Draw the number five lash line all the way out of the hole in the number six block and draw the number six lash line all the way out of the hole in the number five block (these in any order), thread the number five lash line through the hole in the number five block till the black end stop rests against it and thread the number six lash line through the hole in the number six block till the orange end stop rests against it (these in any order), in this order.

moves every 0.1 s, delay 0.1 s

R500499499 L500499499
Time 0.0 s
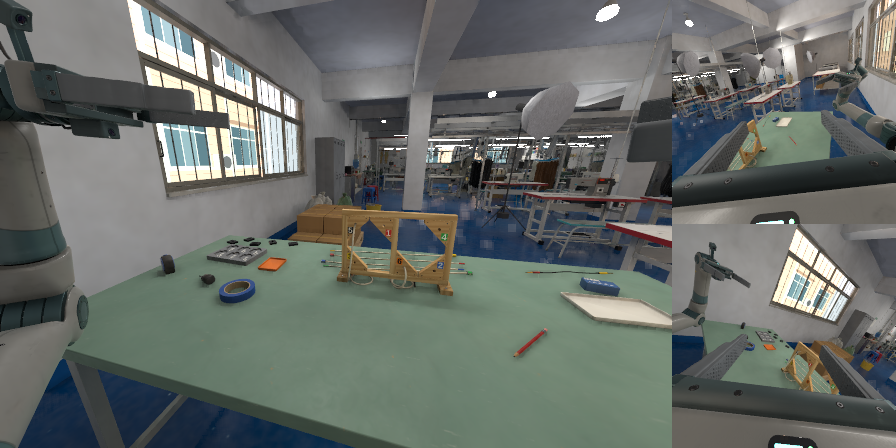C515 R563494301438508578575476562128e659552258 L456484337599507516516502401128e378563326 E509515

R500498499 L500498499
R500495499e500497501 L500495499e501496500
R500490498e500492501 L500490498e500492500
R499485498e500486500 L500484498e500486500
R499480498e500481501 L499479498e501481500
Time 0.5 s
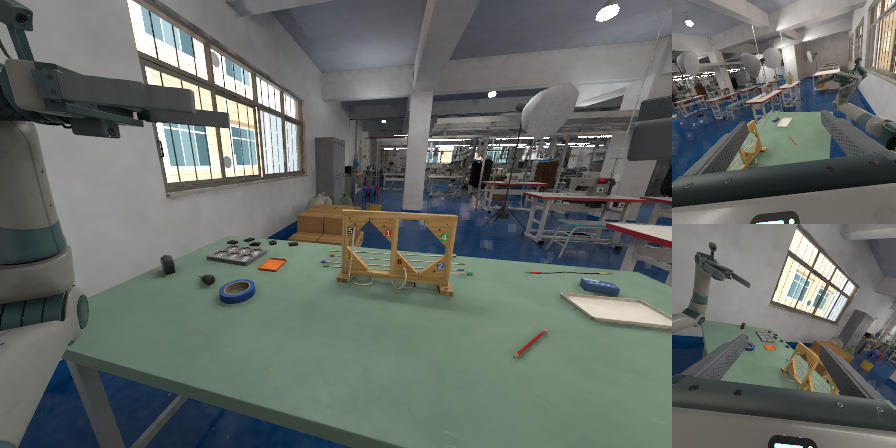C515 R563494301438508578575476562128e659552258 L456484337599507516516502401128e378563326 E509515

R499474499e500476501 L499474499e501476501
R500469499e499471502 L500469499e501471501
R500465499e498468503 L500465499e502467501
R500468498e498471503 L500468498e502470501
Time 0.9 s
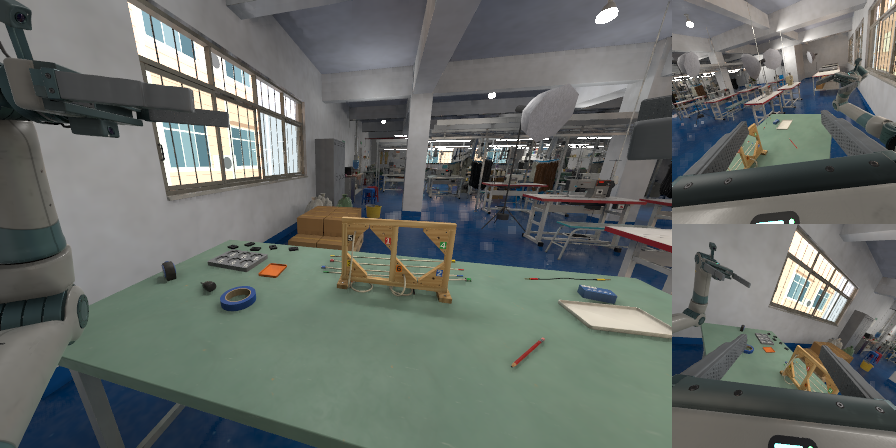C515 R563494301438508578575476562128e659552258 L456484337599507516516502401128e378562326 E509515

R500474498e499476502 L500474498e501476501
R500475499e500477501 L500475499e501477501
R500473499e500475501 L500473499e500475500
R500471499e500473501 L500471499e501473500
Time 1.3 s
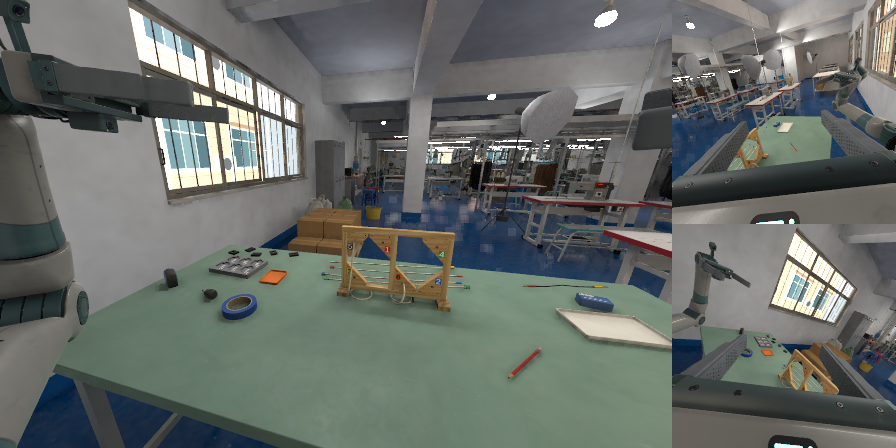C515 R563492301438508578575476562128e658551259 L456482337599507516516502401128e378561327 E509515

R500471498e500473501 L500471498e500473500
R499470499e500472500 L499470498e501472501
R499472499e500474501 L499472499e501474501
R500473499e500475500 L499473499e501475500
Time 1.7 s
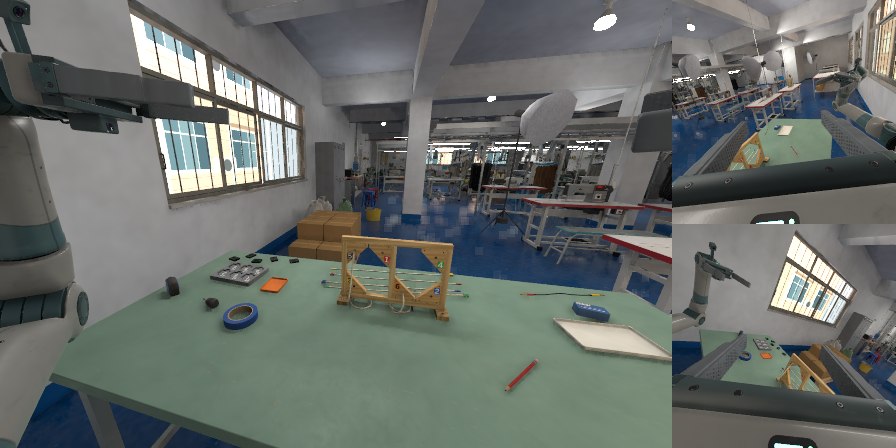C515 R563492301438508578575476562128e658551259 L456483337599507516516502401128e378561326 E509515

R500476498e500478501 L500476499e500477500
R500476498e500478500 L500476499e500477500
R500477498e500479501 L500477498e501479501
R500474499e500476501 L500474498e501476501
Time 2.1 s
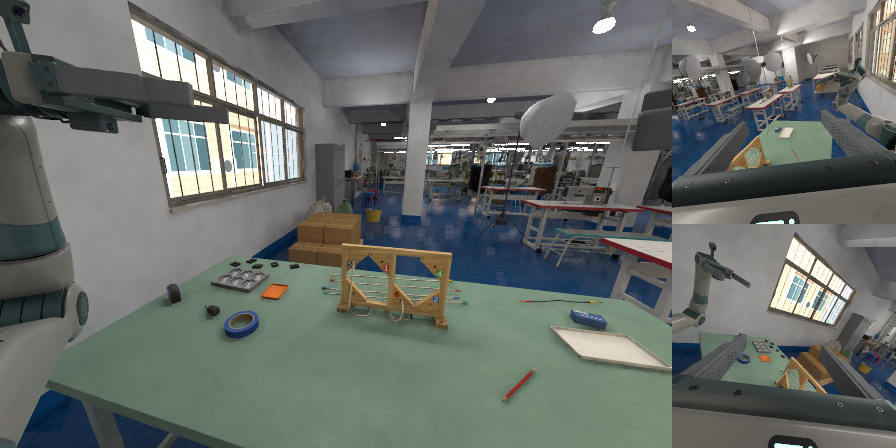C515 R563492301438508578575476562128e658551259 L456482337598507516516502401128e378561326 E509515

R500472499e500474501 L500472498e501474501
R499471499e500472501 L500471499e500472500
R499469498e500471501 L500469499e501471500
R499470498e500472501 L500470499e501472501
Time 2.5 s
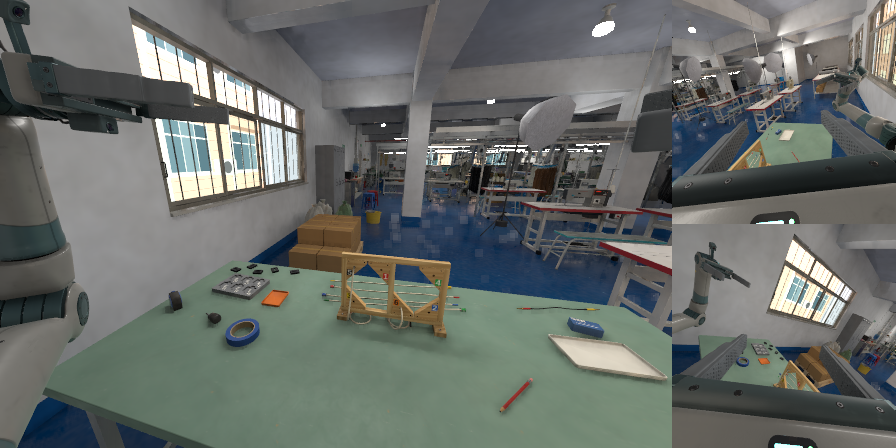C515 R563492301438508578575476562128e658551259 L456483337599507516516502401128e378561326 E509515

R500469498e500472501 L500470498e501471501
R500471499e500473501 L500470498e501472501
R500470499e500472501 L499470498e500472500
R500471499e500473500 L499470499e500472500
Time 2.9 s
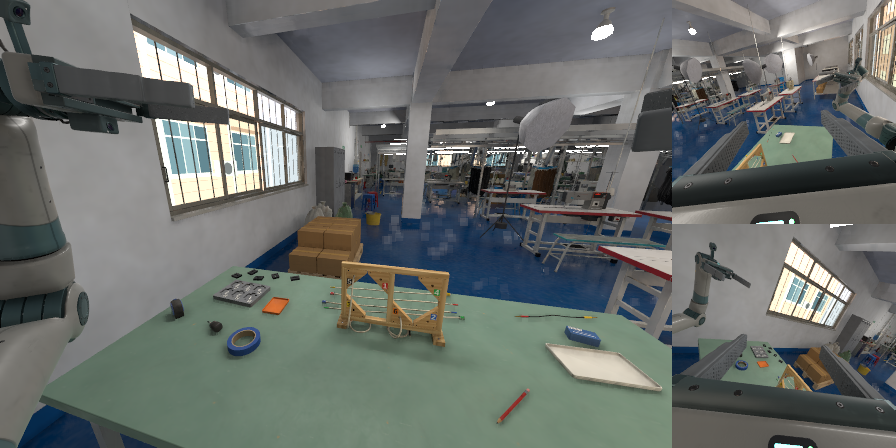C515 R563492301438508578575476562128e658551259 L456483337599507516516502401128e378561326 E509515

R500472498e500474501 L499472499e500474500
R500473498e500475500 L500473499e501474501
R500474498e500476500 L500475498e501476501
R500478499e501479499 L500478498e500480500
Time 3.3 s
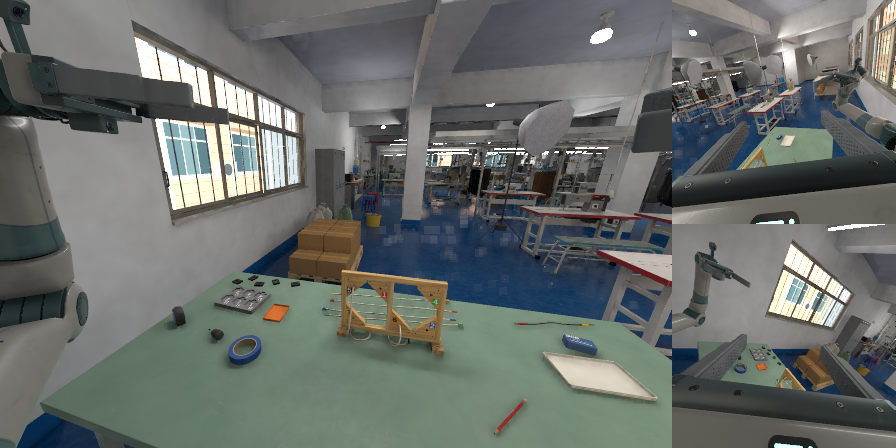C515 R563492301438508578575476562128e658551258 L456483337599507516516502401128e378561326 E509515

R500483499e502484498 L500483498e500485499
R499489499 L500488498
R499494498
hold
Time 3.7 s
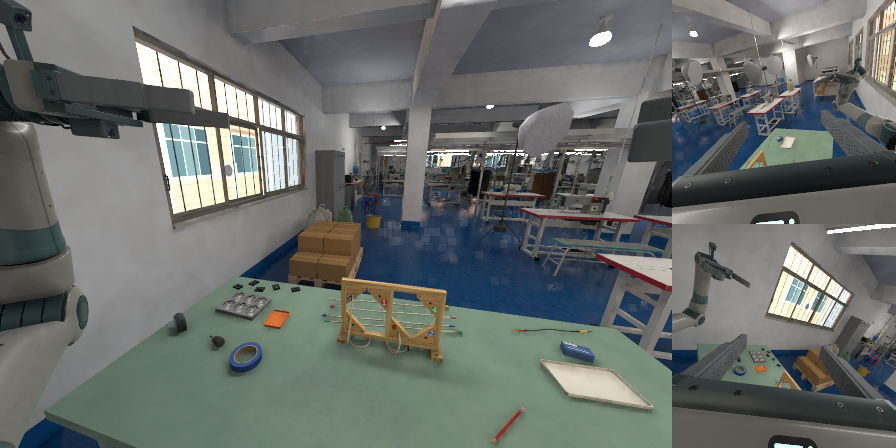C515 R563494301438508578575476562128e659553258 L456485337598507516516502401128e378563326 E509515

hold
hold
hold
B501499502
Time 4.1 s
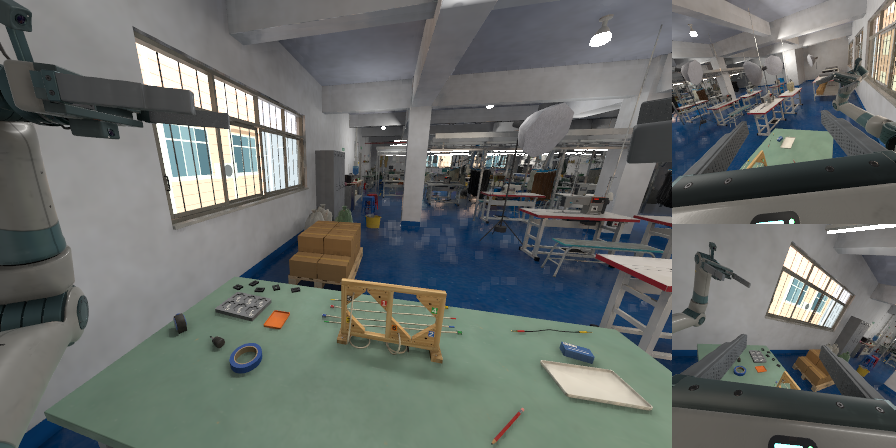C515 R563494301438508578575476562128e659552258 L456484337598507516516502401128e378563326 E509515

B505495511
B513489526
B521482542
B527476555
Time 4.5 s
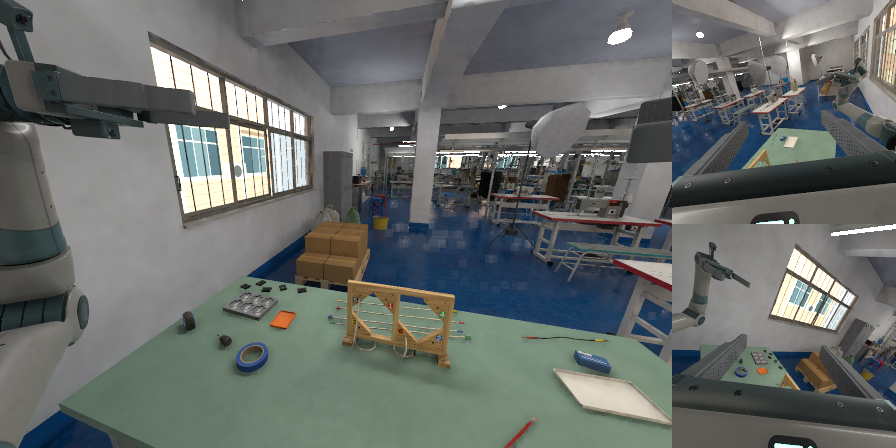C515 R563494301438508578575476561128e659553256 L456484337599507516516503401128e379563329 E509515

B532472565
B536470572
B538469575
B537469574
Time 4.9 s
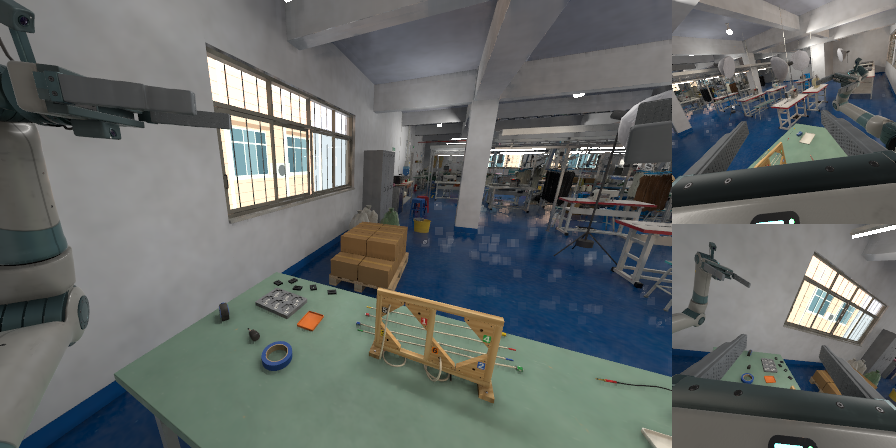C515 R563494301438508578575476562128e657553252 L456484337598507516516502401128e378563328 E509515

B534471570
L498499498 B530475562
B525479550
B517485536
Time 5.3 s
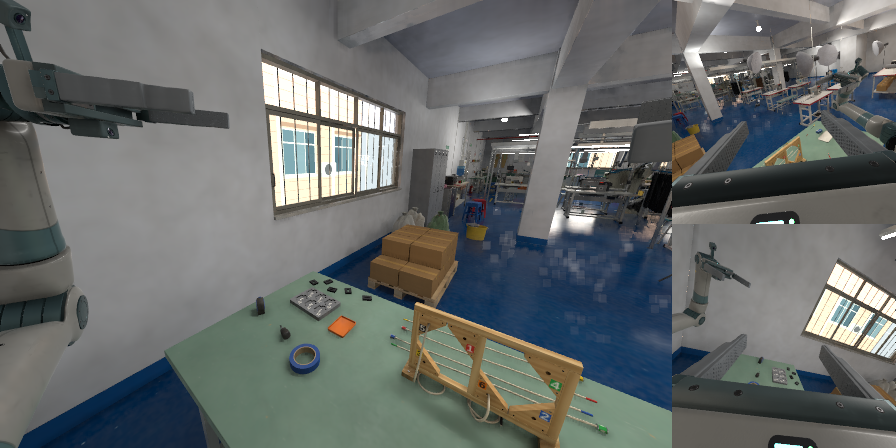C515 R563494300438508578575476562128e657552253 L456484337598507516516502401128e378563327 E509515

B509492520
hold
hold
hold
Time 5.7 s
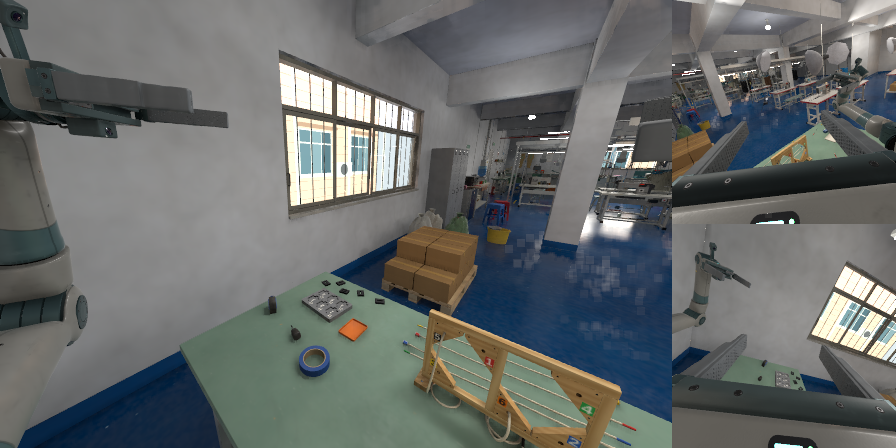C515 R563494300438508578575476562128e658552257 L456484336598507516516502401128e377563326 E509515

hold
hold
hold
hold
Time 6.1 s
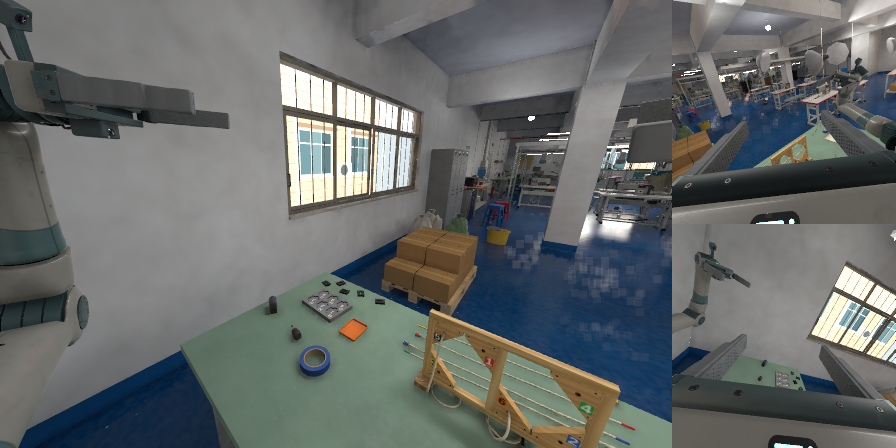C515 R563494301438508578575476562128e659552258 L456484337599507516516502401128e378563326 E509515

hold
hold
hold
hold
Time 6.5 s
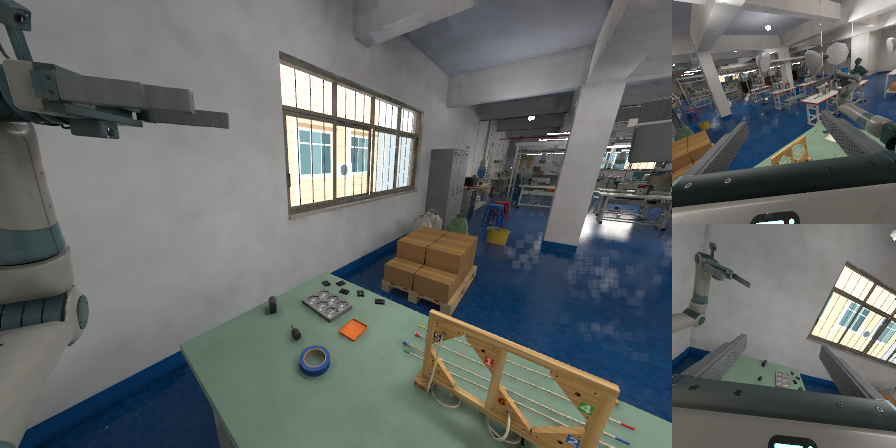C515 R563494300438508578575476562128e659552258 L456484337599507516516502401128e378563326 E509515

hold
E492505
E468519
E435538
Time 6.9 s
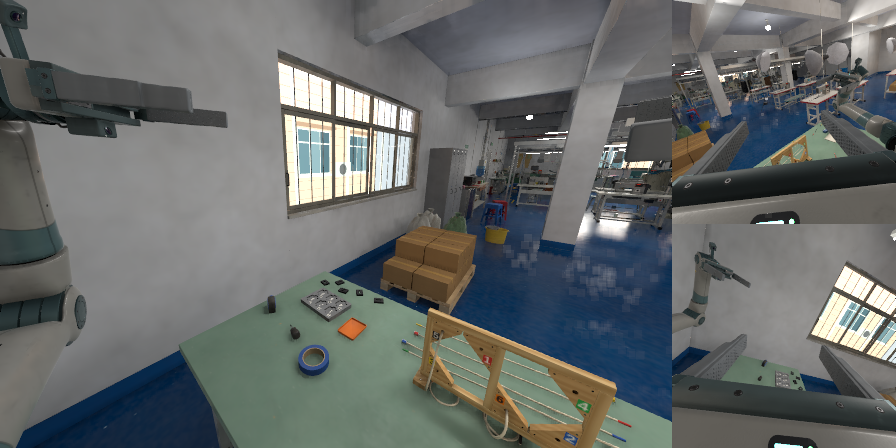C516 R562494301437508577574476563128e658552260 L454484336598507517517502401128e376563324 E509516

E405555
E390564
E394561
E419547
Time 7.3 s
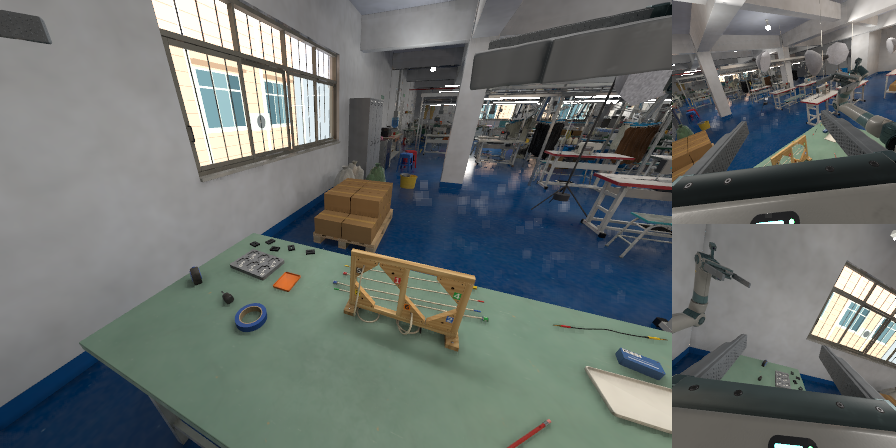C528 R530489319413508549547476585128e635547315 L417479313585507551551502414128e349557274 E487528

hold
hold
hold
hold
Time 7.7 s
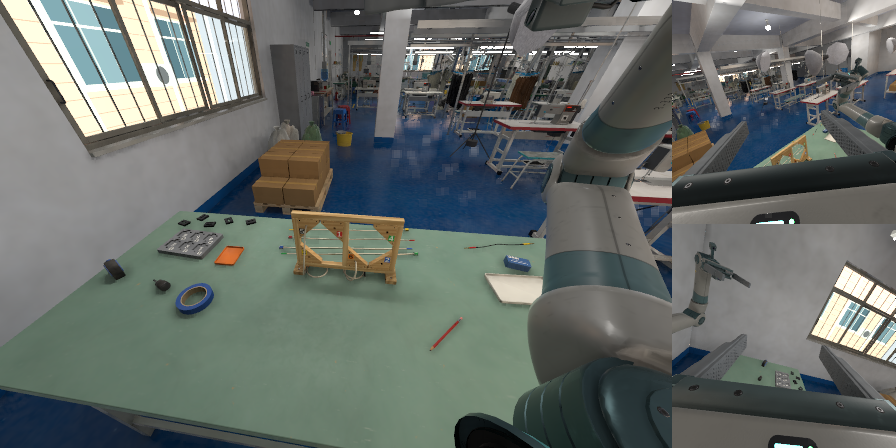C535 R509486324405508530527476593128e612544343 L401476294572507569569502427128e342554241 E475535

hold
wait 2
R499505490498502496460
R496512482497505492460
R493520472494508487460
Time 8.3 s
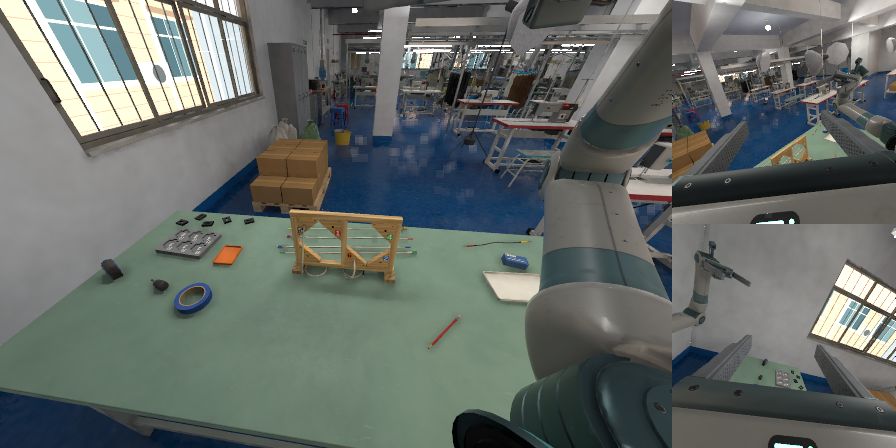C536 R509486323405510530527476593096e612543344 L400476294572507569569502428128e342554240 E475535

R491525468493511483460
R490528469491513482474
R490531473490514482500
R490532481489515483500
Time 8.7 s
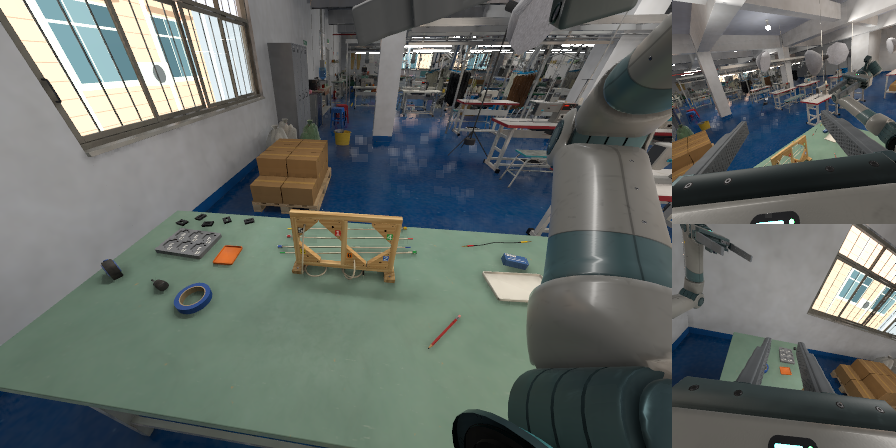C536 R506495314413529540534479591045e606526343 L400476294572507569569502428128e342554240 E475535

R489533488489516484500
R488533497488517485500e469456493
R488534504488518487500e477463490
R488534512487518488500e481473492
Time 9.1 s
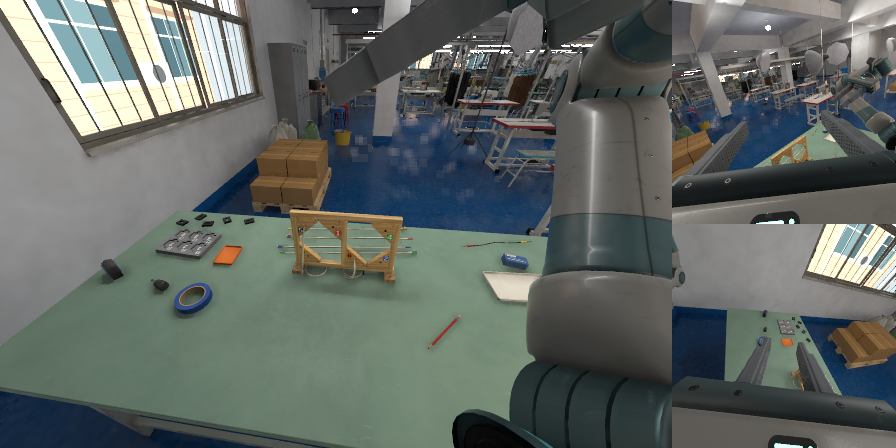C536 R502506311428550549548483586045e596508341 L400476294572507569569502428128e342554240 E475535

R489535518487519490500e485481494
R489535526486519492500e488489498
R490536533486519493500e487498504
R491536541486519495500e488508511
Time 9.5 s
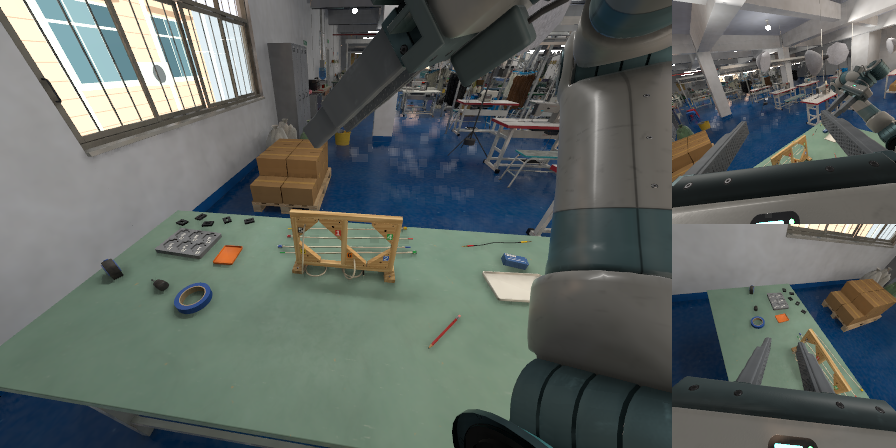C536 R497518318447565554564489576045e590500338 L400476294572507569569502428128e342554240 E475535

R493537547485520496500e494512511
R495537553485520497500e499518512
R498537557485520498500e501524514
R501536559485519499500e502531517
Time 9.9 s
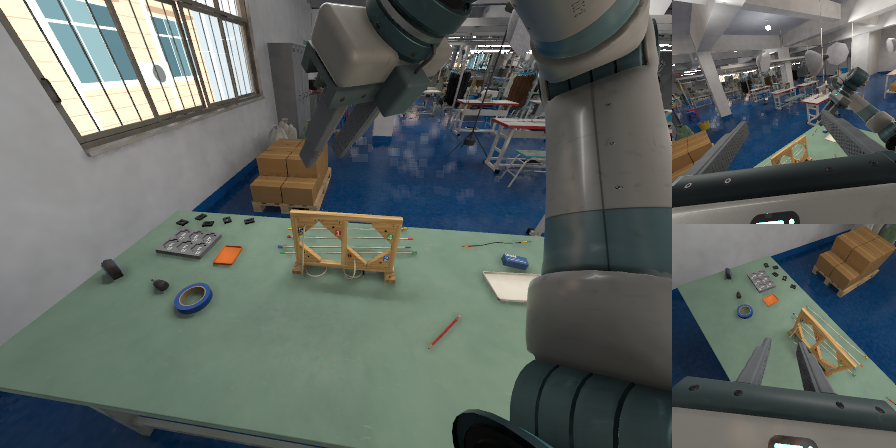C536 R495530333463577552579497561045e588502341 L400476294572507569569502428128e342554240 E475535

R503535561485518500500
R506534563486517501500 L502499499
R509534564486517501500
R513533563486516501500
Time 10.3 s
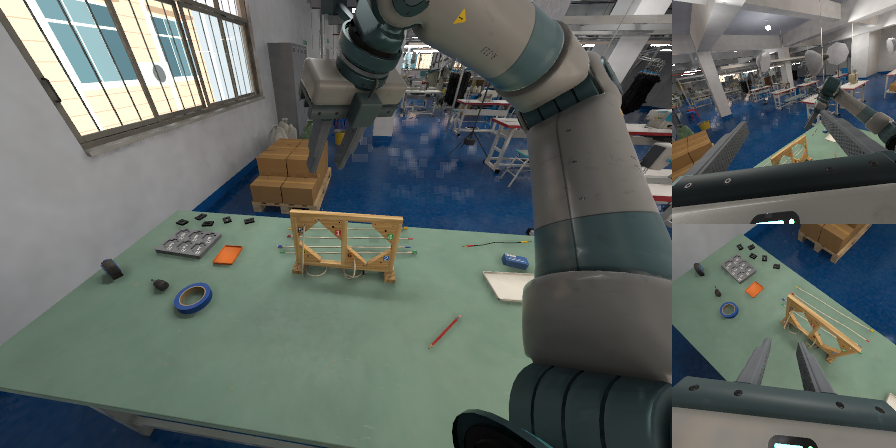C536 R495542353473586544590506543045e589512346 L400476294572507569569502428128e342554240 E475535

R516532563486515501500
R519531562486514502500
R522531562486514502500
R525530560485514502500e507524505
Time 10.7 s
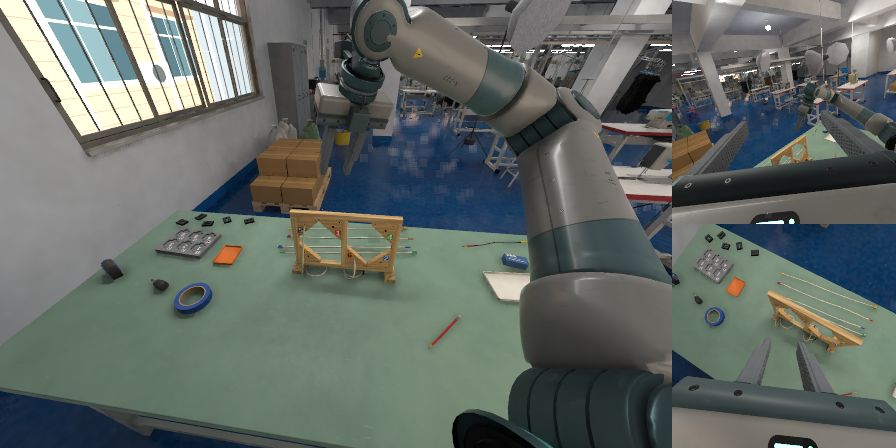C536 R500553374479592532596513525045e591523350 L400476293572507569569502428128e342554240 E475535

R528530559485513502500e506521504
R531529557485513501500
R535529556485512501500
R538528554485511501500
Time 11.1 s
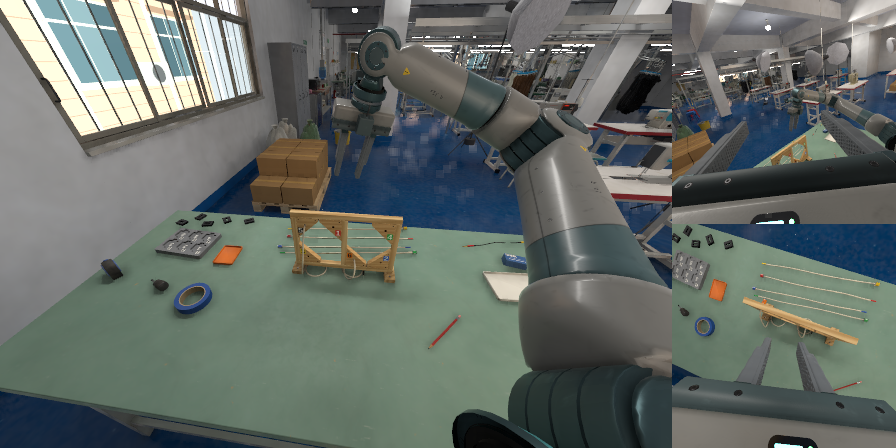C536 R509563393482597518598517507045e593531351 L400476293572507569569502428128e342554240 E475535

R540529551485511501500
R538535546485509500500
R534543539484507500500
R522554528484504501500
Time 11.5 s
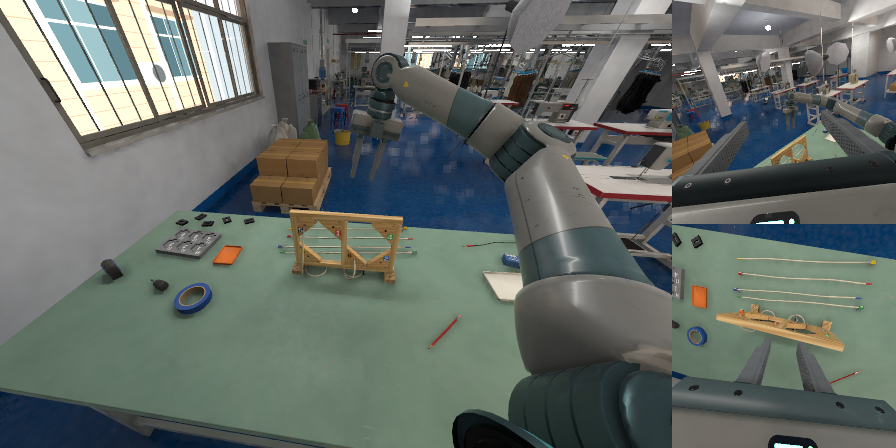C536 R521574410482598502598518492045e592536353 L400476293572507569569502428128e342554240 E475535

R510563517485501501500
R502569509486499501500
R497571505486498502500
R496572503486498502500
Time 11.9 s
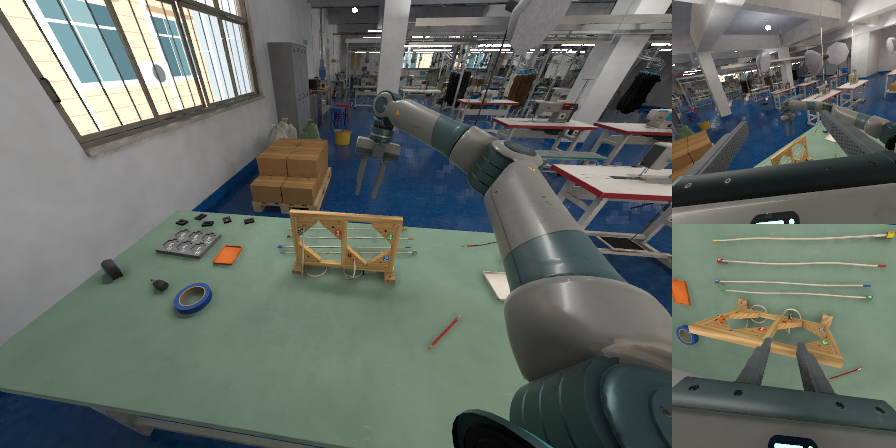C536 R525594416481597484598517488045e585545357 L401476293572507569569502428128e342554240 E475535

R495572502487497502500
R495572501488498501500
R495572499491498501500
R495571497494499501500
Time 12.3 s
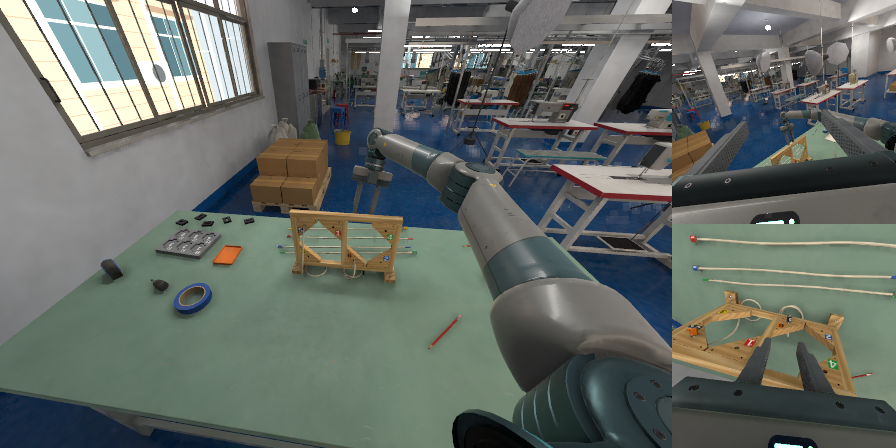C536 R523618417480593468598517488045e575557361 L401476293572507569569502428128e342554240 E475535

R495568496
R496558495
R497545496
R498527496
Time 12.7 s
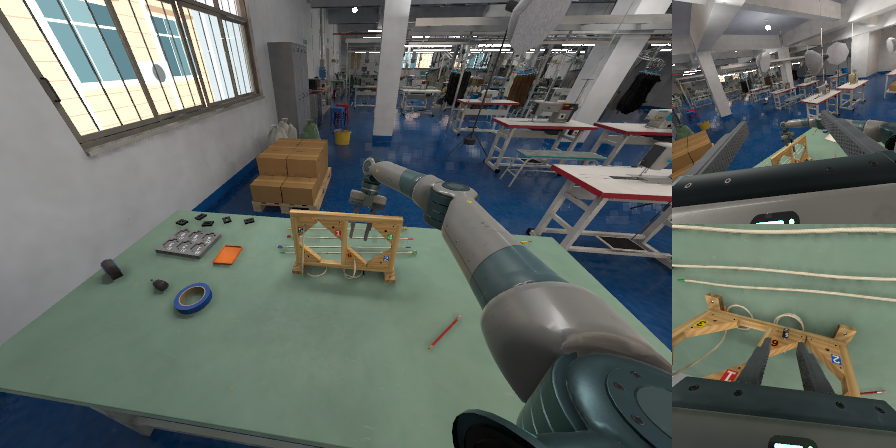C536 R521640416479591464598518488045e567569361 L401476293572507569569502428128e342554239 E475535

hold
hold
hold
R501499499
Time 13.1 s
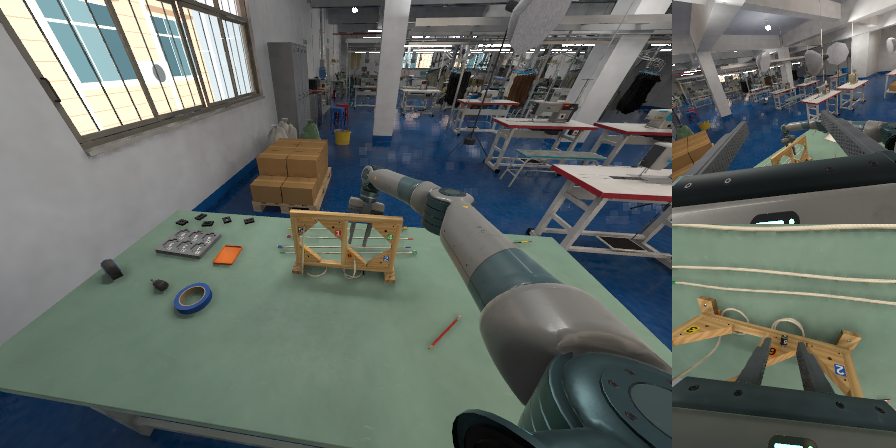C536 R521645416479591465598518488045e567573361 L401476293572507569569502428128e342554240 E475535

hold
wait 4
R501498497
hold
R501498497
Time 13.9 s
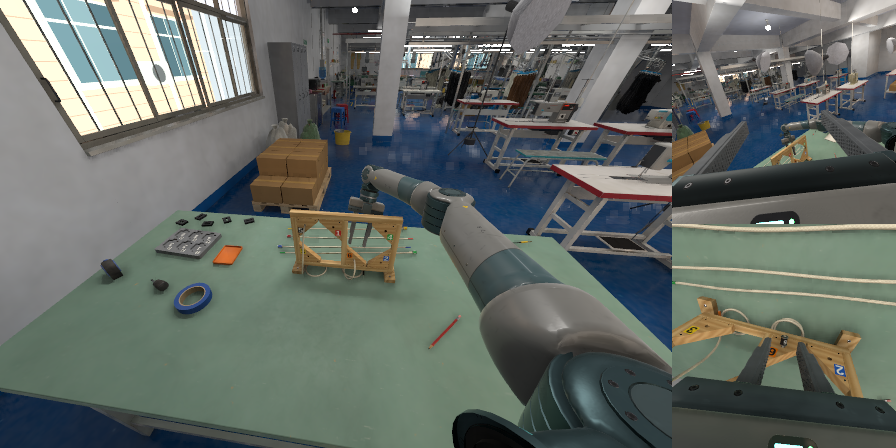C536 R521645416479591465598518488045e567573361 L401476293572507569569502428128e342554240 E475535

hold
hold
R499507496
R497515493
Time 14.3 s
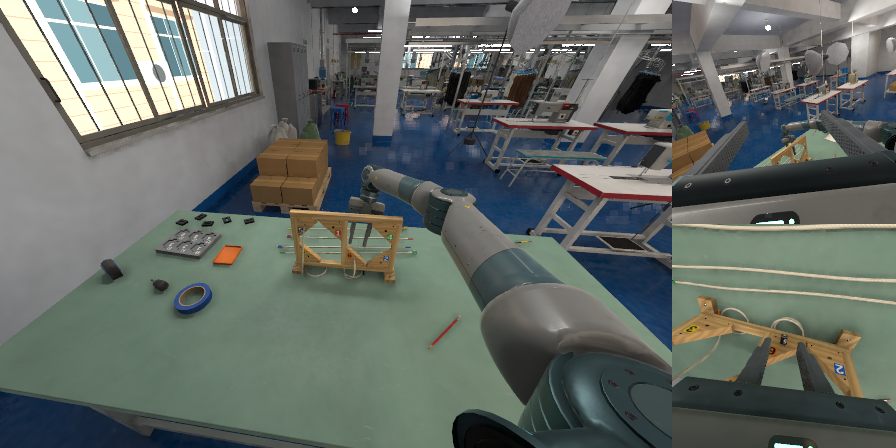C536 R521645416479591465598518488045e567572361 L401476293572507569569502428128e342554240 E475535

R496522490
R496524489
R496524490
R497522490
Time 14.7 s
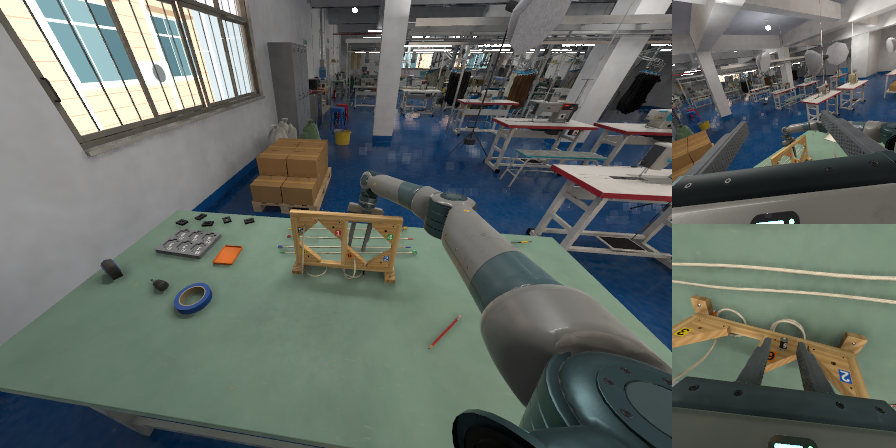C536 R520651414479591465598518488045e568576360 L401476293572507569569502428128e342554240 E475535

R498514493
R499507496
hold
hold
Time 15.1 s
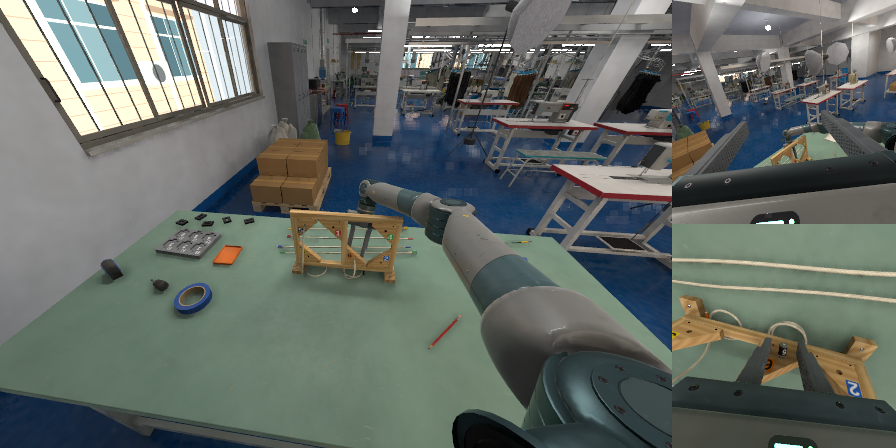C536 R519657411479591465598518488045e569579359 L401476293572507569569502428128e342554240 E475535

hold
R500499498500500500460
R500498498500500500460
R501498498500500500472
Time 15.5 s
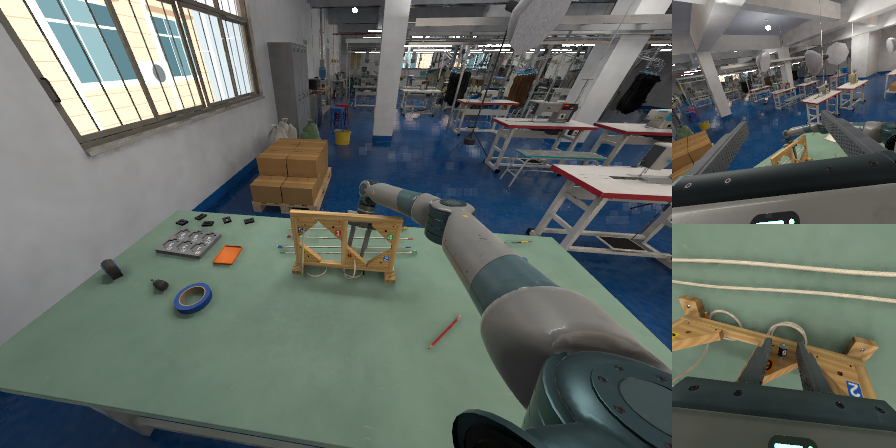C536 R519657411479591465598518488028e569579359 L401476293572507569569502428128e342554240 E475535

hold
R501499499
hold
hold
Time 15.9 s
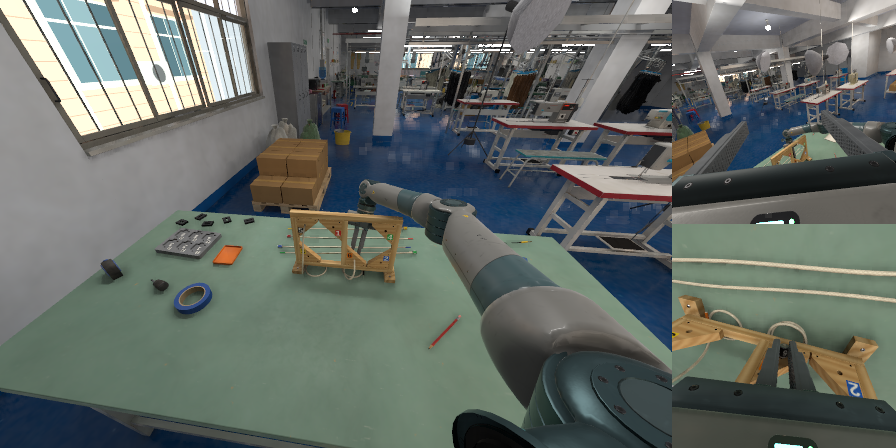C536 R519657411479591465598518488014e569579359 L401476293572507569569502428128e342554240 E475535

hold
R503489510505501499500 L493502508500504498460
R506478522510502499500 L484506519500509495460
R509462535516502498500 L473511532499514491460
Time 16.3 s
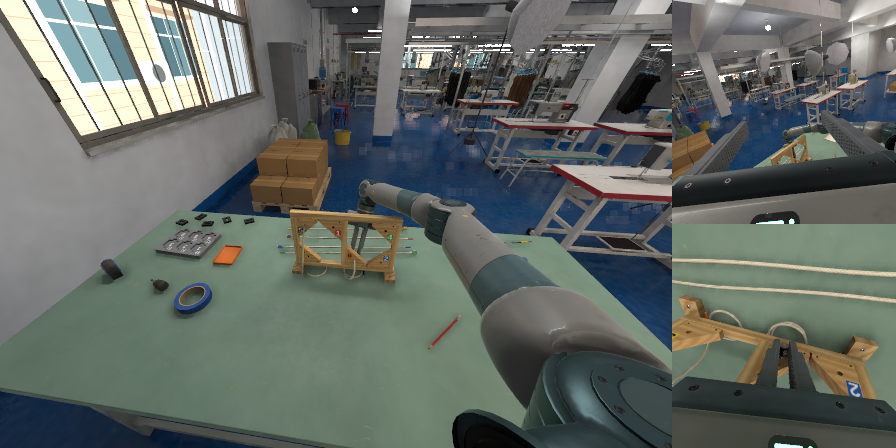C536 R519657412479592465598517488014e569579359 L400476294572507569569502427124e342555240 E475535

R510451541519502498500 L465514541499518489460
R509441541521502498500e518463501 L461515545499519487460
R508435539521502498500e518461499 L460516546500519486469
R507432536521501499500 L461517546501518484500
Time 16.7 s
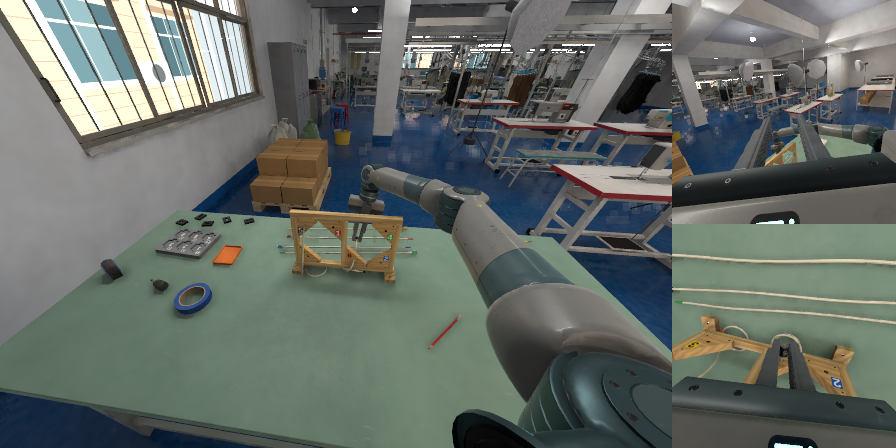C536 R522643424481597484598517489014e575569360 L390480306584499554554494416044e347562250 E475535

R507431535520501499500 L461518546501516482500
R507431534520501499500 L462519546502514480500
R507431534520501498500 L463521546502512479500
R506431534520501498500 L465522545502509478500
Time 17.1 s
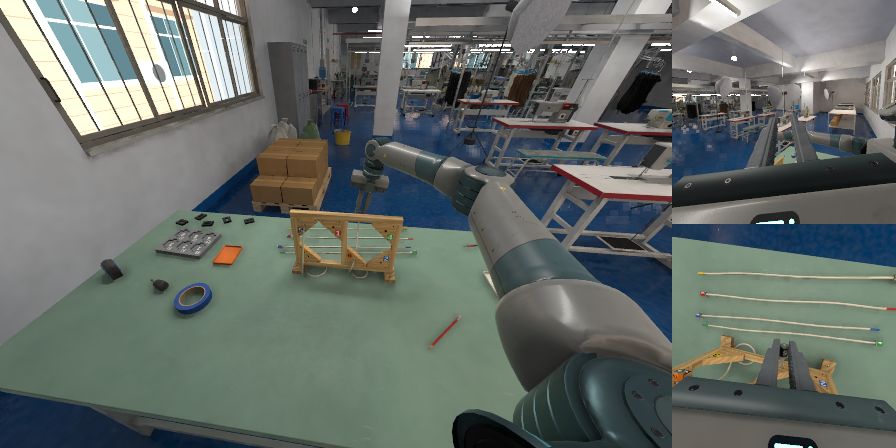C536 R524621437483598508598518492014e581557359 L376486321591481536534487407024e353566262 E475535

R507430534520501498500 L466523542502507477500
R507430534521501498500 L468524540502504476500
R507429534521501498500 L470525537502502475500
R507429534521501498500 L474527535501499475500
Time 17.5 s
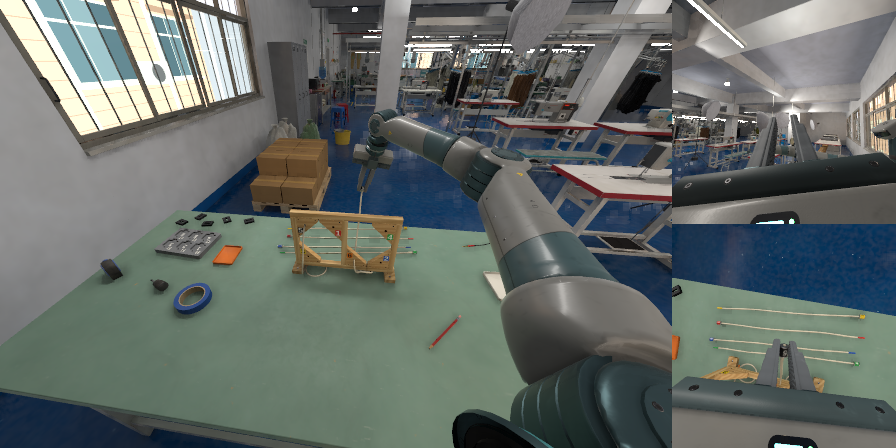C536 R526599448485594530598517495014e583548357 L364494336586457526520482404024e360569270 E475535

R506429534520501498500 L476529533500497475500
R506429534520501498500 L478530530499494476500e523543513
R506428533521501498500 L480531527498492476500
R507428533521501498500 L483533524497491477500
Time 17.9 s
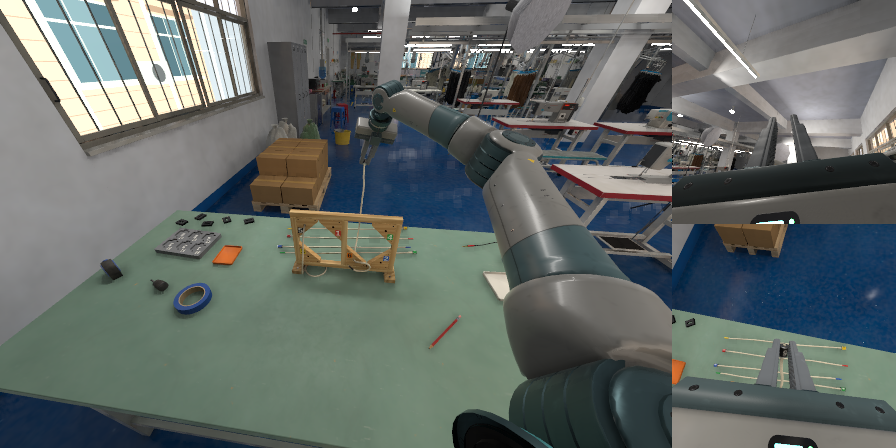C536 R528576460488586550599516497014e582539357 L356503348570434528517477404024e366580275 E475535

R507428532521501498500e487476498 L485535522496490477500
R506428532521501498500 L487536519495488479500
R506427532521501498500 L489538516494487479500
R505426530521500498500 L492540512492486481500
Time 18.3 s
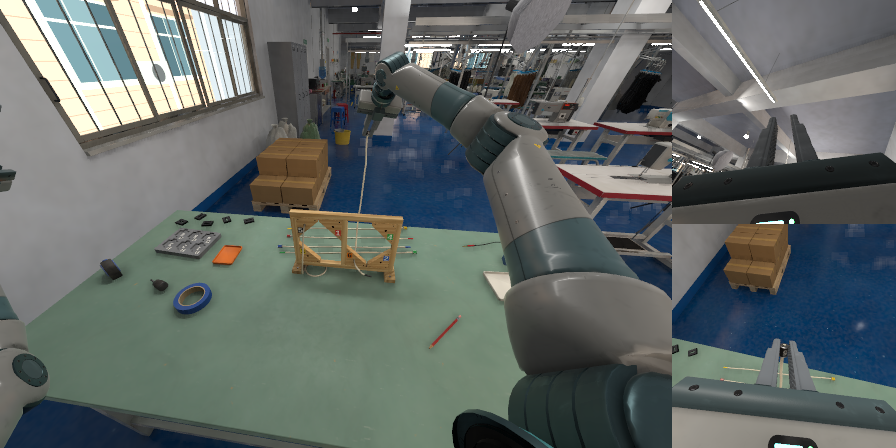C536 R530553471490572569599514500014e579531356 L350514356548421538520468407024e376599276 E475535

R503425526520500498500 L494543509490485482500
R500425516518500499500 L496545506488485484500
R495424504515500500500 L499546503487485486500
R490426489512499500500 L501548500485485488500
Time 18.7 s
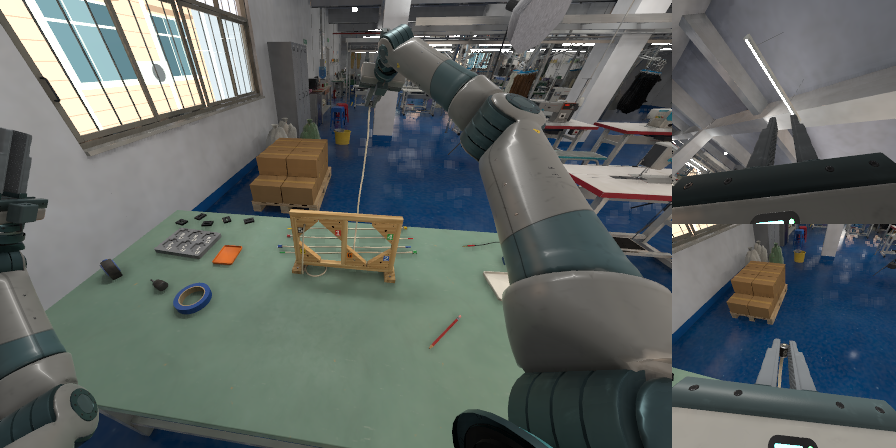C536 R532529481491556583599511503014e574524355 L348528361523418553527454416024e387620270 E475535

R485429477508498500500 L503549497483486490500e519545460
R483432469506498500500 L504551493481486492500e506540449
R481435465504497501500 L505550490480487495500
R480439464503497501500 L507548489480489497500
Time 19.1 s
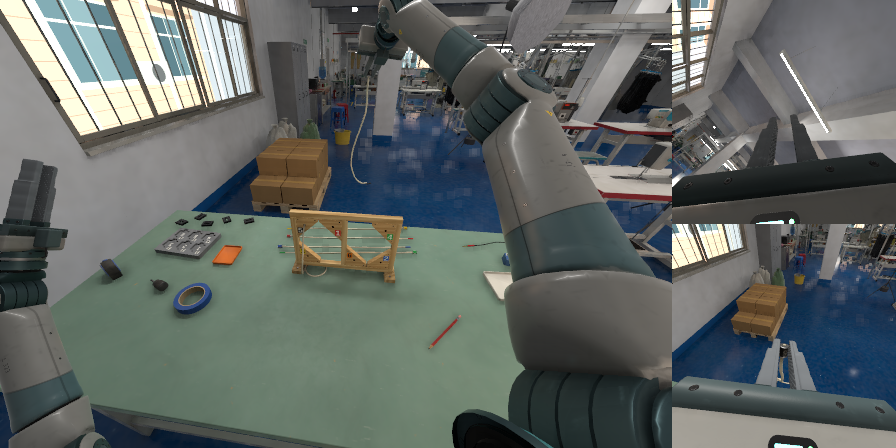C536 R528506476490546588599511505014e572515352 L349545361504428570533435432024e393636257 E475535

R480443464502497501500 L507546488480491499500
R482451467501498501500 L508539488482494501500
R484459472501498502500 L508531488485496503500
R485467475 L507526489487498503500
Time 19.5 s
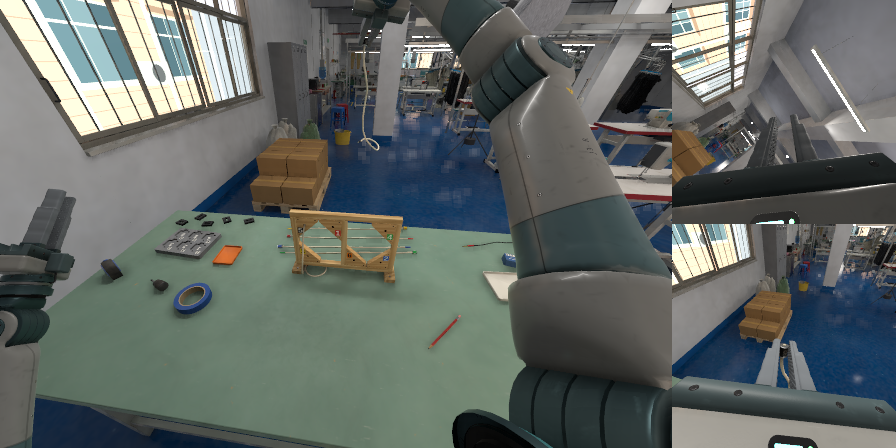C536 R521487466487544589599512509014e570506348 L351561358493446584539421453024e379639231 E475535

R486471477500498501500 L506525490488498503500
R481469471500497502500 L506529489485498504500
R474464461499497503500 L507535486481497506500
R466462452497496504500 L507539482478498509500
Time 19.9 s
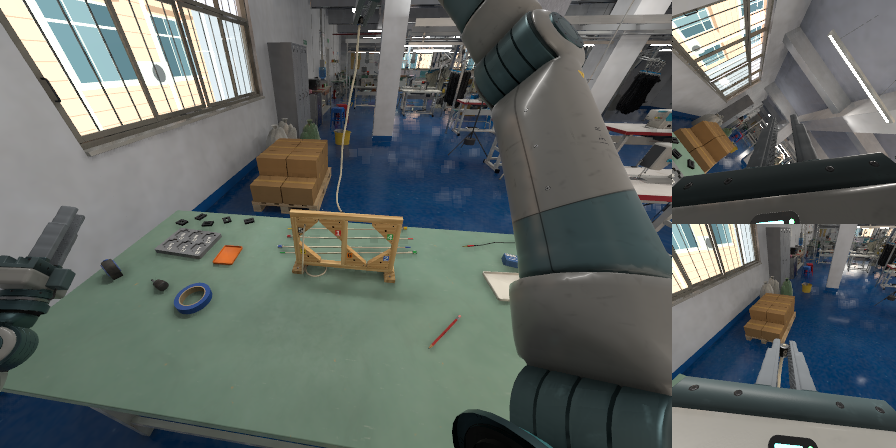C536 R516476458484543589598514511014e567501346 L354570355492459591543416466024e357620212 E475535

R461464446496496504500 L506540480476498510500
R457472444494496504500 L505539479476500511500
R455480444493496505500 L505537480477500512500
R453488444491495506500e480481487 L505536481477501512500
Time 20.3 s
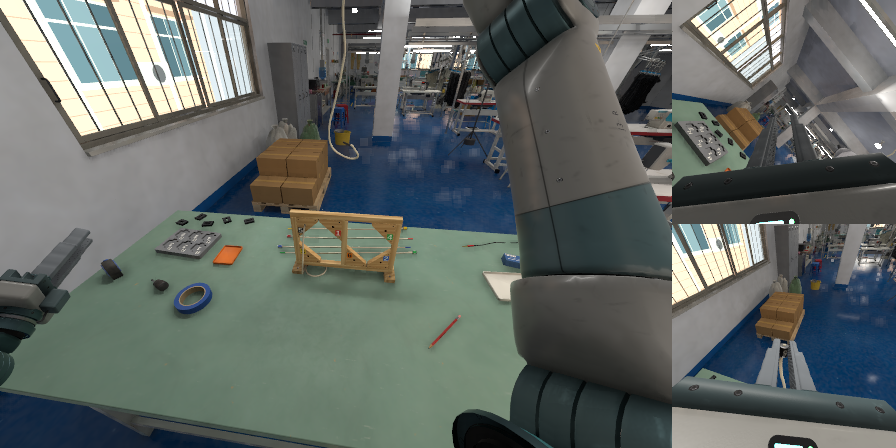C536 R504465442478545586597519515014e563493341 L356582350493481598552415488024e344596200 E475535

R452495444490495506500 L506534481478502513500
R452499443489495506500 L505532481478503513500
R450502442489495506500 L505531480478503514500
R450503443489495506500 L503529480479503514500
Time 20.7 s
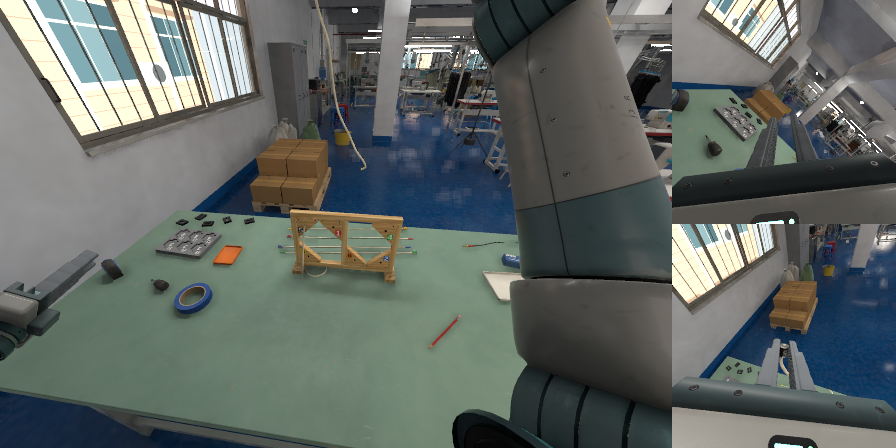C536 R487462424471552580595527517014e557487337 L357594344495505600564423507024e339580195 E475535

R449504443489495506500 L503528480479504514500
R451505443489495506500 L502528480479504514500
R451506442488495506500 L503526481479504515500
R452509442488496506500 L502525481479504515500
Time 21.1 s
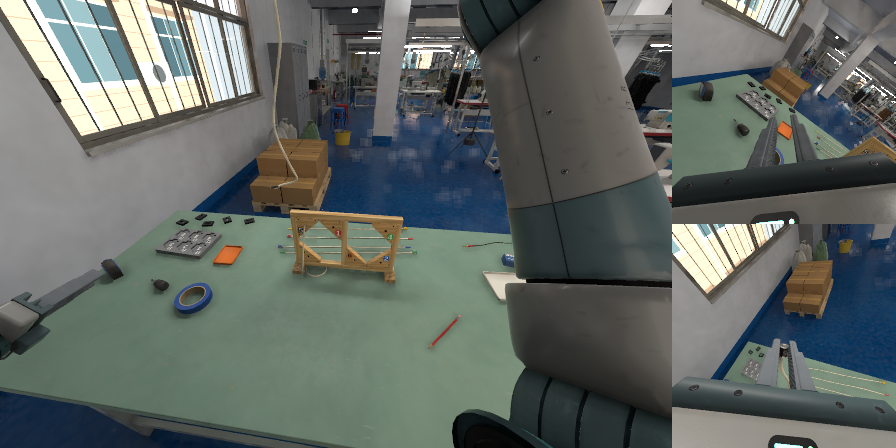C536 R470463405463559572592535519014e550484335 L358604337496528596575438521024e338568192 E475535

R453512443488496506500 L502524481479504515500
R453518443489497506500 L501524481480504515500
R455522444489497506500 L500523481480504515500
R457526445488497505500 L499522481480504516500
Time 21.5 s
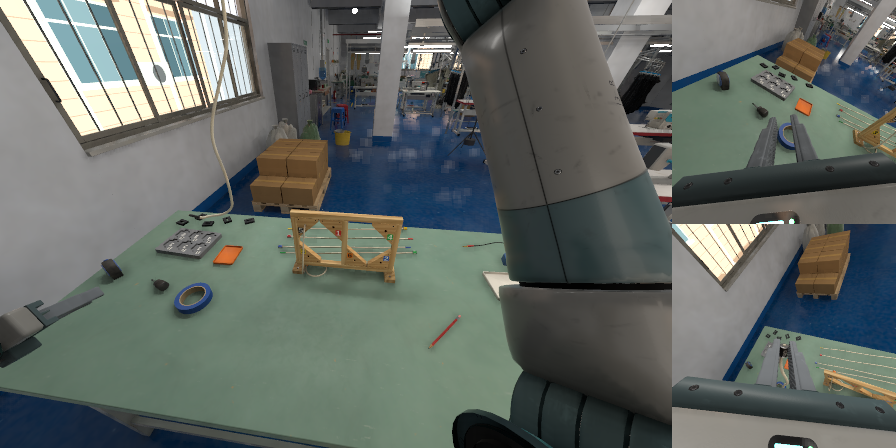C536 R453467387456565562588544517014e543483333 L358613331493548587585458530024e337561193 E475535

R459530445488498505500 L498521481480504516500
R461535446488498505500 L499520481480504516500
R463539448488499504500 L499519481481504515500
R465542449488499504500 L499516484483504513500
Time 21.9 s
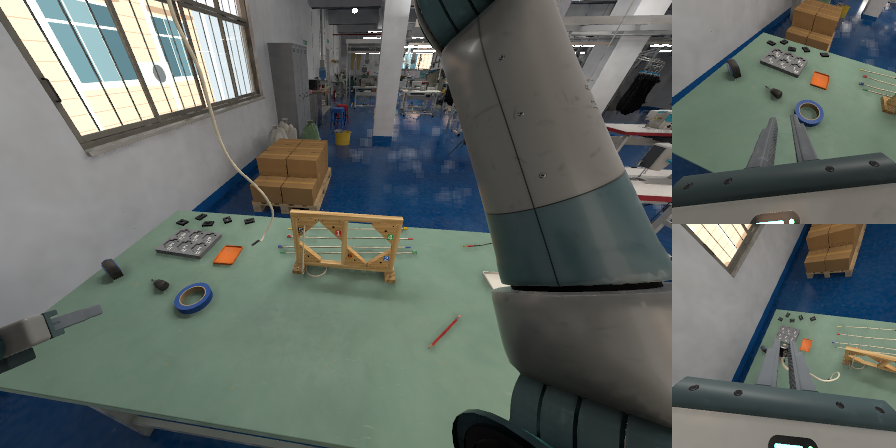C536 R439477369451569553585551513014e537485334 L357620325487564575593481533024e337557197 E475535

R467545451488500503500 L499512487487503510500
R469548452489500503500 L499508491491502507500
R470550453489501503500
R471550453489501503500
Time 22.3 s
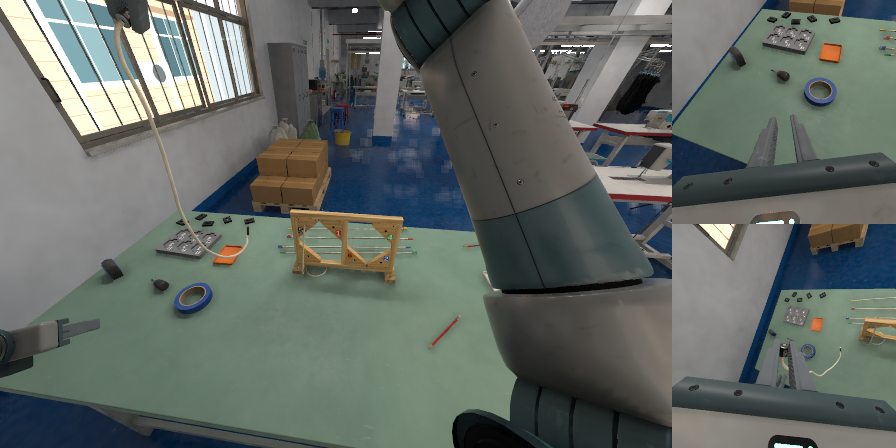C536 R427492353448573543583555506014e531489336 L356625321481574565595498531024e337555201 E475535

R471550453489501503500e479516506
R472550453489501503500
R471551453489500503500
R472549453489500503500
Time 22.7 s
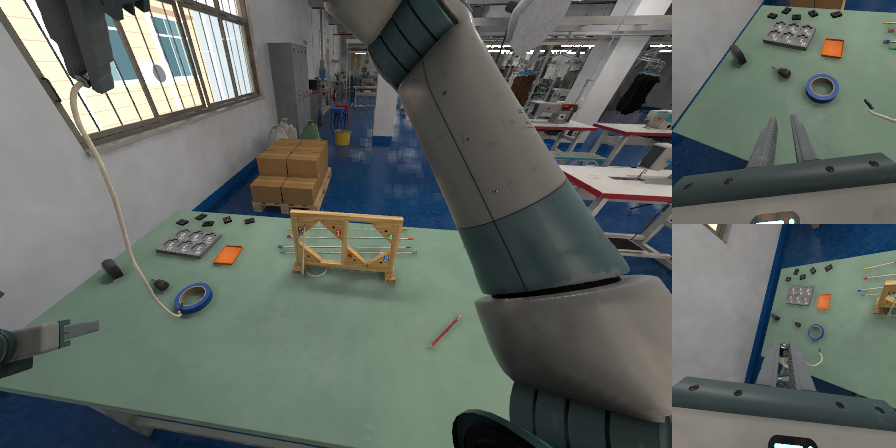C536 R416508338446576536581558498014e525494338 L356626320480574564595500530024e337555201 E475535

R472548455489500503500
R476541461490501502500
R481534468492501502500
R489521479
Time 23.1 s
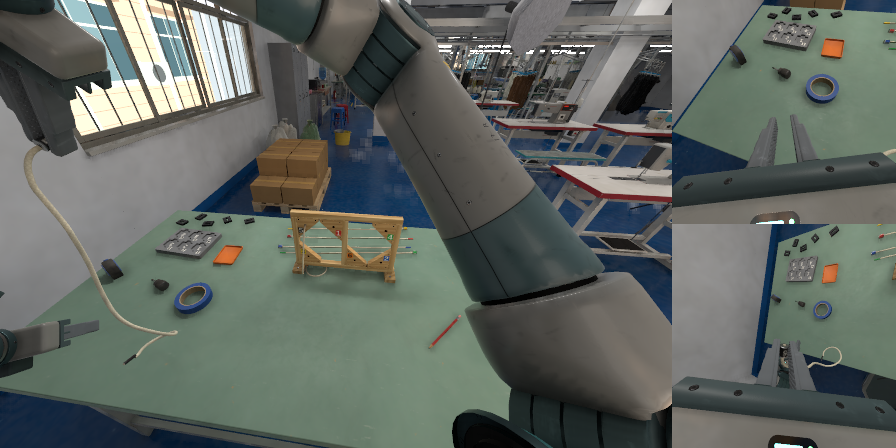C536 R406525323444578527579560490014e517500339 L356626320480574564595500531024e337555202 E475535

hold
hold
hold
R502499499
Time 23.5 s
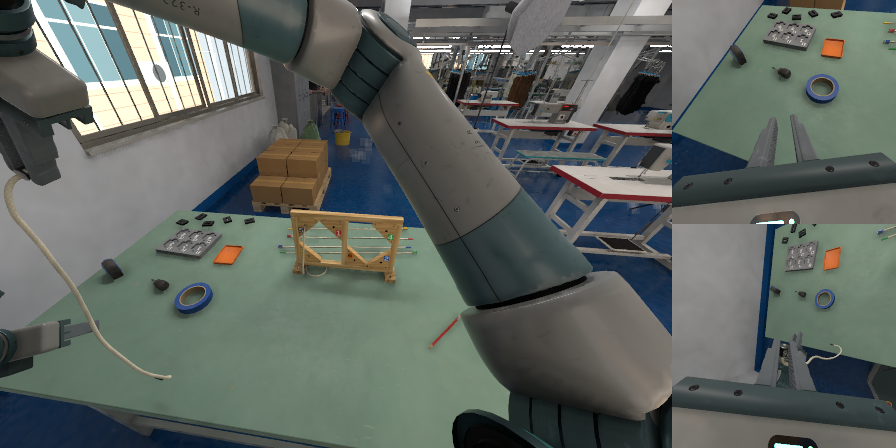C536 R403530318443579524578561487014e513502340 L356626320480574564595500531024e337555202 E475535

hold
hold
hold
R503499500 L502498499
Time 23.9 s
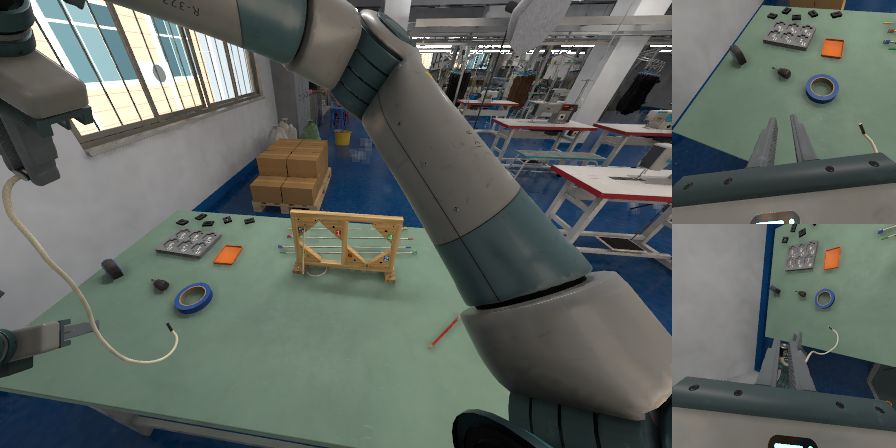C536 R403530318443579524579561487014e513502340 L356626320480574564595500531024e337555202 E475535

L503498499
hold
hold
hold
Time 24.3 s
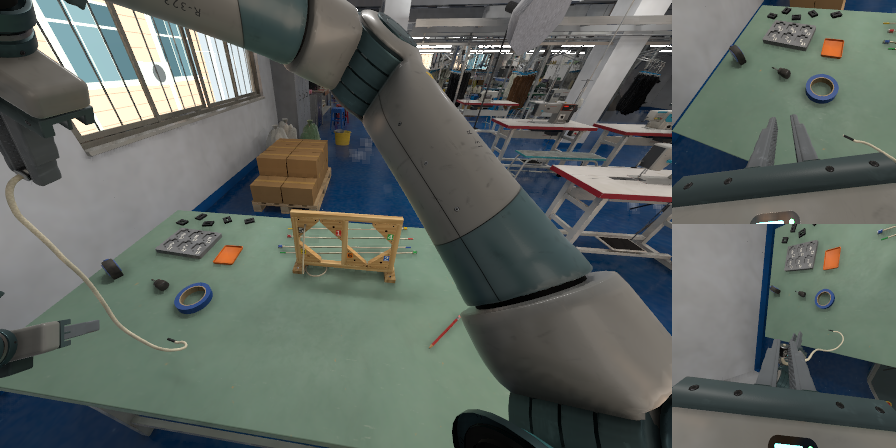C536 R403530318443579524579561487014e513502340 L356625320480574564595500531024e337555202 E475535

hold
hold
hold
hold
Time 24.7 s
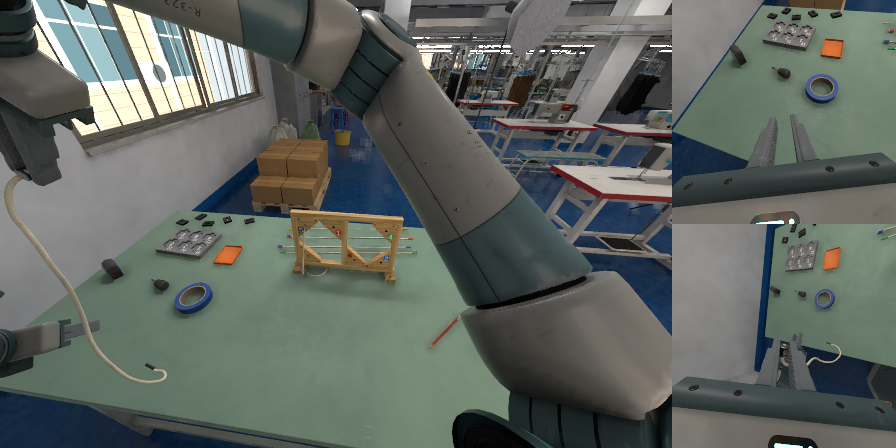C536 R403530318443579524579561487014e513502340 L356625320480574564595500531024e337555202 E475535

hold
R509511504500501500500
R517524509500502499500
R527540516500504498500
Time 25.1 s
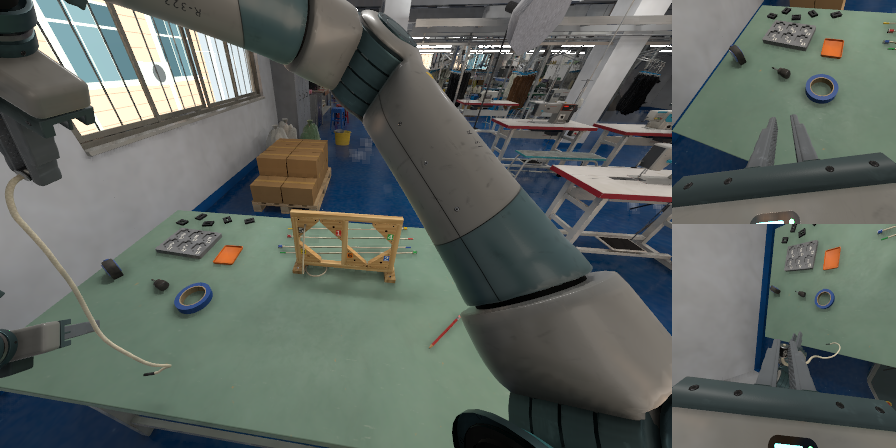C536 R403531318443579524579560487014e514503340 L356625320480574564595500531024e337555202 E475535

R534549520499504498500
R538555523499505497500
R539557523499505497500
R539558523500506496500
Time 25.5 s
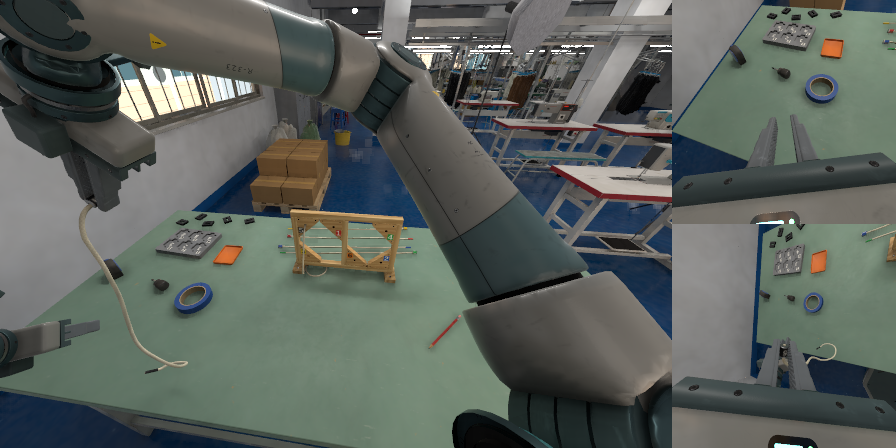C536 R413546325446580526579559483014e522510347 L356625320480574564595500530024e337555202 E475535

R539558522500506497500
R539559523500506497500e530531519
R539559523499506497500
R539559523499506496500
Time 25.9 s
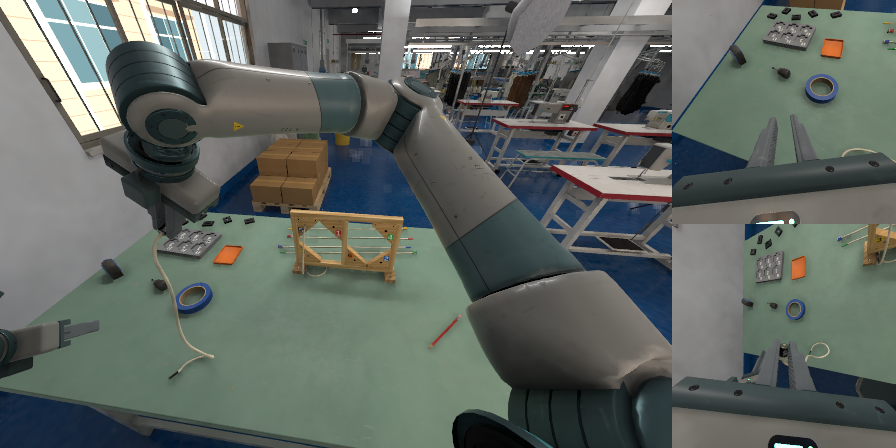C536 R425565332450581530579557478014e531521355 L356625320480574564595500531024e337555201 E475535

R539558523500506496500
R539558523500506496500e529535513
R539558523500506497500e531534511
R539558523500506497500
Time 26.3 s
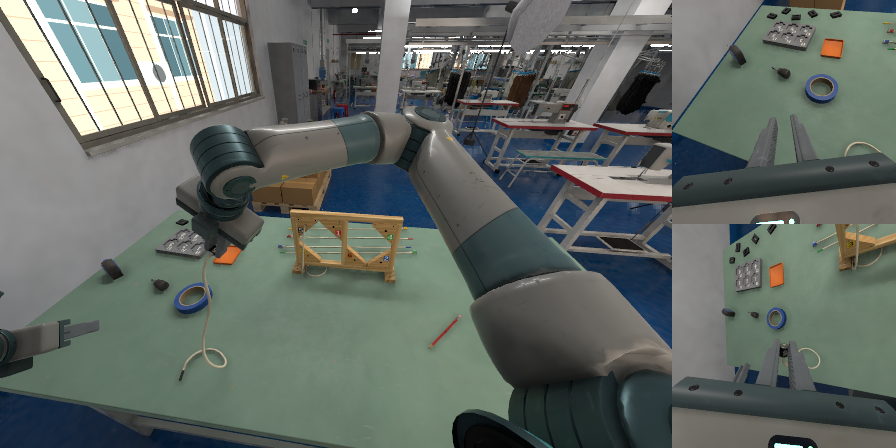C536 R437585340456583533580553472014e541532360 L356625320480574564595500530024e337555201 E475535

R539559523500506497500
R539559523500506497500
R539559523499506496500e531537504
R539558523499506496500e532536502 Le500497504
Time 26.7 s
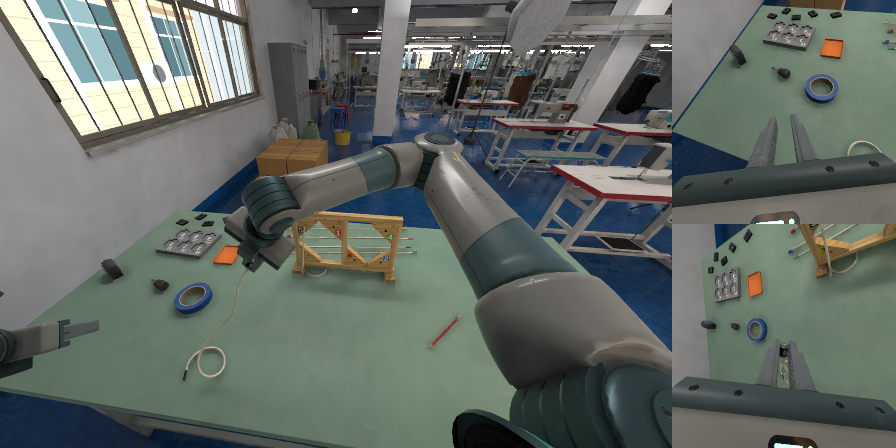C536 R450605348461585535580551467014e552544363 L356625320480574564595500530024e337555201 E475535

R539558523499506497500e533535500
R539558523500506497500e532535498
R540558524500506497500e531535496
R540558524500506497500e533534495
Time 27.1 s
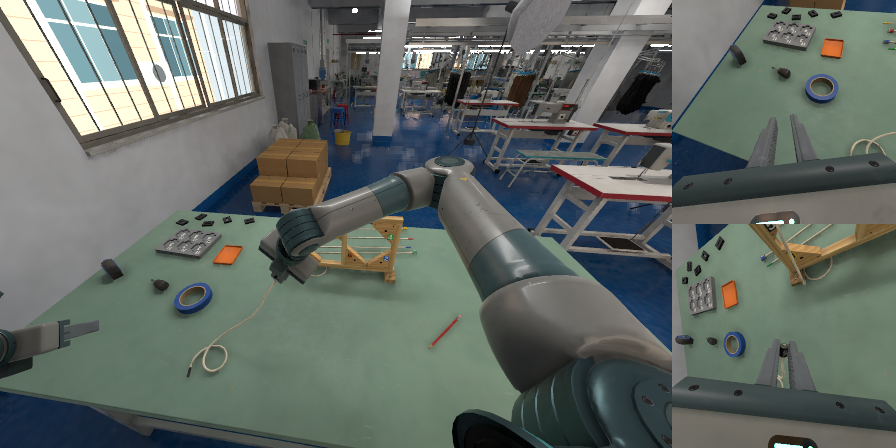C536 R462625356467587537579547461014e563556363 L356626320480574564595500531024e337554201 E475535

R540557524499506497500e531533493
R540557524499506497500e531531492
R541556525499506497500e529527491
R540555524499506497500
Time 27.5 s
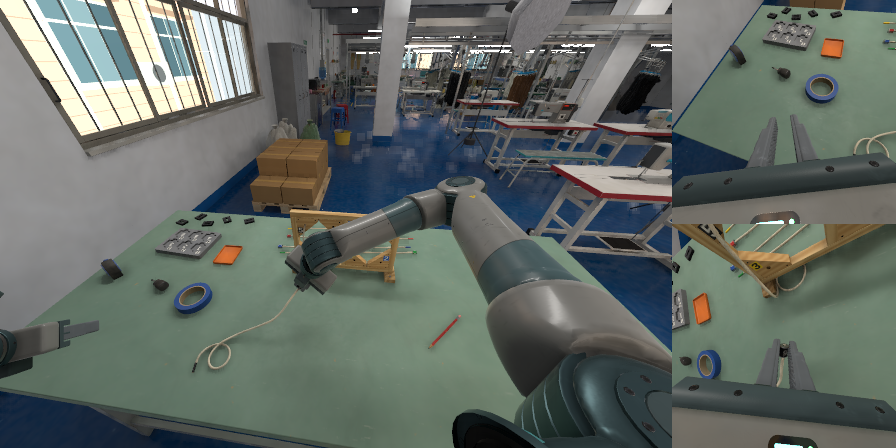C536 R475644364472588538578544455014e573566361 L356625320480574564595500531024e337554201 E475535

R539553523499506497500
R534545520500505497500
R527535516500504498500e512514494
R516521509e506509496
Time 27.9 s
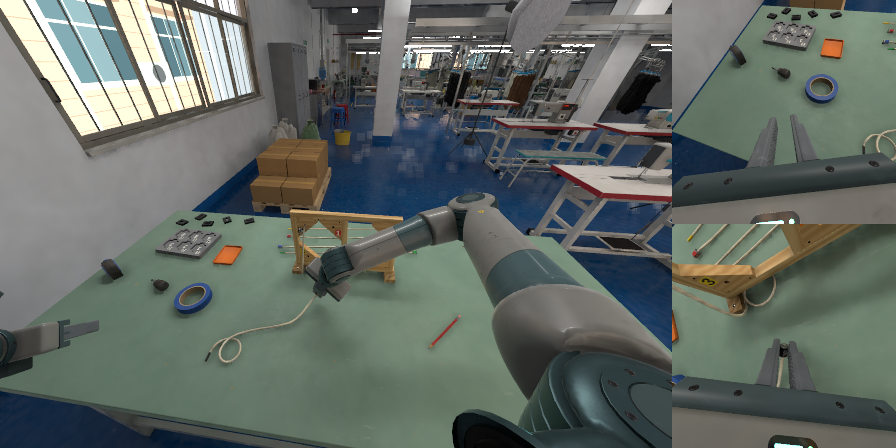C536 R487662372478590539576540449014e582575357 L356625320480574564595500531024e336554201 E475535

Re501502499
hold
hold
R501499499
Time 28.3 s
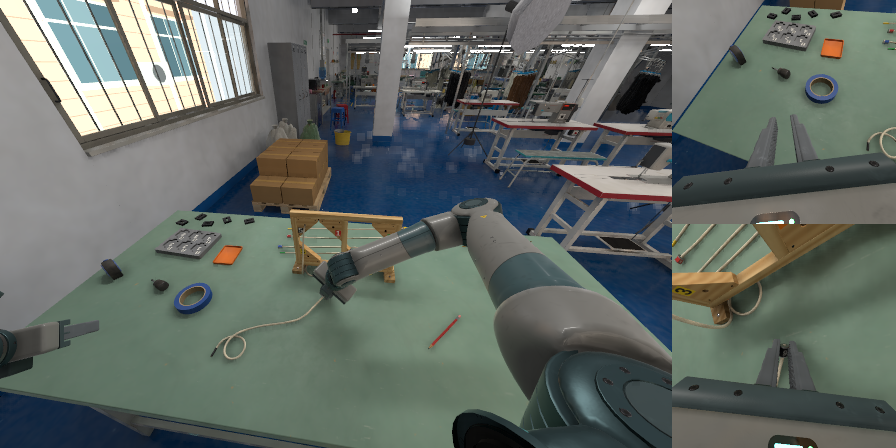C536 R491667374480590539575540448014e584577357 L356625320480574564595500531024e336554201 E475535

hold
hold
hold
hold
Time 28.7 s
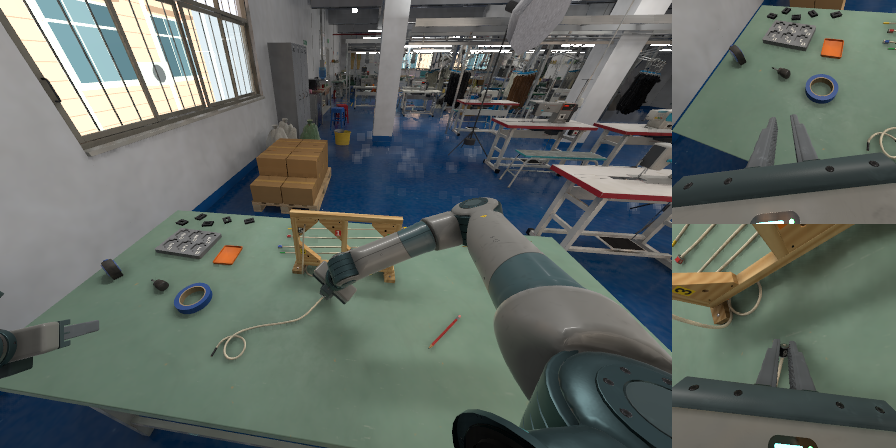C536 R491667374480590539576540448014e584577357 L356625320480574564595500531024e336554201 E475535

hold
hold
hold
hold
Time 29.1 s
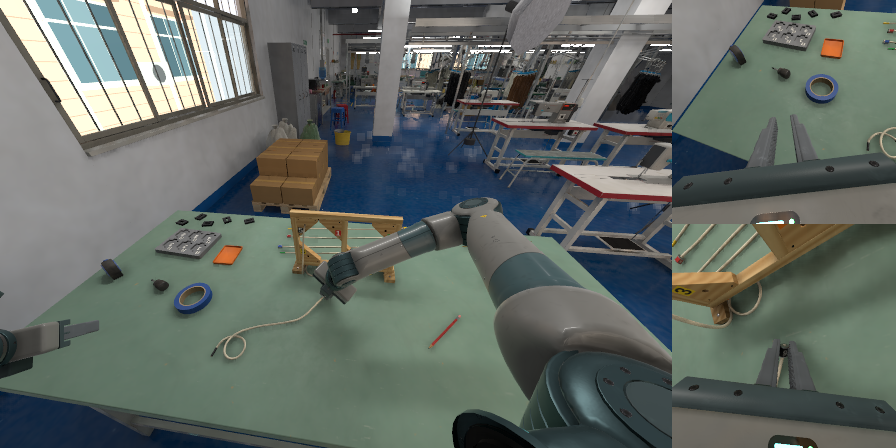C536 R491667374480590539576540448014e584577357 L356625320480574564595500531024e336554201 E475535

hold
hold
hold
hold
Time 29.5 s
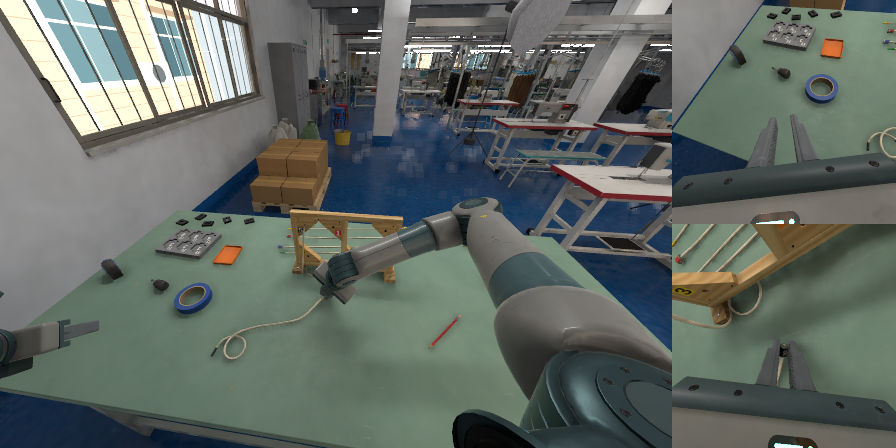C536 R491667374480590539576540448014e584577357 L356625320480574564595500531024e336554201 E475535

hold
hold
hold
R501499500500500500510 L501498499498496498500
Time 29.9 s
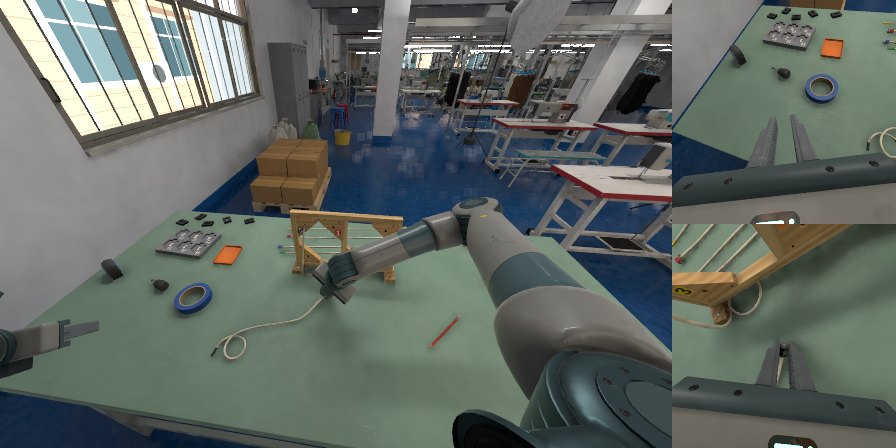C536 R491667374480590539576540448014e584577357 L356625320480574564595500531024e336554201 E475535

R501497500 L500498499496491496500
R501486500 L500497499493486494500
R501472500 L501497499491483493500
R500454501500499500500 L502497499490481492500
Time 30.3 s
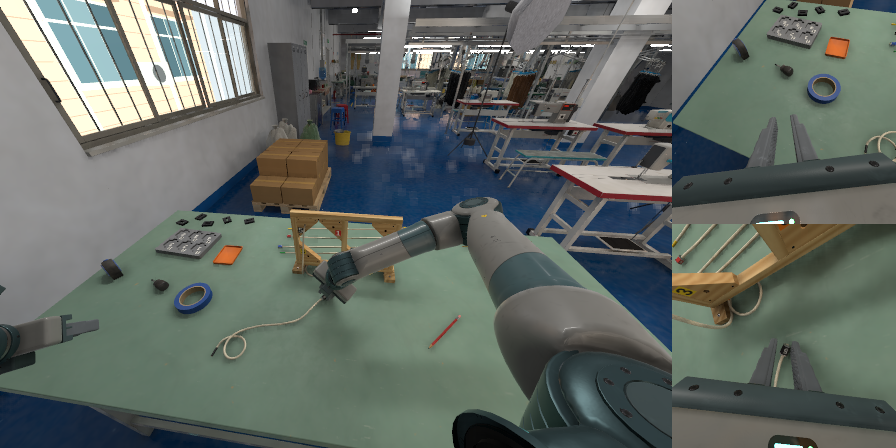C536 R491666375480590539576540448024e584576357 L356625320478577559593498538024e337553205 E475535

R499442503500497500521e505464503 L503497499489480492500
R498434506499495500500 L504497499490479493500
R498432510499493500500 L505498499490478493500
R497431513498491500500 L506499500490478494500
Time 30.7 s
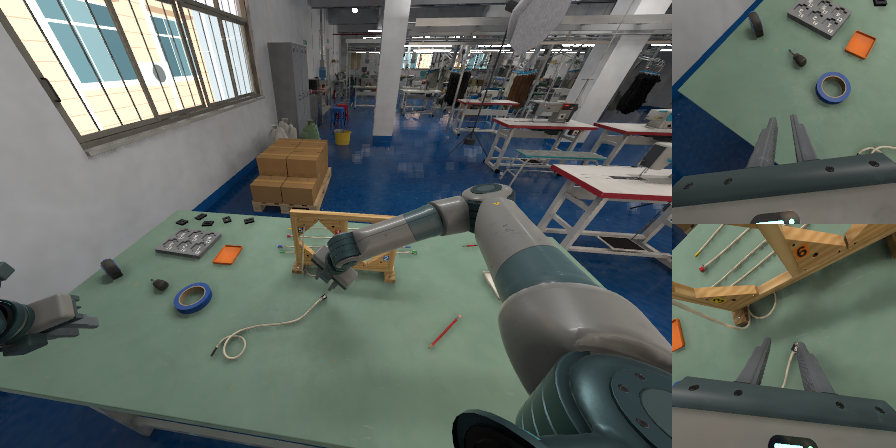C536 R491649375479590538577540450045e587566357 L356624320474586544582495558024e337549215 E475535

R496432515498489499500e508460497 L508499501491478495500e508488542
R495432518498488500500e508461496 L510499502491478496500
R495433519498487500500e505463496 L511500502492477496500
R495433518498487500500 L512502502492477497500
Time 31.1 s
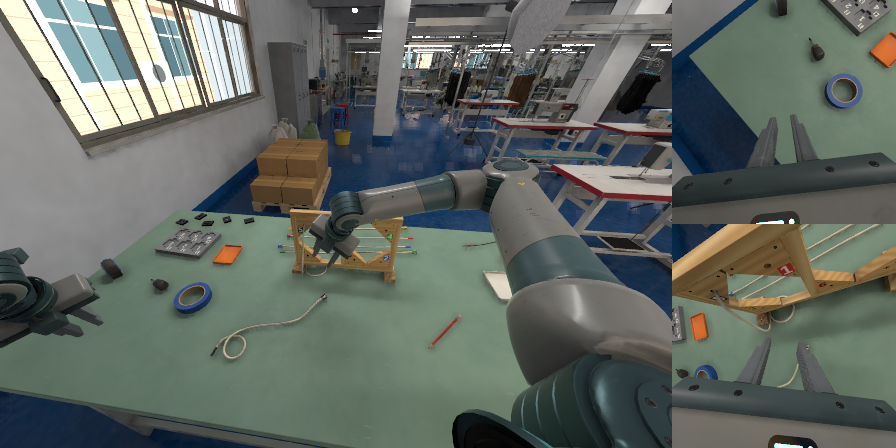C536 R489627380475591534582538458045e590553356 L358624320470591528564498577024e339546227 E475535

R495433519498487500500 L514502503493476497500
R494434520498487500500 L516503504493476498500
R495437524497486500500 L517503504493476499500
R494444532495486501500 L518504505494477499500
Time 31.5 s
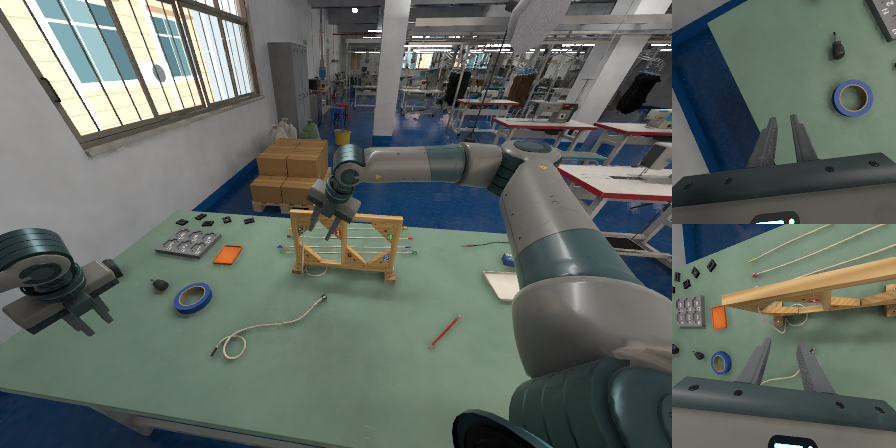C536 R487605387470592527588538470045e591543355 L362625321469594511541503591024e343545240 E475535

R495453541492486502500 L519506505494477500500
R495468550490486502500 L520507506495477501500
R496482554488487502500 L521507507495477501500
R496497552488488503500 L521507507496479502500
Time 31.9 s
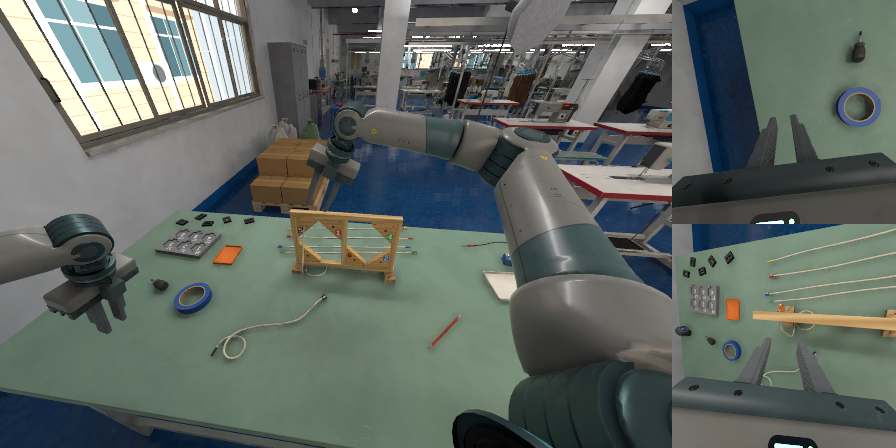C536 R485589400465593514591537481045e586538356 L368627323468595496515509598024e349545253 E475535

R495507547488490504500 L521507507496480502500e521504535
R494518539488491505500 L521507506497481502500
R492533526487492506500 L523508507497479503500
R491545514487492507500 L526510508497478504500
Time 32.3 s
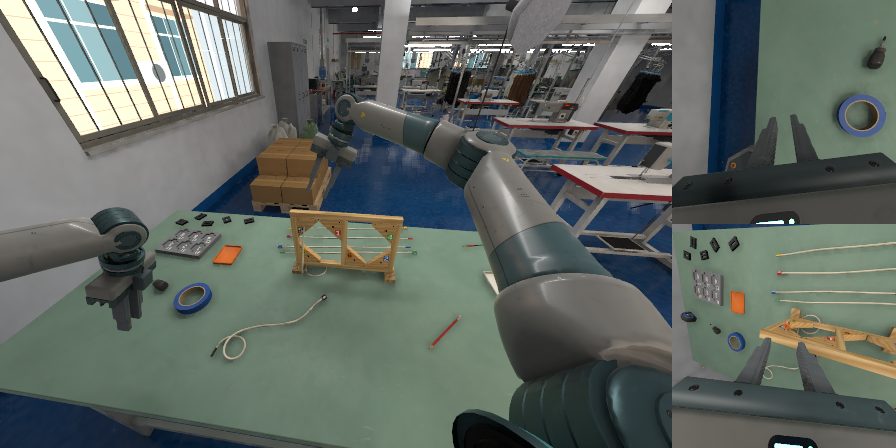C536 R484589416460592495591539488045e571542360 L375630326469594484491514599024e355547264 E475535

R491548504489494507500 L529513510497477504500
R493539500492496506500 L530513511498476505500
R496522498 L532515511498476505500
L532515511498476506500
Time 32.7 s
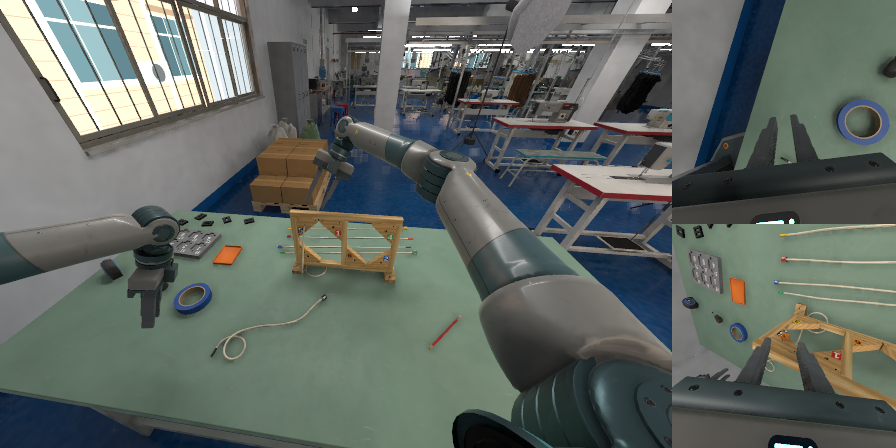C536 R481604420454586479589544489045e559552362 L384634329470591473466516592024e364551275 E475535

L533517512498477507500e537518535
L534519513499477507500e538518533
L535521514499477508500e542520534
L536523515500477508500
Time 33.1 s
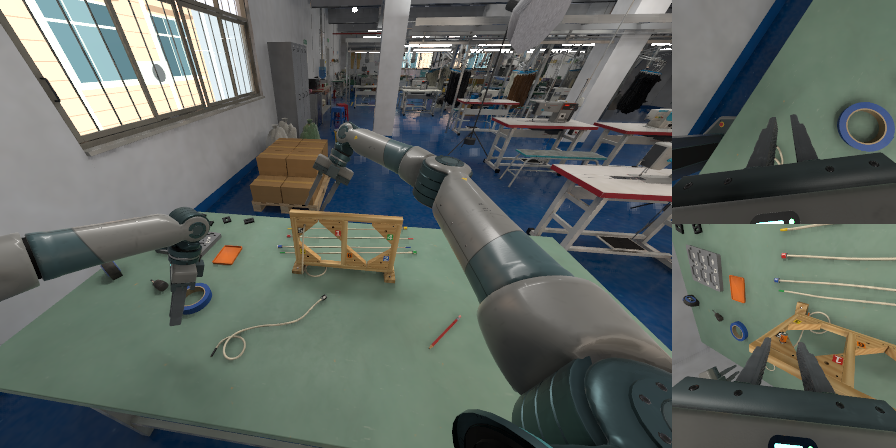C536 R480606420453586478588546489045e558554362 L395640333472588462441515579024e375556286 E475535

L537525515500477508500
L537527515500478508500
L537529515500478509500
R499499498 L535529515500480509500
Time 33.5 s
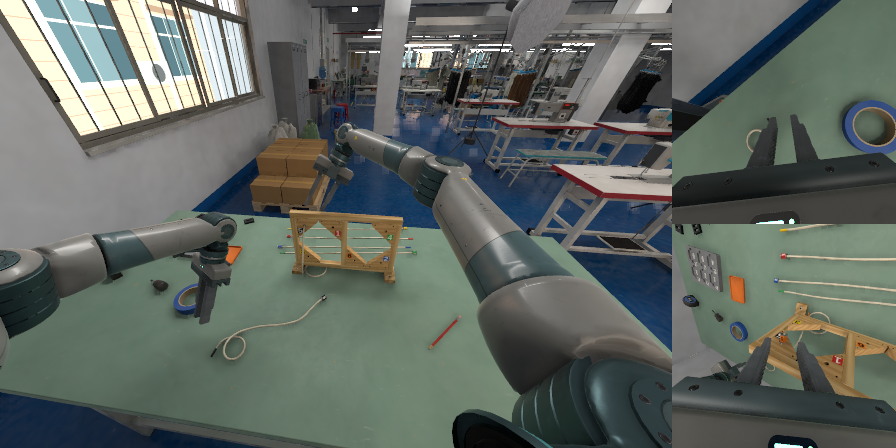C536 R480606419453586478588545489045e558554362 L407648339475586455421509560024e388564296 E475535

L530526512500483508500
L522520509500487506500
L513512504
L506506501501497502500
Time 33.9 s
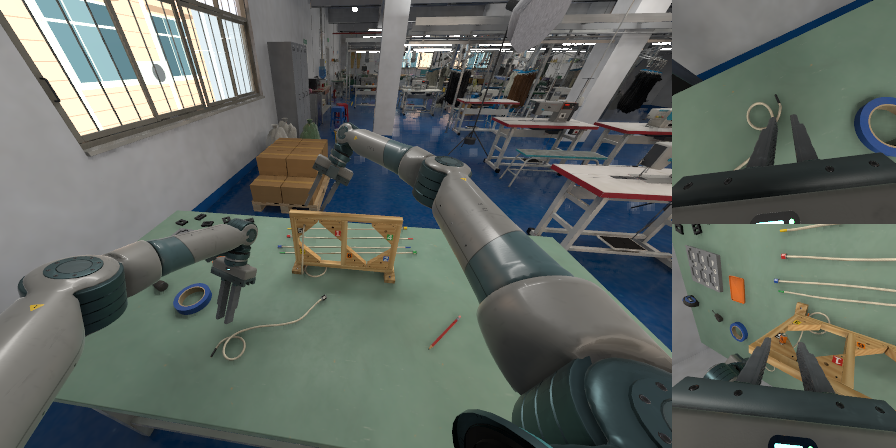C536 R480607420453586478588545489045e558554362 L417657343478583449409502542024e403573302 E475535

hold
hold
hold
hold
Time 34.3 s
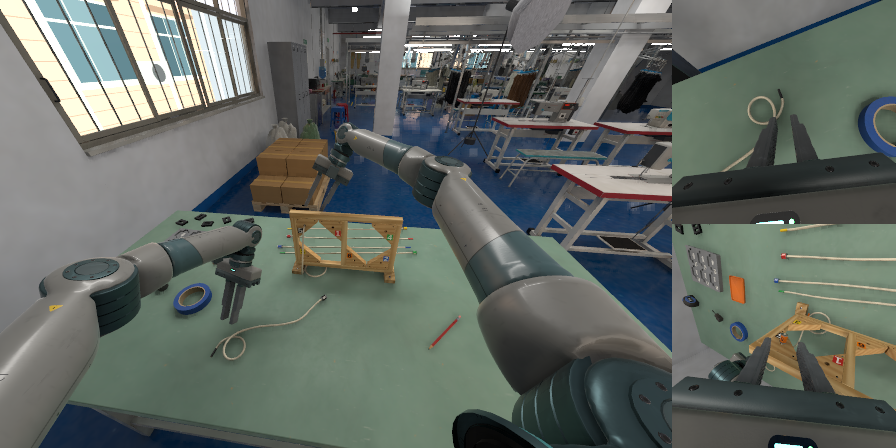C536 R480607420453586478588545489045e558554362 L419659344478583449408500540024e406575303 E475535

hold
L499498498
R498498496 L498498498
hold
L498499498
hold
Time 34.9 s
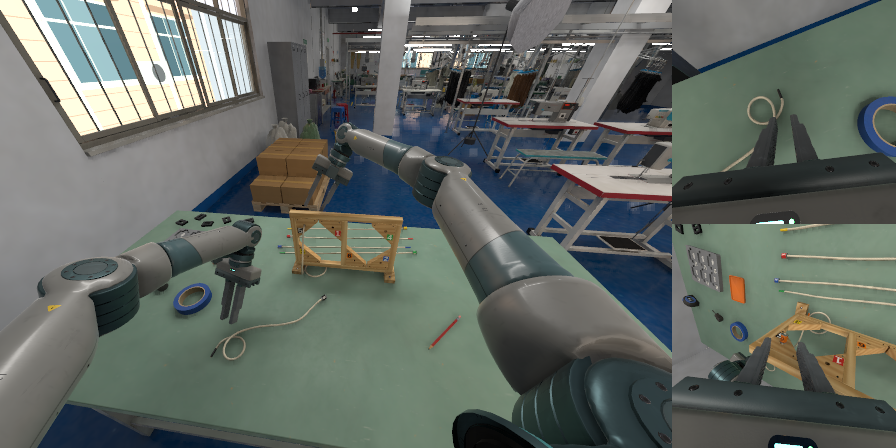C536 R480606419453586478588545489045e558554362 L418659344478583449408500540024e405575303 E475535

hold
hold
R496507497 L494506487500504500500e492500497
R491516495 L489513477500507500500
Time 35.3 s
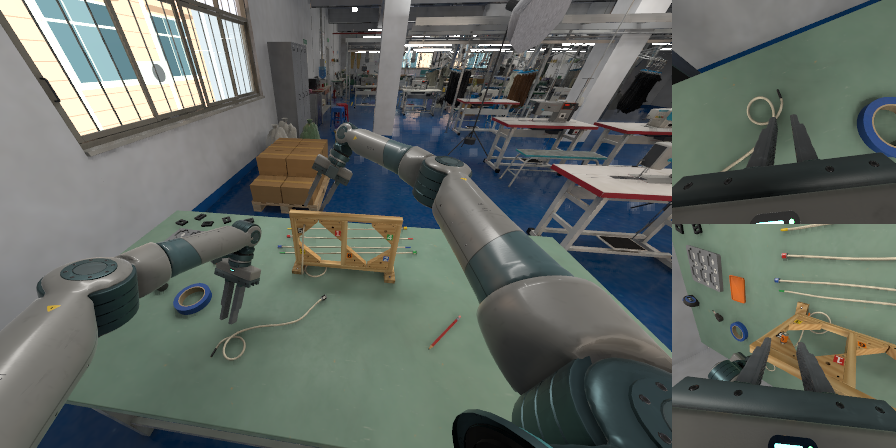C536 R480606419453586478588545489045e558554362 L418659344477583449408500540024e405575303 E475535

R487525493 L484520468500510500500
R485527492 L484522468500510499500
R485527493 L487521474500508499500
R487524494 L493519483
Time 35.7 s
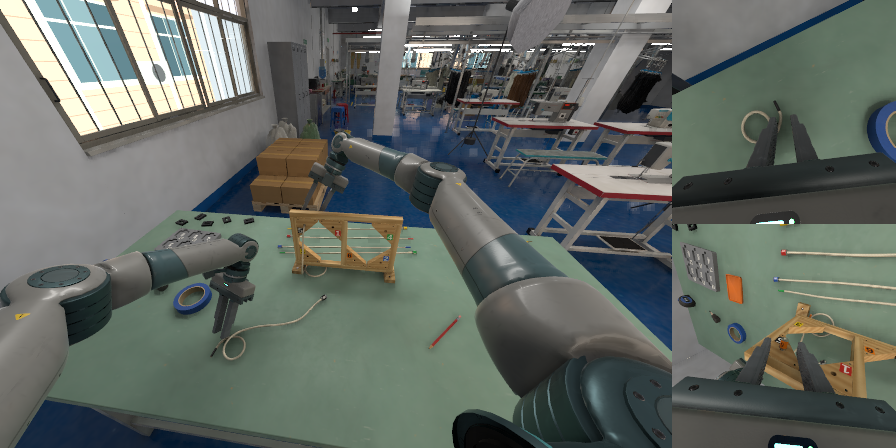C536 R476614418453586478588545489045e557558362 L414665335472583452413500549024e397575299 E475535

R492516495 L497512492
L499507496
R499501498
hold
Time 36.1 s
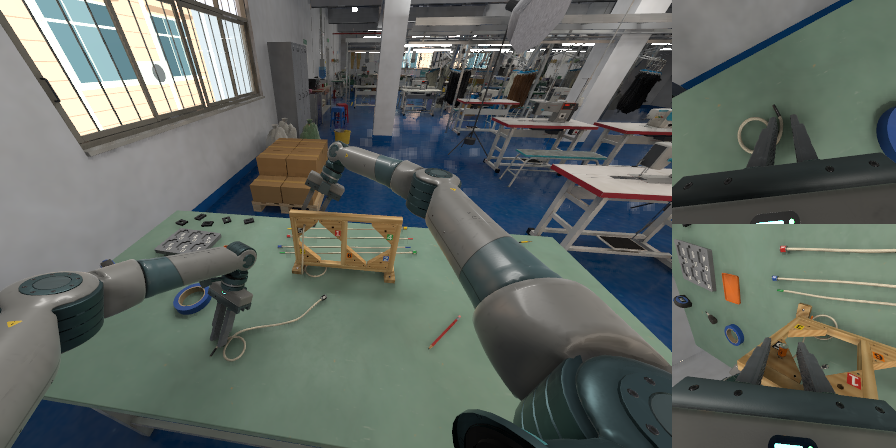C536 R473620417453586478588545489045e555561362 L412669333471583452414500552023e394577297 E475535

R498499499500500500460 L499504497500500500477
R499499498500500500460
R499499498500500500460
R500498498500500500486 L499500499
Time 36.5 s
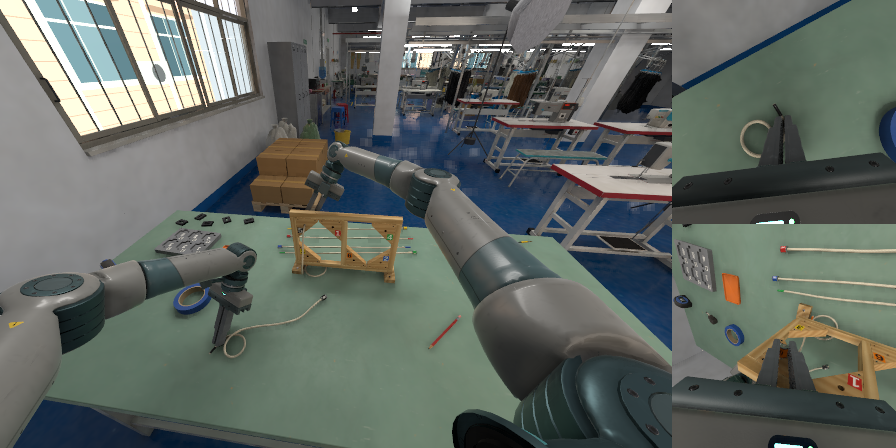C536 R473620417453586478588545489014e555561362 L412669333471583452414501552004e394577297 E475535

hold
hold
hold
R504491507504502498500 L499486499501501500500
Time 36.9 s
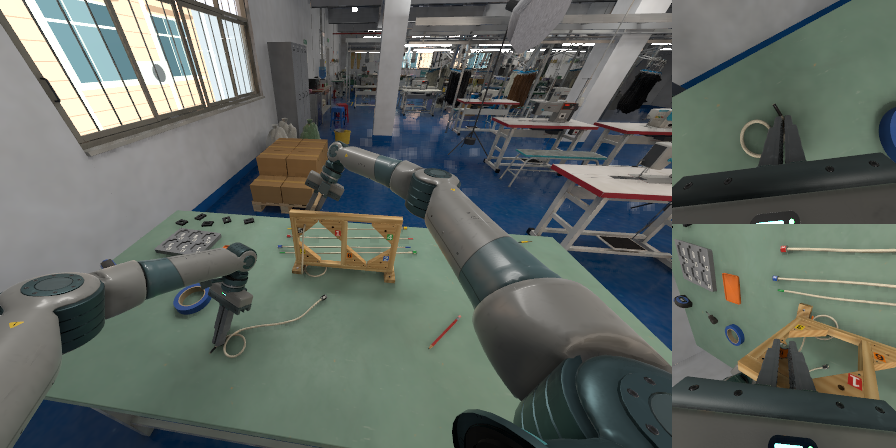C536 R473620417453585478588545489014e555561362 L412669333471583452414500552004e394577297 E475535

R508482517509504496500 L499472500502503499500
R514467529515506494500 L500466502503509496500e487473497
R519454533518506493500 L502469502505515493500
R521443533520505494500 L502478503506520491500
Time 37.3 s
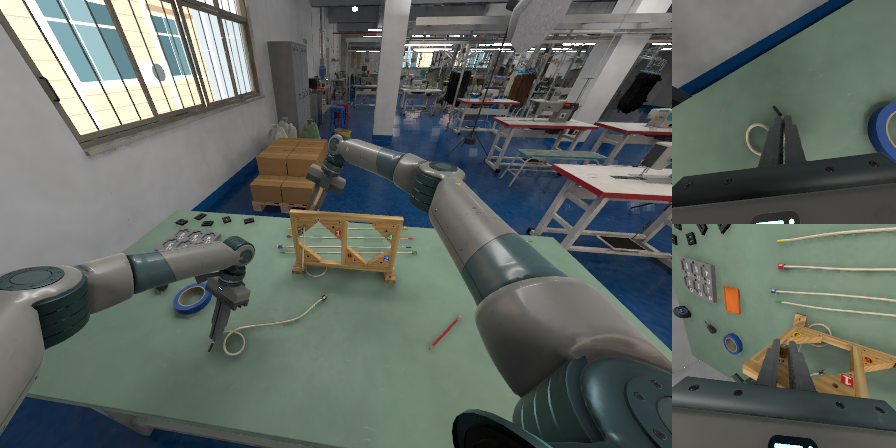C536 R476614423456589489590543489014e557557362 L413662333470585456418501557004e391572296 E475535

R521437531521504495500e513459496 L502483505506522491500
R520434528521503495500 L501487506506523491500
R520432526521503496500 L502488506506523492500
R520432525521502496500 L501488505507523493500
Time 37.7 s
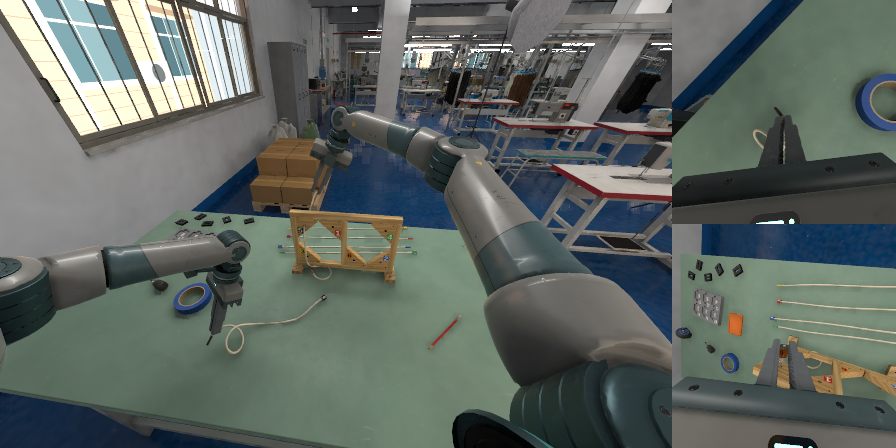C536 R483594434462592512592539495014e562544361 L413656335470590469435504576004e385565294 E475535

R520431525521502496500 L502488505507523493500
R519432524520502496500 L502488505507523494500
R519434523519502496500 L502488506507524494500
R516441520517502496500 L501488506507524495500e486487490
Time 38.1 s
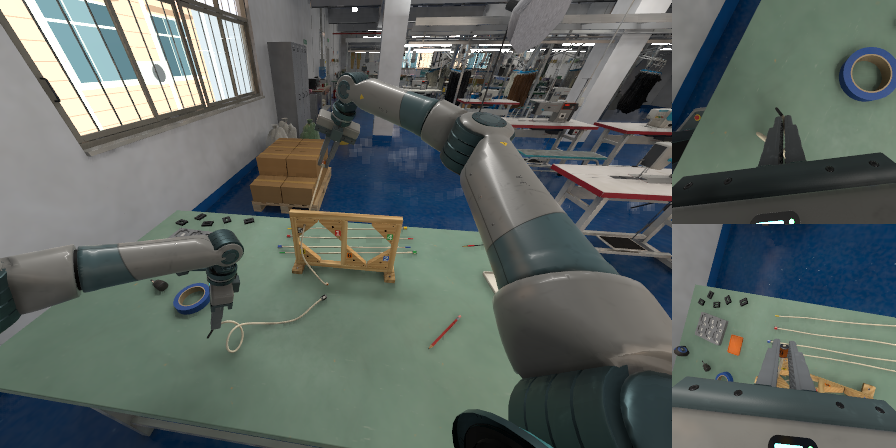C536 R489572443467588533594535501014e567533359 L414653337470594485457501590004e379561290 E475535

R514448517516501497500 L502487506507524495500
R513454515514501497500 L502488505506524496500
R513456514513501497500 L503488505507524497500
R512456514513501497500 L503488505507524498500
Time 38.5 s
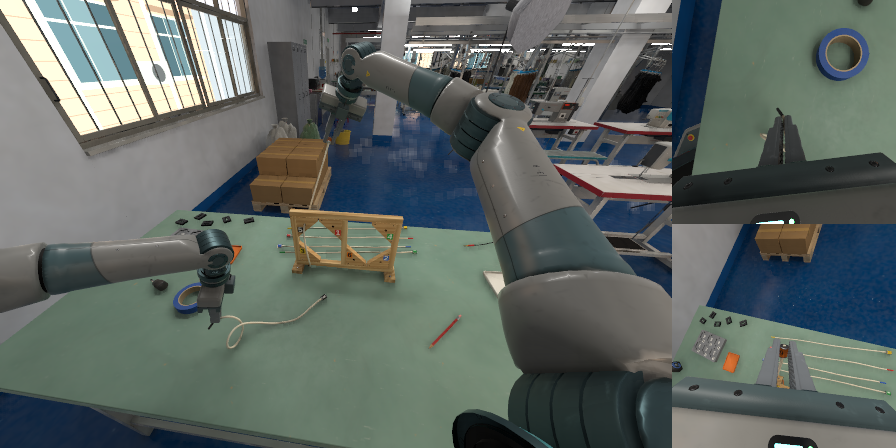C536 R495555449470582549595531506014e569525356 L414648340473596500484496599004e374556286 E475535

R512456514513501498500 L503488505507524498500
R511455514513501498500e498483495 L502487505507524498500
R513454514513502498500 L502487505507524499500
R514448516515502497500 L503487505508524500500
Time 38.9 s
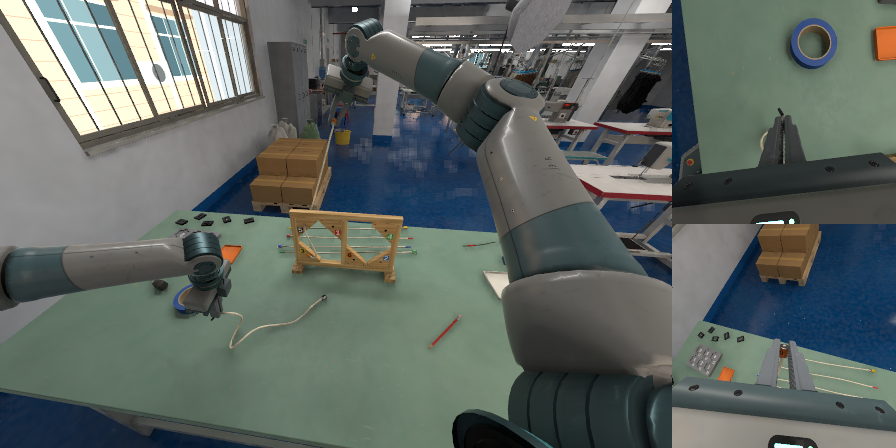C536 R499541455473575560596527509014e570520354 L415645342477596514511488599004e369554281 E475535

R516442518517502496500 L503488505508524501500
R518435521519502496500 L503488505508524501500
R519431522520502496500 L503488505508524501500
R520429522521502496500 L503487505508524502500
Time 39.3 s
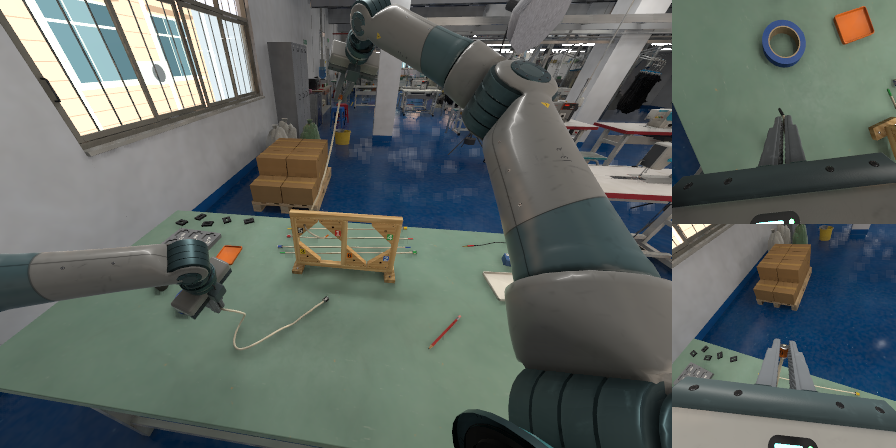C536 R504522462477564574597521511014e570514352 L416642344482594528538480590004e364552277 E475535

R520427522521502496500 L503487504509524502500
R520427521521502496500 L503487504509523503500
R519427519521502496500 L503487504509523503500e488494484
R515427510518502496500 L504487504509523504500
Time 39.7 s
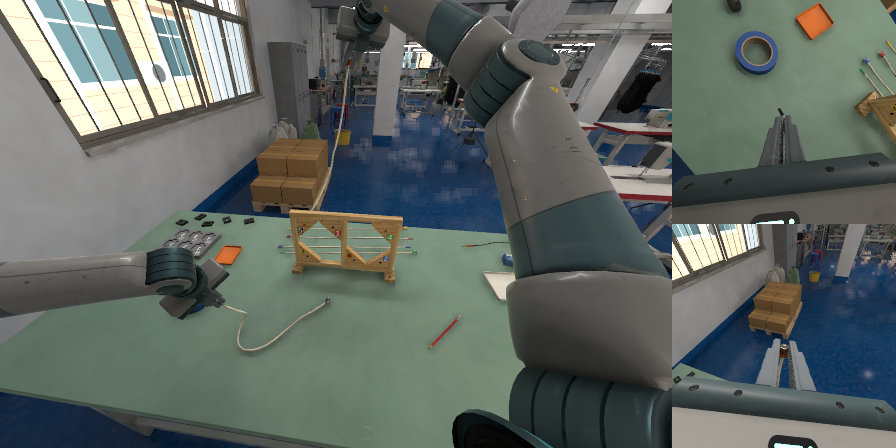C536 R511499470481546587598514513014e568508349 L417638346489590541561473575004e360550271 E475535

R511428497514501497500 L504487504510523505500
R503433478508500499500 L504487504510523505500
R497441462502499500500 L504487503510523505500
R490450449497499501500 L504486503510522506500
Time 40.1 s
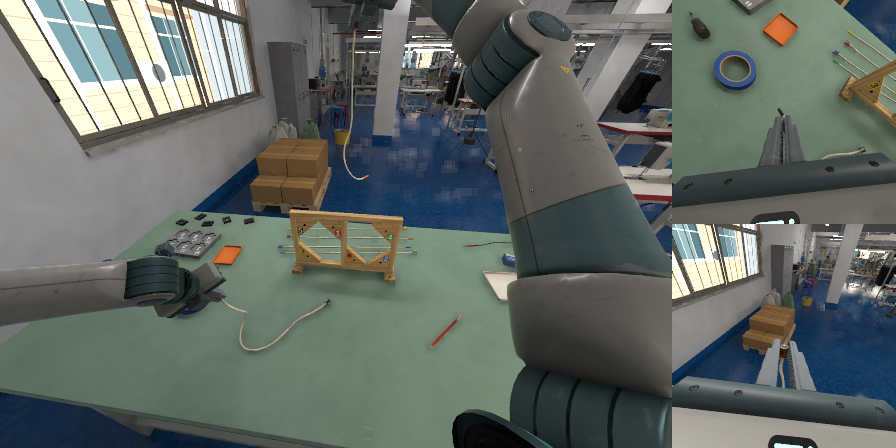C536 R514476469483534593599509514014e564501346 L419634348497585553580470553004e356548266 E475535

R487458442494498502500 L504486503511522506500
R483467437492498503500e498472479 L503487504511522507500
R481477434490497503500e502475479 L503487504511522507500
R478487431489497504500 L504487504512522507500
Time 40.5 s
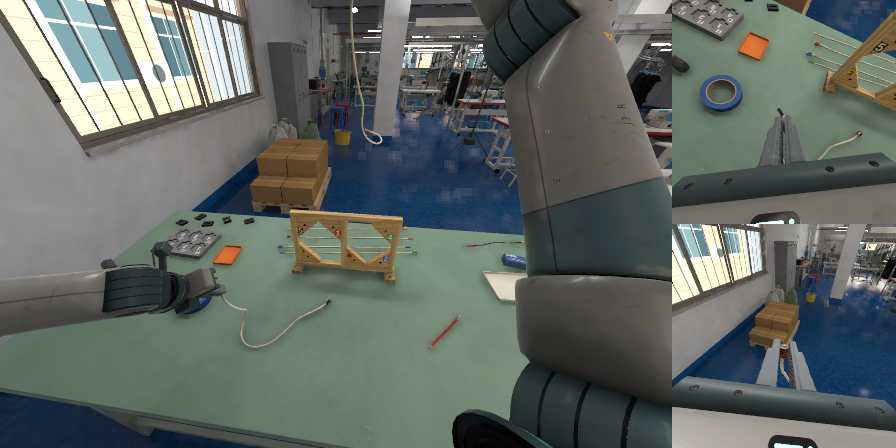C536 R510463451481539590598513516014e565492340 L420629350506578562592472527004e353547261 E475535

R477495429489497504500 L504486503512521507500
R476500428489497505500 L505487503512521508500
R476503428488497505500 L504487503512520509500
R476505429488497505500 L505487503513520509500
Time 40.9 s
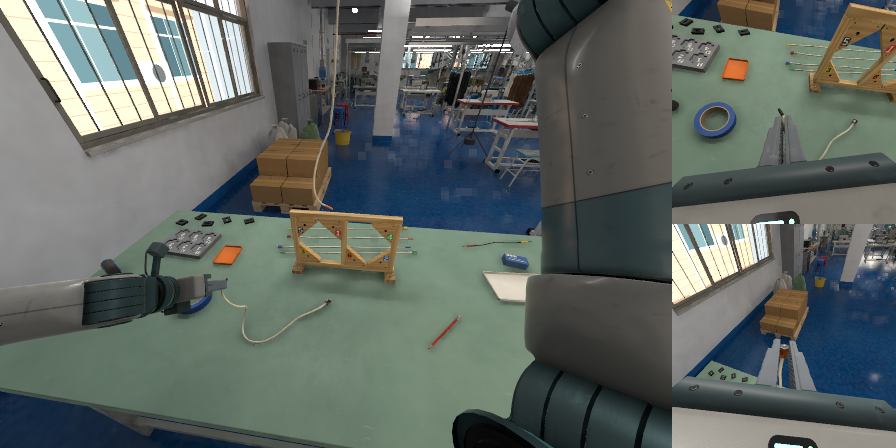C536 R502461428476548584597519517014e569485334 L421625351515570570598478500004e349547255 E475535

R476505429488497505500 L504486503513520509500
R475507429488497505500 L505487502513519509500
R475508429488497505500 L504487502513518509500
R476512429488497505500 L504489501511516507500
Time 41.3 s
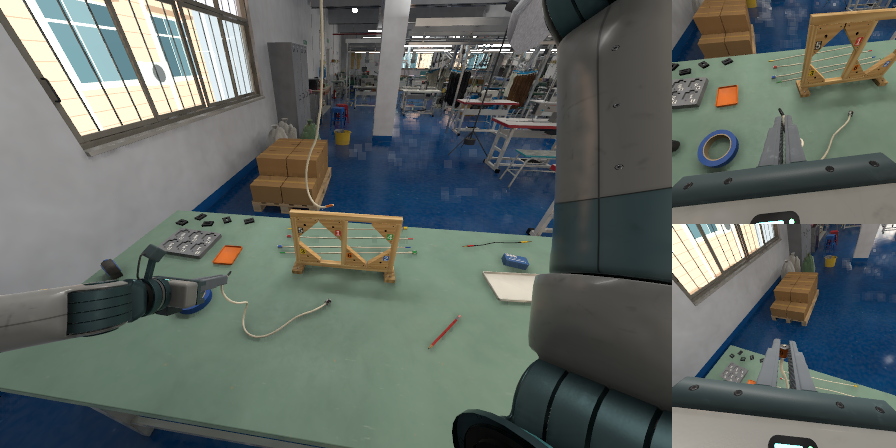C536 R494463405470556577595527517014e572482330 L423621353524562575597491476004e347547251 E475535

R476517430487497506500e502494493 L503491501509513506500
R477522431487498506500e503496494 L502494501
R477527433487498506500e503498497
R478533436487499505500e503501500
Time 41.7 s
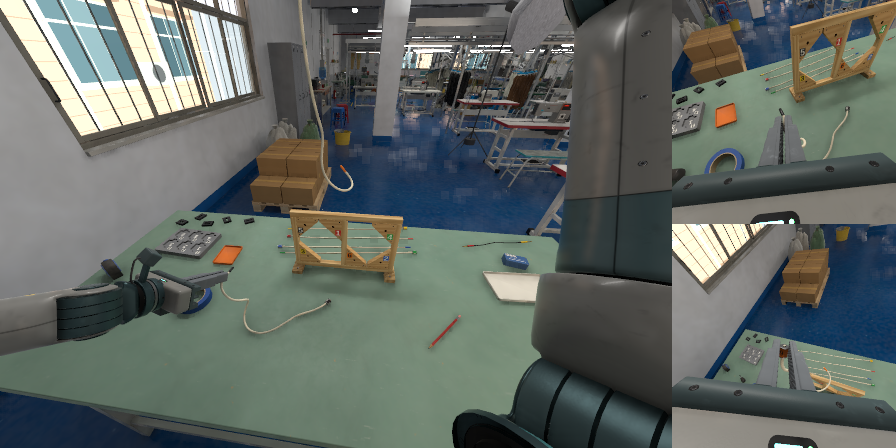C536 R485468383465564568592535515014e574480327 L424618353531556577593499463004e346547248 E475535

R479538439487499506500e504503503
R480543442488500505500
R481547444488500506500
R482551448488500505500
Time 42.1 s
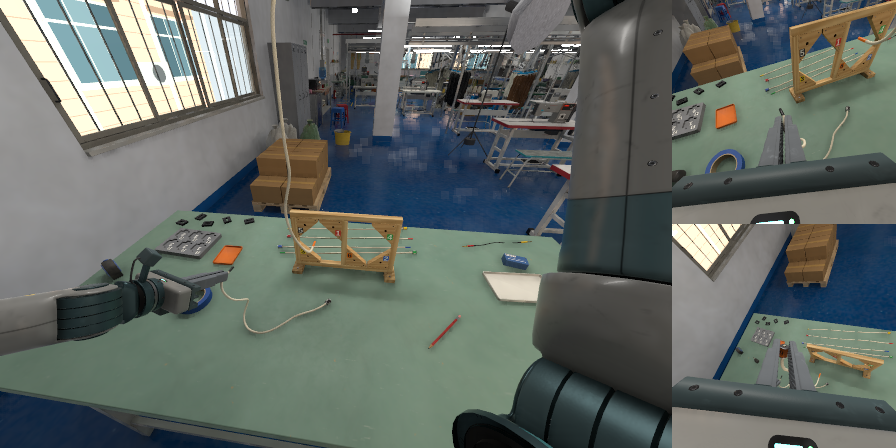C536 R478481363460570560590542510014e576480326 L424619353531556577593500462004e346548248 E475535

R483554451488500505500
R484557454488501505500
R484558455488501505500e500510510
R485559456488501505500
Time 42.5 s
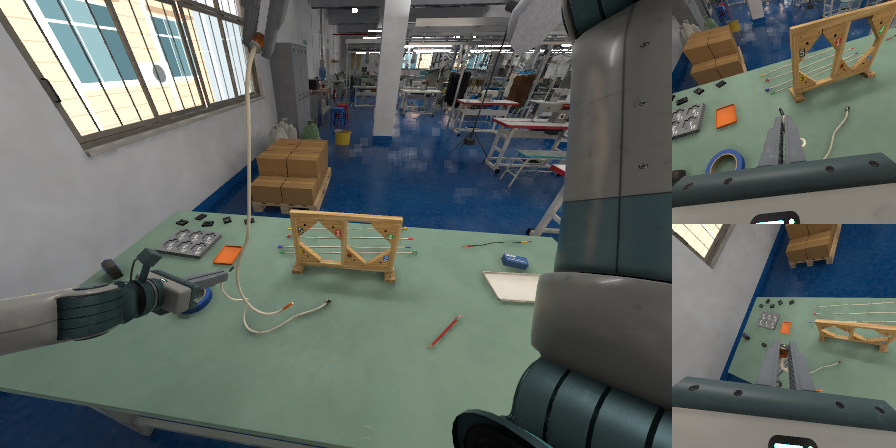C536 R472499347457574552587548504014e577483329 L424619353531556577593500463004e346548248 E475535

R486559456488501505500
R486557457489501505500
R487554459490501504500
R488547465491501503500
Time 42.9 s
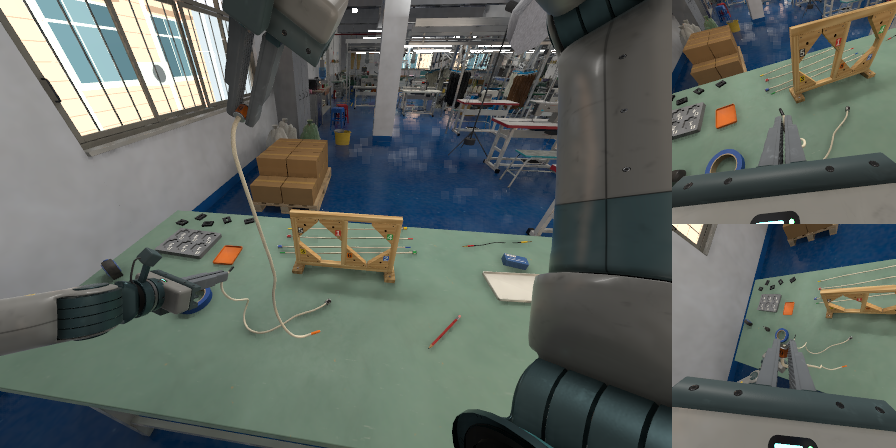C536 R467518333453577544584553496014e576485332 L424619353531556577593500463004e346548248 E475535

R491536472493501503500
R495522482495500502500e495503504
hold
R501502496
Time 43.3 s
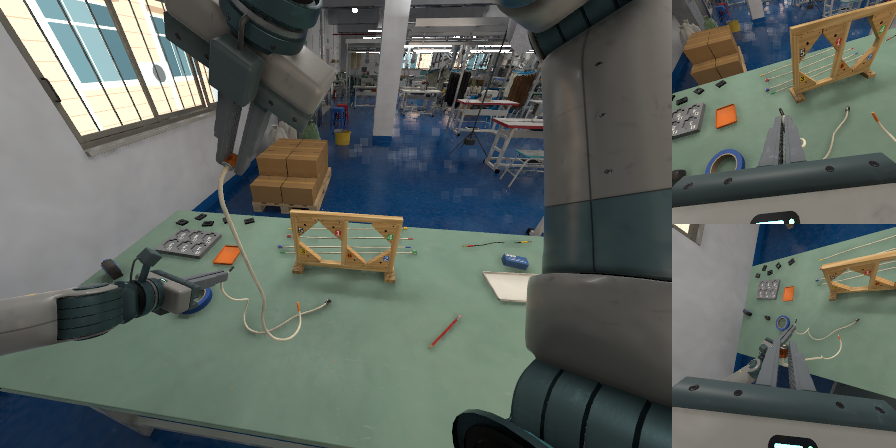C536 R464530325451579538583555491014e573487334 L424619353531556577593500463004e346547248 E475535

hold
hold
hold
hold
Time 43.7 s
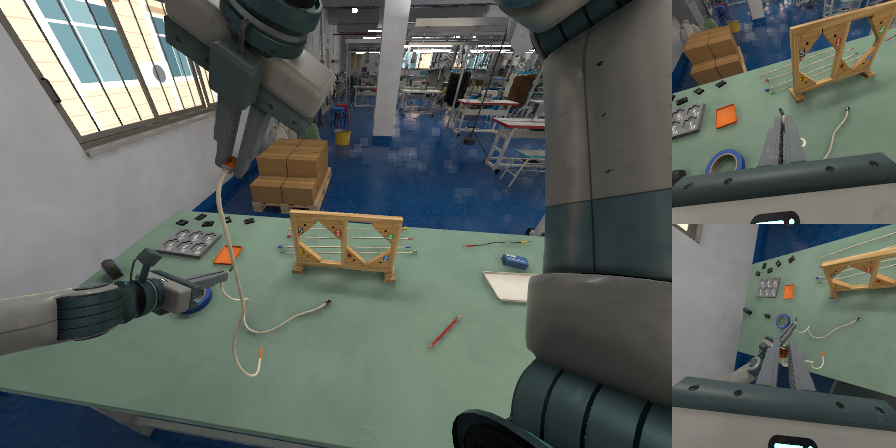C536 R464530325451579538583556491014e573487334 L424619353531556577593500463004e346548248 E475535

hold
R502500500 L502499499
hold
hold
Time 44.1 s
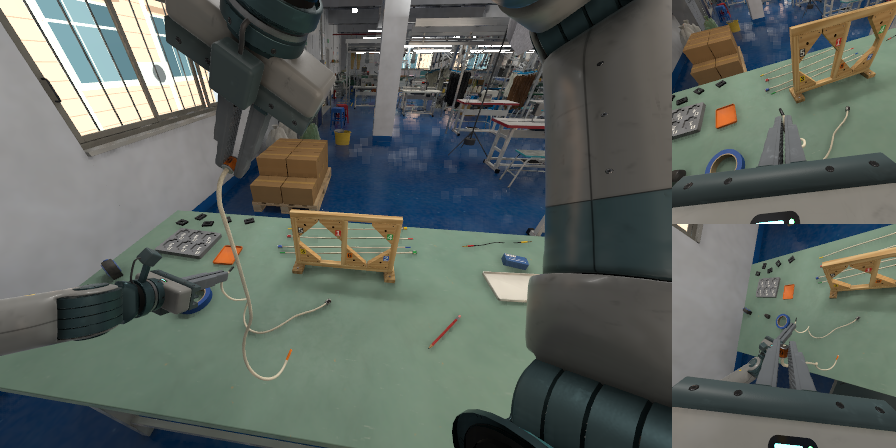C536 R464530325451579538583556491014e573487334 L424619353531556577593500463004e346548248 E475535

hold
hold
R501499499
hold
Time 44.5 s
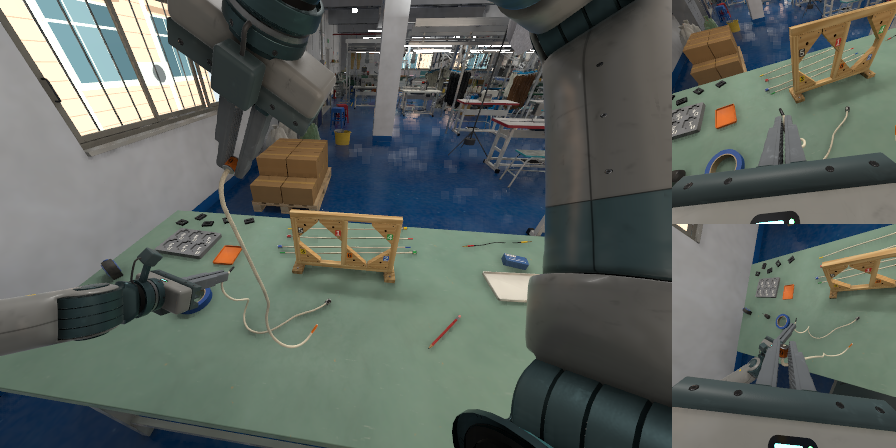C536 R464531325451579538583556491014e573487334 L424619353531556577593500463004e346548248 E475535

hold
hold
hold
hold
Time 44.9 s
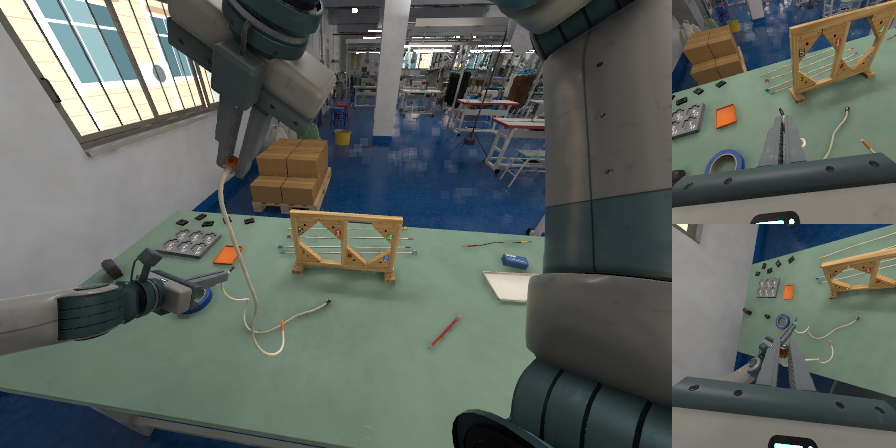C536 R464530325451579538583556491014e573487334 L424619353531556577593500463004e346548248 E475535

hold
hold
hold
hold
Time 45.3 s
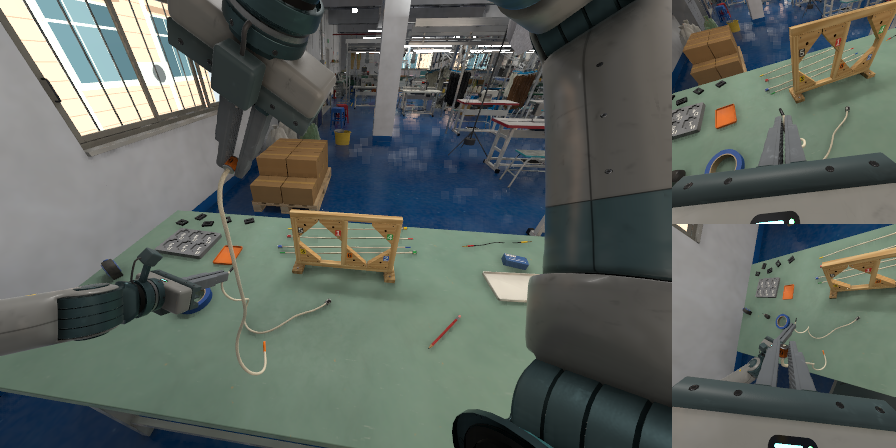C536 R464530325451579538583556491014e573487334 L424619353531556577593500463004e346548248 E475535

hold
hold
hold
hold
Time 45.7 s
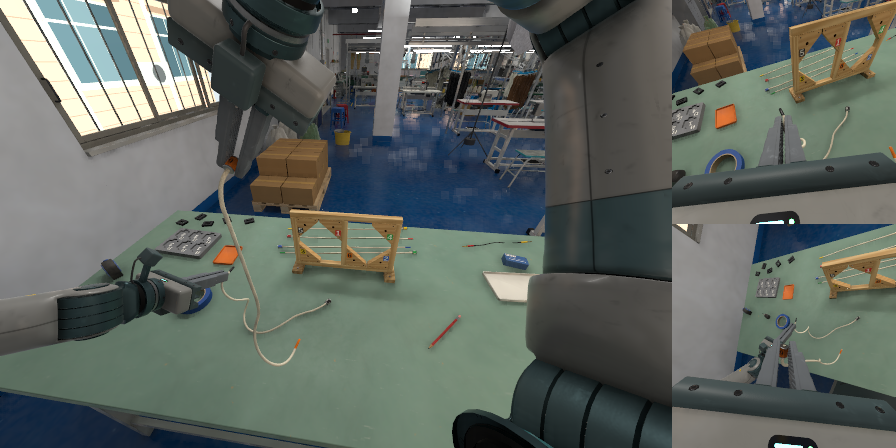C536 R464530325451579538583556491014e573487334 L424619353531556577593500463004e346548248 E475535

hold
hold
hold
hold
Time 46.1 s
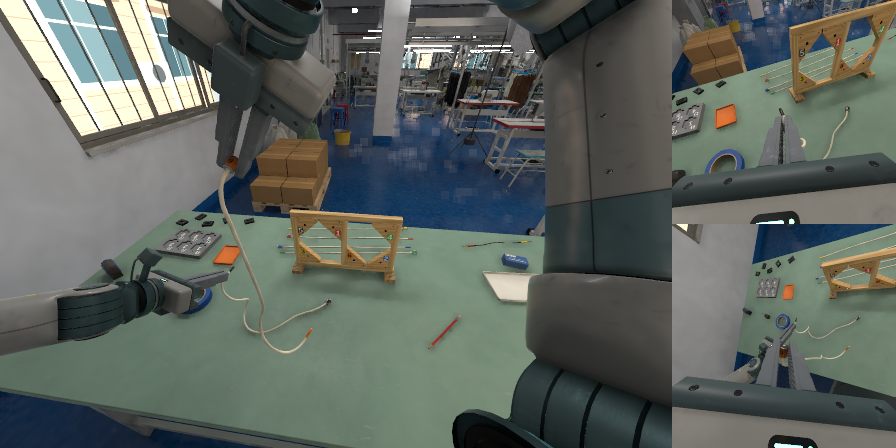C536 R464530325451579538583556491014e573487334 L424619353531556577593500463004e346548248 E475535

hold
hold
hold
hold
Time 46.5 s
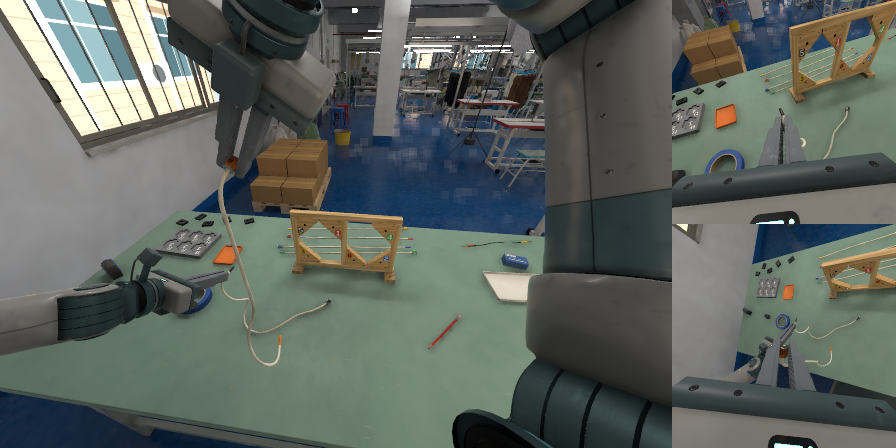C536 R464530325451579538583556491014e573487334 L424619353531556577593500463004e346548248 E475535

hold
hold
hold
hold
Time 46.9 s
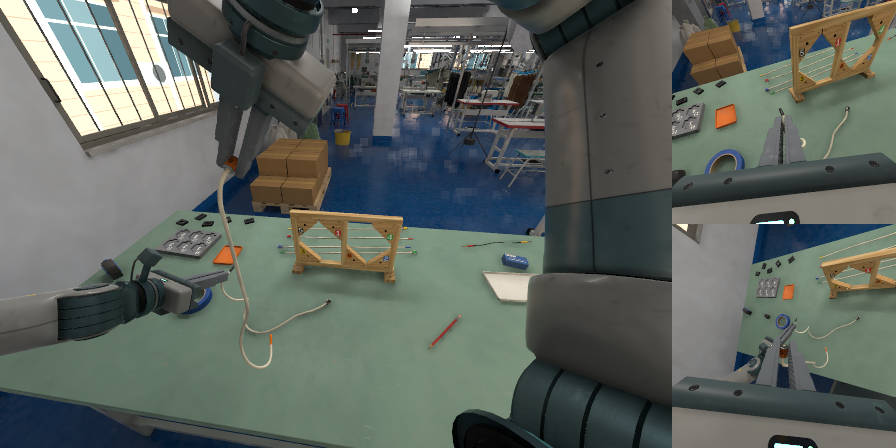C536 R464530325451579538583556491014e573487334 L424619353531556577593500463004e346548248 E475535

hold
hold
hold
hold
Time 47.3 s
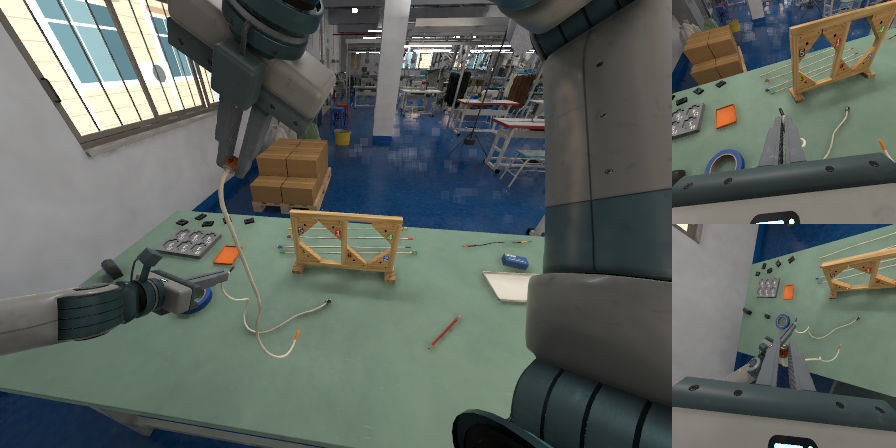C536 R464530325451579538583556491014e573487334 L424619353531556577593500463004e346548248 E475535

hold
hold
hold
hold
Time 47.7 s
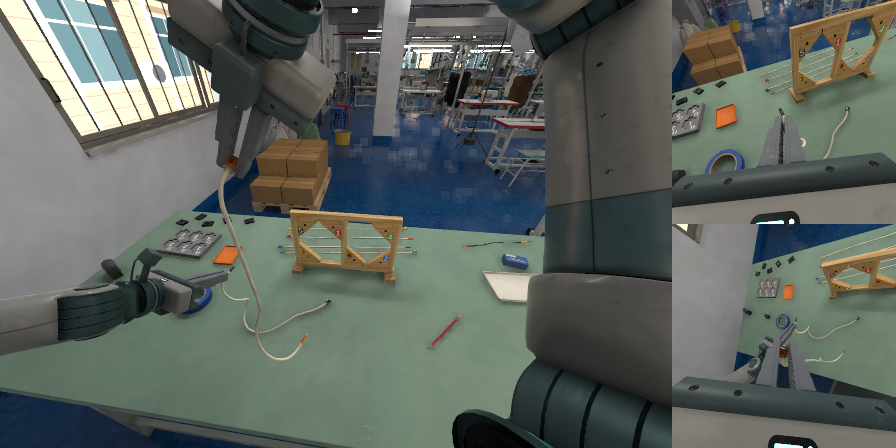C536 R464530325451579538583556491014e573487334 L424619353531556577593500463004e346548248 E475535

hold
hold
hold
hold
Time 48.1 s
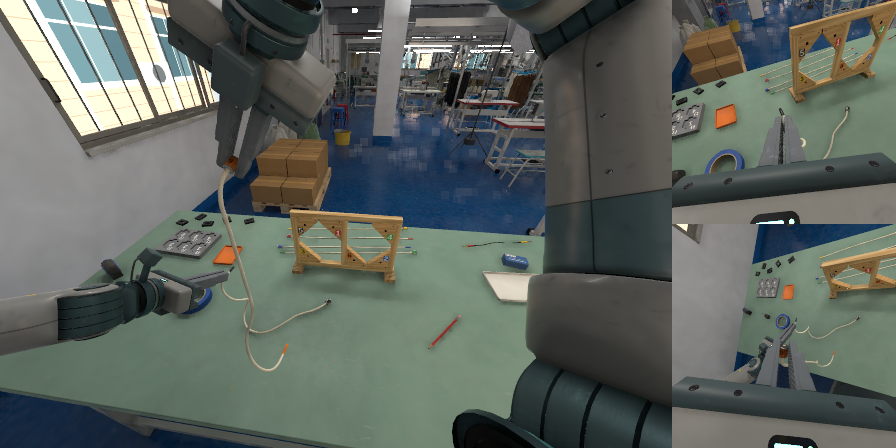C536 R464530325451579538583556491014e573487334 L424619353531556577593500463004e346548248 E475535

hold
hold
hold
hold
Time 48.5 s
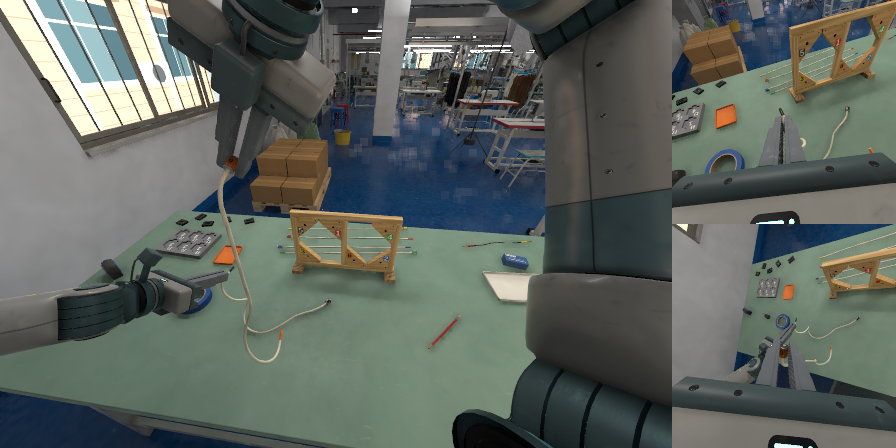C536 R464530325451579538583556491014e573487334 L424619353531556577593500463004e346548248 E475535

hold
hold
hold
hold
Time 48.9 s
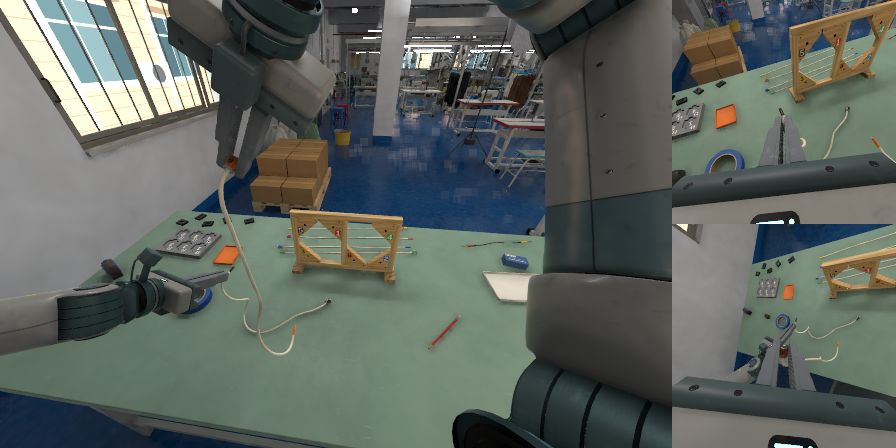C536 R464530325451579538583556491014e573487334 L424619353531556577593500463004e346548248 E475535

hold
hold
R509511503499502498500
R518524507498503496500
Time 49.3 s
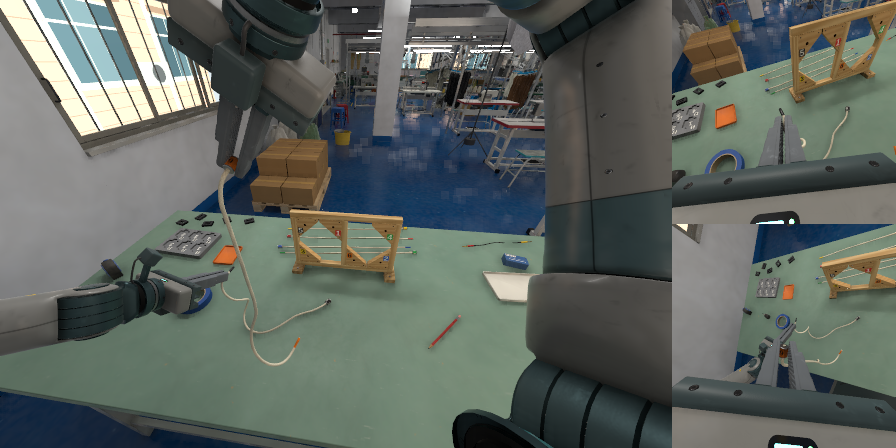C536 R464531325451579538583555491014e573487334 L424619353531556577593500463004e346548248 E475535

R529541512497505494500
R536551515496506493500
R540557517495507492500
R542559518495508491500e521528514
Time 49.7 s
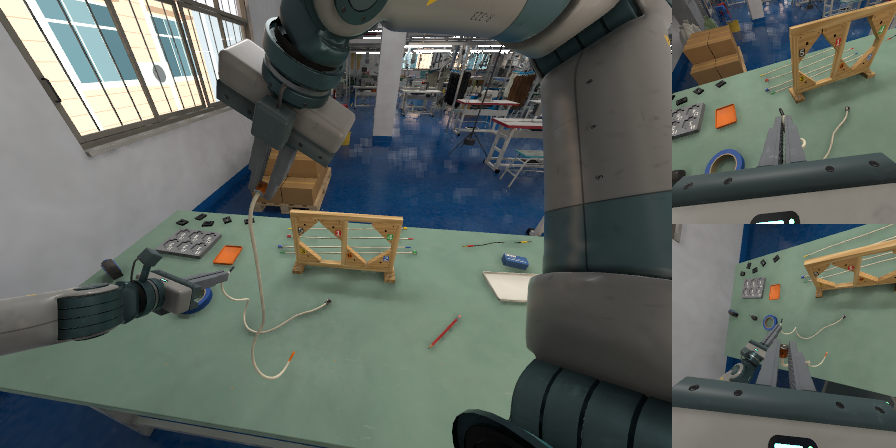C536 R473544329458583537585550485014e577492337 L424619353531556577593500463004e346548248 E475535

R542560518495508491500e521529513
R542560517494507491500e521532513 L501499499
R542560517493507491500e522534513
R542559517492507491500
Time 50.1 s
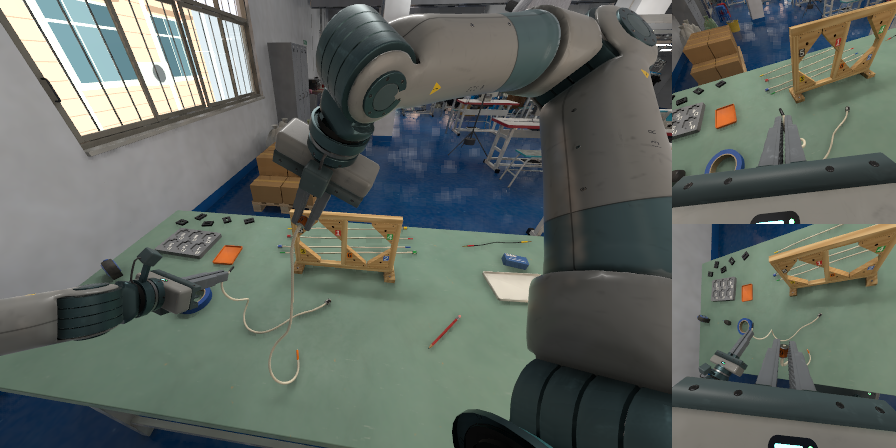C536 R486564335470589535588540474014e585501341 L424618353531556577593500463004e346548248 E475535

R542560517491507491500
R542560517491507491500
R542560517491507491500e524540508
R542559517492507492500e525538504
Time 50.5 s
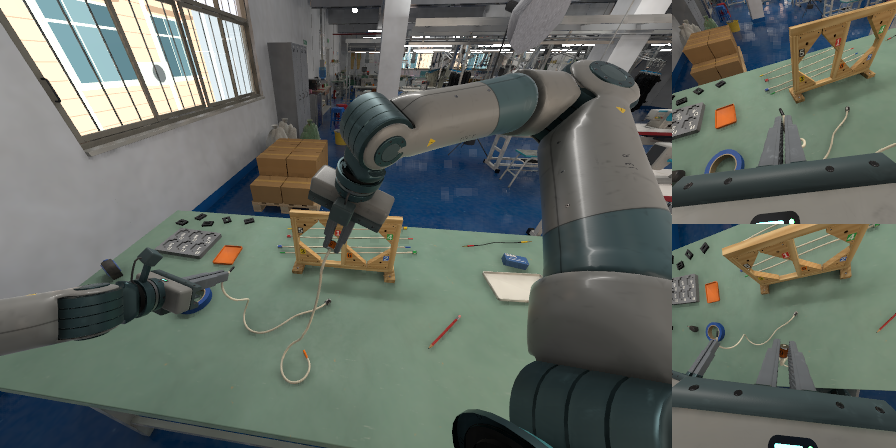C536 R500584341481594527589528464014e593514345 L424619353531556577593500463004e346548248 E475535

R541558516493506493500
R541558516495507494500
R541558517497507495500
R541558517499507497500 L502499501501500500500
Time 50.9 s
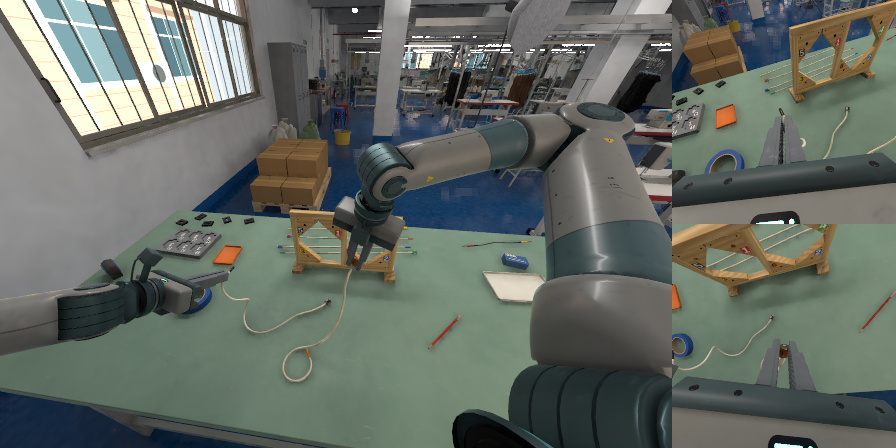C536 R513604347491598520588518455014e602527346 L424619353531556577593500463004e346548248 E475535

R540558517500506498500e531539490 L511499508
R540557517500506499500e532536486 L522498517503499499500
R540557518501506499500e529533485 L537497528504499499500
R541557518501507499500e528533484 L547496536505498499500
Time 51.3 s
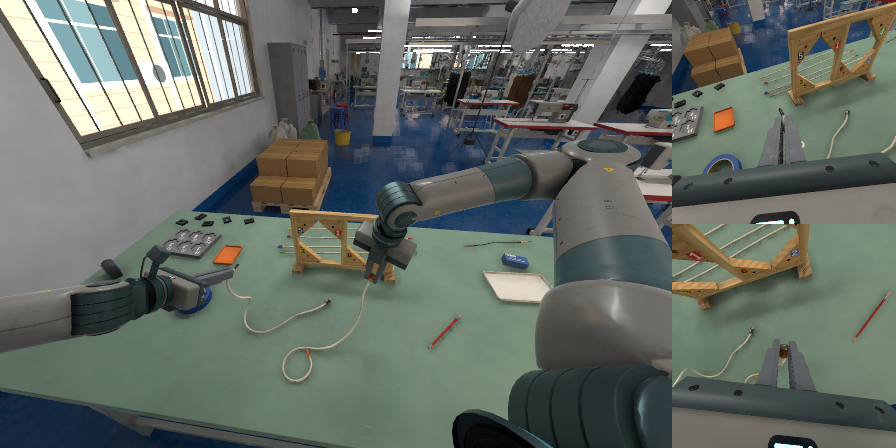C536 R526623353495598519585515449014e612540343 L428618357531555578593500463004e347549251 E475535

R540557518501507499500e526532484 L553496541505498498500
R541557518501507499500e523527484 L555496543506497498500
R541557518500506499500 L556496543506497498500
R541556518501506499500 L556495542506498498500
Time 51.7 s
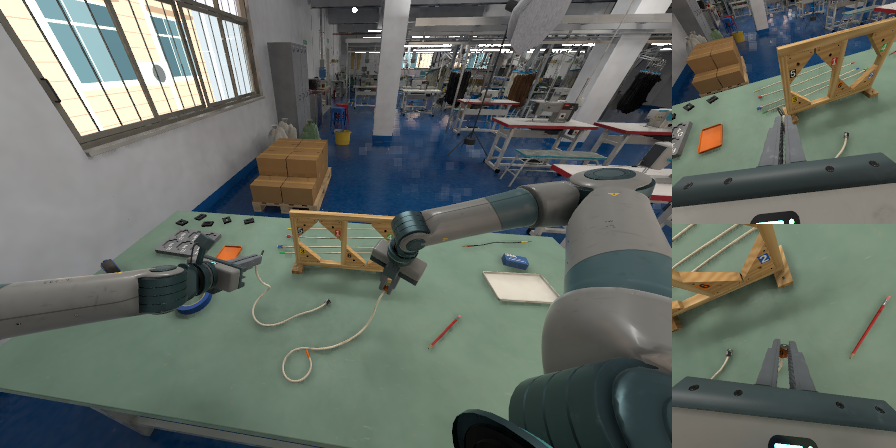C536 R540643359497598520580514442014e621551337 L445618370530550581594500465004e356556267 E475535

R540555517501506499500 L555495541506498498500
R539553516501506499500 L552495540506498498500
R533545514501506499500 L544496534505498498500
R526535511e505516494 L533497526504498498500
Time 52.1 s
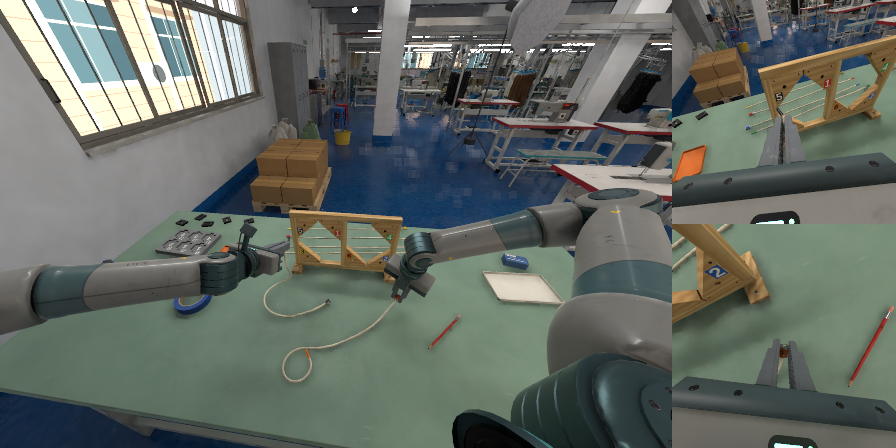C536 R553662365500598520576513437014e627559332 L463617385529545585595500467004e371562284 E475535

R515521506500503499500 L520497515
hold
hold
hold
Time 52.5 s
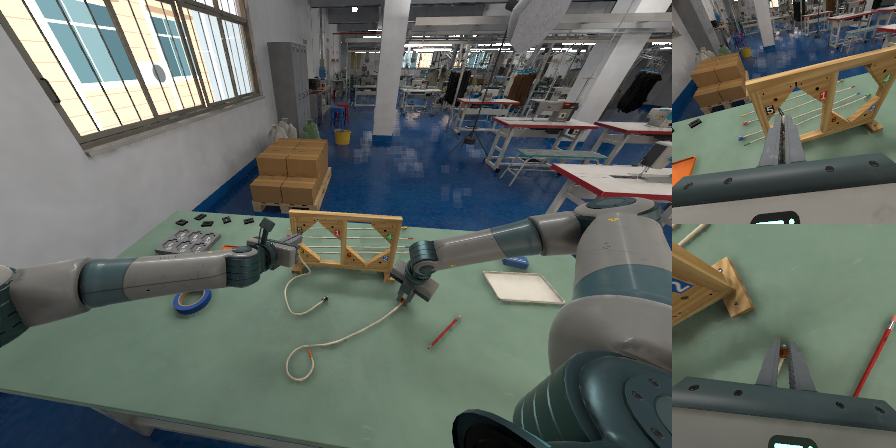C536 R558669368501598520574513434014e628562330 L470616390529542586595500469004e379566290 E475535

hold
hold
hold
hold
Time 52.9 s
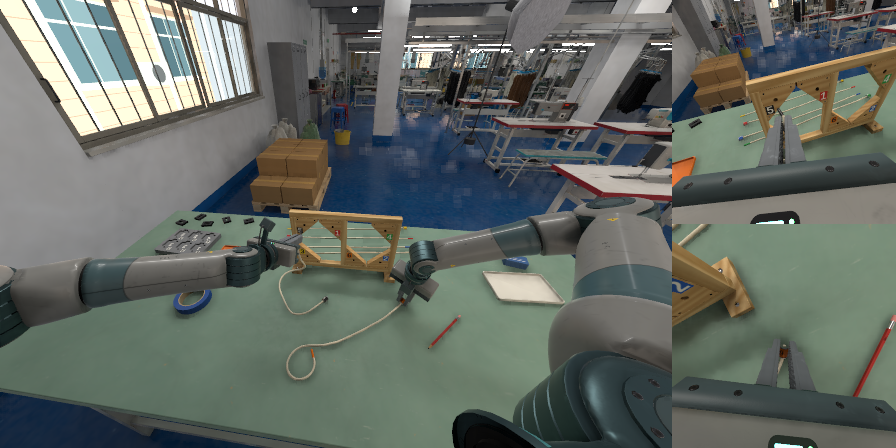C536 R558669368501598520574512434014e628562331 L470616390529542586595500469004e379566290 E475535

L498499498
R499498498
hold
hold
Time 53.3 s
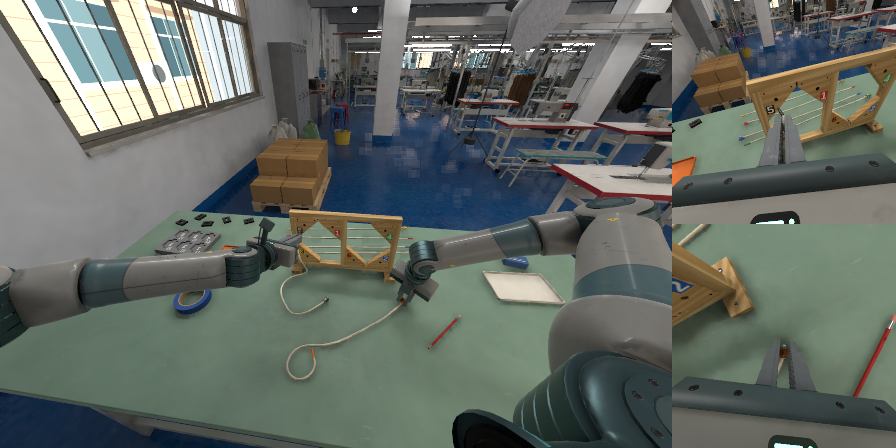C536 R558669368501598520574512434014e628562331 L469616390529542586595500469004e379566290 E475535

R499499499
hold
hold
hold
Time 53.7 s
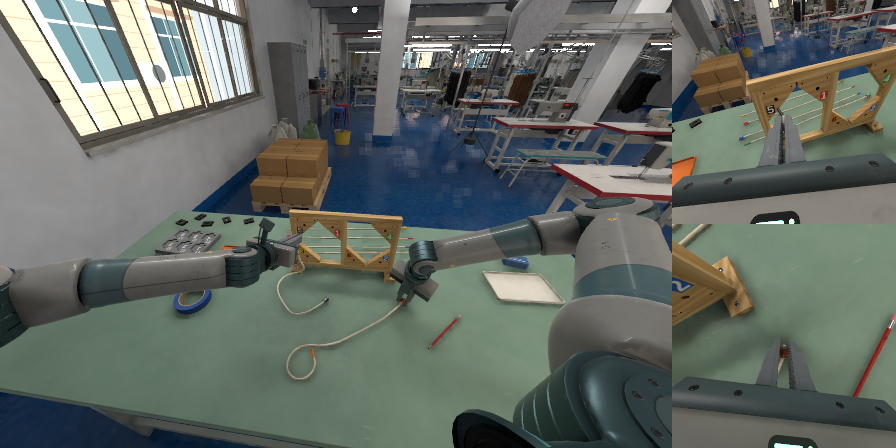C536 R558669368501598520574512434014e628562331 L469616390529542586595500469004e379566290 E475535

hold
hold
hold
hold
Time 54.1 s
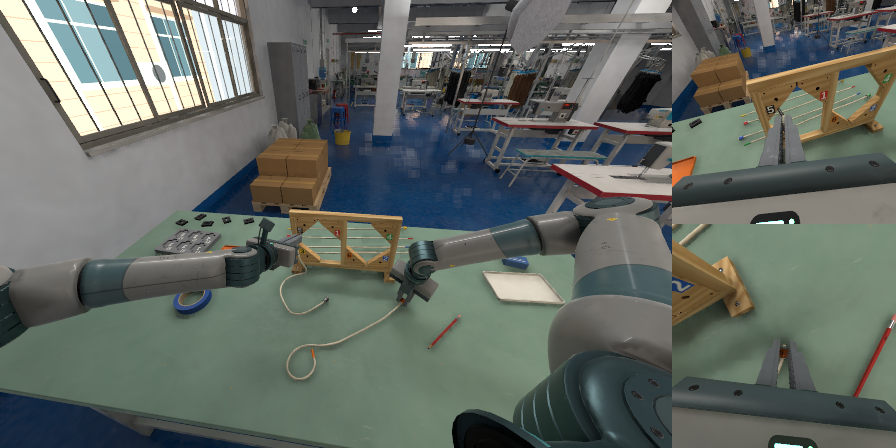C536 R558669368501598520574512434014e628562331 L469616390529542586595500469004e379566290 E475535

hold
hold
hold
hold
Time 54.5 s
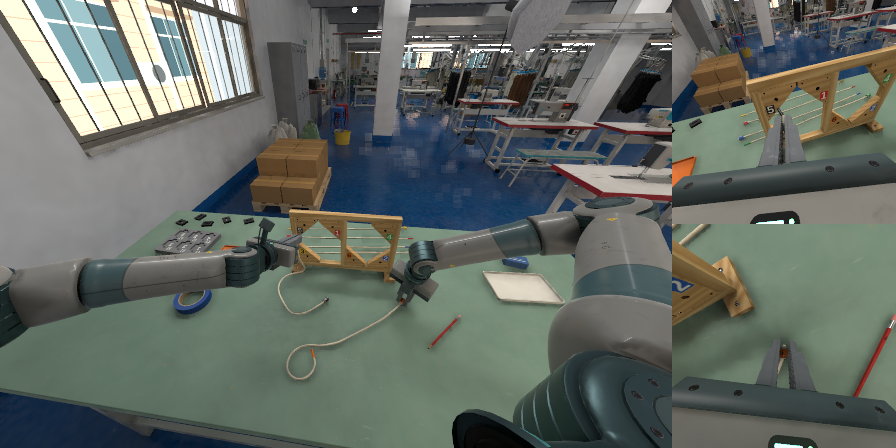C536 R558669368501598520574512434014e628562331 L469616390529542586595500469004e379566290 E475535

hold
hold
hold
hold
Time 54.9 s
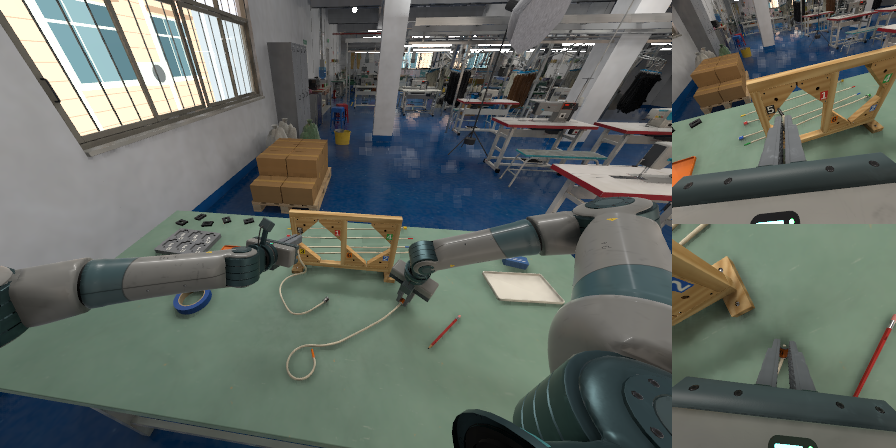C536 R558669368501598520574512434014e628562331 L469616390529542586595500469004e379566290 E475535

hold
hold
hold
R500499499501500500510
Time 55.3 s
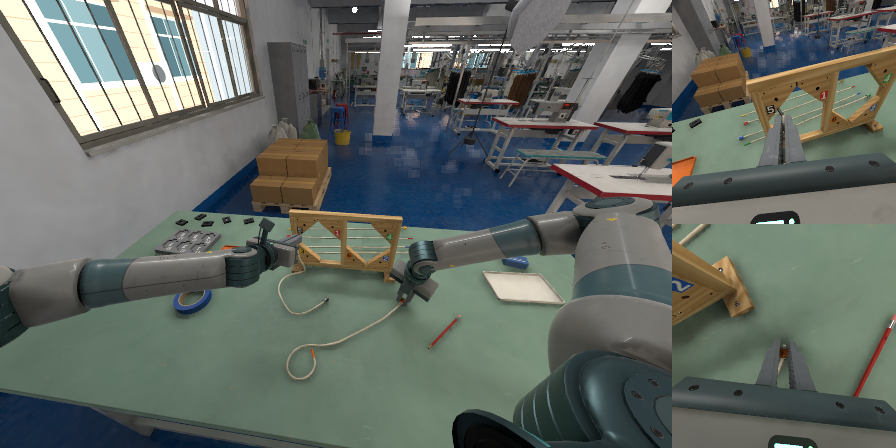C536 R558669368501598520574512434014e628562331 L469616390529542586595500469004e379566290 E475535

hold
hold
hold
R499497499
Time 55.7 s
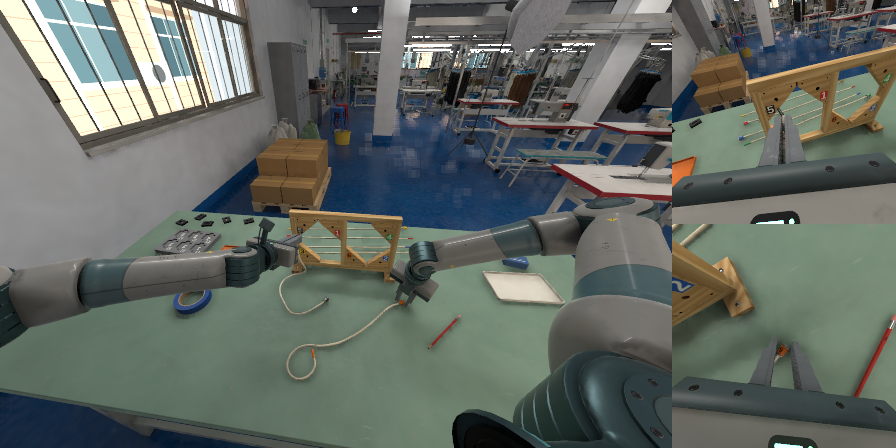C536 R558669368501598521574513434024e628562331 L469616390529542586595500469004e379566290 E475535

R499487499
R497473500500499500506
R489458502500497501500
R479448505500495502500
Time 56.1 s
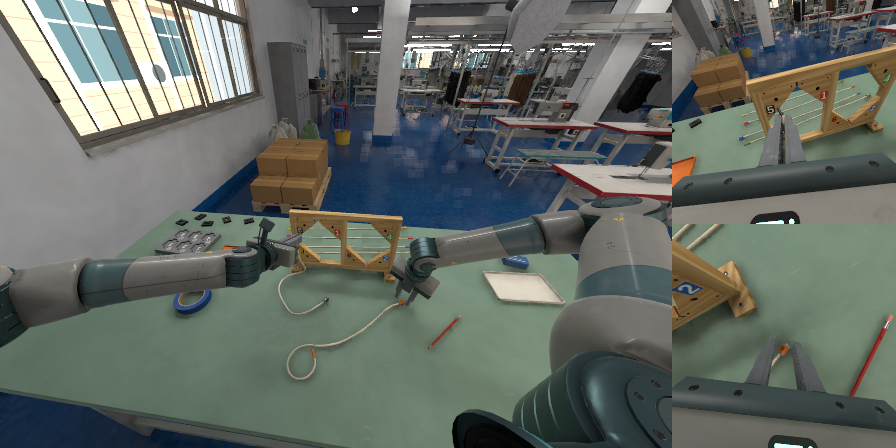C536 R558664368501598521575513435030e629562330 L469616390529542586595500469004e379566290 E475535

R466446508500493503500e489482512 Le501499501
R456448511499491503500
R449452513499489503500
R447454514499488504500
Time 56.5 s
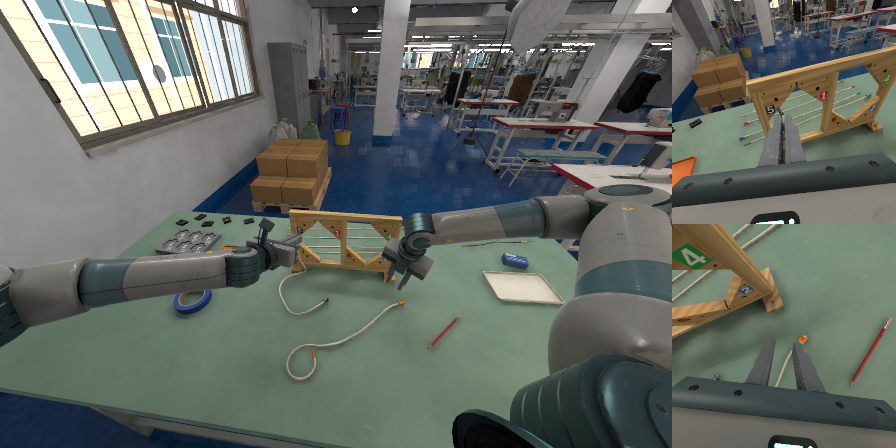C536 R546648371496598520579515441030e627556332 L469616390529542586595500469004e379566290 E475535

R447455514500488504500
R447455514500488504500 L500498499
R446454513500488504500 L502499505
R446455513500488504500e464478523 L503501513
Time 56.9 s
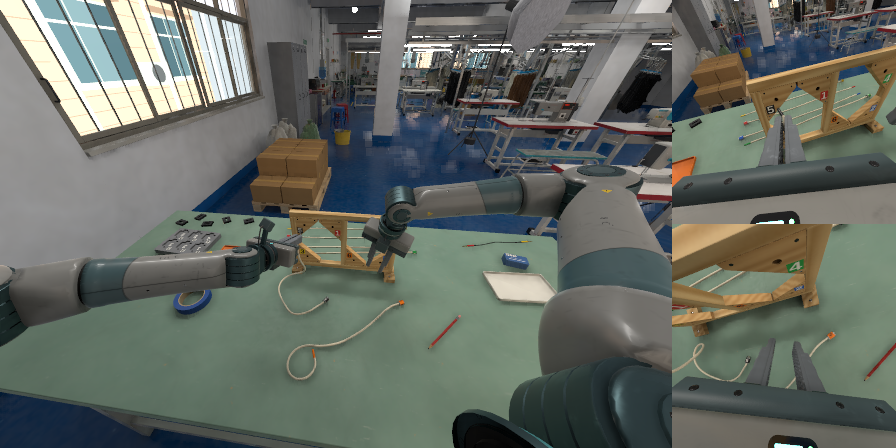C536 R529633376489598519586518452030e618551340 L469616390529542586595500469004e379566290 E475535

R445455514500488505500e464477521 L504502516
R446455514499488505500 L504502514
R446454514499488505500 L502500508
R446454513500488504500
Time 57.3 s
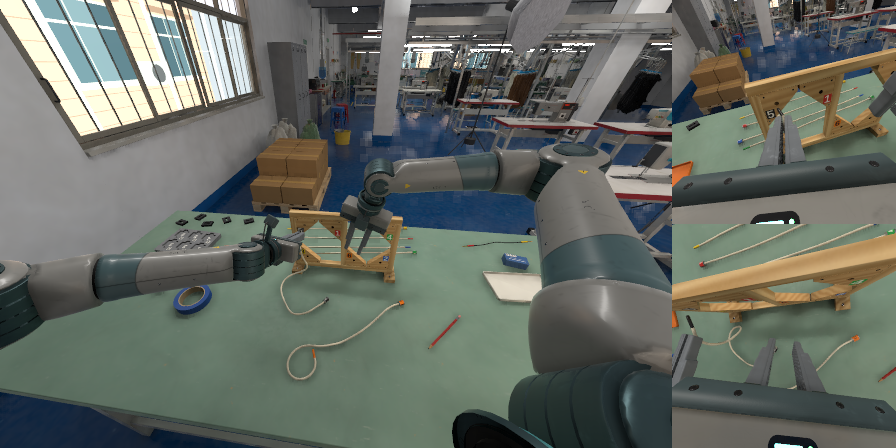C536 R511619381482597516591523464030e606543347 L471617395529542586595500469004e382566292 E475535

R446455512500488504500
R446455512500488504500
R447456513500489504500
R449457513500489504500 L500499499
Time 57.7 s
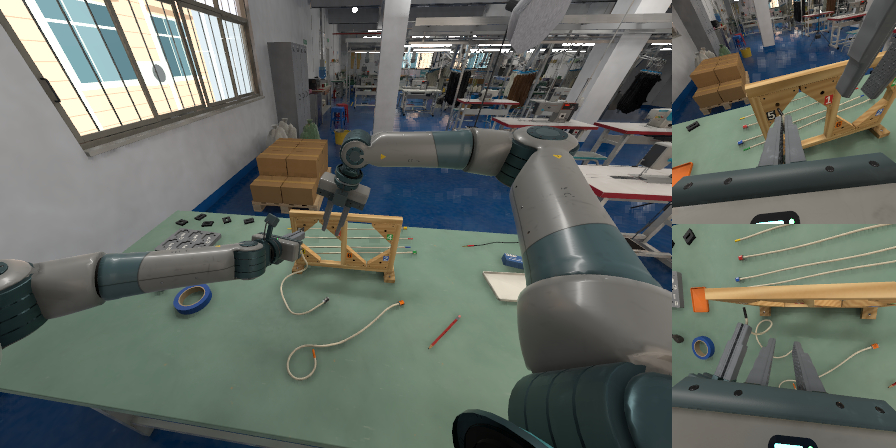C536 R494604386476596512594526477030e593537352 L471617396529542586595500469004e383566293 E475535

R457463510500491504500
R466471507500493503500
R479481504501495502500e480493504
R489490501e488495502
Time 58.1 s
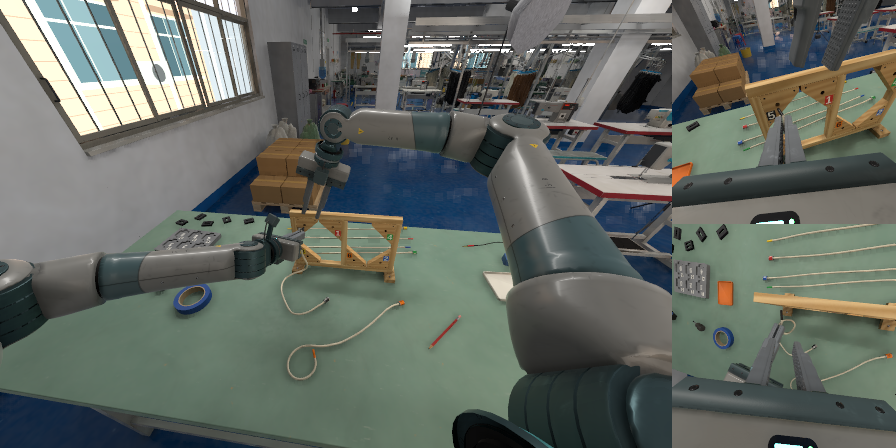C536 R480592390471595509594530486030e581533356 L471617396529542586595500469004e383566293 E475535

R496496500501499501500
hold
hold
R502497511498500501500 L500498502
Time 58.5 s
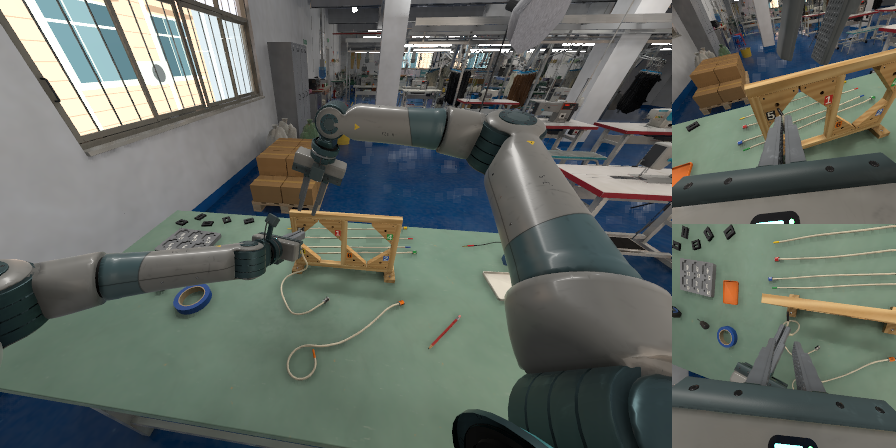C536 R478591391470595509594531488030e579531356 L471617396529542586595500469004e383566293 E475535

R504495525496499502500 L500497505
R507493542494498504500 L501497508
R508494553493497505500 L501498509
R507499557492497506500 L500497509
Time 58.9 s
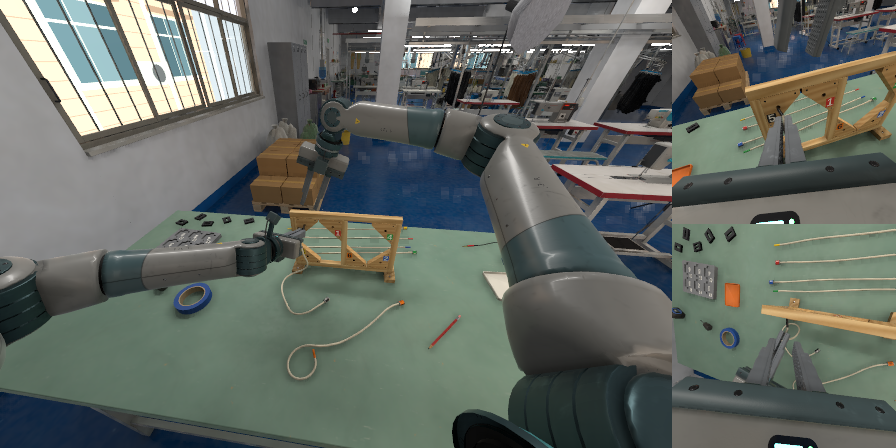C536 R480590400467594504594533488030e577533357 L471617398529542586595500469004e384565294 E475535

R505506555491496506500 L498495508
R498522542490495507500 L497494508500498500500
R492540527489495508500 L498495508500496500500
R487553512489495508500 L499496510501493500500
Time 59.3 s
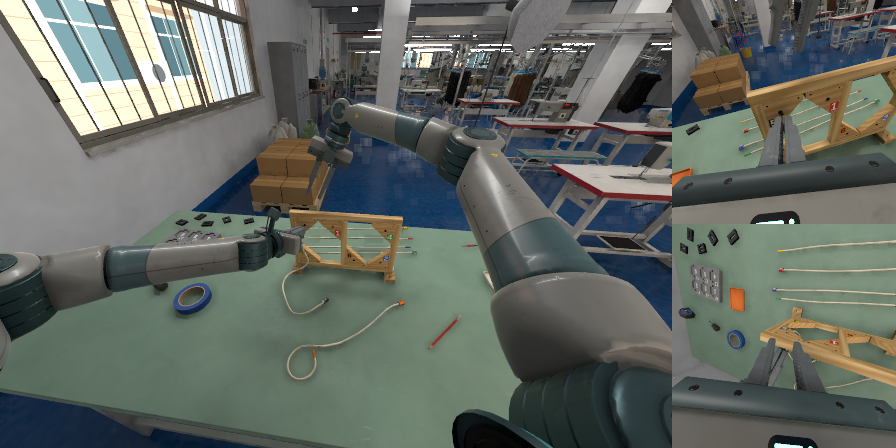C536 R481593417460591491592539489030e567539360 L471616401528542586595500469004e386564294 E475535

R485557502490496507500 L501496510501492500500
R485549496493497505500 L501497510501491501500
R485539492496498504500 L500497509500491501500
R486529491 L500497506500493500500
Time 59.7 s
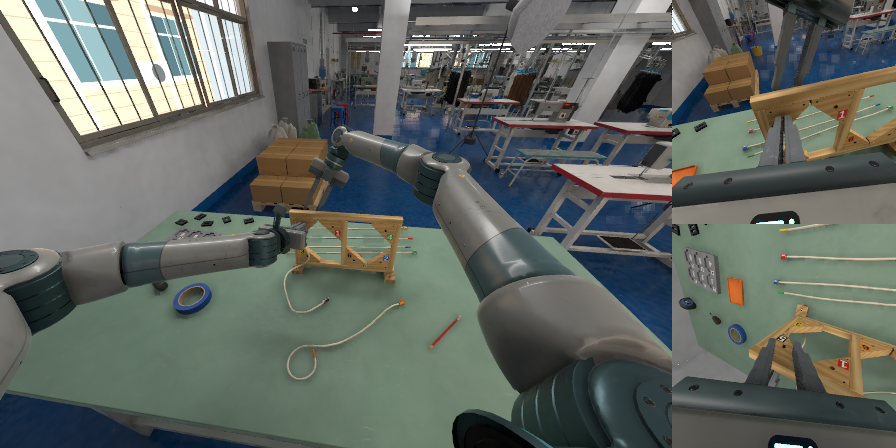C536 R477611419454586479589544488030e557552362 L471615405520542589598500478004e390564297 E475535

R487523489
R490516491500500500500 L500498500
R494509494
hold
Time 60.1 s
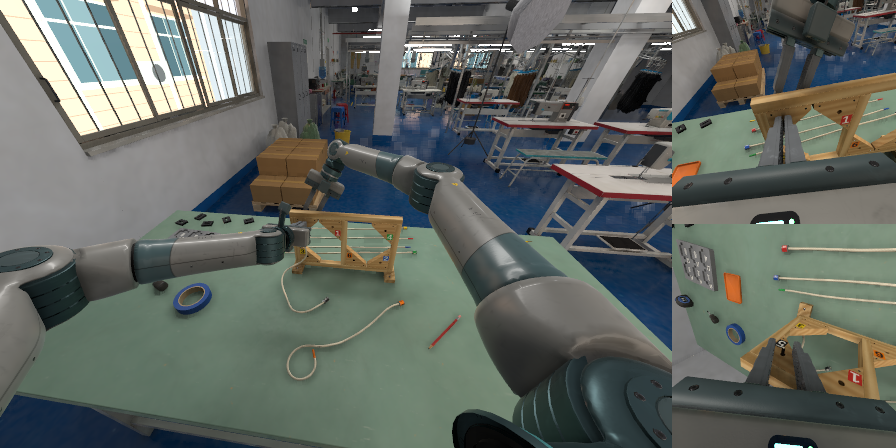C536 R473618416453586478588546489030e556558362 L471615406516542589598500483004e393565299 E475535

hold
hold
hold
hold
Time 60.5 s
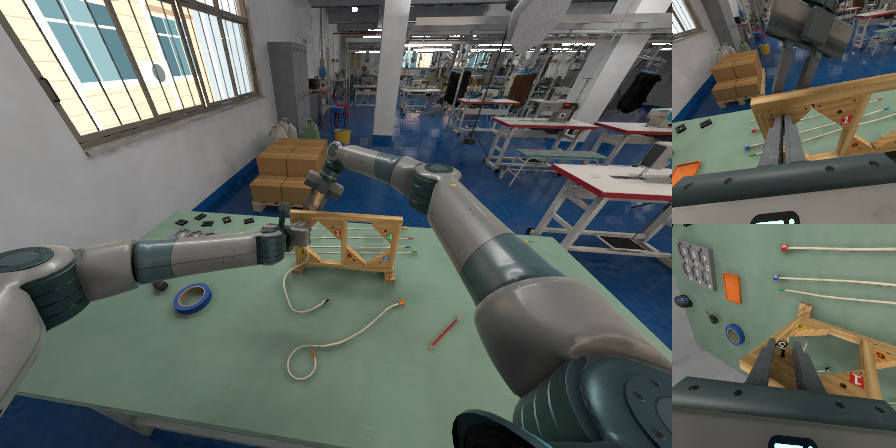C536 R472619416453586478588545489030e555558362 L471615406516542589598500483004e393565299 E475535

hold
R500498497
hold
hold
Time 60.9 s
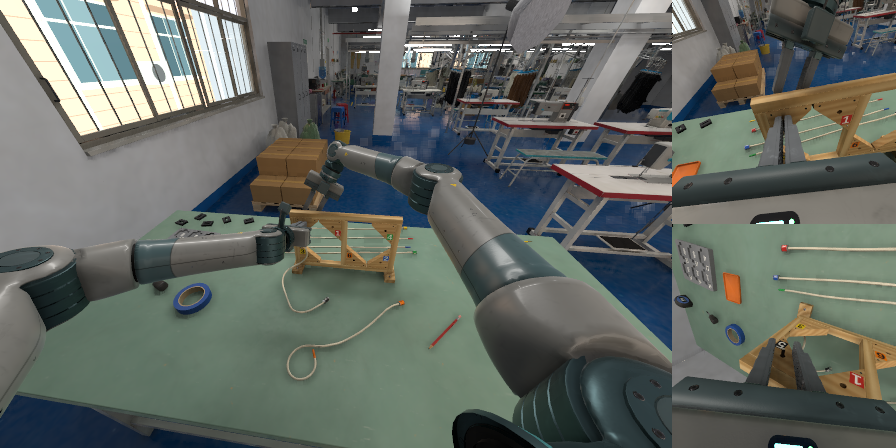C536 R472619416453586478588545488030e556558362 L471615406516542589598500483004e393565299 E475535

hold
hold
hold
hold
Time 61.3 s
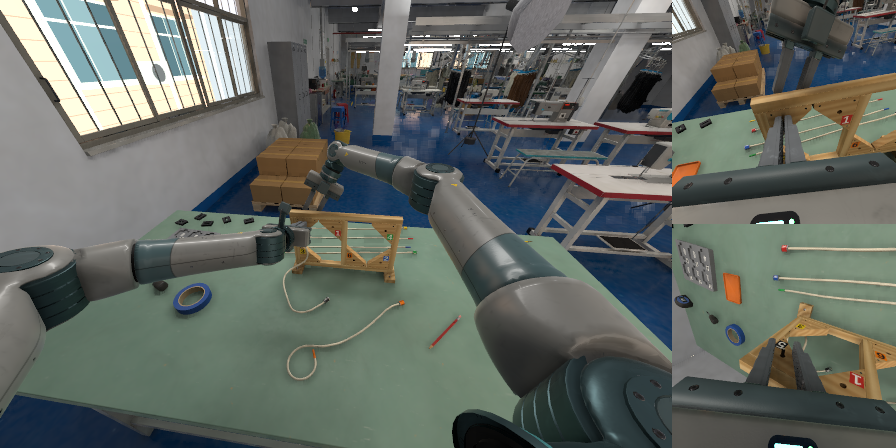C536 R472619416453586478588546489030e556558362 L471615406516542589598500483004e393565298 E475535

hold
hold
hold
hold
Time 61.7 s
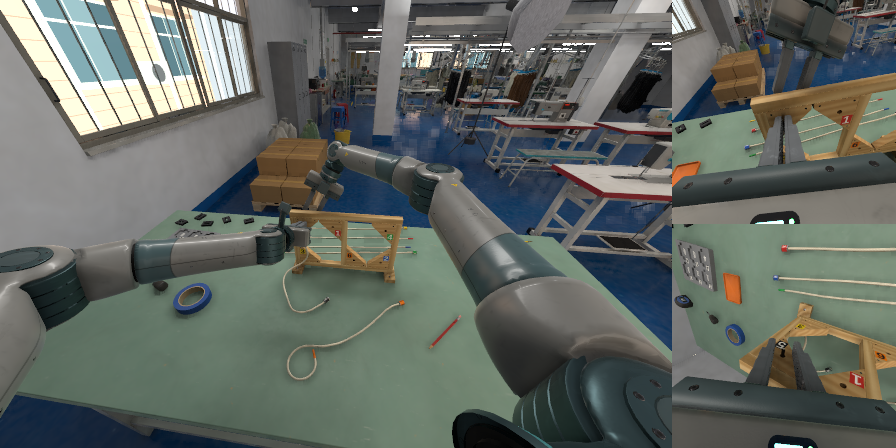C536 R472619416453586478588546489030e556558362 L471615406516542589598500483004e393565298 E475535

hold
R500498497500500500470
hold
hold
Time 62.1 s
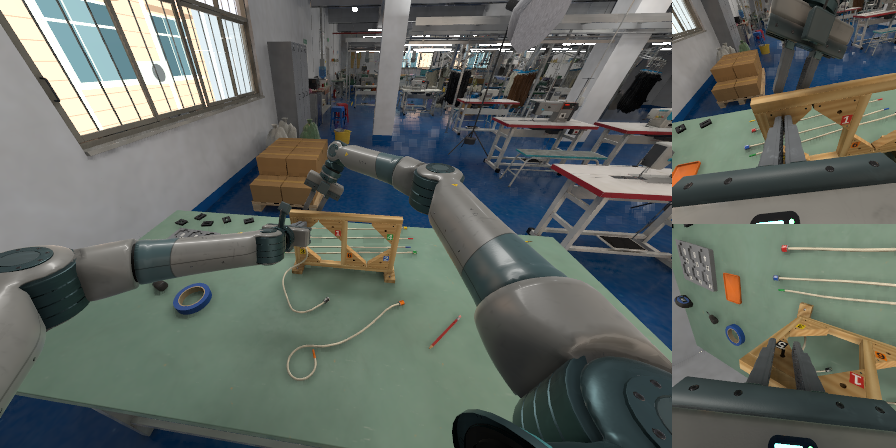C536 R473619416453586478588545489014e556558362 L471615406516542589598500483004e393565298 E475535

hold
L499499499500500500512
hold
hold
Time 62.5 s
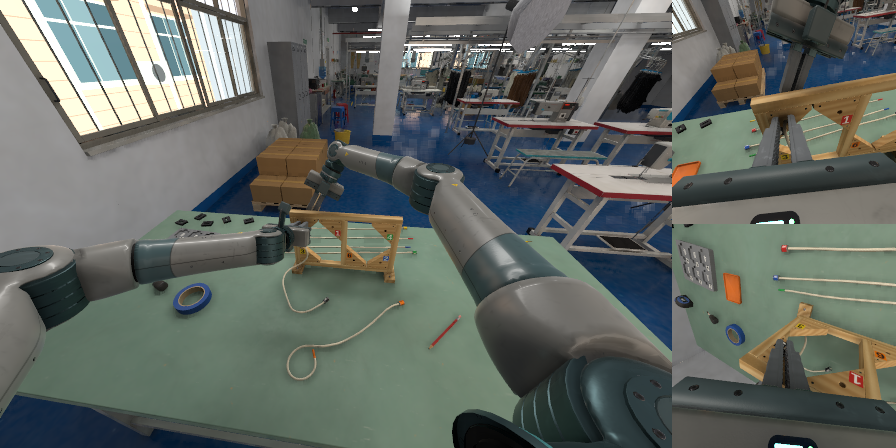C536 R473619416453586478588546488005e556558362 L471615406516542589598500483016e393565298 E475535

hold
R501498502500502500500 L499496492
R504497512500505500500 L497492480
R510496522500510500500 L497492464499500499508
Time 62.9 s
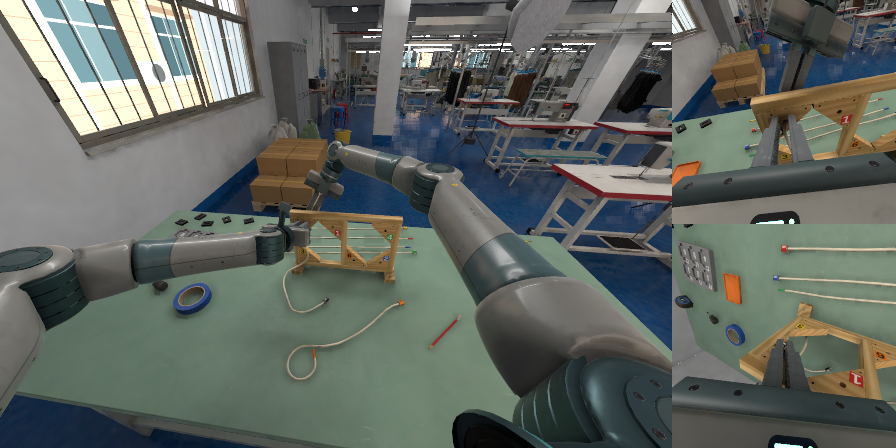C536 R473619417453586479588546488005e556558362 L471615406516542589598500483016e393565298 E475535

R517497527501513499500 L501499449495499498500
R528498526501516499500 L505511439490499496500
R543501522502518498500 L510522434486498495500
R556503517503520498500 L512530433484497495500
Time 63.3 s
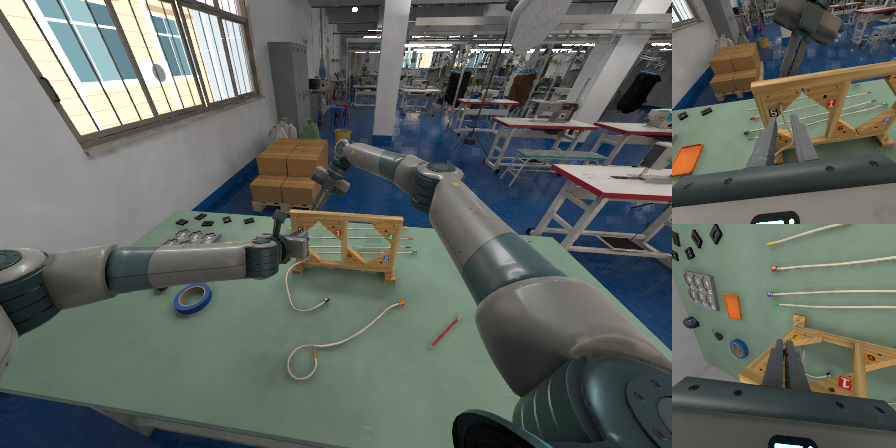C536 R479618426451586486586545475005e557558362 L472615390516547587599496484024e388563295 E475535

R564505512504521497500e563495491 L514534432483497496500e498507498
R568506510504521497500e564494487 L514535432483496497500e501509500
R569507508503521497500 L513535432483496498500
R570507508503521497500 L512536431483496499500
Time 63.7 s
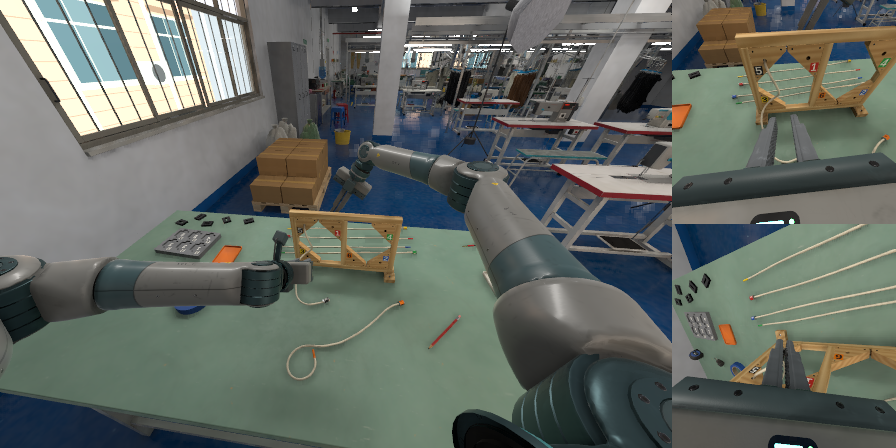C536 R500621431452588501579543457005e577556359 L476626368516561577599489489024e385565294 E475535

R570507507504521497500 L512535432483496501500
R570508507504520498500 L512535431484497502500
R570509506505520498500 L513535431484497503500
R570510506505519499500 L512535431485497504500
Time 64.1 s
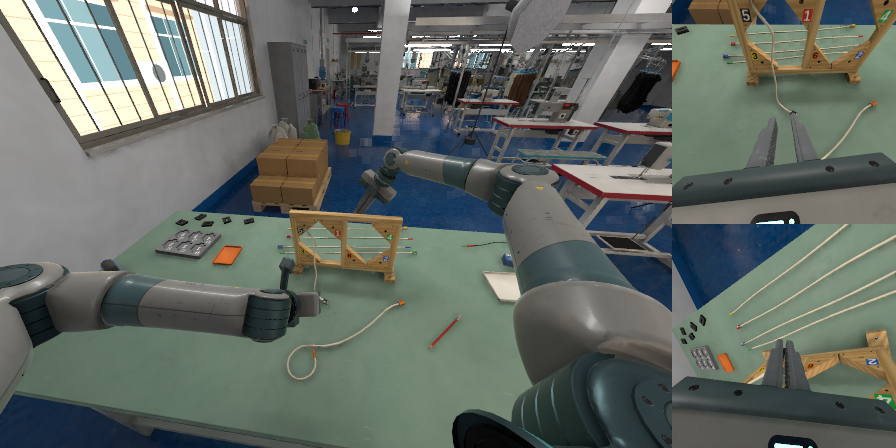C536 R523624433457589516568544441005e597555353 L480638346512574566599488495024e388570295 E475535

R569511505506518499500 L512534432485496505500
R569512505507517500500 L511534432486497506500
R569514505508516500500 L511532433487497507500
R570515504508516501500e538505471 L509529439489498507500
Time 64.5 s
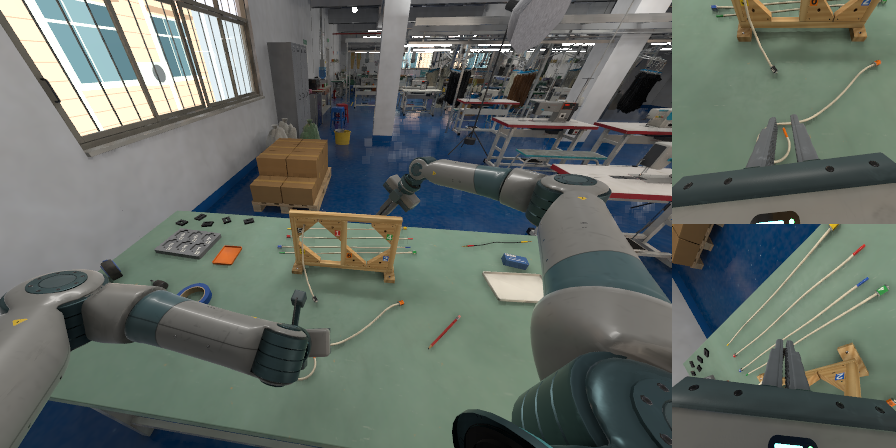C536 R546628436462587530555548431005e612557344 L483649325506584553600493500024e395577299 E475535

R570514504509515501500 L508524449491498506500
R569514503509515501500 L505517464493499504500
R569515503509515501500 L502510478496499503500
R569515503509515501500
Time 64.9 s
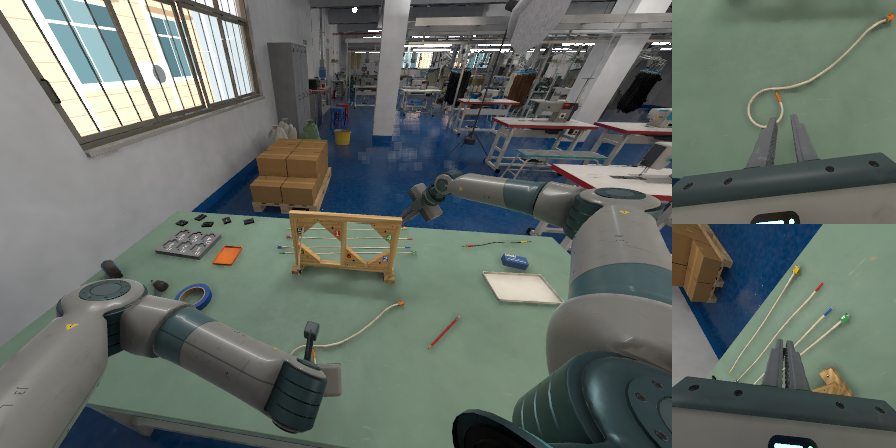C536 R569634438468583545542555428005e625559333 L486657309500589545600499502024e405585301 E475535

R569515504510515501500
R567514503509514501500
R562513502509513501500 L500499499
R552510502507511501500
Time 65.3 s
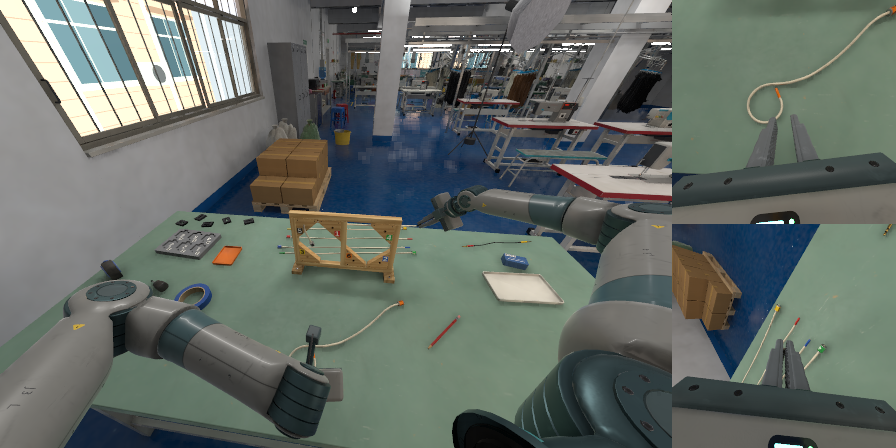C536 R591639439475578558529563428005e634561324 L486658308498590544600500503024e406586301 E475535

R541507502
R531504503
R524503503
R518502503
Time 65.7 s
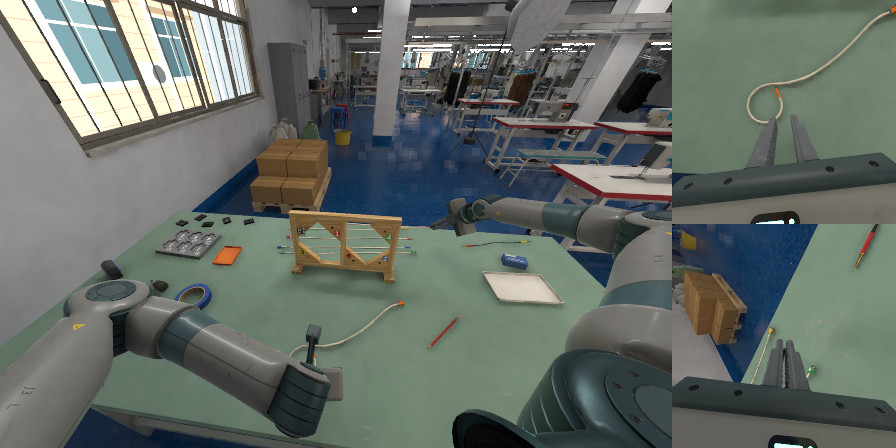C536 R605642440479575563523567429005e637562319 L486658308498590544600500503024e406586301 E475535

R511501501
hold
hold
hold
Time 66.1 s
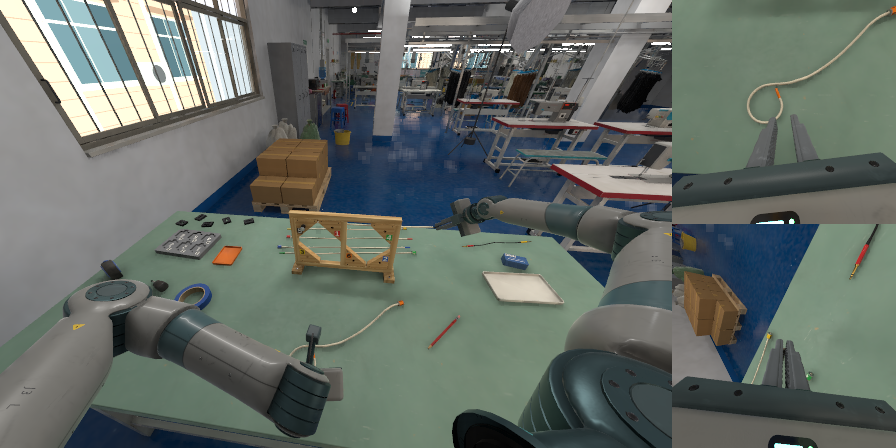C536 R609643441479575563523567429005e637563319 L486658308498590544600500503024e406586301 E475535

hold
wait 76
R489505492
R477513486499501499500
R462523478498501499500
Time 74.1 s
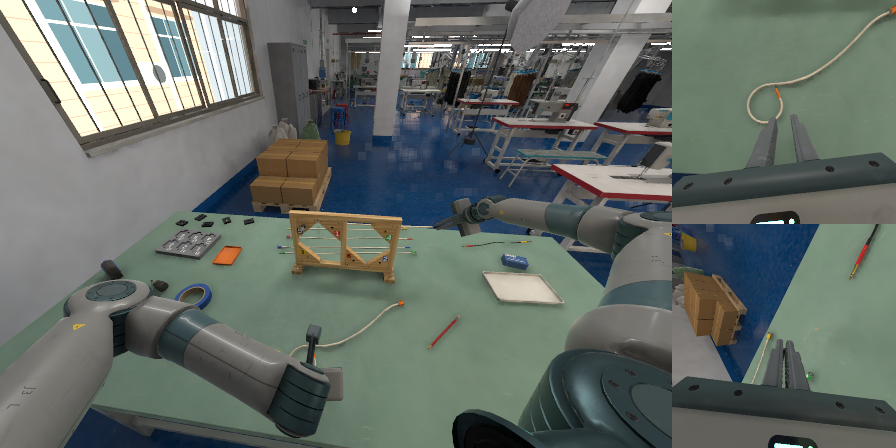C536 R608643441479575563523567429005e637563319 L486658308499590544600500503024e406586301 E475535

R451528473496500499500 L499501500
R444532469496499499500e491503513 L498508509500498500500
R442533468495499499500e488504515 L497517519500496500500
R443533469496500499500 L496524527500494500500
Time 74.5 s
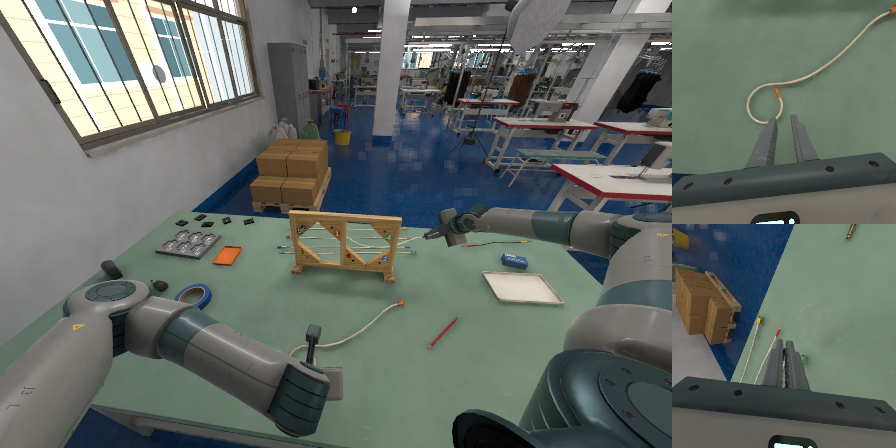C536 R595652433481577561523564427005e636564321 L486658309498590544600500503024e406586301 E475535

R445532470496500499500 L496527528500494500500
R453528473496500499500 L497525522
R463521478 L498521513
R477512486498500500500 L499513505
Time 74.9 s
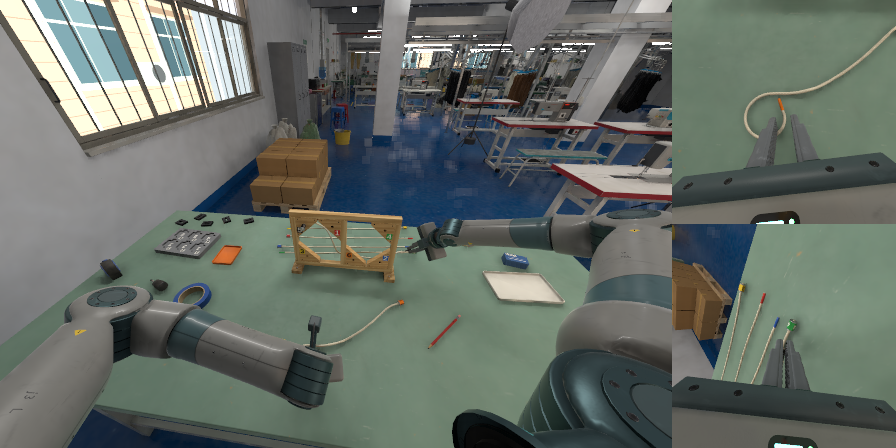C536 R577663424482580557524560424005e632565325 L485666317495590543600501509024e406589300 E475535

hold
hold
hold
hold
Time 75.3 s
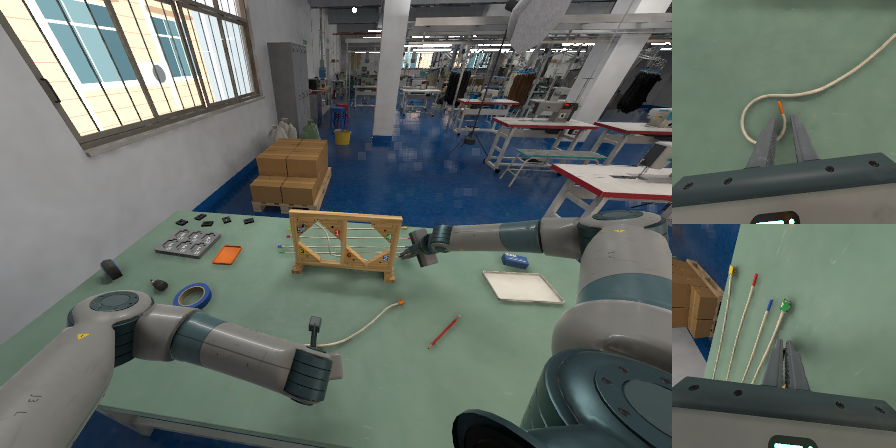C536 R571666421482581556524559423005e630567328 L485669319495590543600500510024e406591300 E475535

R500499499500500500510 L500500499500500500476
R500498499500500500509
hold
hold
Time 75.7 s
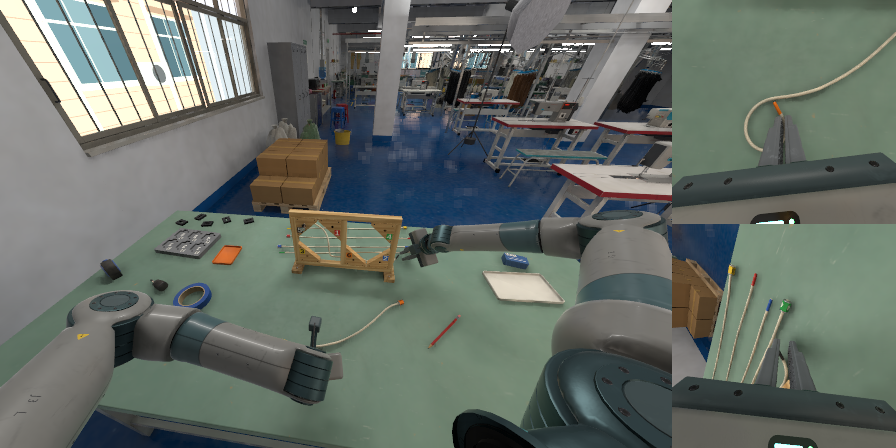C536 R571666421482581556524559423014e630567327 L485669319496590543600500510005e405591300 E475535

hold
hold
hold
hold
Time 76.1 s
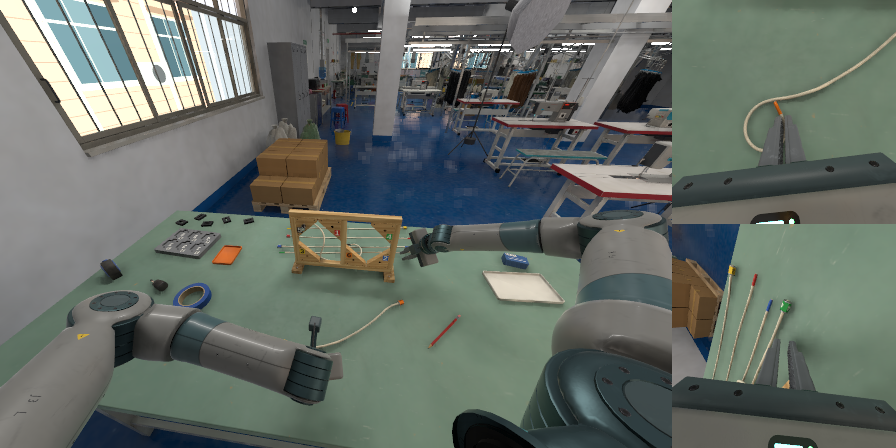C536 R571666421482581556524558423014e630567327 L485669319496590543600500510005e406591300 E475535

hold
R499499498
hold
hold
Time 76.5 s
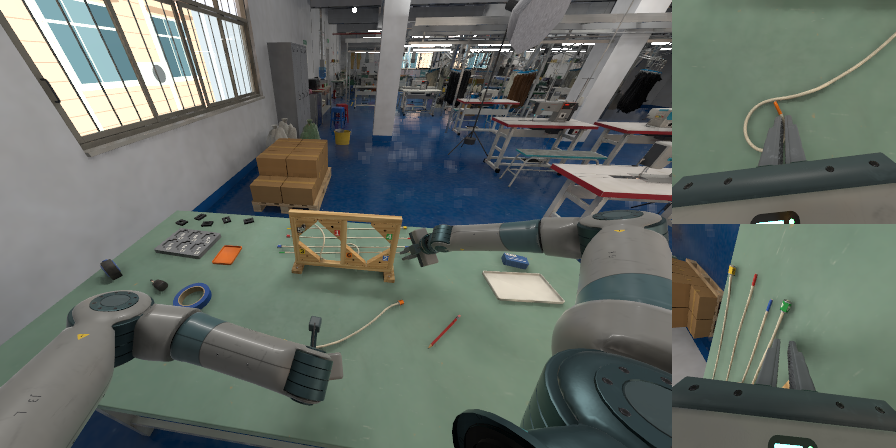C536 R571666421482581556524559423014e630567327 L485669319496590543600500510005e406591300 E475535

hold
hold
hold
hold
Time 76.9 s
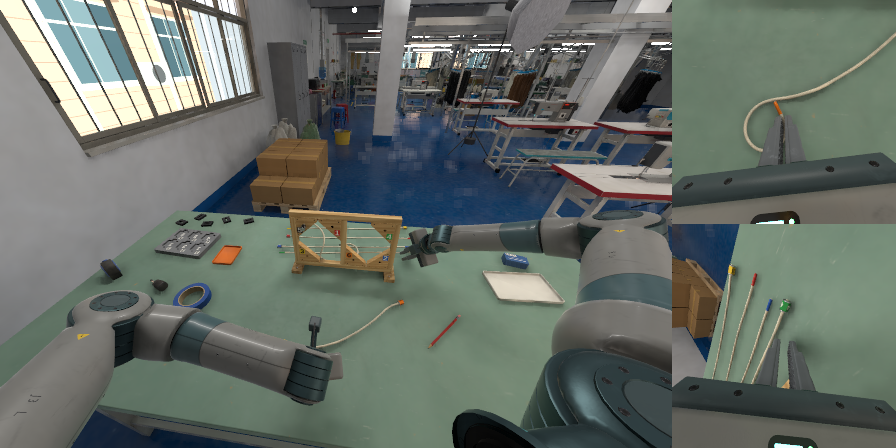C536 R571666421482581556524558423014e630567327 L485669319496590543600500510005e406591300 E475535

hold
hold
hold
hold
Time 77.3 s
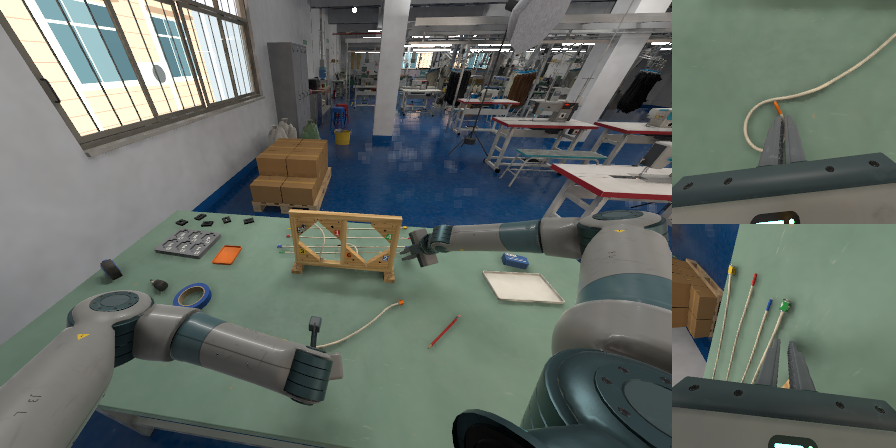C536 R571666421482581556524558423014e630567327 L485669319496590543600500510005e406591300 E475535

hold
hold
hold
hold
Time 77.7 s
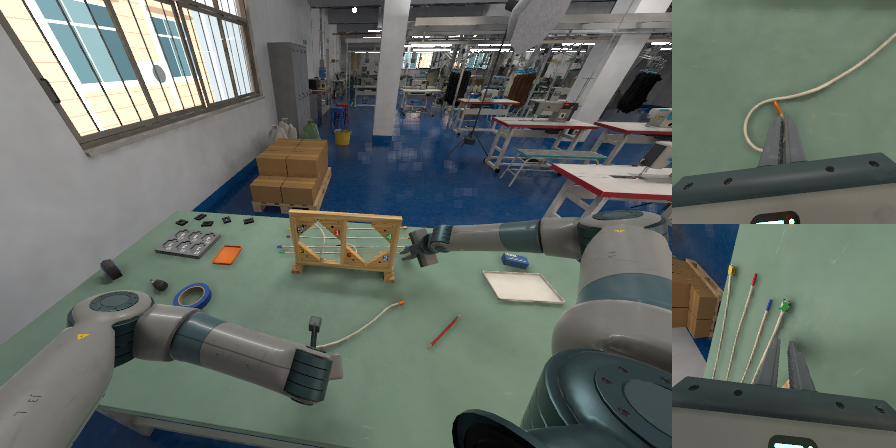C536 R571666421482581556524558423014e630567327 L485669319496590543600500510005e406591300 E475535

hold
hold
hold
hold
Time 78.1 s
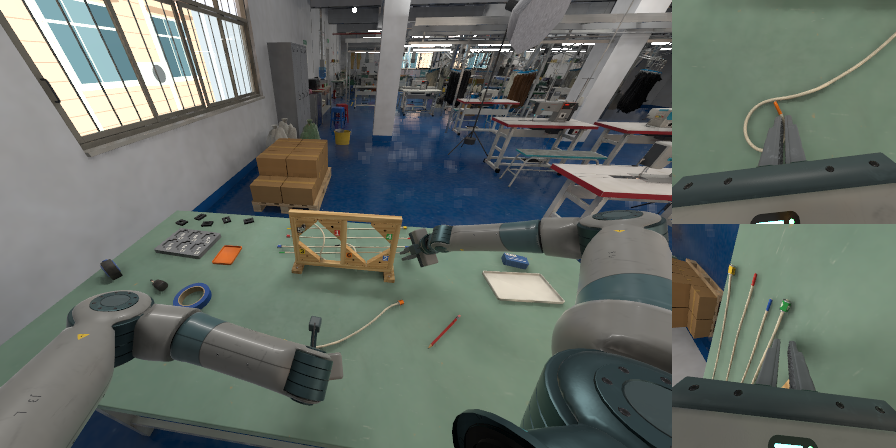C536 R571666421482581556524558423014e630567327 L485669319496590543600500510005e406591300 E475535

hold
R501486494 L499487500
R503472487501500499516 L501475504501501500500
R506457475501498498500 L508467519505504500500
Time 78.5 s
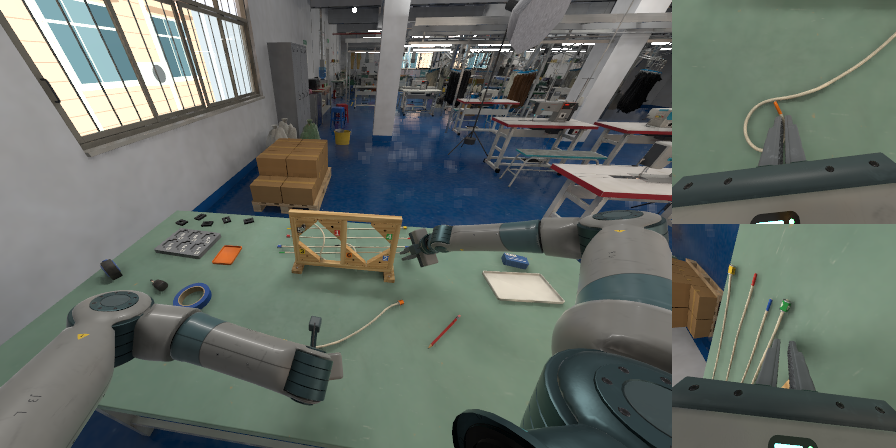C536 R571666420482581555525558423014e631567327 L485669319495590543600500510005e406590300 E475535

R506451463501494496500 L516469536508508501500
R506451452500490495500 L523475552511511502500
R503456444500487493500 L526479560512512502500
R499458441499485492500 L527483563512511502500
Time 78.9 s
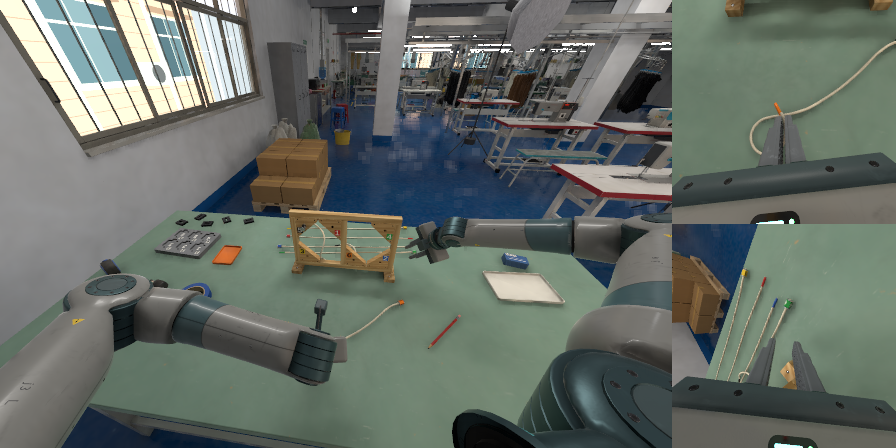C536 R573651411482581555530558425030e639562317 L489659329498587550600501503005e408582303 E475535

R494458439499483492500 L526484563511509501500
R486456442498481493500 L526488563511508500500
R478454446497480494500 L527491564510508499500
R467453456496478494500 L528495564511508497500
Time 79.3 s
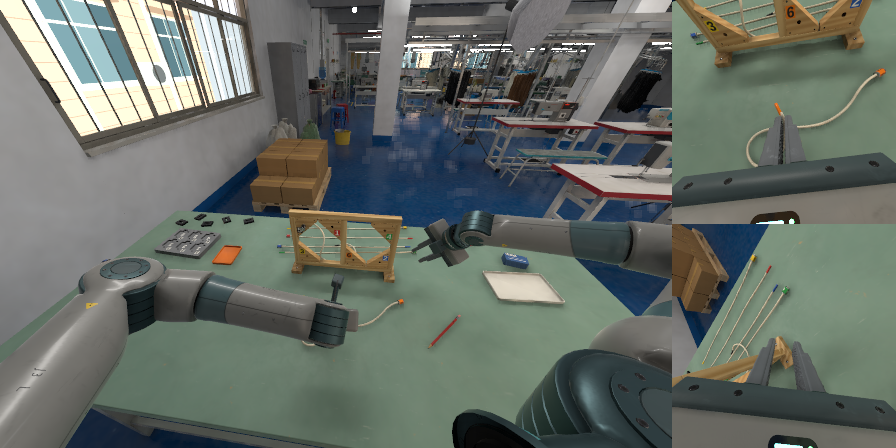C536 R572637391479583551548554431030e647559303 L498654350502580560600503492005e415577306 E475535

R458452465495477495500 L528498565511509496500
R451452476494476495500 L528500563512510495500
R446453484494476495500 L526500560512510495500
R443454492494476495500 L523500550511509496500
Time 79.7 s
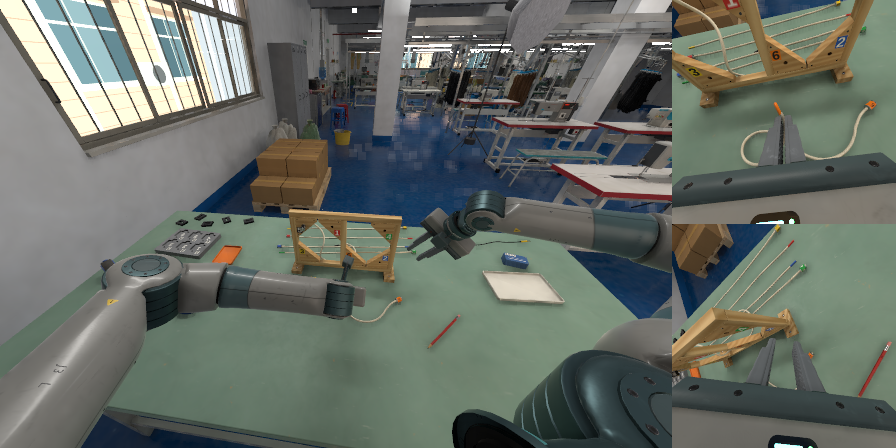C536 R560622379473587542567548443030e647558303 L507654372510573568599502483005e421577308 E475535

R441455498494476495500e463487558 L517500538509507497500e511509499
R441455503494476495500 L511500522505505498500e509509499
R442456506494476494500 Le504506499
R443458507494477494500 L501499502501501499500
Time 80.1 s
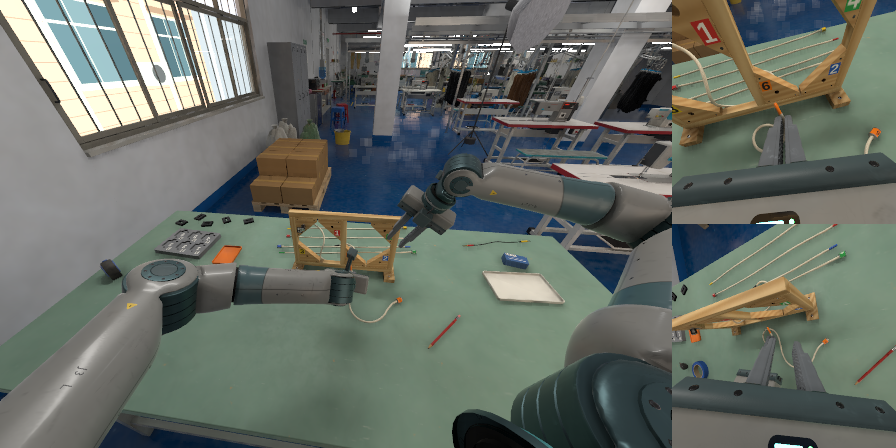C536 R541608378469591527583540461030e637555320 L514654386519565573597501475005e426581308 E475535

R445460509495478495500
R453466508495481496500
R464473506497485497500
R478483503498491498500
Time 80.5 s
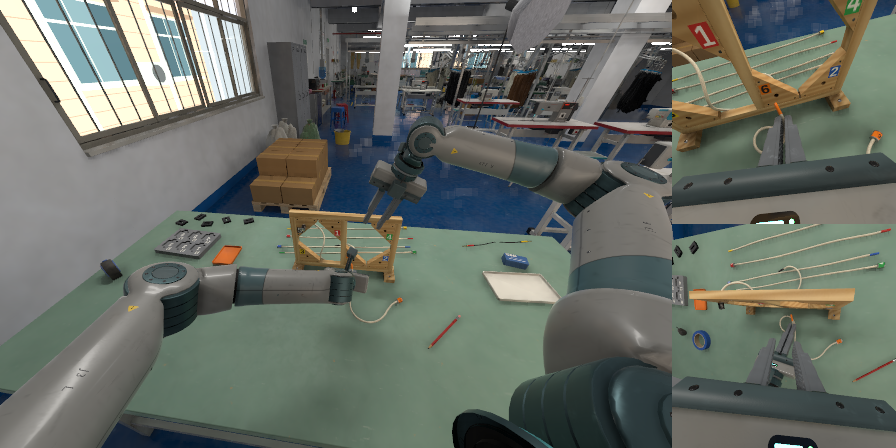C536 R524595381469594513592533481030e620547337 L514654387520564574596500474005e426582307 E475535

hold
hold
hold
hold
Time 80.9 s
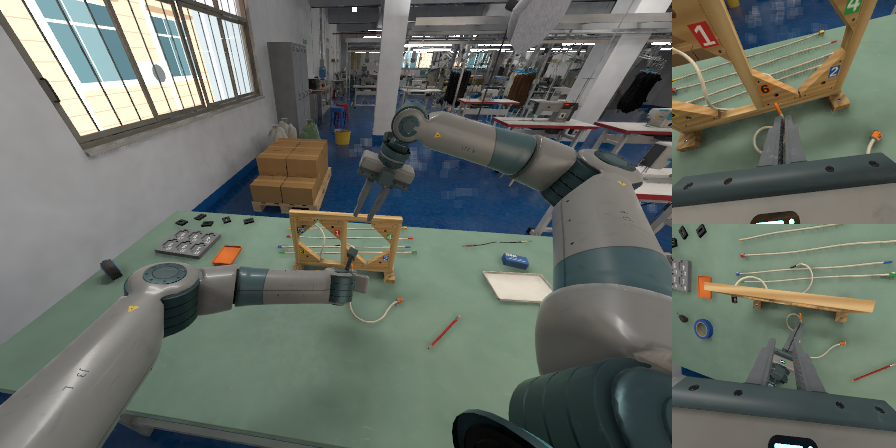C536 R519591383470595509594531488030e614545342 L515654387520564574596500474005e426582307 E475535

hold
hold
hold
R499499499
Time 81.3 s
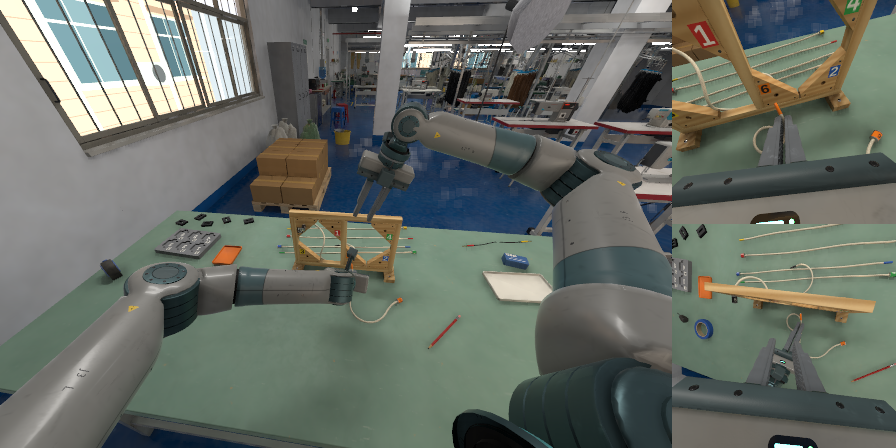C536 R518591383470595509594531488030e614545342 L514654387520564574596500474005e426582307 E475535

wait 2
L503502503
L506505507
L507505510
L505503509
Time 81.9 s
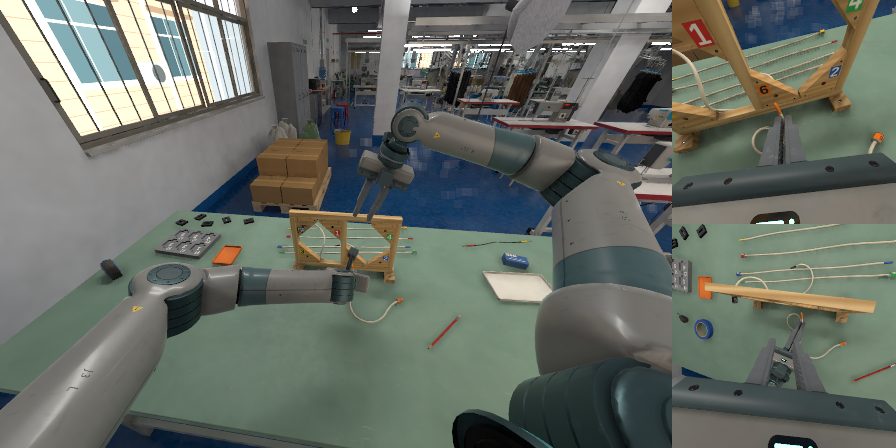C536 R518591383470595509594531488030e614545342 L516656388520565574597500474005e428582308 E475535

L502501506
hold
hold
hold
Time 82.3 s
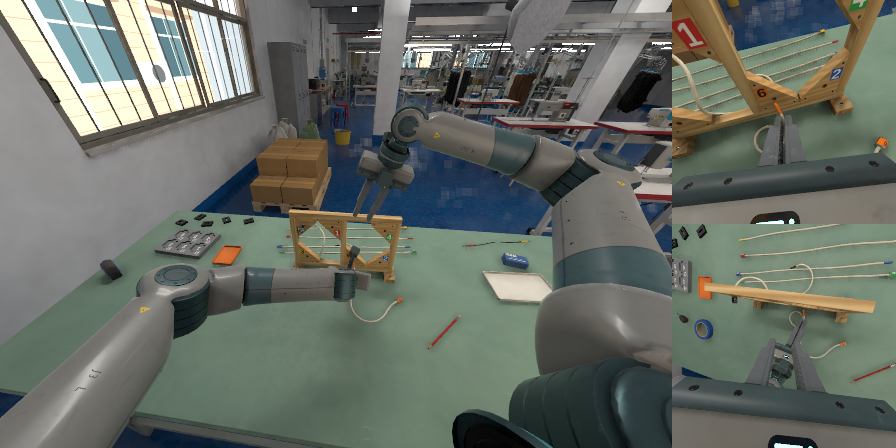C536 R518591383470595509594531488030e614545342 L516657391520565574596500474005e430583308 E475535

hold
R501498511498499499500 L500497502
R503497524495499498500 L501496504
R505495541492498496500 L501496507
R506495551490498495500 L500498508
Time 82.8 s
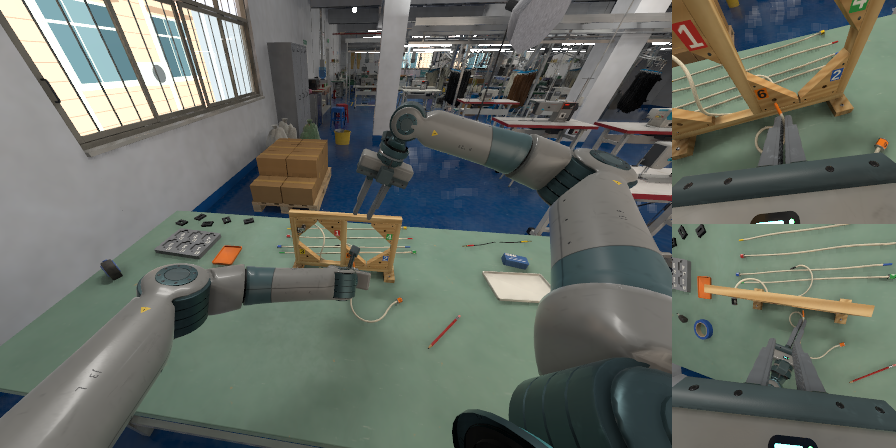C536 R519590386470595507595530488030e612545343 L517656392520564574596500474005e430583308 E475535

R507495557490498494500e453490525 L499497508
R507497558489498494500 L498496507
R507506553488497495500 L497494507502499500500
R505518546487497496500 L497494505503499499500
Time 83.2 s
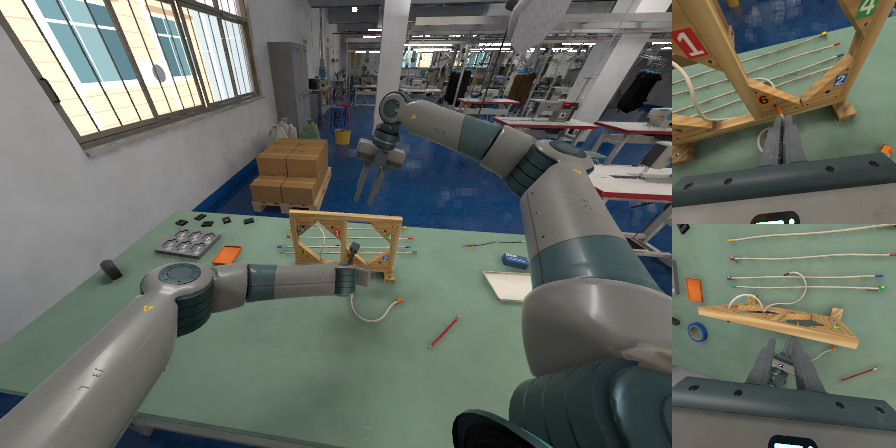C536 R521590404476597494596523487030e598542351 L517656394520565574596500474005e432582308 E475535

R503535533487497497500 L498495506506498499500
R501550519488498498500 L499496507509496498500
R499560505489498499500 L500497508512495497500
R498565497490498500500 L500497508514494497500
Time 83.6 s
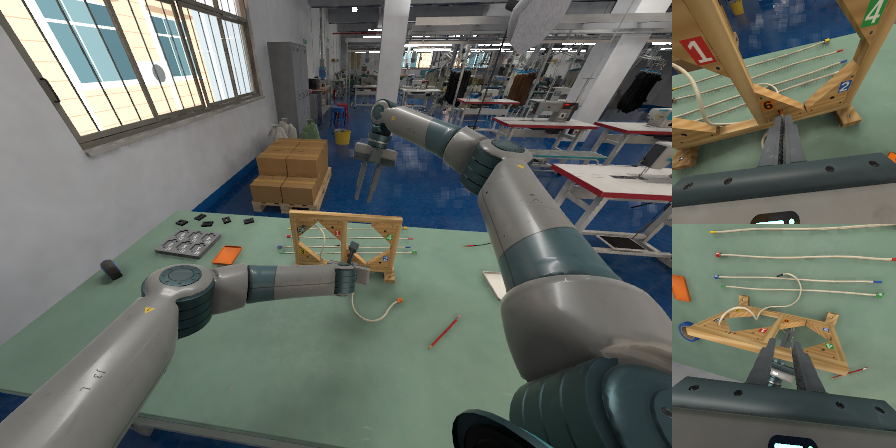C536 R523599417479595478597519487030e579545358 L516655397519560577597500476005e432584307 E475535

R497566493492498500500 L500498507514494497500
R495566491494499500500 L500498506512495498500
R494566490496499500500 L499498504509496498500
R493566490 L499498502
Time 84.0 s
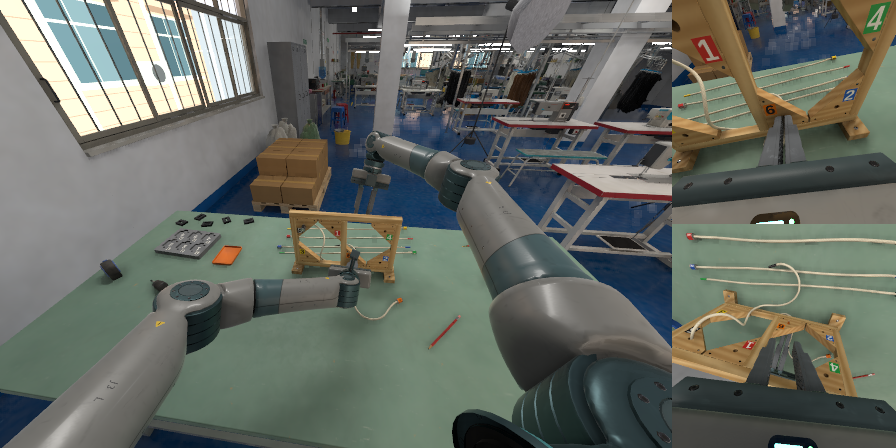C536 R522621416479592467598517488030e572557360 L516654400516548586598500482005e434592305 E475535

R493563491499500500500
R493559491
R493549491
R494539490
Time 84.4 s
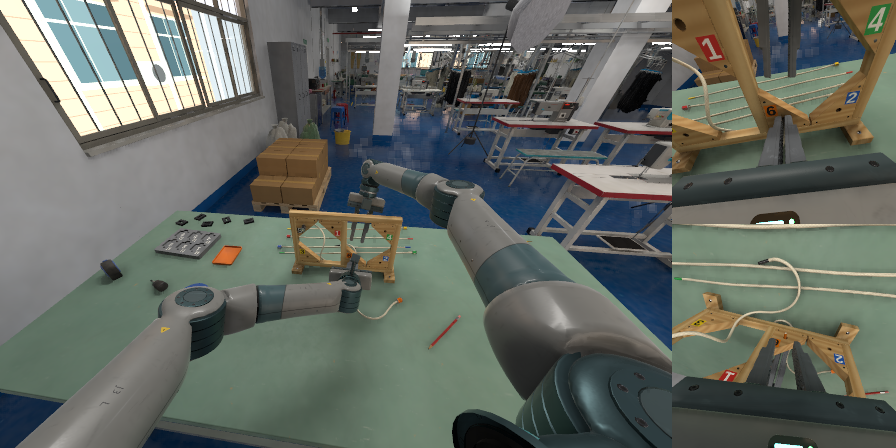C536 R519642414479591465598517487030e569569360 L516654401514544589599500484005e435595304 E475535

R495530490
R495525490
R496518491
hold
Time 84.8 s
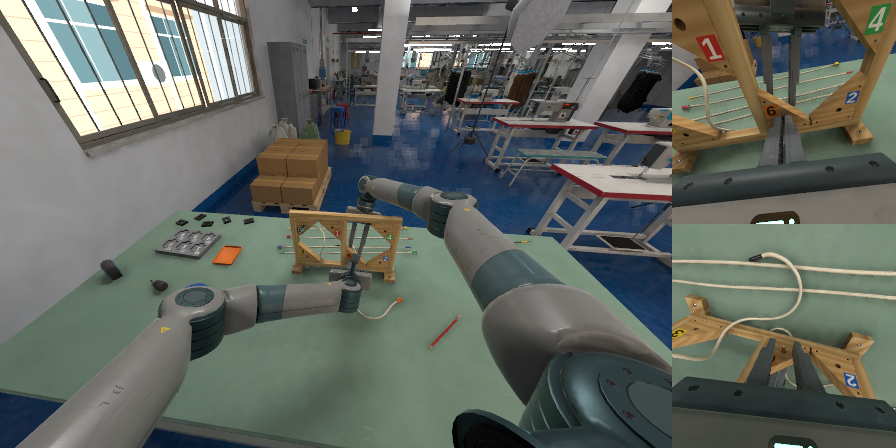C536 R518654411480591465598517487030e569575360 L516654401514544589599500484005e435595304 E475535

hold
hold
R499500497500500501470
R499500498
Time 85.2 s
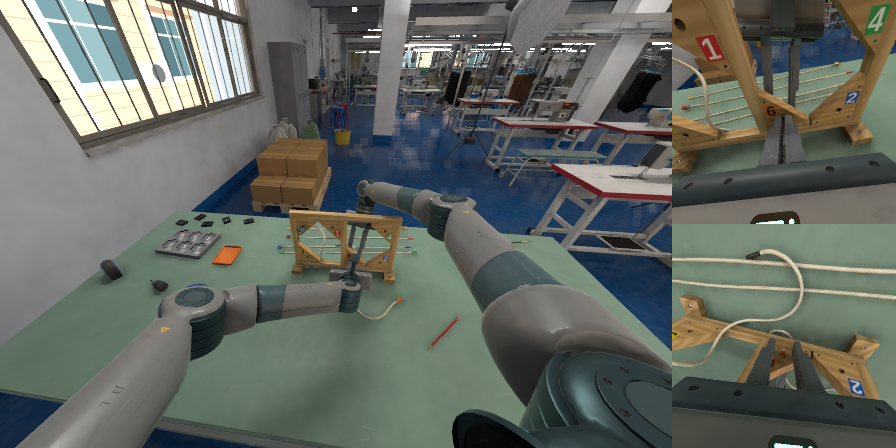C536 R517657410480591465598517487030e569576359 L516654401514544589599500484005e435595304 E475535

hold
R499499498500500500500
L499498499500500500511
R500498498
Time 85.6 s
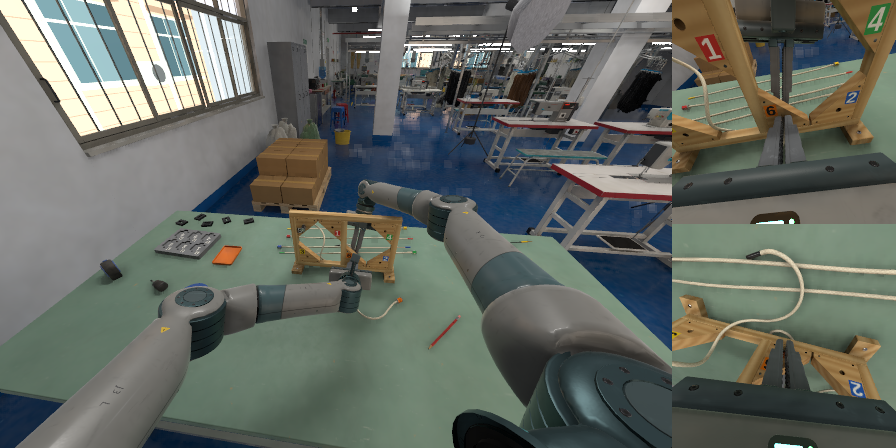C536 R517657410479591465598518487005e569576359 L516654401514544589599500484005e435595304 E475535

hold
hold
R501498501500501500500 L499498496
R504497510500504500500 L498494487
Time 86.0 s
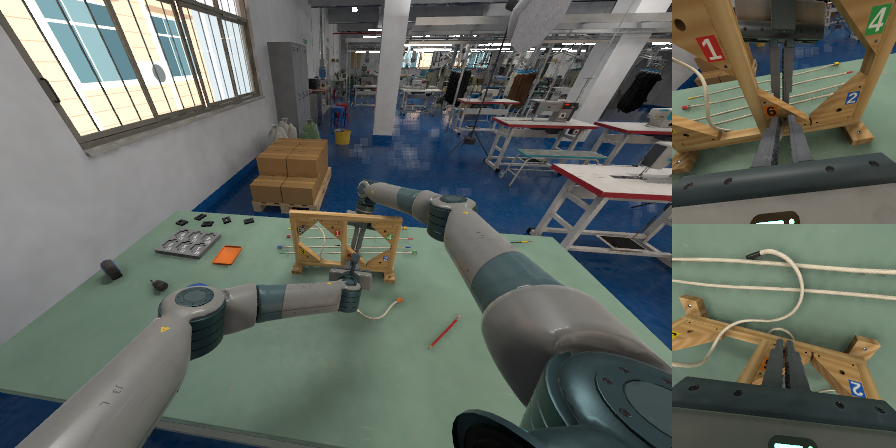C536 R517657410479591465598517487005e569576359 L516654401514544589599500484016e435595304 E475535

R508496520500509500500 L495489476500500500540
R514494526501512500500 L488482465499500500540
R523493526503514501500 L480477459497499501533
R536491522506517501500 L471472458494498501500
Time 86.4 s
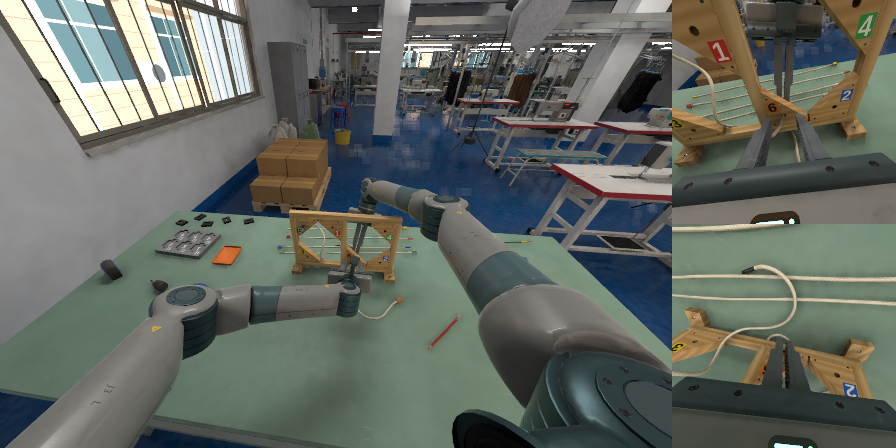C536 R519657416476591466596518480005e564577360 L515651395514544588599500484056e431593304 E475535

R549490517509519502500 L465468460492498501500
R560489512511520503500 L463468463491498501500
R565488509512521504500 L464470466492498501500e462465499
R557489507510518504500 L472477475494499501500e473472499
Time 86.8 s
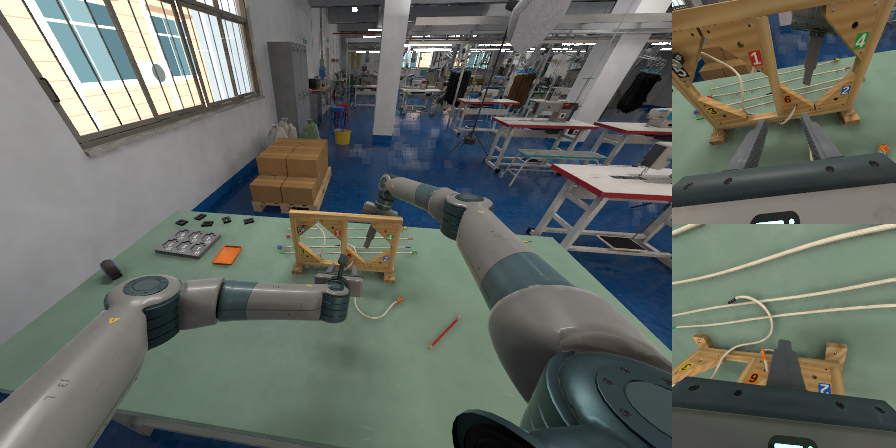C536 R534654423469593479590522463000e580574357 L505642382512551585599500486059e417585304 E475535

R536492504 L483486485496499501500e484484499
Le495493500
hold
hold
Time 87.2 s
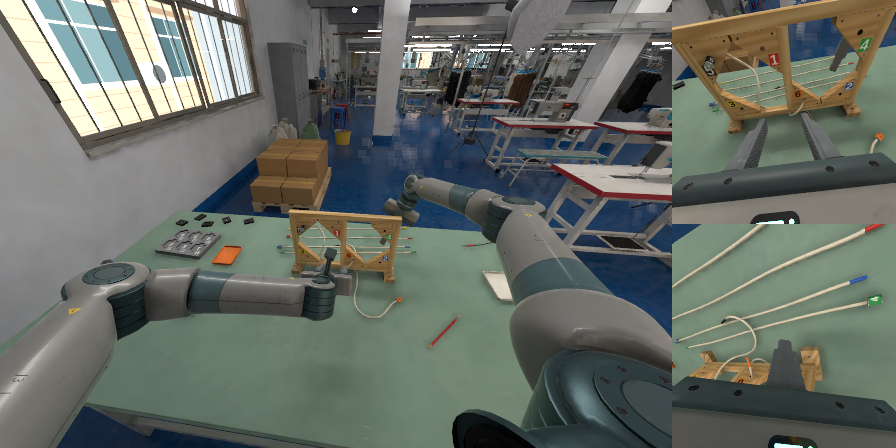C536 R548652426464593492583528451000e598573351 L497636376511556582599500487059e409578304 E475535

hold
R490496494499496499540
R479494490497491499540
R464492486495485498540
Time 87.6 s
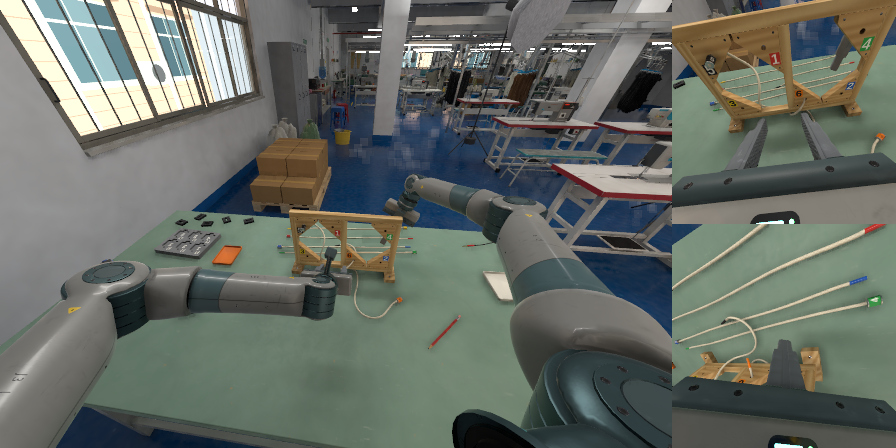C536 R548652425464593492583528452005e598572350 L498637376511556582599500487059e409578304 E475535

R456492483493481497500
R450491480492479496500
R450491479492478496500
R453493480493480496500
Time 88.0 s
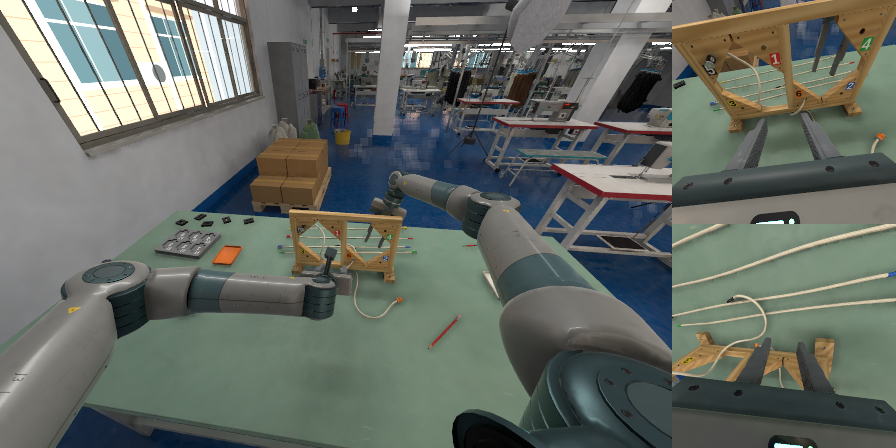C536 R535650421469593479591523467045e586572356 L498637376511556582599500487059e410578304 E475535

R459499481494482497500
R469510482496488498500
R478519484497493499500
R487525486
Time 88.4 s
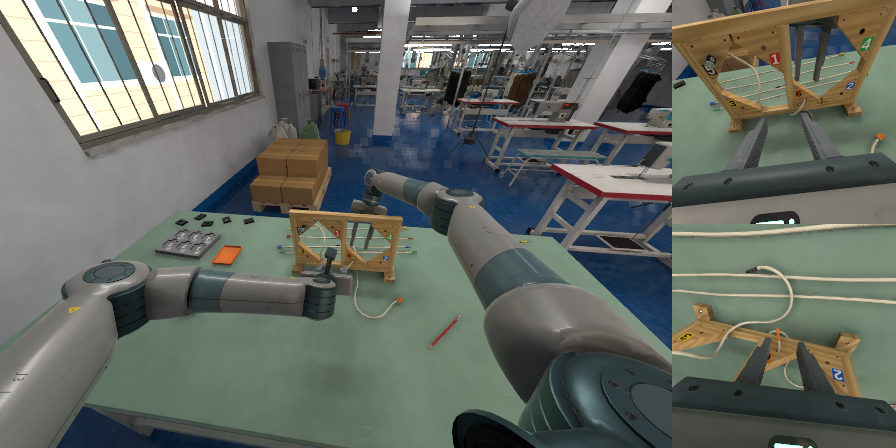C536 R521649415478592467597518485045e569573360 L498637376511556582599500487059e410578304 E475535

R492525489
R495517492
hold
hold
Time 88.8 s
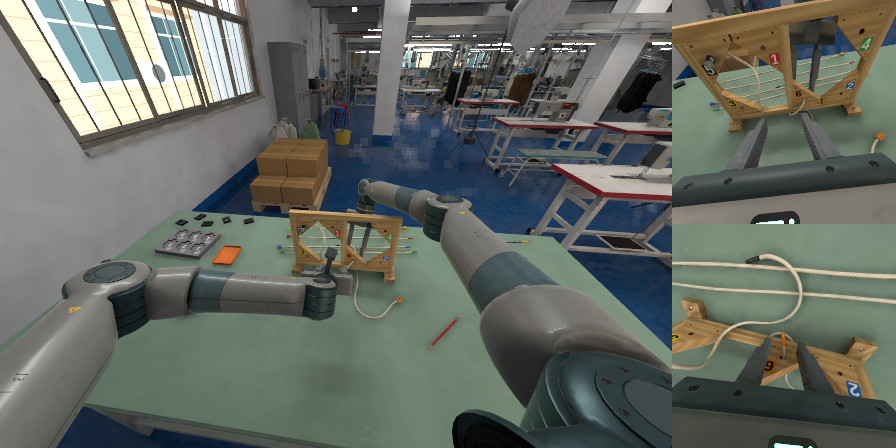C536 R517657412479591465598517487045e567577359 L498637376511556582599500487059e410578304 E475535

hold
hold
R500499498501500500460
R500499498501500500460
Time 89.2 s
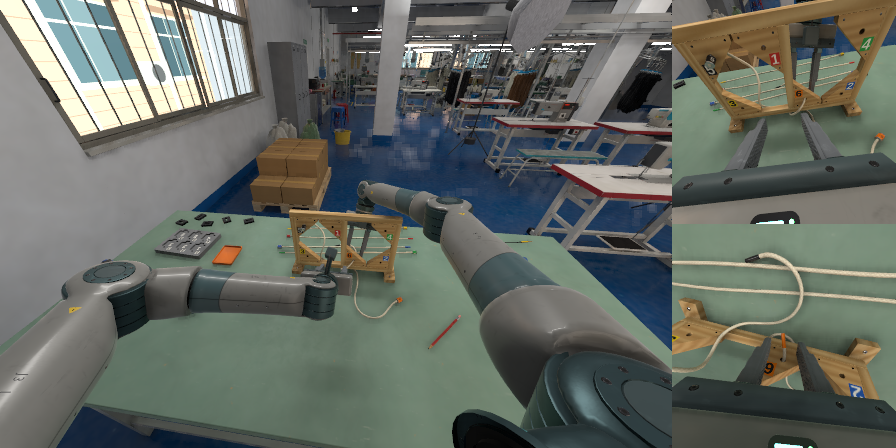C536 R517658411479591465598517487045e567578359 L498636376511556582599500487059e410578304 E475535

R500499498500500500460
R500498498500500500487
hold
hold
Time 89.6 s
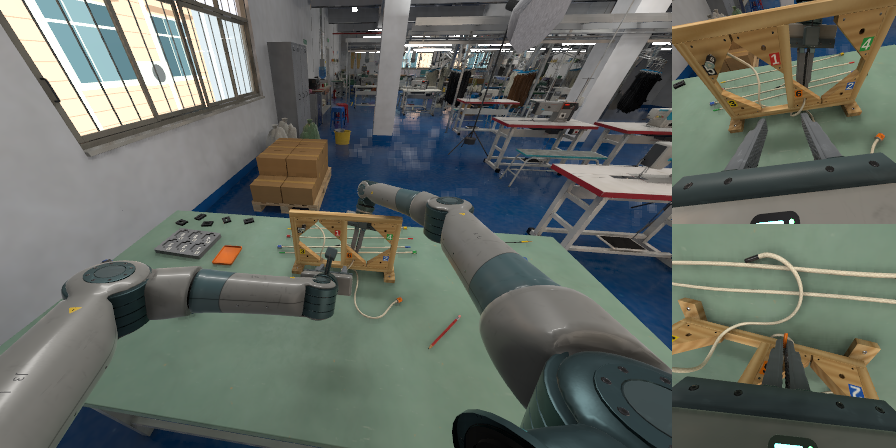C536 R517658411479591465598517487005e567578359 L498637376511556582599500487059e410578304 E475535

hold
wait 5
R503496509500503500500
R507494519500507500500
R513492527501510500500
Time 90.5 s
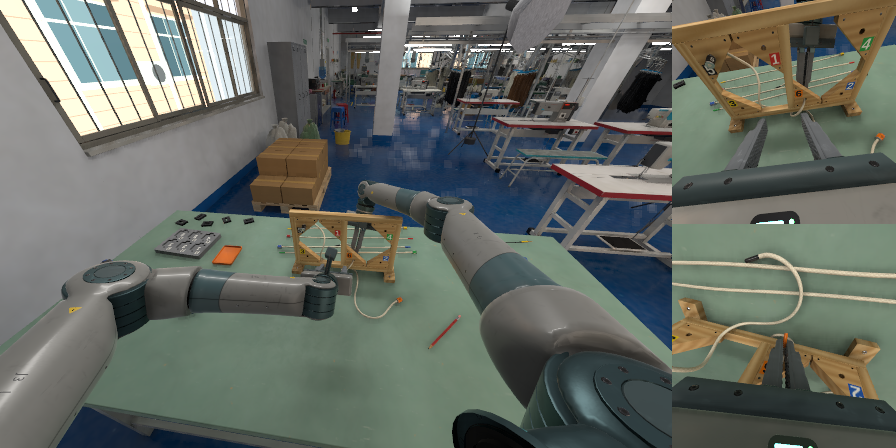C536 R518658412479591465598517487005e567578359 L498637376511556582599500487059e410578304 E475535

R518492527502512500500
R527492524504514500500
R536491518506515501500
R545490513508517502500
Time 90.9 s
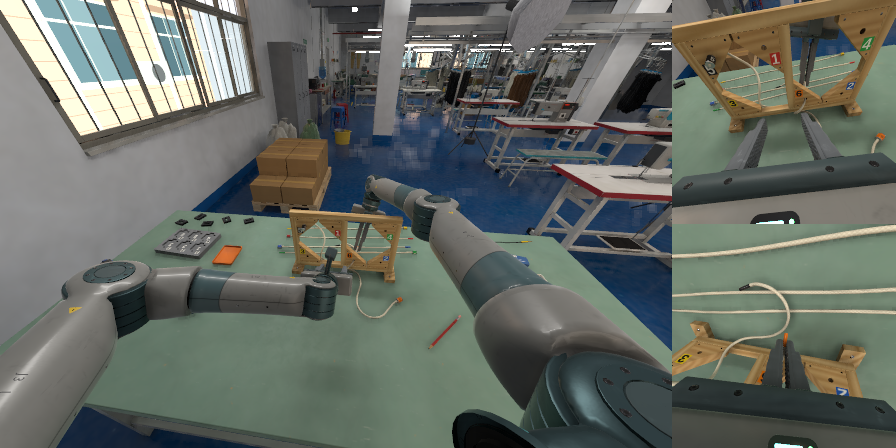C536 R523656421474591469595518475005e560577360 L498637376511556582599500487059e410578304 E475535

R550489508509517503500
R552489505509517504500
R552489505509517504500
R552489505509517504500
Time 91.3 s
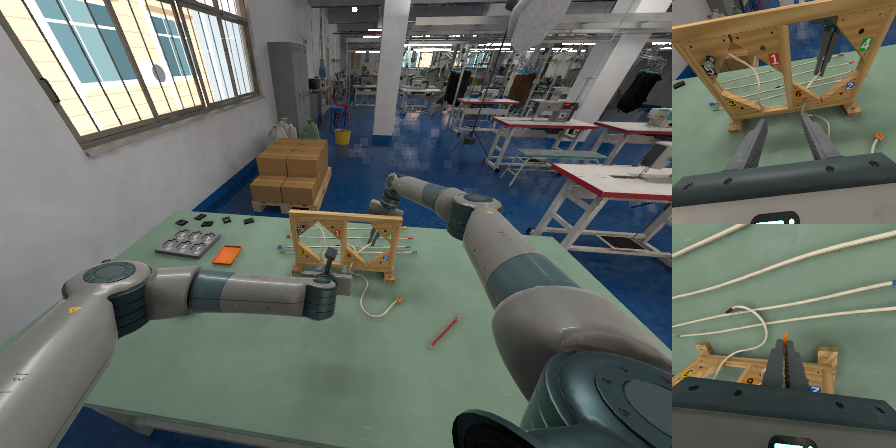C536 R538653426468593483588523459005e584574356 L498636376511556582599500487059e410578304 E475535

R552489505509517503500
R554489505509517503500
R555490505509516503500
R555490505510516503500
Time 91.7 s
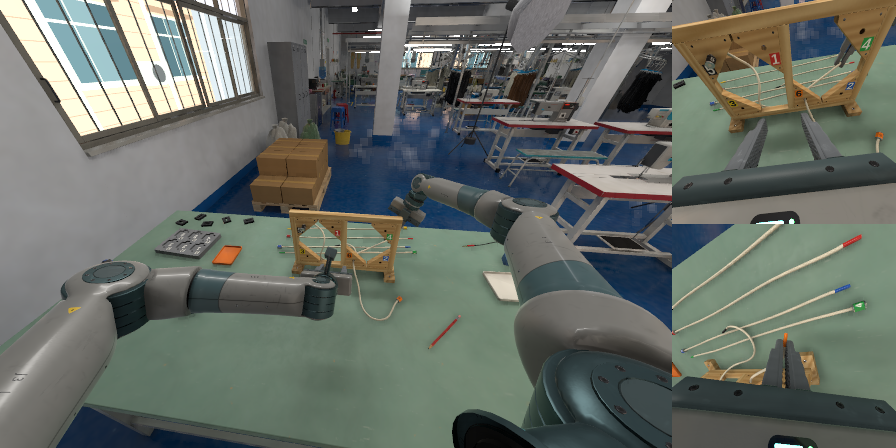C536 R556651428463593500578531445005e605572347 L498637376511556582599500487059e410578304 E475535

R555491505510516503500
R557492504510516502500
R561492504510517503500
R565493503510517503500
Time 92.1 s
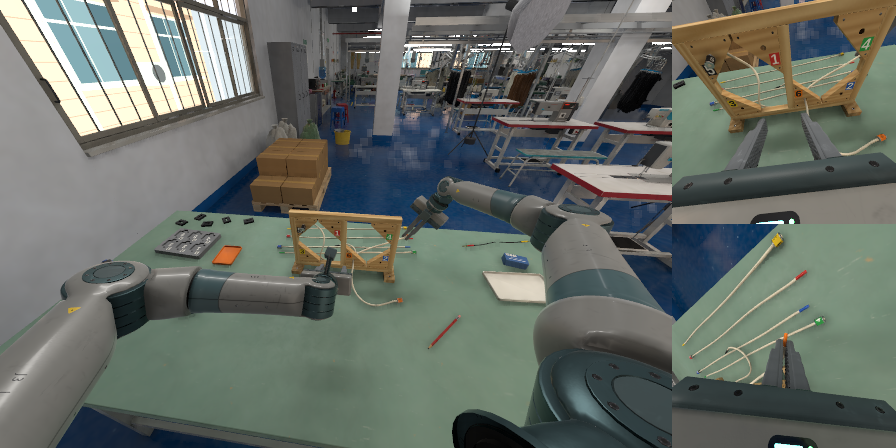C536 R574648430461591517566540436005e620570337 L497637376511556582599500487059e409578304 E475535

R570494503511518503500
R572495502511518502500
R574495502511518501500
R573496502511517501500
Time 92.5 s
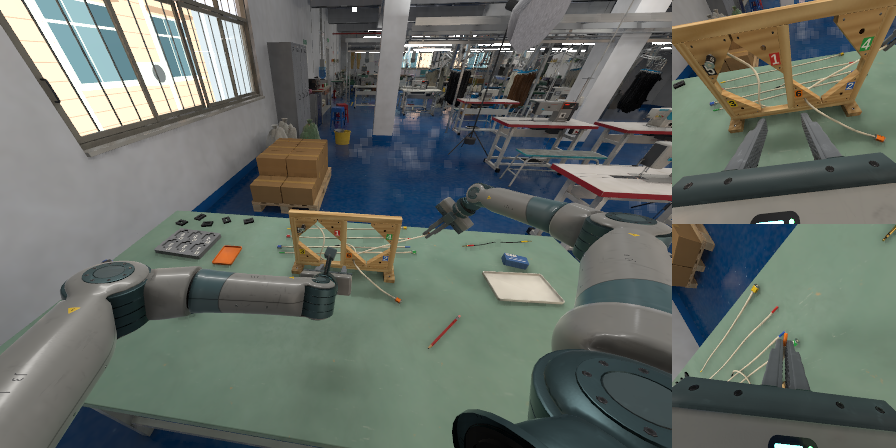C536 R596647432464587535551550429005e632568325 L497637376511556582599500487059e409578304 E475535

R574497502511517501500
R574497501511517502500
R574497501511517502500
R567496500510515501500
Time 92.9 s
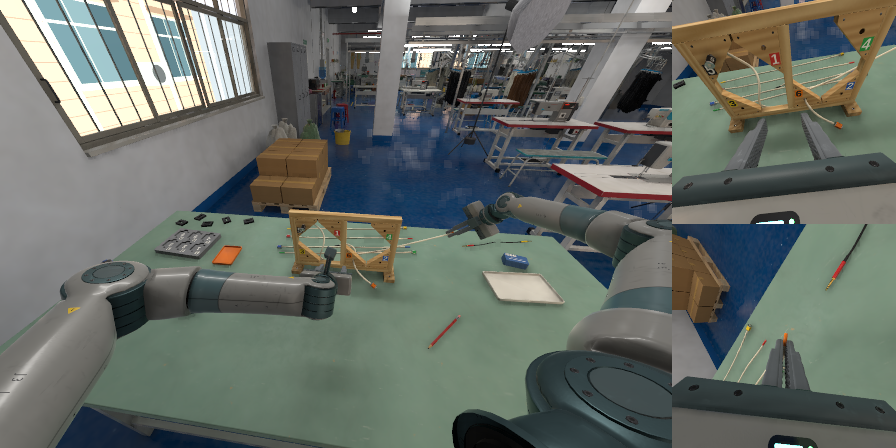C536 R621646433471581552535559428005e639565316 L497637376511556582599500487059e409578304 E475535

R556497501508513500500
R543496501
R531497502503505500500
R524497502
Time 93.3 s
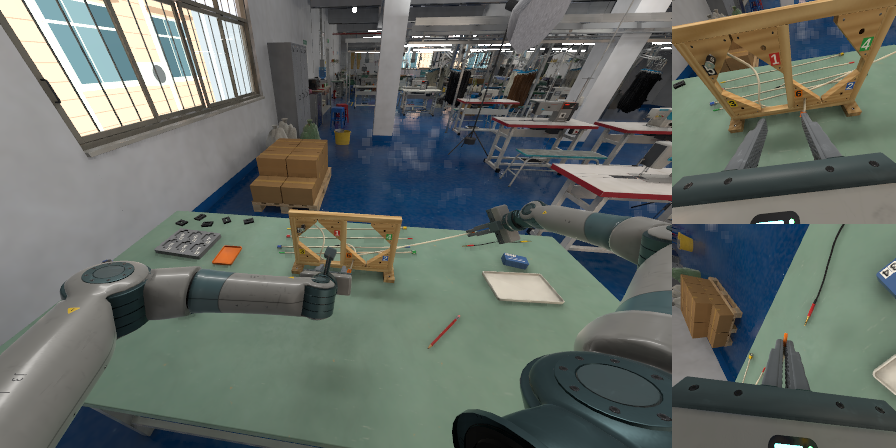C536 R641646433479575563524566429005e642564312 L497637376511556582599500487059e409578304 E475535

R518497502
R512497501
hold
hold
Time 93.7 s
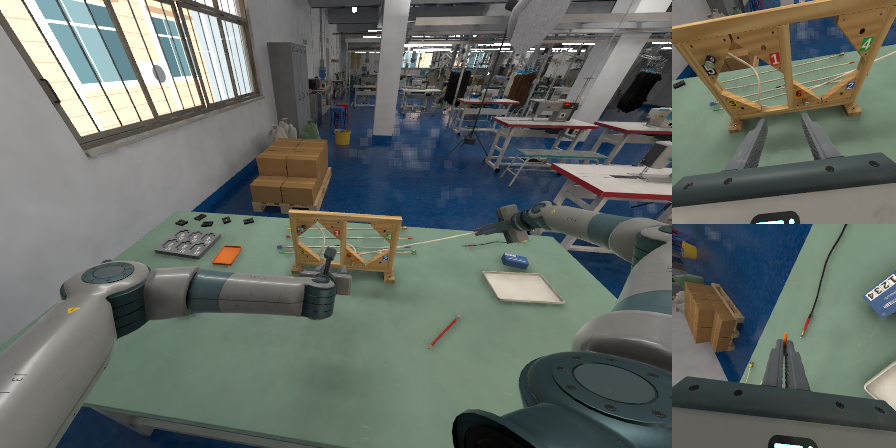C536 R648645434479574564522567430005e641565313 L497637376511556582599500487059e409578304 E475535

hold
hold
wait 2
R490504494499500499500
R477511489498500499500
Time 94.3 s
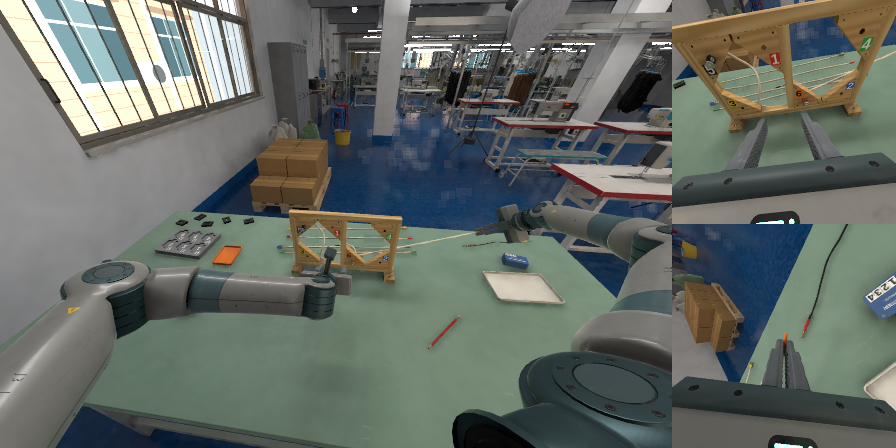C536 R648645435479574564522567430005e641566313 L497637376511556582599500487059e409578304 E475535

R461519483497500498500
R449524480497500499500
R441527477496500499500
R439529476496500499500
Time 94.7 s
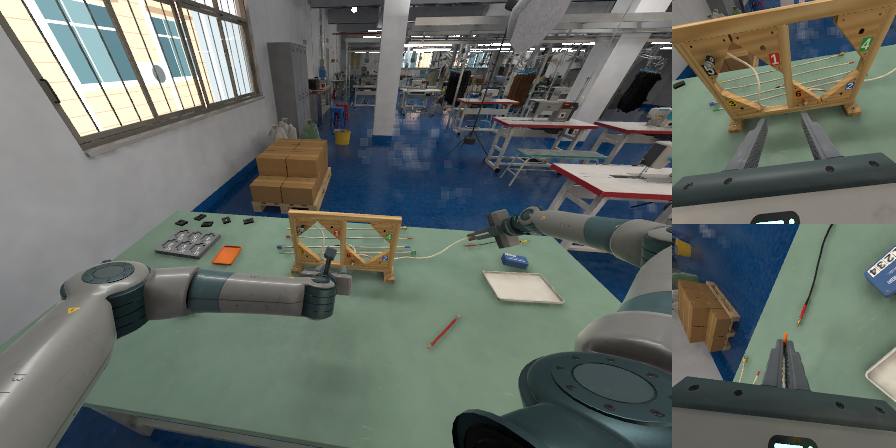C536 R638651431481576562523565428005e642564311 L497637376511556582599500487059e409578304 E475535

R439528476496499499500
R442527477496499499500
R450523480
R461518484497500500500
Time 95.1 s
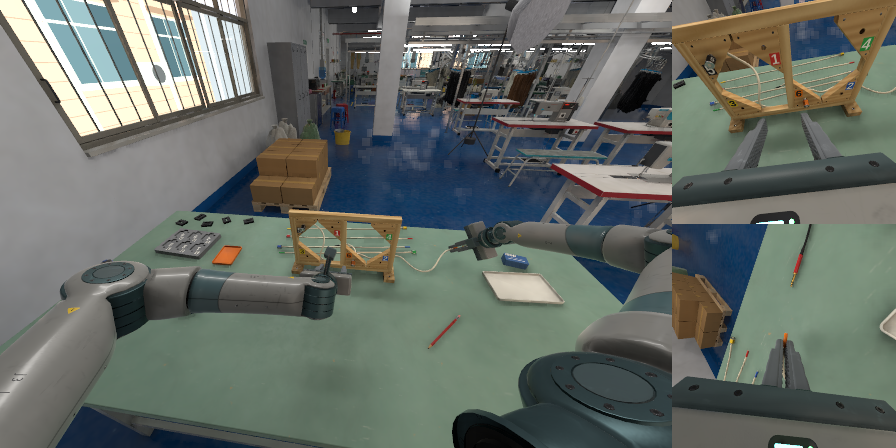C536 R619661424482579558524561425005e643564311 L497637376511556582599500487059e409578304 E475535

R476510490
R487504494499500500510
R495500497499500500509
hold
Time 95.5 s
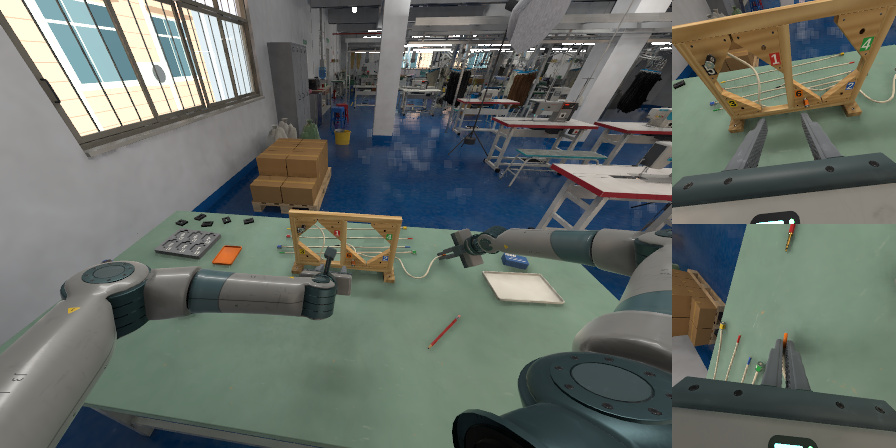C536 R609666420482581556525559423016e642566312 L497637376511556582599500487059e409578304 E475535

R499498499500500500500
R499496498
R501487494
R503476489500500500540
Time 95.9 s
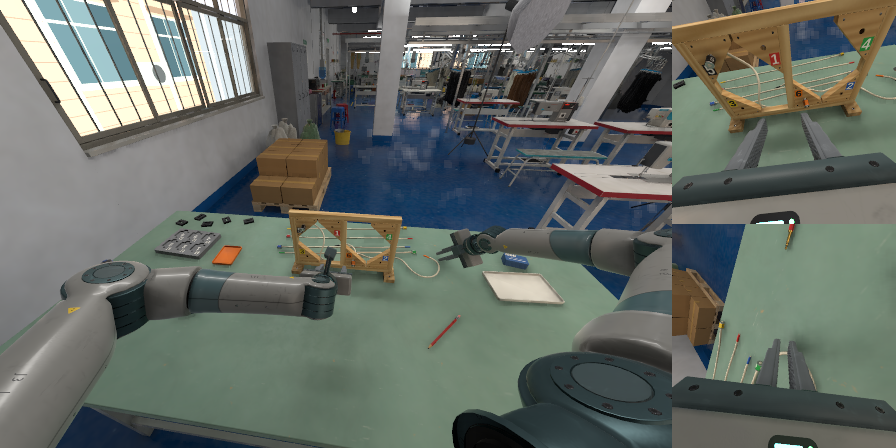C536 R609666420482581556525559423014e642566312 L497637376511556582599500487059e409578304 E475535

R506461483500500500540
R508452477500500500529
R509447474e518477467 Le501500500
R510448473
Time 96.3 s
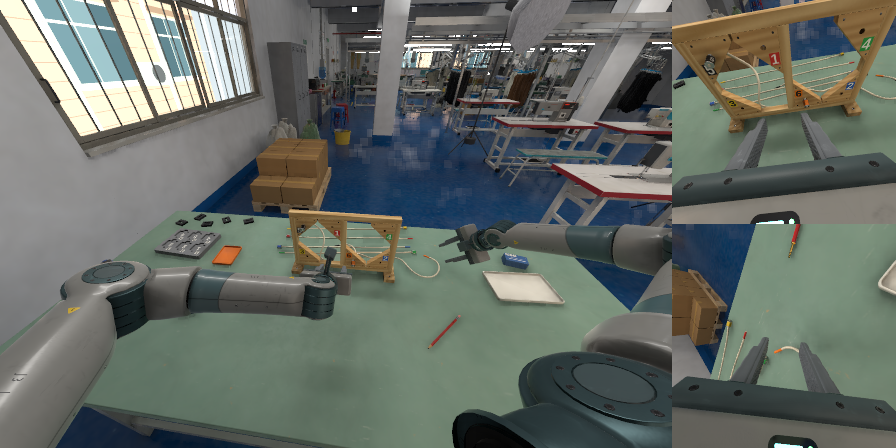C536 R611656415482581556525559423060e645560306 L497637376511556582599500487059e409578304 E475535

R509455476
R509464479
R505479487
hold
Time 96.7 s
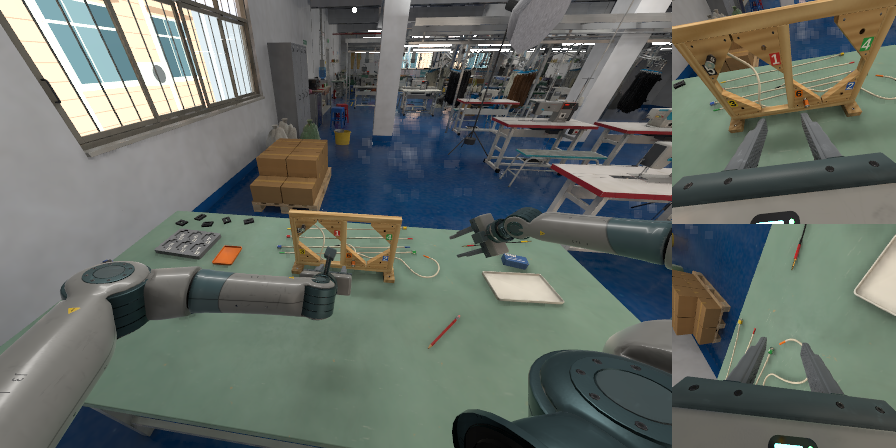C536 R614641408482581556524559423060e651554295 L497637376511556582599500487059e409578305 E475535

hold
hold
hold
hold
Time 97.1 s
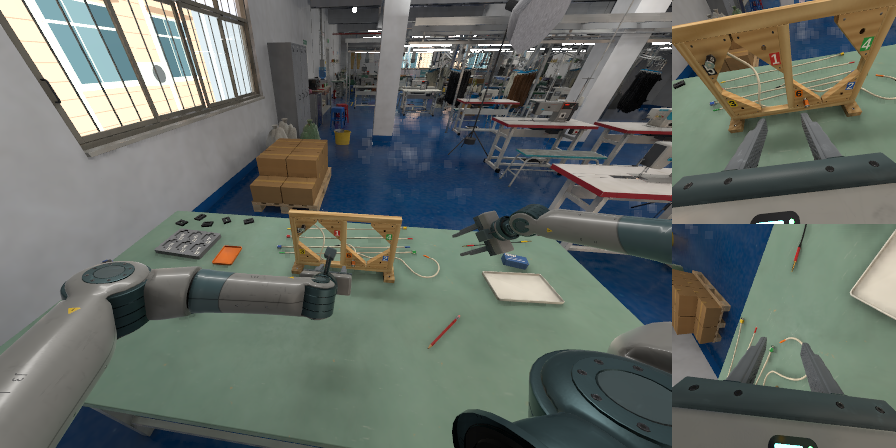C536 R615639407482581556525559423060e651553293 L497637376511556582599500487059e409578304 E475535

hold
hold
hold
hold
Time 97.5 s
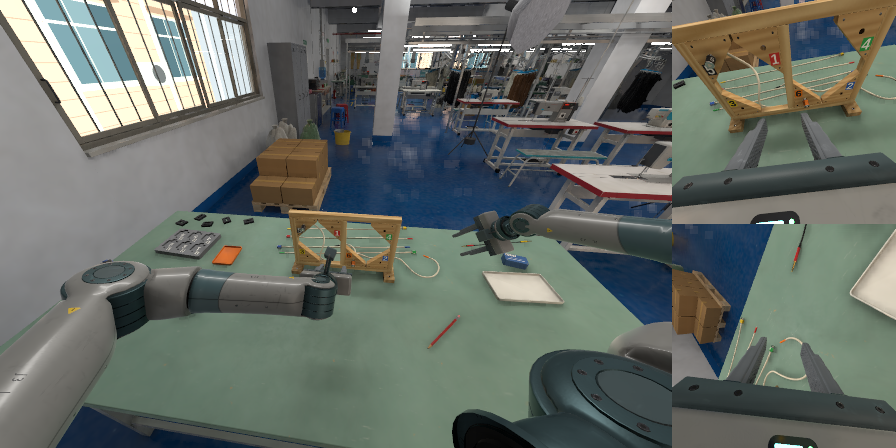C536 R615639407482581556524559423060e651553293 L497637376511556582599500487059e409578304 E475535

hold
hold
hold
hold
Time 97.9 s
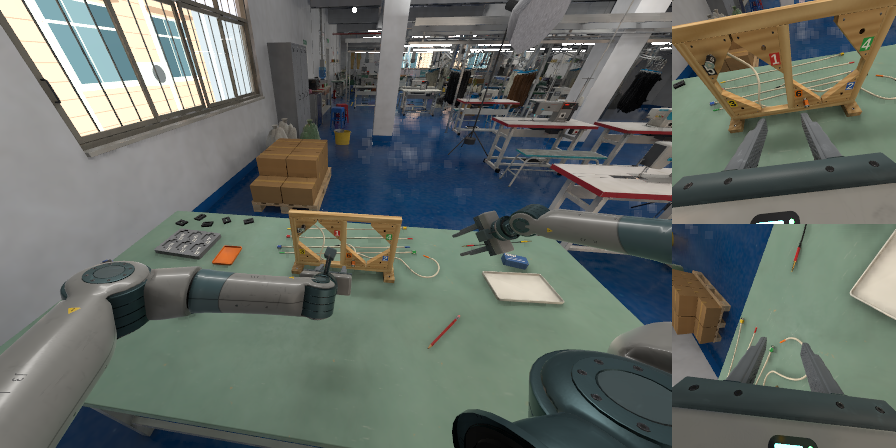C536 R615639407482581556524559423060e651553293 L497637376511556582599500487059e409578304 E475535

hold
hold
hold
hold
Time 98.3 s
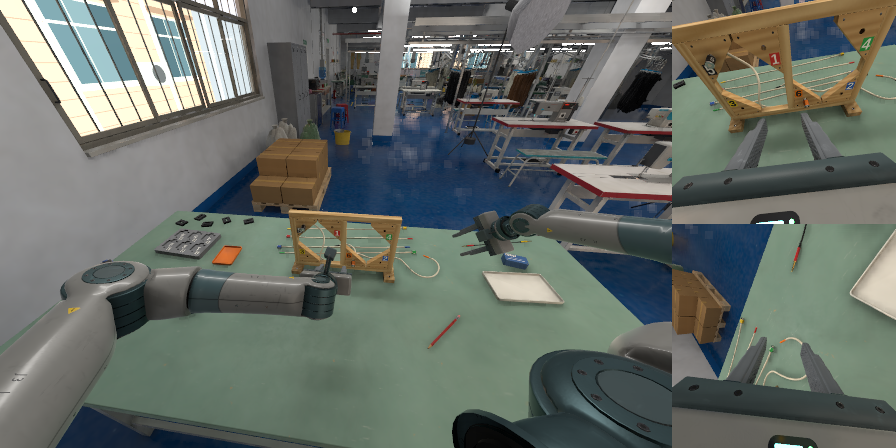C536 R615639407482581556524559423060e651553293 L497637376511556582599500487059e409578304 E475535

done
